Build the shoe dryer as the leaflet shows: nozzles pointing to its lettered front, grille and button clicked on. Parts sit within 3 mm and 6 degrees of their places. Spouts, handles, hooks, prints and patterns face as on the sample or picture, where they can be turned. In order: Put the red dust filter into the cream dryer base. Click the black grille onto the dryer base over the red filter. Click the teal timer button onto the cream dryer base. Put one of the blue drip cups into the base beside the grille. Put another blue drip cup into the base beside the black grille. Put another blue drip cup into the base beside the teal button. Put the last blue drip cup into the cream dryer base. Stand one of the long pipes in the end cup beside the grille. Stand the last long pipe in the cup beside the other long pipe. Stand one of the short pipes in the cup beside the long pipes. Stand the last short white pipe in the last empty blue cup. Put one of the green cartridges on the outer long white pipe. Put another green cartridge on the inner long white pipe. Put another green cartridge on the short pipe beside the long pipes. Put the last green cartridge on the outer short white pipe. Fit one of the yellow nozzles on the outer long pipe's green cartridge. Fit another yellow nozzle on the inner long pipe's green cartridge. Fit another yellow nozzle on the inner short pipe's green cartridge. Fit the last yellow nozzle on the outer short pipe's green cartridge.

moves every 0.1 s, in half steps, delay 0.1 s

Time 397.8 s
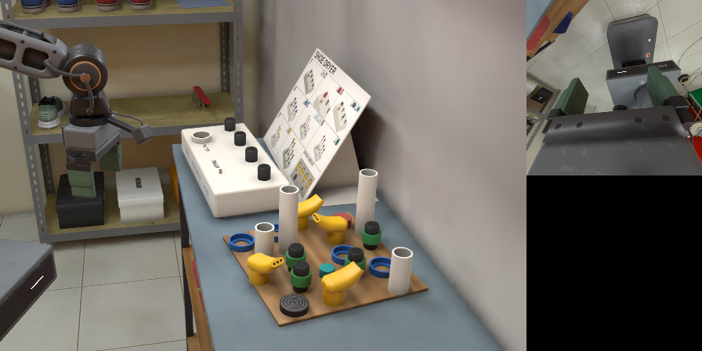C526 R430626500499600500477500403094e351552482

hold
B500500502
B500500506
B500500512
B500500519
B500500525
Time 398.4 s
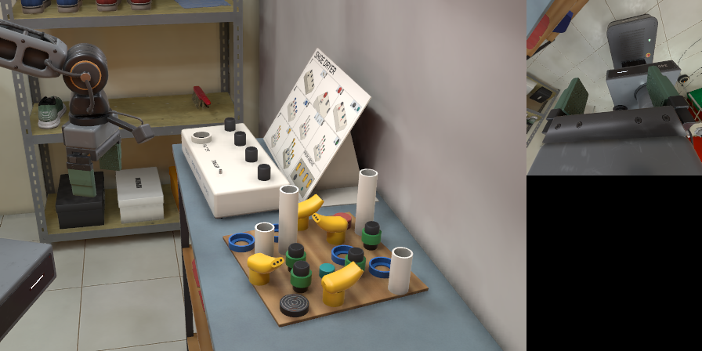C526 R430626502499600500478500402094e351552482

B500500531
B500500536
B500500541
R499500502 B500500546
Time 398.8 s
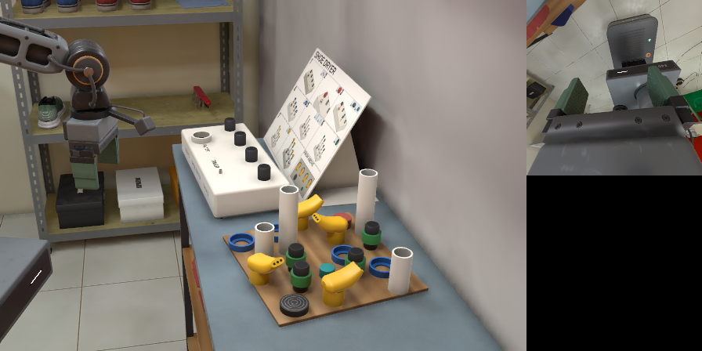C526 R428626509499600500487500401094e351552483

B500500552
B500500557
B500500561
B500500565
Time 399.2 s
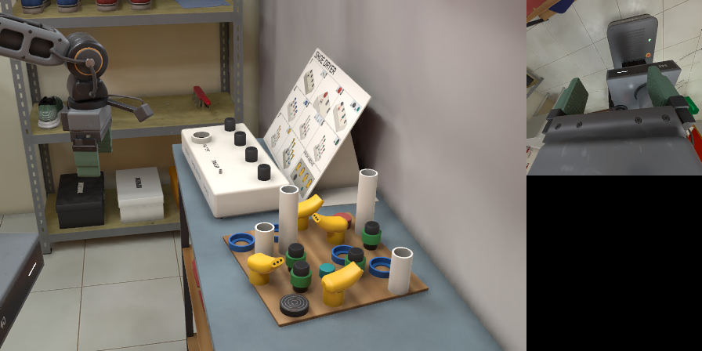C526 R424626521499600500502500400094e352552484

B500500570
B500500574
B500500577
B500500579
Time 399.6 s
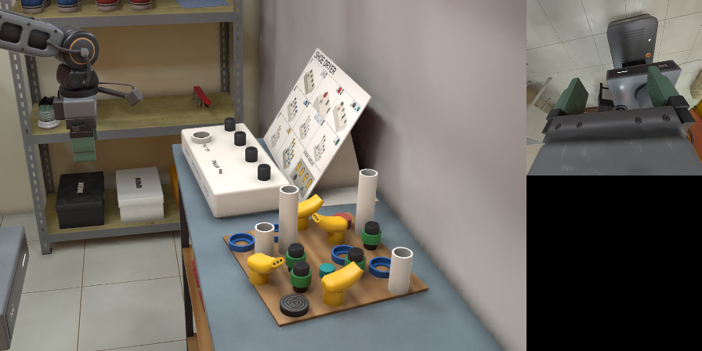C526 R414626539499600500524500403094e352552486

B500500582
B500500584
B500500587
B500500588
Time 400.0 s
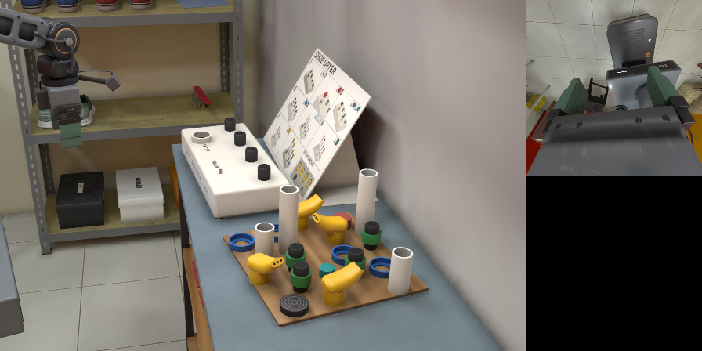C526 R402626552500600500544500410094e352552488

B500500589
B500500589
B500500590
B500500589
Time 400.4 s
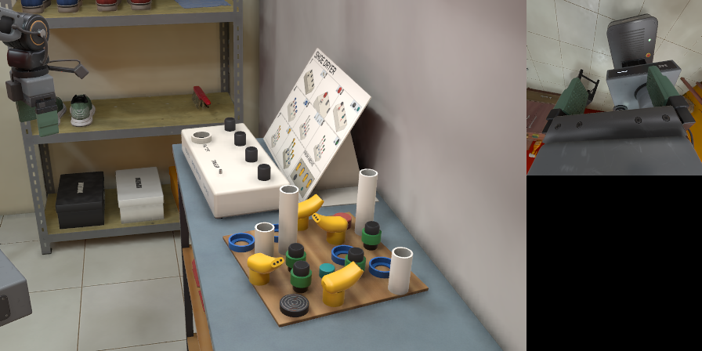C526 R383626565500600499565500424094e352552490

B500500589
B500500587
B500500586
B500500584
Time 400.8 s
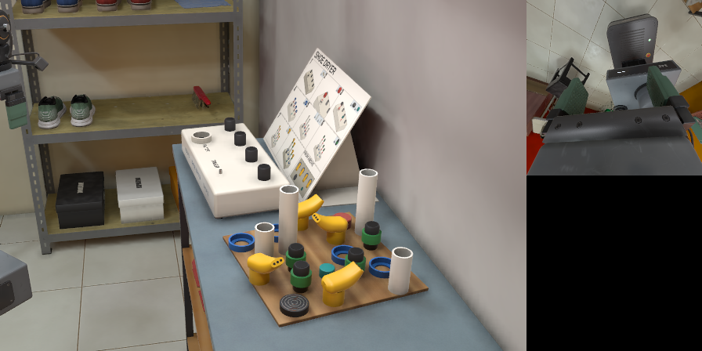C526 R362626573500600499583500444094e351552492

B500500581
B500500578
B500500575
B500500572
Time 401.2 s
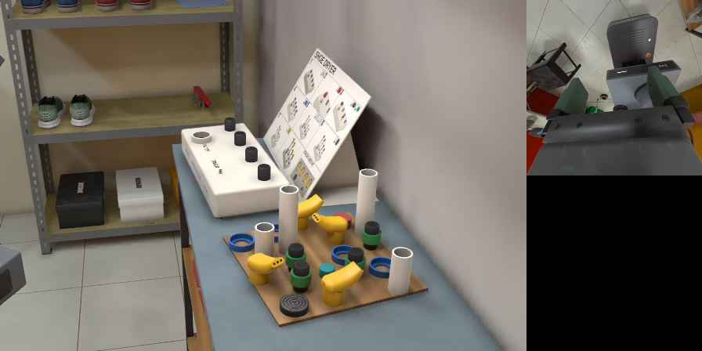C526 R338626574500600499595500467094e349552494

B500500568
B500500563
B500500558
B500500554
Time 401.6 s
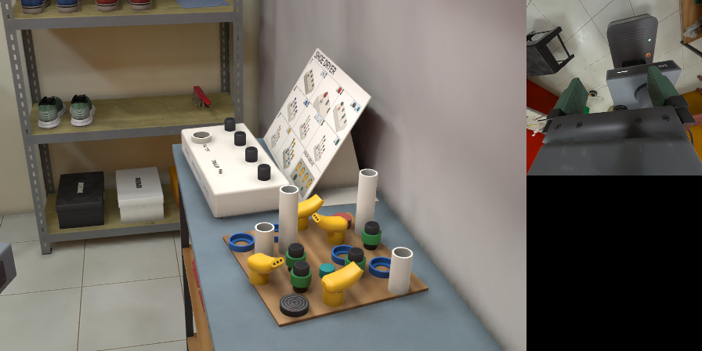C526 R323626572500600499599500484094e348552495

B500500549
B500500544
B500500538
B500500532
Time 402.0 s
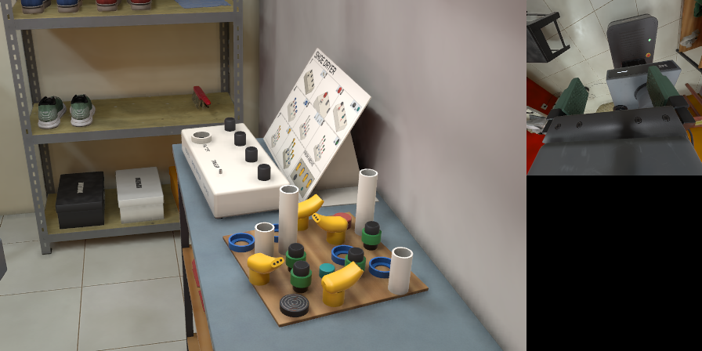C526 R310626568500600499600500500094e346552496

B500500527
B500500521
R502500501 B500500515
B500500508
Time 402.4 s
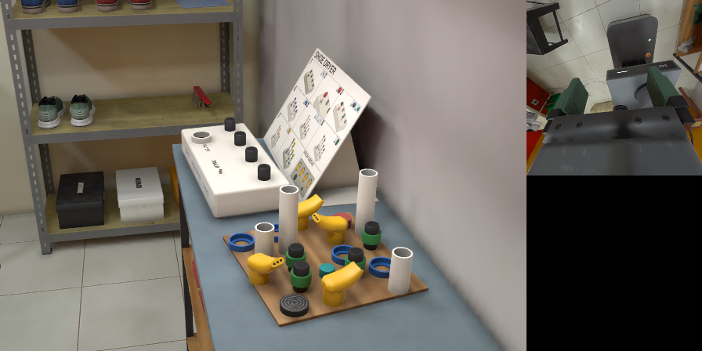C526 R304626565500600499600500507094e346552496

hold
hold
hold
B501500498
B503500492
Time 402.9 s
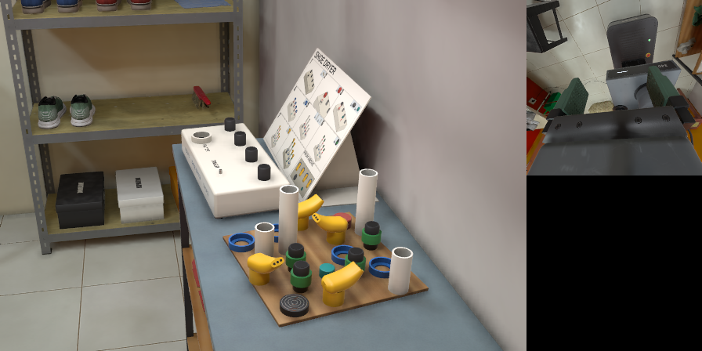C526 R303626565500600499600500509094e346552496

B507500484
B511500475
B514500468
B516499461
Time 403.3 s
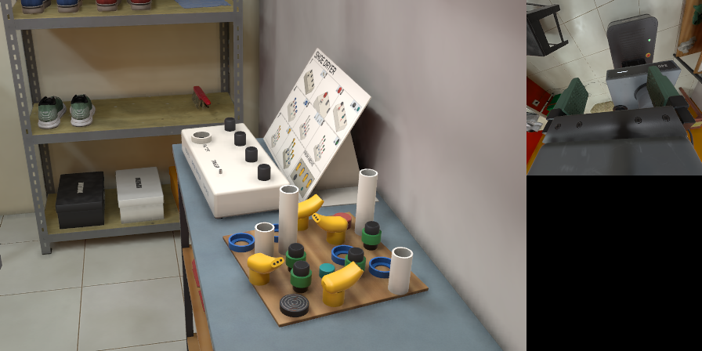C526 R306626569500600500600500505094e346552498

R502500501 B519499454
B522499448
B525499443
B528498437
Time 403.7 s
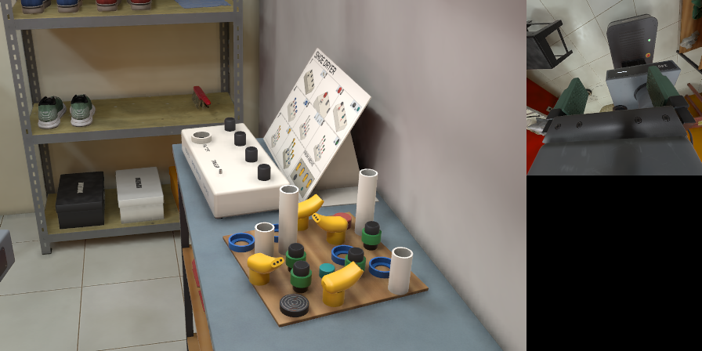C526 R317626581500600499600500492094e347552506

B530498431
B532498428
B533498424
R502500501 B535497420
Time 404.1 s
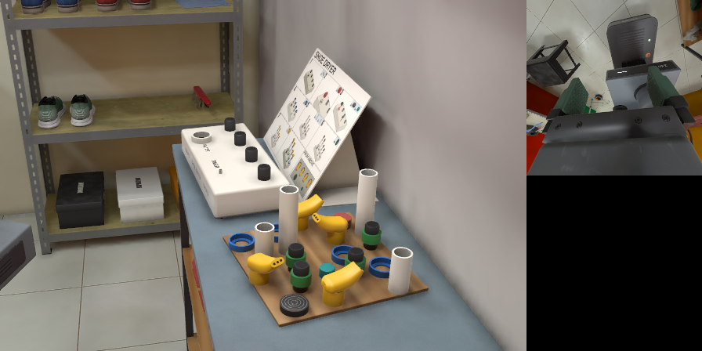C526 R336626597500600499596500472094e350552517

B536497417
B537497416
B537497416
B537497414
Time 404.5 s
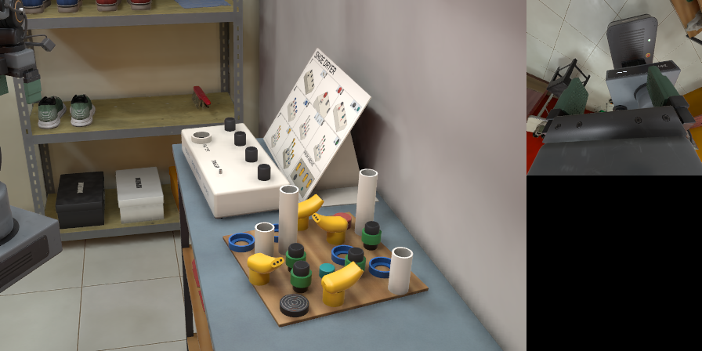C526 R367626612500600499585500447094e360552533

B537497414
B537496414
B537497416
B536497420
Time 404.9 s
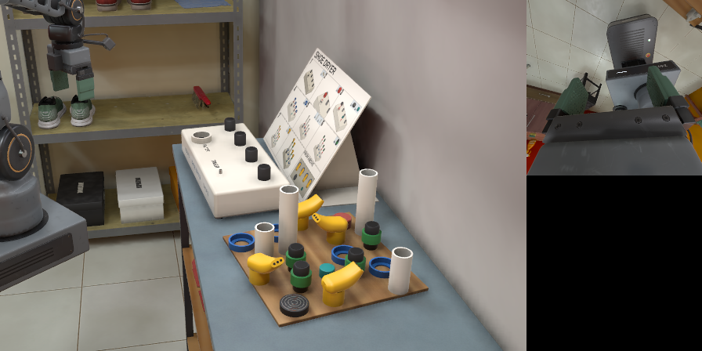C526 R394626617500600499571500430094e368552540

B535497423
B533497424
B531497429
B529497434
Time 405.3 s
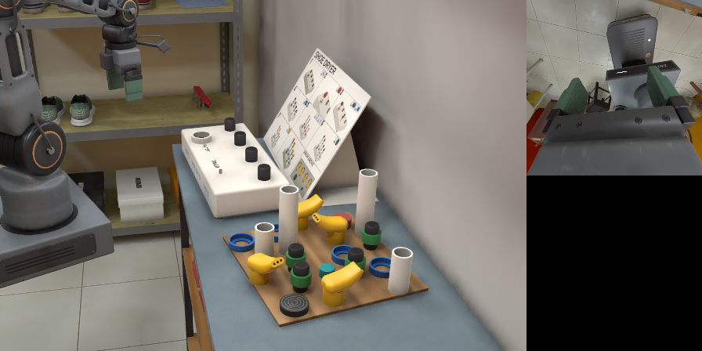C526 R424626616500600499553500415094e381552548

B527498440
B525498446
B522498451
B519498456
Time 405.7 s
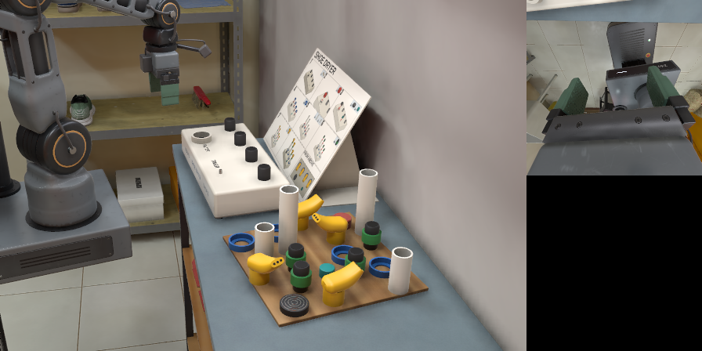C526 R446626611499600500536500407094e391552551

B516499464
R497500501 B513499471
B509499477
B506499483
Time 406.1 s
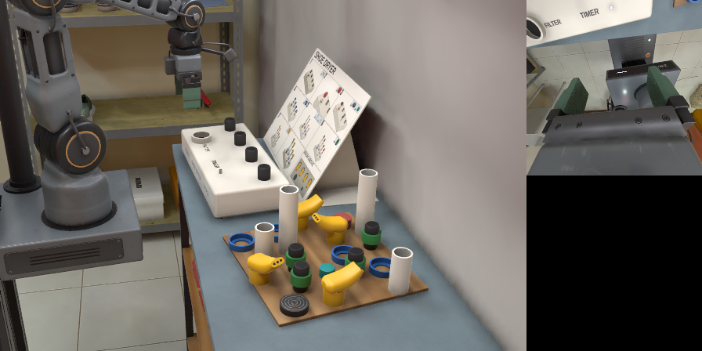C526 R459626606499600500526500403094e398552553

B503499490
hold
hold
R515500495500502500500 B500500500
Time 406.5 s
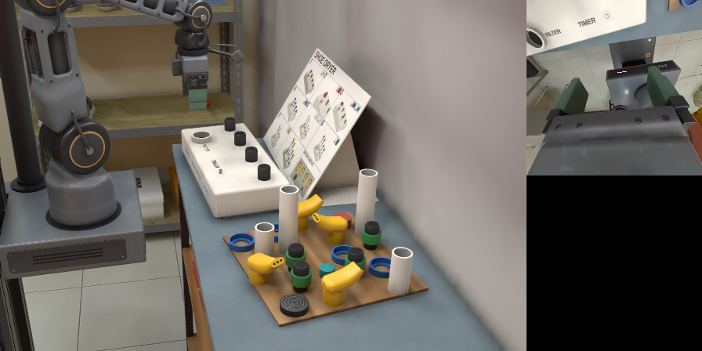C526 R462626604499600500523500403094e400552553

R534504489500506500500
R557516483500510500500
R573530475501512498460
R585540471501514498460
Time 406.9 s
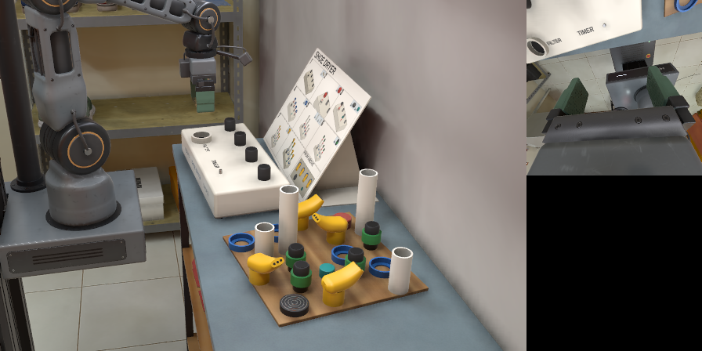C526 R470628602499600500518500402094e406552558

R592544470501518498460
R594546470499520497500
R593548468499522496468
R593548468499526496500
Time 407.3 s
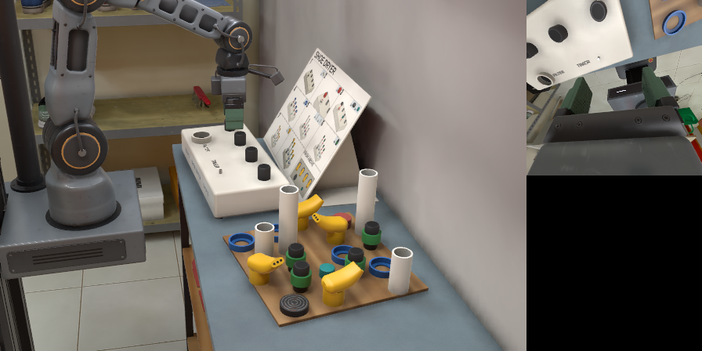C526 R487636596500600500507500400075e417553563

R593548468499528496500
R594548468499530496500
R594548468499532496500
R594548468499532497500
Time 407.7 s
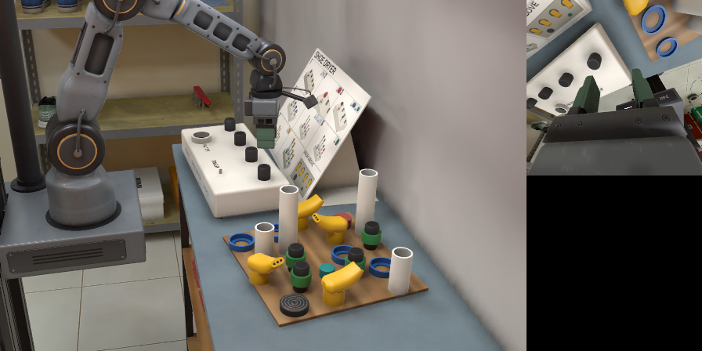C526 R506646590502600500487500401052e433558567

R594548470499530497500
R594548470499530496500
R592548470499528496500
R589548471499526496500
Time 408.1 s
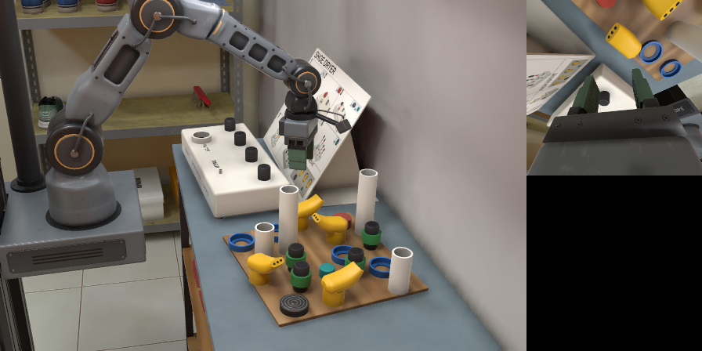C526 R526656583503600499466500406052e451567568

R582546472499524497500
R563540478499520497500
R543534486499514497500
R524520494
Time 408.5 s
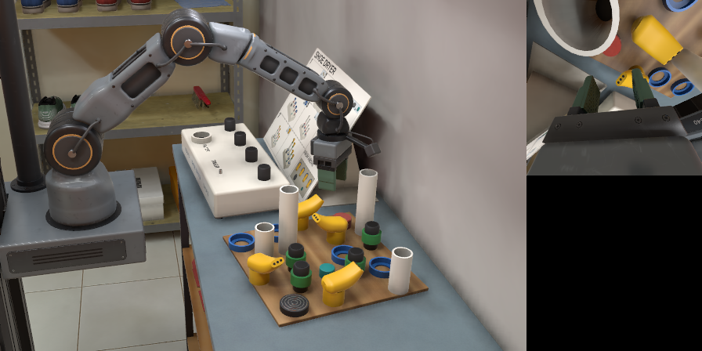C526 R543667577504600497449500414052e466582567

hold
hold
hold
hold
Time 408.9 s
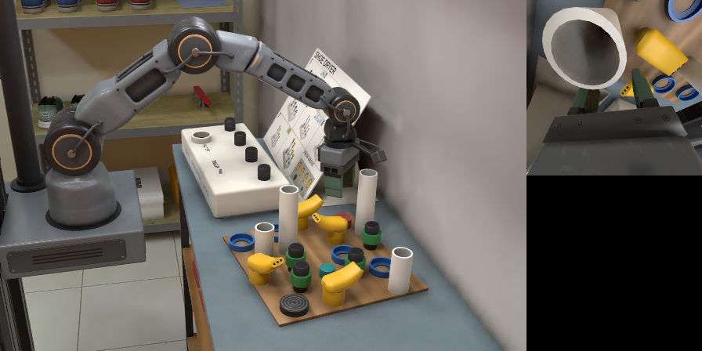C526 R545669576505600497448500415052e467583567

R500516500
R498532499
R498546499
R500550500
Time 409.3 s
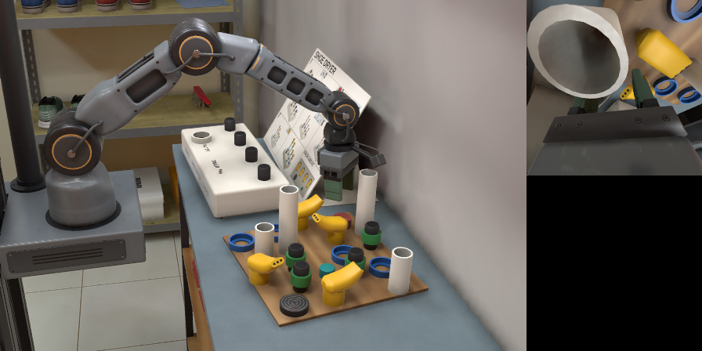C526 R545672576505600497448500415052e468584567

R500556500
R500554500
R500542500
R500526500
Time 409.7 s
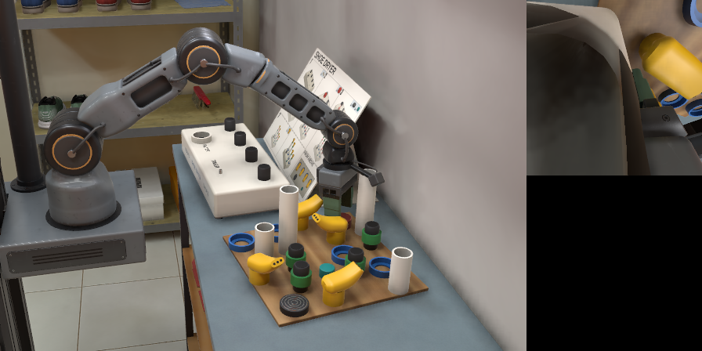C526 R545684576505600497448500415052e472590568

R500512500
hold
hold
R500500500500500500489
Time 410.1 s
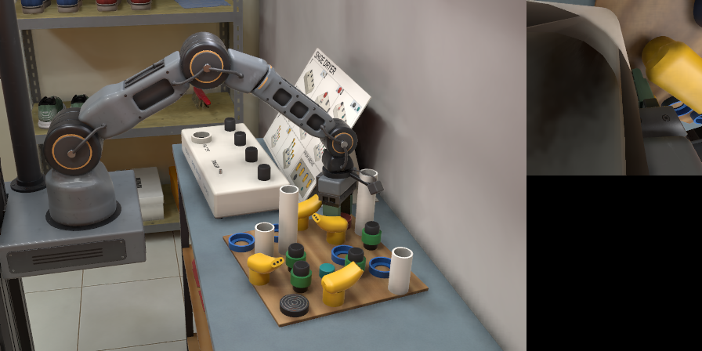C526 R545687576505600497448500415052e472591568

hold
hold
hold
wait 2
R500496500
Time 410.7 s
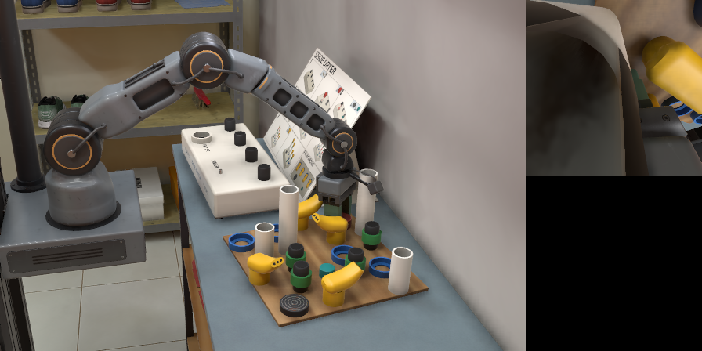C526 R545687576505600497448500415043e472591568

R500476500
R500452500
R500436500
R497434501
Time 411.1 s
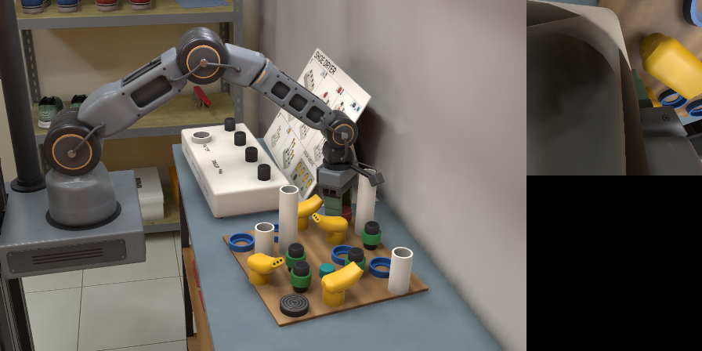C526 R545680576505600497448500415043e471588567

R489436513
R473442528
R453452549
R436464564
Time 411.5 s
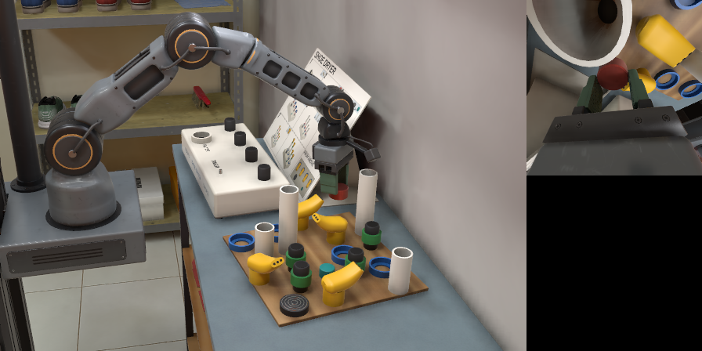C526 R541667580505600497448500415043e465581568

R428472574
R425478577
R423484578
R423486578500500500500
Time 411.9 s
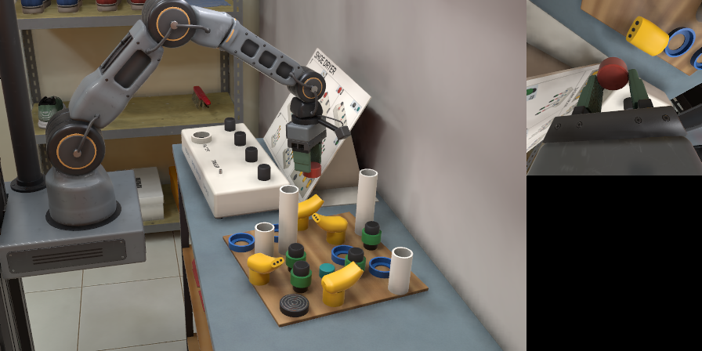C526 R526662596505600496448500415043e454571573

R423488576
R423488576
R423488578
R423488578
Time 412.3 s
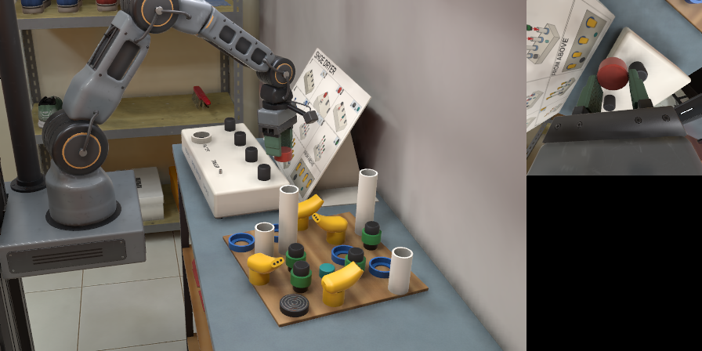C526 R510659612506600496448500415043e445566578

R423490578
R423492576
R423494576
R423498576
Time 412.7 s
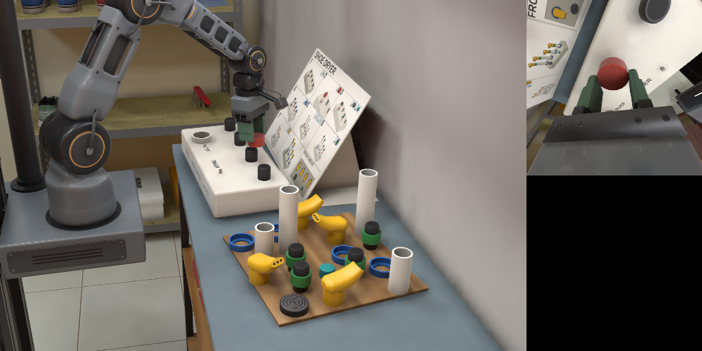C526 R493657629506600496448500415043e436563583

R423502578
R423504578
R423506578
R423508576
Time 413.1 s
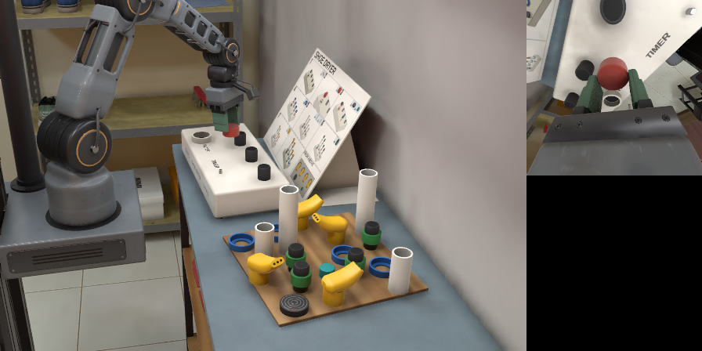C526 R475658647506600496448499415043e429564591

R427510573
R430512568
R444516554
R462516539
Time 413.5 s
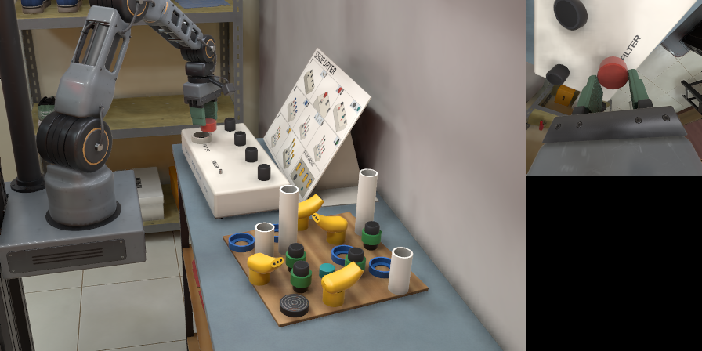C526 R462660660506600496448499415043e426566597

R482510521
hold
hold
hold
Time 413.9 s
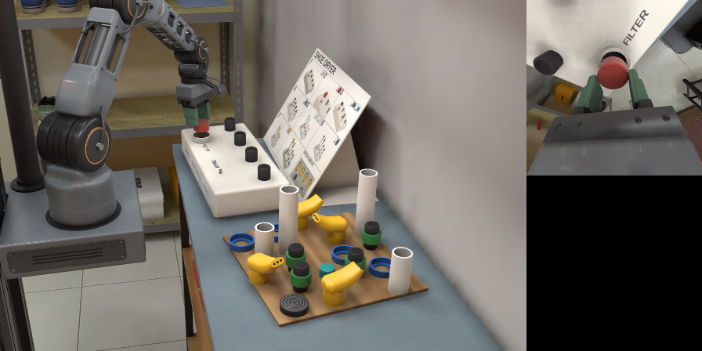C526 R458662664506600496448499415043e425568600

hold
R499510497
R499522497
R500524500
R500520500
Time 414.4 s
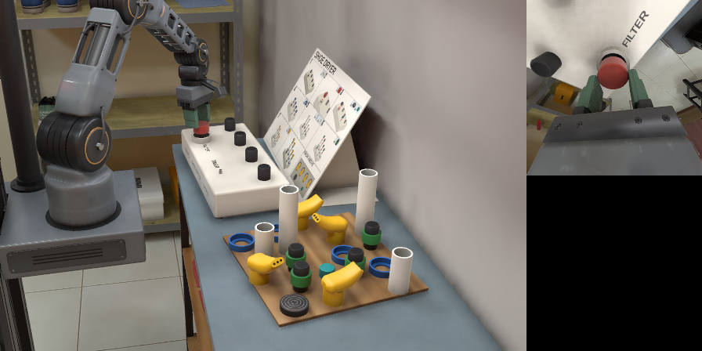C526 R458664663506600496448500415043e425568601

R500524500
R500528500
R500518500
R500506500
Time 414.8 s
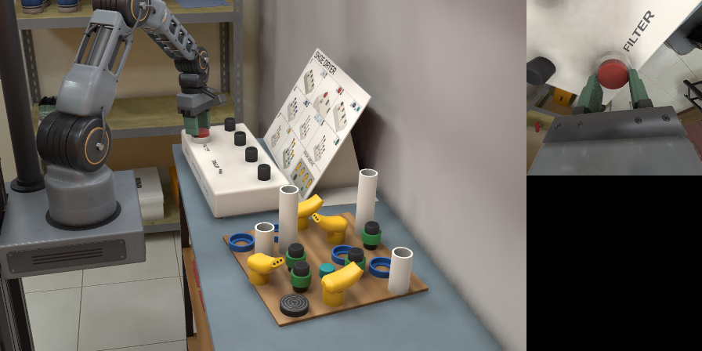C526 R458669664506600496448499415043e426570603

hold
hold
R500502500500500500514
hold
hold
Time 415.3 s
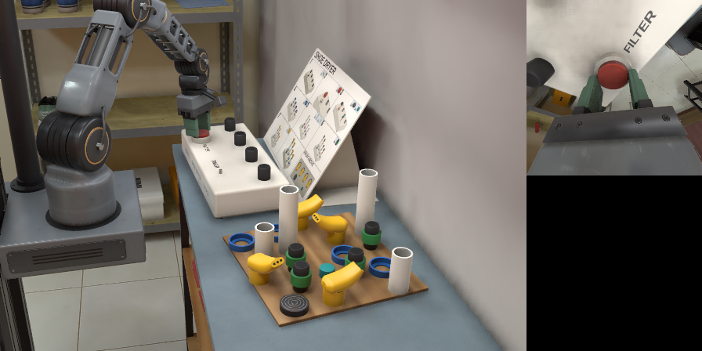C526 R458669663506600496448499415046e426570603

R500502500
hold
hold
R503490492
R506470477500496500500
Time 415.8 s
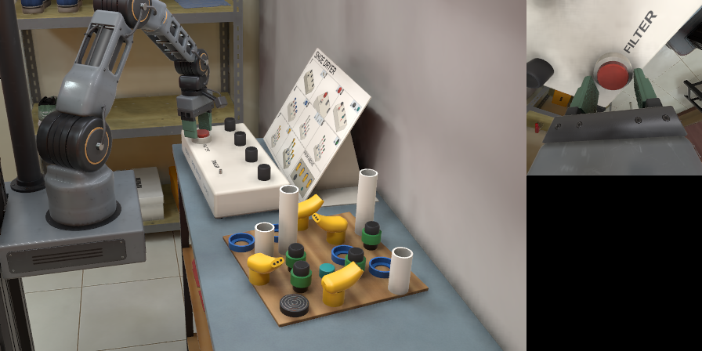C526 R458670663506600496448499415057e426570603

R515458452500490500500
R525462426500484500500
R530474407500480500513
R533484397499478502500
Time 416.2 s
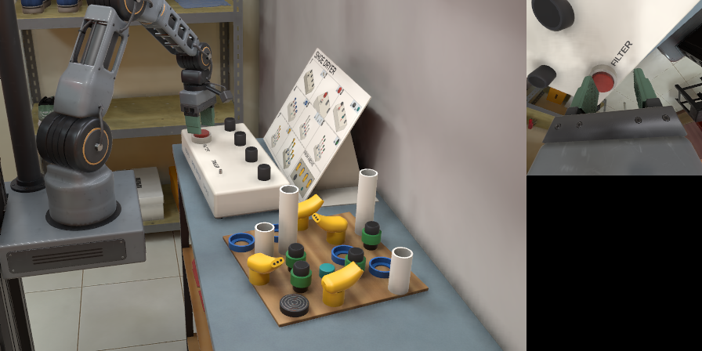C526 R462662652506600497455500411057e425565595

R534490395499476502500
R536494396499476502500
R535496393500476500500
R535498393500474500500
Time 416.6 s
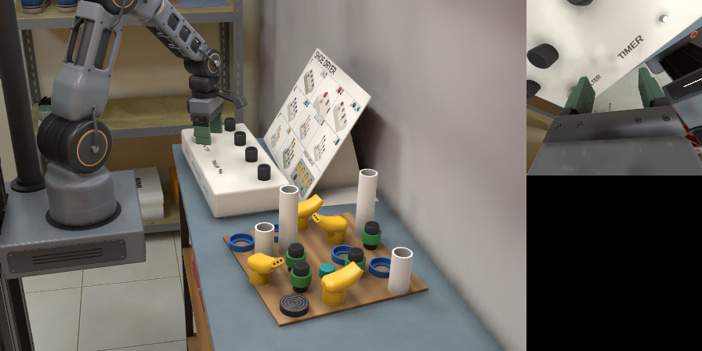C526 R469660630505600498471500404070e424558581

R536498394499472502500
R538500395499472502500
R538500395499470502500
R538500395497468501500
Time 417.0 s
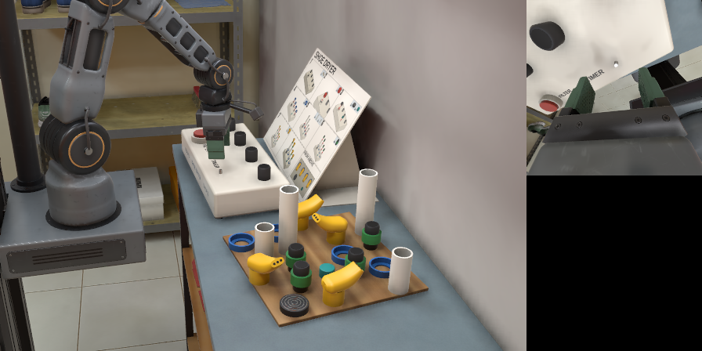C526 R477660605504600500494501400070e422555569

R539500397497466501500
R540502395497464501500
R541502394499464502500
R540500395499466502500
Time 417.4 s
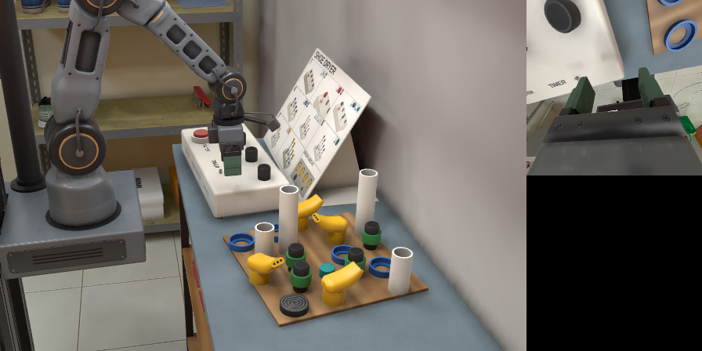C526 R485660583502600501519501402070e423554563

R542500396497468501500
R542502396498470499500
R545502395498472499500
R545502395497474501500
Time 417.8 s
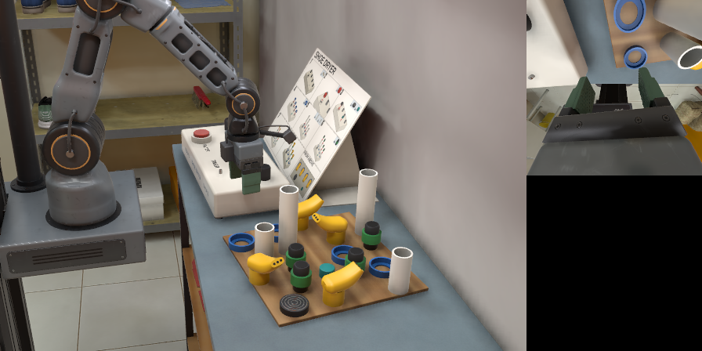C526 R492660564502600502538501407070e427555560

R543504394497474501500
R541504394497476501500
R541504394498478499500
R543504394497480501500
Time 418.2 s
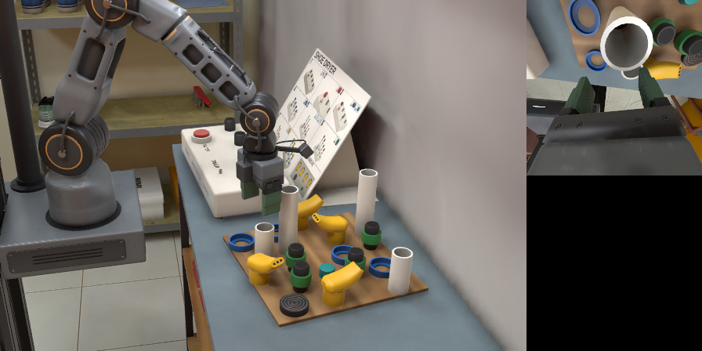C526 R501661543501600502554501416070e434558554

R543508394497480501500
R543510394497480501500
R540514395498480499500
R540518395498482499500
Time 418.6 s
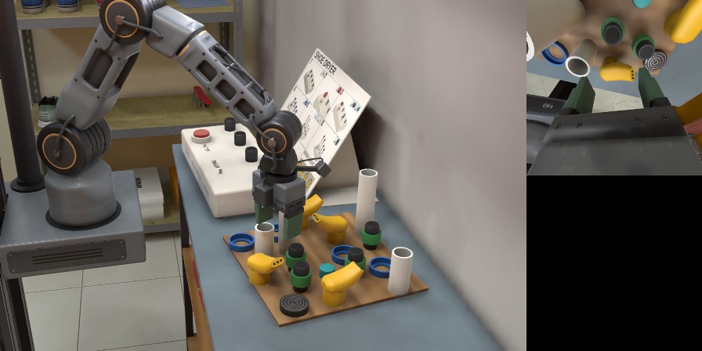C526 R509662521500600501566501425070e443563545

R538528401498484499500
R533538414497486501500
R525552437498490499500
R515568465500494500500
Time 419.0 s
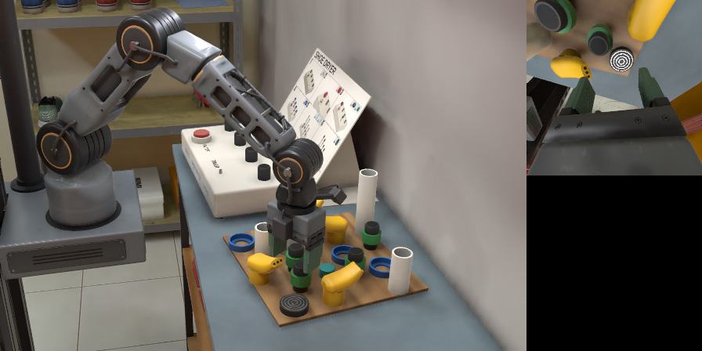C526 R516669502499600501574501432070e452572535

R507572486
R503564497
R502544501
R499520502
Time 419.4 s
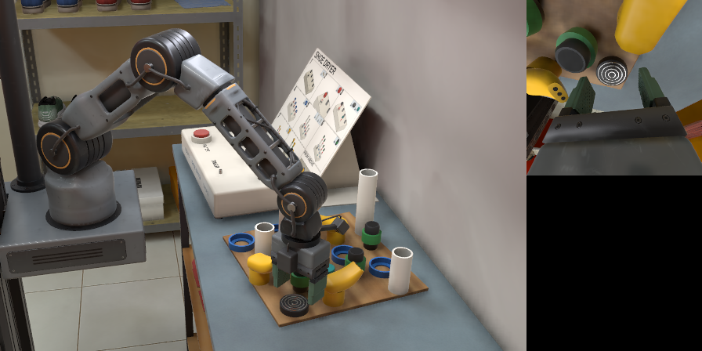C526 R517682499499600501575501434070e458580530

R500504500
R500500500
hold
R497502501
R491504501
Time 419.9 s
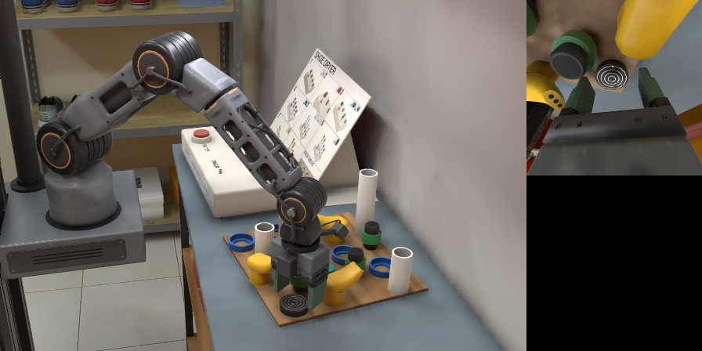C526 R517684499499600501575501434070e459581529

R490508498
R494514498
R500518500
R499518502
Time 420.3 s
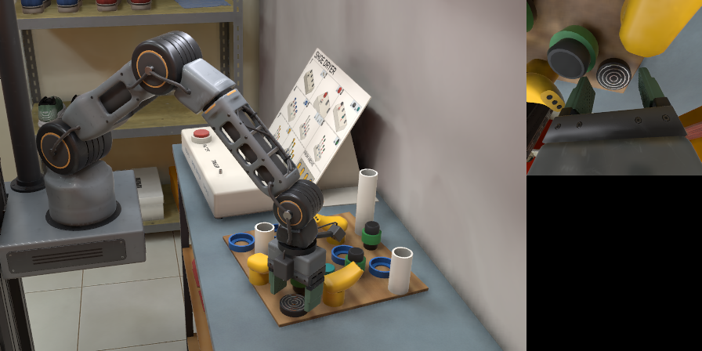C526 R516686499499600501575501434070e459581529

R500514500
R500514500
R500512500
R500508500
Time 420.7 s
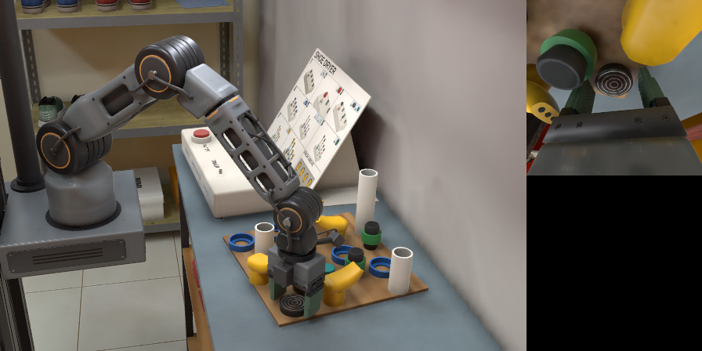C526 R516689499499600501575501434070e461583528

hold
hold
R500498500498500499483
hold
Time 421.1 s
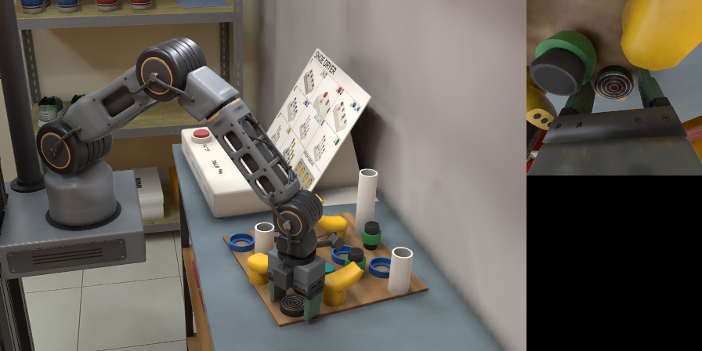C526 R516690499499600501575501434070e461583528

R500500500500500500500
hold
R500500500
hold
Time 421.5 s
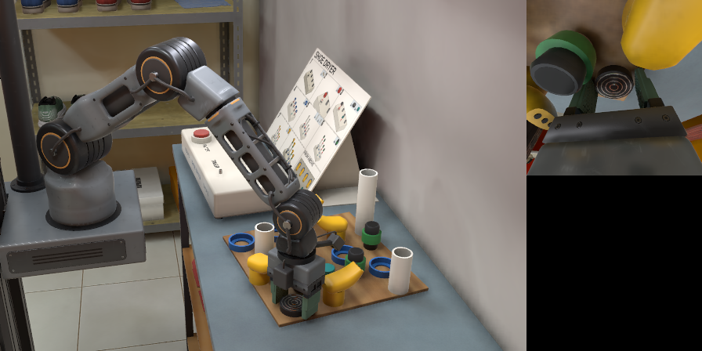C526 R516690499499600500575501434055e461583528

R500486500
R500462500
R499436502
R499418502
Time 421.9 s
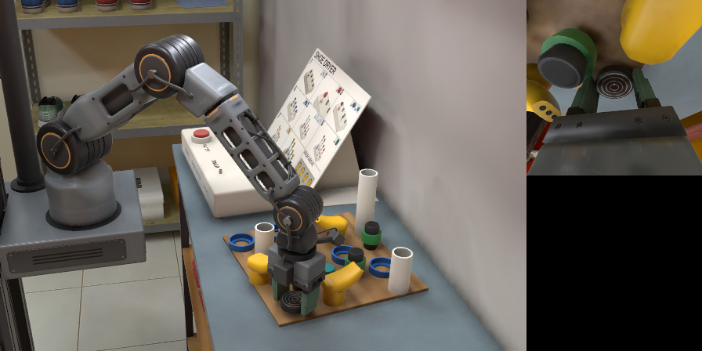C526 R516685499500600500575501434055e458579530

R495418515
R484432537
R473450563
R466464581
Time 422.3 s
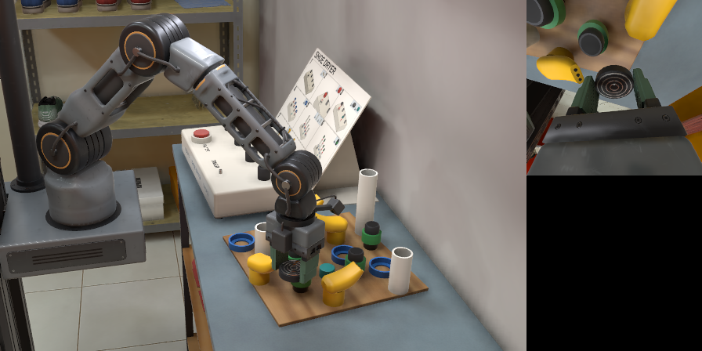C526 R515671502500600500575500434055e453572534

R461476594
R459484600
R457490601
R456496603
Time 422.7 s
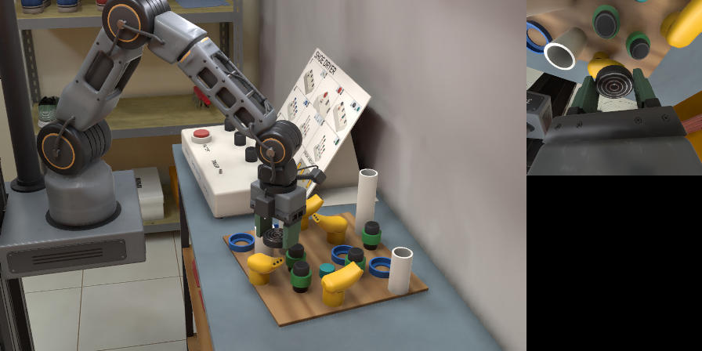C526 R506664524500600500575500434055e441562546

R458498604
R459500602
R459500602
R458500604
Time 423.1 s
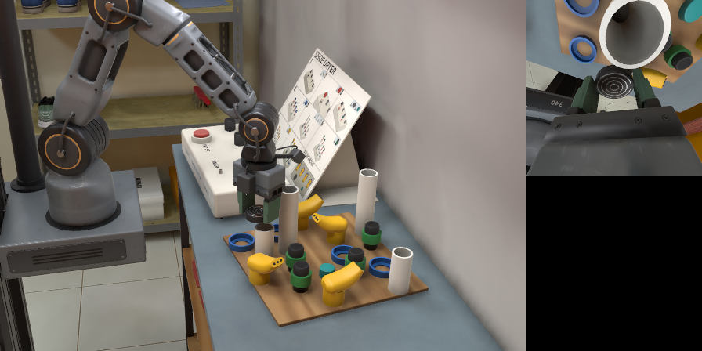C526 R498664542500600500575500434055e435558553

R460498605
R462498605
R464498604
R466498605
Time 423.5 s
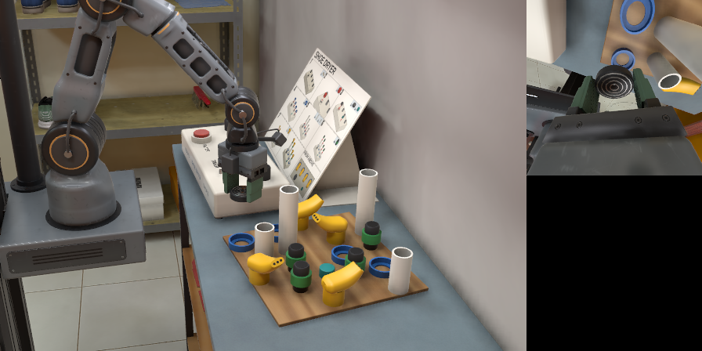C526 R489663564500600499575500434055e428555559

R465498607
R467498607
R469498608
R469498608
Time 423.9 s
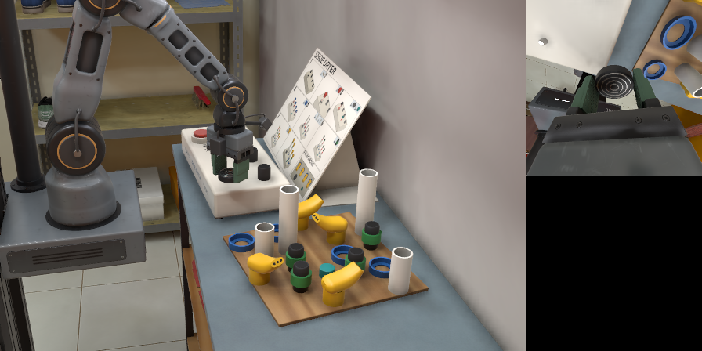C526 R482663586500600499575500434055e425555565

R469498608
R469498608
R471500609
R471500609
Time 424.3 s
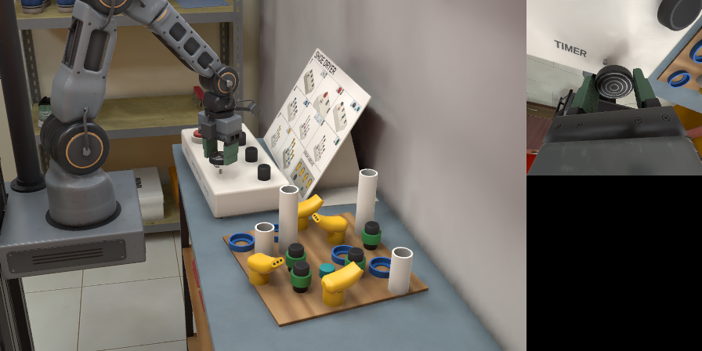C526 R475662608500600499575500434055e425556572

R471500609
R470500611
R471500609
R469502608
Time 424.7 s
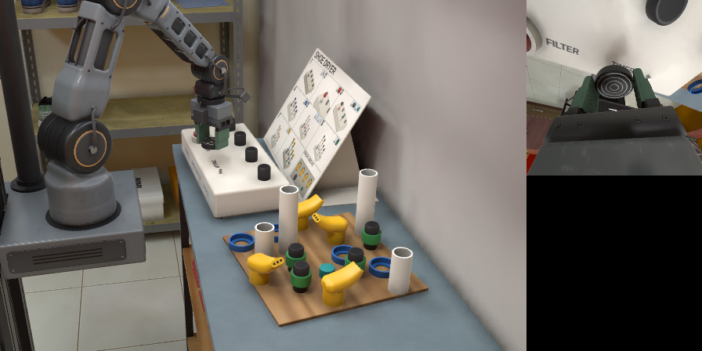C526 R469662630500600499575500434055e426559581

R470502606
R471504602
R476508589502500501490
R481510570502500501490
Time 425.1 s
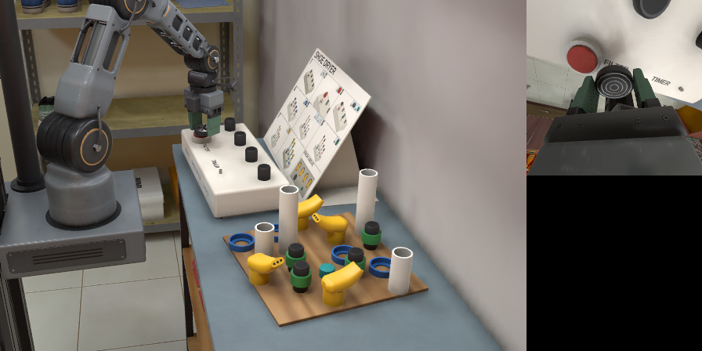C526 R462663654500600499575500434055e427566596

R489510543500500500490
hold
R501502504
hold
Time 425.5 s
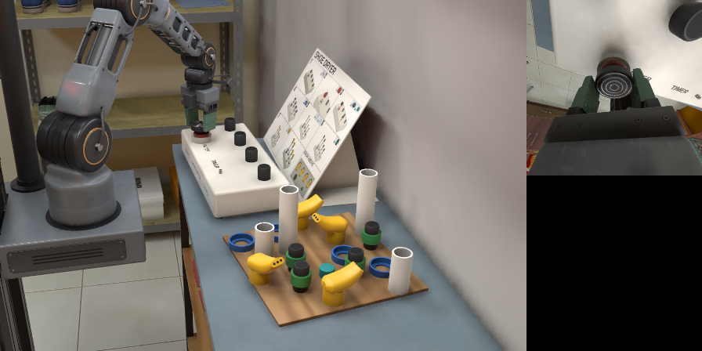C526 R460664662500600499575499434054e427568600

hold
hold
hold
R500508500
R500516500
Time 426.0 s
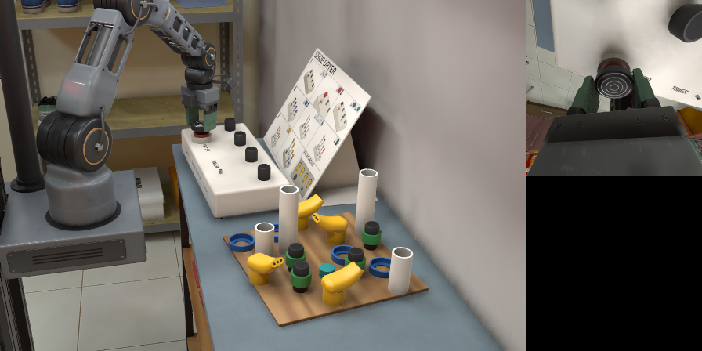C526 R460665662500600499575500434054e427568600

R500518500503500499500
R500518500
R498522499500500500500
R498528499
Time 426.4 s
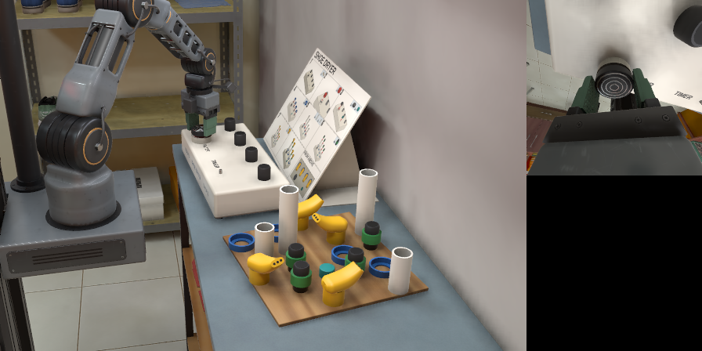C526 R460668662500600500575500434054e428569601

R500530500
R500540500
R500542500
hold
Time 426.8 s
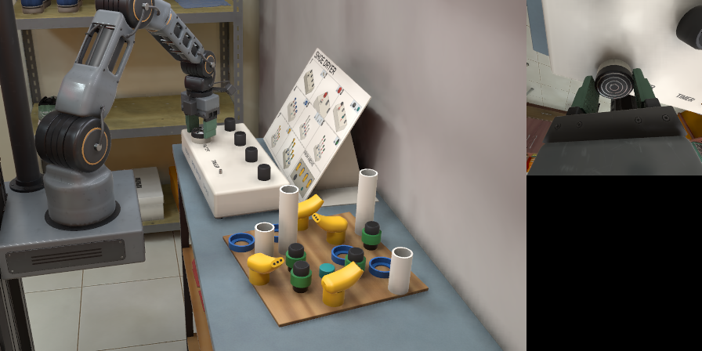C526 R460670662501600501575500434054e428570602

hold
hold
R498530499
R498520499
R498510499
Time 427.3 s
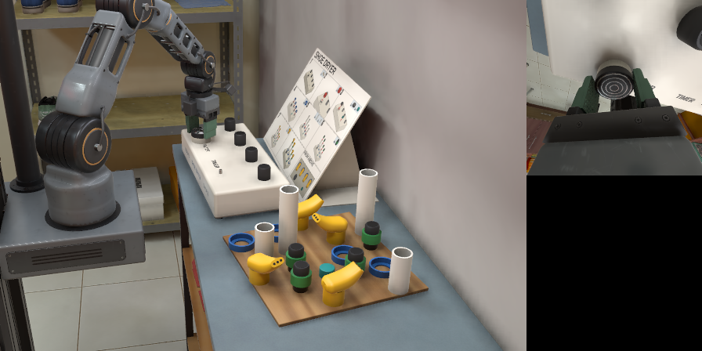C526 R460670662501600501575500434054e428570602

R499502497
R499498497
R498494499
hold
hold
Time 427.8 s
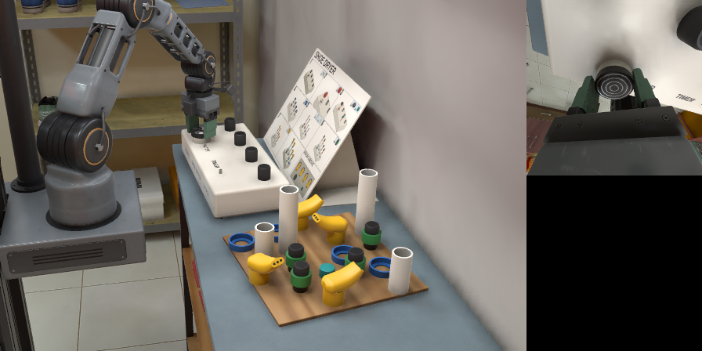C526 R460670662500600500575500434054e428570601

R500498500
R500500500500500500514
hold
hold
hold
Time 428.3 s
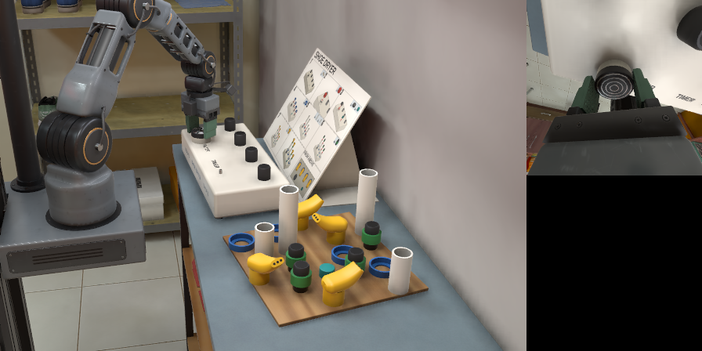C526 R460670662500600500575500434056e428570602

hold
hold
R501496498
R502474494
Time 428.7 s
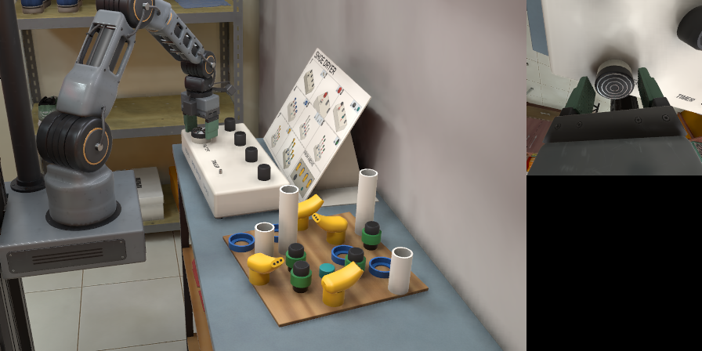C526 R460670662500600500575500434068e428570602

R507450486
R521434467500502500500
R536436447499502502478
R550452427499504502500
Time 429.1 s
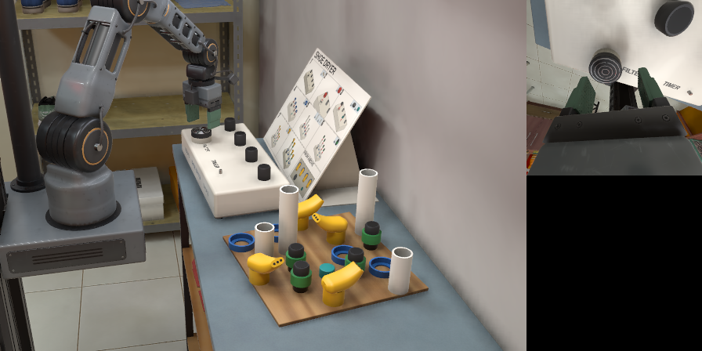C526 R463659658500600500574500433068e427566596

R559470415500504500500
R563486408498504499500
R566496407498506499500
R566506407498506499500
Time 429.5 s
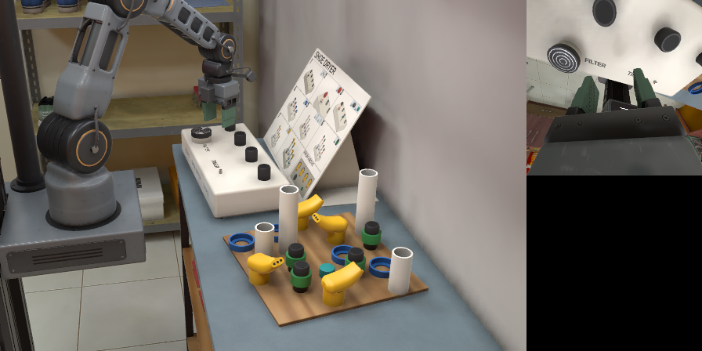C526 R475653640500600500572500431051e428561585

R568508408500506500500
R570510408500506500500
R571510409498508499500
R571510411498510499500
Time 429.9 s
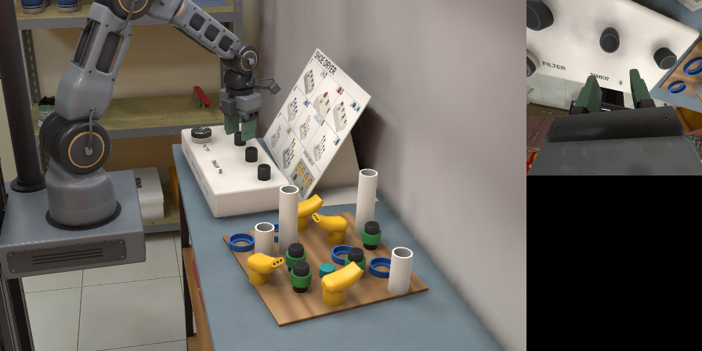C526 R490655620499600501569501428046e432560578

R573506411498510499500
R574504412498510499500
R574504412498512499500
R573504411501514498500
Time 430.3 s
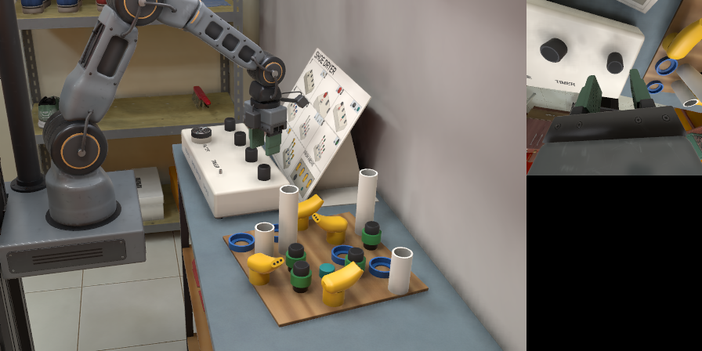C526 R505656602499600500563501423046e438561573

R571502409501516498500
R566502407498516499500
R563504404498516499500
R555506401500516500500
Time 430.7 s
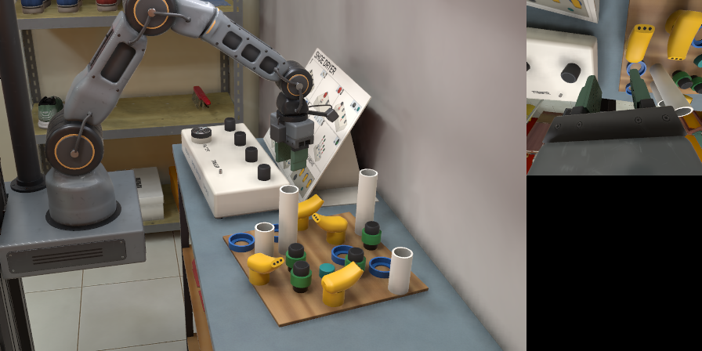C526 R520657580499600500553501415046e448565566

R546508396500514500500
R538512395498514499500
R533516393498514499500
R527522391498514499500
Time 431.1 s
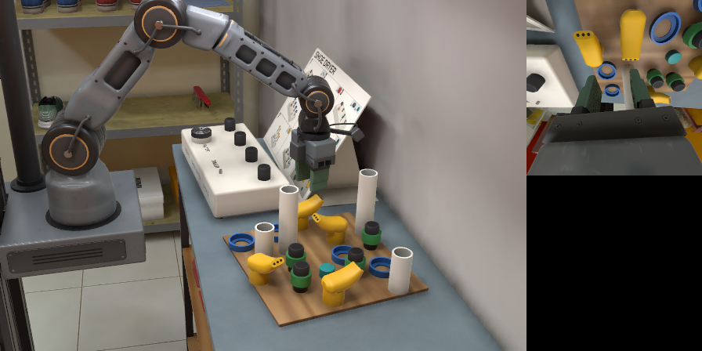C526 R528658561499600500545501411046e453568560

R522528393500514500500
R519538396500512500500
R515550401498512499500
R512564415498510499500
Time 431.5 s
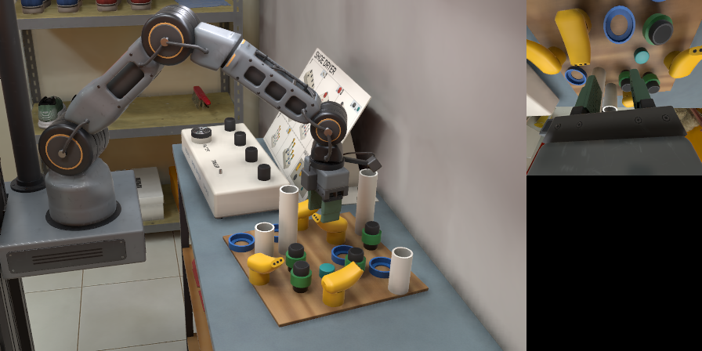C526 R533665538499600501536501407046e459574550

R507572434501508498500
R504570459
R501558479498502499500
R500532494
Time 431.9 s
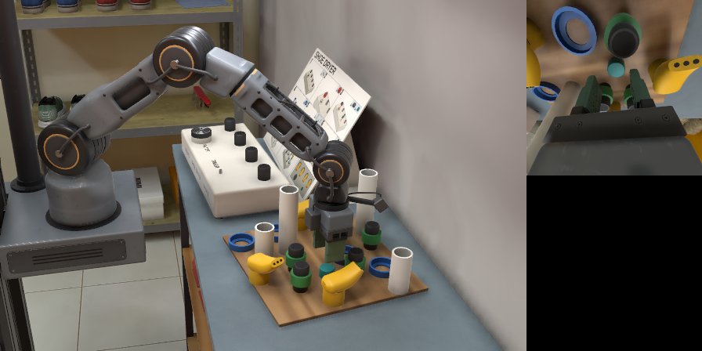C526 R534680526499600501532501405046e465582543

hold
hold
hold
hold
R502514501
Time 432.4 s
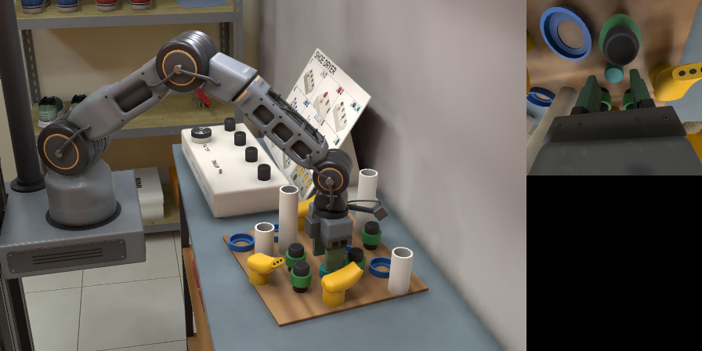C526 R534682525499600500532500405046e467584542

R502526501
R502526501
R499518502
R499516502
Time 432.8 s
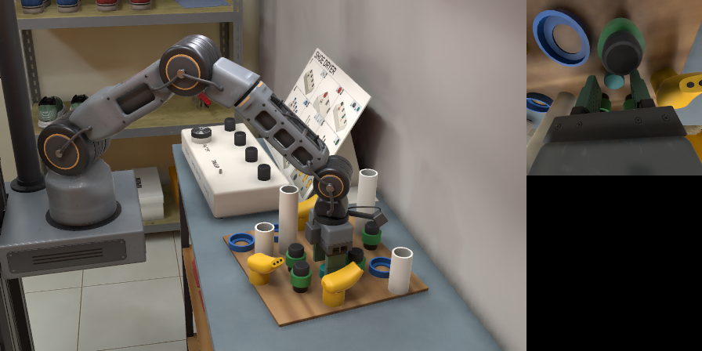C526 R534686525499600500532500405046e468586542

R500518500
R500512500
hold
hold
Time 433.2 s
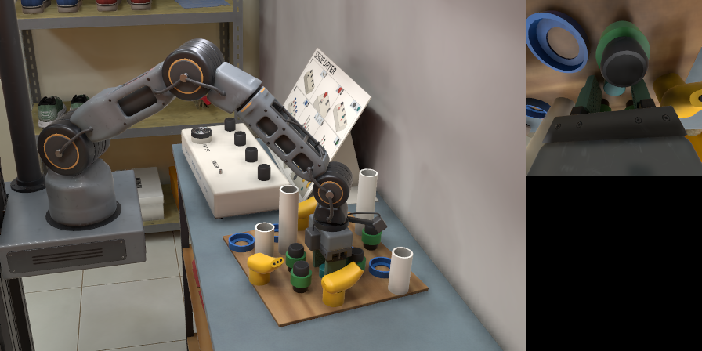C526 R534689526500600500532500405046e469588542

R500500500500500500483
hold
hold
hold
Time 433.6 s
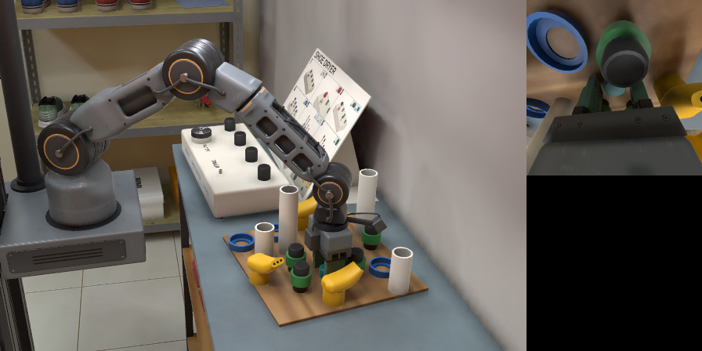C526 R534689526500600500532500405038e469588542

hold
hold
R500496500
R499474502
R499450508
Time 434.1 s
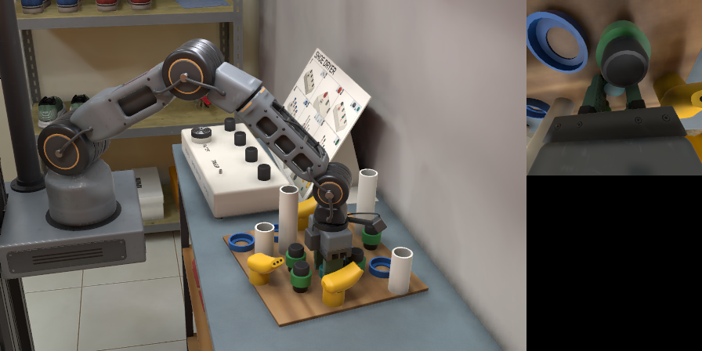C526 R534689526500600500532500405031e469588542

R500428523
R502418541
R501420562
R497430580
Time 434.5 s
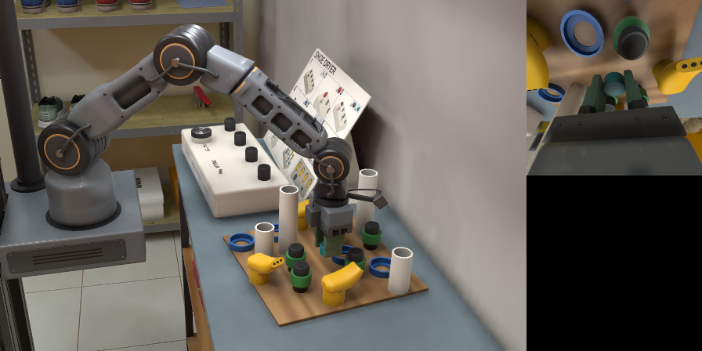C526 R534676530500600500532500405031e464580545

R491446590
R486458597
R476470600
R468478599
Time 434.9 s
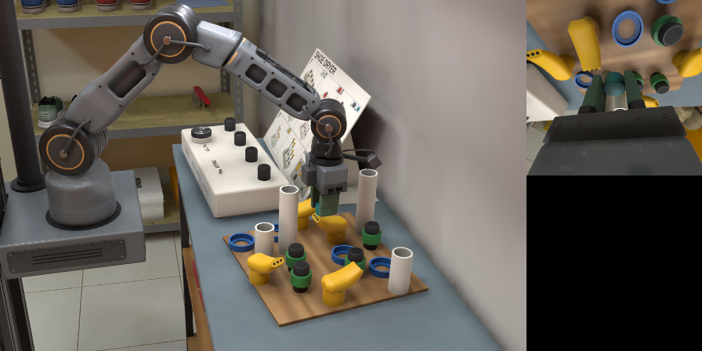C526 R532663551500600500532500405031e457571556

R453484594
R441490587
R427496578
R419502571
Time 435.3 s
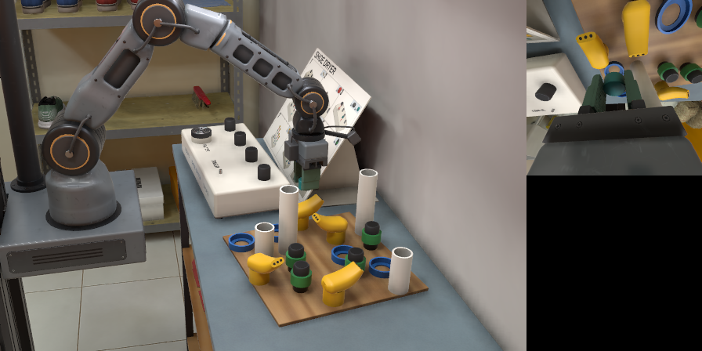C526 R523660568500600500532500405031e451567562

R417506565
R415508565
R414508567
R416510567
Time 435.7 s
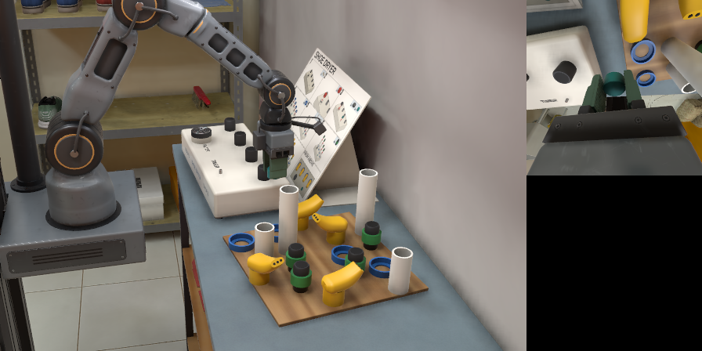C526 R506661583500600500532500405031e440561566

R419510571
R421512571
R425514571
R431516566502500501490
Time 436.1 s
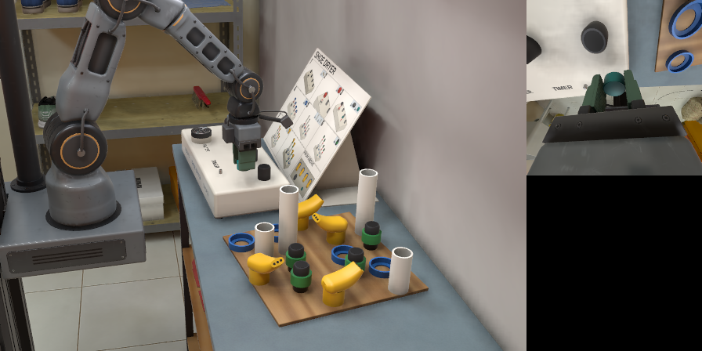C526 R486663599500600499532499405031e429557571

R448516556502500501490
R463518538502500501490
R482512519
hold
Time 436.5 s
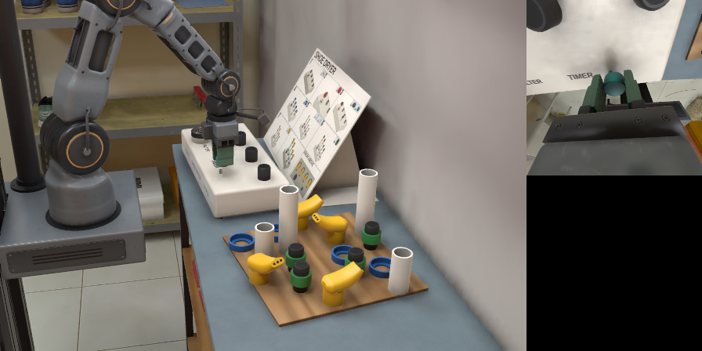C526 R476667609500600500532500405031e428557574

R499500502
hold
hold
hold
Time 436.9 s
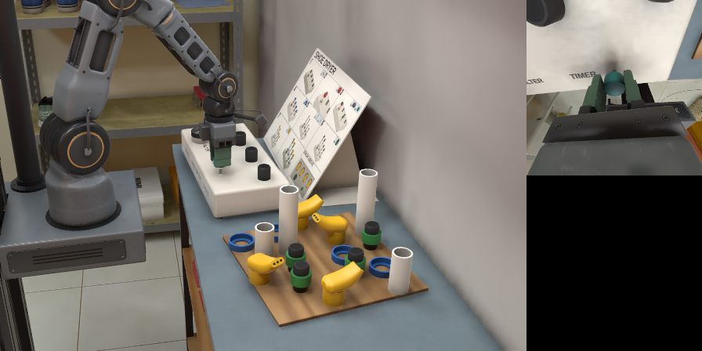C526 R476667610500600500532500405030e428557574

R503508499
R502516501497500501500
R500518500
R500518500500500500500
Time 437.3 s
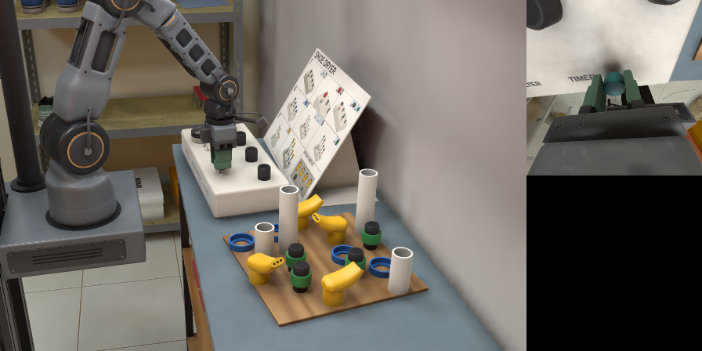C526 R476669610499600499531499405030e429558575

R500522500
R500528500
R500530500
R500534500
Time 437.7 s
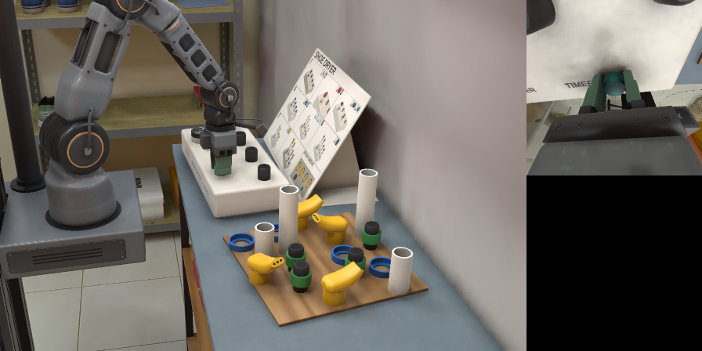C526 R476673610500600500531500405030e432559577

R500536500
hold
hold
hold
R500524500
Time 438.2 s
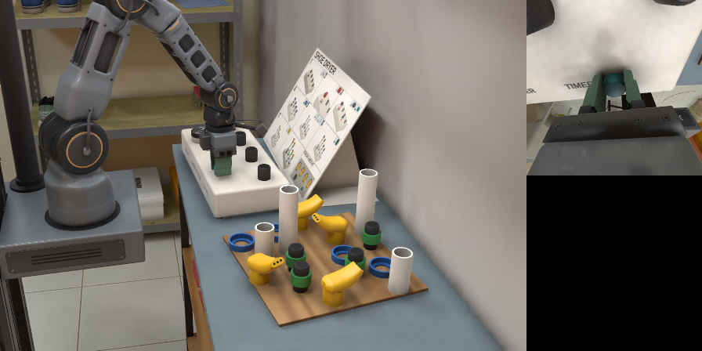C526 R476673610500600500531500405030e432559577

R500516500
R500508500
R500500500
R500496500
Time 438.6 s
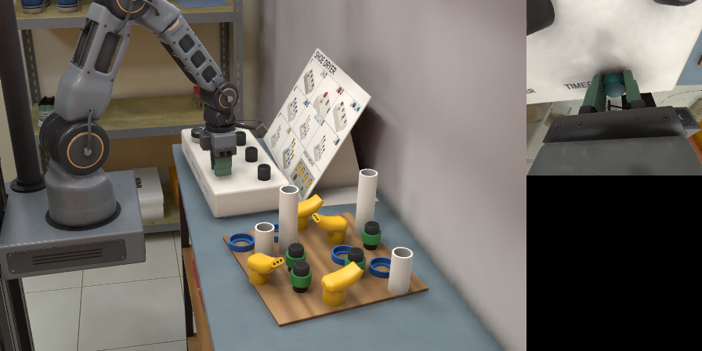C526 R476673610500600500531500405030e431559577

R500494500
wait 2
R500498500
R500502500499500502515
R500504500
hold
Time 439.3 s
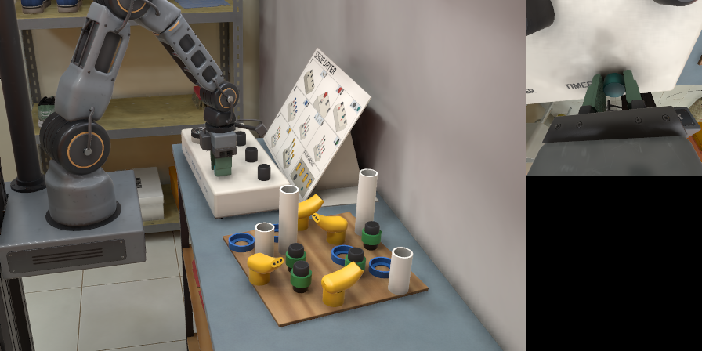C526 R476673610500600500531500405030e432559577

hold
hold
hold
R499498497
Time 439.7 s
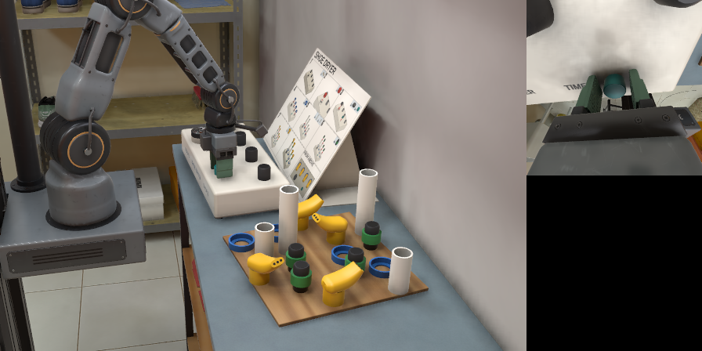C526 R476673610499600500531500405045e432559577

R499480496
R502460490
R506452472
R511458451500498500500
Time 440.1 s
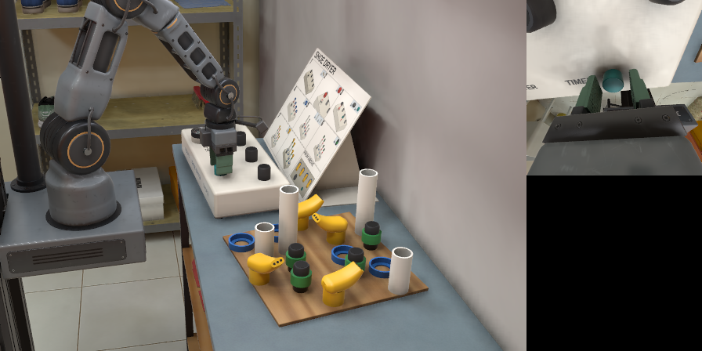C526 R476669609499600500531500405045e429558575

R515476429500496500500
R521494414500496500527
R522510404500492500500
R523520402498486499500
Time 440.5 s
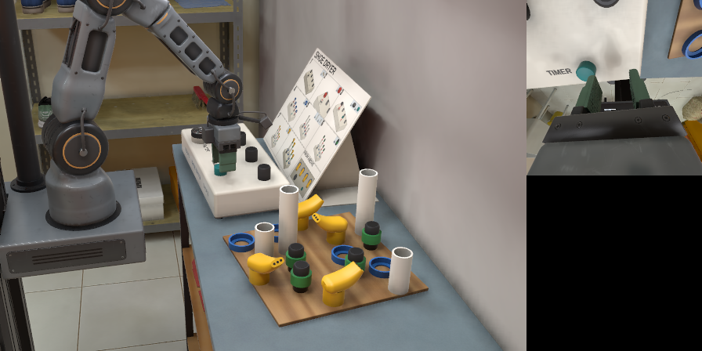C526 R480664593499600500534501406045e425555566

R522526404498478499500
R523532406498474499500
R525540409498478499500
R525546413498482499500
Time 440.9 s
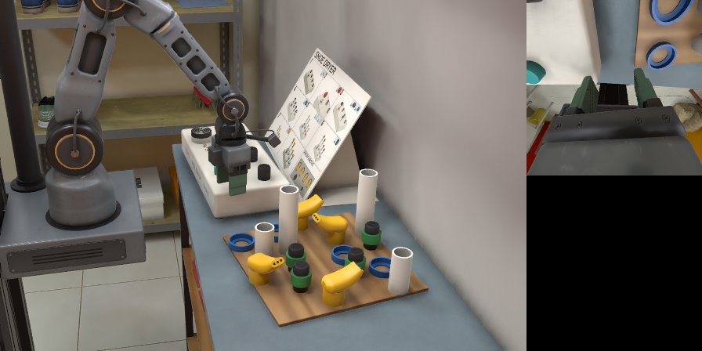C526 R484669575499600500546501411062e429556563

R525550420500488500500
R522550427500492500500
R516546444
R511538464
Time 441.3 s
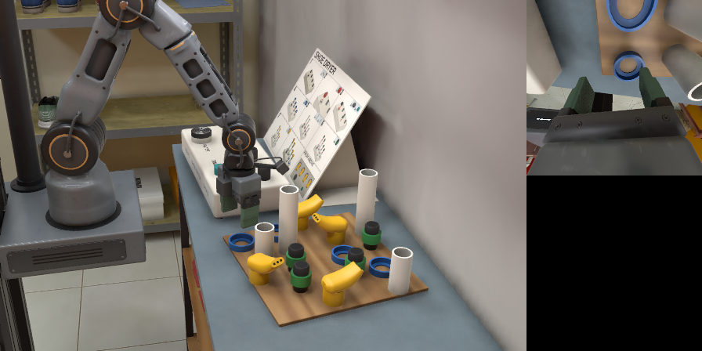C526 R489680557499600501555501416072e442561557

R506522483
R502508494
hold
hold
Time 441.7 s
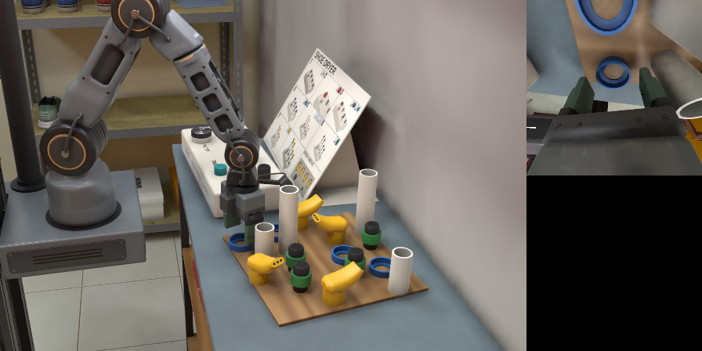C526 R490683554499600500555501416072e444563556

R499512502
R499524502
R499524502500498500500
R500516500
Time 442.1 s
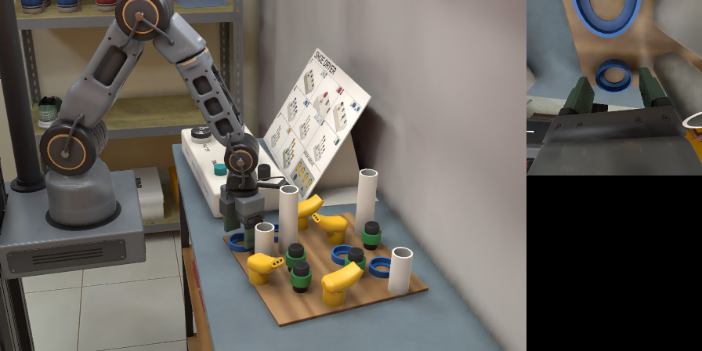C526 R490687554499600500555501416072e446564556

R498514499
R498516499
R500512500
hold
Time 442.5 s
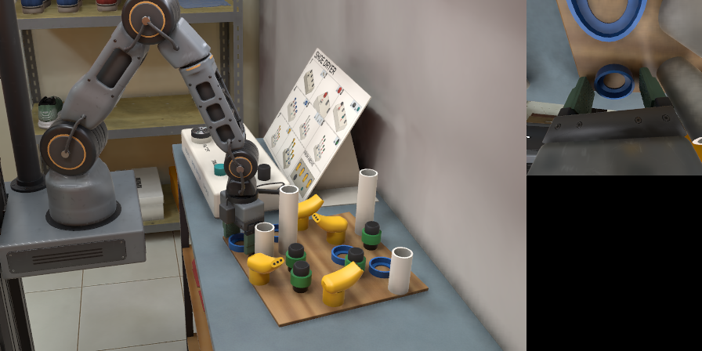C526 R490690554499600500555501417072e449566556

hold
R500500500500500500482
hold
hold
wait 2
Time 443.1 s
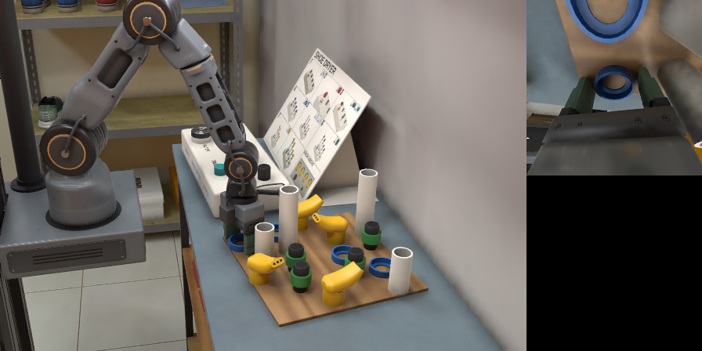C526 R490690554499600500555501417065e450566556

hold
R500496500
R499474508
R499452521
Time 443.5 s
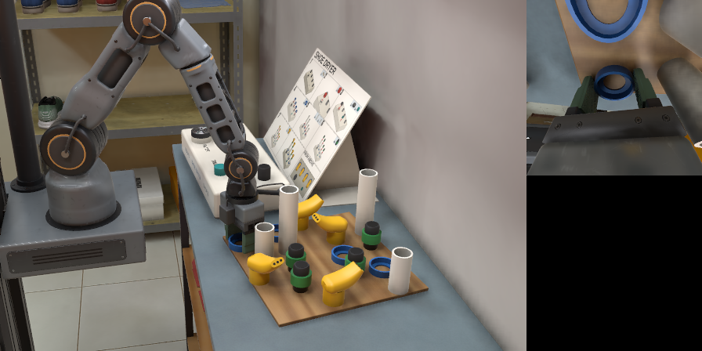C526 R490690554499600500555501417057e449566556

R497436544
R493432566
R493436585
R491444595
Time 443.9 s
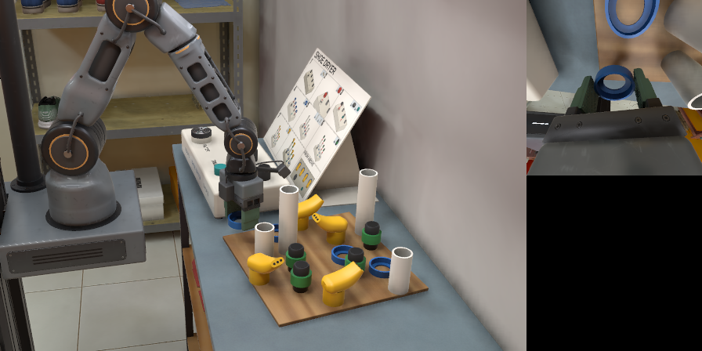C526 R489678562500600500555500417057e439560560

R491452601
R490458603
R491464605
R491470607
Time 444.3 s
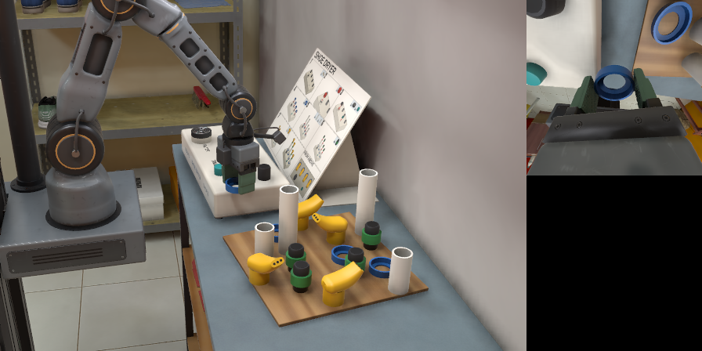C526 R487667583500600500555500417057e431557565

R492478610
R491484612
R491490612
R491494612
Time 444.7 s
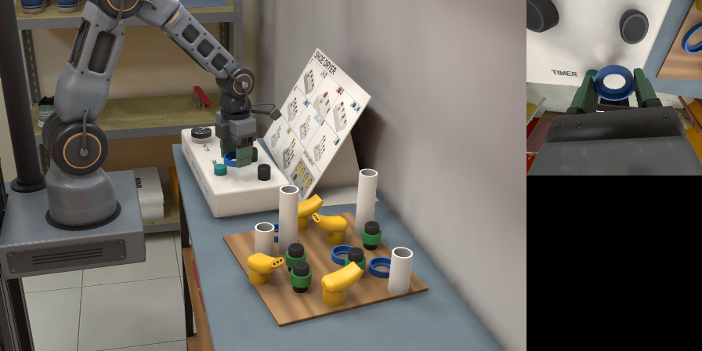C526 R485662605499600499555500417057e430558572

R491498612
R493500612
R492502614
R491502612
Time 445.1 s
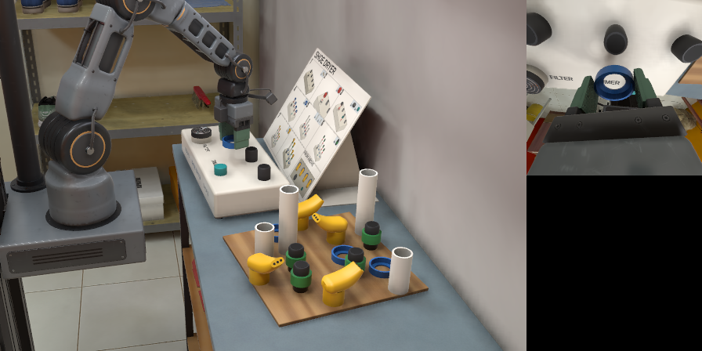C526 R484661628500600499555500417057e433561583

R491502612
R491500612
R491500612
R489500611
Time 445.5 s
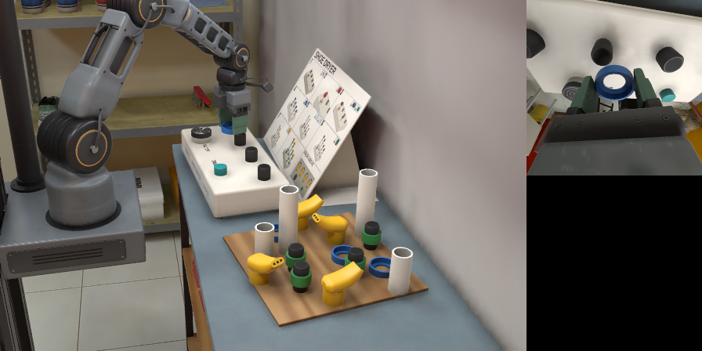C526 R482661655499600499555500417057e436571599

R491502607
R491502601
R494506581
R495510556
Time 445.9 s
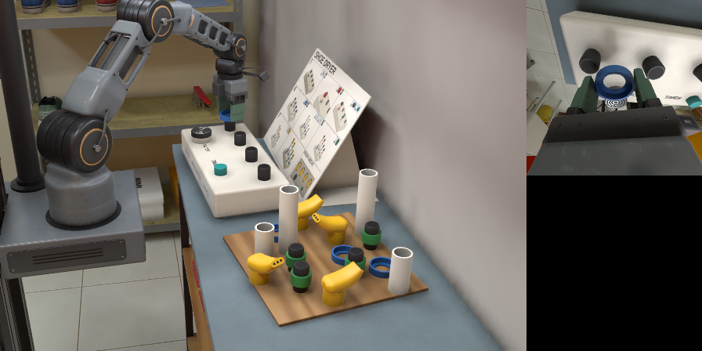C526 R480661674499600499555500417057e437580608

R498510529
hold
hold
hold
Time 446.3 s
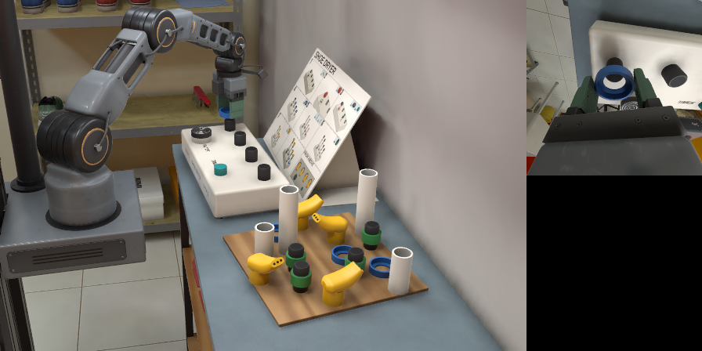C526 R479662682499600499555500417057e438586613

hold
R502508501
R502516501
R502518501
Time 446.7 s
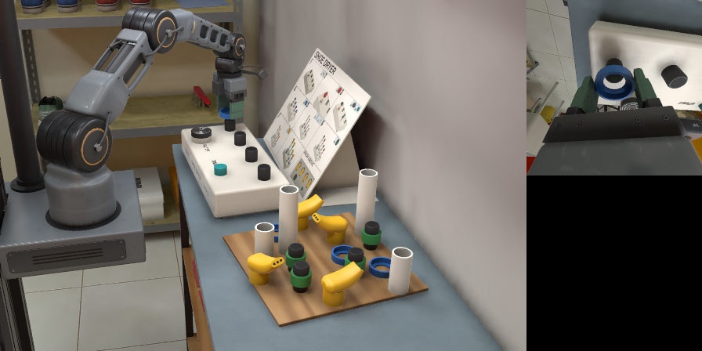C526 R479663682499600500555500417057e438586613

R500518500
R500520500
R500522500
R500522500
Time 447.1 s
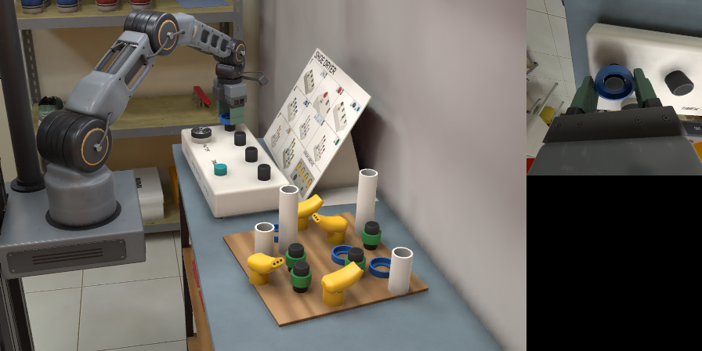C526 R479668682499600500555500417057e439588614

R501524498
R501524498
R500522500
R500512500
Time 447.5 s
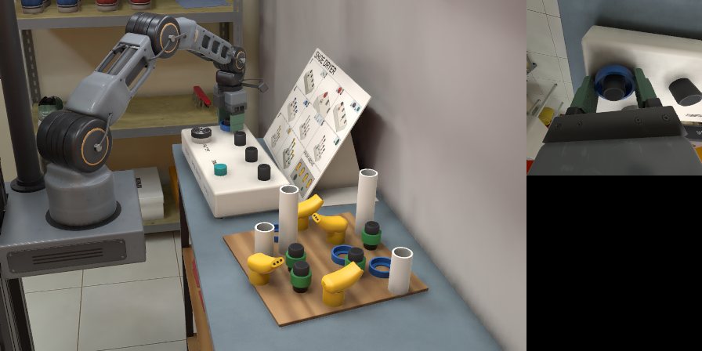C526 R479673682499600500555500417057e440590615

hold
R500502500
hold
R500502500500500500514
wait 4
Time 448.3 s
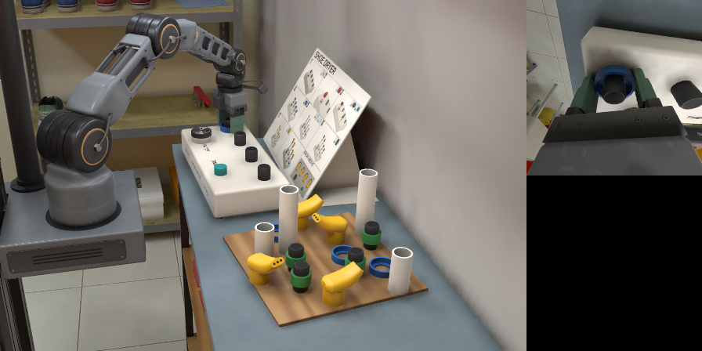C526 R479673682500600500555500417058e440590616

hold
R500494500
R501476498
R503454491
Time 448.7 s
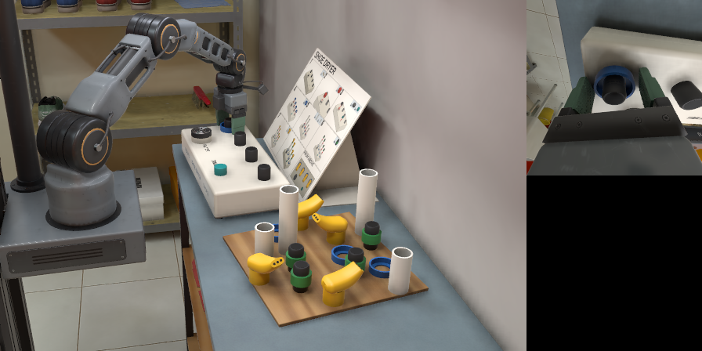C526 R479673682499600500555500417071e440590616

R513442469500494500500
R522444444500490500500
R532456424500486500500
R539468410500482500500
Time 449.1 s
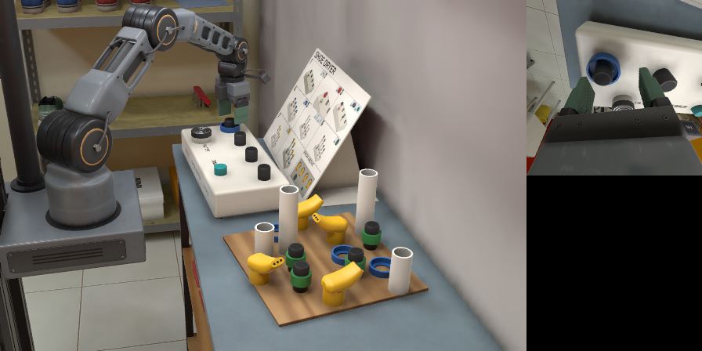C526 R482663676500600500559500419071e439583610

R542480402498480499500
R543486401498480499500
R543492401500480500500
R543496401500478500500
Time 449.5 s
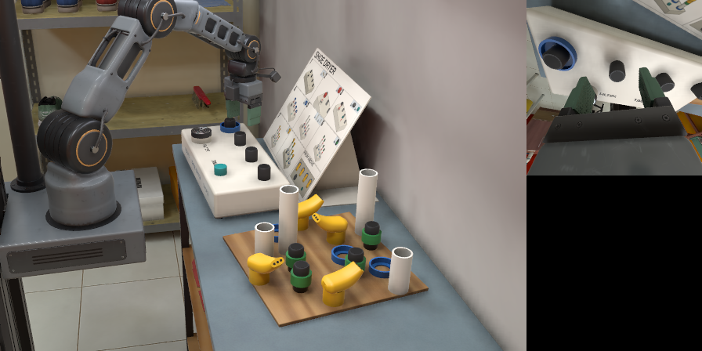C526 R490658656500600500569500428071e440573598

R543498401500478500500
R543498401498478499500
R544500401498478499500
R544502401498476499500
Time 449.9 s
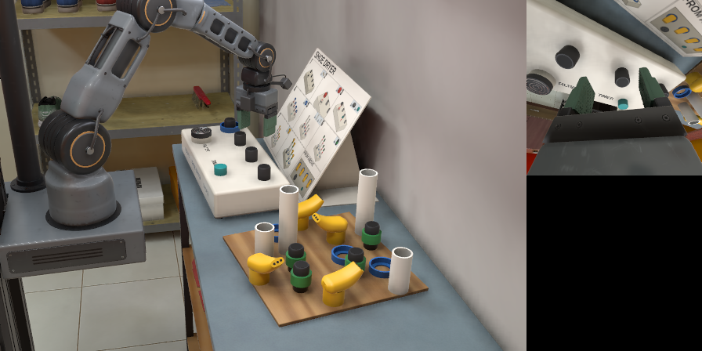C526 R499657635500600500580500440071e441568588

R546504402500476500500
R546504402500476500500
R546504402498476499500
R546504402498476499500
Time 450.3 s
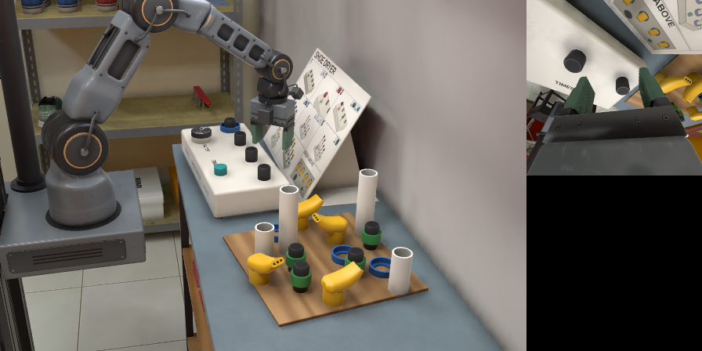C526 R510658612500600501590501456071e445566577

R548506403498476499500
R547506404500478500500
R547506404500480500500
R550504403498482499500
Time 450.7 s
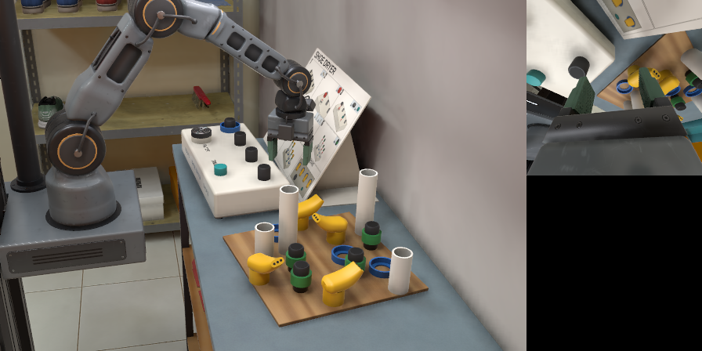C526 R518659594500600500596501470071e449567572

R550506403498482499500
R550508403500484500500
R548510403500486500500
R548510403498488499500
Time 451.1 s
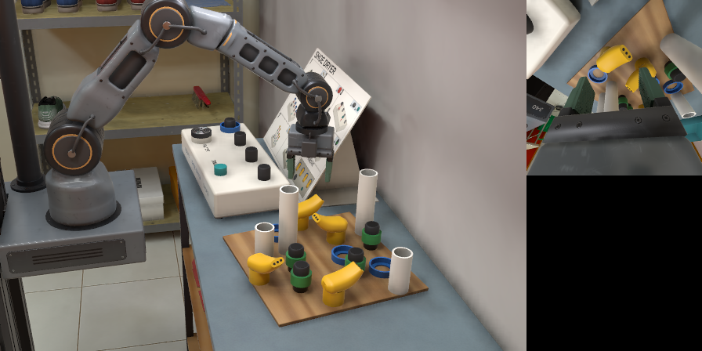C526 R530661571499600501599501484071e457572562

R549516405498488499500
R547522406500488500500
R544536414500488500500
R539548423499490497500
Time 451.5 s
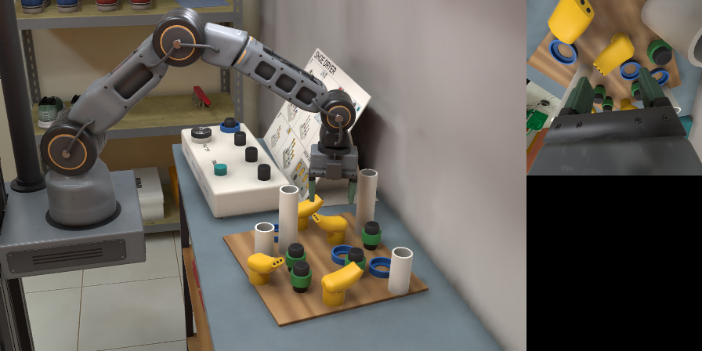C526 R539664554499600501600501492071e463577556

R527564448
R515572471500498500500
R506568489
R503554499
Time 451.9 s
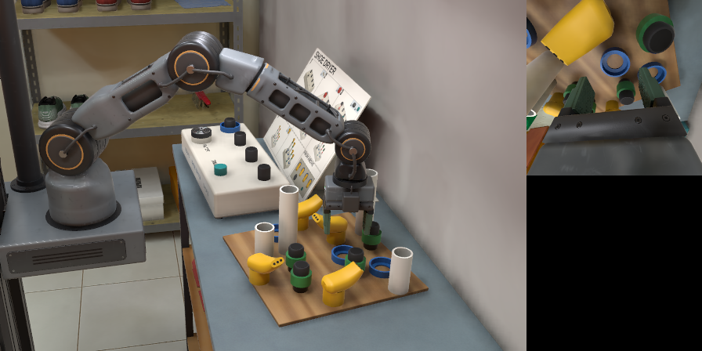C526 R545676542499600501600501497071e470587550

R499528502
R499510502
hold
hold
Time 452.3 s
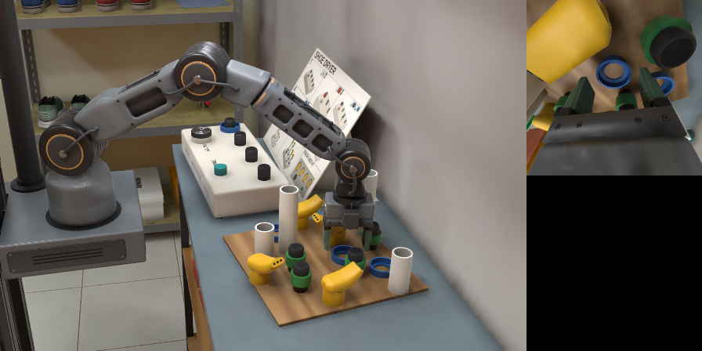C526 R545683541499600501600501497071e473591550

R500512500
R499522502
R499522502
R500514500
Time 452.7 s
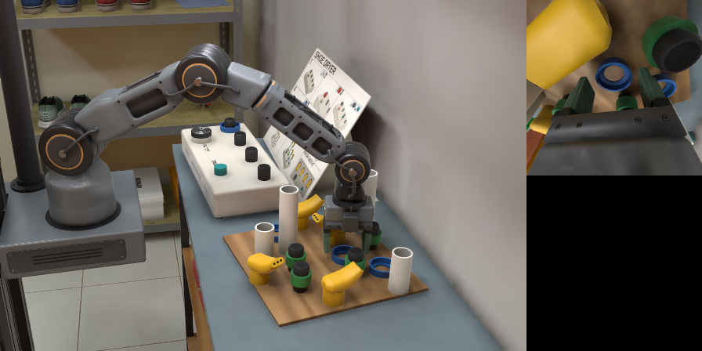C526 R545686541499600501600501497071e473592550

R500514500
R500518500
R500512500
hold
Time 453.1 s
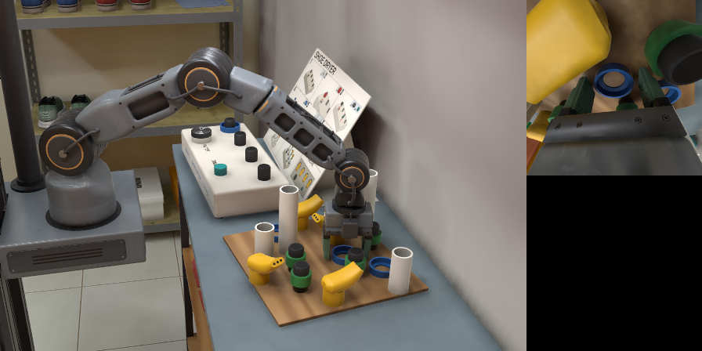C526 R545689542499600501600501497071e474594550

hold
R500500500500500500483
hold
hold
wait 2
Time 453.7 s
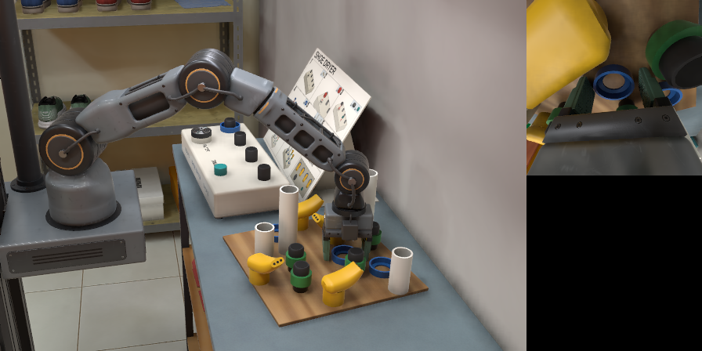C526 R545690541499600501600501497071e474594550

hold
hold
hold
R500496500
R500474500
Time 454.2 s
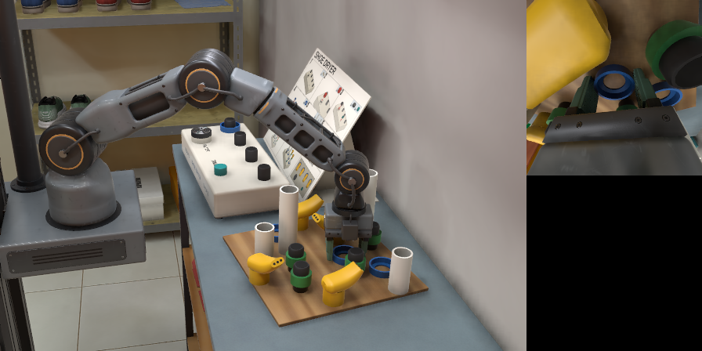C526 R545690541499600501600501497057e474594550

R500448500
R497422503
R495412509
R485416529
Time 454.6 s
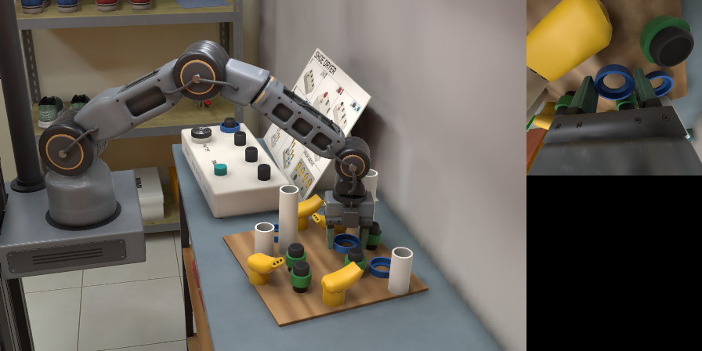C526 R545678542500600501600500497057e470587550

R473432552
R459450572
R451466587
R449480594
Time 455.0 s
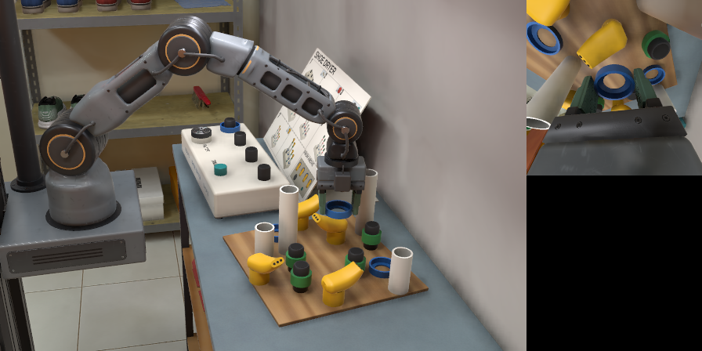C526 R540665551500600500600500497057e464578555

R448488596
R448492596
R446494597500500500500
R447496598
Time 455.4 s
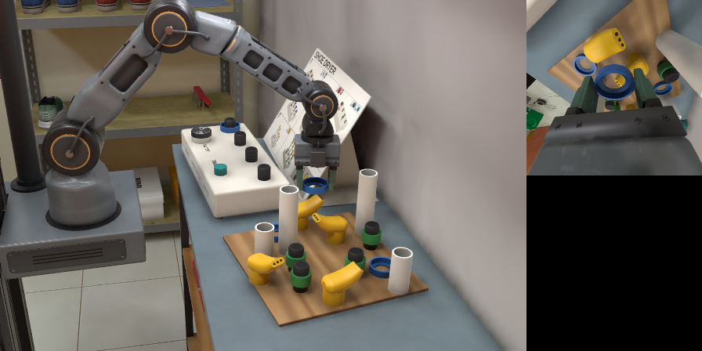C526 R527662574500600500600500497057e454569565

R447496598
R449496599
R451496599
R451496599
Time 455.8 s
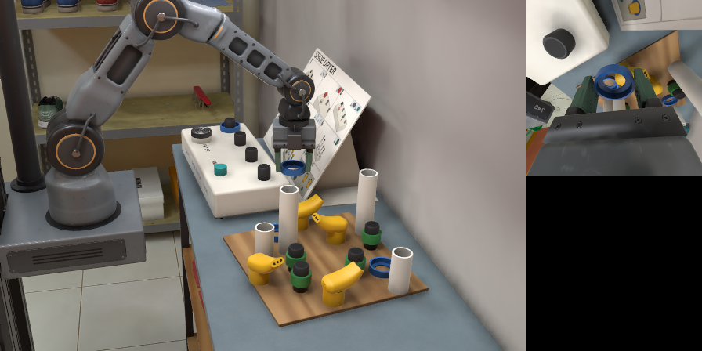C526 R518661592500600500600500497057e449567571

R451496599
R453496600
R453496600
R453498600
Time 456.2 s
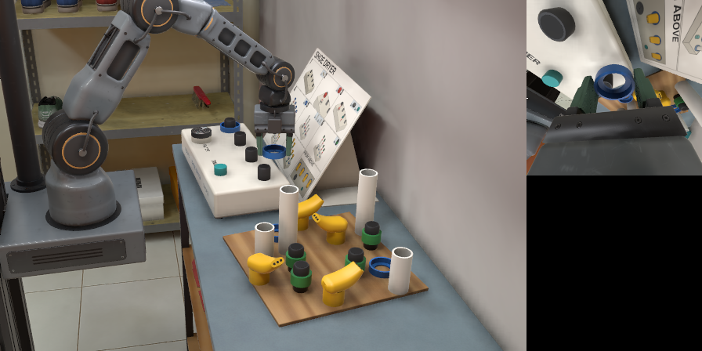C526 R507660613500600499600500497057e444566579

R453498600
R453500600
R452500597
R453502596
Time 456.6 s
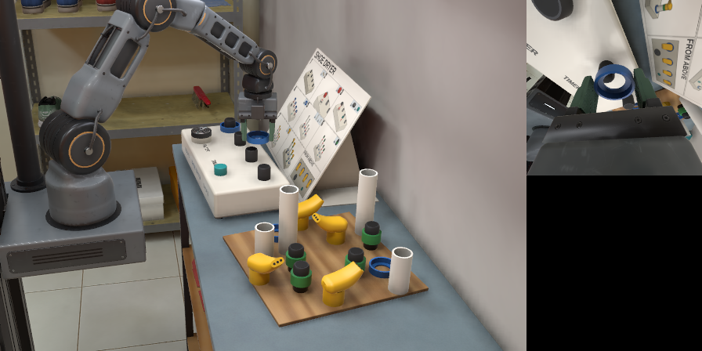C526 R498660634500600499600500497057e441568588

R458504591
R467510573
R475512551
R487508525
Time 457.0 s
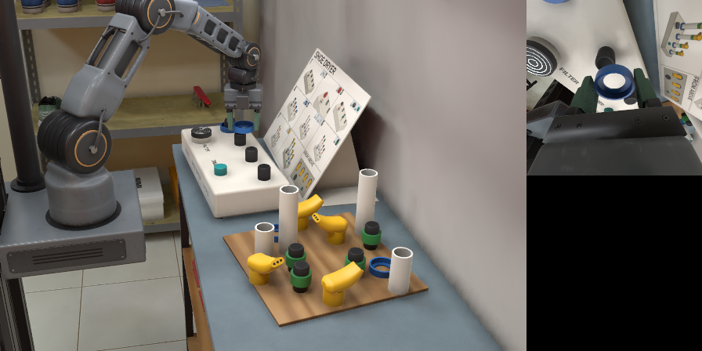C526 R489661653500600499600500497057e439572597

hold
hold
hold
hold
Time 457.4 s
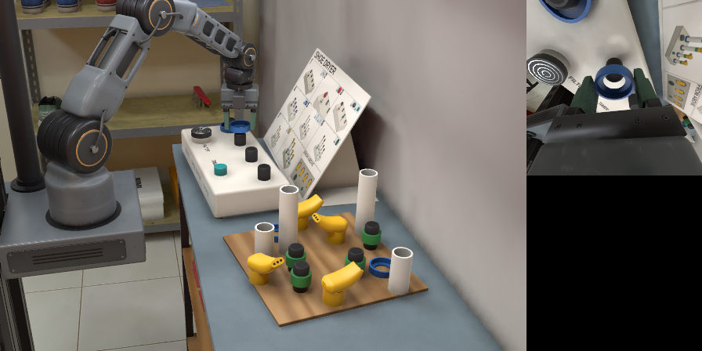C526 R487662656500600500600500497057e439573599

R500508500
R500516500
R500518500
R500516500
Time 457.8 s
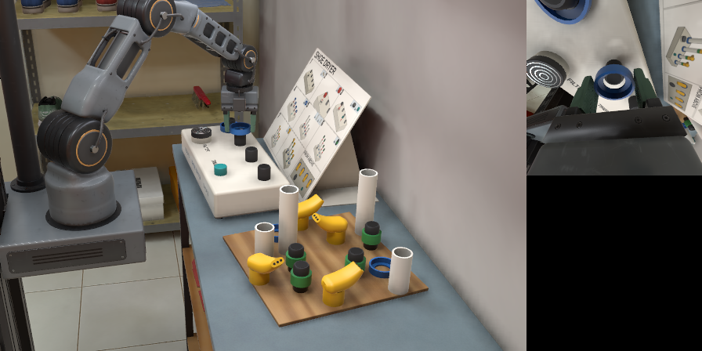C526 R487664656500600500600500497057e439573599

R500520500
R500524500
R500524500
R500522500
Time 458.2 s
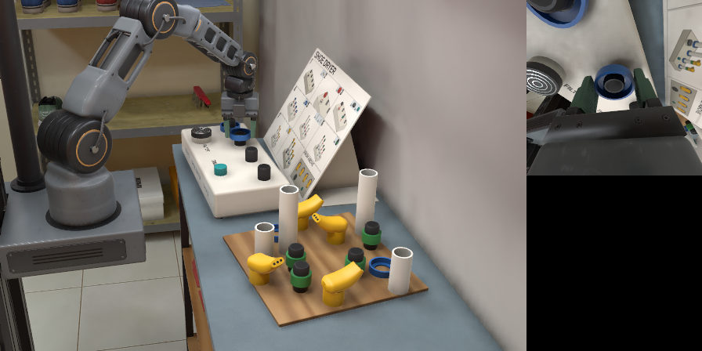C526 R487669656500600500600500497057e440575600

R500524500
R500522500
R501514498
hold
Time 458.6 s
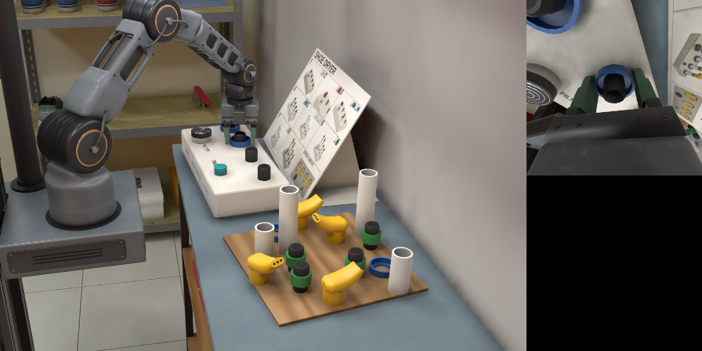C526 R487673656500600500600500497057e442577602

hold
R500502500500500500514
hold
hold
hold
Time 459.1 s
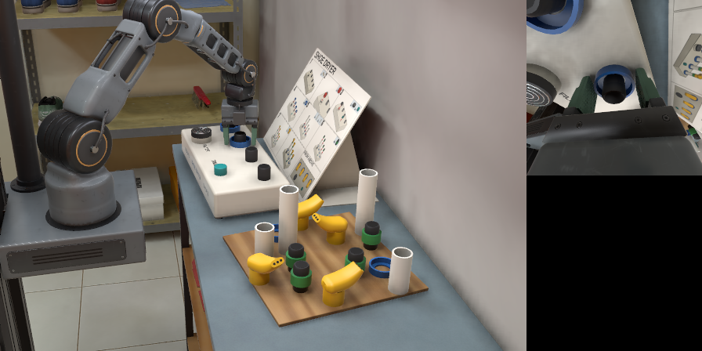C526 R487673656500600500600500497071e442577602

hold
hold
R501488492
R503468480
R509452458
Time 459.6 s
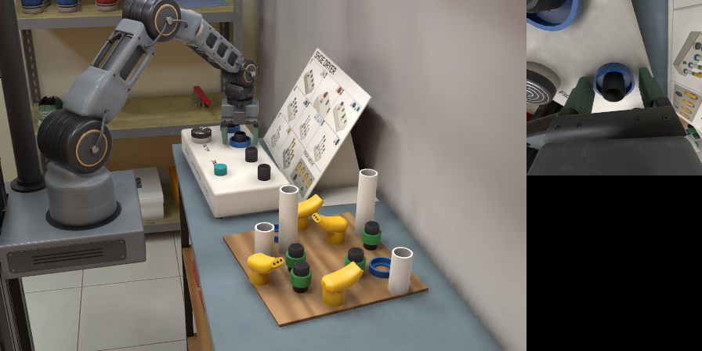C526 R487671654500600500600500497071e441575600

R514450433500502500500
R517458413500504500500
R519466401500508500500
R522474397500512500500
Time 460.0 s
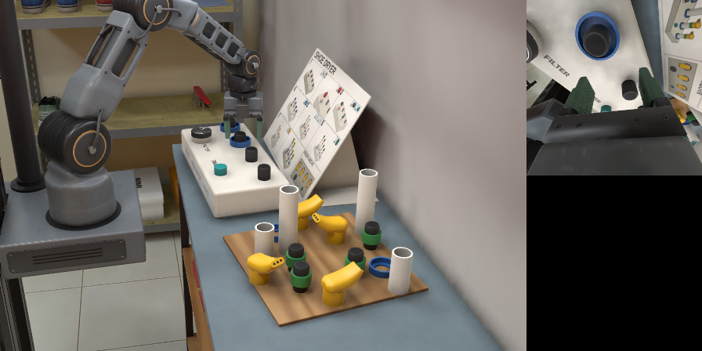C526 R490662640500600500600500495071e439568592

R525482396500516500500
R529490398499522502500
R533498397497528501500
R535504398498530499500
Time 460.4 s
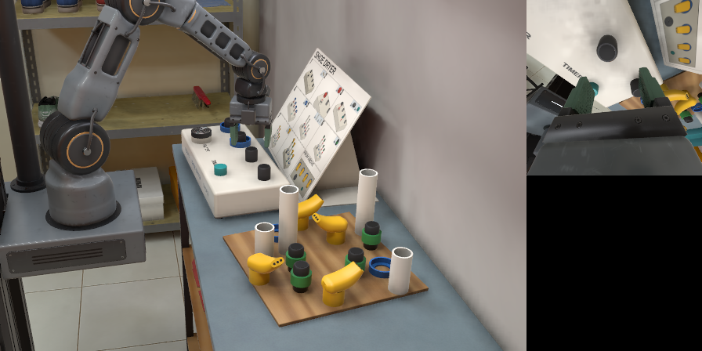C526 R495659619499600501598501481071e437562580

R535508398498530499500
R535510398500526500500
R535512398500522500500
R531514398498518499500
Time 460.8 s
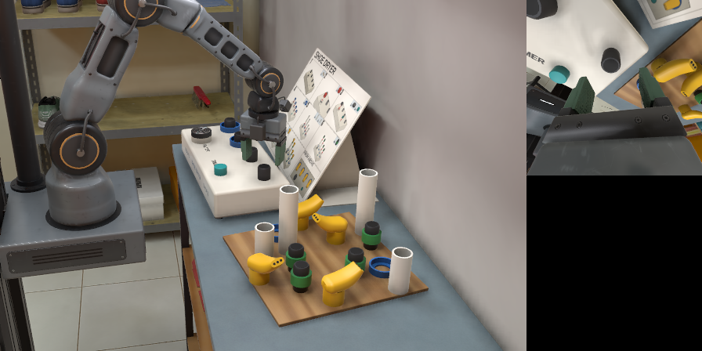C526 R503661597499600501593501462071e439561572

R530518400498516499500
R529528402498514499500
R528542406500514500500
R522556423500510500500
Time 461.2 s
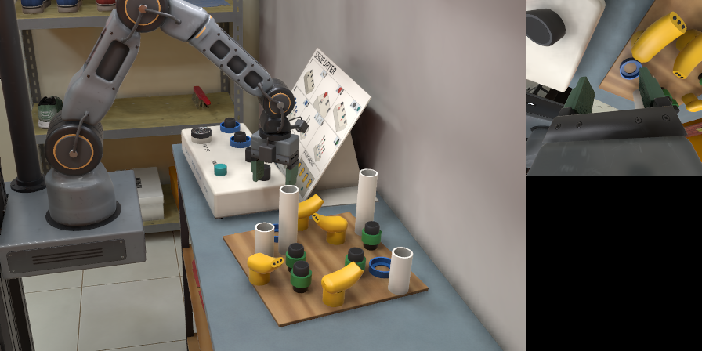C526 R509666576499600500588501452071e443562565

R515570448498506499500
R508572471
R504562489
R501540498
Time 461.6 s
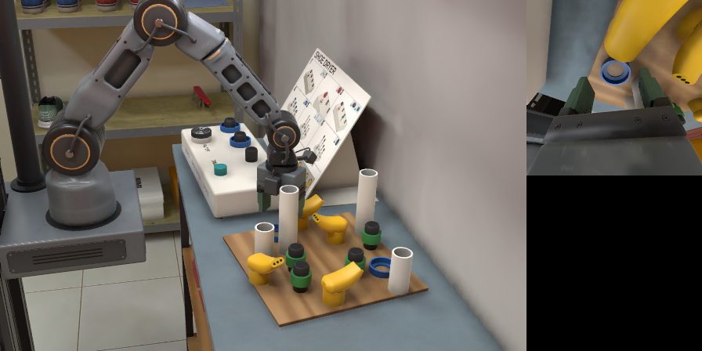C526 R511680566499600500585501448071e452568562

R499518502500502500500
hold
R500500500500500500500
hold
R500506500
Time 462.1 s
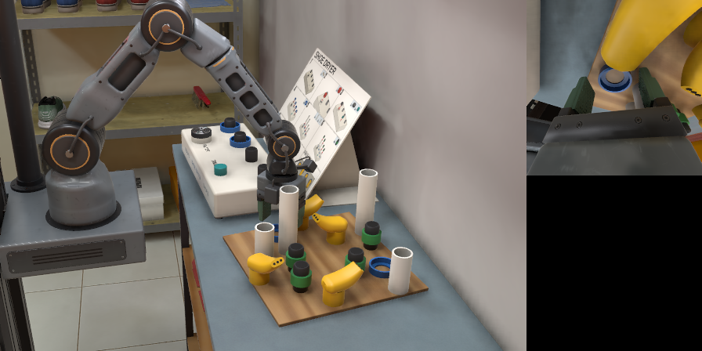C526 R511683566500600500585500448071e455570562

R500518500
R500524500
R500518500
R500514500
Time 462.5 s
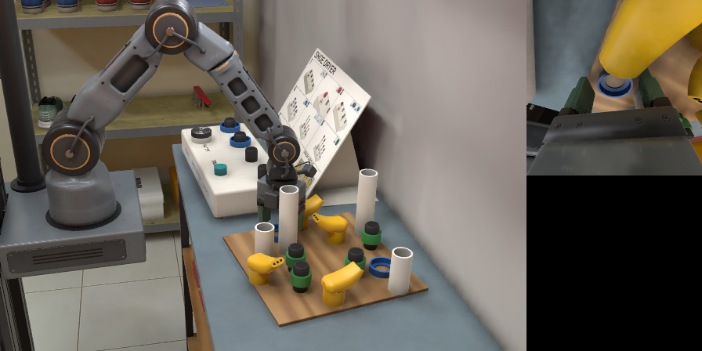C526 R511687566499600500585500448071e457572562

R500516500
R500516500
hold
hold
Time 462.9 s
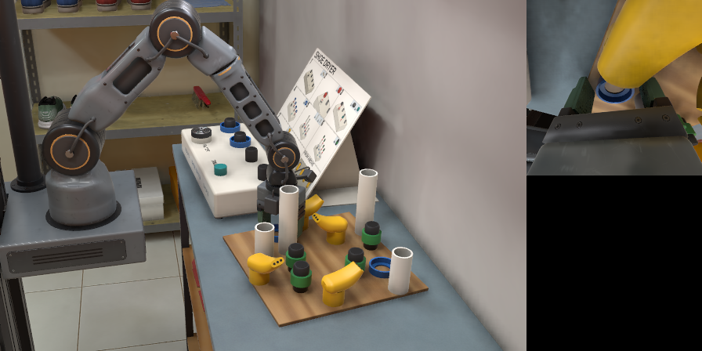C526 R511690566500600500585500448071e459573562

R500500500500500500483
hold
hold
hold
hold
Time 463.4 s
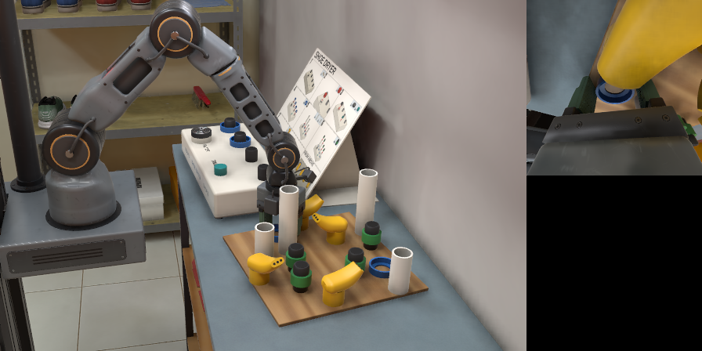C526 R511690566500600500585500448057e459574562

hold
R500494500
R500474500
R499450502
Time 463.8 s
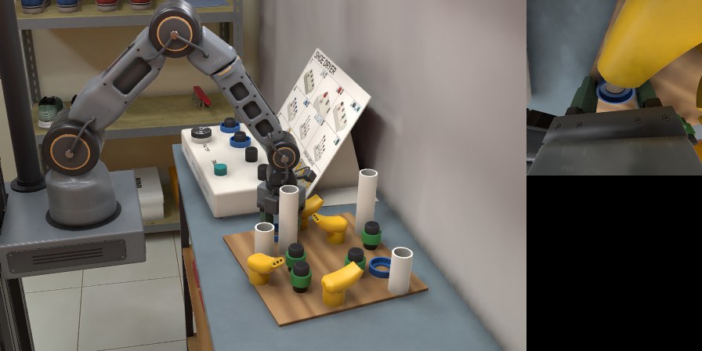C526 R511689566499600500585500448057e459573562

R499424504
R498408510
R494412530
R489426553
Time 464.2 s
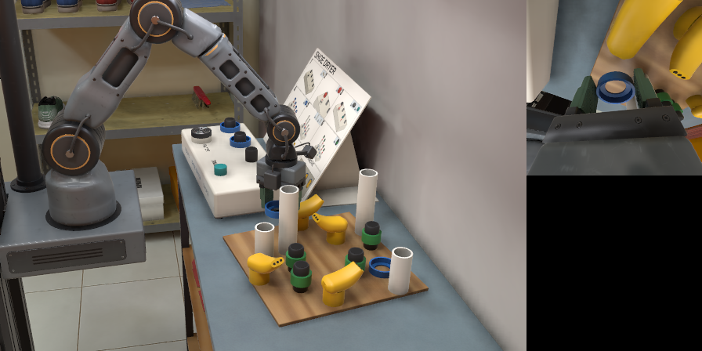C526 R511673568500600500585500448057e450566562

R485448577
R481464593
R478474603
R475478604
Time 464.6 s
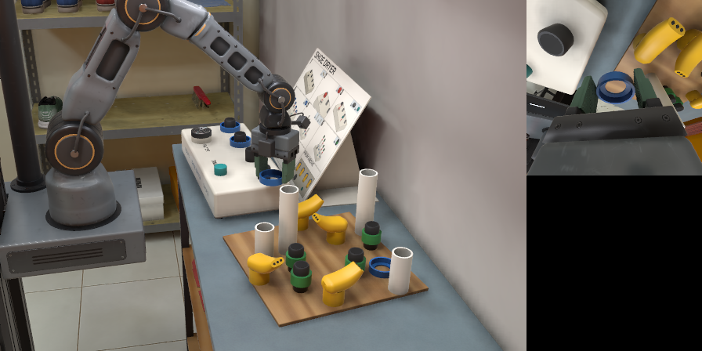C526 R507662585500600499585500448057e442562567

R475484604
R475490604
R474498606
R474502606
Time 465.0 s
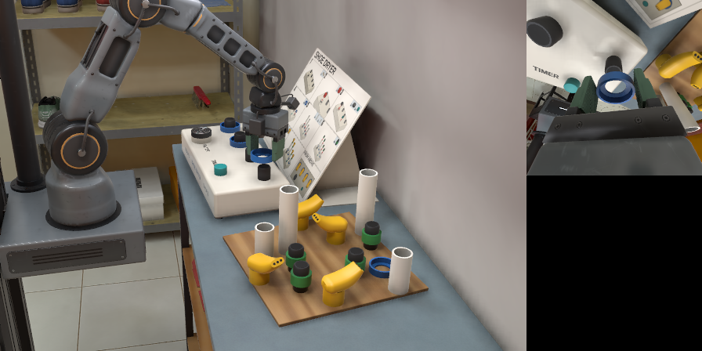C526 R502659606500600499585500448057e440562574

R476506602
R478508594
R483512575
R488514551
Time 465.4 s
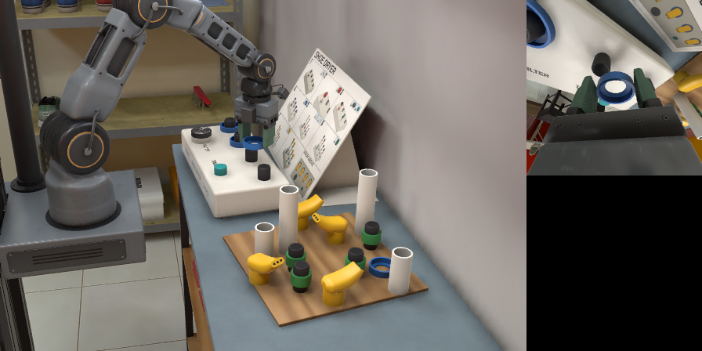C526 R497661629500600499585500448057e440566585

R493510525
hold
hold
hold
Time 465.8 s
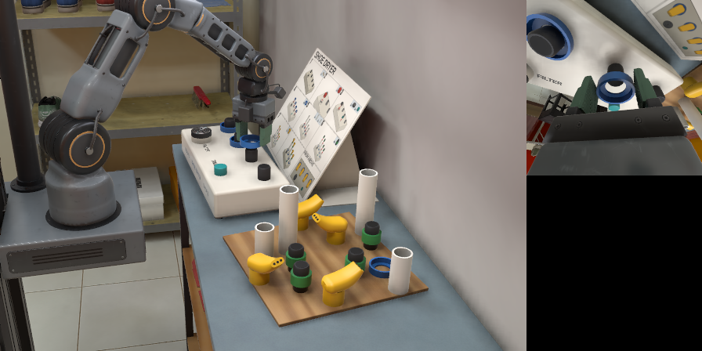C526 R496662632500600500585500448057e441567587

hold
R500508500
R500516500
R500520500
R500518500
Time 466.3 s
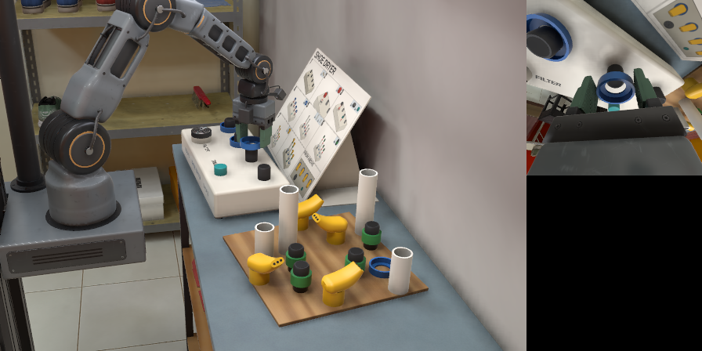C526 R496664632500600500585500448057e442568588

R500518500
R500522500
R500524500
R501524498
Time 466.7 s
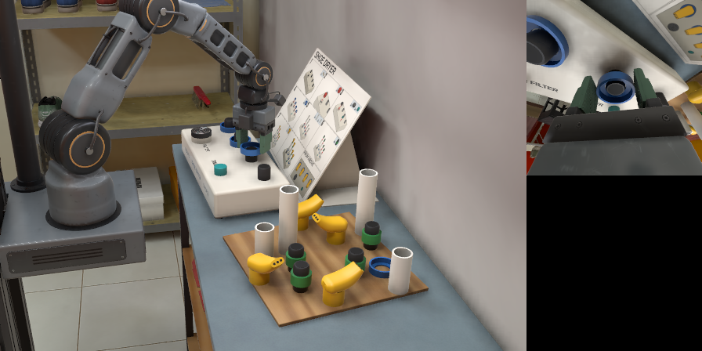C526 R496669632500600500585500448057e443570589

R501522498
R500522500
R500514500
hold
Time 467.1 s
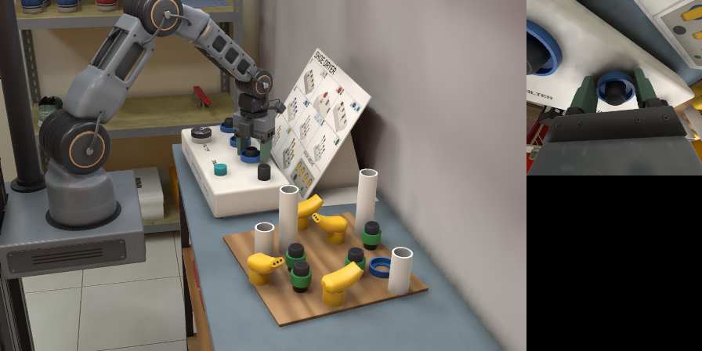C526 R496673632500600500585500448057e445571590

hold
R500502500
R500502500500500500515
hold
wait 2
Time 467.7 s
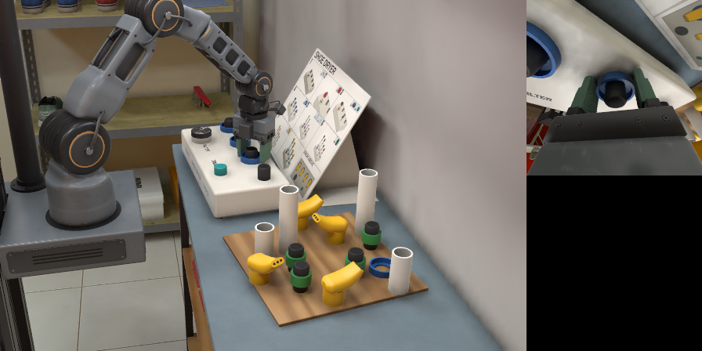C526 R496673632499600500585500448055e445571590

hold
hold
R501492498
R504472495500502500500
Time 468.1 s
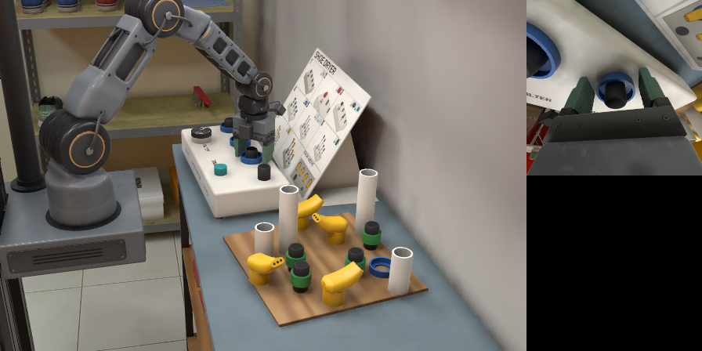C526 R496674632499600500585500448070e445571590

R509450486501506498500
R521438467503512499500
R532440446503520499500
R549456424503528499500
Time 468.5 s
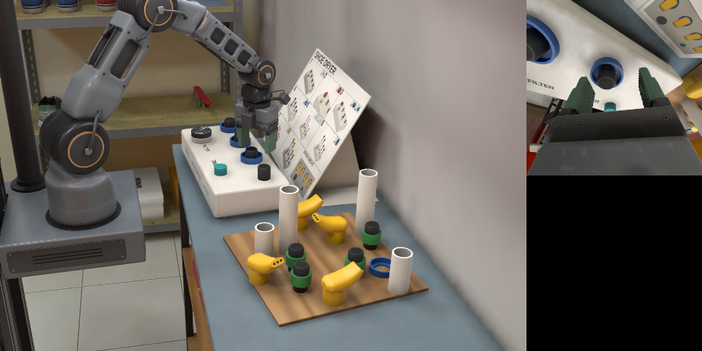C526 R499663627500600501582500442070e442568586

R556472412501534498500
R559488407501536498500
R558496404503536497500
R558504404503536497500
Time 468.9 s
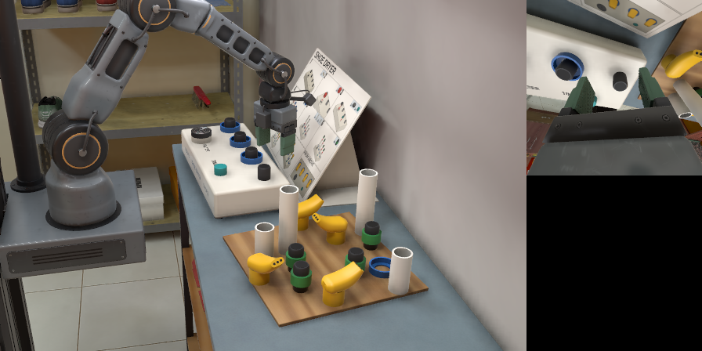C526 R512658606502600503563501422070e445565575

R558508404501538496500
R558510404499538496500
R559510402501536496500
R557510402501536496500
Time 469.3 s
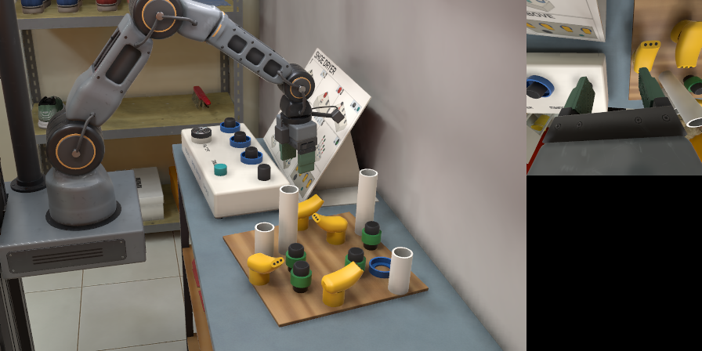C526 R524660586505600503540501408070e450567568

R556510403499536496500
R558508404499536496500
R560506405499536496500
R562506406499534496500
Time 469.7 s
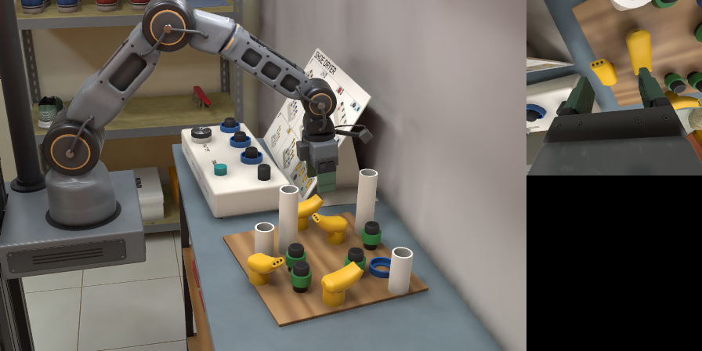C526 R535661568508600502517500401070e456571563

R564506406499532496500
R566508407499532496500
R566514411499532496500
R563528414499530496500
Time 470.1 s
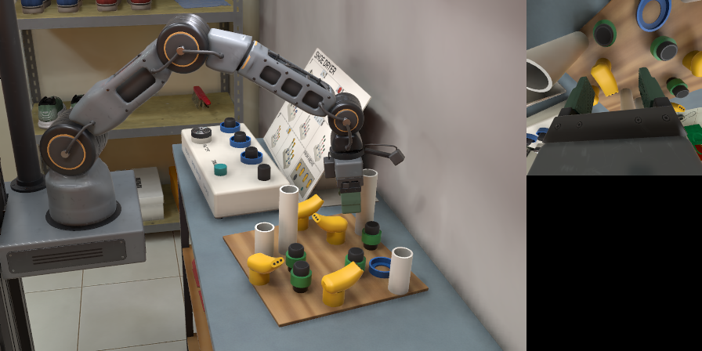C526 R550663546511599499490500400070e467582553

R561544420499528496500
R549562435499524497500
R536572454499516497500
R522570476499508497500
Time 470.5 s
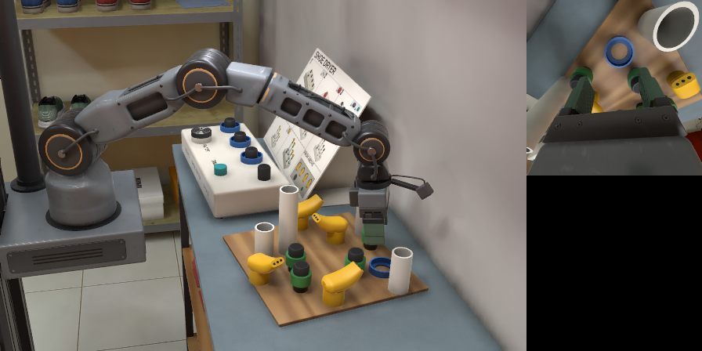C526 R560673533512599497474500403070e474594547

R510554491499504497500
R503530499
R500508500500500500500
hold
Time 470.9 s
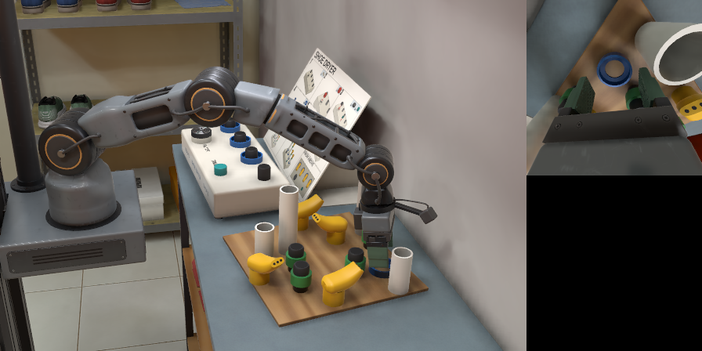C526 R562683530513599496471500404070e477602546

hold
R500514500
R500524500
R500524500
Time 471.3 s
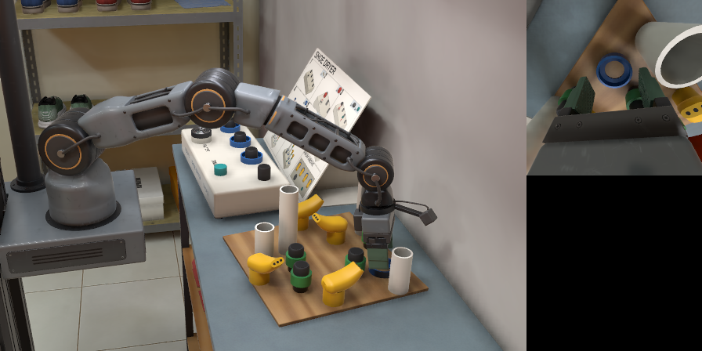C526 R562684530513599496472500404070e478603545

R500514500
R500516500
R500518500
R500512500
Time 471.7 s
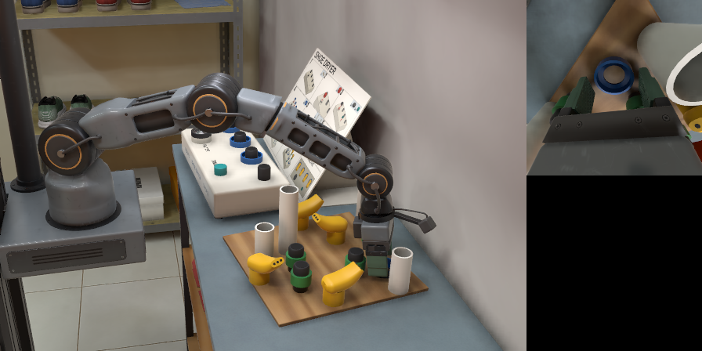C526 R562689530513599496472500404070e479606545

hold
hold
R500500500500500500483
hold
hold
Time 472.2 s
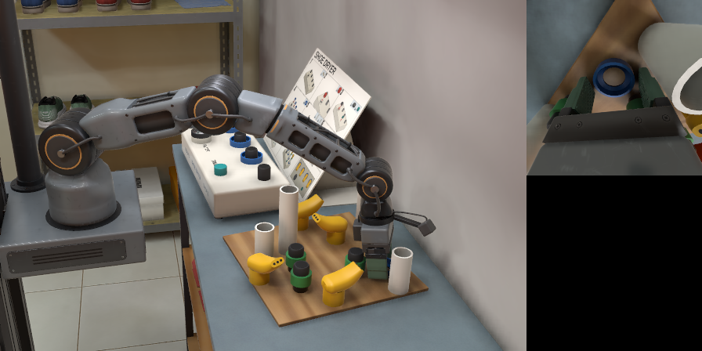C526 R562689530513599496472500404070e479606545

hold
hold
hold
R500486500
R500464500
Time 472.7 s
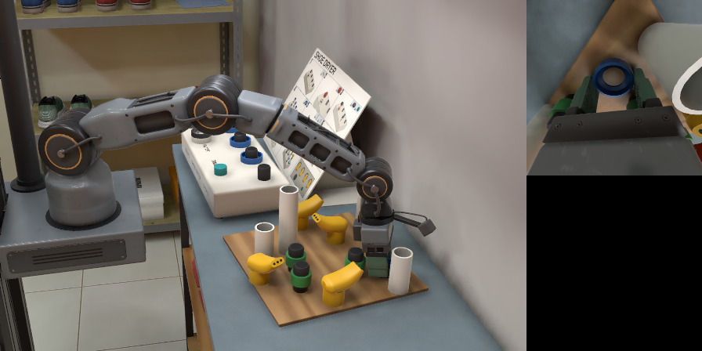C526 R562689530513599496472500404057e479606545

R500442500
R497434503
R488434517
R472440537
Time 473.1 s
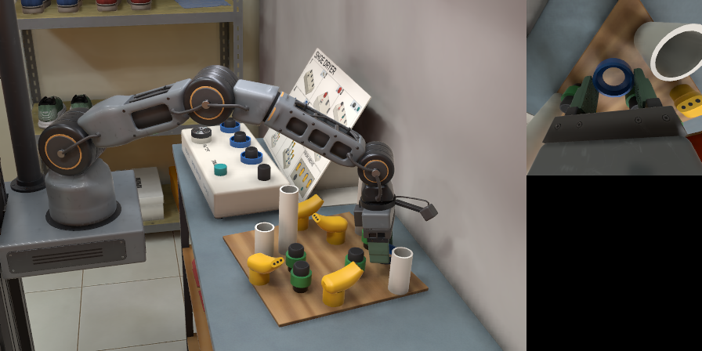C526 R562679531513599496472500404057e477600546

R455450560
R442462577
R436474587
R433482591
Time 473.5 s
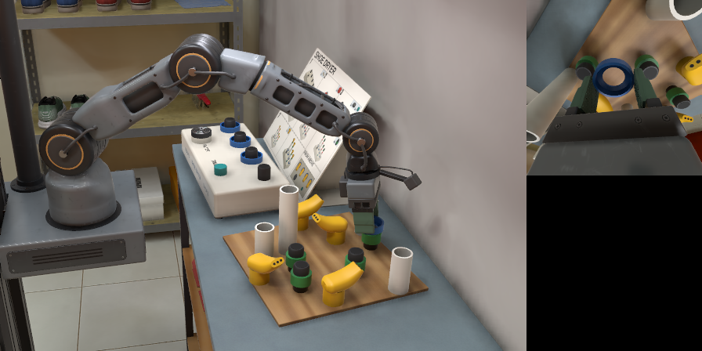C526 R551668544513599496472500404057e467582554

R433486591
R435486591
R435486591
R433486591
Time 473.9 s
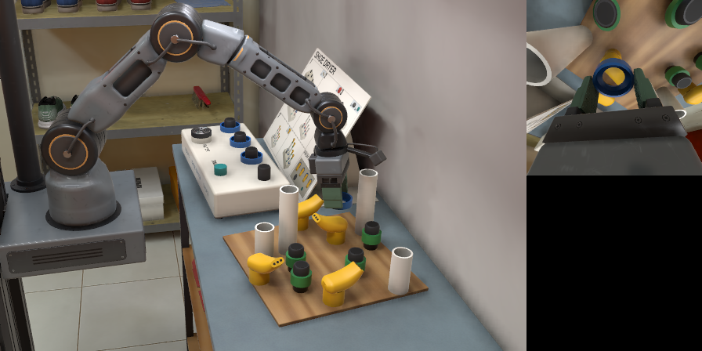C526 R539665561513599496472500404057e459573560

R430486587
R426488586
R425490583
R423490583
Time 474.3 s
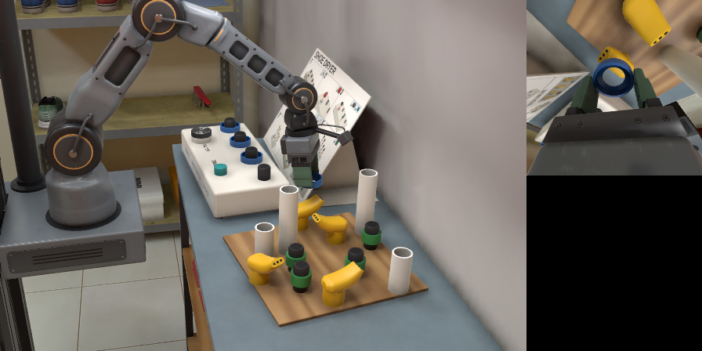C526 R522662582513599496472500404057e446564568

R424492581
R424494579
R436500566
R452506551
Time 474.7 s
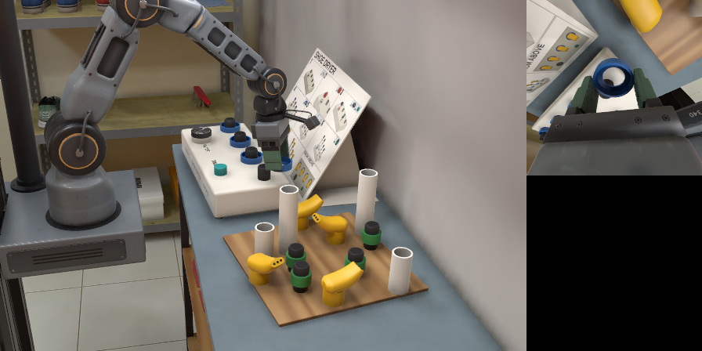C526 R508660597513599496472500404057e439561572

R472510530
R489506513
hold
hold
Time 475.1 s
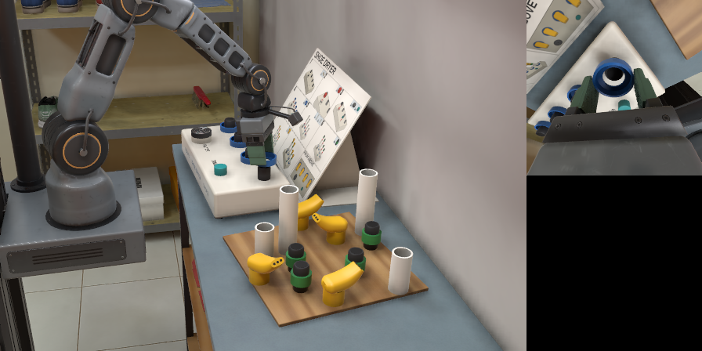C526 R501662604513599496472500404057e436560574

R500506500
R500512500
R500516500
R500518500
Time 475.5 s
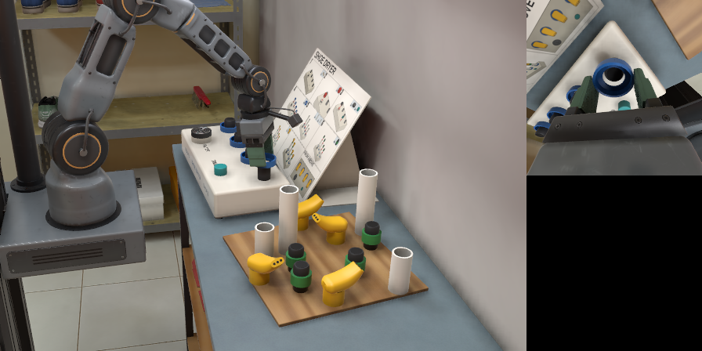C526 R501663604513599496472500404057e437561575

R500520500
R500522500
R500522500
R500524500
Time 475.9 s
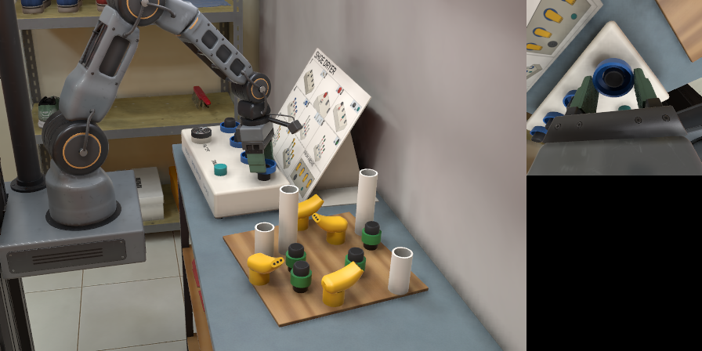C526 R501667604513599496472500404057e439562576

R500524500
R500522500
R500514500
hold
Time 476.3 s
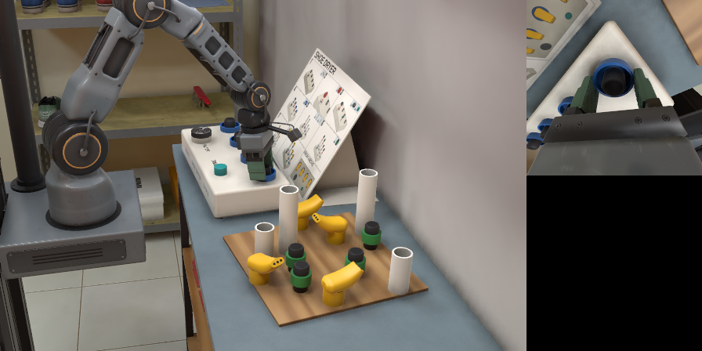C526 R501672604513599496472500404057e441564577

hold
R500502500500500500514
hold
hold
hold
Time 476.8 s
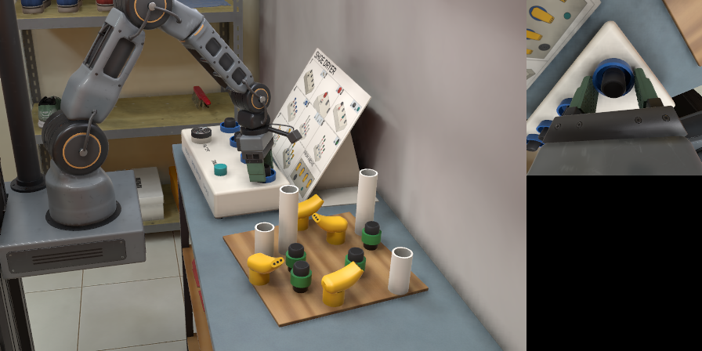C526 R501673604513599496472500404067e442564577

hold
hold
R506488496
R519472488
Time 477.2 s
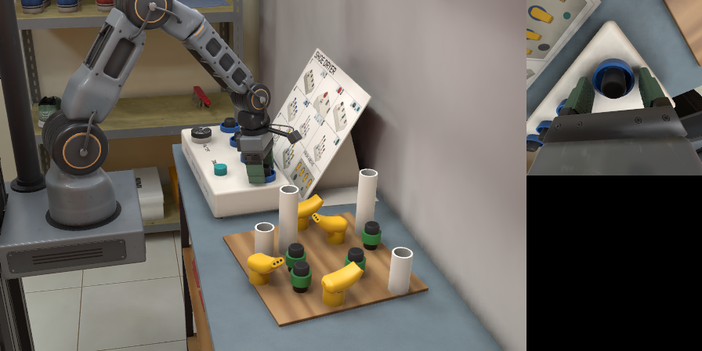C526 R501673604513599496472500404071e442564577

R538458478500498500500
R559454466
R573456456499496502483
R579460452499494502500
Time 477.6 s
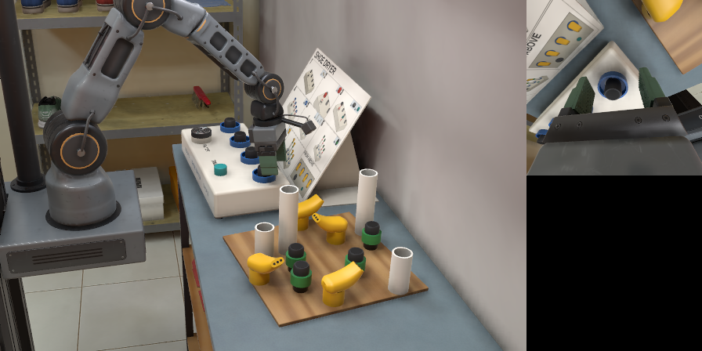C526 R511664598513599496473500404071e442563574

R582462451501490503500
R584462450501486503500
R584466450501484503500
R583470447501482504500
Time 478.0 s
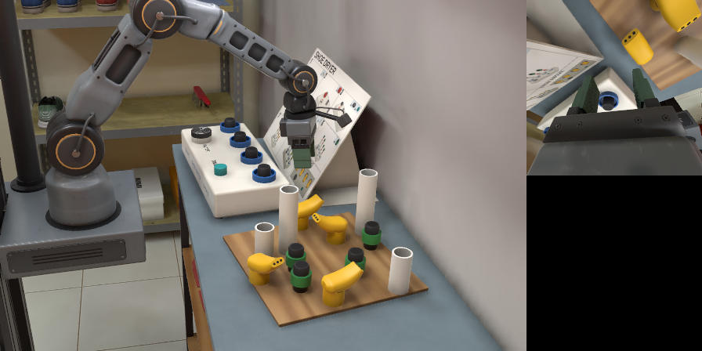C526 R530655587510599498482500402054e451568569

R583474447501482504500
R586478446501486503500
R584480450499490502500
R580484450499490502500
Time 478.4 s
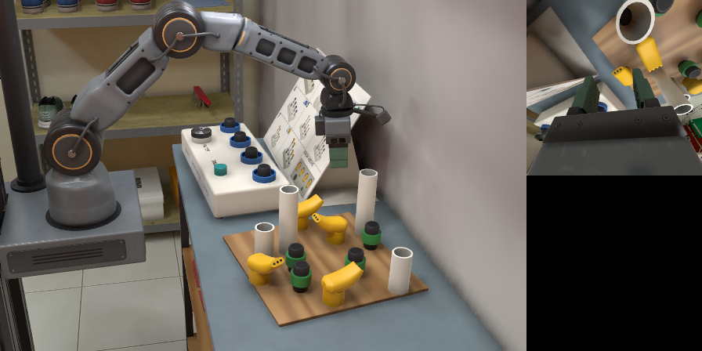C526 R546651577508600500492501400054e460575566

R568490459499492502500
R550500469500496500500
R530504483
R513502492
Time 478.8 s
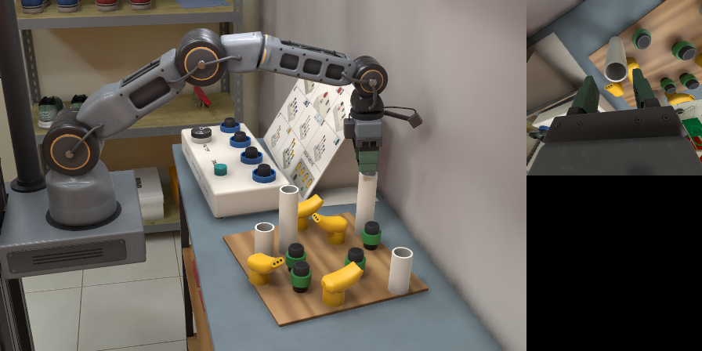C526 R559649569506600500497500400054e472589563

hold
R499498502500498500500
hold
hold
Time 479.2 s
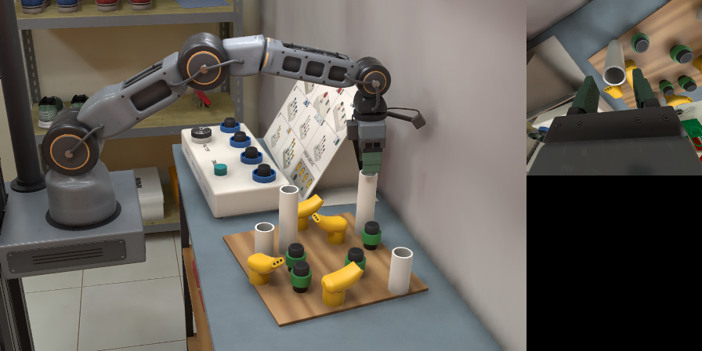C526 R559649569506600500498500400054e472590563

R500516500
R500534500
R500556500
R500564500
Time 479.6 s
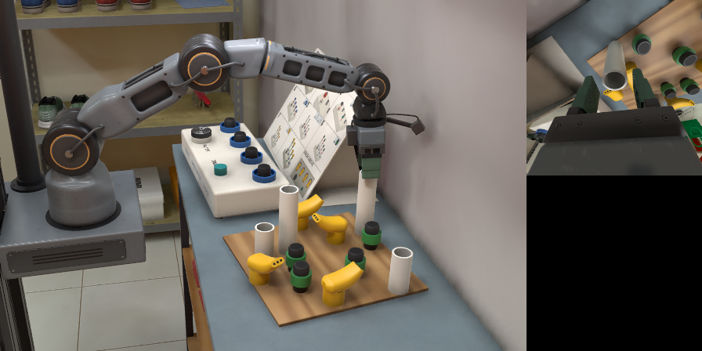C526 R559654569506600500498500400054e472590563

R500554500
R500532500
R500514500
hold
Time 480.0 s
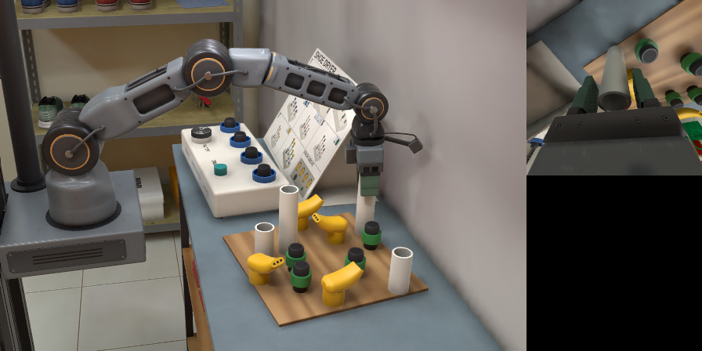C526 R559664569506600500498500400054e474593563

hold
R500498500500500500483
hold
hold
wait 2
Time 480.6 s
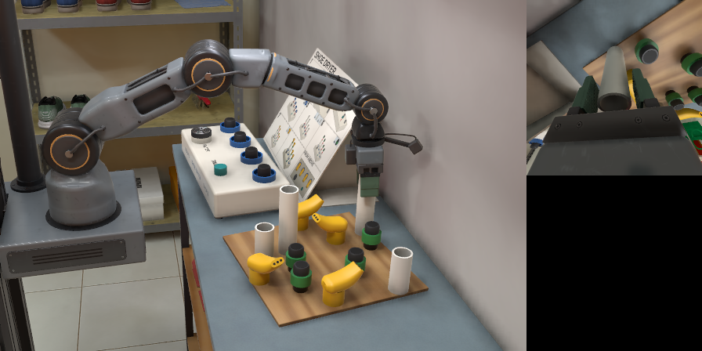C526 R559664569506600500498500400049e474593563

hold
R500496500
R494476506
R484452515
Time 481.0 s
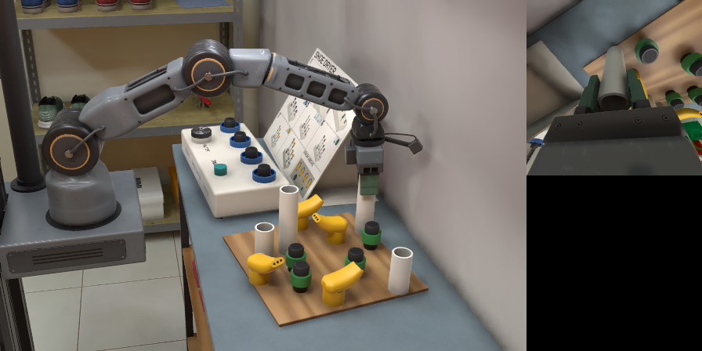C526 R559662569506600500498500400039e474592563

R465436532
R448430545
R437432556
R431438562
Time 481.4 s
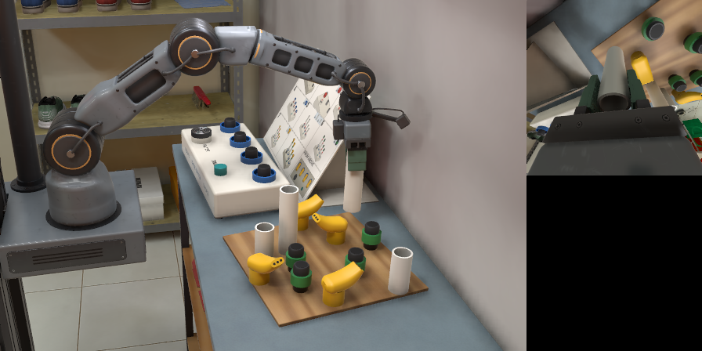C526 R549648578507600500498500400039e464579566

R429446566
R428452570
R427456573
R426462575
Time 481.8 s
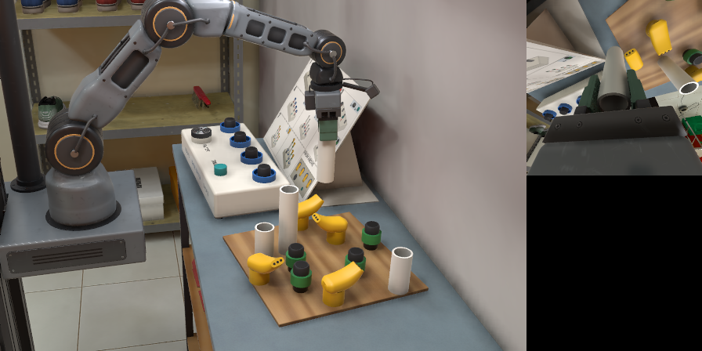C526 R534638592507600500498500400039e451568570

R426468580
R428474582
R431482585
R434490589500500500500
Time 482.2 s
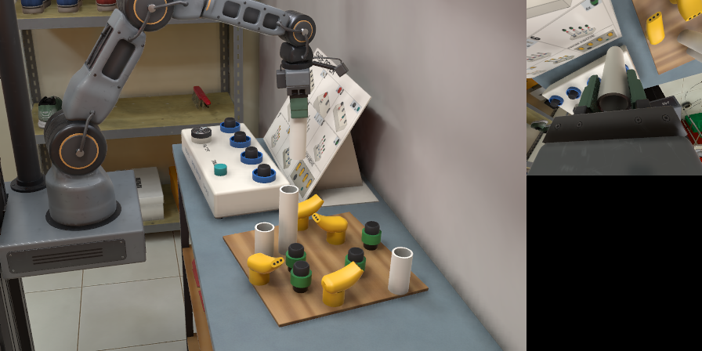C526 R519632609507600500498500400039e441563574

R437498592
R440502595
R444506597
R447506598
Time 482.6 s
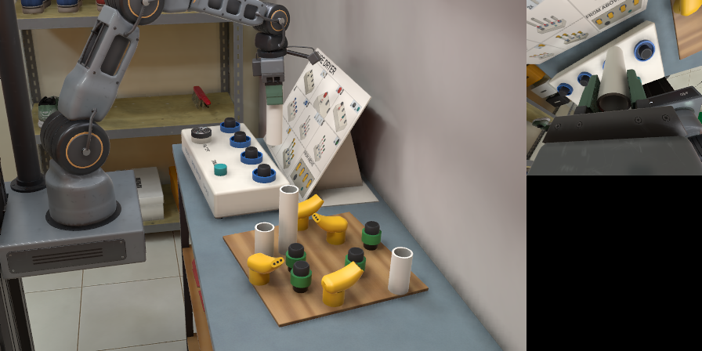C526 R506633629507600499498500400039e436562581

R449506599
R449504599
R449504599
R449502599
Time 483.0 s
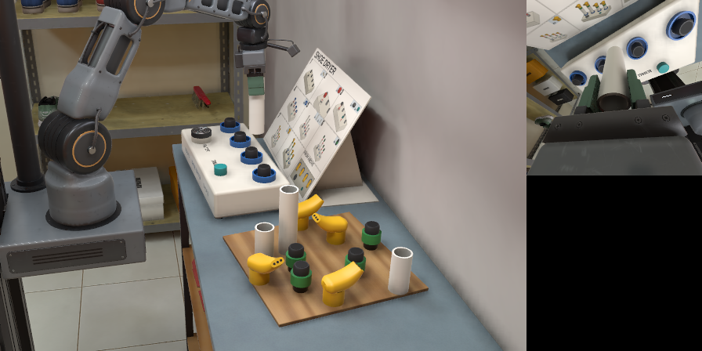C526 R497633647507600499498499400039e436565587

R451502599
R451502599
R452504597
R455506590502500501490
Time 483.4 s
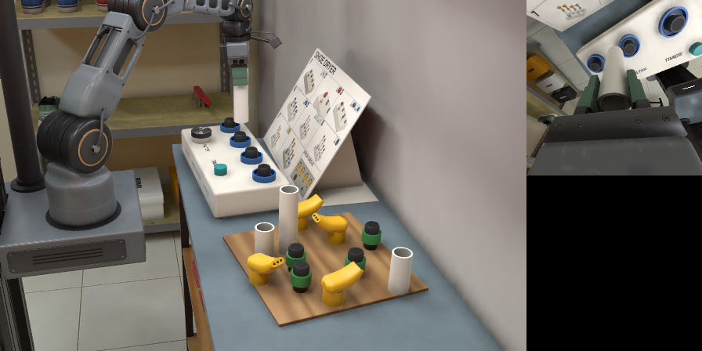C526 R486634668507600499498499400039e435571599

R464510570502500501490
R473510550500500500490
R487506525
R497502509
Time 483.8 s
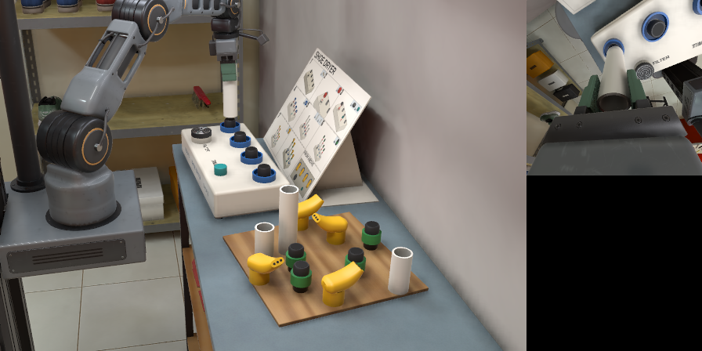C526 R479636682507600499497499400039e434579609

hold
R501500498
hold
hold
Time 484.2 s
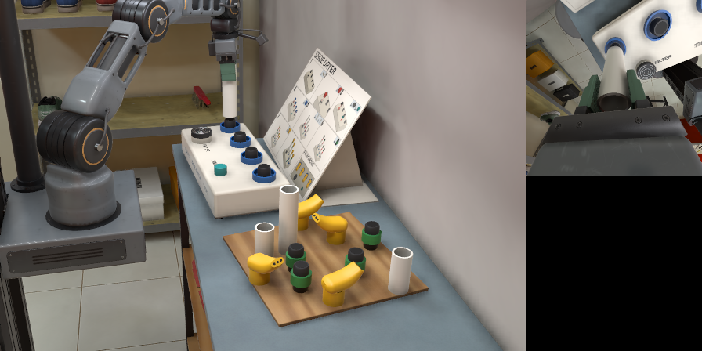C526 R479636682507600499497499400038e434579609

hold
R501506498
R501512498502500501500
R500516500
R500516500
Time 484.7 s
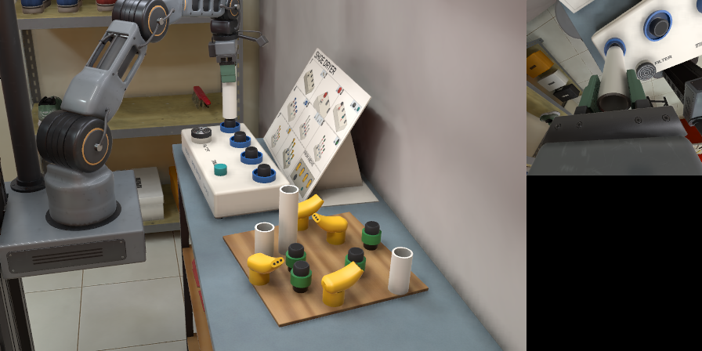C526 R479638682507600500497500400038e434579609

R500520500
R500522500
R500524500
R500530500
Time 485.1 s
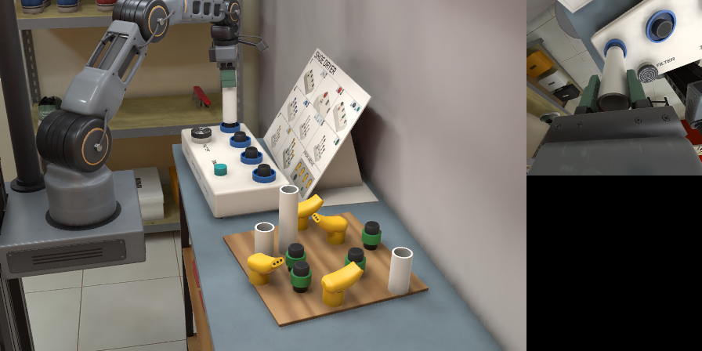C526 R479641682507600500497500400038e434579609

R500534500
R500534500
R500524500
hold
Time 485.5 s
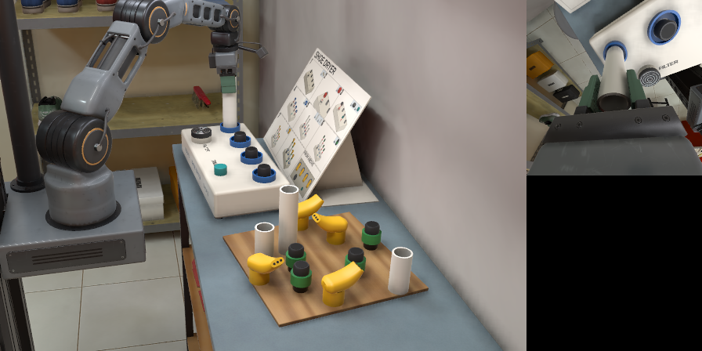C526 R479645682507600500497500400038e435580610

R500510500
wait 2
R502512501
R502516501
R500518500
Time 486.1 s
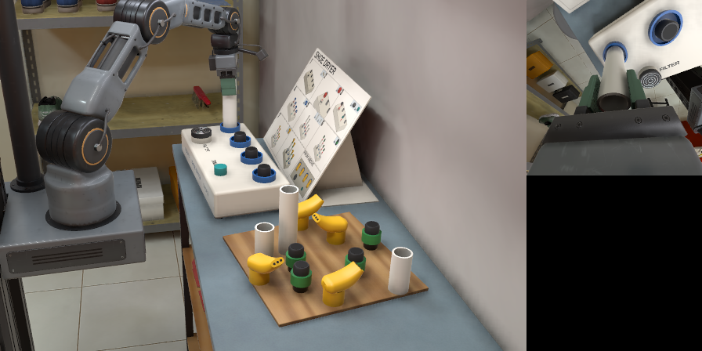C526 R479646682507600500497500400038e435580610

R500520500
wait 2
R500510500
R500502500499500502515
R500500500
R500500500
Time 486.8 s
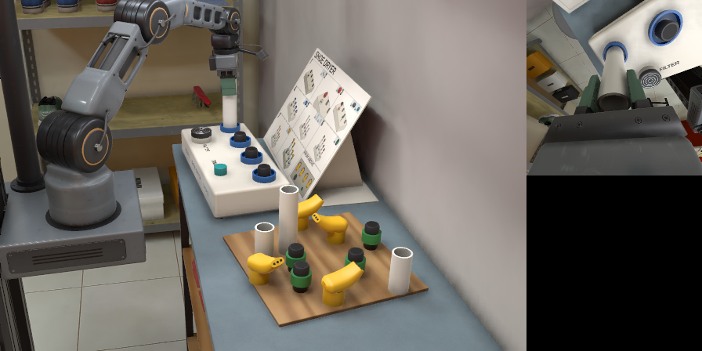C526 R479646682506600500497500400039e435580610

hold
hold
hold
R500496500
R500474500
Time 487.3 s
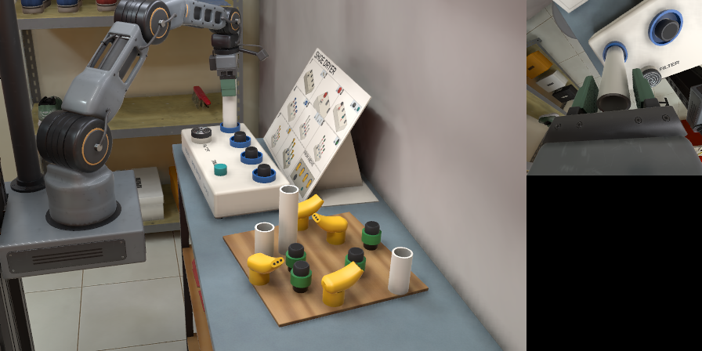C526 R479646682506600500497500400053e435580610

R500450500
R501434498
R502434490
R508450467
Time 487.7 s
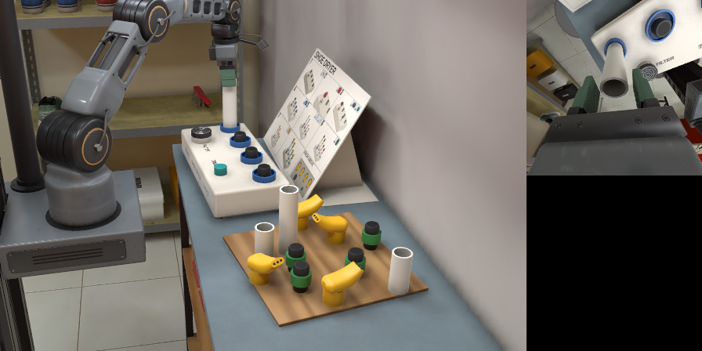C526 R479638682506600500497500400053e434579609

R516470440
R524488415
R527500401500498500500
R528506393499498502500
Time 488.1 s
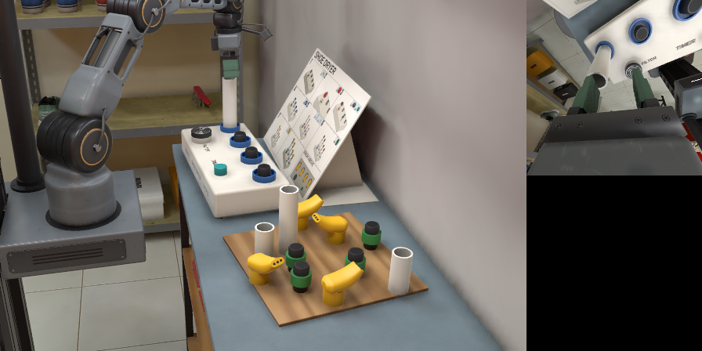C526 R482630671506600500498500400053e433571600

R526510393499498502500
R528512393499498502500
R526514394
R526514393499498502500
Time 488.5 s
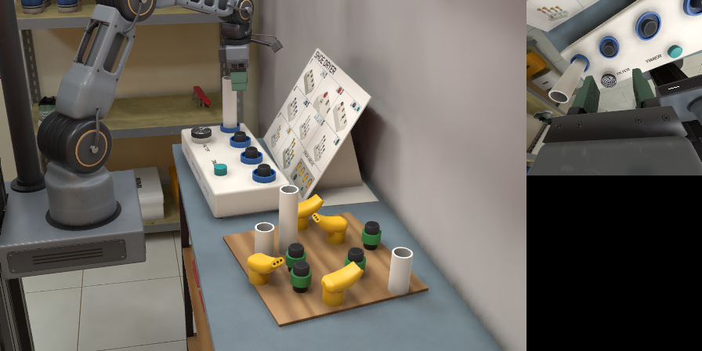C526 R488632649505600501499501400053e431562587

R526514394499496504500
R528514395499496504500
R528514395499496502500
R528514395499496502500
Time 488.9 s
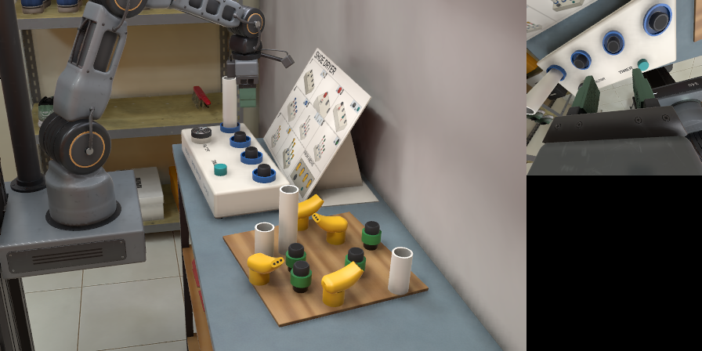C526 R493635626503600501502501400053e429558576

R528514395497496503500
R529514396
R530514394499498502500
R530514394499498502500
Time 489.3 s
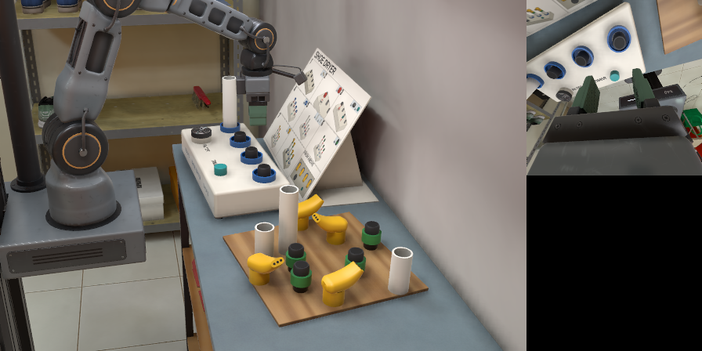C526 R500639601501600500504500400053e429556567

R529516396
R529518396
R532518395498498499500
R531518396
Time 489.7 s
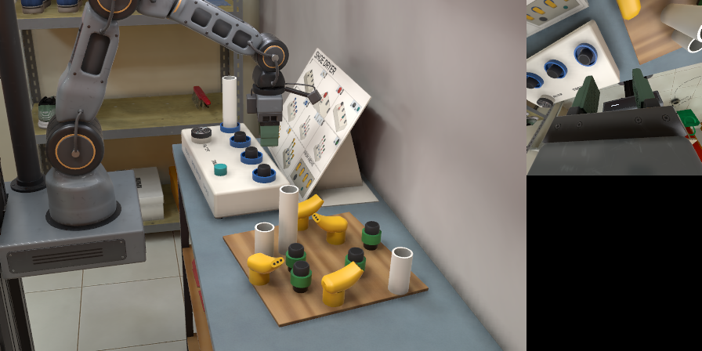C526 R505642582500600501505501400053e430556564

R531520396
R532522401
R530522407
R523522425
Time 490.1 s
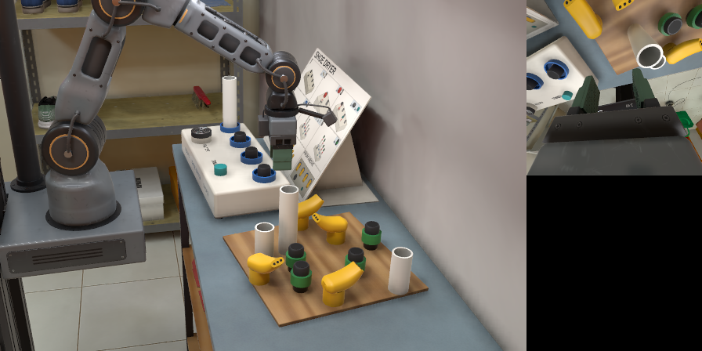C526 R512646558500600501506501400053e437559557

R517520449
R509512476
hold
R502500501
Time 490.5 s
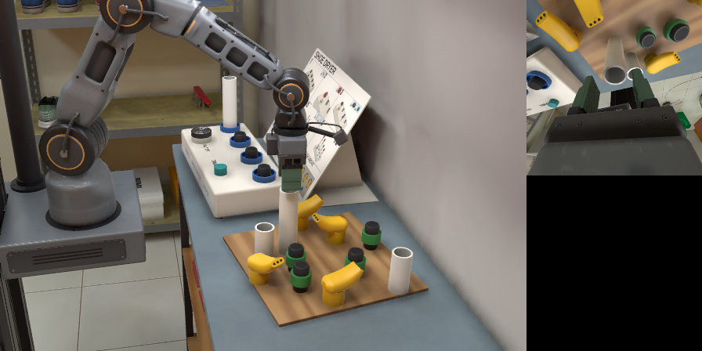C526 R515650548500600500506500400053e440560555

hold
R500502500
R500514500
R500532500499500502500
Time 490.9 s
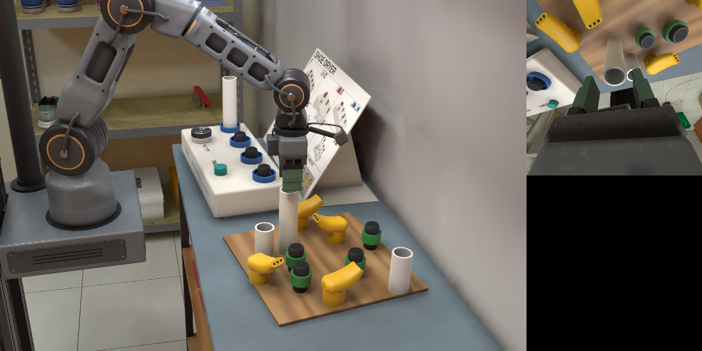C526 R515650548500600500506500400053e440560555

R500554500
R500564500
R500550500
R500530500
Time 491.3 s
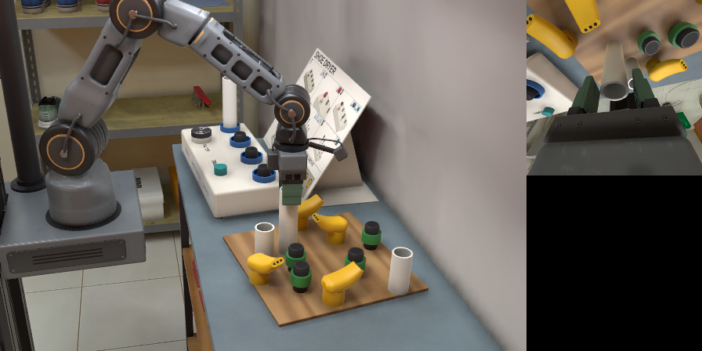C526 R515660548499600500506500400053e445563554

R500512500
R500504500
hold
R500500500500500500483
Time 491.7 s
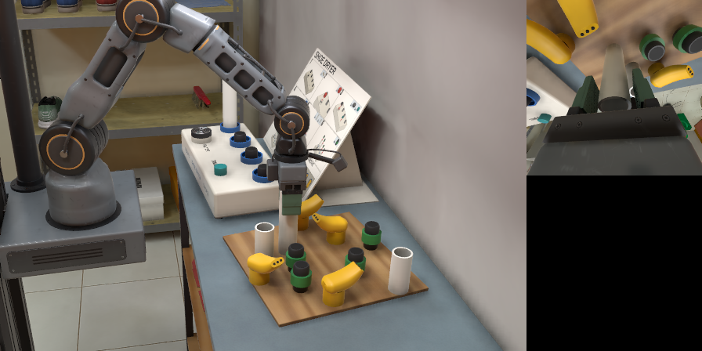C526 R515664548499600500506500400053e447564554

hold
hold
hold
hold
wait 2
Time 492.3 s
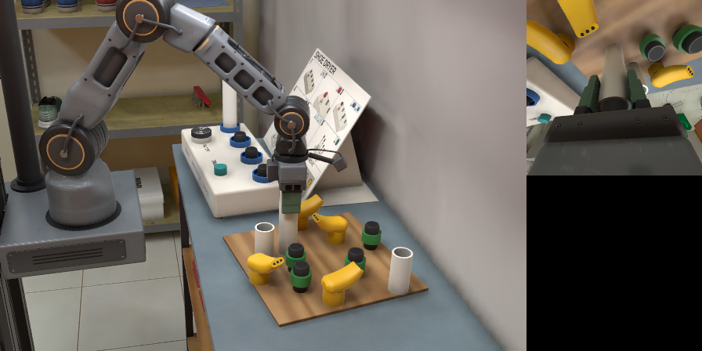C526 R515664548499600500506500400039e447564554

hold
R497490508
R492474523
R486458544
R481450563
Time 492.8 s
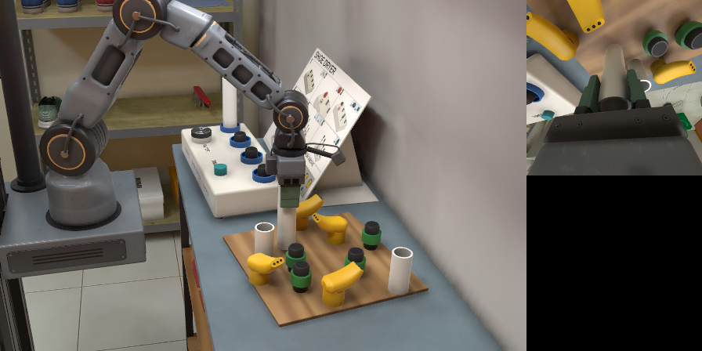C526 R514660552499600500506500400039e445563555

R478444577
R478442584
R477444585
R477446585
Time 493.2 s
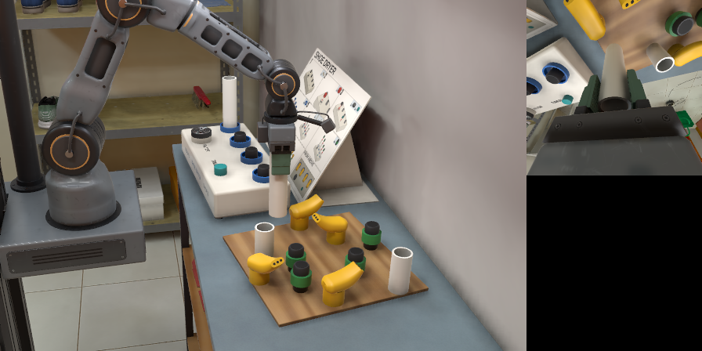C526 R510649568500600499506499400039e437559560

R476448589
R476450589
R477456592
R476464596
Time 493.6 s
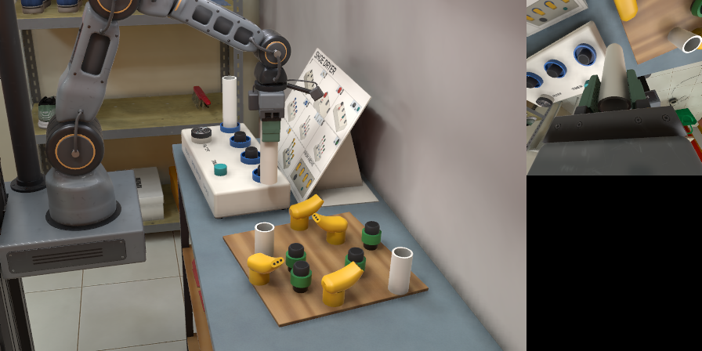C526 R504637589500600499506499400038e429556565

R476476600
R476486600
R476492602502500501500
R474496601
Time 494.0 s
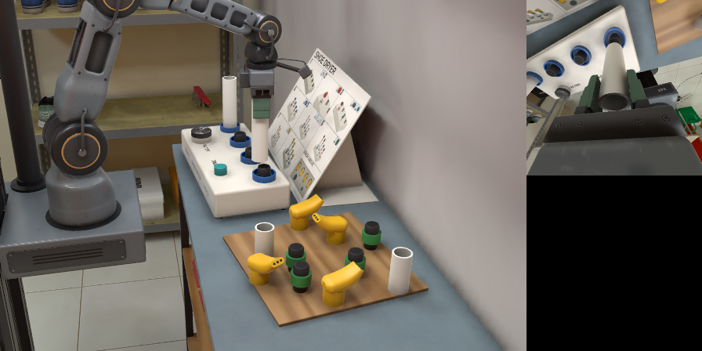C526 R500633607499600499506499400038e429557569

R474500601
R473500603
R473502603
R474504601
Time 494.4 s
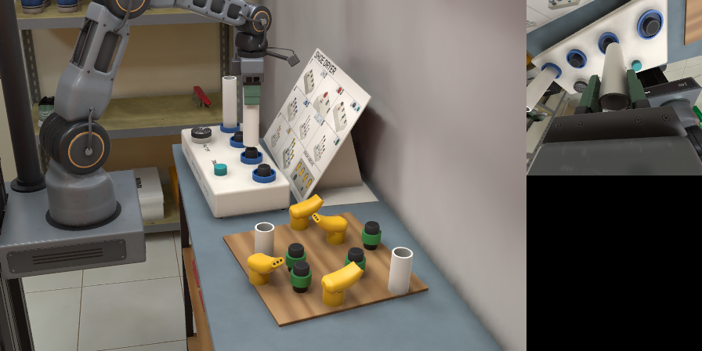C526 R493633632499600499506499400038e431560579

R475506597
R476506596
R479510582500500500490
R484514562500500500490
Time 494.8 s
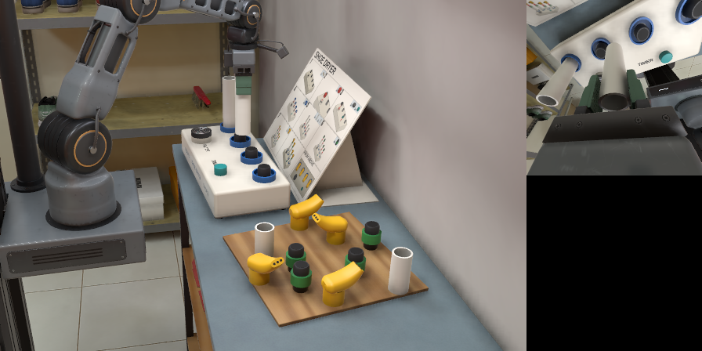C526 R489634649499600499506499400038e433564587

R491512537502500501490
hold
R501500503
hold
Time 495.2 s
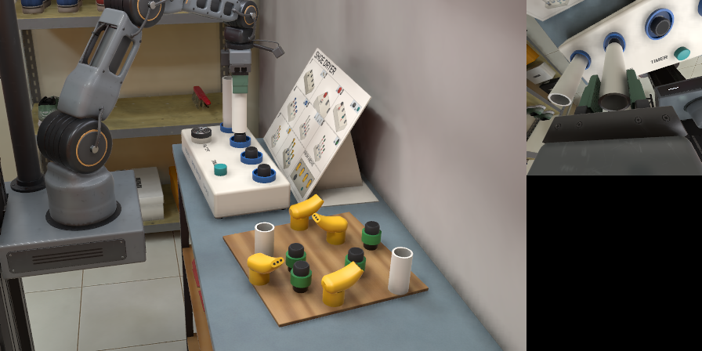C526 R487636656499600500506500400038e435567593

hold
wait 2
R501504498
R501510498501500498500
R501514498
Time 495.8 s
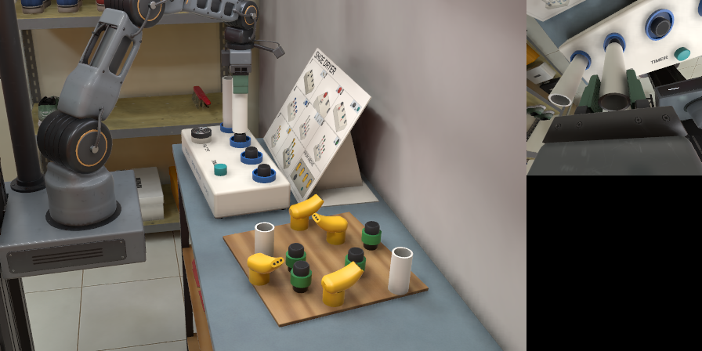C526 R487636656499600500506500400038e435567593

R500516500
R500520500
R500522500
R500526500
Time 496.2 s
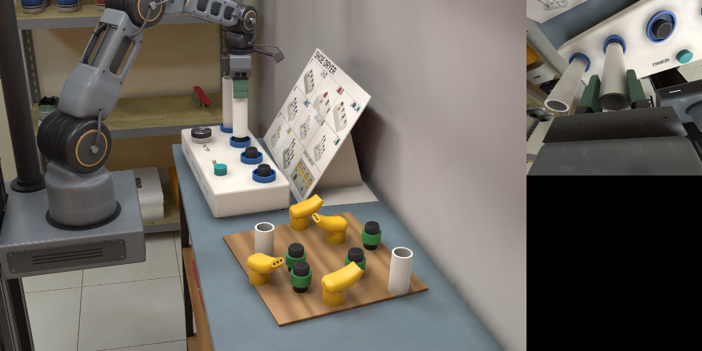C526 R487640656500600500506500400038e435567593

R500530500
R500532500
R500530500
hold
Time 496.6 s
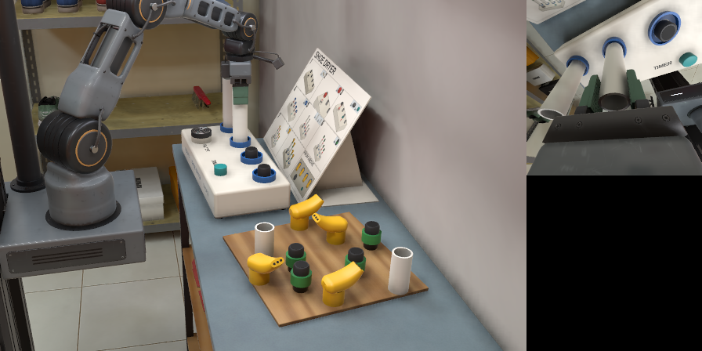C526 R487644656500600500506500400038e436568594

R502514501
hold
hold
R500518500
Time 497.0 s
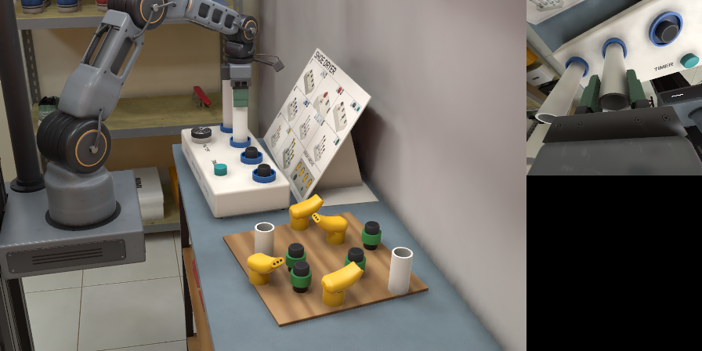C526 R487645656500600500506500400038e436569595

R500522500
R500526500
R500528500
R500530500
hold
hold
R500534500
R500538500
R500542500
R500546500
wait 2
R500550500
R500552500
R500554500
R500558500
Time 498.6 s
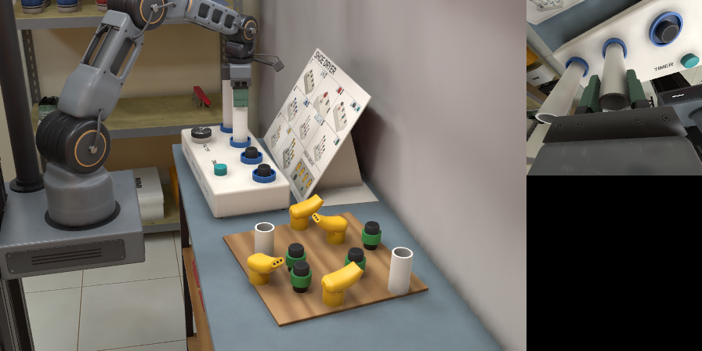C526 R487645656500600500506500400038e436569595

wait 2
R505504504
hold
R503504503
hold
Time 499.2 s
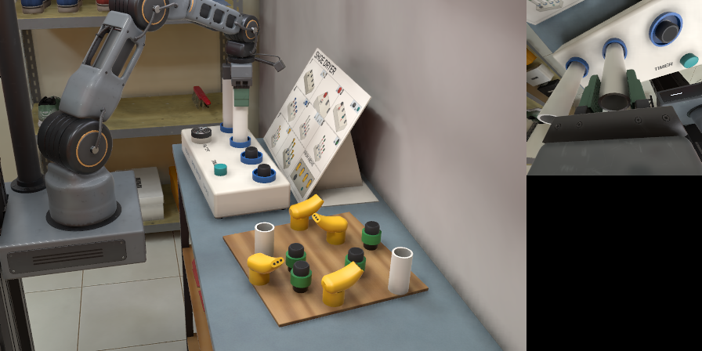C526 R488645656499600499506499400038e436569595

hold
hold
R500504500503500497515
hold
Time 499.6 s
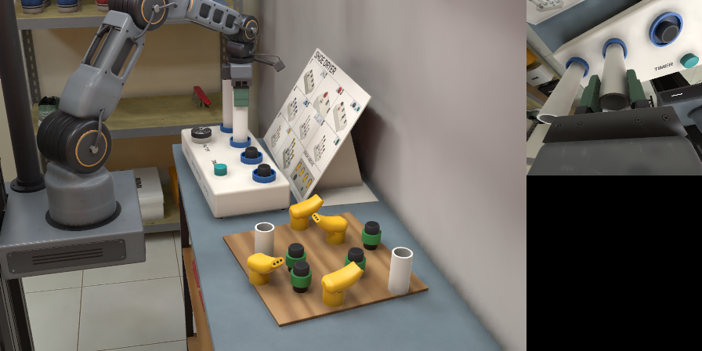C526 R488645656499600499506499400038e436569595

hold
hold
R500502500
hold
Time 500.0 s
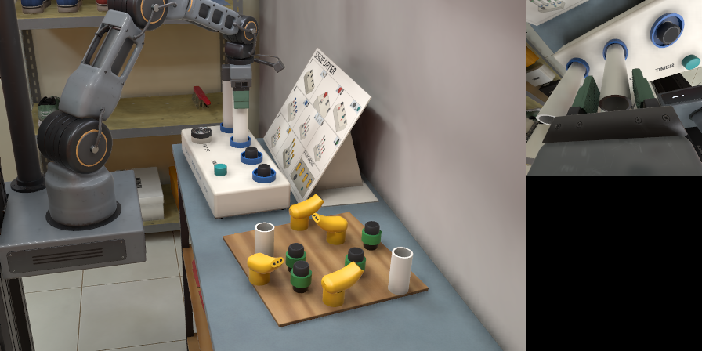C526 R488646656500600500506500400053e436569595

R500498500
R500480500
R498460499
R498446499
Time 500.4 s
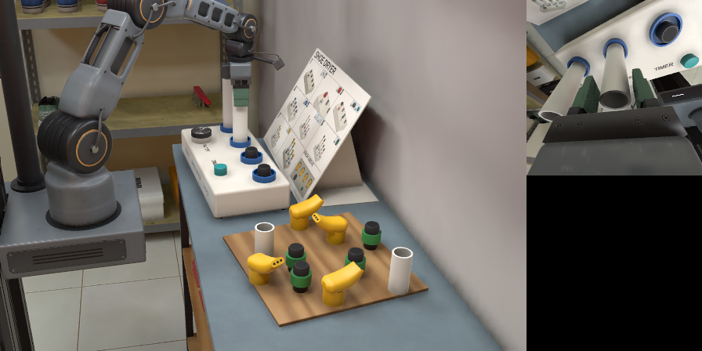C526 R488643656501600501506501400053e436568594

R498444499
R500458500499500502500
R500474500
hold
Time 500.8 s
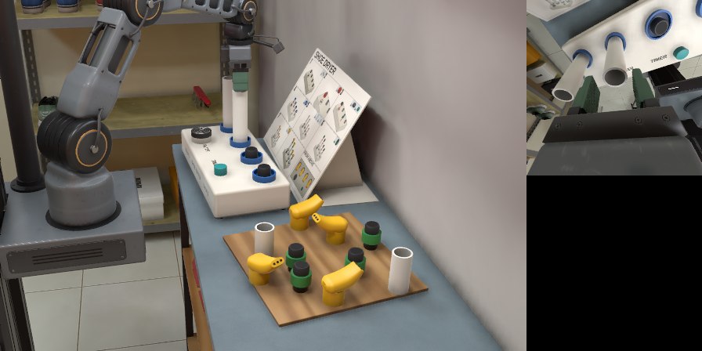C526 R487633656500600501506501400053e434566592

hold
hold
R500500500500500500472
R500500500
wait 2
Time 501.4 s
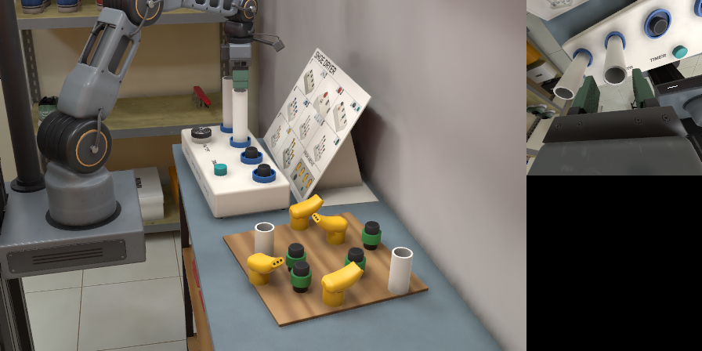C526 R487632656500600500506500400053e434566592

hold
hold
hold
hold
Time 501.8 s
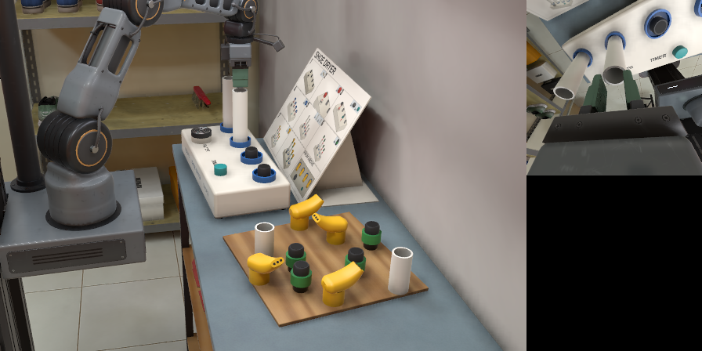C526 R487632656500600500506500400025e434566592

R500502500
R501510498498500499500
R501518498
R500520500
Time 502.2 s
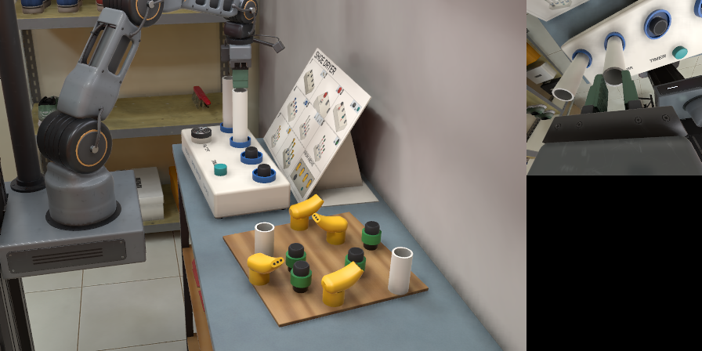C526 R487634656500600500506500400025e434566592

R500518500
R500518500
R500518500
R500526500
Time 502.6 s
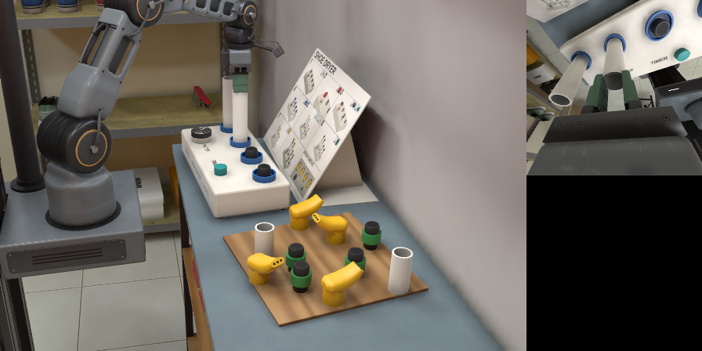C526 R487636656500600500506500400025e434567593

R500534500
R500540500
R500548500
hold
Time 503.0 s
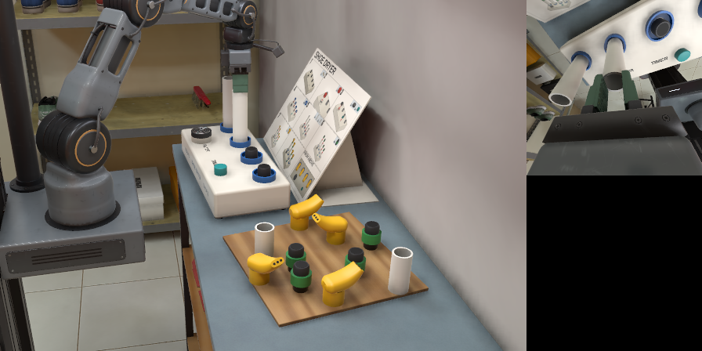C526 R487636656501600500506500400025e435567593

hold
R500530500
R501510498
R500492500
R501476496
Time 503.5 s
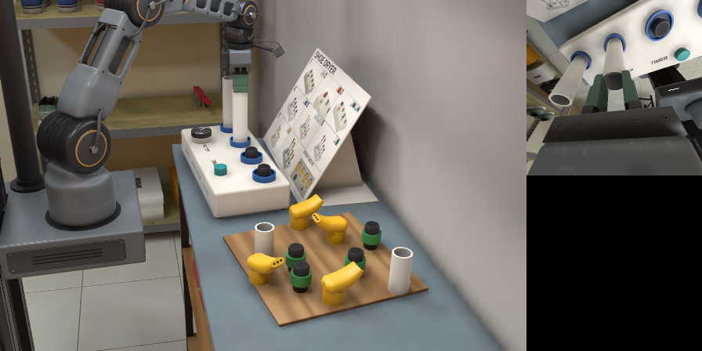C526 R487636656500600500506500400025e435567593

R511472481
R523482461501500498500
R538498437501502498500
R547506417501502496529
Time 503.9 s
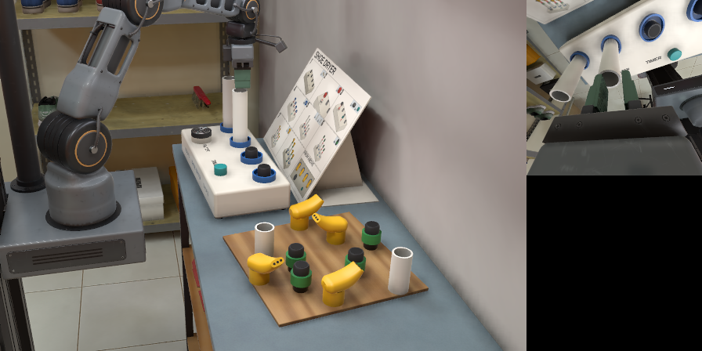C526 R490632651501600500506500400025e434565588

R552512404499502496500
R554514403499502496500
R556518403499504496500
R557518402500504494500
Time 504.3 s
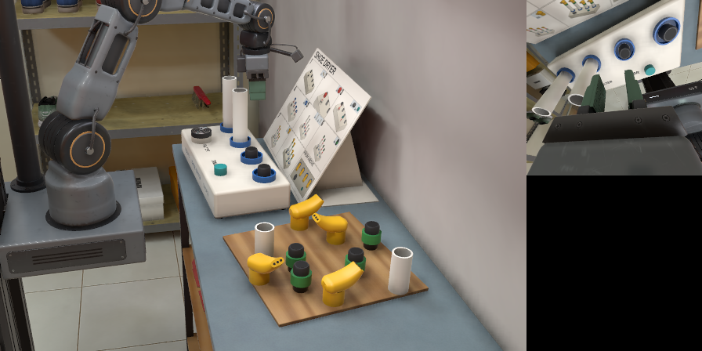C526 R501635631503600500504500400042e436562580

R555520401498504493500
R555520401499504491500
R554522403499504491500
R554522403499504491500
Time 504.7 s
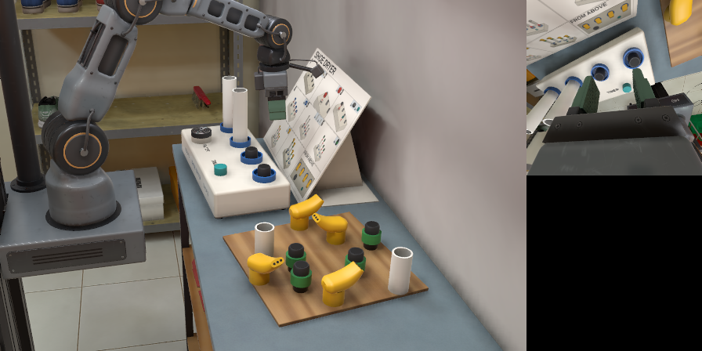C526 R512638613508600500501500400054e437561575

R556524403499506491500
R557524402499506491500
R557524402499506491500
R556524403500506489500
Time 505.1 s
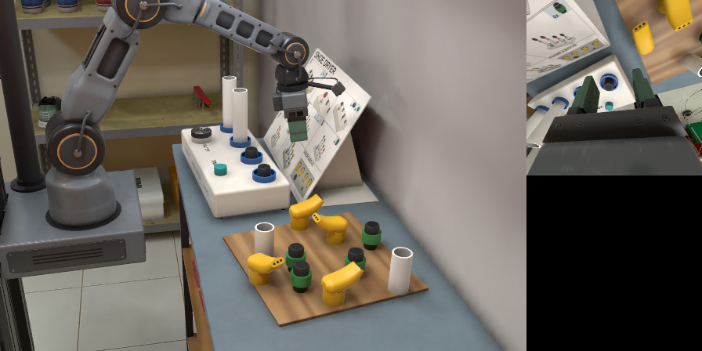C526 R523643592514599500498500400054e441562569

R556524403500504489500
R556524403499504491500
R557524402498504493500
R554524403498504493500
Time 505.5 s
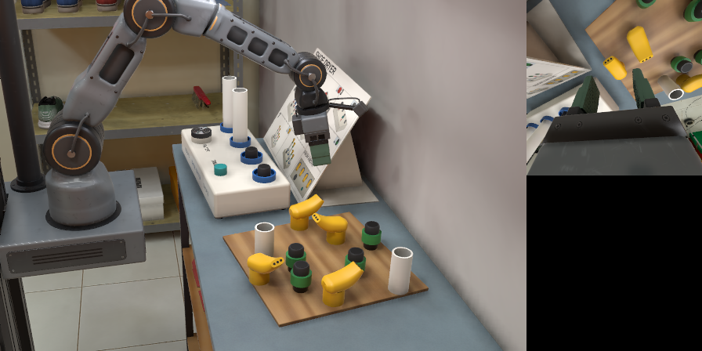C526 R536649569521598499494500400054e450566561

R554524403498504493500
R556524403500504494500
R556524403500504494500
R554524403500504494500
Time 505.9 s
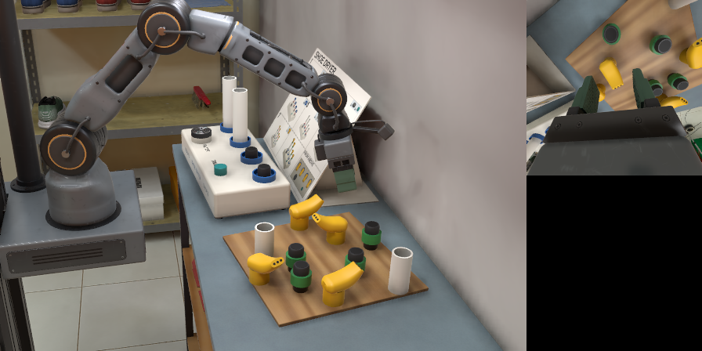C526 R548654548525597498491501400054e459573553

R554524403
R554524403499502496500
R553526407498502495500
R549526413
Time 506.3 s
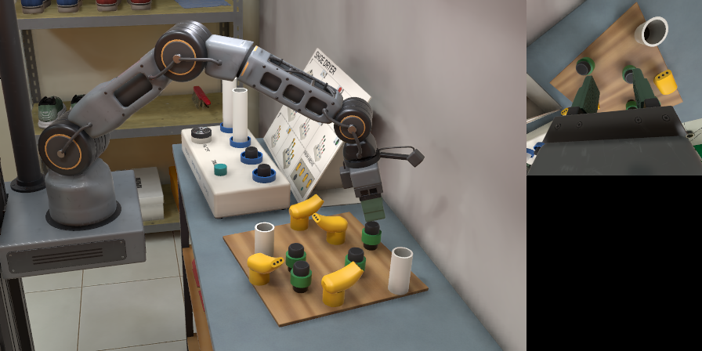C526 R559659528528596498489501401054e468585544

R540526431499502497500
R528524453
R515514476
hold
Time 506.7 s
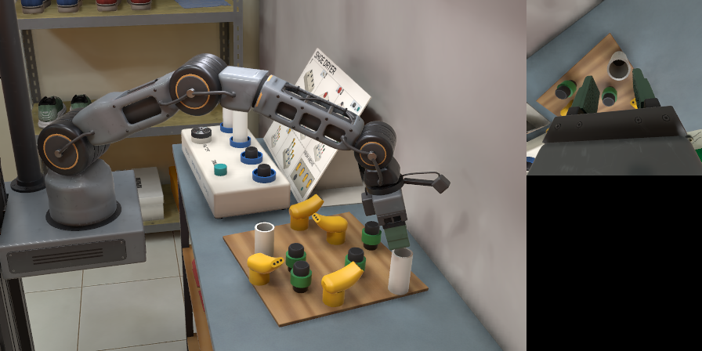C526 R567664514529596497489500401054e473596538

hold
hold
hold
R500514500
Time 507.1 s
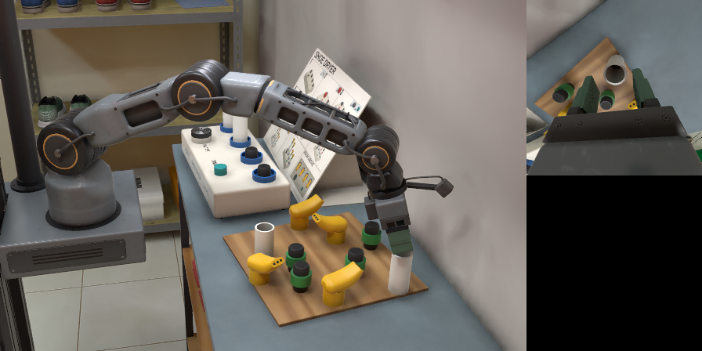C526 R567664514529596497489500401054e473596538

R498530499
R498542499
R500544500
R500542500
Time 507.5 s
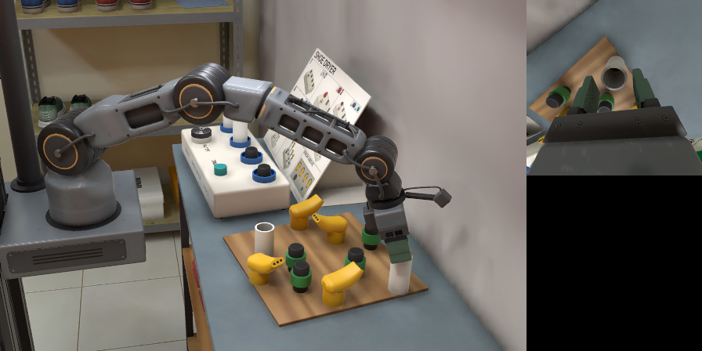C526 R567671514529596497489500401054e474598538

R500540500
R500534500
R500524500
R500512500
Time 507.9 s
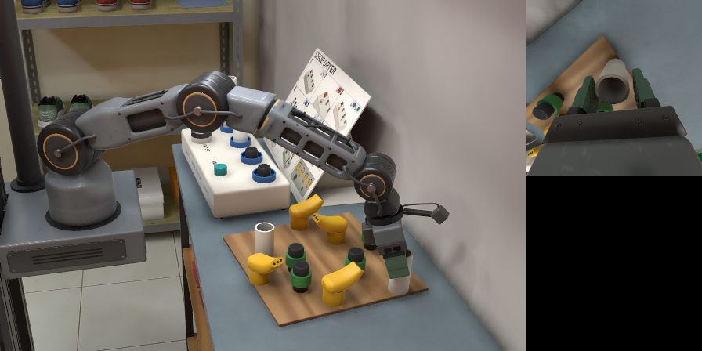C526 R567679514529596497489500401054e476602538

hold
hold
R500500500500500500483
hold
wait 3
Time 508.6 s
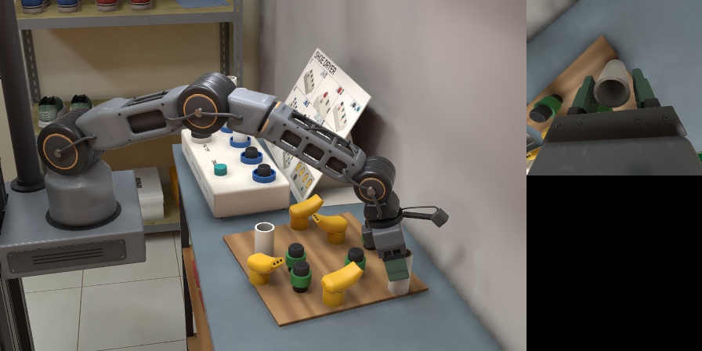C526 R567680514529596497489500401053e476603538

hold
R499496504
R495480515
R487464531
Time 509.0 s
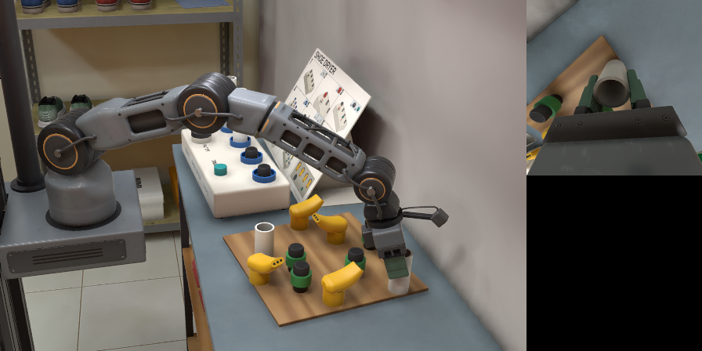C526 R567679515529596497488500401039e475601538

R476452553
R468448569
R464448583
R460452587
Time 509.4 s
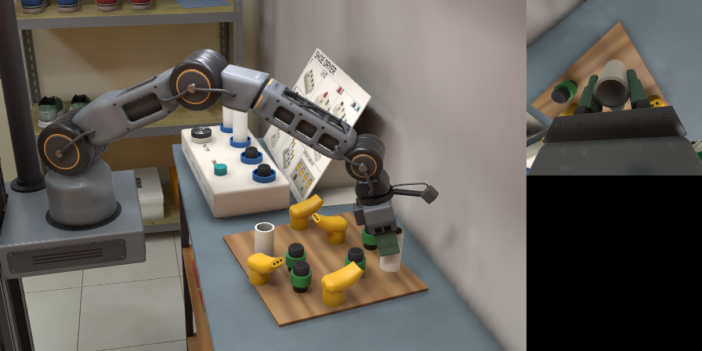C526 R561669526530595497488500401039e469587545

R457456589
R458458587
R455462588
R453466589
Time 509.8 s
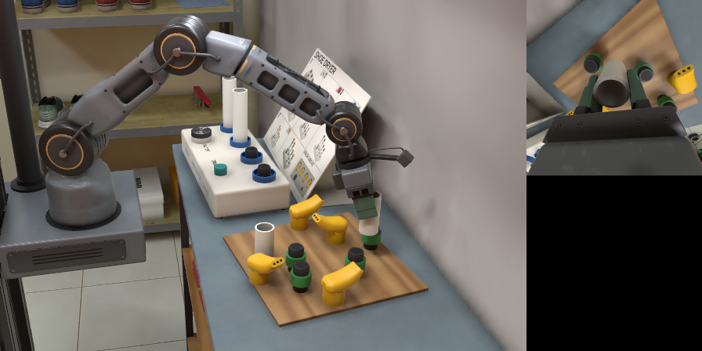C526 R553660545530595497488500401039e460575554

R448472590
R446476589
R443480588
R441484587
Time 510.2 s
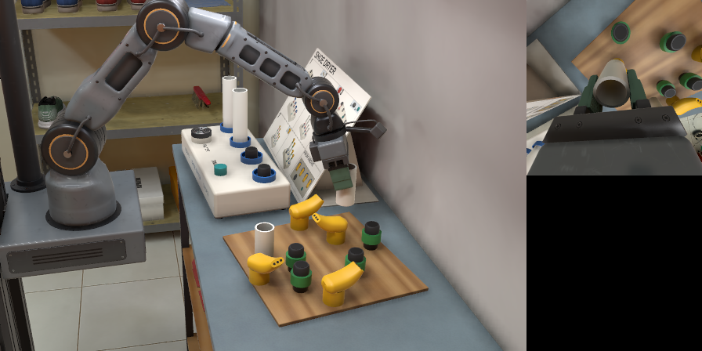C526 R543655562530595496488500401039e453568560

R439488586
R439492586
R439494586
R437496586
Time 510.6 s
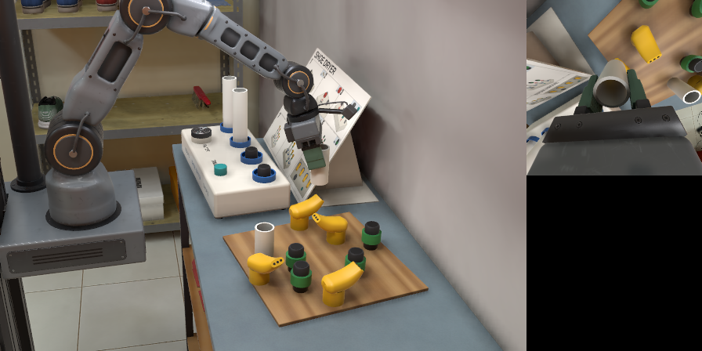C526 R530652580530595496488500401039e443562566

R437496586
R437496586
R437496586
R437496586
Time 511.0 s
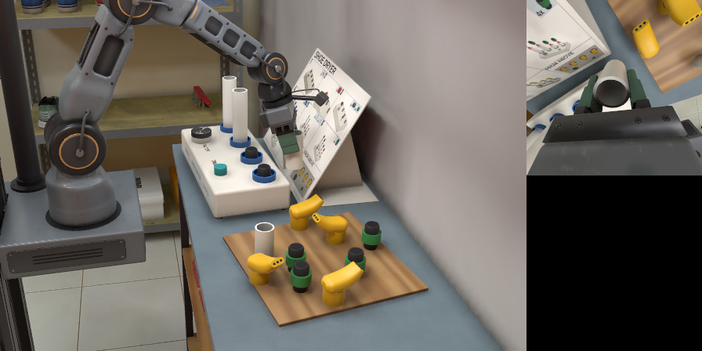C526 R517651598530595496488500401039e436559571

R437496586
R437500586
R440502583
R445504576502500501490
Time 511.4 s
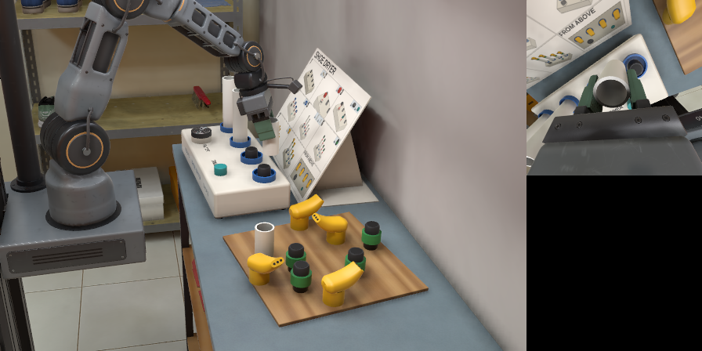C526 R502650618530595496488499401039e430559577

R457506561502500501490
R470510542500500500490
R484508522
hold
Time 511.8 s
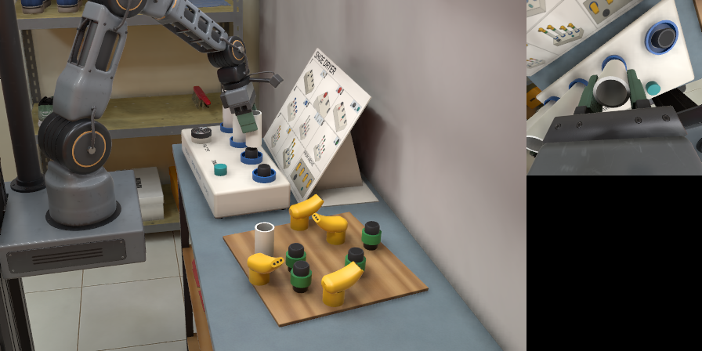C526 R494652629530595496488500401039e428559580

hold
hold
hold
hold
R501506498
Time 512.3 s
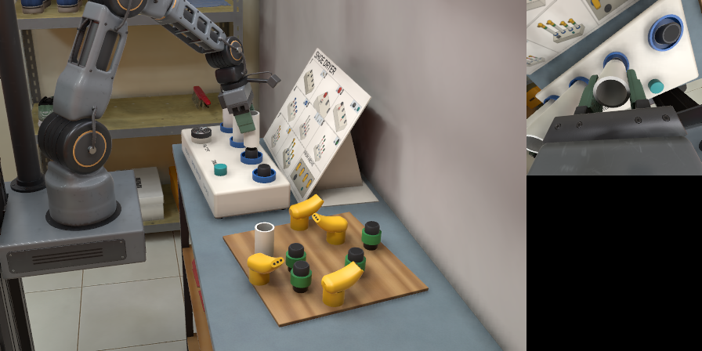C526 R494652630530595496488500401038e428559581

R501514498
R501518498
R500518500
R500520500
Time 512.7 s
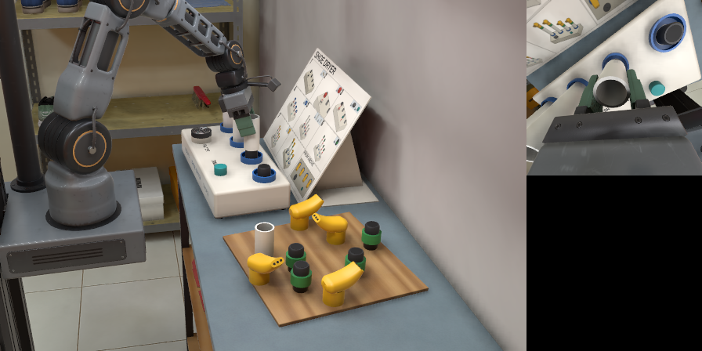C526 R494655630530595496488500401038e429560582

R500522500
R500526500
R502530501
R502532501
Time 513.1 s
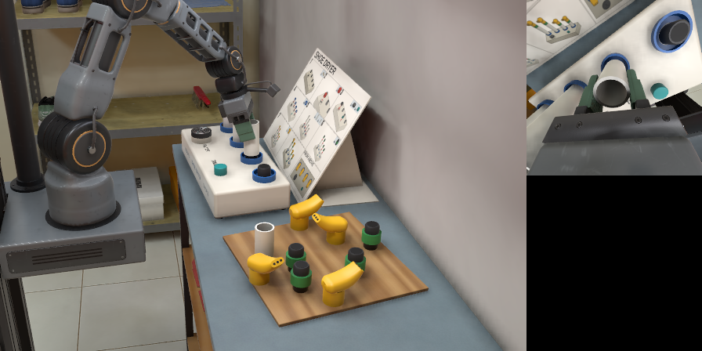C526 R493659630530595496488500401038e430561583

R502532501
hold
R500514500
hold
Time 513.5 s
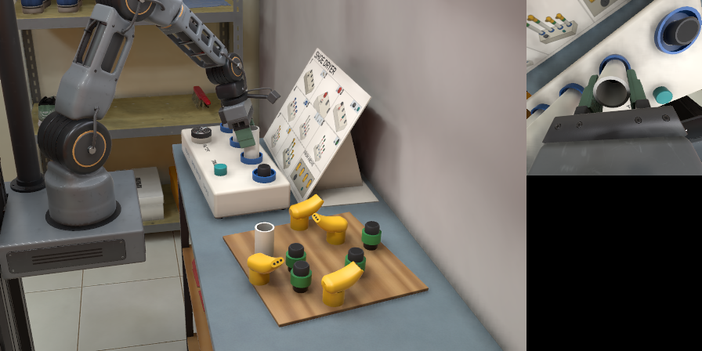C526 R494662630530595496488500401038e432562585

hold
R500506500
R502502501500500500514
hold
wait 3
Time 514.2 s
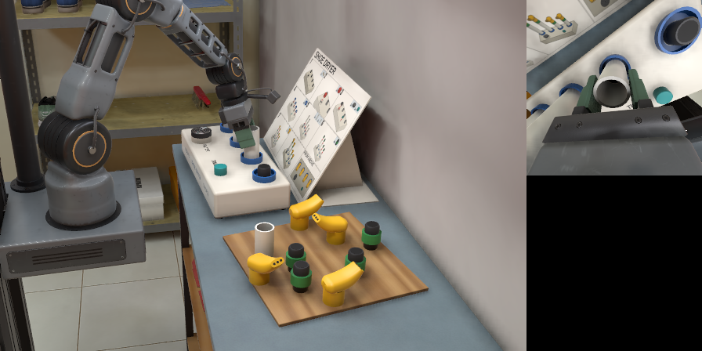C526 R494662630530595496488499401052e432562585

hold
R498494499
R500474500
R501450498
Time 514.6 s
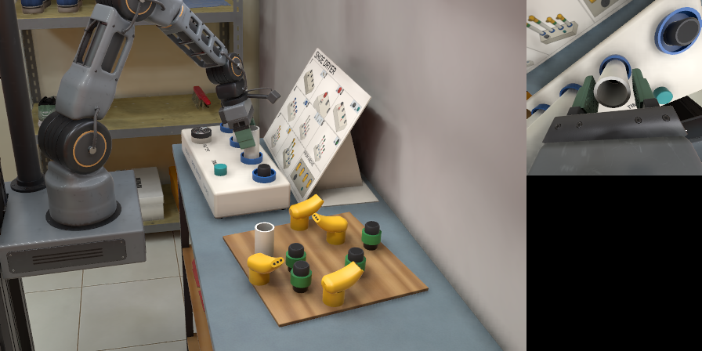C526 R494662630530595496488499401052e432562585

R499434496499498502500
R500434487501496503500
R502452465501490504500
R504474437500482506500
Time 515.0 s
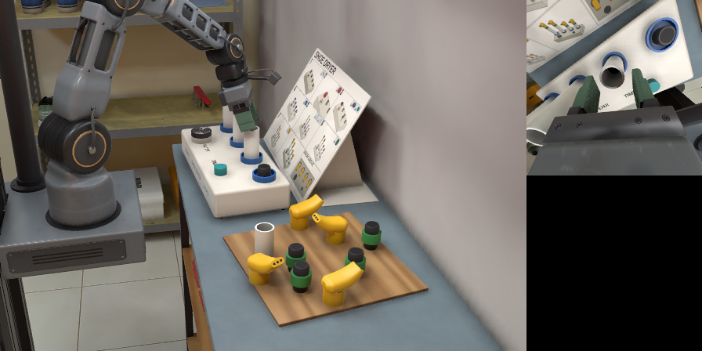C526 R494649628529596497491500400052e427559579

R505494415499474508500
R505510398499470508500
R507520392498466510500
R507524392498466512500
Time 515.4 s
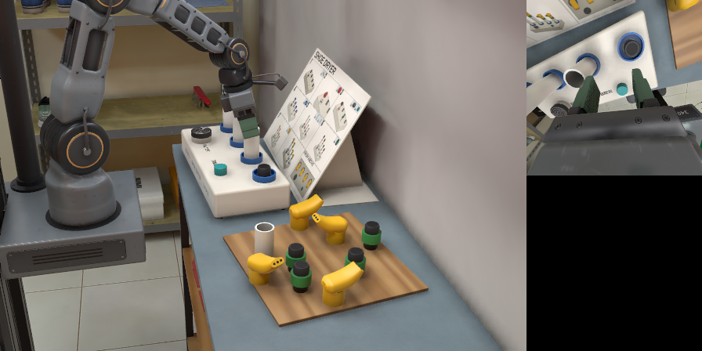C526 R495648609523597502510500400052e423555570

R509526393496466511500
R509526393496464511500
R512526391497464509500
R514526392495464509500
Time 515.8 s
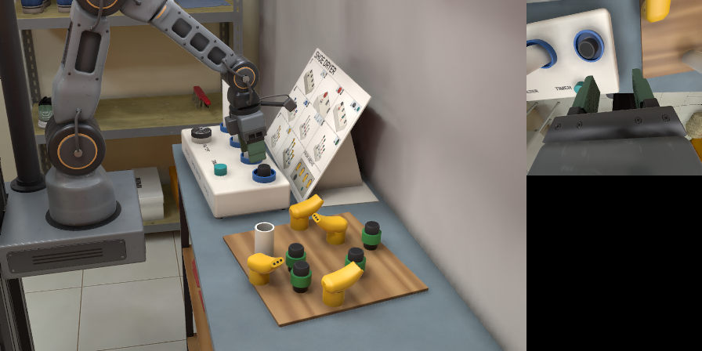C526 R496653587514599506535501406052e423554564

R514526392492466510500
R514524390492466510500
R514524390493468508500
R514522390493470508500
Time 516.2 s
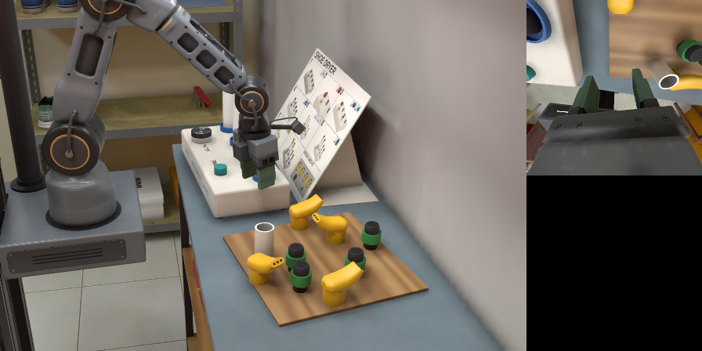C526 R499659564506600505556501417052e429556559

R514524392493470508500
R513524399492472505500
R512526421492480504500
R508524448495486502500
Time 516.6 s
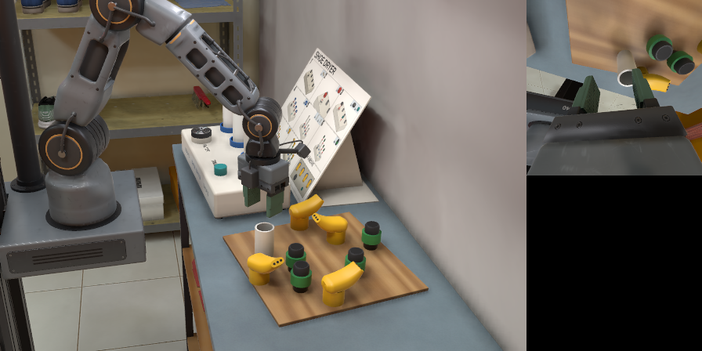C526 R501663543501600502572501430052e436559553

R506514472
hold
R500500500
hold
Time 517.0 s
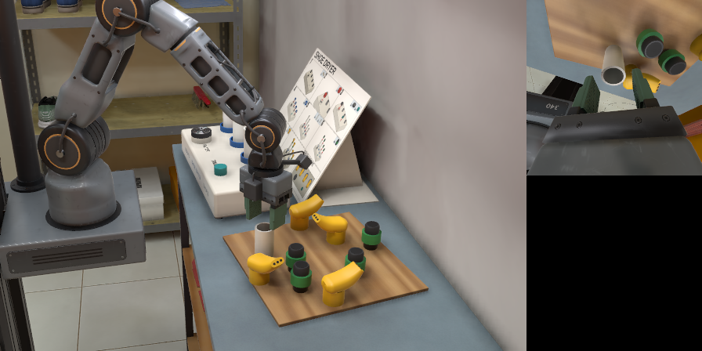C526 R502666538500600500575500433052e440560550

hold
hold
R500516500
R500532500
R500548500
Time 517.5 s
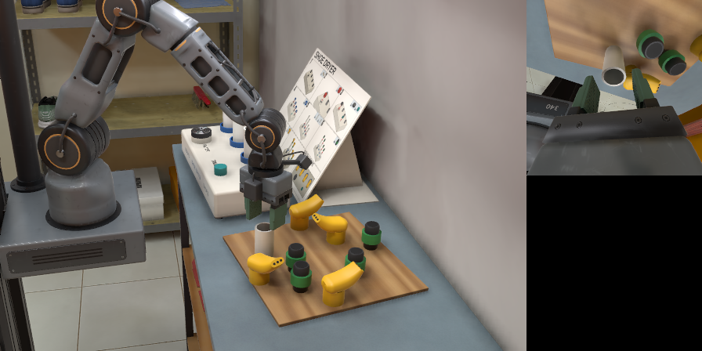C526 R502667538500600500575500433052e441561550

R500554500
R500546500
R500530500
hold
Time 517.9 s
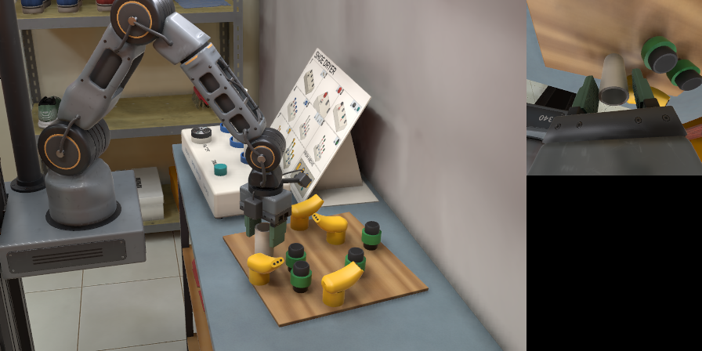C526 R502677538500600500575501433052e447564549

R500504500
hold
R500500500500500500484
hold
hold
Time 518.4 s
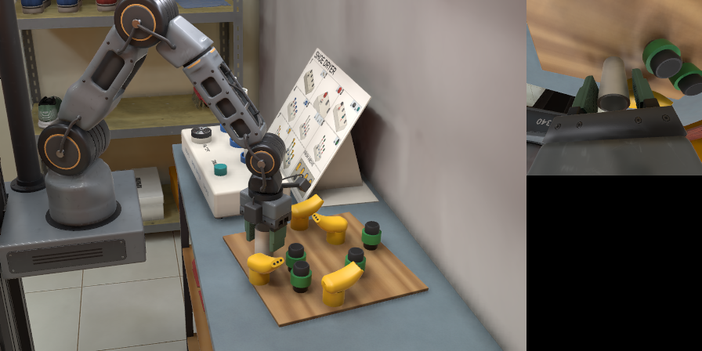C526 R502679538500600500575500433052e448565549

hold
hold
hold
R499490508
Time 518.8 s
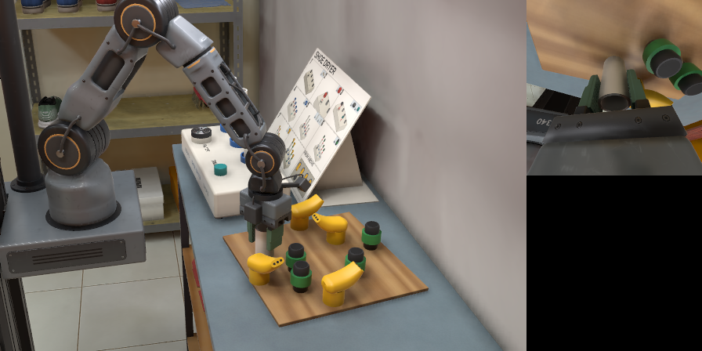C526 R502679538500600500575500433038e448565549

R500474523
R501458545
R502450565
R503448580
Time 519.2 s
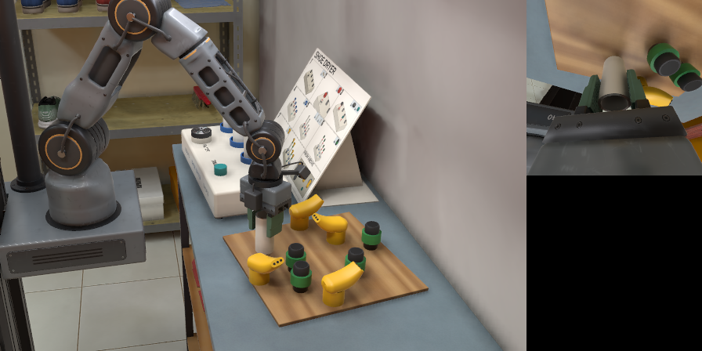C526 R502671546500600500575500433038e443562553

R502448588
R503448591
R503450592
R503452592
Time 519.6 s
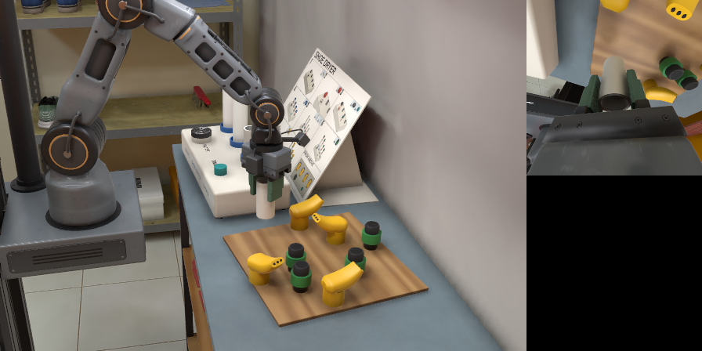C526 R503662562500600500575500433038e438559558

R502454594
R501458596
R501466598
R499476597
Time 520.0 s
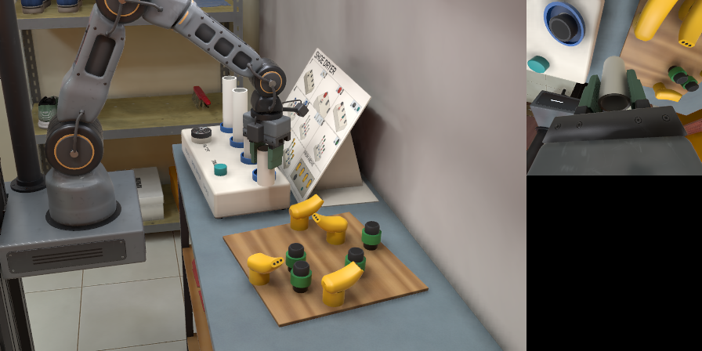C526 R503653582500600500575500433038e434558564

R497486595
R497496580500498500490
R498506559500500500490
R500510534502500501490
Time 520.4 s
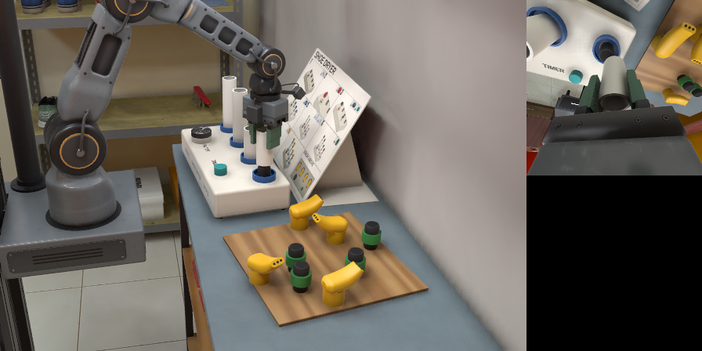C526 R503651602500600499575499434038e435559571

hold
hold
hold
R500500500
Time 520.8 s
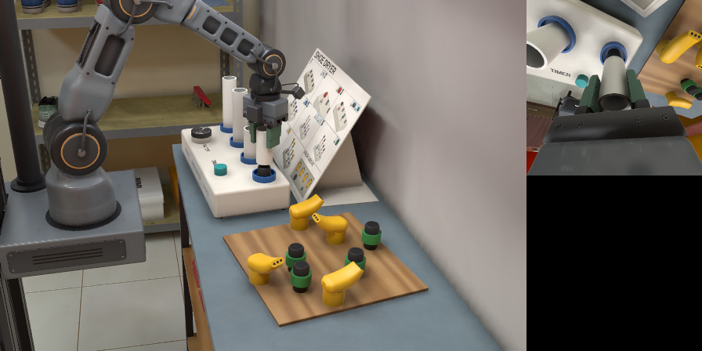C526 R503651604500600500575500434038e436560572

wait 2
R500508500
R500514500
R500518500
R500518500
R500520500
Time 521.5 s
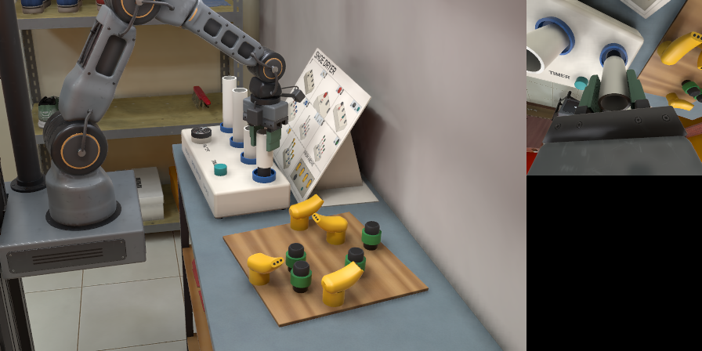C526 R503654604500600500575500434038e438561573

R500522500
R500526500
R500530500
R500530500
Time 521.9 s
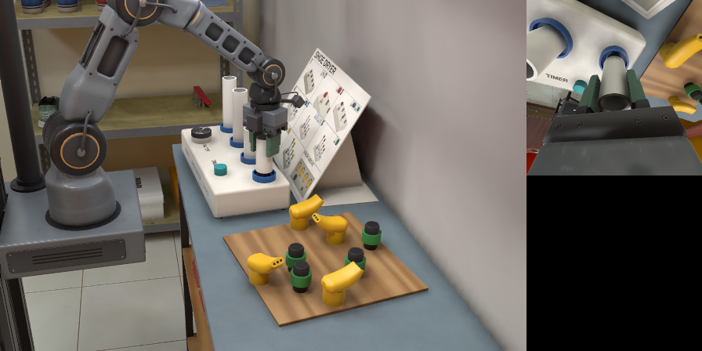C526 R503658604499600500575501434038e439561573

R500530500
R500522500
hold
hold
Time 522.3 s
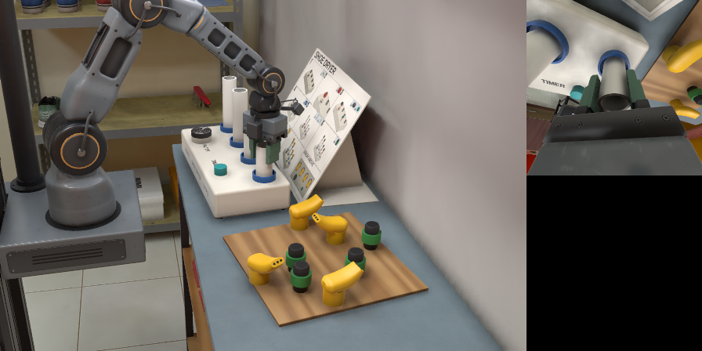C526 R503662604500600500575500434038e441563574

R501504498
R501502498500500500515
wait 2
R500500500
hold
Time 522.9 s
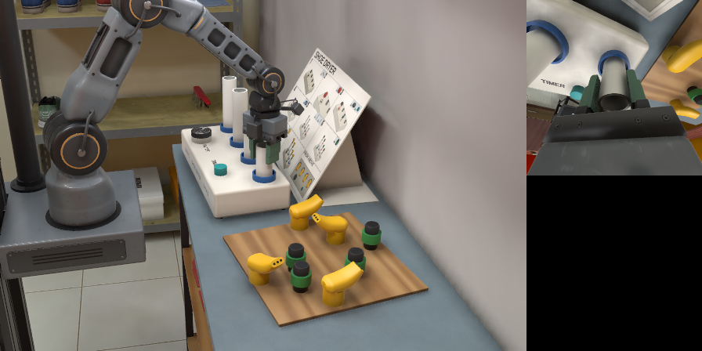C526 R503662604500600500575500434040e441563574

hold
R500496500
R500474500
R501450498
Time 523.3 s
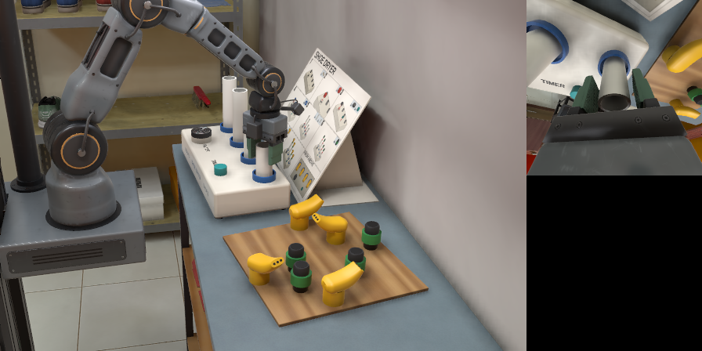C526 R503661604500600500575500434053e440562574

R503438497
R509440493500502500500
R525458477500508500500
R543478458500516500493
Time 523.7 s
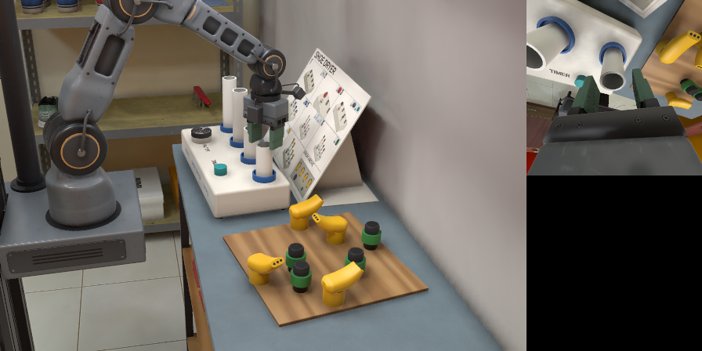C526 R503650603500600500575500433053e436560572

R562502442501522498500
R573514433501526498500
R577524428503530497500
R578530426501534496500
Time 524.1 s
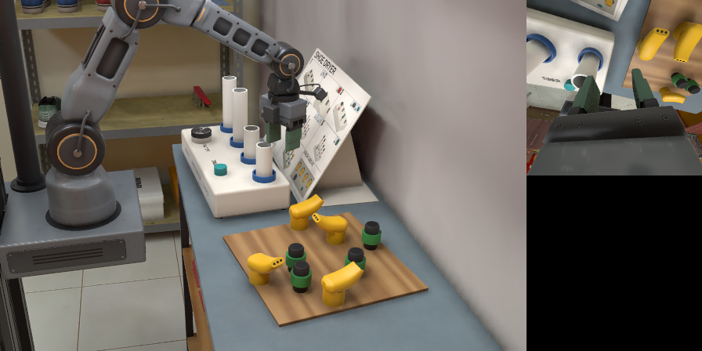C526 R517649590500600501562500421046e445564568

R577534428501536496500
R578538431501536496500
R578540432501534496500
R578540432499530496500
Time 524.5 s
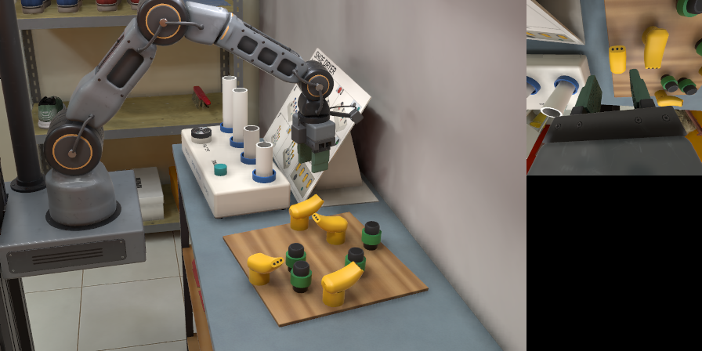C526 R531655577503600502543501410046e454570565

R580540433499526496500
R580540433501524496500
R578540437501520498500
R572540441499516497500
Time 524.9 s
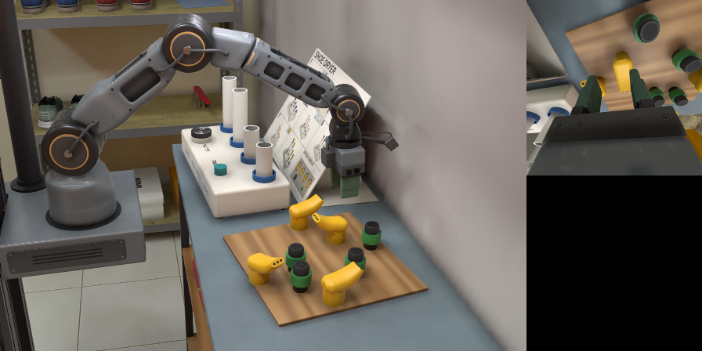C526 R550665561505600502522501402046e470586558

R556538457499510497500
R538532471499506497500
R520520486
hold
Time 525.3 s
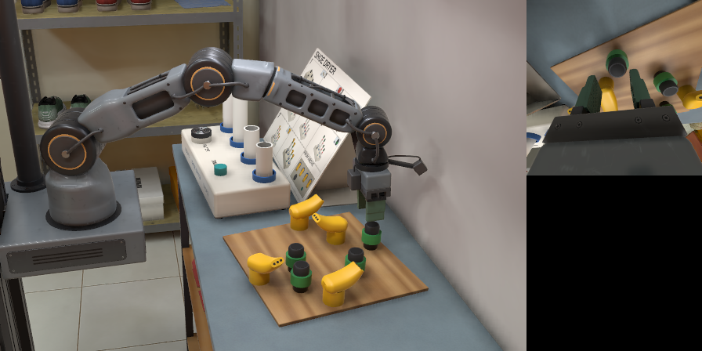C526 R560671553506600501515500401046e476596555

hold
hold
R500514500
R500528500
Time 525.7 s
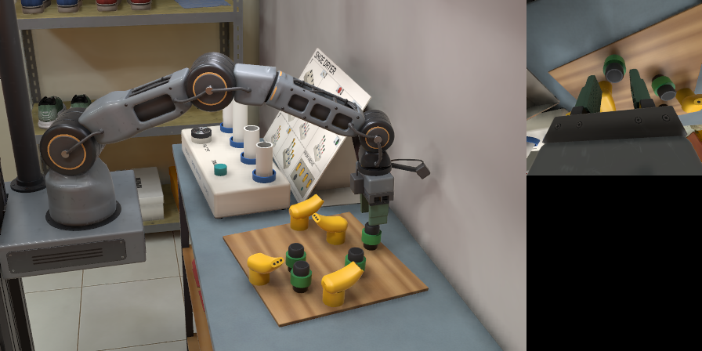C526 R561672552506600501515500401046e476598555

R500530500
R500520500
R500518500
R500520500
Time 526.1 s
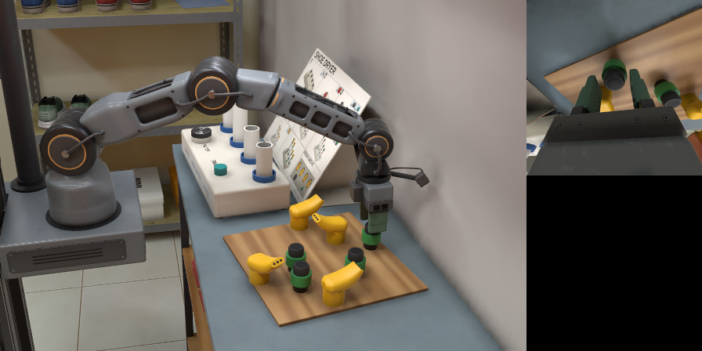C526 R561678552506600501515500401046e478600555

hold
hold
hold
R500500500500502500483
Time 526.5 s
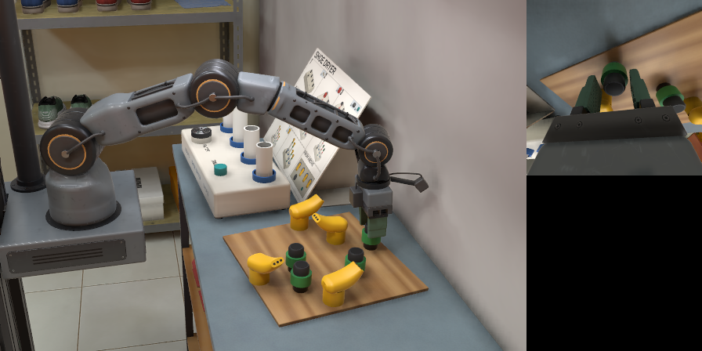C526 R561680552506600501515500401046e478601555

hold
hold
hold
hold
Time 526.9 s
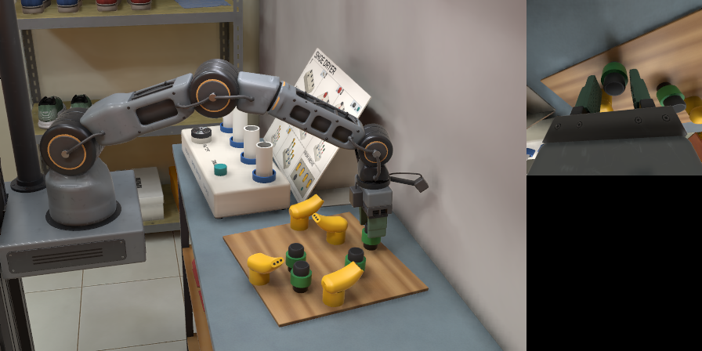C526 R561680552506600501514500401039e478601555

hold
hold
hold
R499488504
R494464511
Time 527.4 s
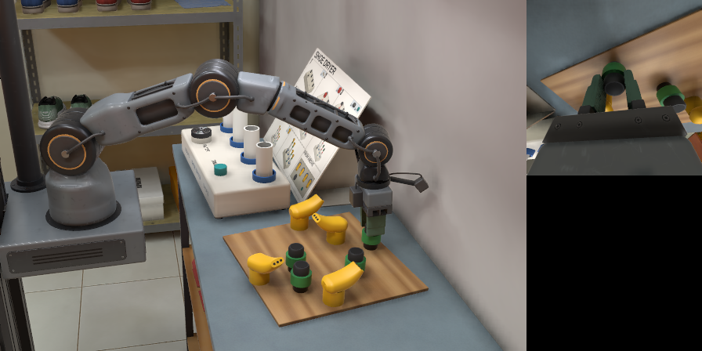C526 R561680552506600501514500401031e478601555

R487442525
R475430546500498500500
R466428564
R462432576500498500500
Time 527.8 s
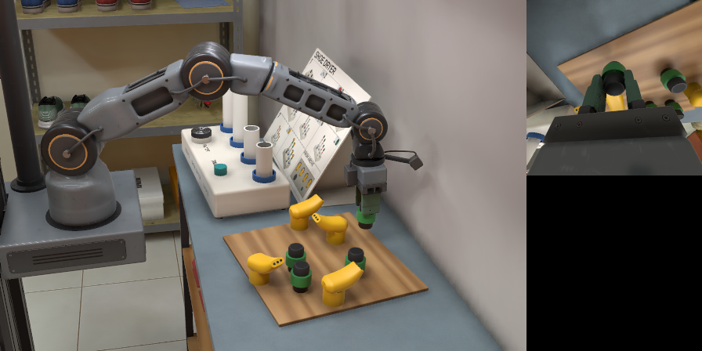C526 R556666561507600501515500401031e472589559

R458440580502496501500
R455446584
R453446583500496500500
R450450584500496500500
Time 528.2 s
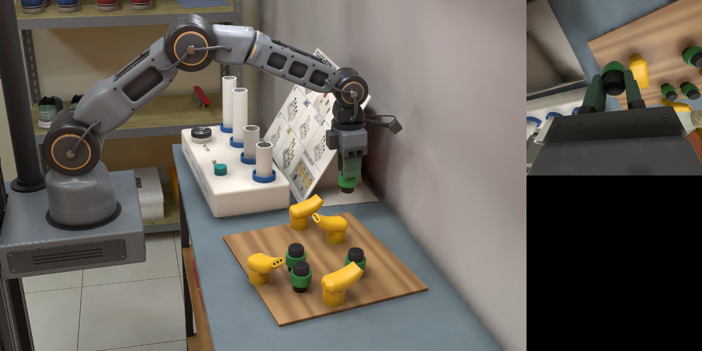C526 R548655576507600501517500401031e466581565

R450452584500494500500
R448452583499494502500
R447452583499492502500
R447452583502492501500
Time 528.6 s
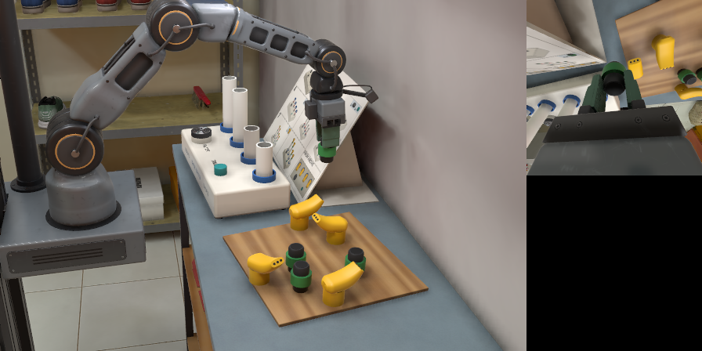C526 R537645594507600501521499402031e457573571

R445452580502490501500
R442454579500488500500
R440456578500488500500
R439458580499488502500
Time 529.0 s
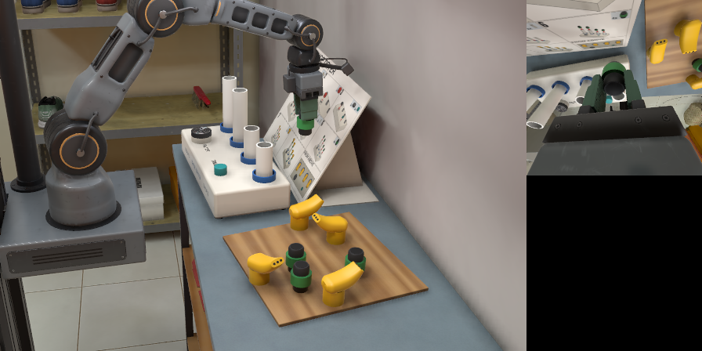C526 R524634613507600502530499405031e445566577

R438462582501488503500
R438466584502488501500
R438470584500488500500
R439474586500490500500
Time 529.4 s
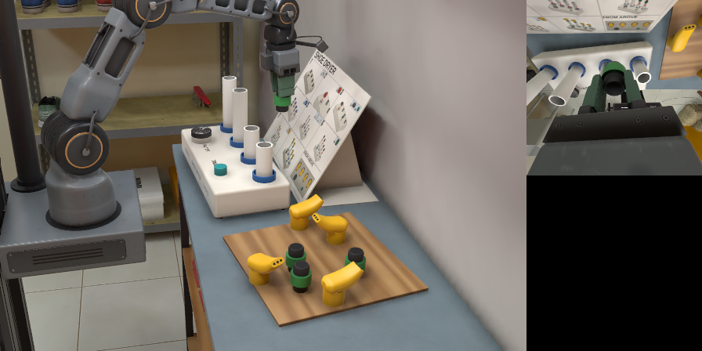C526 R512627628506600502537500407031e440564580

R442478590500492500500
R442480590502492501500
R442486590502492501500
R443488592500494500500
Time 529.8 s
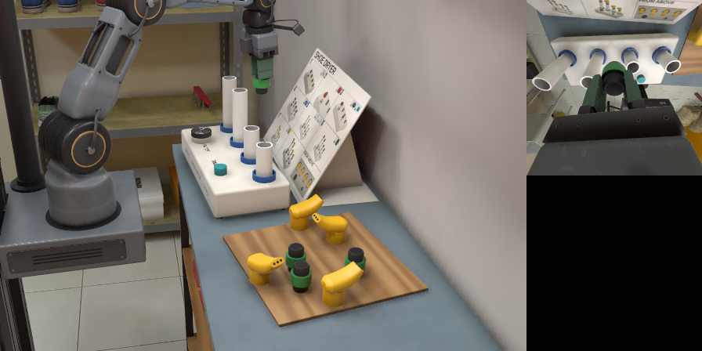C526 R500623647506600503543500410031e436565586

R445490593499496502500
R444494595501496503500
R447496593502496501500
R448498590500496500500
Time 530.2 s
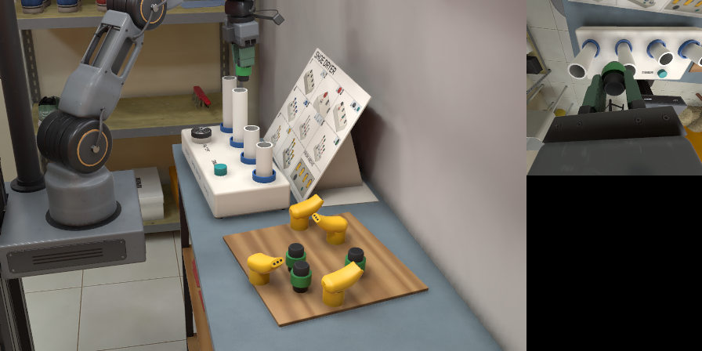C526 R488621667505600503546500411031e435569596

R457504576500496500490
R469512557500498500490
R481510534502500501490
R491506514
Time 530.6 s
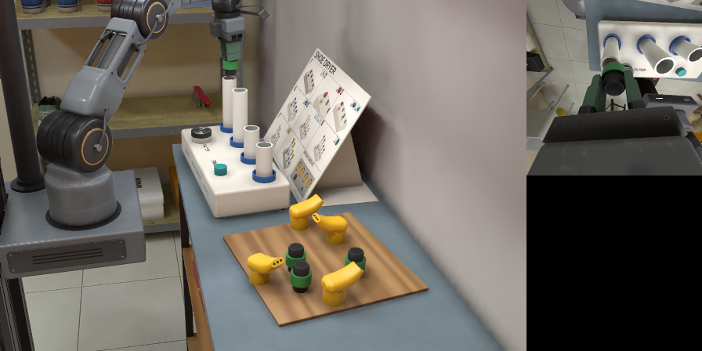C526 R480622682506600502547499412031e434578608

hold
hold
hold
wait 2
R502506501
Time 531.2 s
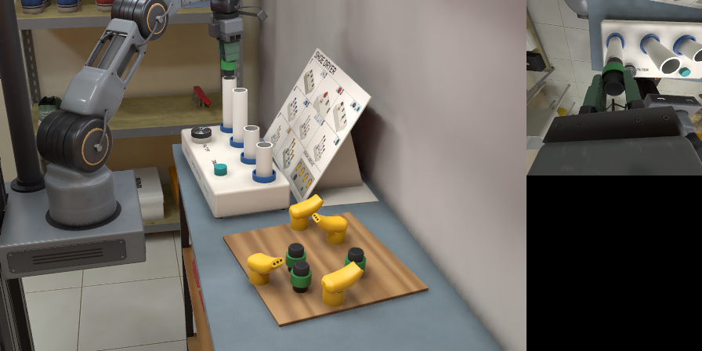C526 R479623682505600503547500412029e434578608

R502514501
R502518501
R500518500
R500524500
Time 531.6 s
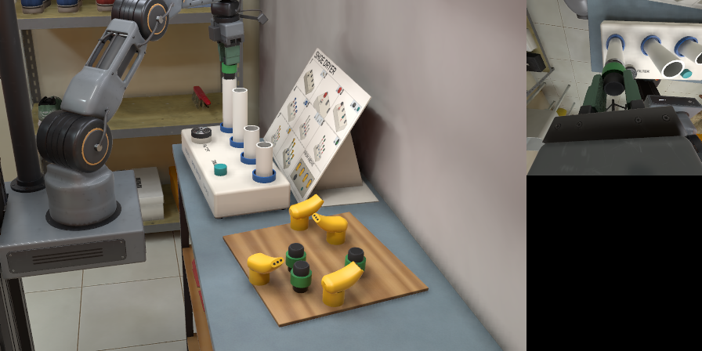C526 R480625683505600503547500412029e434578608

R500530500
R500538500
R502540501
R502530501
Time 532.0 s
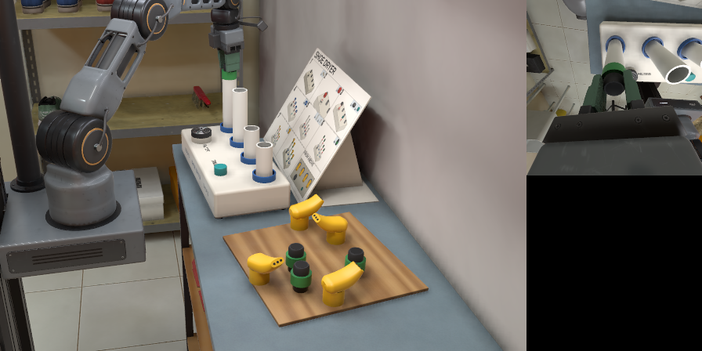C526 R479630682506600504547500412029e434577608

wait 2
R502516501
R502506501497500501515
R502504501
R500502500
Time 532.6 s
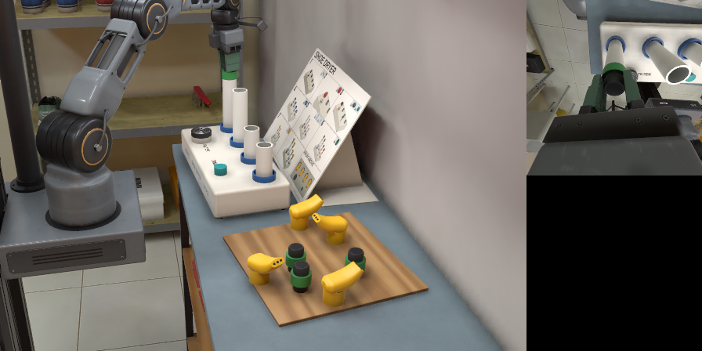C526 R480630682506600503547500412029e434578608

hold
hold
hold
R501496498
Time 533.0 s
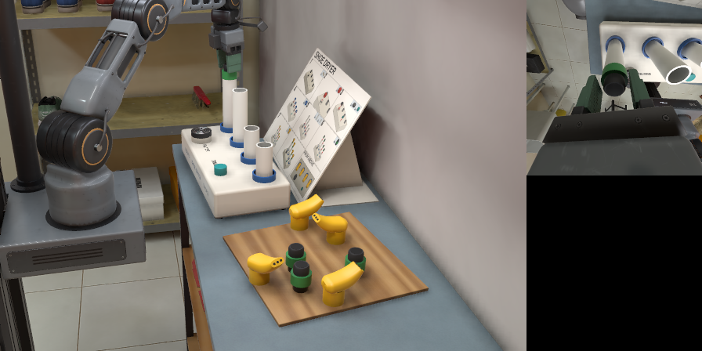C526 R480630682506600503547500412044e434578608

R502478494
R504456489500498500500
R513444471
R522446451499498502500
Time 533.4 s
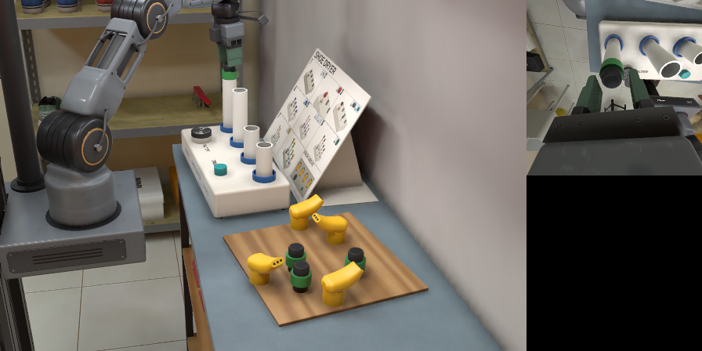C526 R480624681506600503548500412044e434577607

R532466422499496502500
R539490406
R541510398500496500500
R543522399500494500500
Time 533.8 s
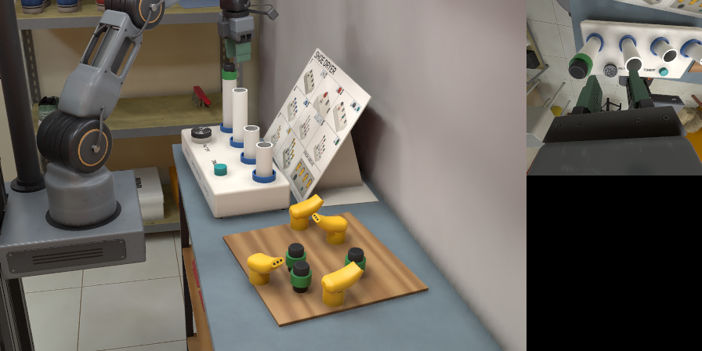C526 R487618664505600503550500413044e434569597

R543532399497492501500
R541536398497494501500
R541538400497494501500
R542540402497492501500
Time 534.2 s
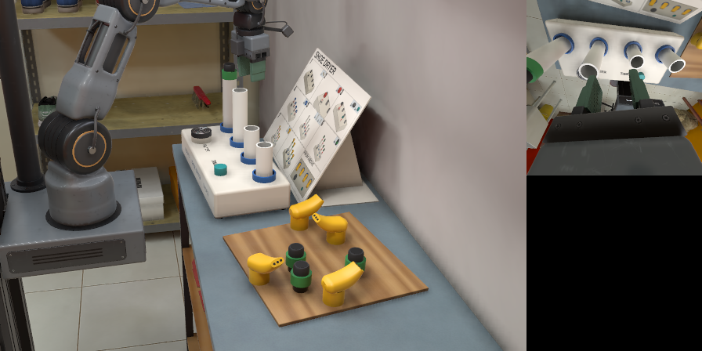C526 R496625643504600503554500416044e433563585

R542542402497490501500
R542540402499490502500
R542540402499490502500
R544540403497488501500
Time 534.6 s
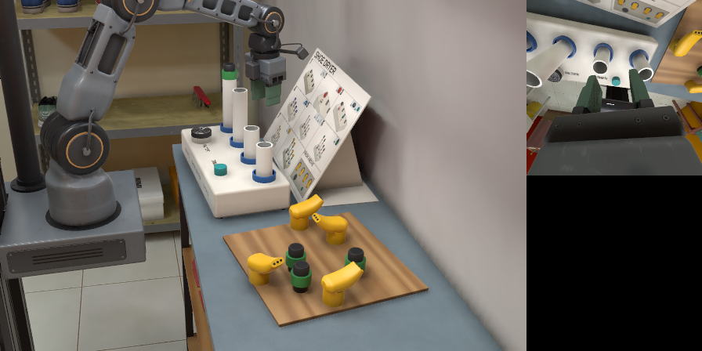C526 R506635620502600503561501421044e436561576

R546540404497488501500
R546538404497488501500
R544538401497490501500
R544536401498490499500
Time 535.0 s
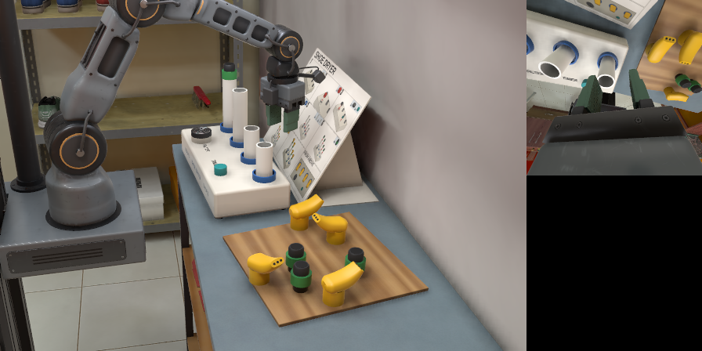C526 R514642602501600502567501426044e440561572

R546536402498492499500
R546536402497494501500
R546536402497494501500
R544536401498494499500
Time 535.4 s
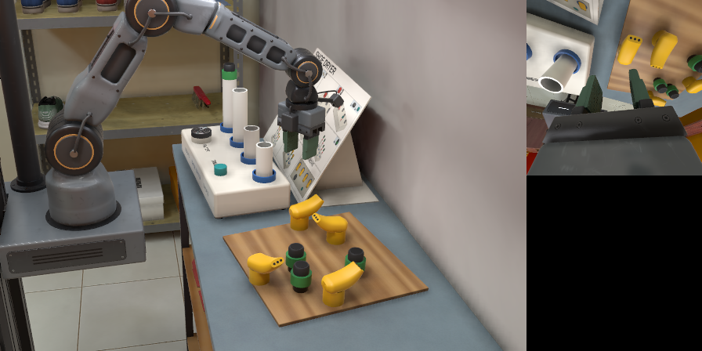C526 R523650581500600501571501429044e447564567

R544536403
R544536403500496500500
R546536402
R546538402498498499500
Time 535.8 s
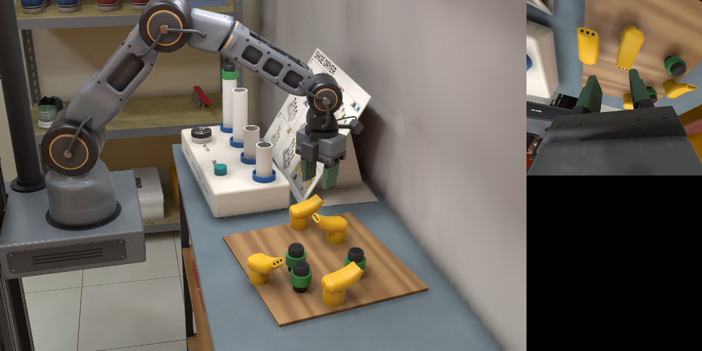C526 R533658560499600501573501432044e455570560

R544538403498498499500
R544538403
R543538405500498500500
R540538413
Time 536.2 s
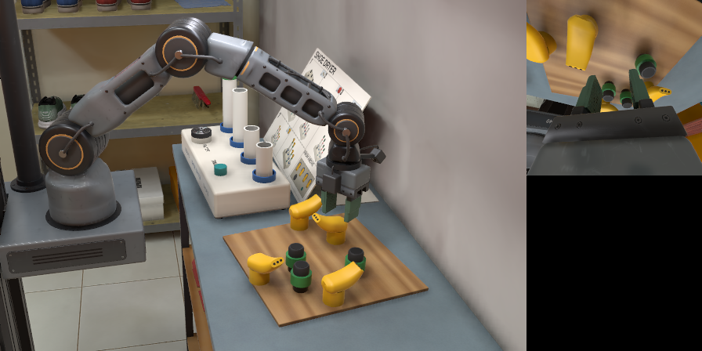C526 R543667537499600501575501433044e467583548

R532536431
R522530452
R513516477
R505504493
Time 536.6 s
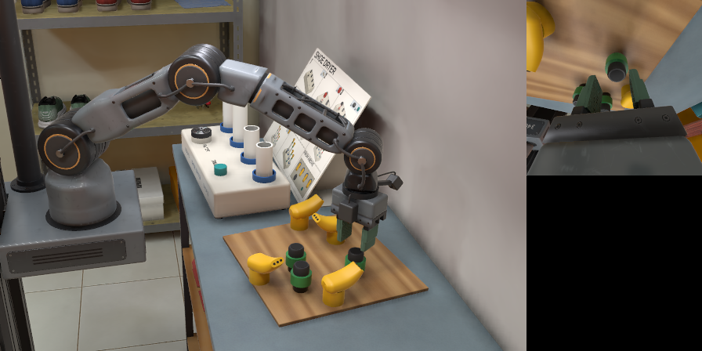C526 R548673526499600501575501433044e471590543

hold
hold
R502514501
R502528501
R500528500
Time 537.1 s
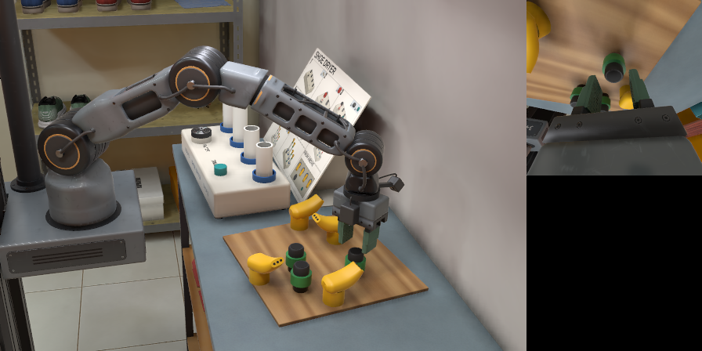C526 R548675526499600501575501433044e472593543

R499518502
R499516502
R500518500
R500512500
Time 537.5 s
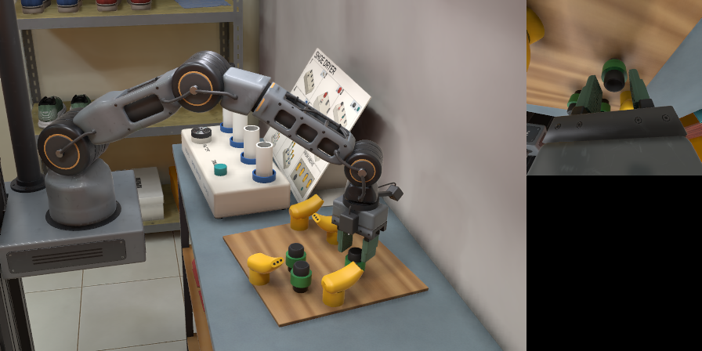C526 R548679526499600501575501433044e473594543

R500504500
hold
R500500500500500500484
hold
hold
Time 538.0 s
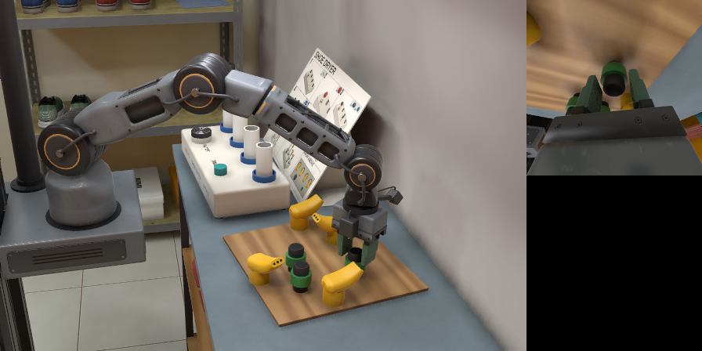C526 R548680526499600501575501433044e473595543

hold
hold
hold
R499496502
R494478511
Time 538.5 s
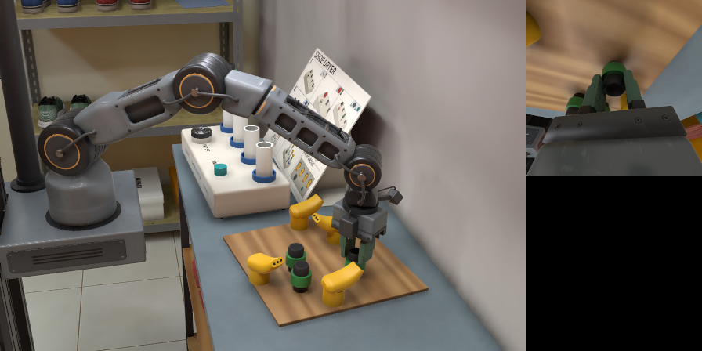C526 R548680526499600501575501433031e473594543

R487458523
R477440545
R467434562
R461432573
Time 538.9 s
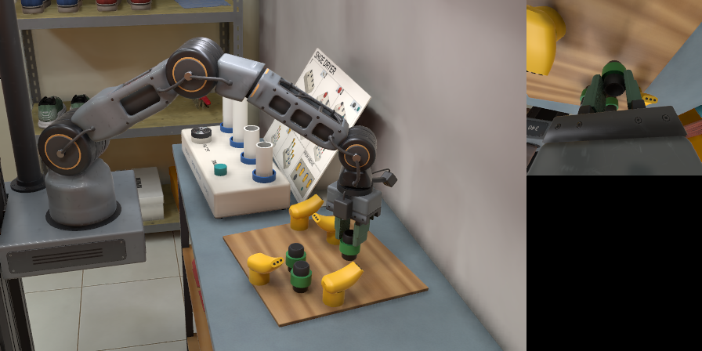C526 R545671533500600500575501433031e470588545

R459436579
R457440582
R457442584
R458444585
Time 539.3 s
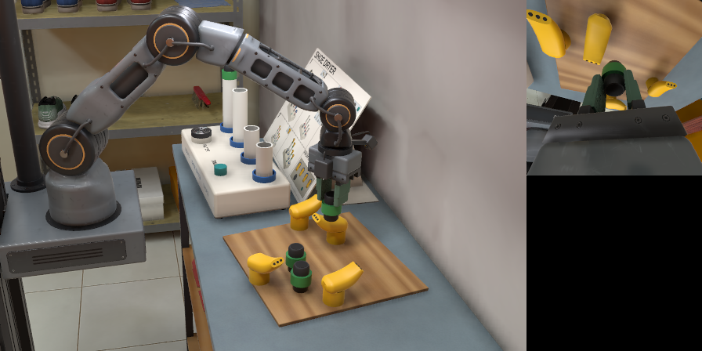C526 R536658549500600500575500433031e460575553

R458446585
R458450587
R457450589
R458452591
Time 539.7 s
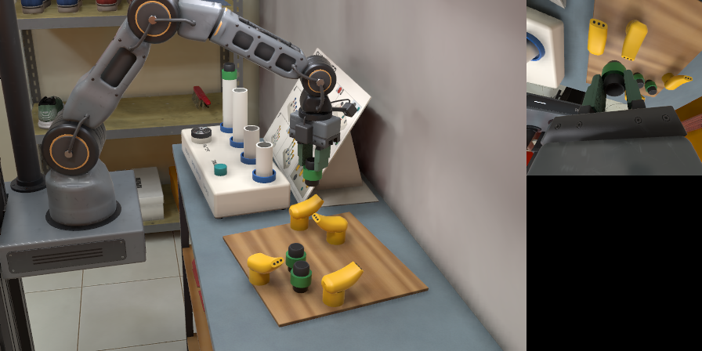C526 R526645570500600500575500433031e448565562

R458456591
R460460592
R460462594
R459464596
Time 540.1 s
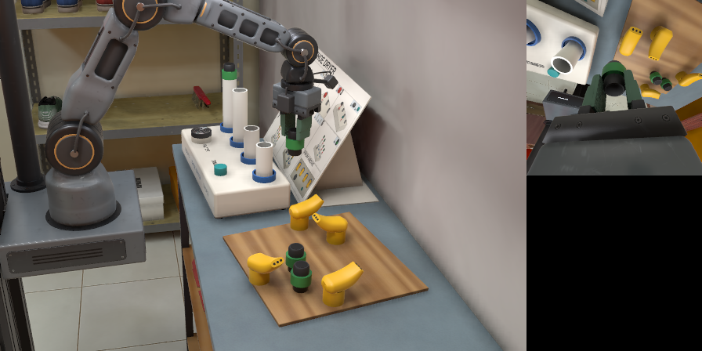C526 R518638587500600500575500433031e441561566

R457466595
R457468595
R457470595
R458474598
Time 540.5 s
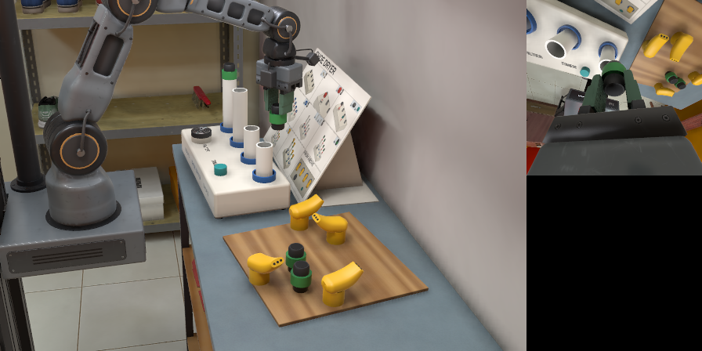C526 R508630609500600500575500433031e435559572

R458476598
R456478597
R456478597
R456480597
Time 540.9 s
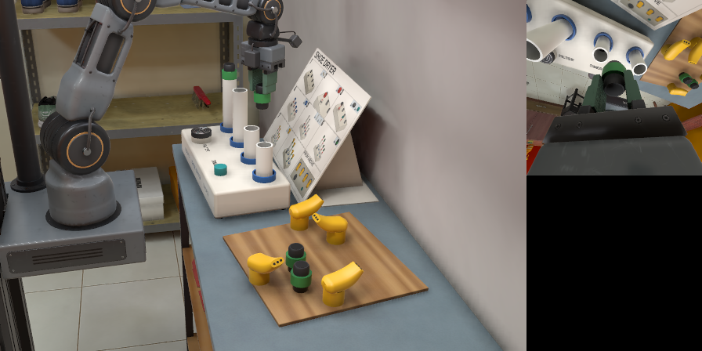C526 R500625627500600500575500433031e433560577

R456482597
R455486594
R460490587500500500490
R468498569500500500490
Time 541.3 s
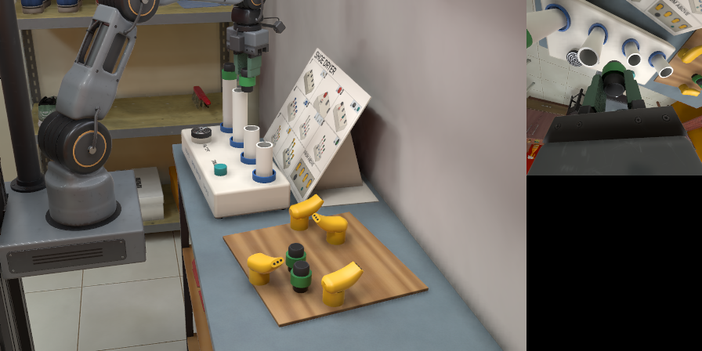C526 R491622647500600499575500433031e433563586

R478506548500498500490
R489506524
R497502508502500501500
hold
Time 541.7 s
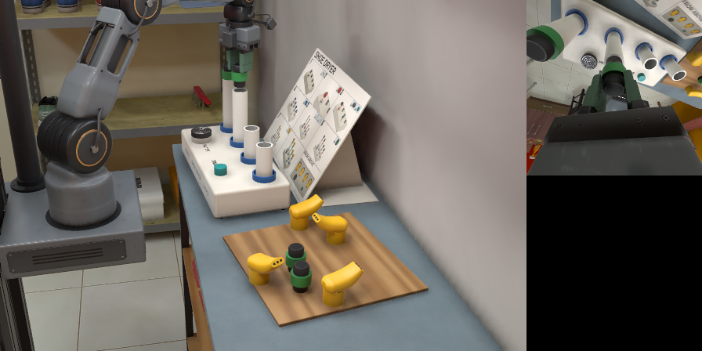C526 R487623656500600499575500434030e433566592

R501500498
hold
hold
R500508500
R500514500
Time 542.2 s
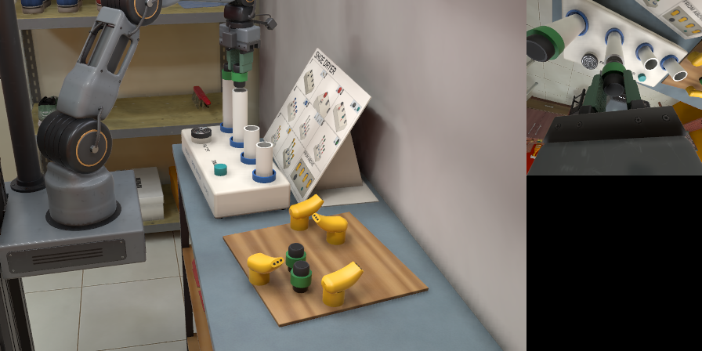C526 R487623656500600500575500434029e433566591

R500518500
R500518500
R500524500
R500530500
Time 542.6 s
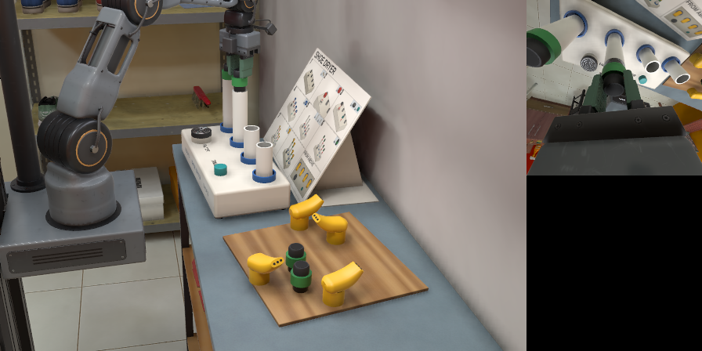C526 R487626656500600500575500434029e434566592

R500536500
R500538500
R500528500
hold
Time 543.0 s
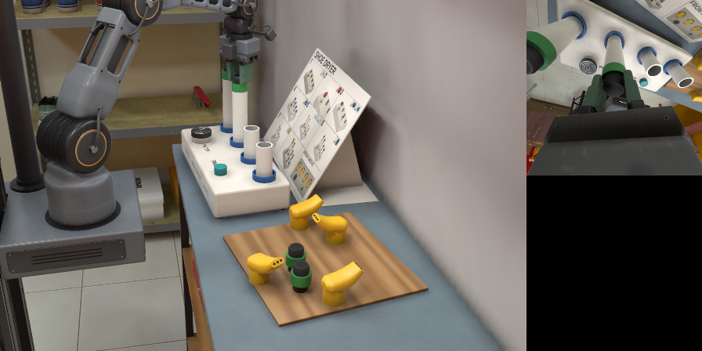C526 R487630656500600500575500434030e434566592

R502528501497500501500
hold
R502526501
R500516500
R500504500497500501515
R500502500
hold
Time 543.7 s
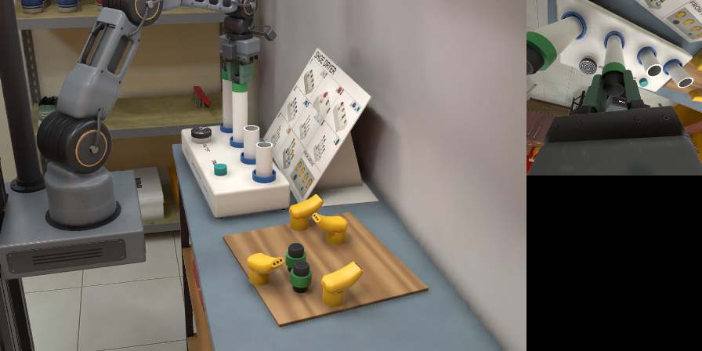C526 R487630656500600500575500434029e434566592

hold
hold
hold
R501496498
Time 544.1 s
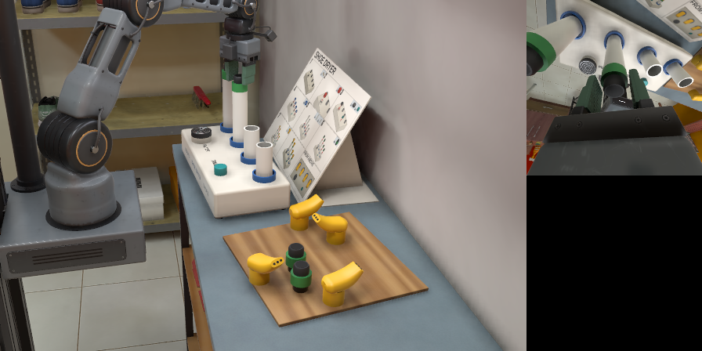C526 R487630656500600499575500434044e434566592

R502476494
R503456486
R508452467
R514462443500498500500
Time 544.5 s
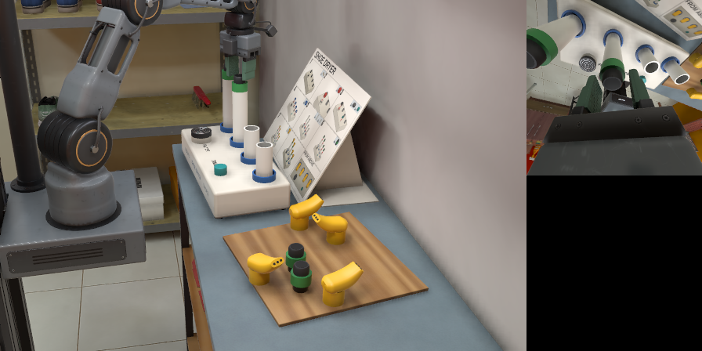C526 R488624654500600499575500434044e433565590

R520484420500496500500
R523506402500494500500
R525526396500494500500
R525536396500494500500
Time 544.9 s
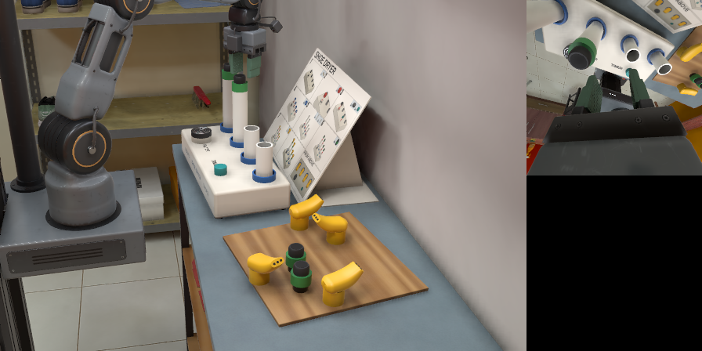C526 R491622640500600500577500436044e431560582

R525542401500494500500
R525544401498494499500
R525546403498492499500
R523546402500490500500
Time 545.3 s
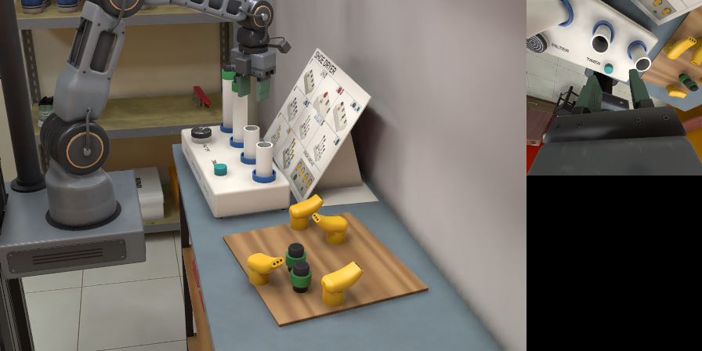C526 R496630618500600500579500439044e429557573

R523546402500490500500
R525546403498490499500
R525548403498488499500
R525548403500488500500
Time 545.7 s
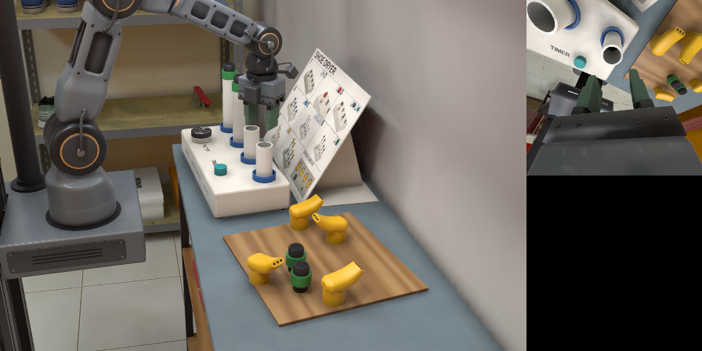C526 R502641595500600500584500446044e430557567

R523546402500488500500
R525546403498488499500
R525544403498490499500
R525544403498490499500
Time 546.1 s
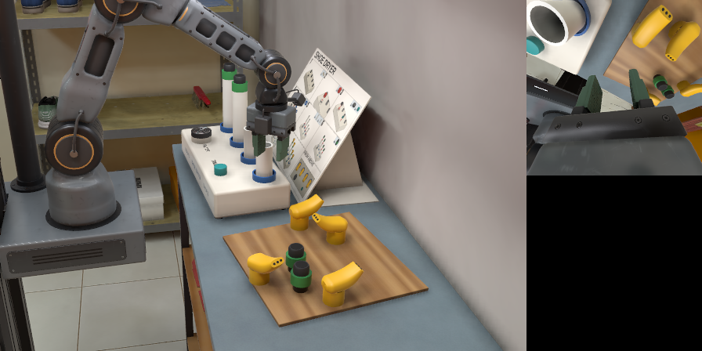C526 R507651574500600500589500454044e436558562

R525544401498492499500
R527544401500492500500
R527544401500494500500
R527542401498494499500
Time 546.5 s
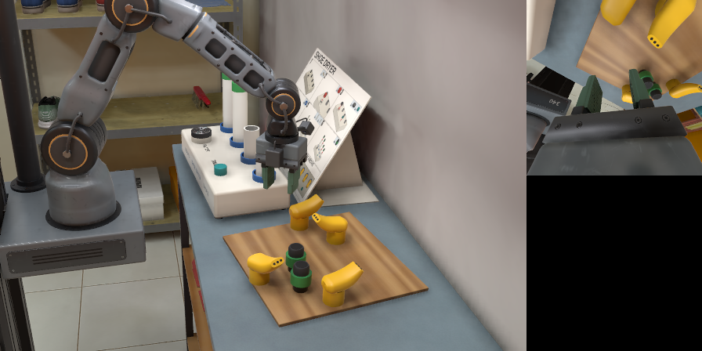C526 R511659556499600501591501459044e442561557

R526544405498494499500
R524544411
R519538430500498500500
R515530454
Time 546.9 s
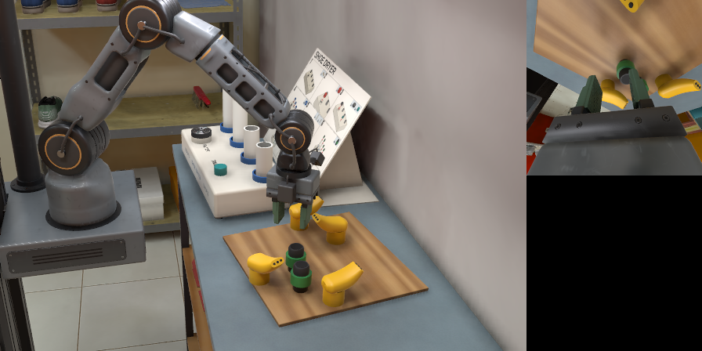C526 R516668536499600501593501462044e451567549

R508518477498498499500
hold
hold
hold
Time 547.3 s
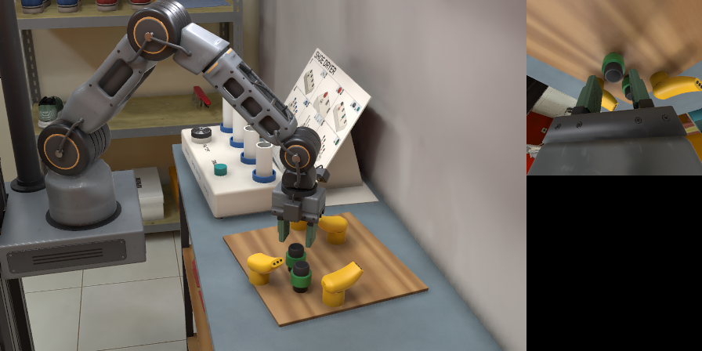C526 R518673530499600500593501463044e454570546

hold
hold
R500514500
R500528500
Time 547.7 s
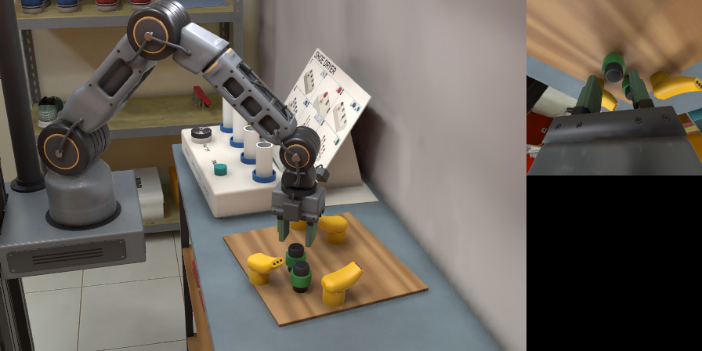C526 R518673530500600500593500463044e454570546

R500528500
R500520500
R500518500
R500518500
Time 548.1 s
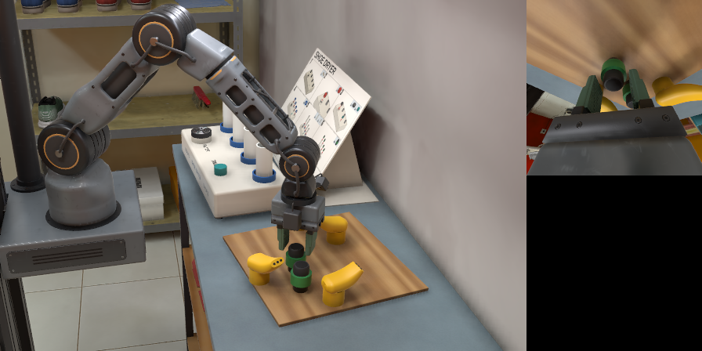C526 R518679530499600500593501463044e457573545

R500512500
hold
hold
R500500500500500500484
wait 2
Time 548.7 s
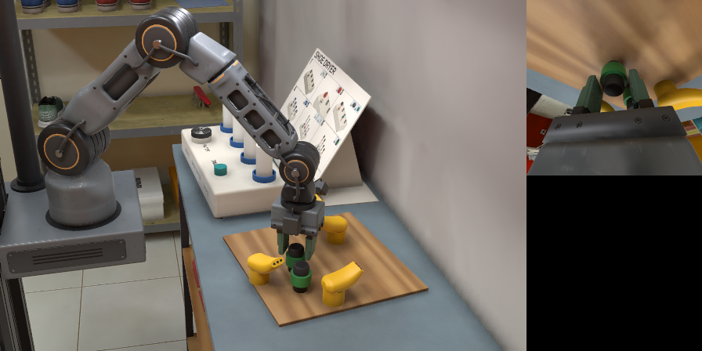C526 R518680530500600500593500463044e458573545

hold
hold
hold
R499496504
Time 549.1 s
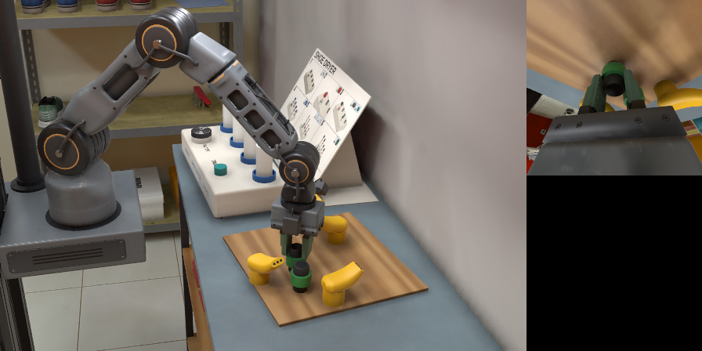C526 R518680530500600500593500463031e458573545

R496480518
R493462536
R490446558
R483440575
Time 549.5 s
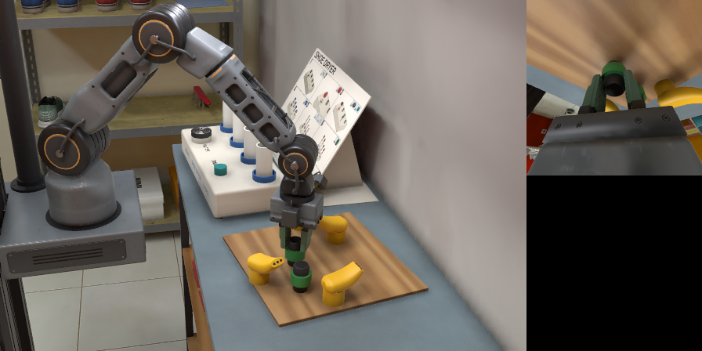C526 R517675535500600500593500463031e453569549

R482436585
R481436589
R482436591
R482436591
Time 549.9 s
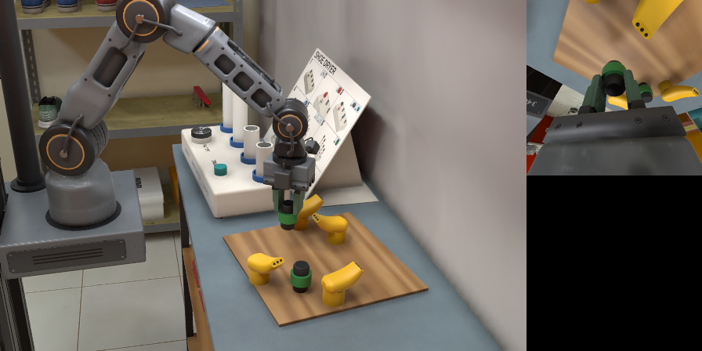C526 R513662553500600500593500463031e443562557

R481436589
R481438589
R479440592
R477442594
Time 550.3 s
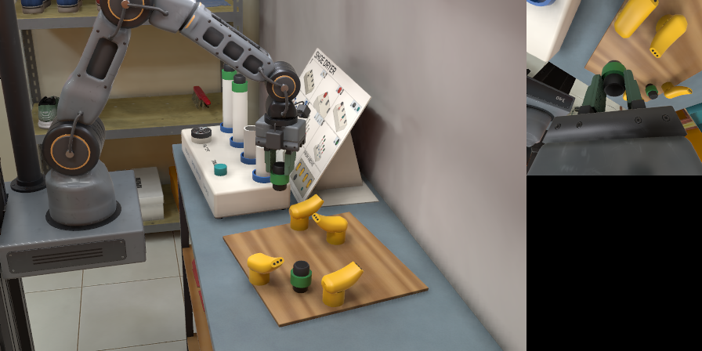C526 R509649572500600499593500463031e435558562

R476448596
R475458599
R475468604
R474478607
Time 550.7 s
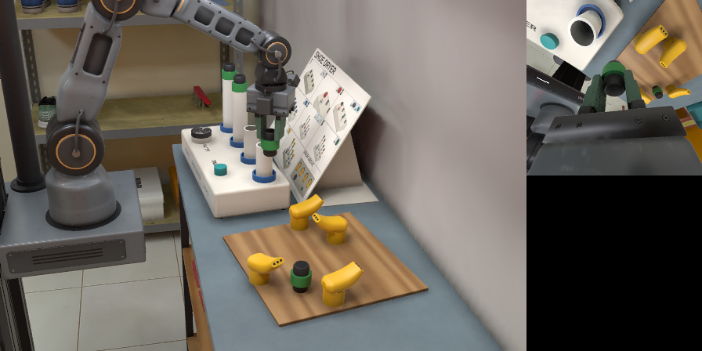C526 R505639589500600499593500463031e431557566

R474488607
R474494607
R474500606
R475506599502500501490
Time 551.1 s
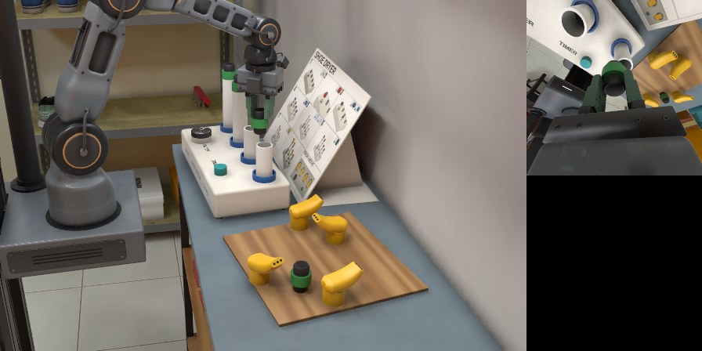C526 R499636612500600499593500463031e430558572

R482512579502500501490
R487516553502500501490
R495512526
R499504508
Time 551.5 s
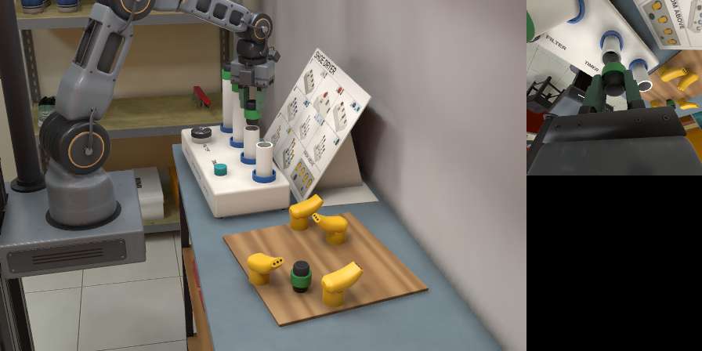C526 R495639629499600500593501463030e433561580

hold
R500500500
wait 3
R500508500498500499500
R500516500
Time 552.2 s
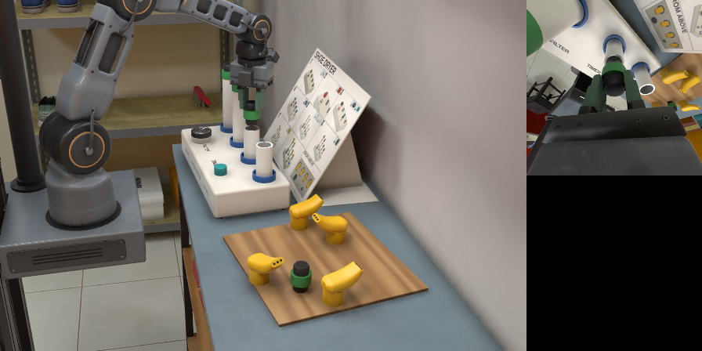C526 R495639630499600500593501463030e433561580

R500520500
R500520500
R500524500
R500530500
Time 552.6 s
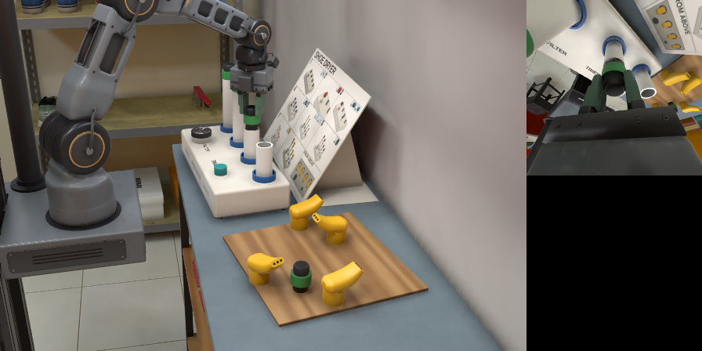C526 R495643630500600499593500463030e434561581

R500536500
R500536500
R500530500
hold
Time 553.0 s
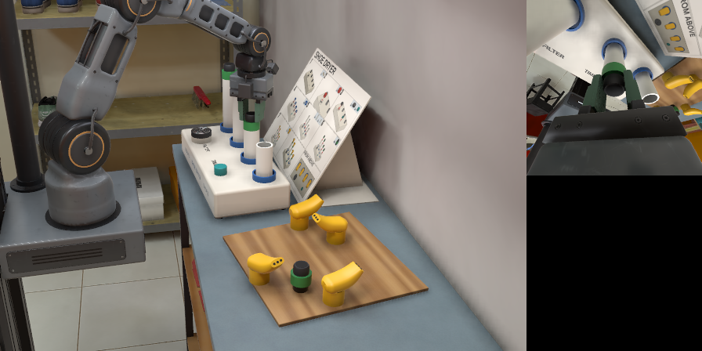C526 R495646630500600499593500463030e435562582

hold
R500516500
R500506500499500502515
R500502500
hold
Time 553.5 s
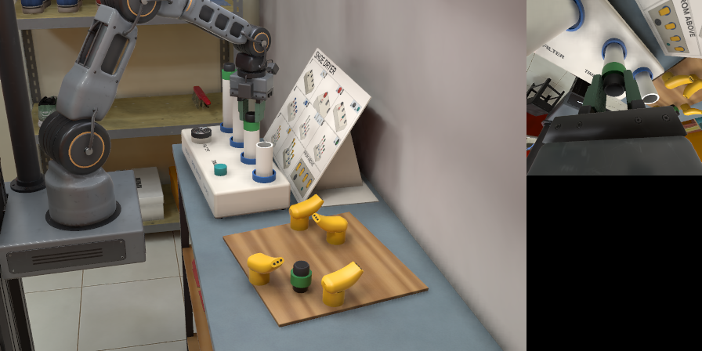C526 R495646630500600499593500463030e435562582

hold
hold
hold
R501496498
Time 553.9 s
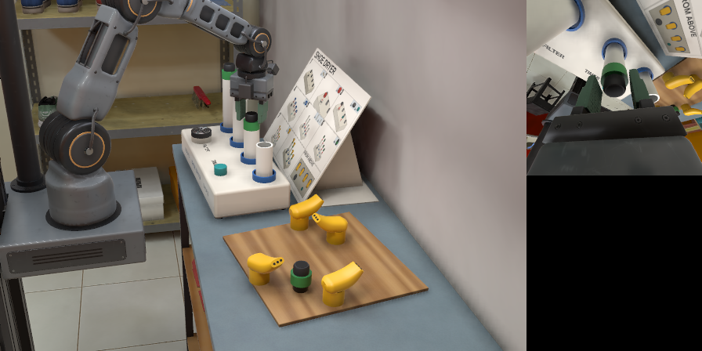C526 R495647630499600499593500463045e435562582

R502478494500502500500
R503458486500504500500
R503456467500510500500
R505466444500518500500
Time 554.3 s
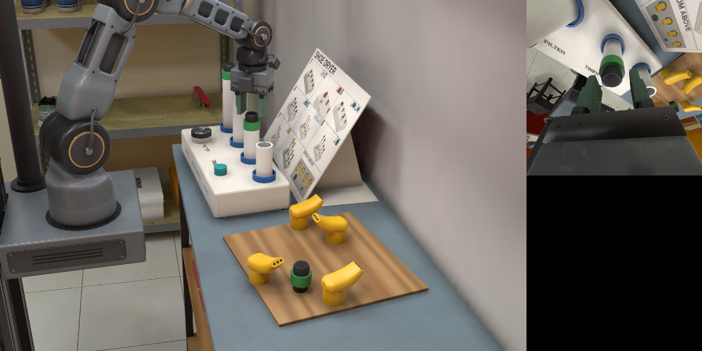C526 R495641628499600499592500461045e434561580

R508488420500526500500
R511510404500530500500
R513526399500532500500
R513532399500532500500
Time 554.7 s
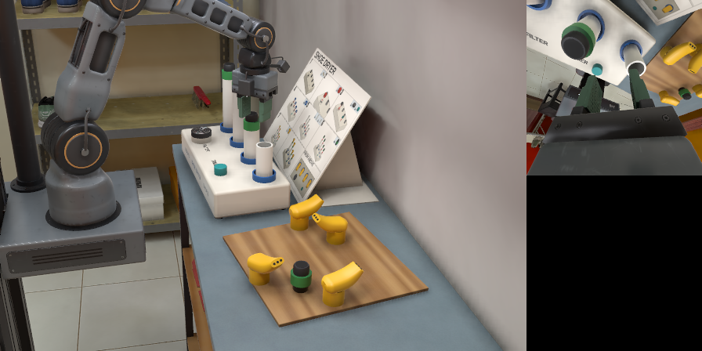C526 R497640611499600500583501444045e430558573

R513534399500530500500
R513536399498530499500
R515536399498532499500
R517534400498532499500
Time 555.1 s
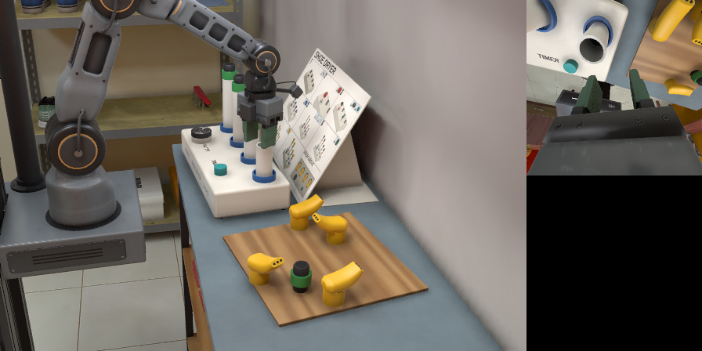C526 R500647589499600500568501427045e430556566

R520532399500532500500
R522530399500534500500
R524528400498534499500
R526526399498532499500
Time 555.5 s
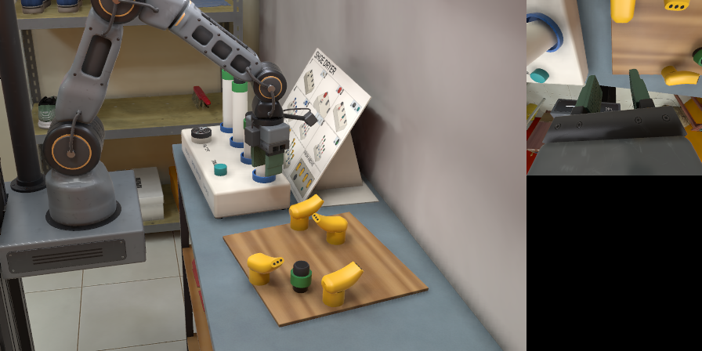C526 R504654568499600501549501413045e433557561

R530526400498532499500
R530526400500534500500
R530528400500534500500
R530530400498532499500
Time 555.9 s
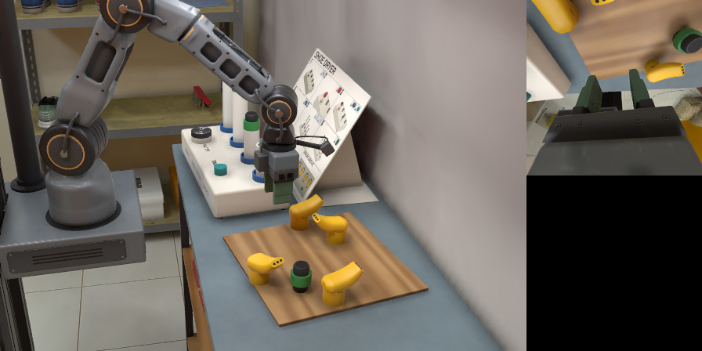C526 R510659547499600501526501403045e440560555

R531532403498532499500
R531534403498532499500
R532536407500530500500
R529536415500528500500
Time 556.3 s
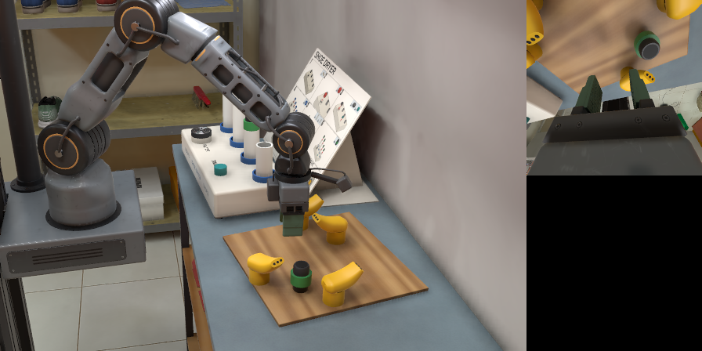C526 R516666527499600500503501400045e449566546

R522532434498522499500
R516526455499514497500
R510516478499508497500
hold
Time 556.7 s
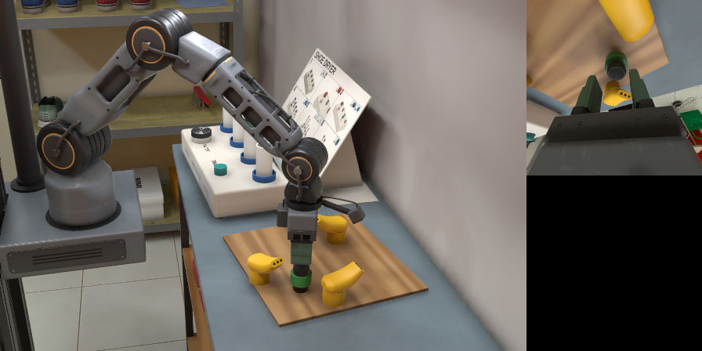C526 R520672514500600501489501401045e455573539

hold
hold
hold
R500514500
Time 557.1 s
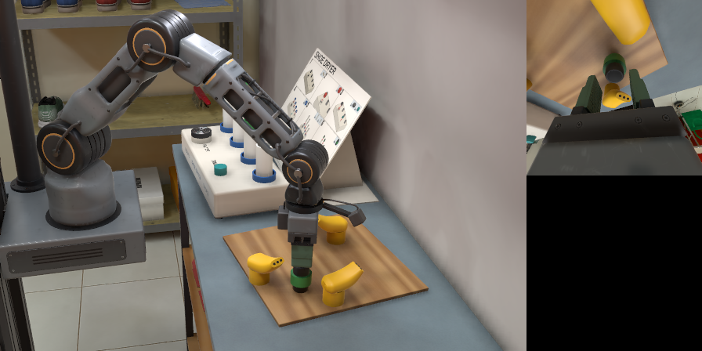C526 R520673514500600500488500401045e456573538

R500528500
R500528500
R500520500
R500518500
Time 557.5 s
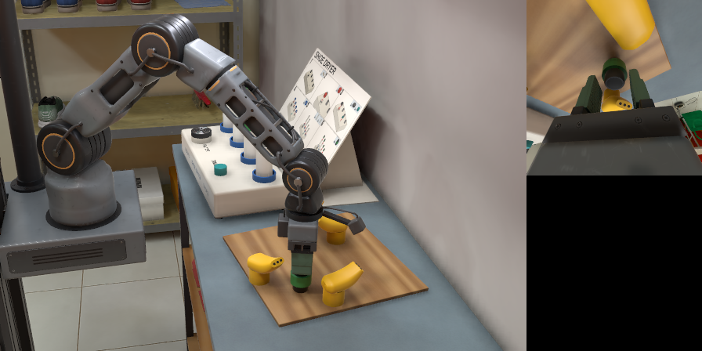C526 R520677514500600500488500401045e457575538

R500518500
R500512500
hold
R500500500
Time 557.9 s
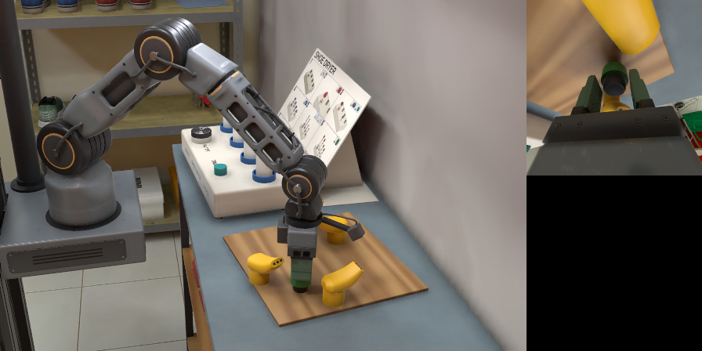C526 R520680514500600500488500401045e459577537

R500500500500500500484
hold
hold
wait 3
R501496503
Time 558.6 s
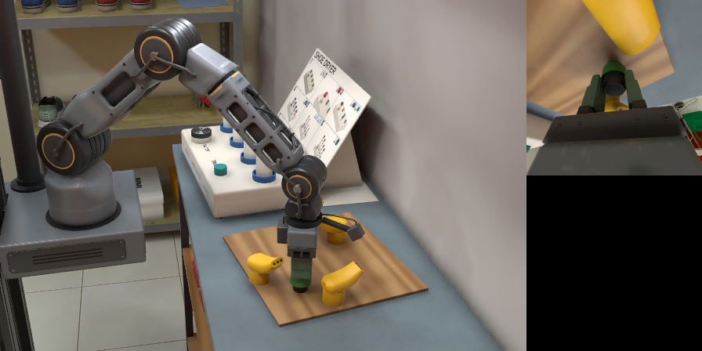C526 R520680514500600500488500401031e459577537

R505480517
R508462537
R511448564
R513442581
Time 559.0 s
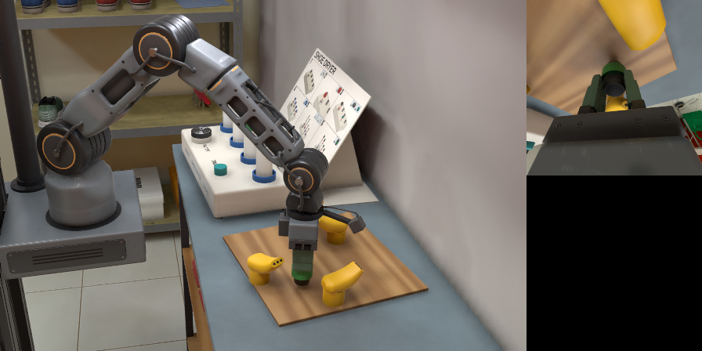C526 R521676517500600500488500401031e457575539

R510438591
R504438593
R496438594
R487440595
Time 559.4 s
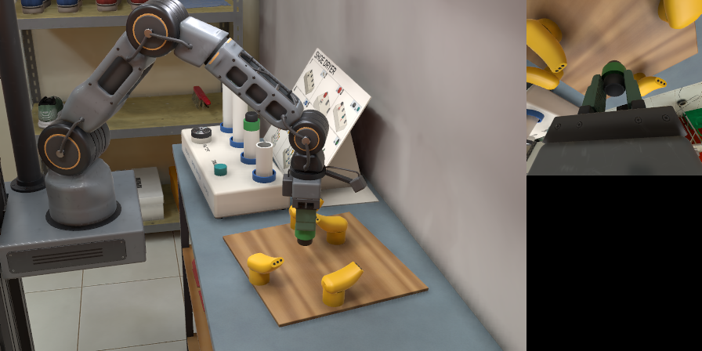C526 R523662538500600500488500401031e451567551

R478442594
R470446593
R466450594
R463454597
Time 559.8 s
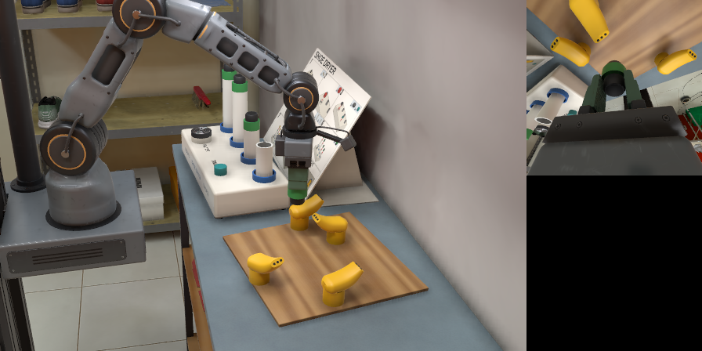C526 R519652555500600500488500401031e444562557

R464460600
R466464600
R468466601
R467468603
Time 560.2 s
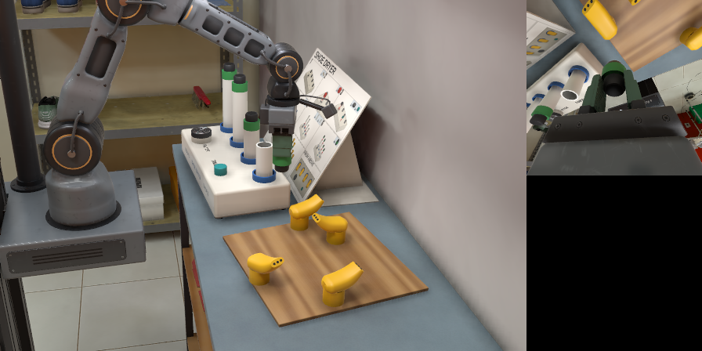C526 R511643576500600500488500401031e435558563

R469476602
R472482594502500501490
R480496572502498501490
R487508548501500503490
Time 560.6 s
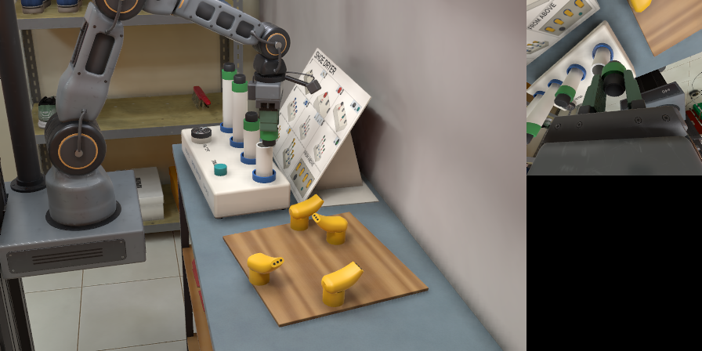C526 R504637599500600500488500401031e431557569

R494510523
R499504508500500500500
hold
hold
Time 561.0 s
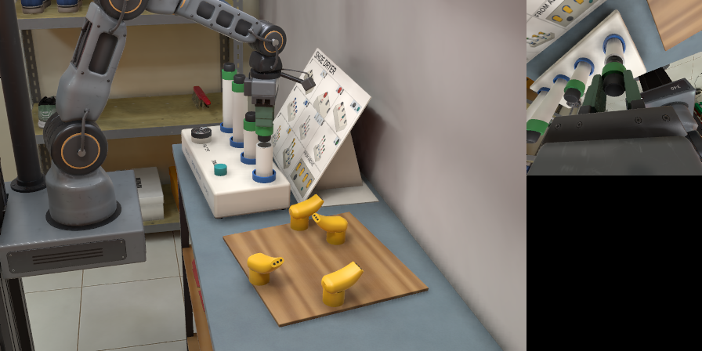C526 R503639604499600500488500401030e432558570

hold
hold
R500510500
R500518500
R500520500
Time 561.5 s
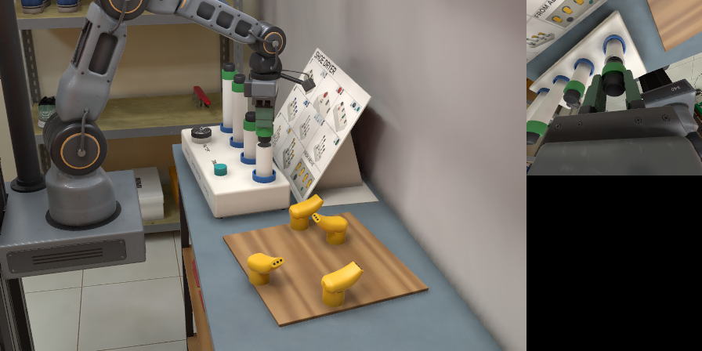C526 R503640604499600500488500401030e432558570

R500518500
R500524500
R500530500
R501538498
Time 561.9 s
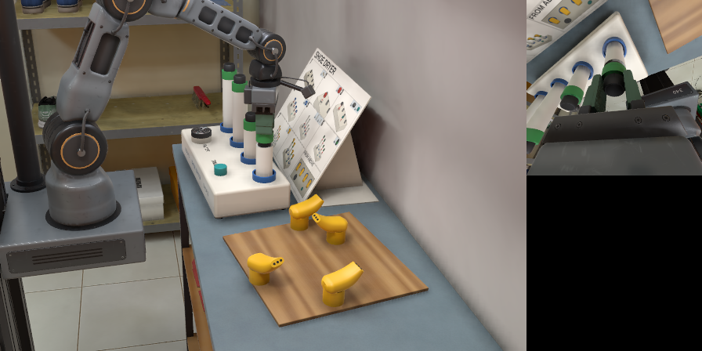C526 R503644604500600500488500401030e433558571

R501540498
R500530500
R500528500
hold
hold
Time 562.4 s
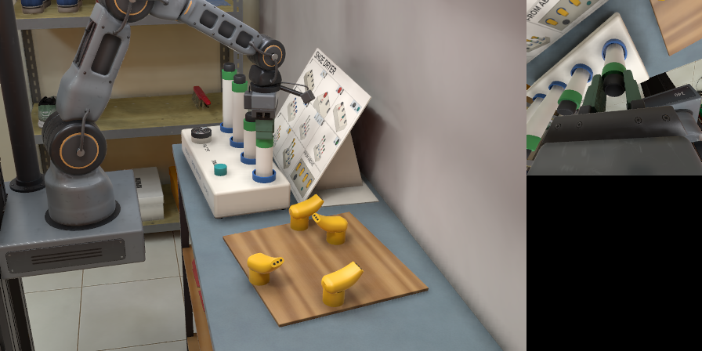C526 R503646604500600500488500401030e435559571

R500516500
R500506500499500502515
R500502500
hold
hold
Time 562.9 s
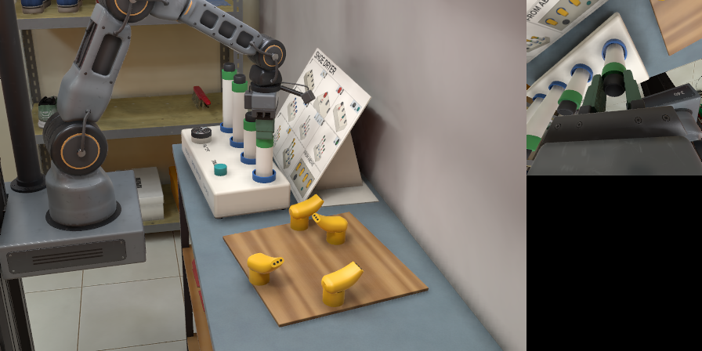C526 R503646604500600500488500401031e434559571

hold
hold
R500496500
R501478498
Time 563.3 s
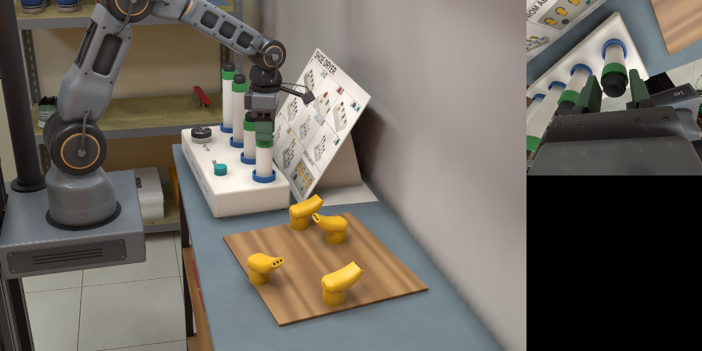C526 R503647604499600500488500401045e435559571

R502458494
R507456475500498500500
R515466454500496500500
R523484430499494502500
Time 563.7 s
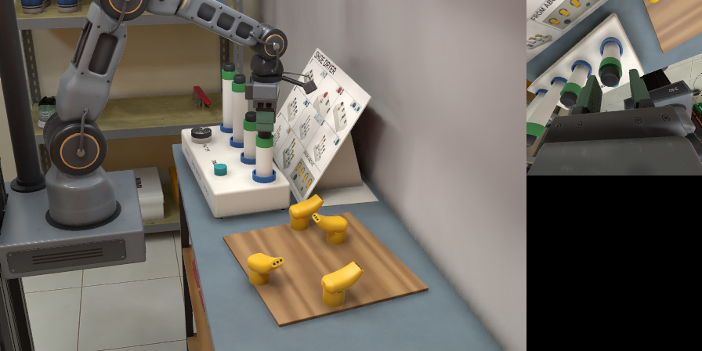C526 R504639600499600500489500401045e432558570

R530500413501492503511
R533514403501490503500
R532522401499488504500
R529526402499486504500
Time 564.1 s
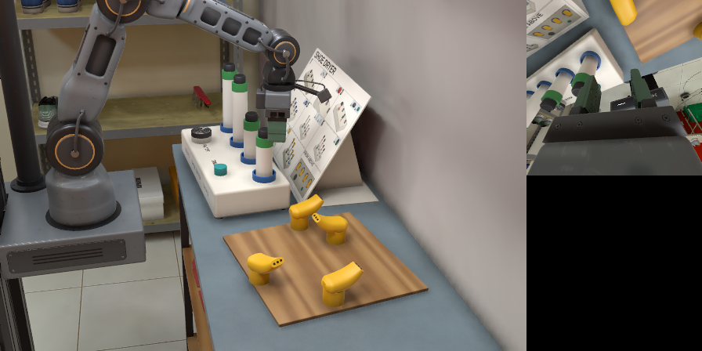C526 R510640582497600501496501400053e434558565

R531526403499482504500
R529526402498478506500
R529528402497474508500
R530530405499472508500
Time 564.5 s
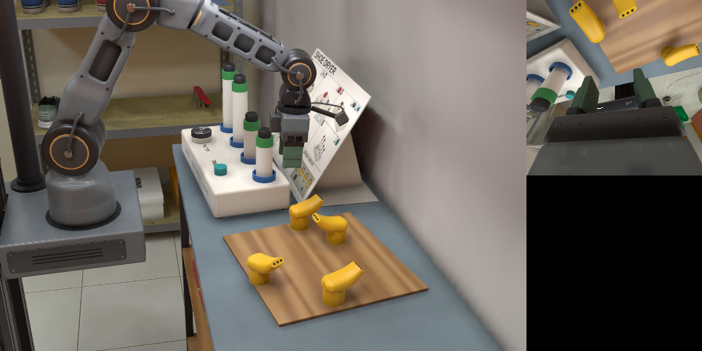C526 R517646559493600499512500401056e443562558

R530532405497472508500
R530534405498476506500
R532534405499480504500
R534534406497486503500
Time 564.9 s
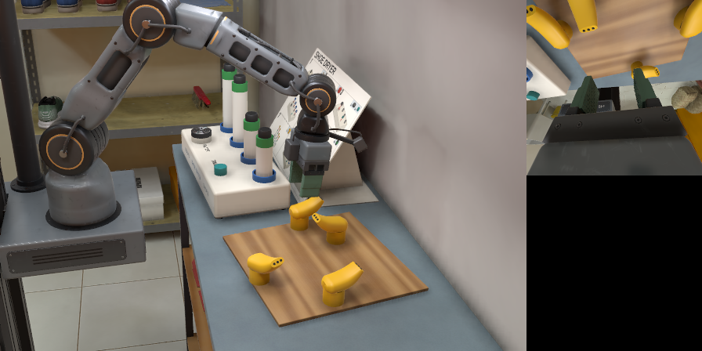C526 R522652541488599498528501404056e450566553

R536536407497490503500
R535538409497492501500
R535540409498494499500
R533540414498496499500
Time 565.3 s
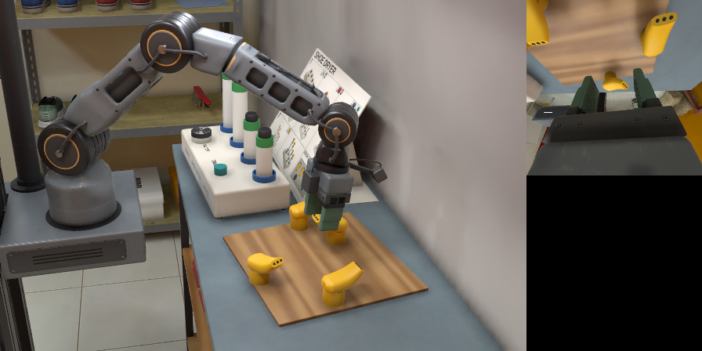C526 R530659522487599496535501407056e460576544

R531540420
R524536439
R517528459500500500500
R509516480
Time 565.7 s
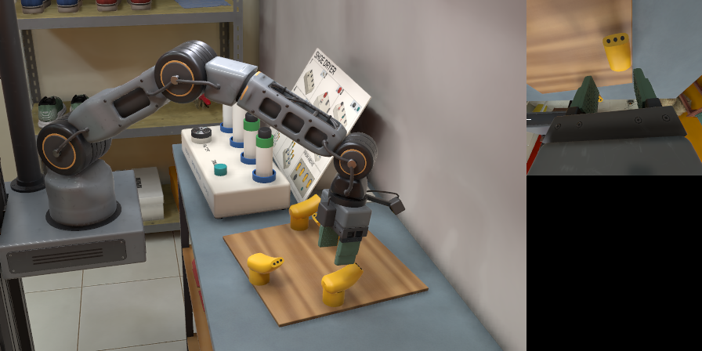C526 R535667506487599495537501407056e467587536

hold
hold
hold
hold
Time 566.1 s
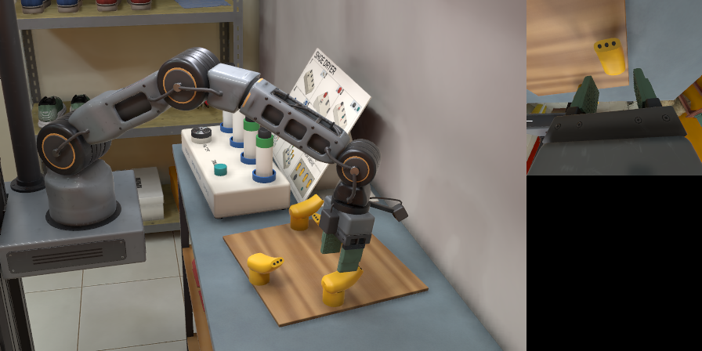C526 R536669505487599495537501407056e468590535

R502516501
R502532501
R500542500
R500542500
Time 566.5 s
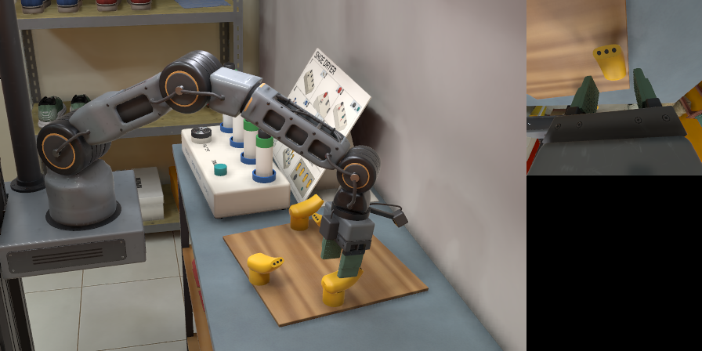C526 R536673505487599495537501407056e469591534

R500542500
R500542500
R499534502
R500524500
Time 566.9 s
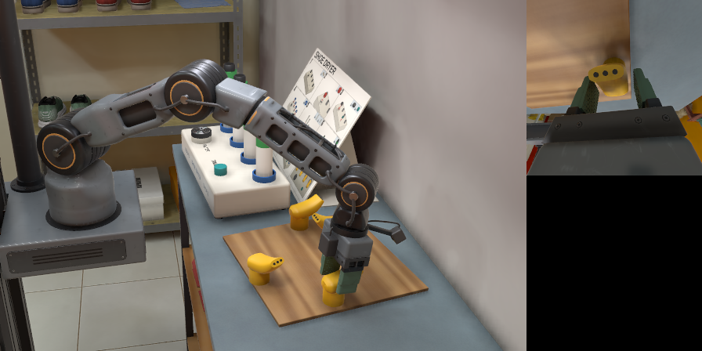C526 R536682505487599495537501407056e471595534

R500514500
hold
hold
R500498500500500500483
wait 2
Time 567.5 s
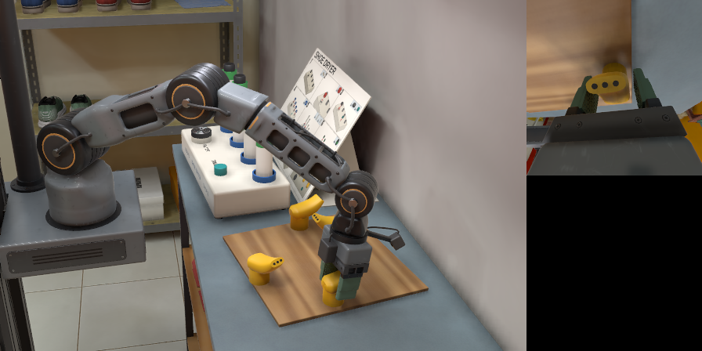C526 R536684505487599495537501407056e472597533

hold
hold
hold
R499498502500498500500
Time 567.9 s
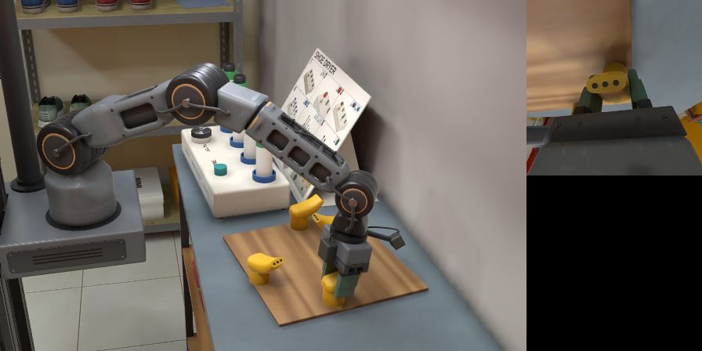C526 R536684505487599495537501407041e472597533

R495482513500492500500
R492462529500484500500
R485450548500474500500
R480450561500466500500
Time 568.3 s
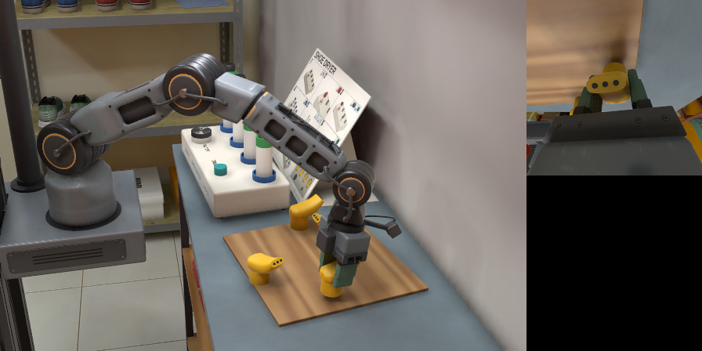C526 R535679509487599494544501410041e470593535

R478452566500464500500
R479454569500462500500
R478456571500462500500
R478458571500462500500
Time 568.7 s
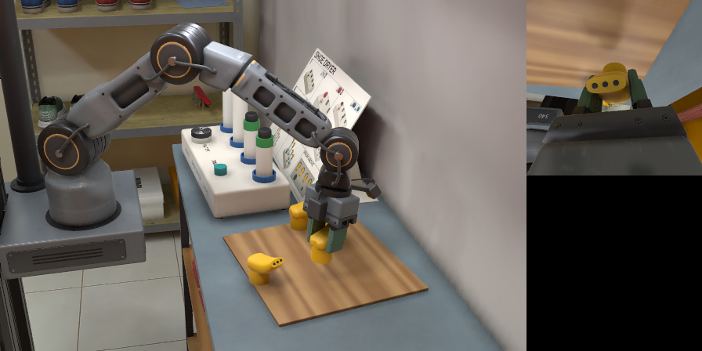C526 R531669523490599491567500425041e464581543

R478458571500462500500
R478458571499462502500
R478458571499462502500
R478460571502462501500
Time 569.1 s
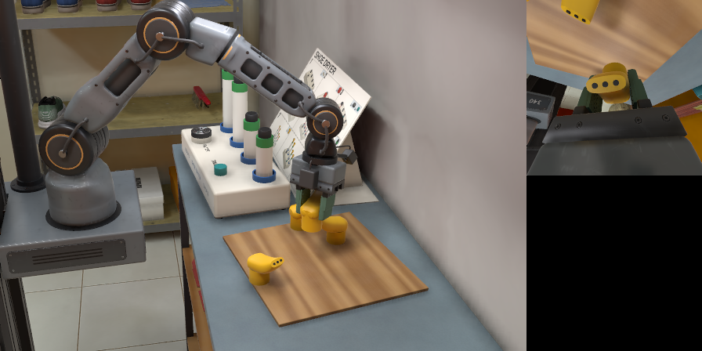C526 R526660538492599488585500447041e457571551

R476460572502464501500
R475460574500464500500
R477458575500462500500
R477458575500462500500
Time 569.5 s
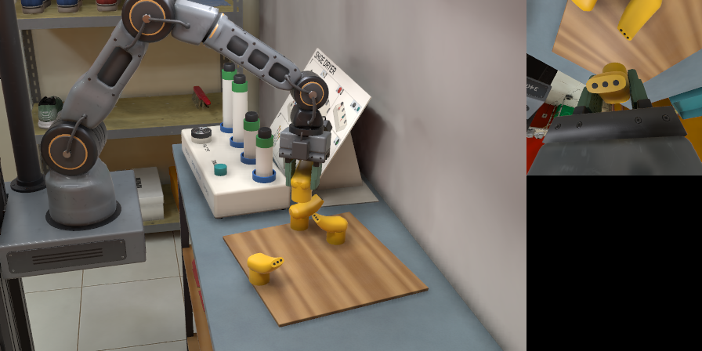C526 R521652553496599486596500472041e448565558

R476458577499462502500
R476458578501462503500
R476458578502462501500
R476458578500462500500
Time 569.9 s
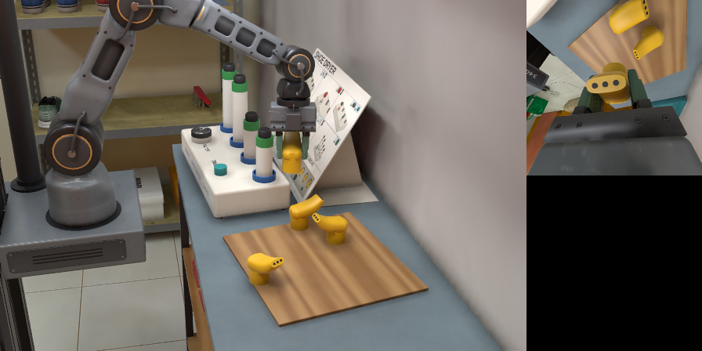C526 R516642572500599486600500503041e439560564

R474460578500462500500
R475460580502462501500
R473462580502464501500
R474462582500462500500
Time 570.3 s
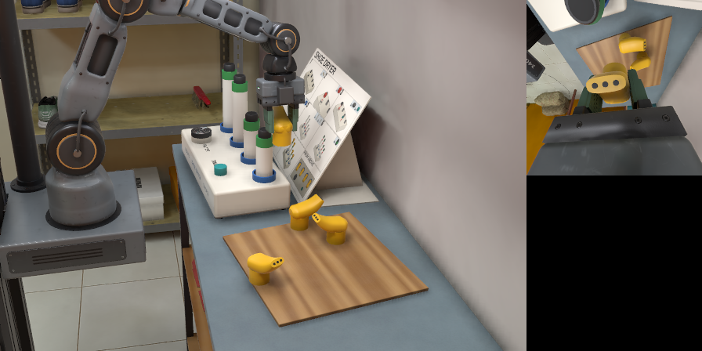C526 R511634586503599487596500527041e434558567

R474464582500462500500
R475466580500462500500
R473468580502462501500
R472468582502462501500
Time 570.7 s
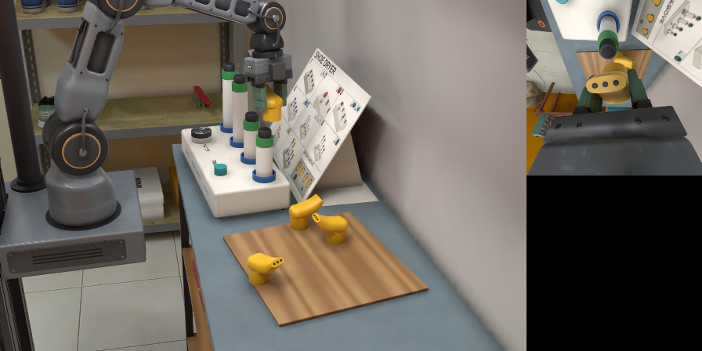C526 R505627603507599487585500553041e430557570

R472472582500462500500
R472474582500462500500
R472476582500462500500
R473478580500462500500
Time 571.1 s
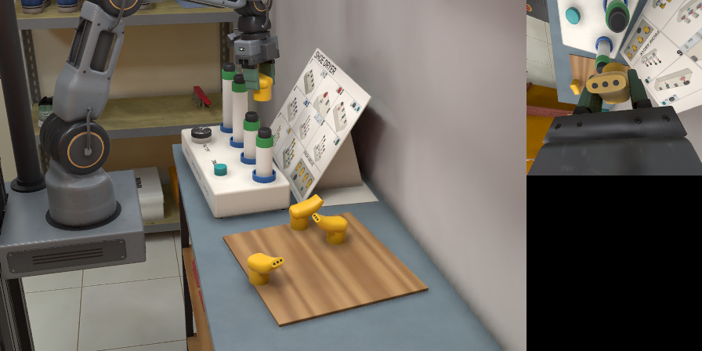C526 R499620623511599491564500577041e428558576

R473484580499462502500
R473486580502462501500
R473486580502464501500
R473486580500464500500
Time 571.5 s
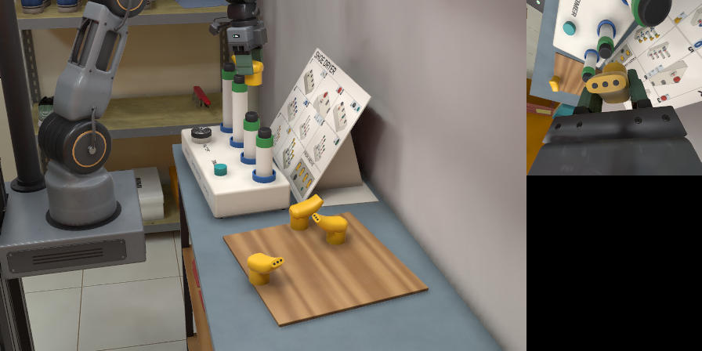C526 R494617638512599493544501590041e428559580

R473490580500462500500
R471492579502462501500
R471492579502462501500
R473496580500462500500
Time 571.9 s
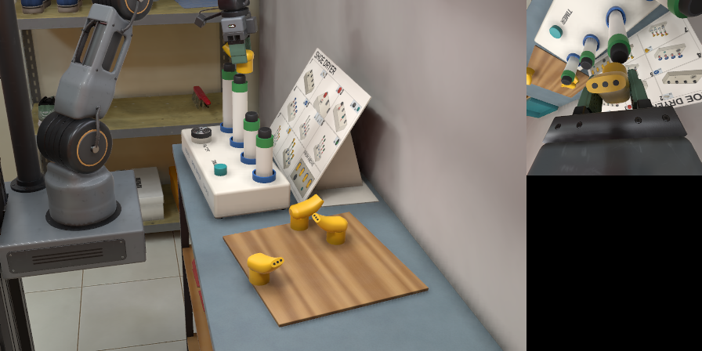C526 R488615655513599497518501598041e429562588

R474498578500462500500
R472500577500462500500
R473502573502464501500
R475504570502466501490
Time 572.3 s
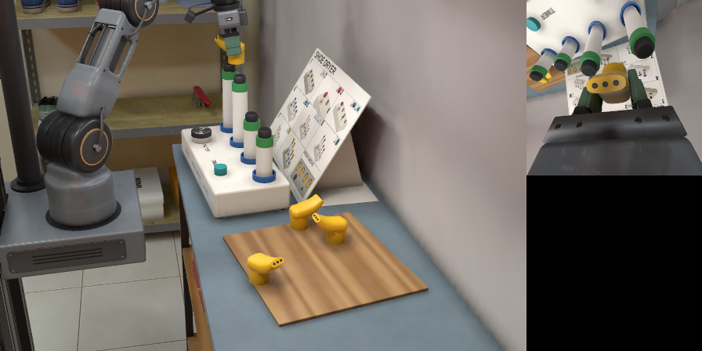C526 R482615673513599501487501599041e431570600

R480508556500472500490
R486510539500480500490
R492508521
hold
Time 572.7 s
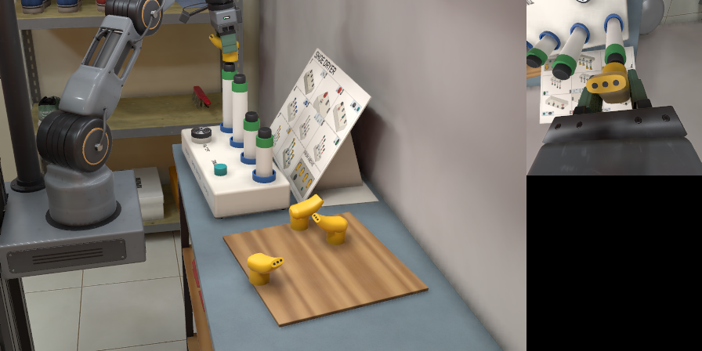C526 R478616682513599503472501596041e432575606

hold
hold
R503500499500498500500
hold
R500500500500500500500
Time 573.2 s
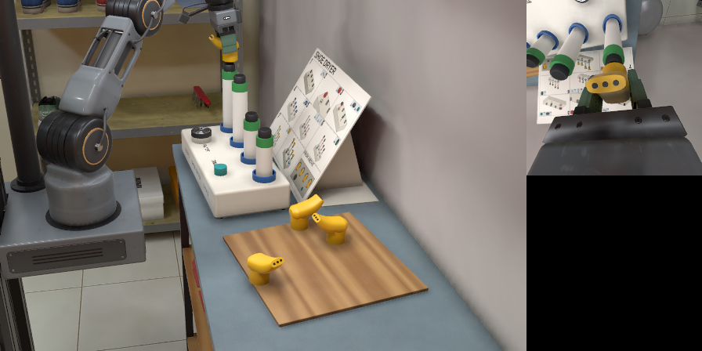C526 R479617682513599503471501596041e432575606

hold
hold
R498502499
R496506499
R498508499501500498500
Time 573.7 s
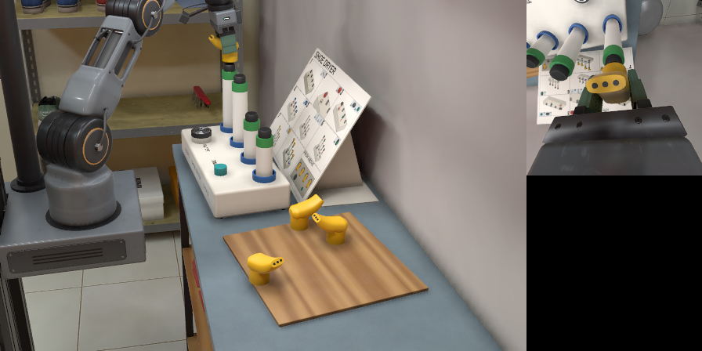C526 R478617682513599503472501596041e432575606

R501510498
R501512498
R500516500
R500522500
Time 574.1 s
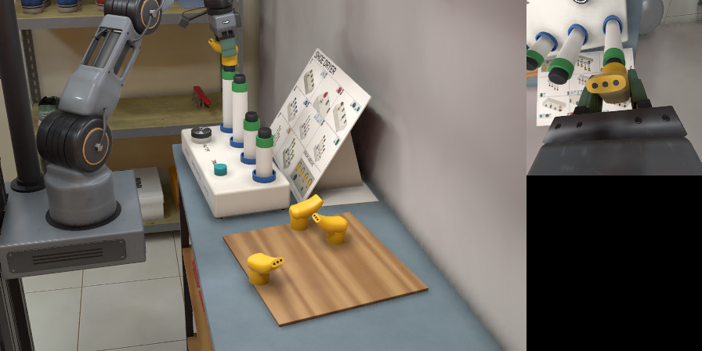C526 R478620682514599504472501596041e431574606

R500530500
R500536500
R500538500
R502530501
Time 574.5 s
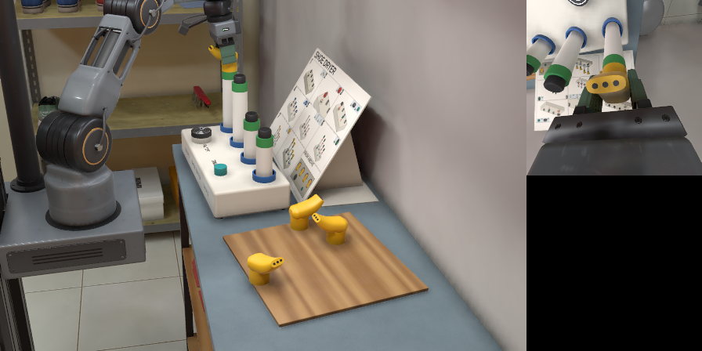C526 R478624682514599504472500596041e431574606

hold
R503530503
hold
R503526503
R503516503
R503504503497502501514
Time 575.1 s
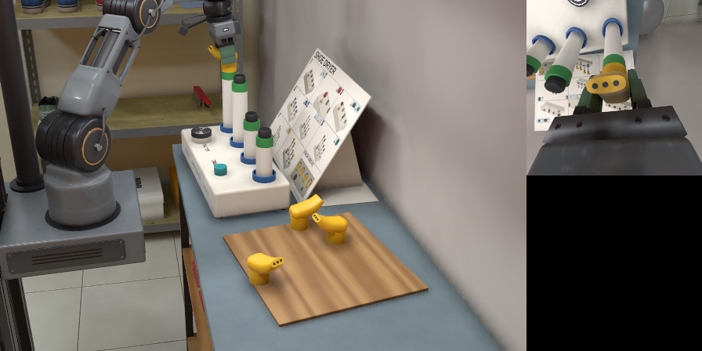C526 R478624682514599504472500596041e431574606

R501502503
R502502501500500500500
hold
hold
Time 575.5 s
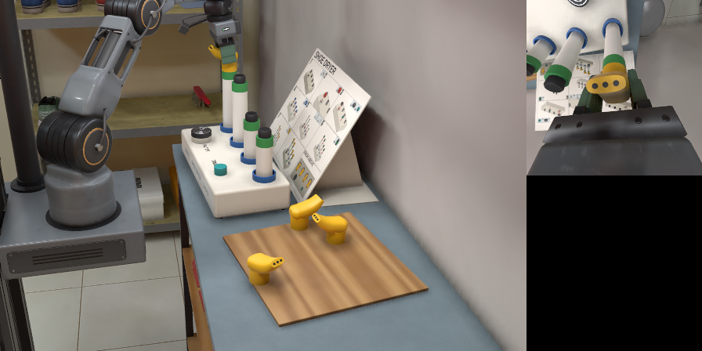C526 R478624682513599503472501596041e431575606

hold
R498494499
R500474500
R500448500
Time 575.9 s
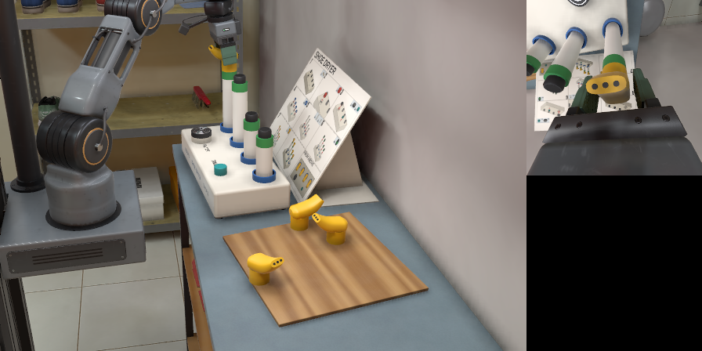C526 R478624682513599503472501596055e431575606

R501432498
R501430492
R505448470500502500500
R510470444500504500500
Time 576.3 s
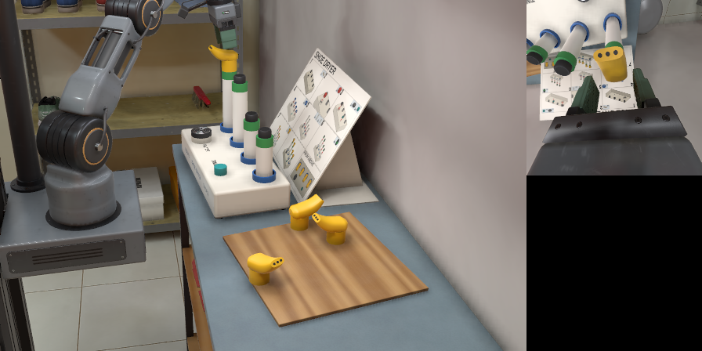C526 R478611682513599503472501596055e431575606

R516494416500508500500
R518512402499510502500
R519526394499510502500
R519530394499512502500
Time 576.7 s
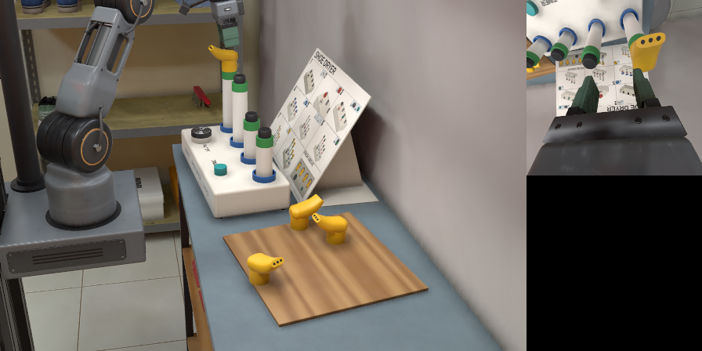C526 R481609666513599503477500597055e428565594

R519534396499514502500
R518536398499514502500
R518538398499516502500
R519540396499518502500
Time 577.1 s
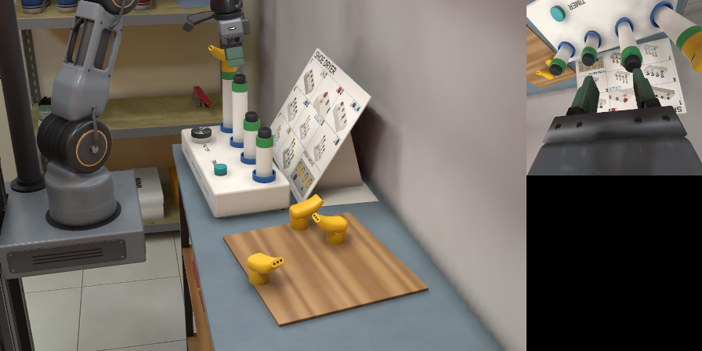C526 R485616644512599502486500599055e424557579

R518540398499522504500
R518540398499526504500
R518540398499530504500
R518542398499532504500
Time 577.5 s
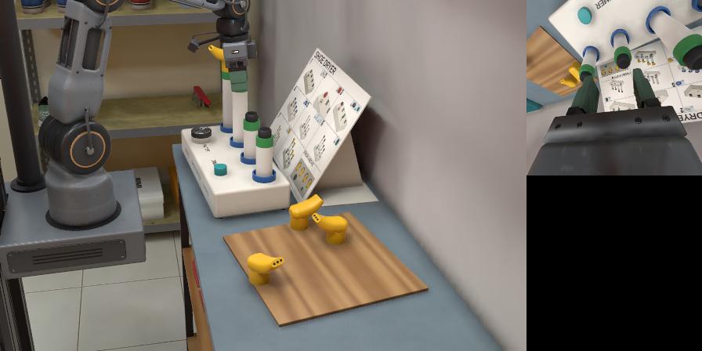C526 R488624622510600500502500600055e420554570

R517542400499534504500
R517542400501534504500
R517540400501534504500
R515542399501534504500
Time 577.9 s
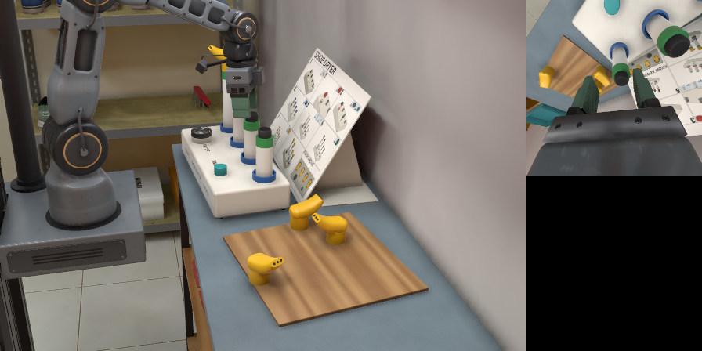C526 R492633601507600498526500597055e419553565

R513542399501532504500
R513542399501530503500
R513542399499526502500
R513544399499524502500
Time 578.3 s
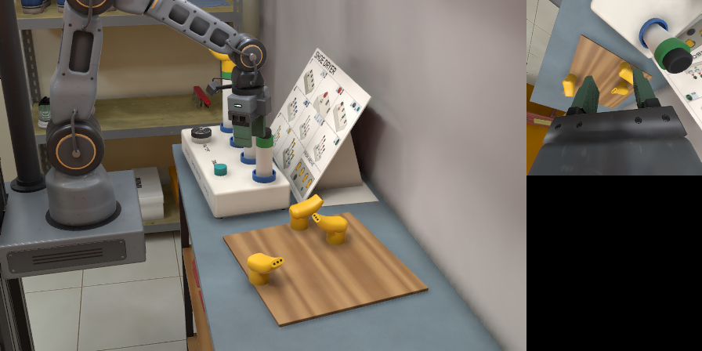C526 R495643577503600499550500587055e421554561

R513544399501520503500
R512542398501518503500
R512542398499516502500
R511544400499516502500
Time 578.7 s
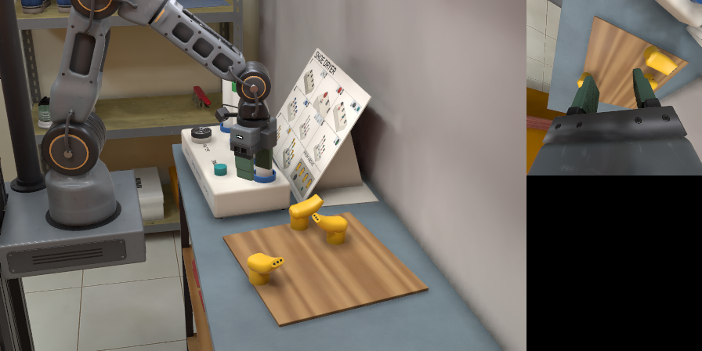C526 R497652556501600500562500579055e427555556

R511546400500514500500
R511546400500512500500
R512544402500510500500
R511544410499510502500
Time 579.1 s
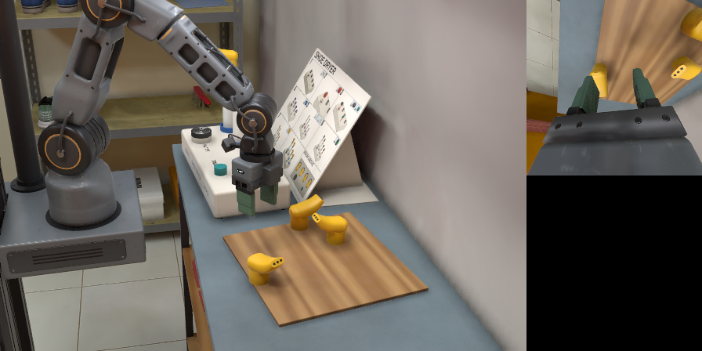C526 R499661537500600500569500573055e434558551

R509538429
R505532451498504499500
R504518476
hold
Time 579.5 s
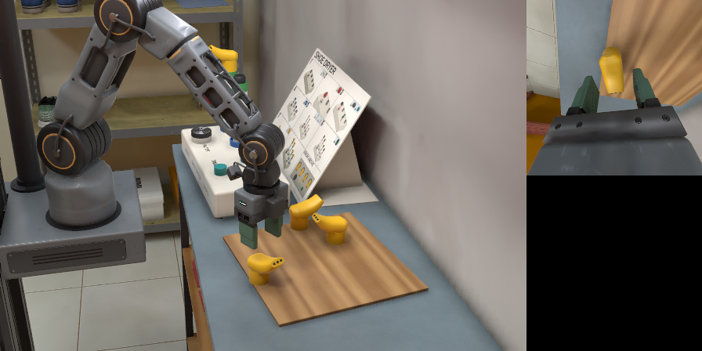C526 R500669522500600501573500569055e441562544

R503500499
hold
hold
hold
R499514502
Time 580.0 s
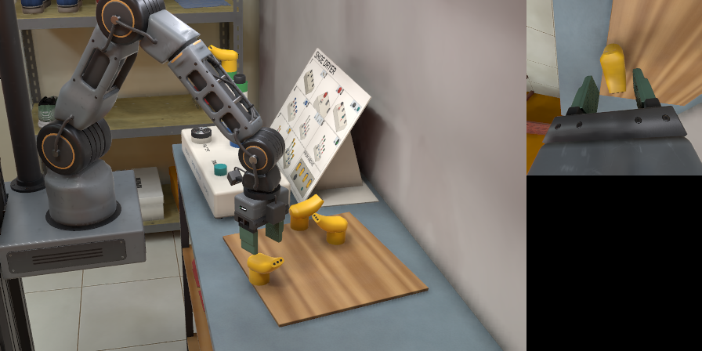C526 R500670521500600500573500568055e442563543

R497532501
R498556499501500503500
R500566500
R500554500500500500500
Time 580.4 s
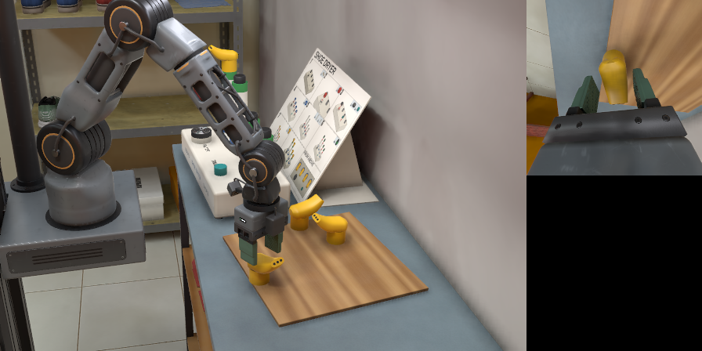C526 R500678521499600500573501568055e446565542

R500530500
R500512500
R500504500
hold
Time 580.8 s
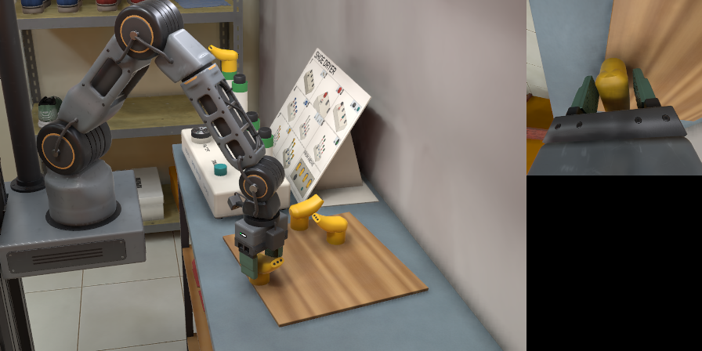C526 R500684521499600500573500568055e450569540

R500500500500500500484
R500500500
hold
hold
hold
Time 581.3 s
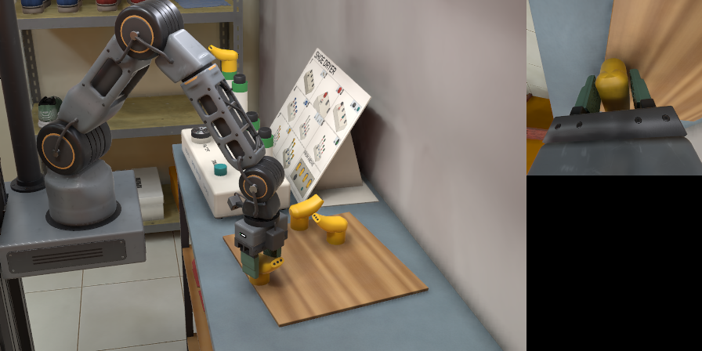C526 R500684521499600500573500568042e450569540

hold
R499496502
R499480515500508500500
R497462531500516500500
R497448550500526500500
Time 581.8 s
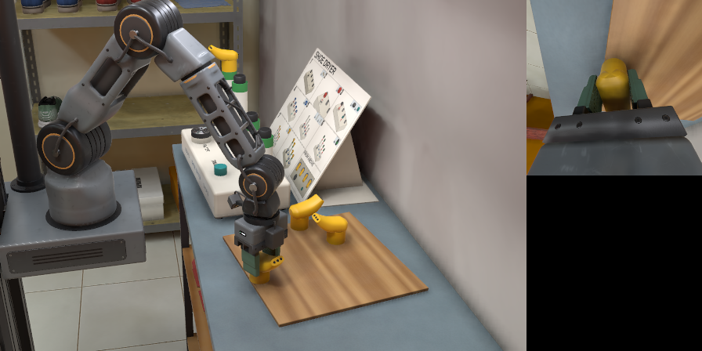C526 R500682522499600500574500567041e449568541

R496440563500532500500
R496436571500536500500
R495436573500536500500
R494438575500538500500
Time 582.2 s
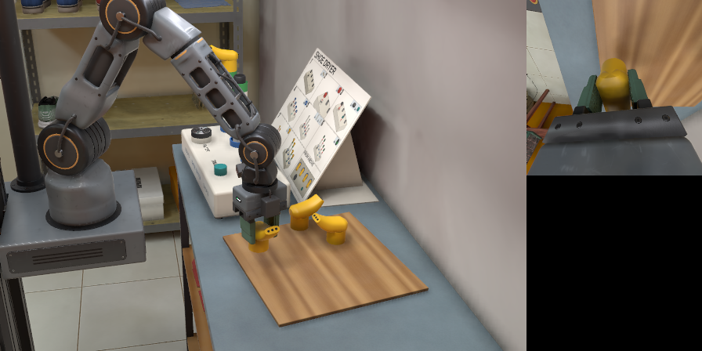C526 R499670534500600500587500549041e441561549

R495440577502538501500
R495440579502538501500
R495440579500538500500
R493440583500538500500
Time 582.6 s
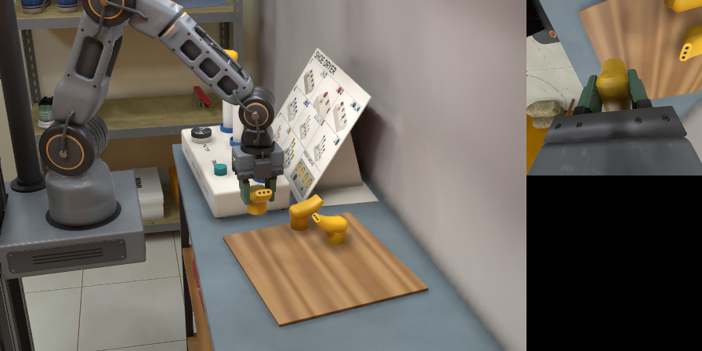C526 R498658550499600500597501524041e431556556

R495440585502536501500
R495442585502536501500
R494442587502538501500
R492444591500538500500
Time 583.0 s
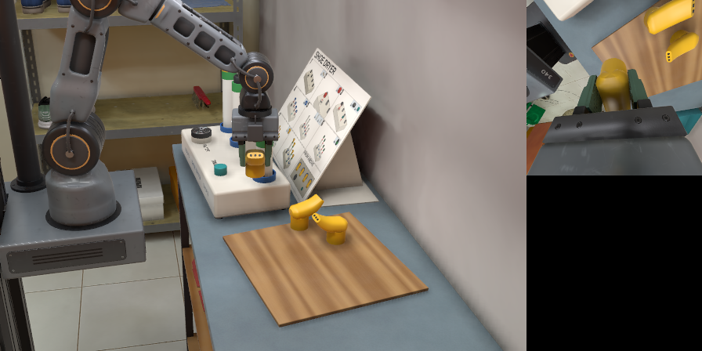C526 R497645568499600500600501497041e423554560

R490446592500538500500
R492448593502538501500
R491448595502538501500
R491454595502538501500
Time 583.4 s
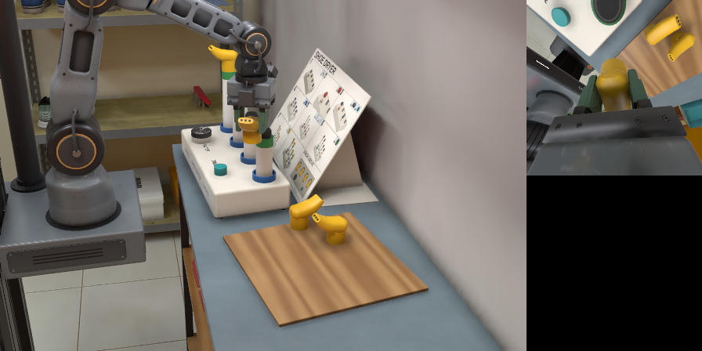C526 R495634587500600499595500470041e420554562

R490458597500538500500
R489460596500538500500
R489464596502536501500
R489468594502536501500
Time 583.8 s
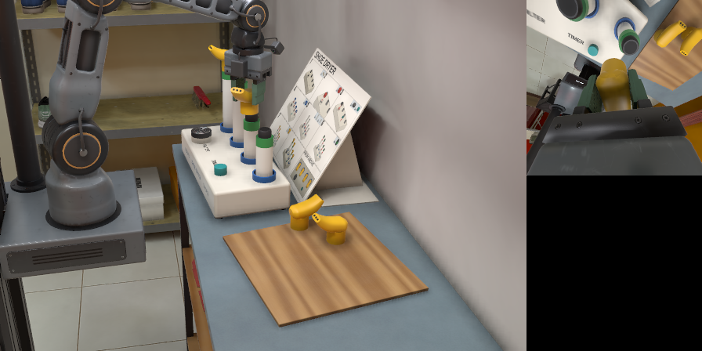C526 R493624607500600499583500445041e421554567

R489472594502538501500
R487476593500538500500
R488480591500538500500
R488484591502538501500
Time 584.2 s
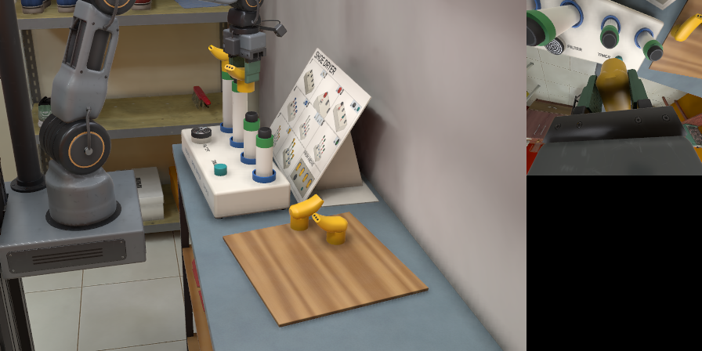C526 R490618627499600499565500424041e425557574

R489486590502538501500
R488490587500536500500
R488496581501534498490
R490504562503526499490
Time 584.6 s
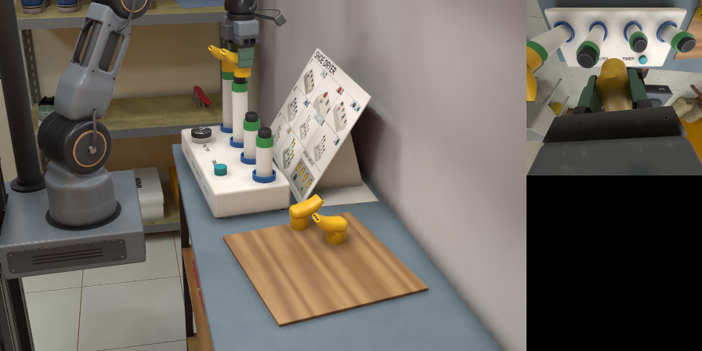C526 R488615646499600499543499410041e430561584

R492508544502518501490
R496506522500510500500
R499502508500504500500
hold
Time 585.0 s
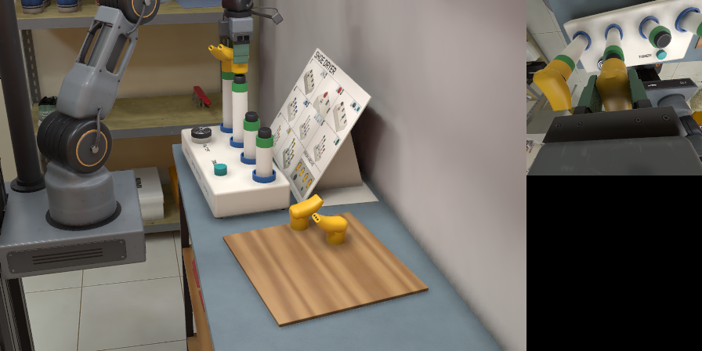C526 R486616656500600499529499404041e432565591

hold
hold
hold
R501508498
R500516500500502500500
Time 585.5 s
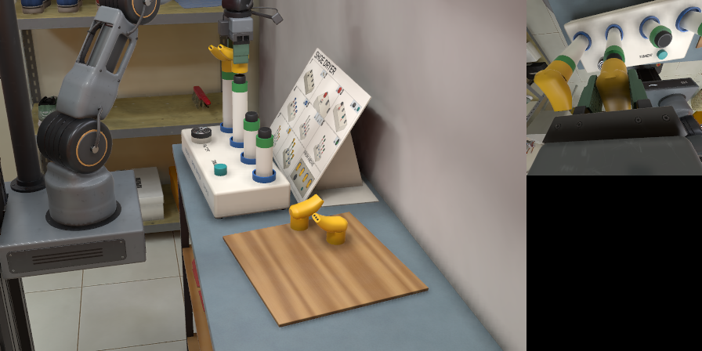C526 R486616656500600499529500404041e432565591

R498518499
R498516499
R500522500
R502530501
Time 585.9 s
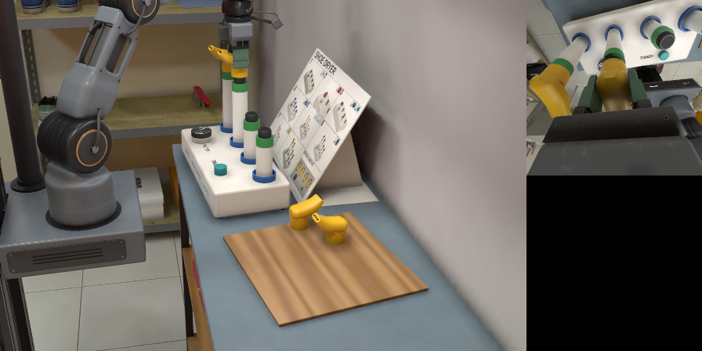C526 R486620656500600500528500404041e432565591

R502536501
R500538500
R500528500
hold
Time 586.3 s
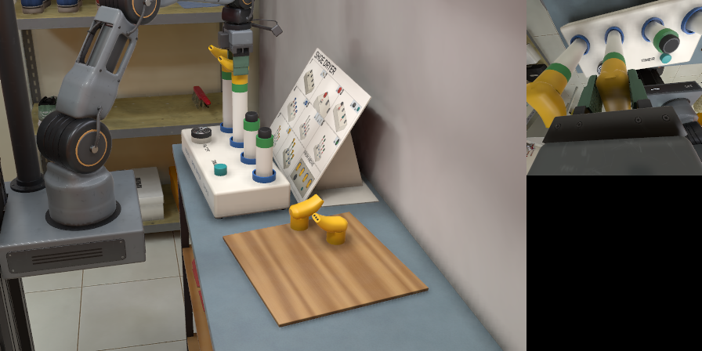C526 R486624656500600500528500404041e433565591

R502528501
hold
R502526501
R502514501
R502504501499500502514
R500502500
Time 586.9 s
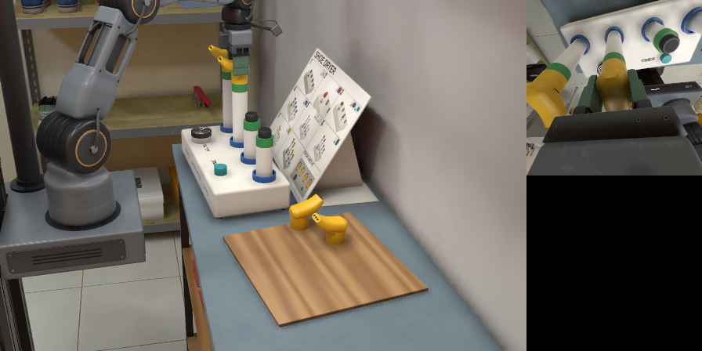C526 R486624656500600500528500404041e433565591

R500502500
hold
hold
hold
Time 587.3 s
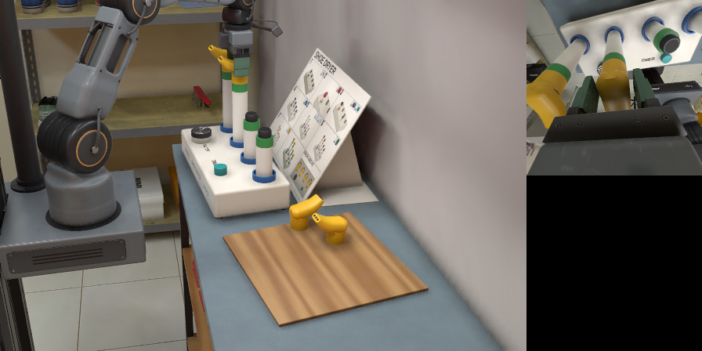C526 R486624656499600500528500404055e433565591

R500496500
R500474500
R500450500
R501434496
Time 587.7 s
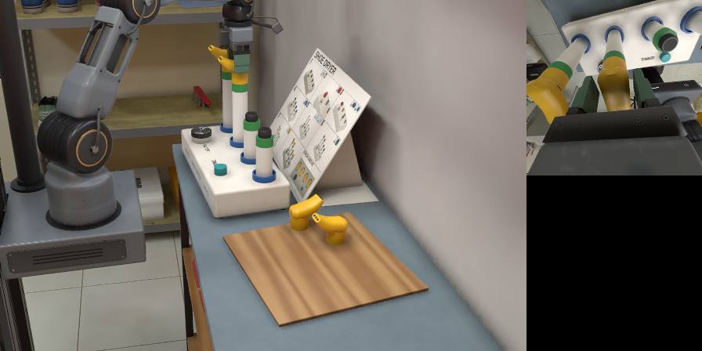C526 R486620656499600500528500404055e433565591

R505432491
R517448476
R530472458
R542502437
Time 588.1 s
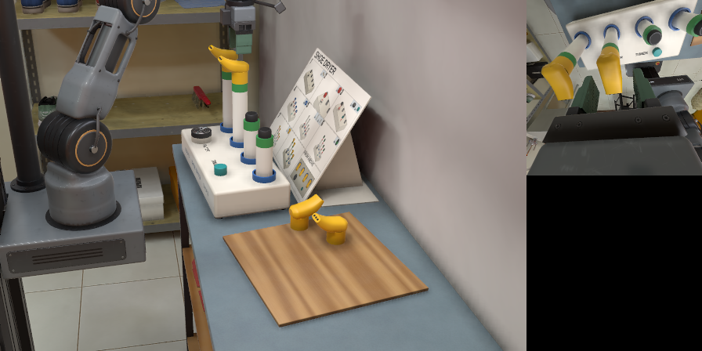C526 R488608652499600500528500404055e433564590

R551524425
R555538420
R556546422498498499500
R554552422
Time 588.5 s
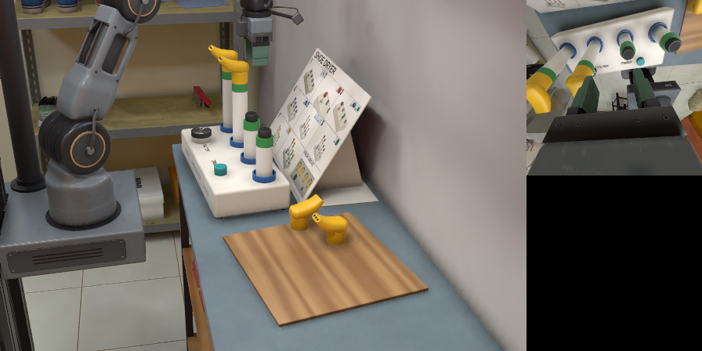C526 R499614637499600500528500404055e434562583

R553556424
R551558425
R550560427500498500500
R548562426
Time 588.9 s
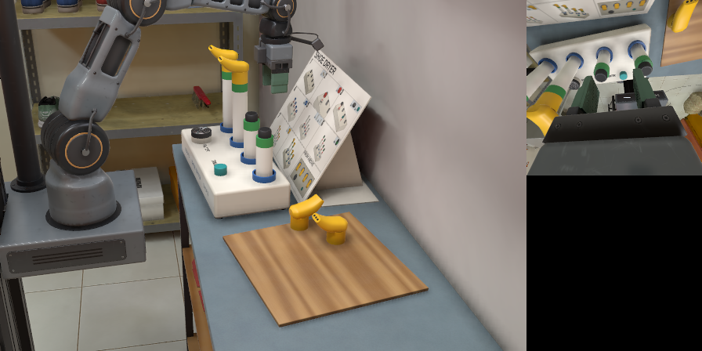C526 R511627619499600500529500404055e439563577

R546564427500498500500
R539566427500496500500
R532568424
R524572422499496497500
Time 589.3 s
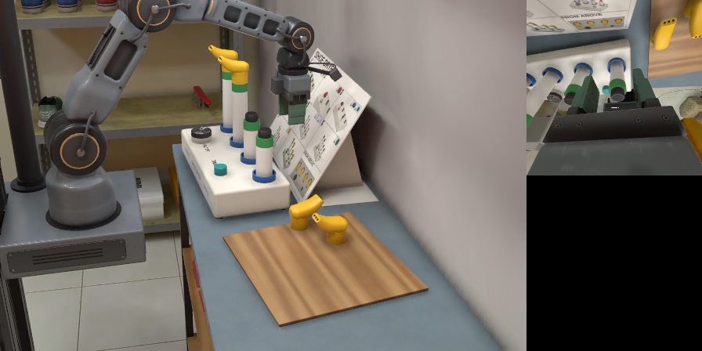C526 R519639606499600500531501405055e444565575

R518572421
R513570422500496500500
R512570421
R508570424500498500500
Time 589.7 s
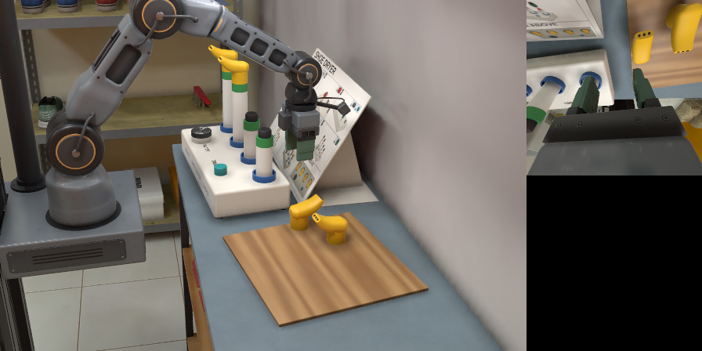C526 R522654589499600500534501406055e449567570

R506568432498498499500
R506556449
R503544467
R502524484
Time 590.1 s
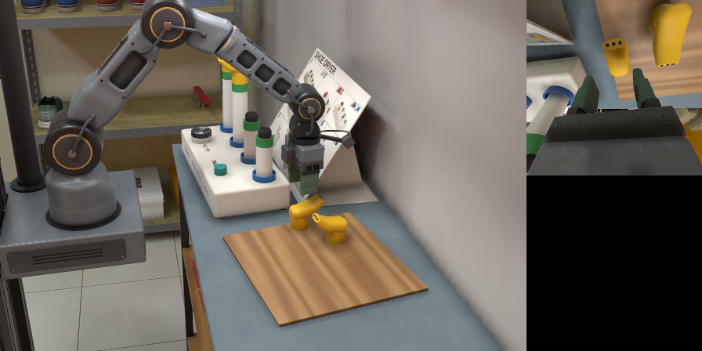C526 R524668576499600500535500406055e454570566

hold
hold
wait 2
R500514500
R500534500
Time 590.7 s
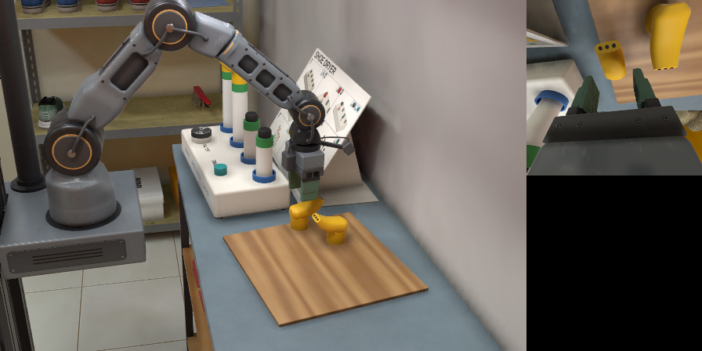C526 R524670575499600500535500406055e456571565

R500556500500498500500
R500566500
R500552500
R500532500
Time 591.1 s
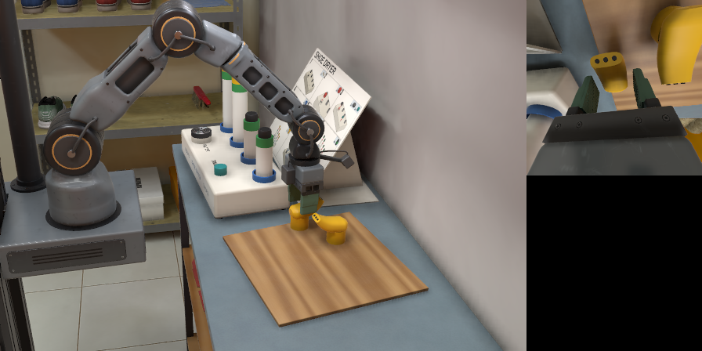C526 R524680575499600500535500406055e460575566

hold
R500504500
hold
R500500500500500500484
hold
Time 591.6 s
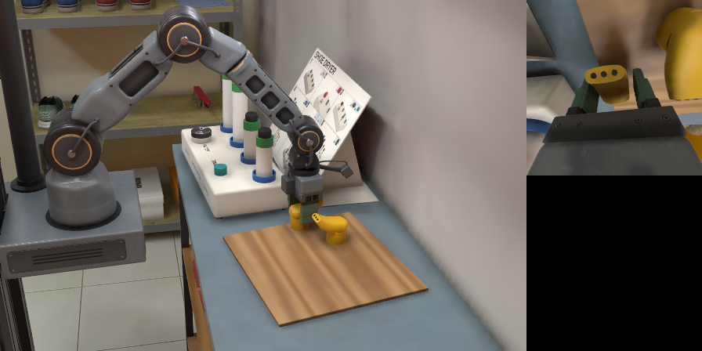C526 R524684575499600500535500406055e462577566

hold
hold
hold
hold
hold
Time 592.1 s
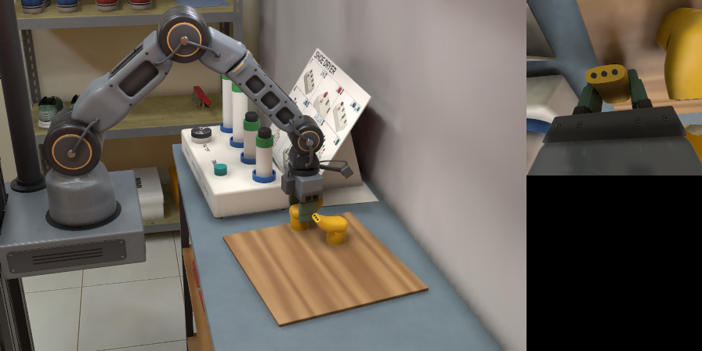C526 R524684575499600500535500406041e462577566

hold
R499494504500496500500
R499480508500488500500
R499468515500480500500
R499462519500470500500
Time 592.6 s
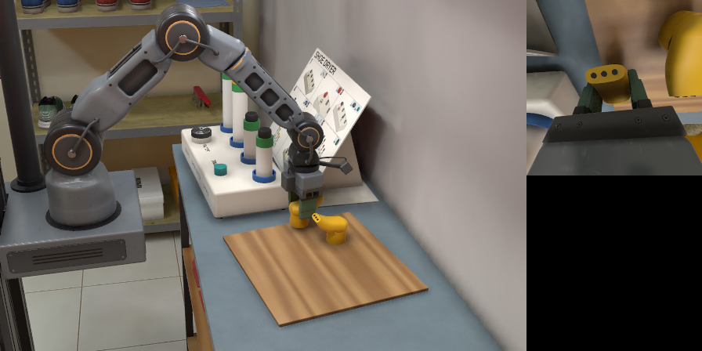C526 R524681576499600500541500409041e461576566

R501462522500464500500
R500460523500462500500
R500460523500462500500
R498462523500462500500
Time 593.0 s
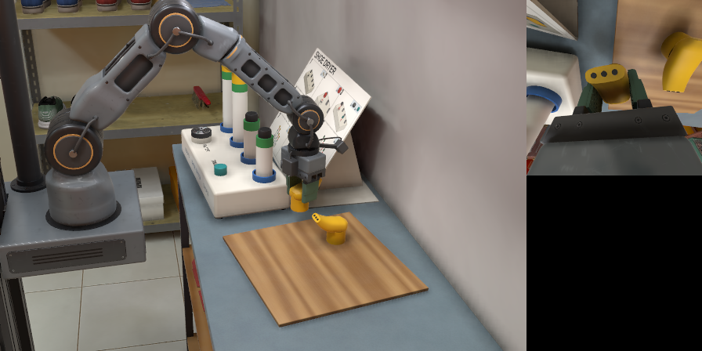C526 R524673581500600500563500422041e458573568

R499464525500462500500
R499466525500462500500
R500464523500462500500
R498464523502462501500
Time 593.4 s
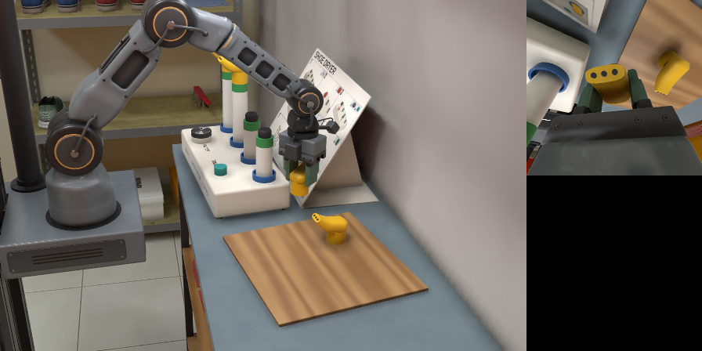C526 R524665586500600500584500445042e454570569

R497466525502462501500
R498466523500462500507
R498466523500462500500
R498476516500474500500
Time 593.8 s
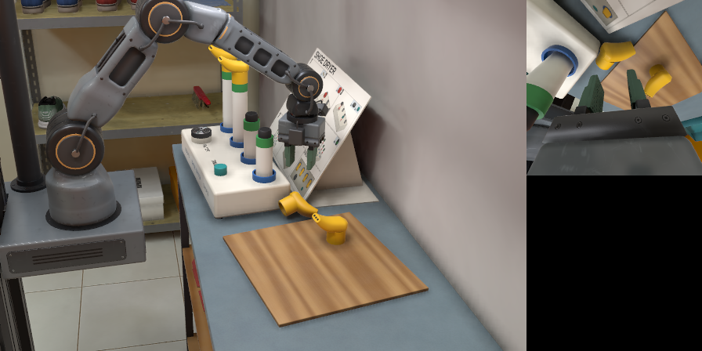C526 R523658591500600500595500468039e452569570

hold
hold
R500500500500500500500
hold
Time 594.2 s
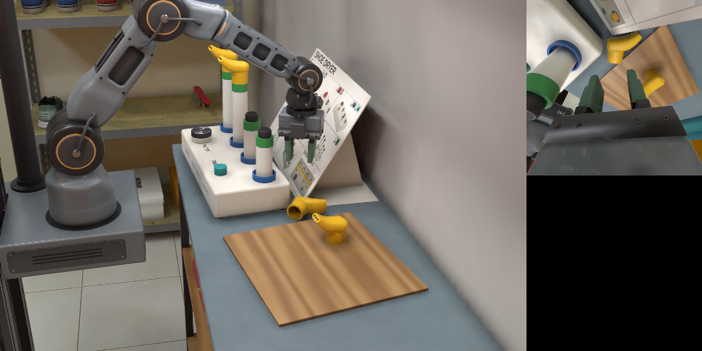C526 R523656592500600500597500476039e451568571

hold
R498502495501504503515
R497510490501508504500
R495530485501516504500
R494548481501522503500
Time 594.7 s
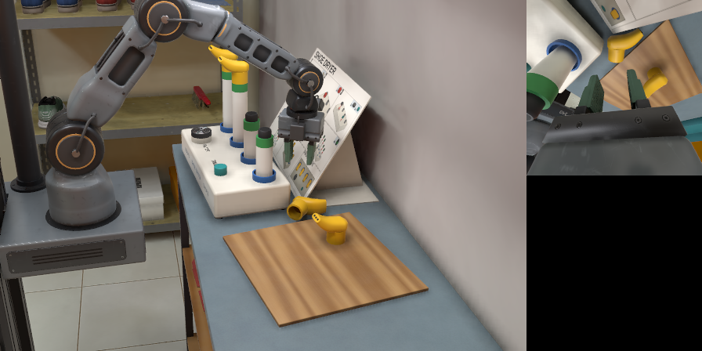C526 R523657591498600500596502472039e451568571

R493558478501526503500
R495556479501526504500
R495550483502520505500
R496540488503512503500
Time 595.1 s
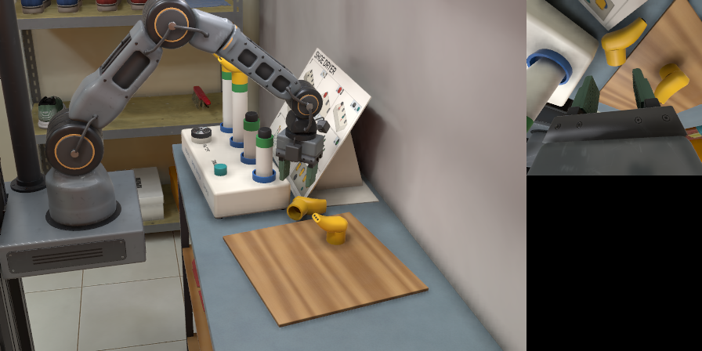C526 R521670586495600502588506454054e456572570

R498524493
hold
hold
hold
R500514500
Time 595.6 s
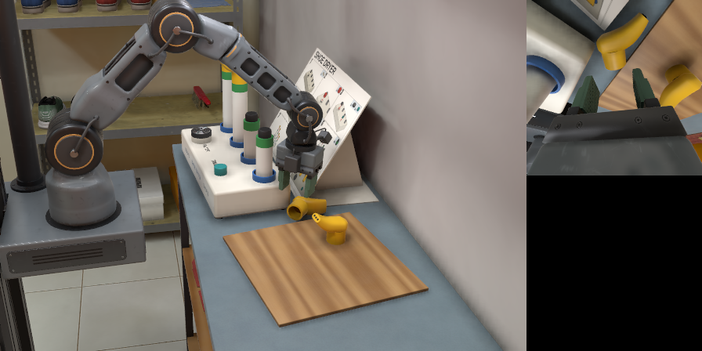C526 R521673586494600503587506452054e457573569

R498530499
R498542499
R500544500
R500546500
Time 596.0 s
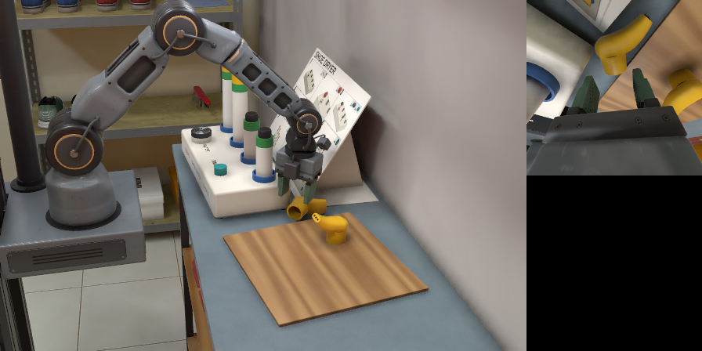C526 R521679585494600503587507452054e460575570

R500544500
R500536500
R500524500
R500512500
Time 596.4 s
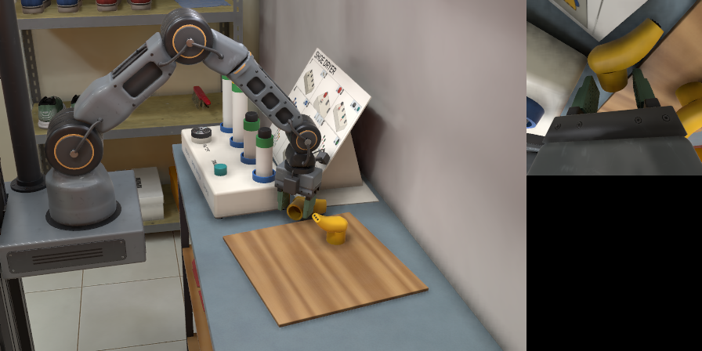C526 R521688585494600503587506452054e464580571

hold
hold
R500500500499500502482
hold
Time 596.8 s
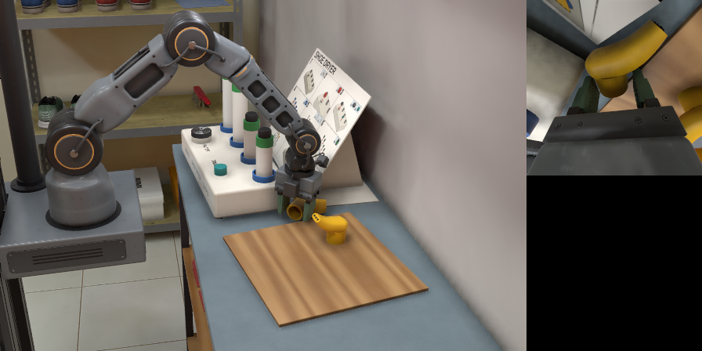C526 R521689585494600503587507452054e464581571

hold
hold
hold
hold
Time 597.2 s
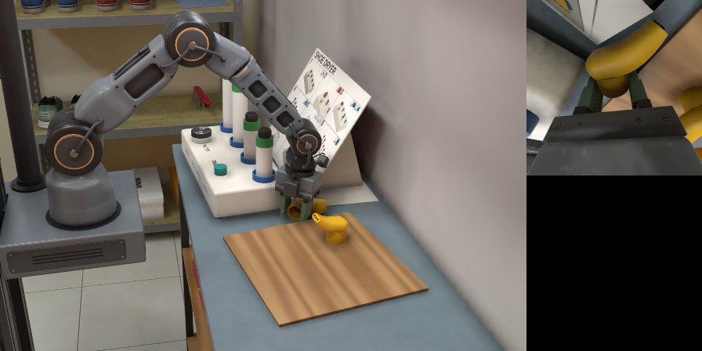C526 R521689585494600503587507452041e464581571

R499498497
R495482490
R491466478500498500500
R482456455
R471456434500496500500
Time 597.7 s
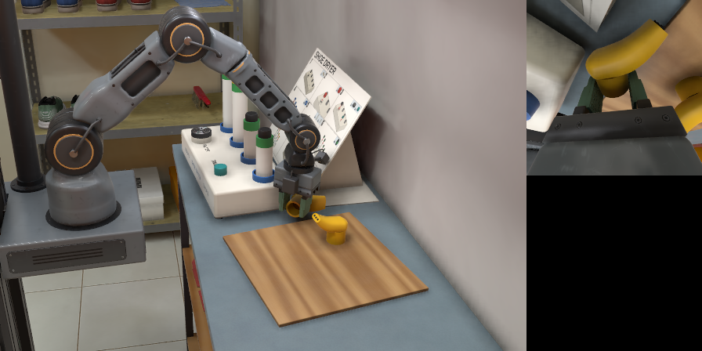C526 R519685582494600503588507453041e462578569

R465462419500492500500
R464472412500486500500
R464486410499480502500
R463496408499476502500
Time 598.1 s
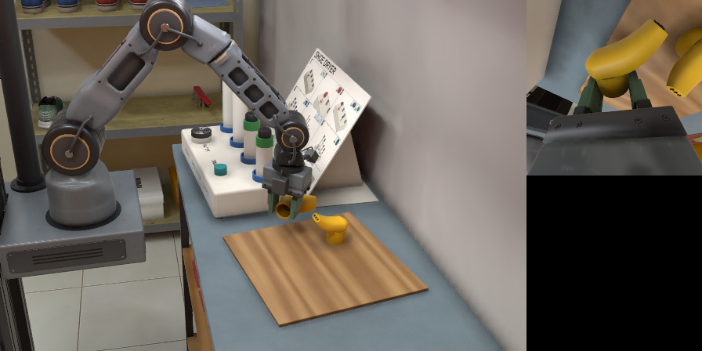C526 R511677563493600503592507461041e454569559

R464504406500472500500
R465510409500472500500
R466516413497474501500
R469520421497478501500
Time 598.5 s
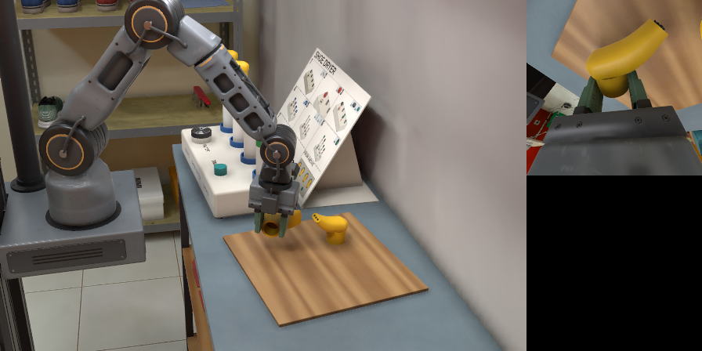C526 R505679546493600502597507478041e451567553

R477524441500484500500
R486524463500490500500
R493516485
hold
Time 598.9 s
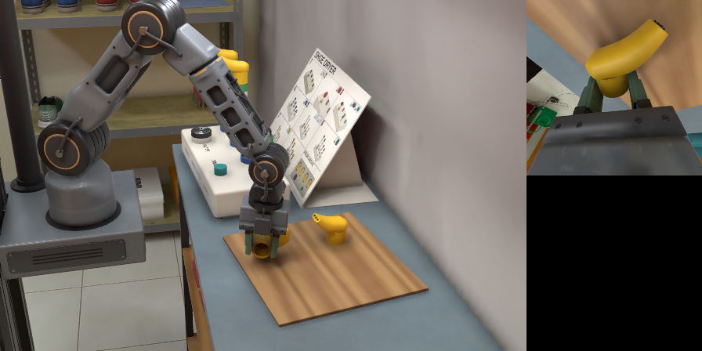C526 R500684535492600501599508488041e452568547

R500500500
hold
R502502501
R500508500502500501500
R500516500
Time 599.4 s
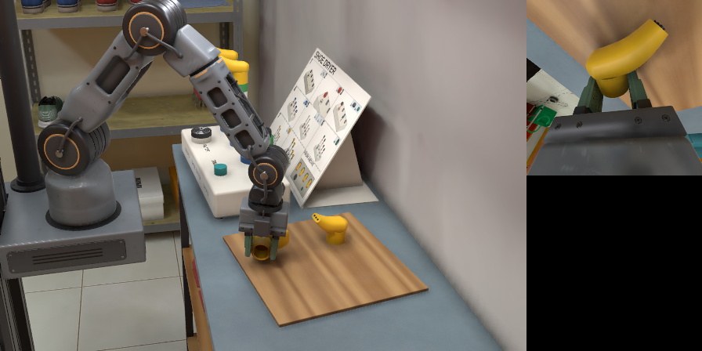C526 R500684535492600501599508488041e452568547

R500516500502500501500
R500512500
R500506500
hold
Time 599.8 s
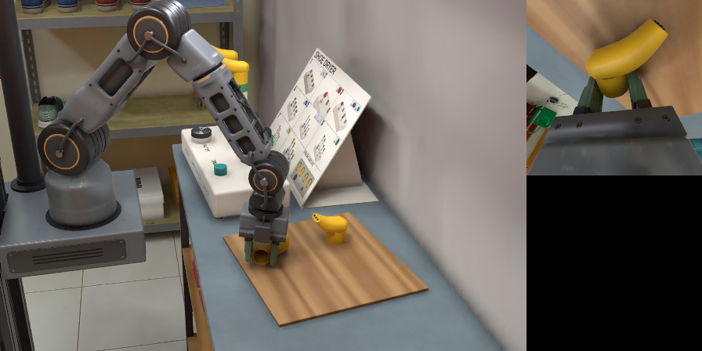C526 R500687535492600502599508488041e454570546

hold
R500500500500500500514
hold
hold
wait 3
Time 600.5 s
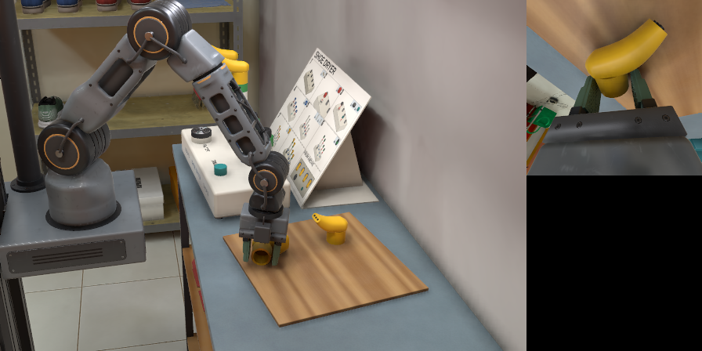C526 R500687535492600502599508488053e454570546

R500494500
R500482500
R500468500500500500538
R500458500
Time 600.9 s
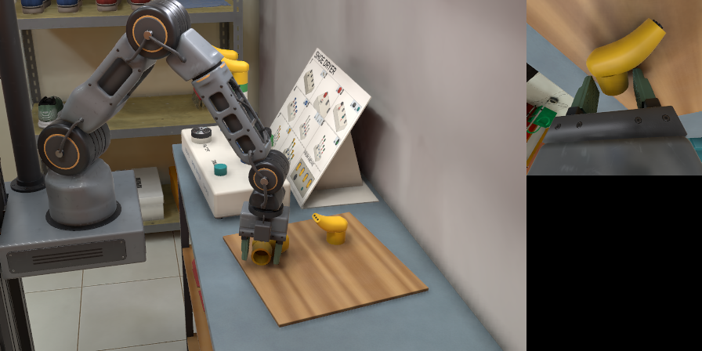C526 R500686535492600502599508488055e453569546

R501458503496500501500
R504468508489500500500
R507478511481500499500
R507484515474500501500
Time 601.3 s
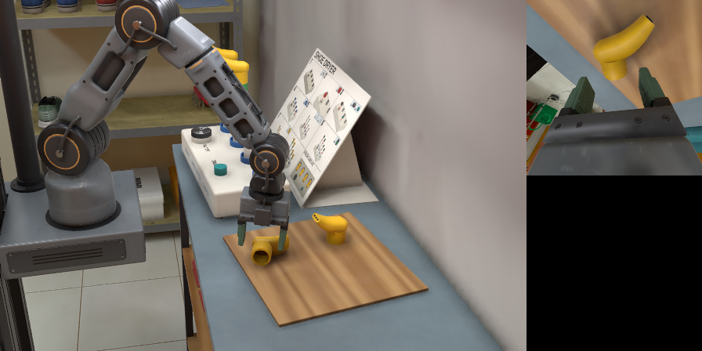C526 R501677536492600497599508488080e448565550

R509486516468500501500
R511490517465498502500
R512492515463498502500
R508492513463500502500
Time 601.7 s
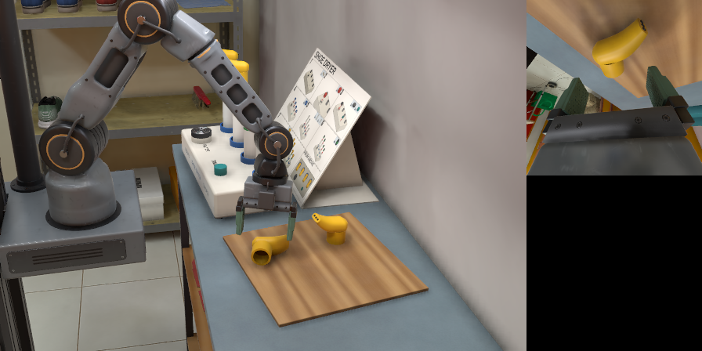C526 R502674539491596473599506487093e449565556

R505492508463500502500
R504494506465500502500
R505494504465500502500
R504492506463500502500
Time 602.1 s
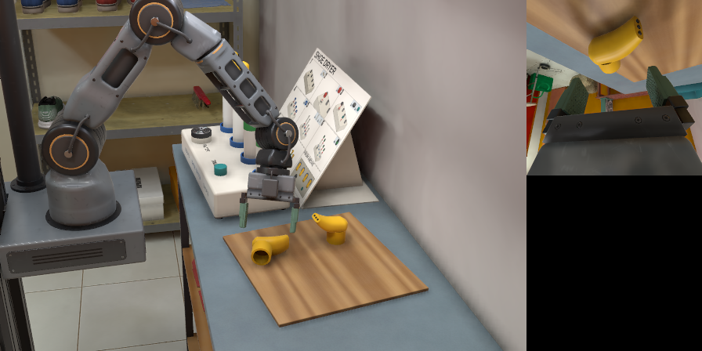C526 R504673541490587452599504486093e451567561

R506492506463498502500
R506494506466498500500
R504500506471498502500
R504506506478498501500
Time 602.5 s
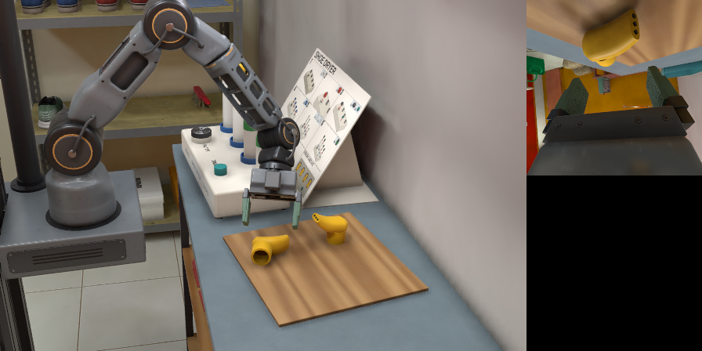C526 R505671542490572431599501487093e456571567

R503510503487498500500
hold
hold
hold
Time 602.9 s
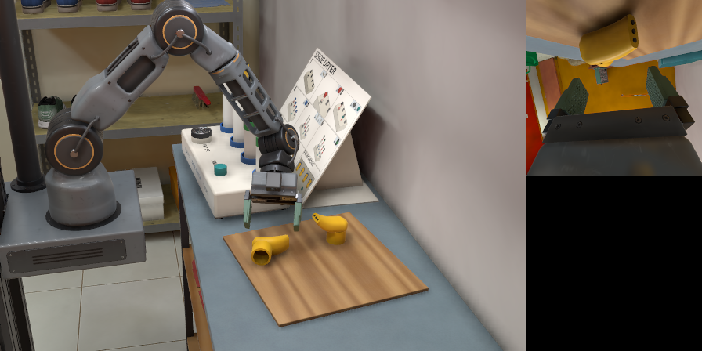C526 R505673543491564424599500488093e459574570

R498516499499498502500
R498534499499496502500
R500552500500496500500
R500558500
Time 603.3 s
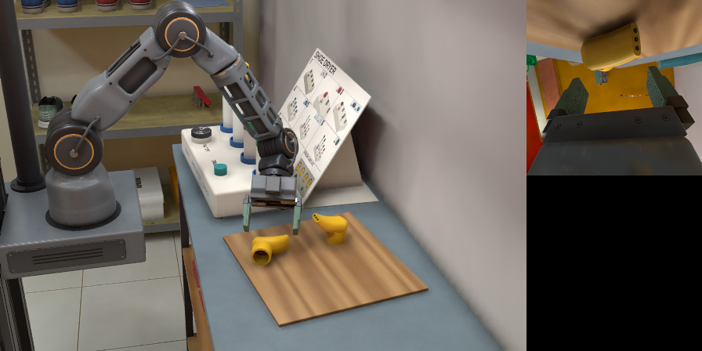C526 R505676543491563423599501489093e460576570

R498548499
R500530500
R499514502
hold
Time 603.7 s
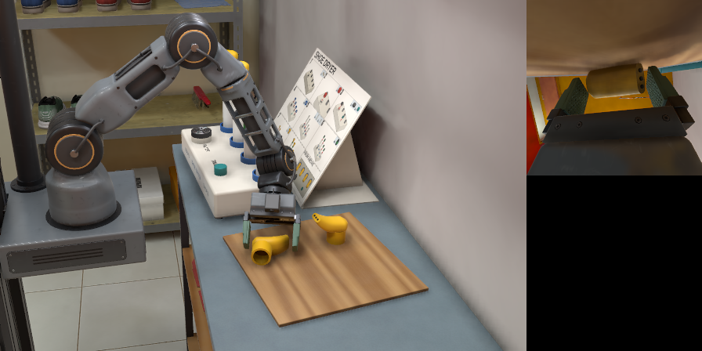C526 R505686542492563423599500490093e465582571

R500500500
R500500500500500500479
hold
R500500500
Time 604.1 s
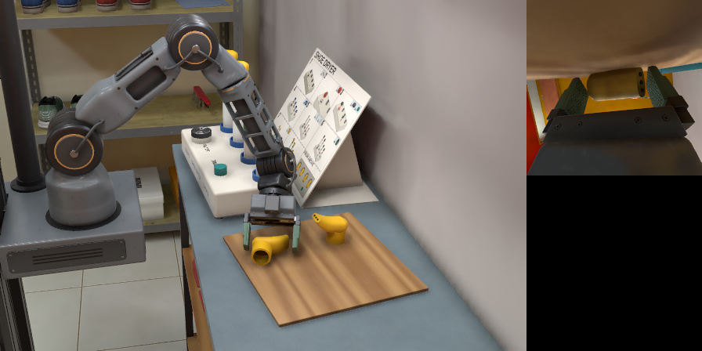C526 R505686543492564423599500490091e466582571

hold
hold
hold
R501498498
R502484494508502501500
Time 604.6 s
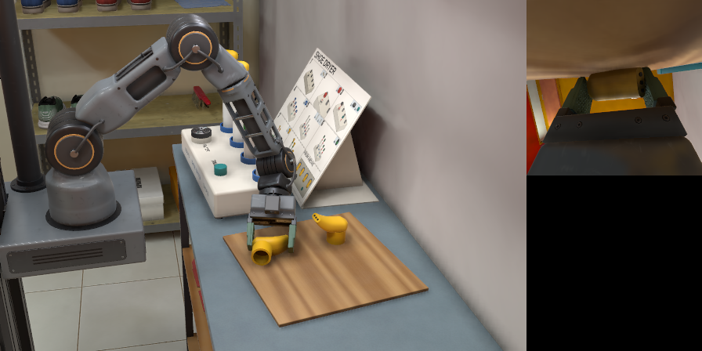C526 R505686543492564423599500490076e466582571

R503472491518506498500
R507466486525510496500
R511470483531512496500
R511474481534514493500
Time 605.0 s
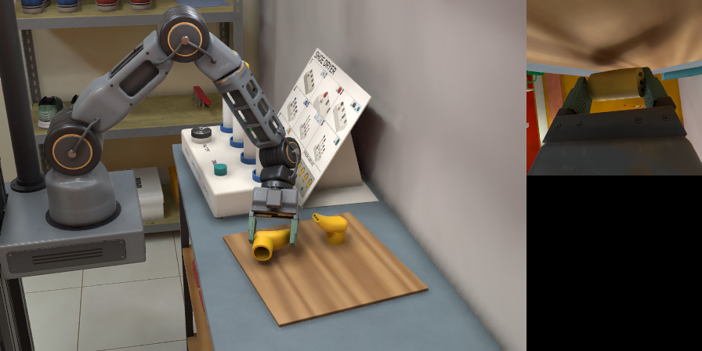C526 R506681540489574433599501485076e462577567

R512478479535514491500
R512482479535514491500
R514486479537512492500
R513490481535512491500
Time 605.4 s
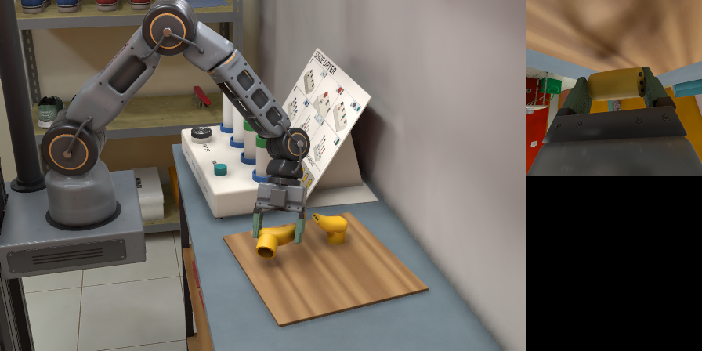C526 R509677536489590459597501474076e456571557

R513492481534514489500
R513496481534514489500
R516496480535514487500
R515498482535514487500
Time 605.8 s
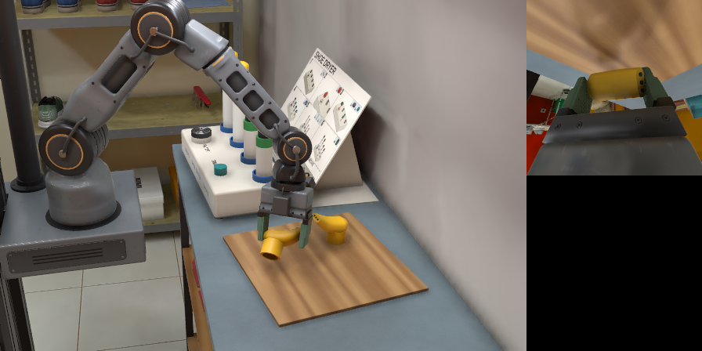C526 R512675532494598484593500465076e454569550

R514500484535512487500
R514502486533512486500
R514502486533514484500
R513500488534514483500
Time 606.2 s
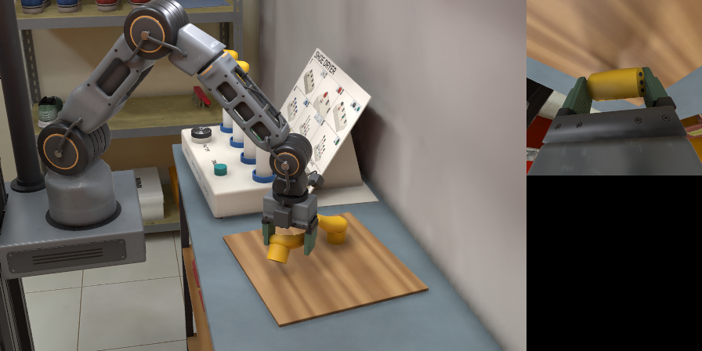C526 R515676529503600508590501456076e453570543

R513500488532514482500
R512502490532514482500
R512502491532514482500
R512502491530514481500
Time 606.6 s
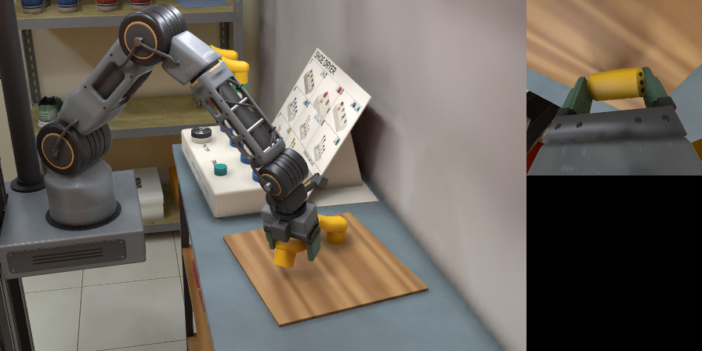C526 R518676526518593530585501447076e452571537

R513502492530512481500
R512504491529512479500
R512506491526512480500
R508510495523510485500
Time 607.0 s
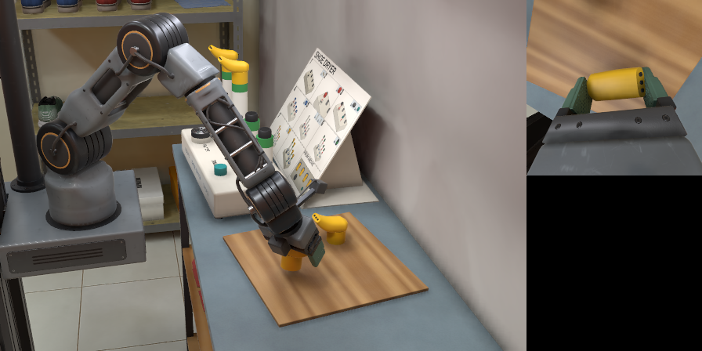C526 R520677525533583545580500440076e453573532

R508514496515508488500
R503510497509504493500
R501502498503502497500
hold
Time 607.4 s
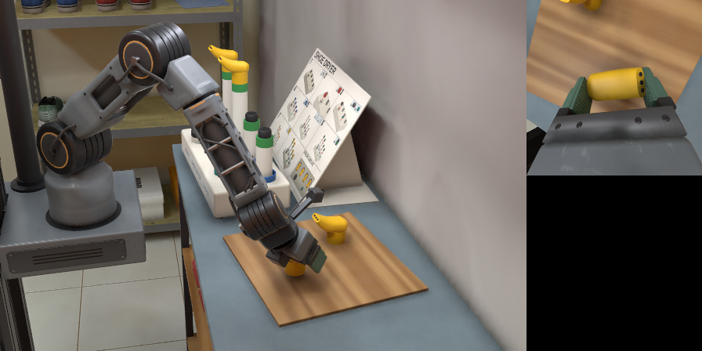C526 R521679524541576551577501437076e454577528

hold
R499508502
R499514502
R499516502
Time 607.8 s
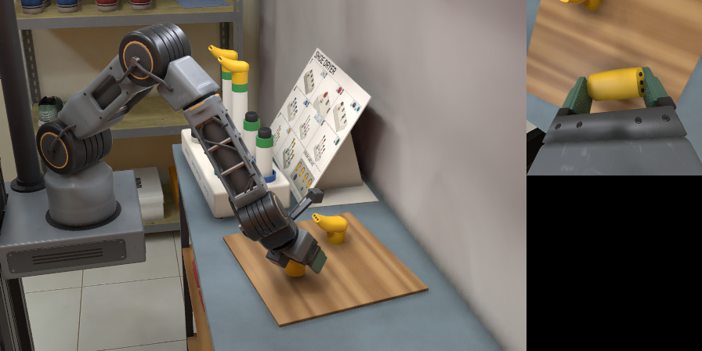C526 R521680524541576551577501436076e455577527

R500512500
hold
hold
hold
R500502500499500502514
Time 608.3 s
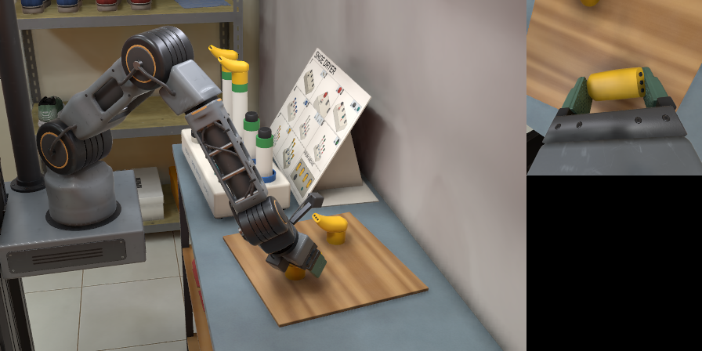C526 R521681524541576551577501436076e455578527

hold
hold
hold
hold
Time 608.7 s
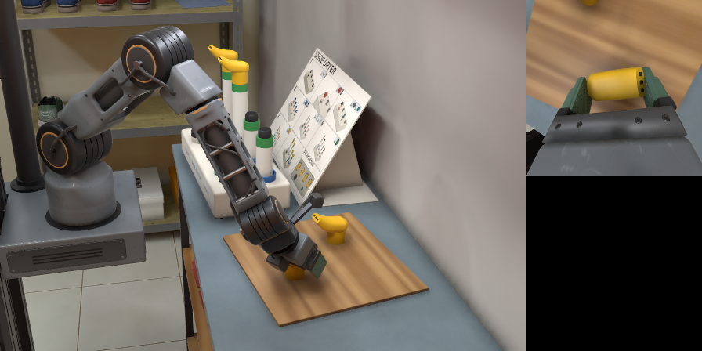C526 R521682524541576550577501436081e455578527

hold
R499486502
R499462502498498499500
R501446503497492501500
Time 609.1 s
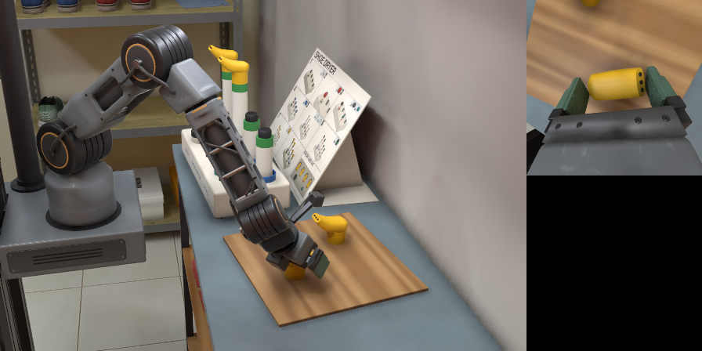C526 R521680524541576551577501437090e455578527

R505448504494484504500
R509460505492478505500
R511470506489472507500
R508478507488466509500
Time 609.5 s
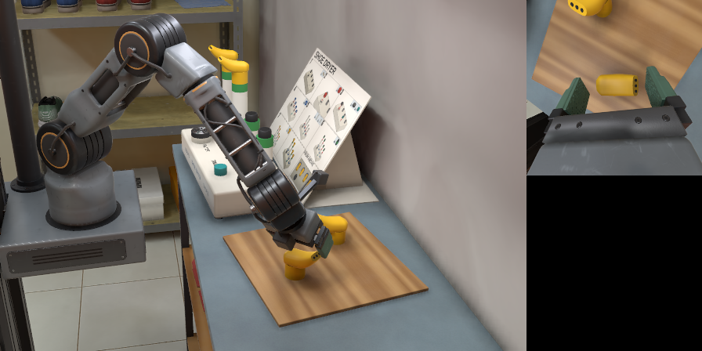C526 R522670525532580551585500447090e452573531

R508486507487464508500
R504490506485464505500
R503492503486464503500
R502496501484464503500
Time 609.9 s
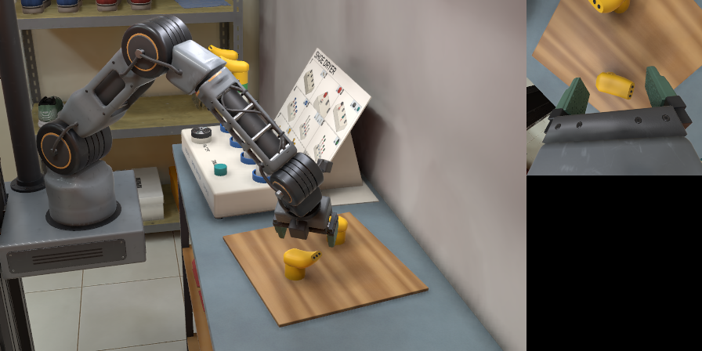C526 R524667526515586549596500470090e454575533

R499500502484464503500
R496500501484464503500
R494500498485464501500
R494502498483464500500
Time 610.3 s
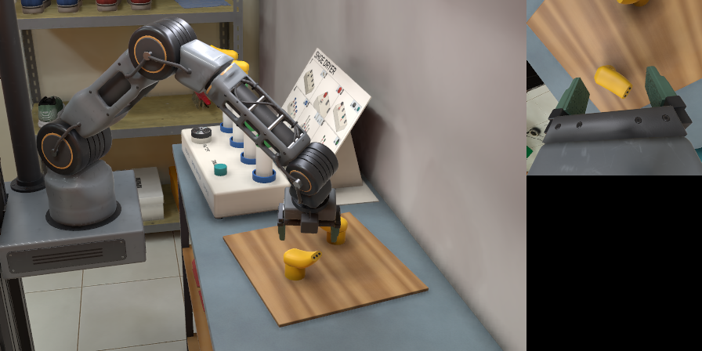C526 R523667526500592540600500500090e457576535

R494504498484466498500
R492502499484466498500
R491502497484464496500
R492502497485464495466
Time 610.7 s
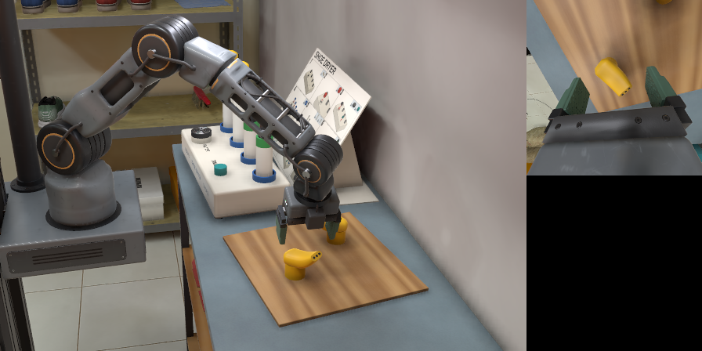C526 R522667526493595529598501522090e458576537

R492502497485464495500
R492502499485464495500
R494500500486464493500
R494500500486464493500
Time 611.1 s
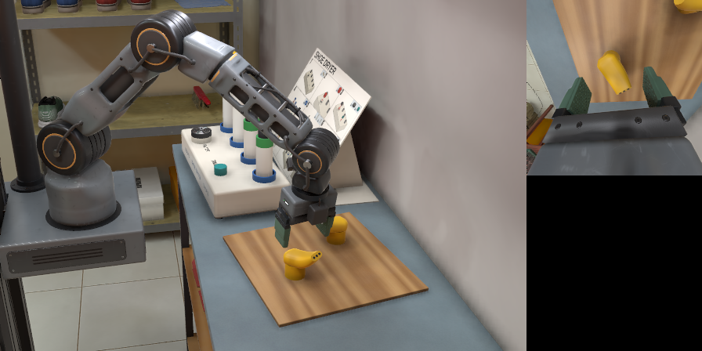C526 R520668526491599515587500550074e456573541

R494500498486464491500
R494500500488466491500
R496502501489466490500
R497506501491470490500
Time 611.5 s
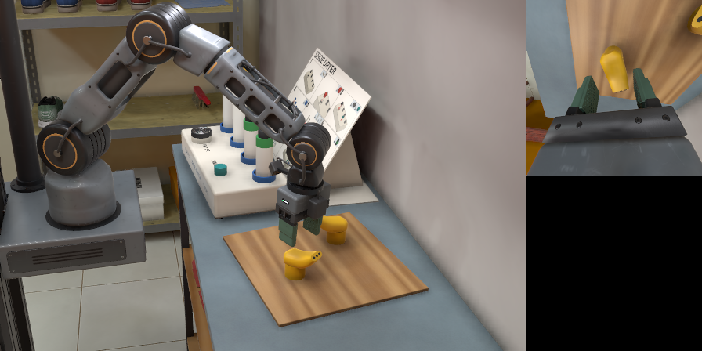C526 R519668525495600505573500568056e454571543

R496510501494478494500
R498510499495486496500
R500504500
hold
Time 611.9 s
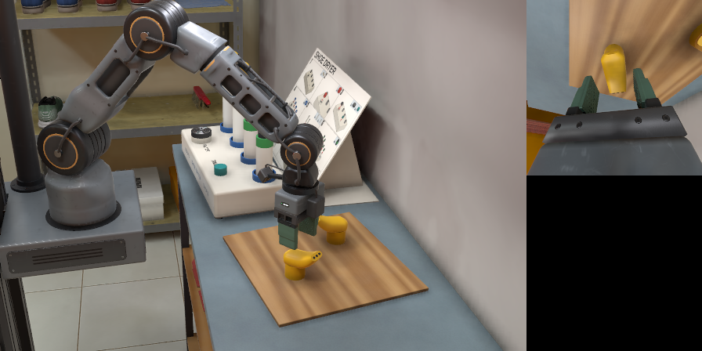C526 R518670525499600500562501578056e453570544

hold
hold
R500516500
R498534499
R498556499
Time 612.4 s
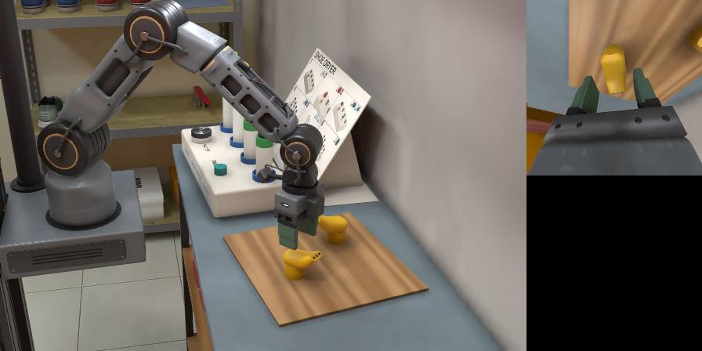C526 R518670526499600500562501578056e453570544

R500566500
R500554500
R500532500
R500512500
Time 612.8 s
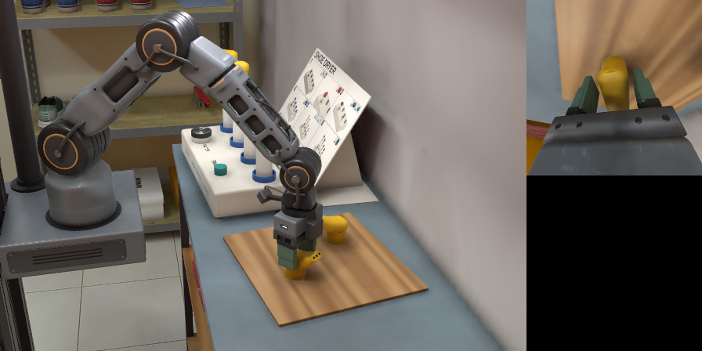C526 R518682525499600500562501578056e459575543

hold
hold
R500498500500500500483
hold
R500500500
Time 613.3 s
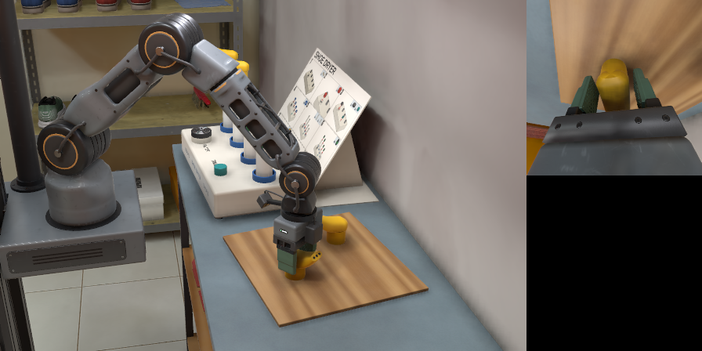C526 R518684525499600500562501578056e459576542

hold
hold
hold
R499498502500502500500
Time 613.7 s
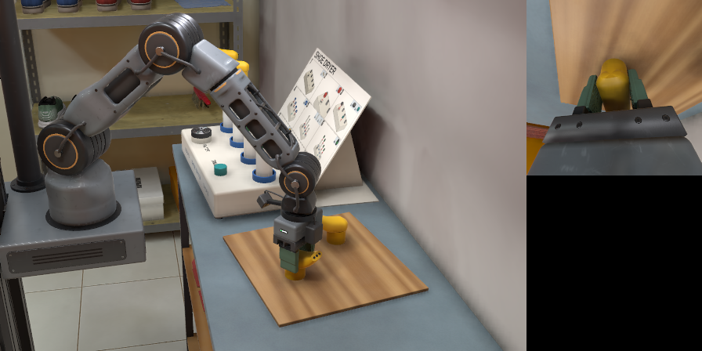C526 R518684525499600500562501578041e459576542

R498482512500508500500
R494464523500516500500
R491452537500526500500
R487446546500532500500
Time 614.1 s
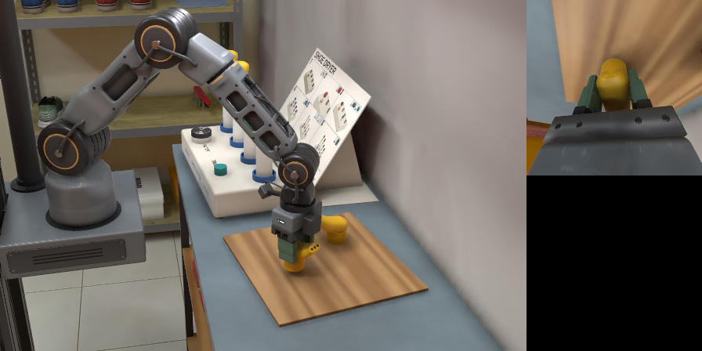C526 R517678530499600500571501571041e456572545

R487444553500536500500
R487446553500538500500
R487448553502538501500
R487450555502538501500
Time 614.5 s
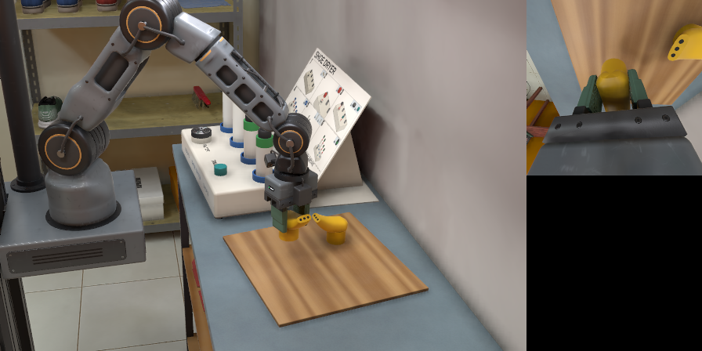C526 R515668540499600500585501552041e450566550

R487450555500538500500
R487450555500536500500
R487450555500536500500
R486452557500538500500
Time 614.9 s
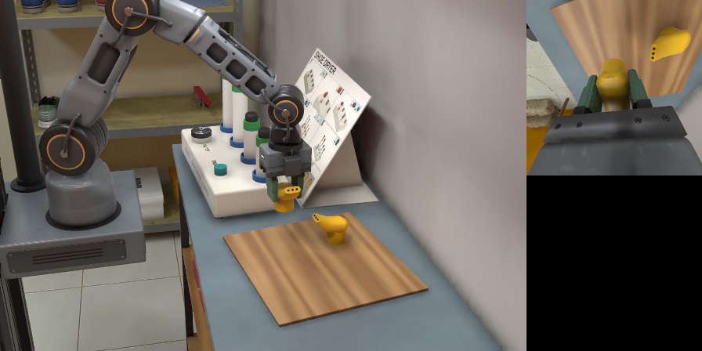C526 R511656553500600500597500524041e440560556

R485452558500538500500
R485452558502538501500
R483454558502538501500
R484456560500536500500
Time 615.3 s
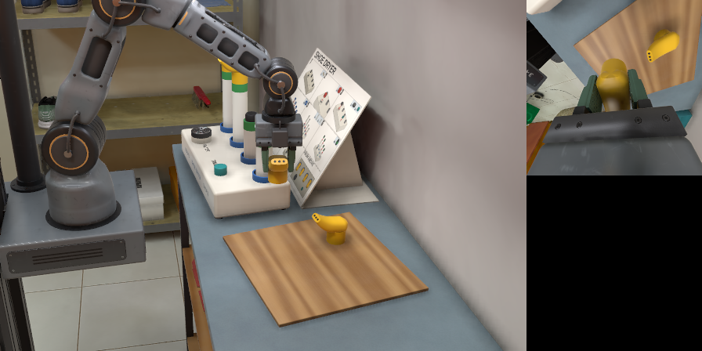C526 R508646565500600500600500496041e433557560

R484458560500536500500
R484460562502538501500
R484462562502538501500
R485466565500538500500
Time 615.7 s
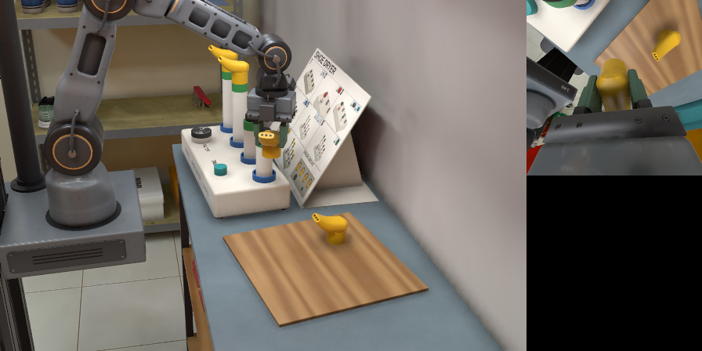C526 R505638576500600500596500473041e429556562

R484470567500538500500
R482476566501538503500
R484480567502536501500
R485484569500536500500
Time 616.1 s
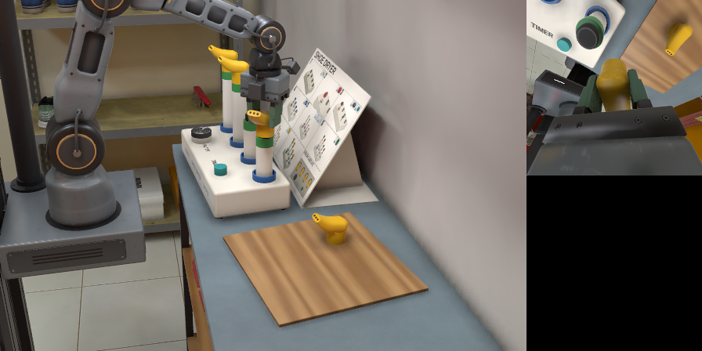C526 R502632592499600500584500445041e426555565

R485486569500538500500
R485490569500538500500
R485494569502538501500
R485496569502538501500
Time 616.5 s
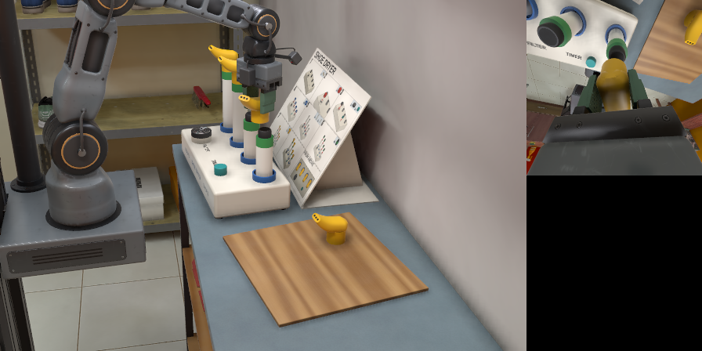C526 R499630605500600499568500427041e426556568

R485500569500538500500
R485502569500536500500
R485504569502536501500
R488508564502534501490
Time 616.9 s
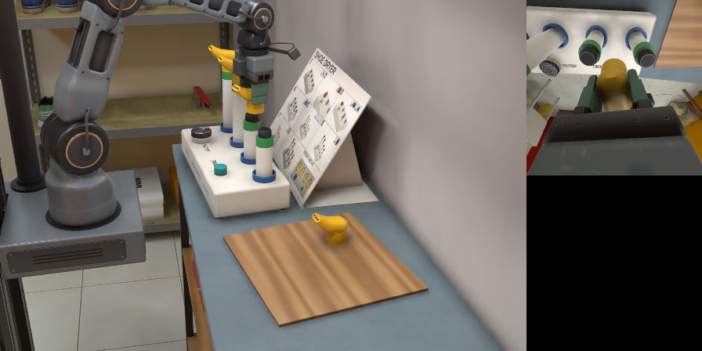C526 R496630619499600499546500411041e428557573

R490512552500528500490
R493514538500520500490
R496510518
hold
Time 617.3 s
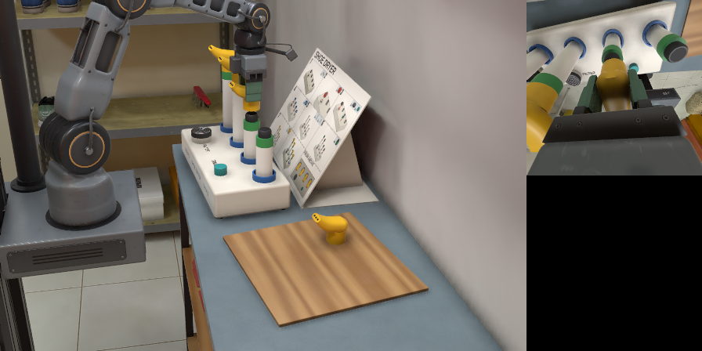C526 R494632629499600499529500404041e431559578

R500498500
hold
R500500500
hold
hold
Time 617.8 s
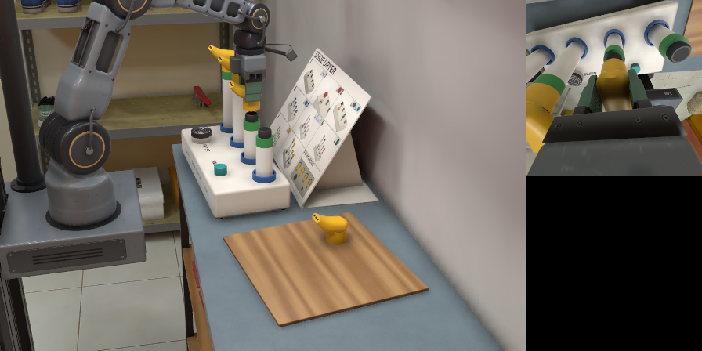C526 R494632630499600500529500404041e431559578

hold
R500506500
R500514500
R500518500
R501520498
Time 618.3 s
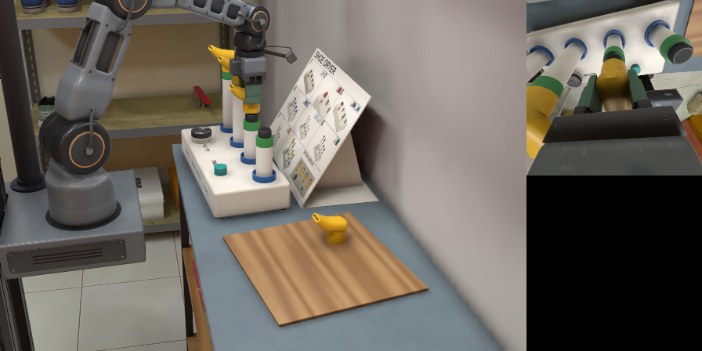C526 R494635630499600500529500404041e431560579

R501524498
R500530500
R500534500
R500536500
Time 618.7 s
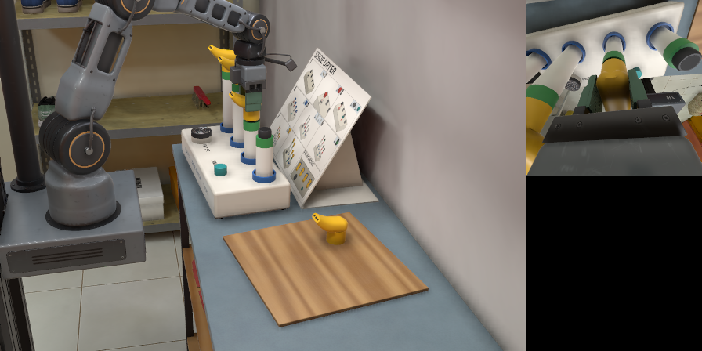C526 R494640629500600500529500404041e433560580

R500526500
hold
hold
R500514500
R500504500500500500514
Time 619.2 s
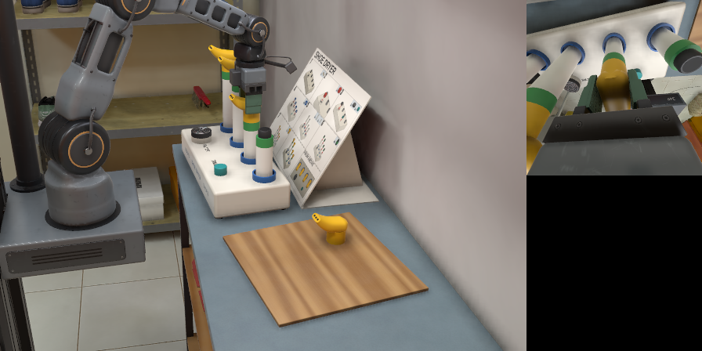C526 R494640629500600500529500404041e433560580

R500502500
hold
hold
R500500500
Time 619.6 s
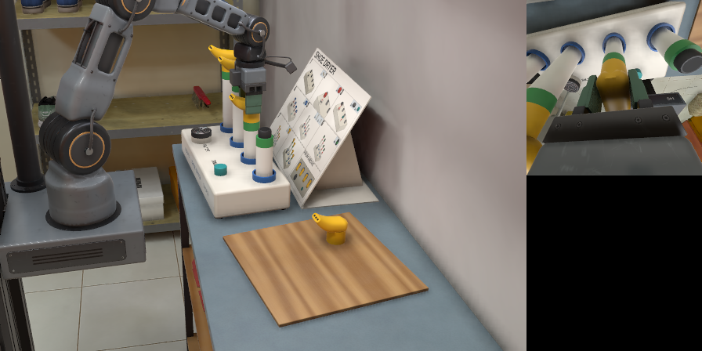C526 R494640629499600500529500404051e432560580

R500498500
R500494500
R500472500
R500446500
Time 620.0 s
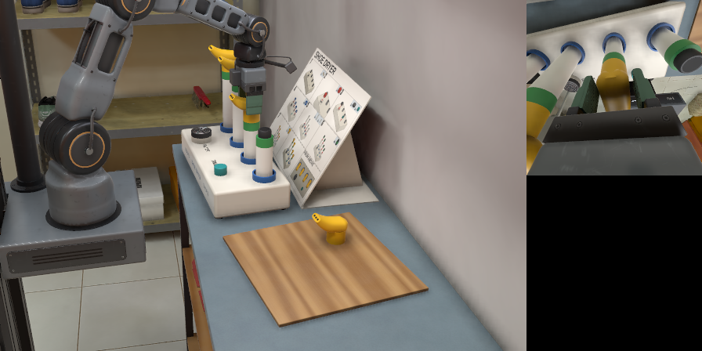C526 R494639629500600500529500404055e432560580

R501430496
R508432490
R523452472
R539482452
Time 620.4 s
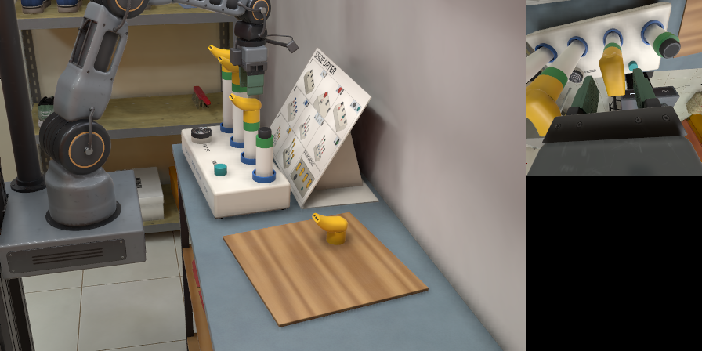C526 R496625627500600500529500404055e430559576

R554512434
R560532422
R562544416
R560550416
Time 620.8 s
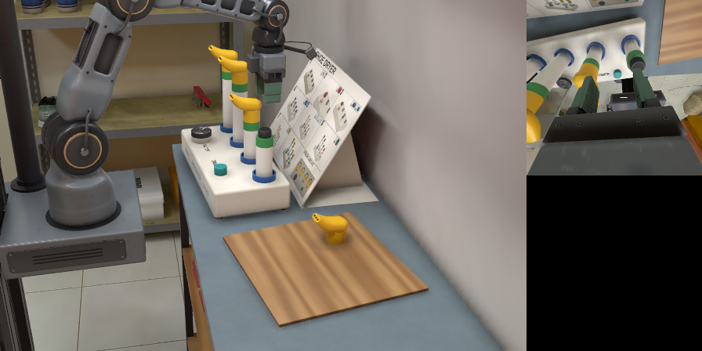C526 R506629614499600500529500404055e433559574

R558554417
R554554415
R552556415498498499500
R552558415
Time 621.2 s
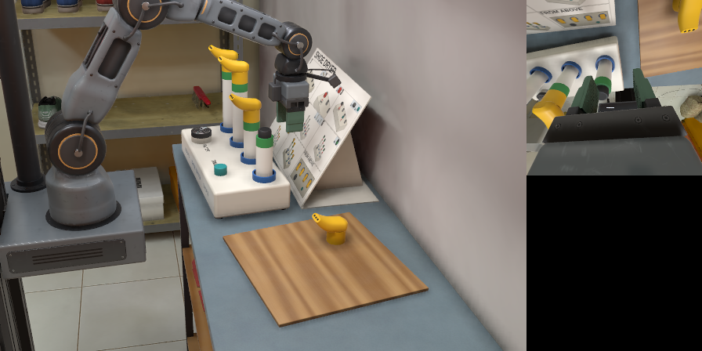C526 R519641594499600500529500404055e444563570

R552560417
R551560418
R551560418
R552562421
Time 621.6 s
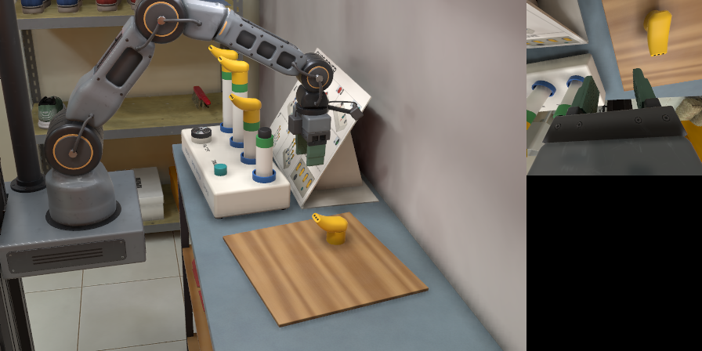C526 R530654576499600500530500405055e454570565

R551564423
R547562430500498500500
R537552445
R524540462
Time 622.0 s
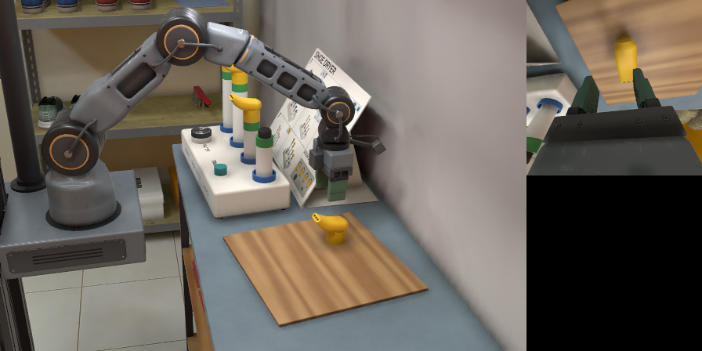C526 R539665563499600500531501405055e462577561

R513522481
R504508495
hold
hold
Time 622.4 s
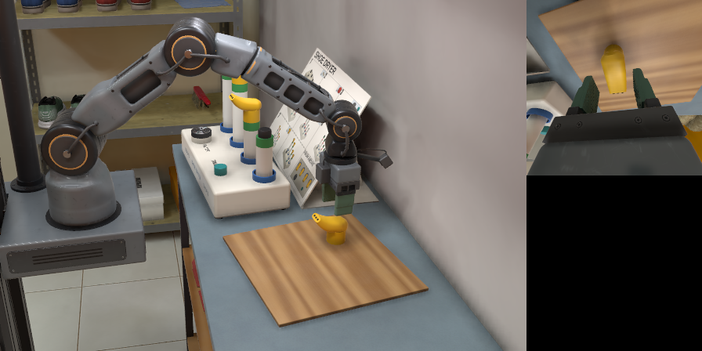C526 R541670559499600500531500405055e466581558

hold
R500500500
R500508500
R500524500
R500544500
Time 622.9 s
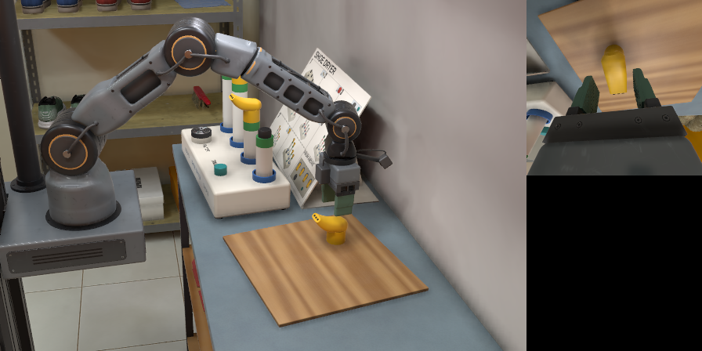C526 R541671559499600500531500405055e466581558

R500562500
R500560500
R500542500
R500520500
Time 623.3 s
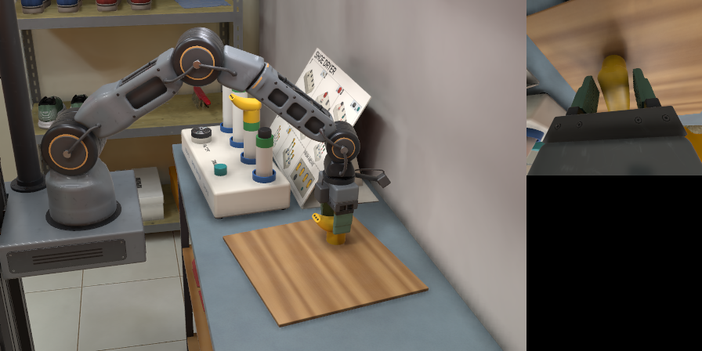C526 R541682559499600500531500405055e470586559

R500508500
hold
hold
R500500500500500500484
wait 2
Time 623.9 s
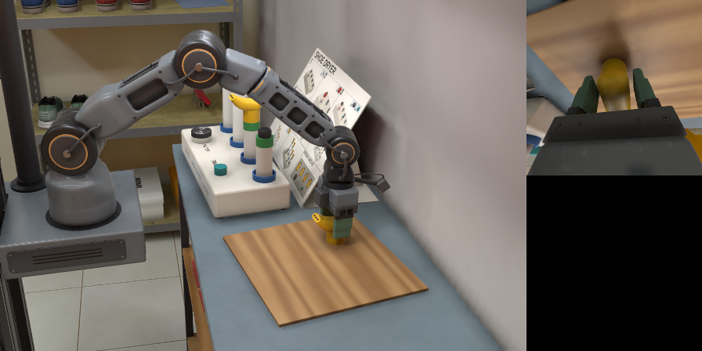C526 R541684559499600500531500405055e471588559

hold
hold
hold
R496488505
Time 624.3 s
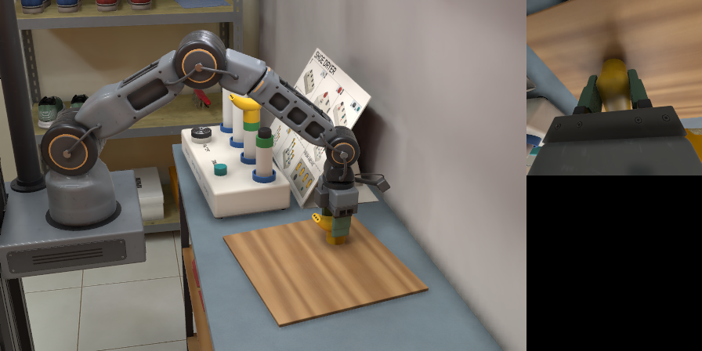C526 R541684559499600500531500405041e471588559

R489470513
R477448523
R467434533
R460424541
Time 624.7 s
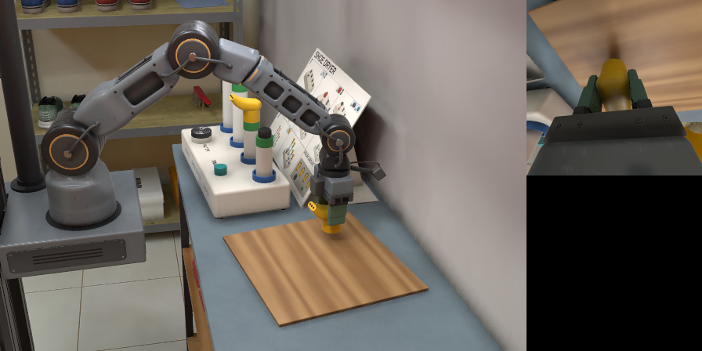C526 R538676563499600500531500405041e468583560

R458420546500502500500
R458420546
R456420546
R456420546
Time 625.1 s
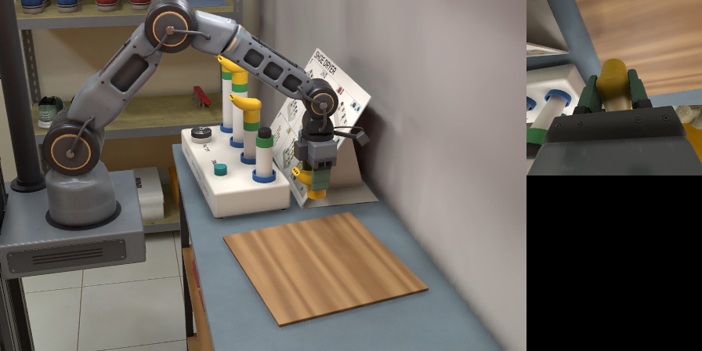C526 R528658573500600500530500405041e454569564

R457420548
R456422550
R456424552
R451430552
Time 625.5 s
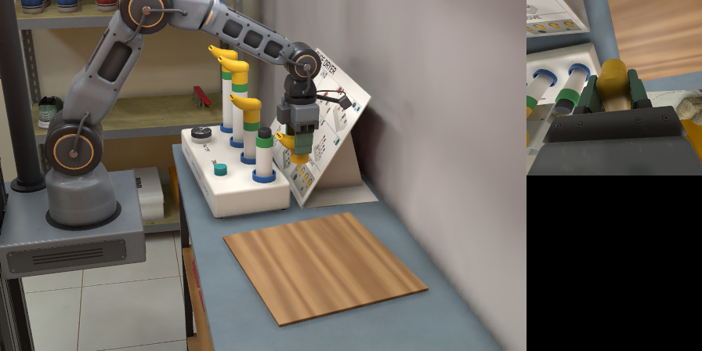C526 R519641584500600500530500405041e442562566

R447438557500502500500
R445452563
R443470569
R450488561501502503490
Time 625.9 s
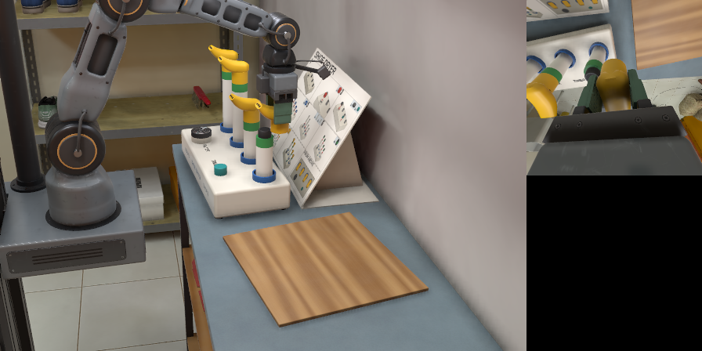C526 R507631597500600499529499404041e431557568

R461506543501502503490
R478512524502500501490
hold
R499502502500500500500
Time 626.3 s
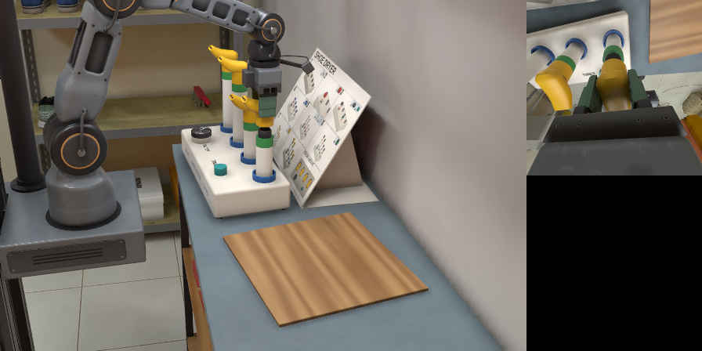C526 R502632603499600500528500404041e429557569

hold
hold
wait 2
R500508500
R500516500500502500500
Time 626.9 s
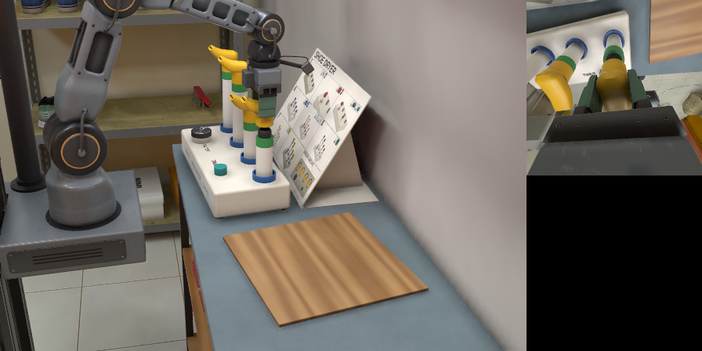C526 R502632603499600500528500404041e429557569

R500520500
R500518500
R500524500
R500530500
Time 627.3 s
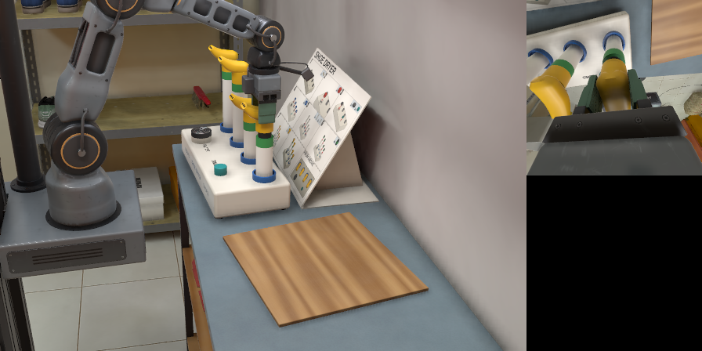C526 R502636603499600500527500404041e430557569

R500536500
R500536500499500502500
R500528500
hold
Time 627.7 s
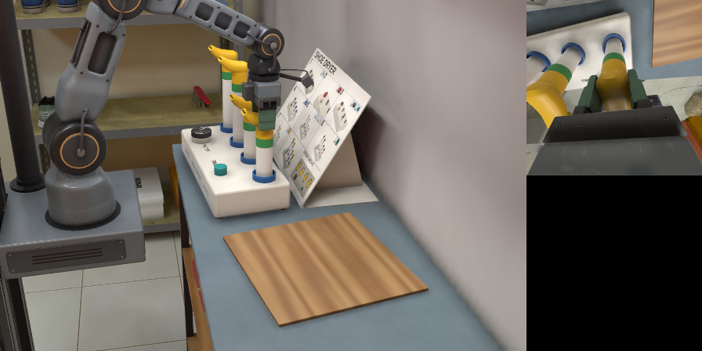C526 R502640603500600500527500404041e432558570

hold
R498514499
R498504499499500502514
R498502499
hold
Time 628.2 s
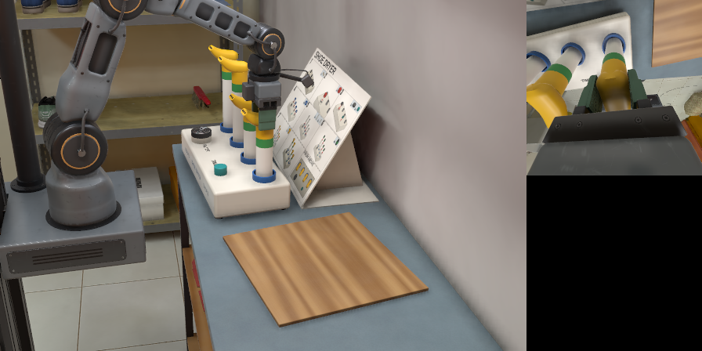C526 R502640603499600500527500404041e432558570

hold
R500500500
hold
R501494498
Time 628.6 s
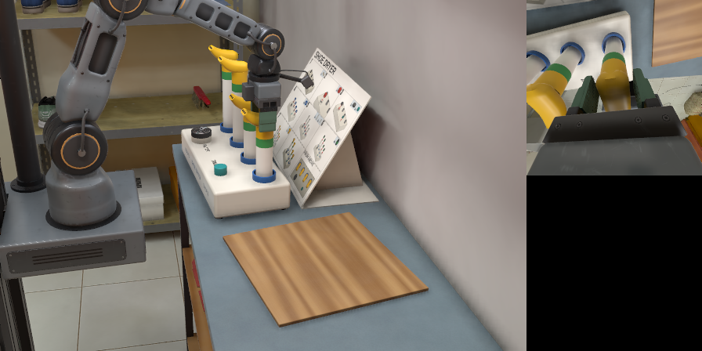C526 R502640603499600500527500404055e432558570

R498478499
R494456498
R482434496
R474422490
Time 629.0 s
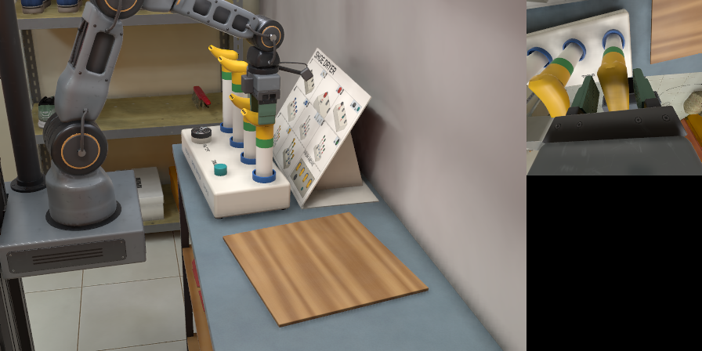C526 R501634603499600500527500404055e430557569

R465424485
R463440480
R468464482
R479486488
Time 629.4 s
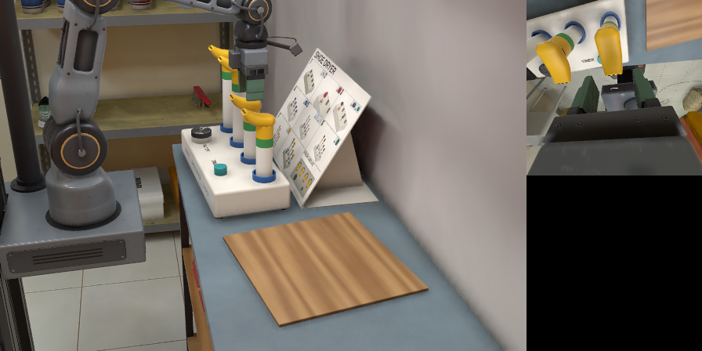C526 R493619599499600500527500404055e418553564

R489498496
R496500499
hold
hold
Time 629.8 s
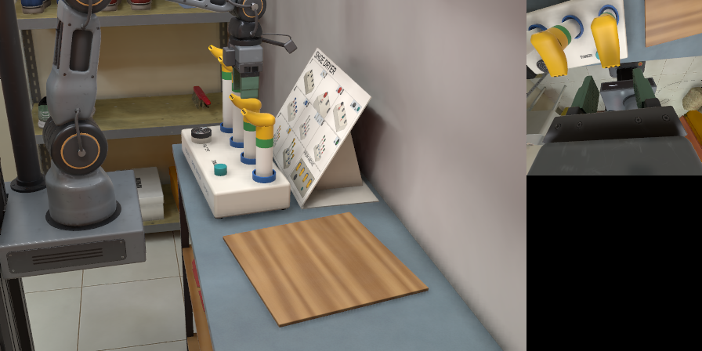C526 R491619599499600500527500404055e417553563

hold
hold
hold
hold
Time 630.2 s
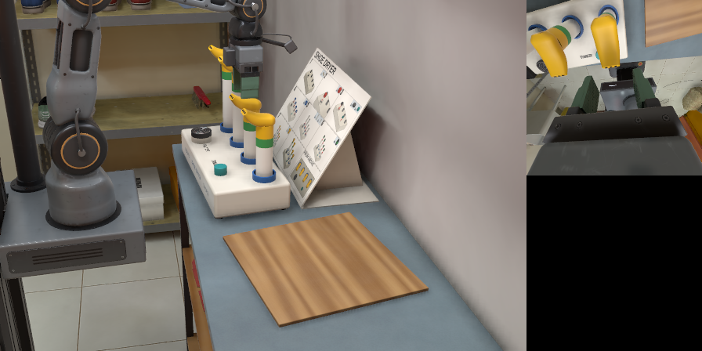C526 R492619599499600500527500404055e417553563

hold
hold
hold
hold
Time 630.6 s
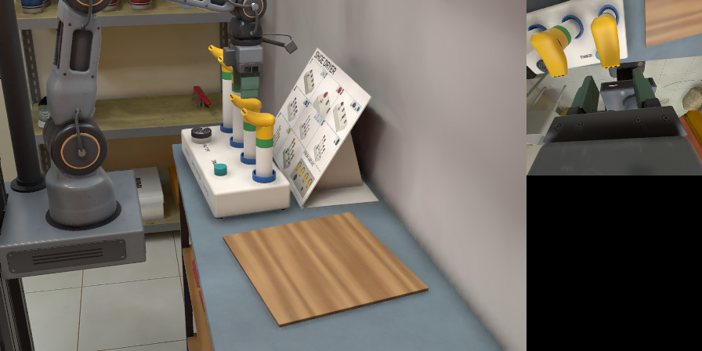C526 R492619599499600500527500404055e417553563

done
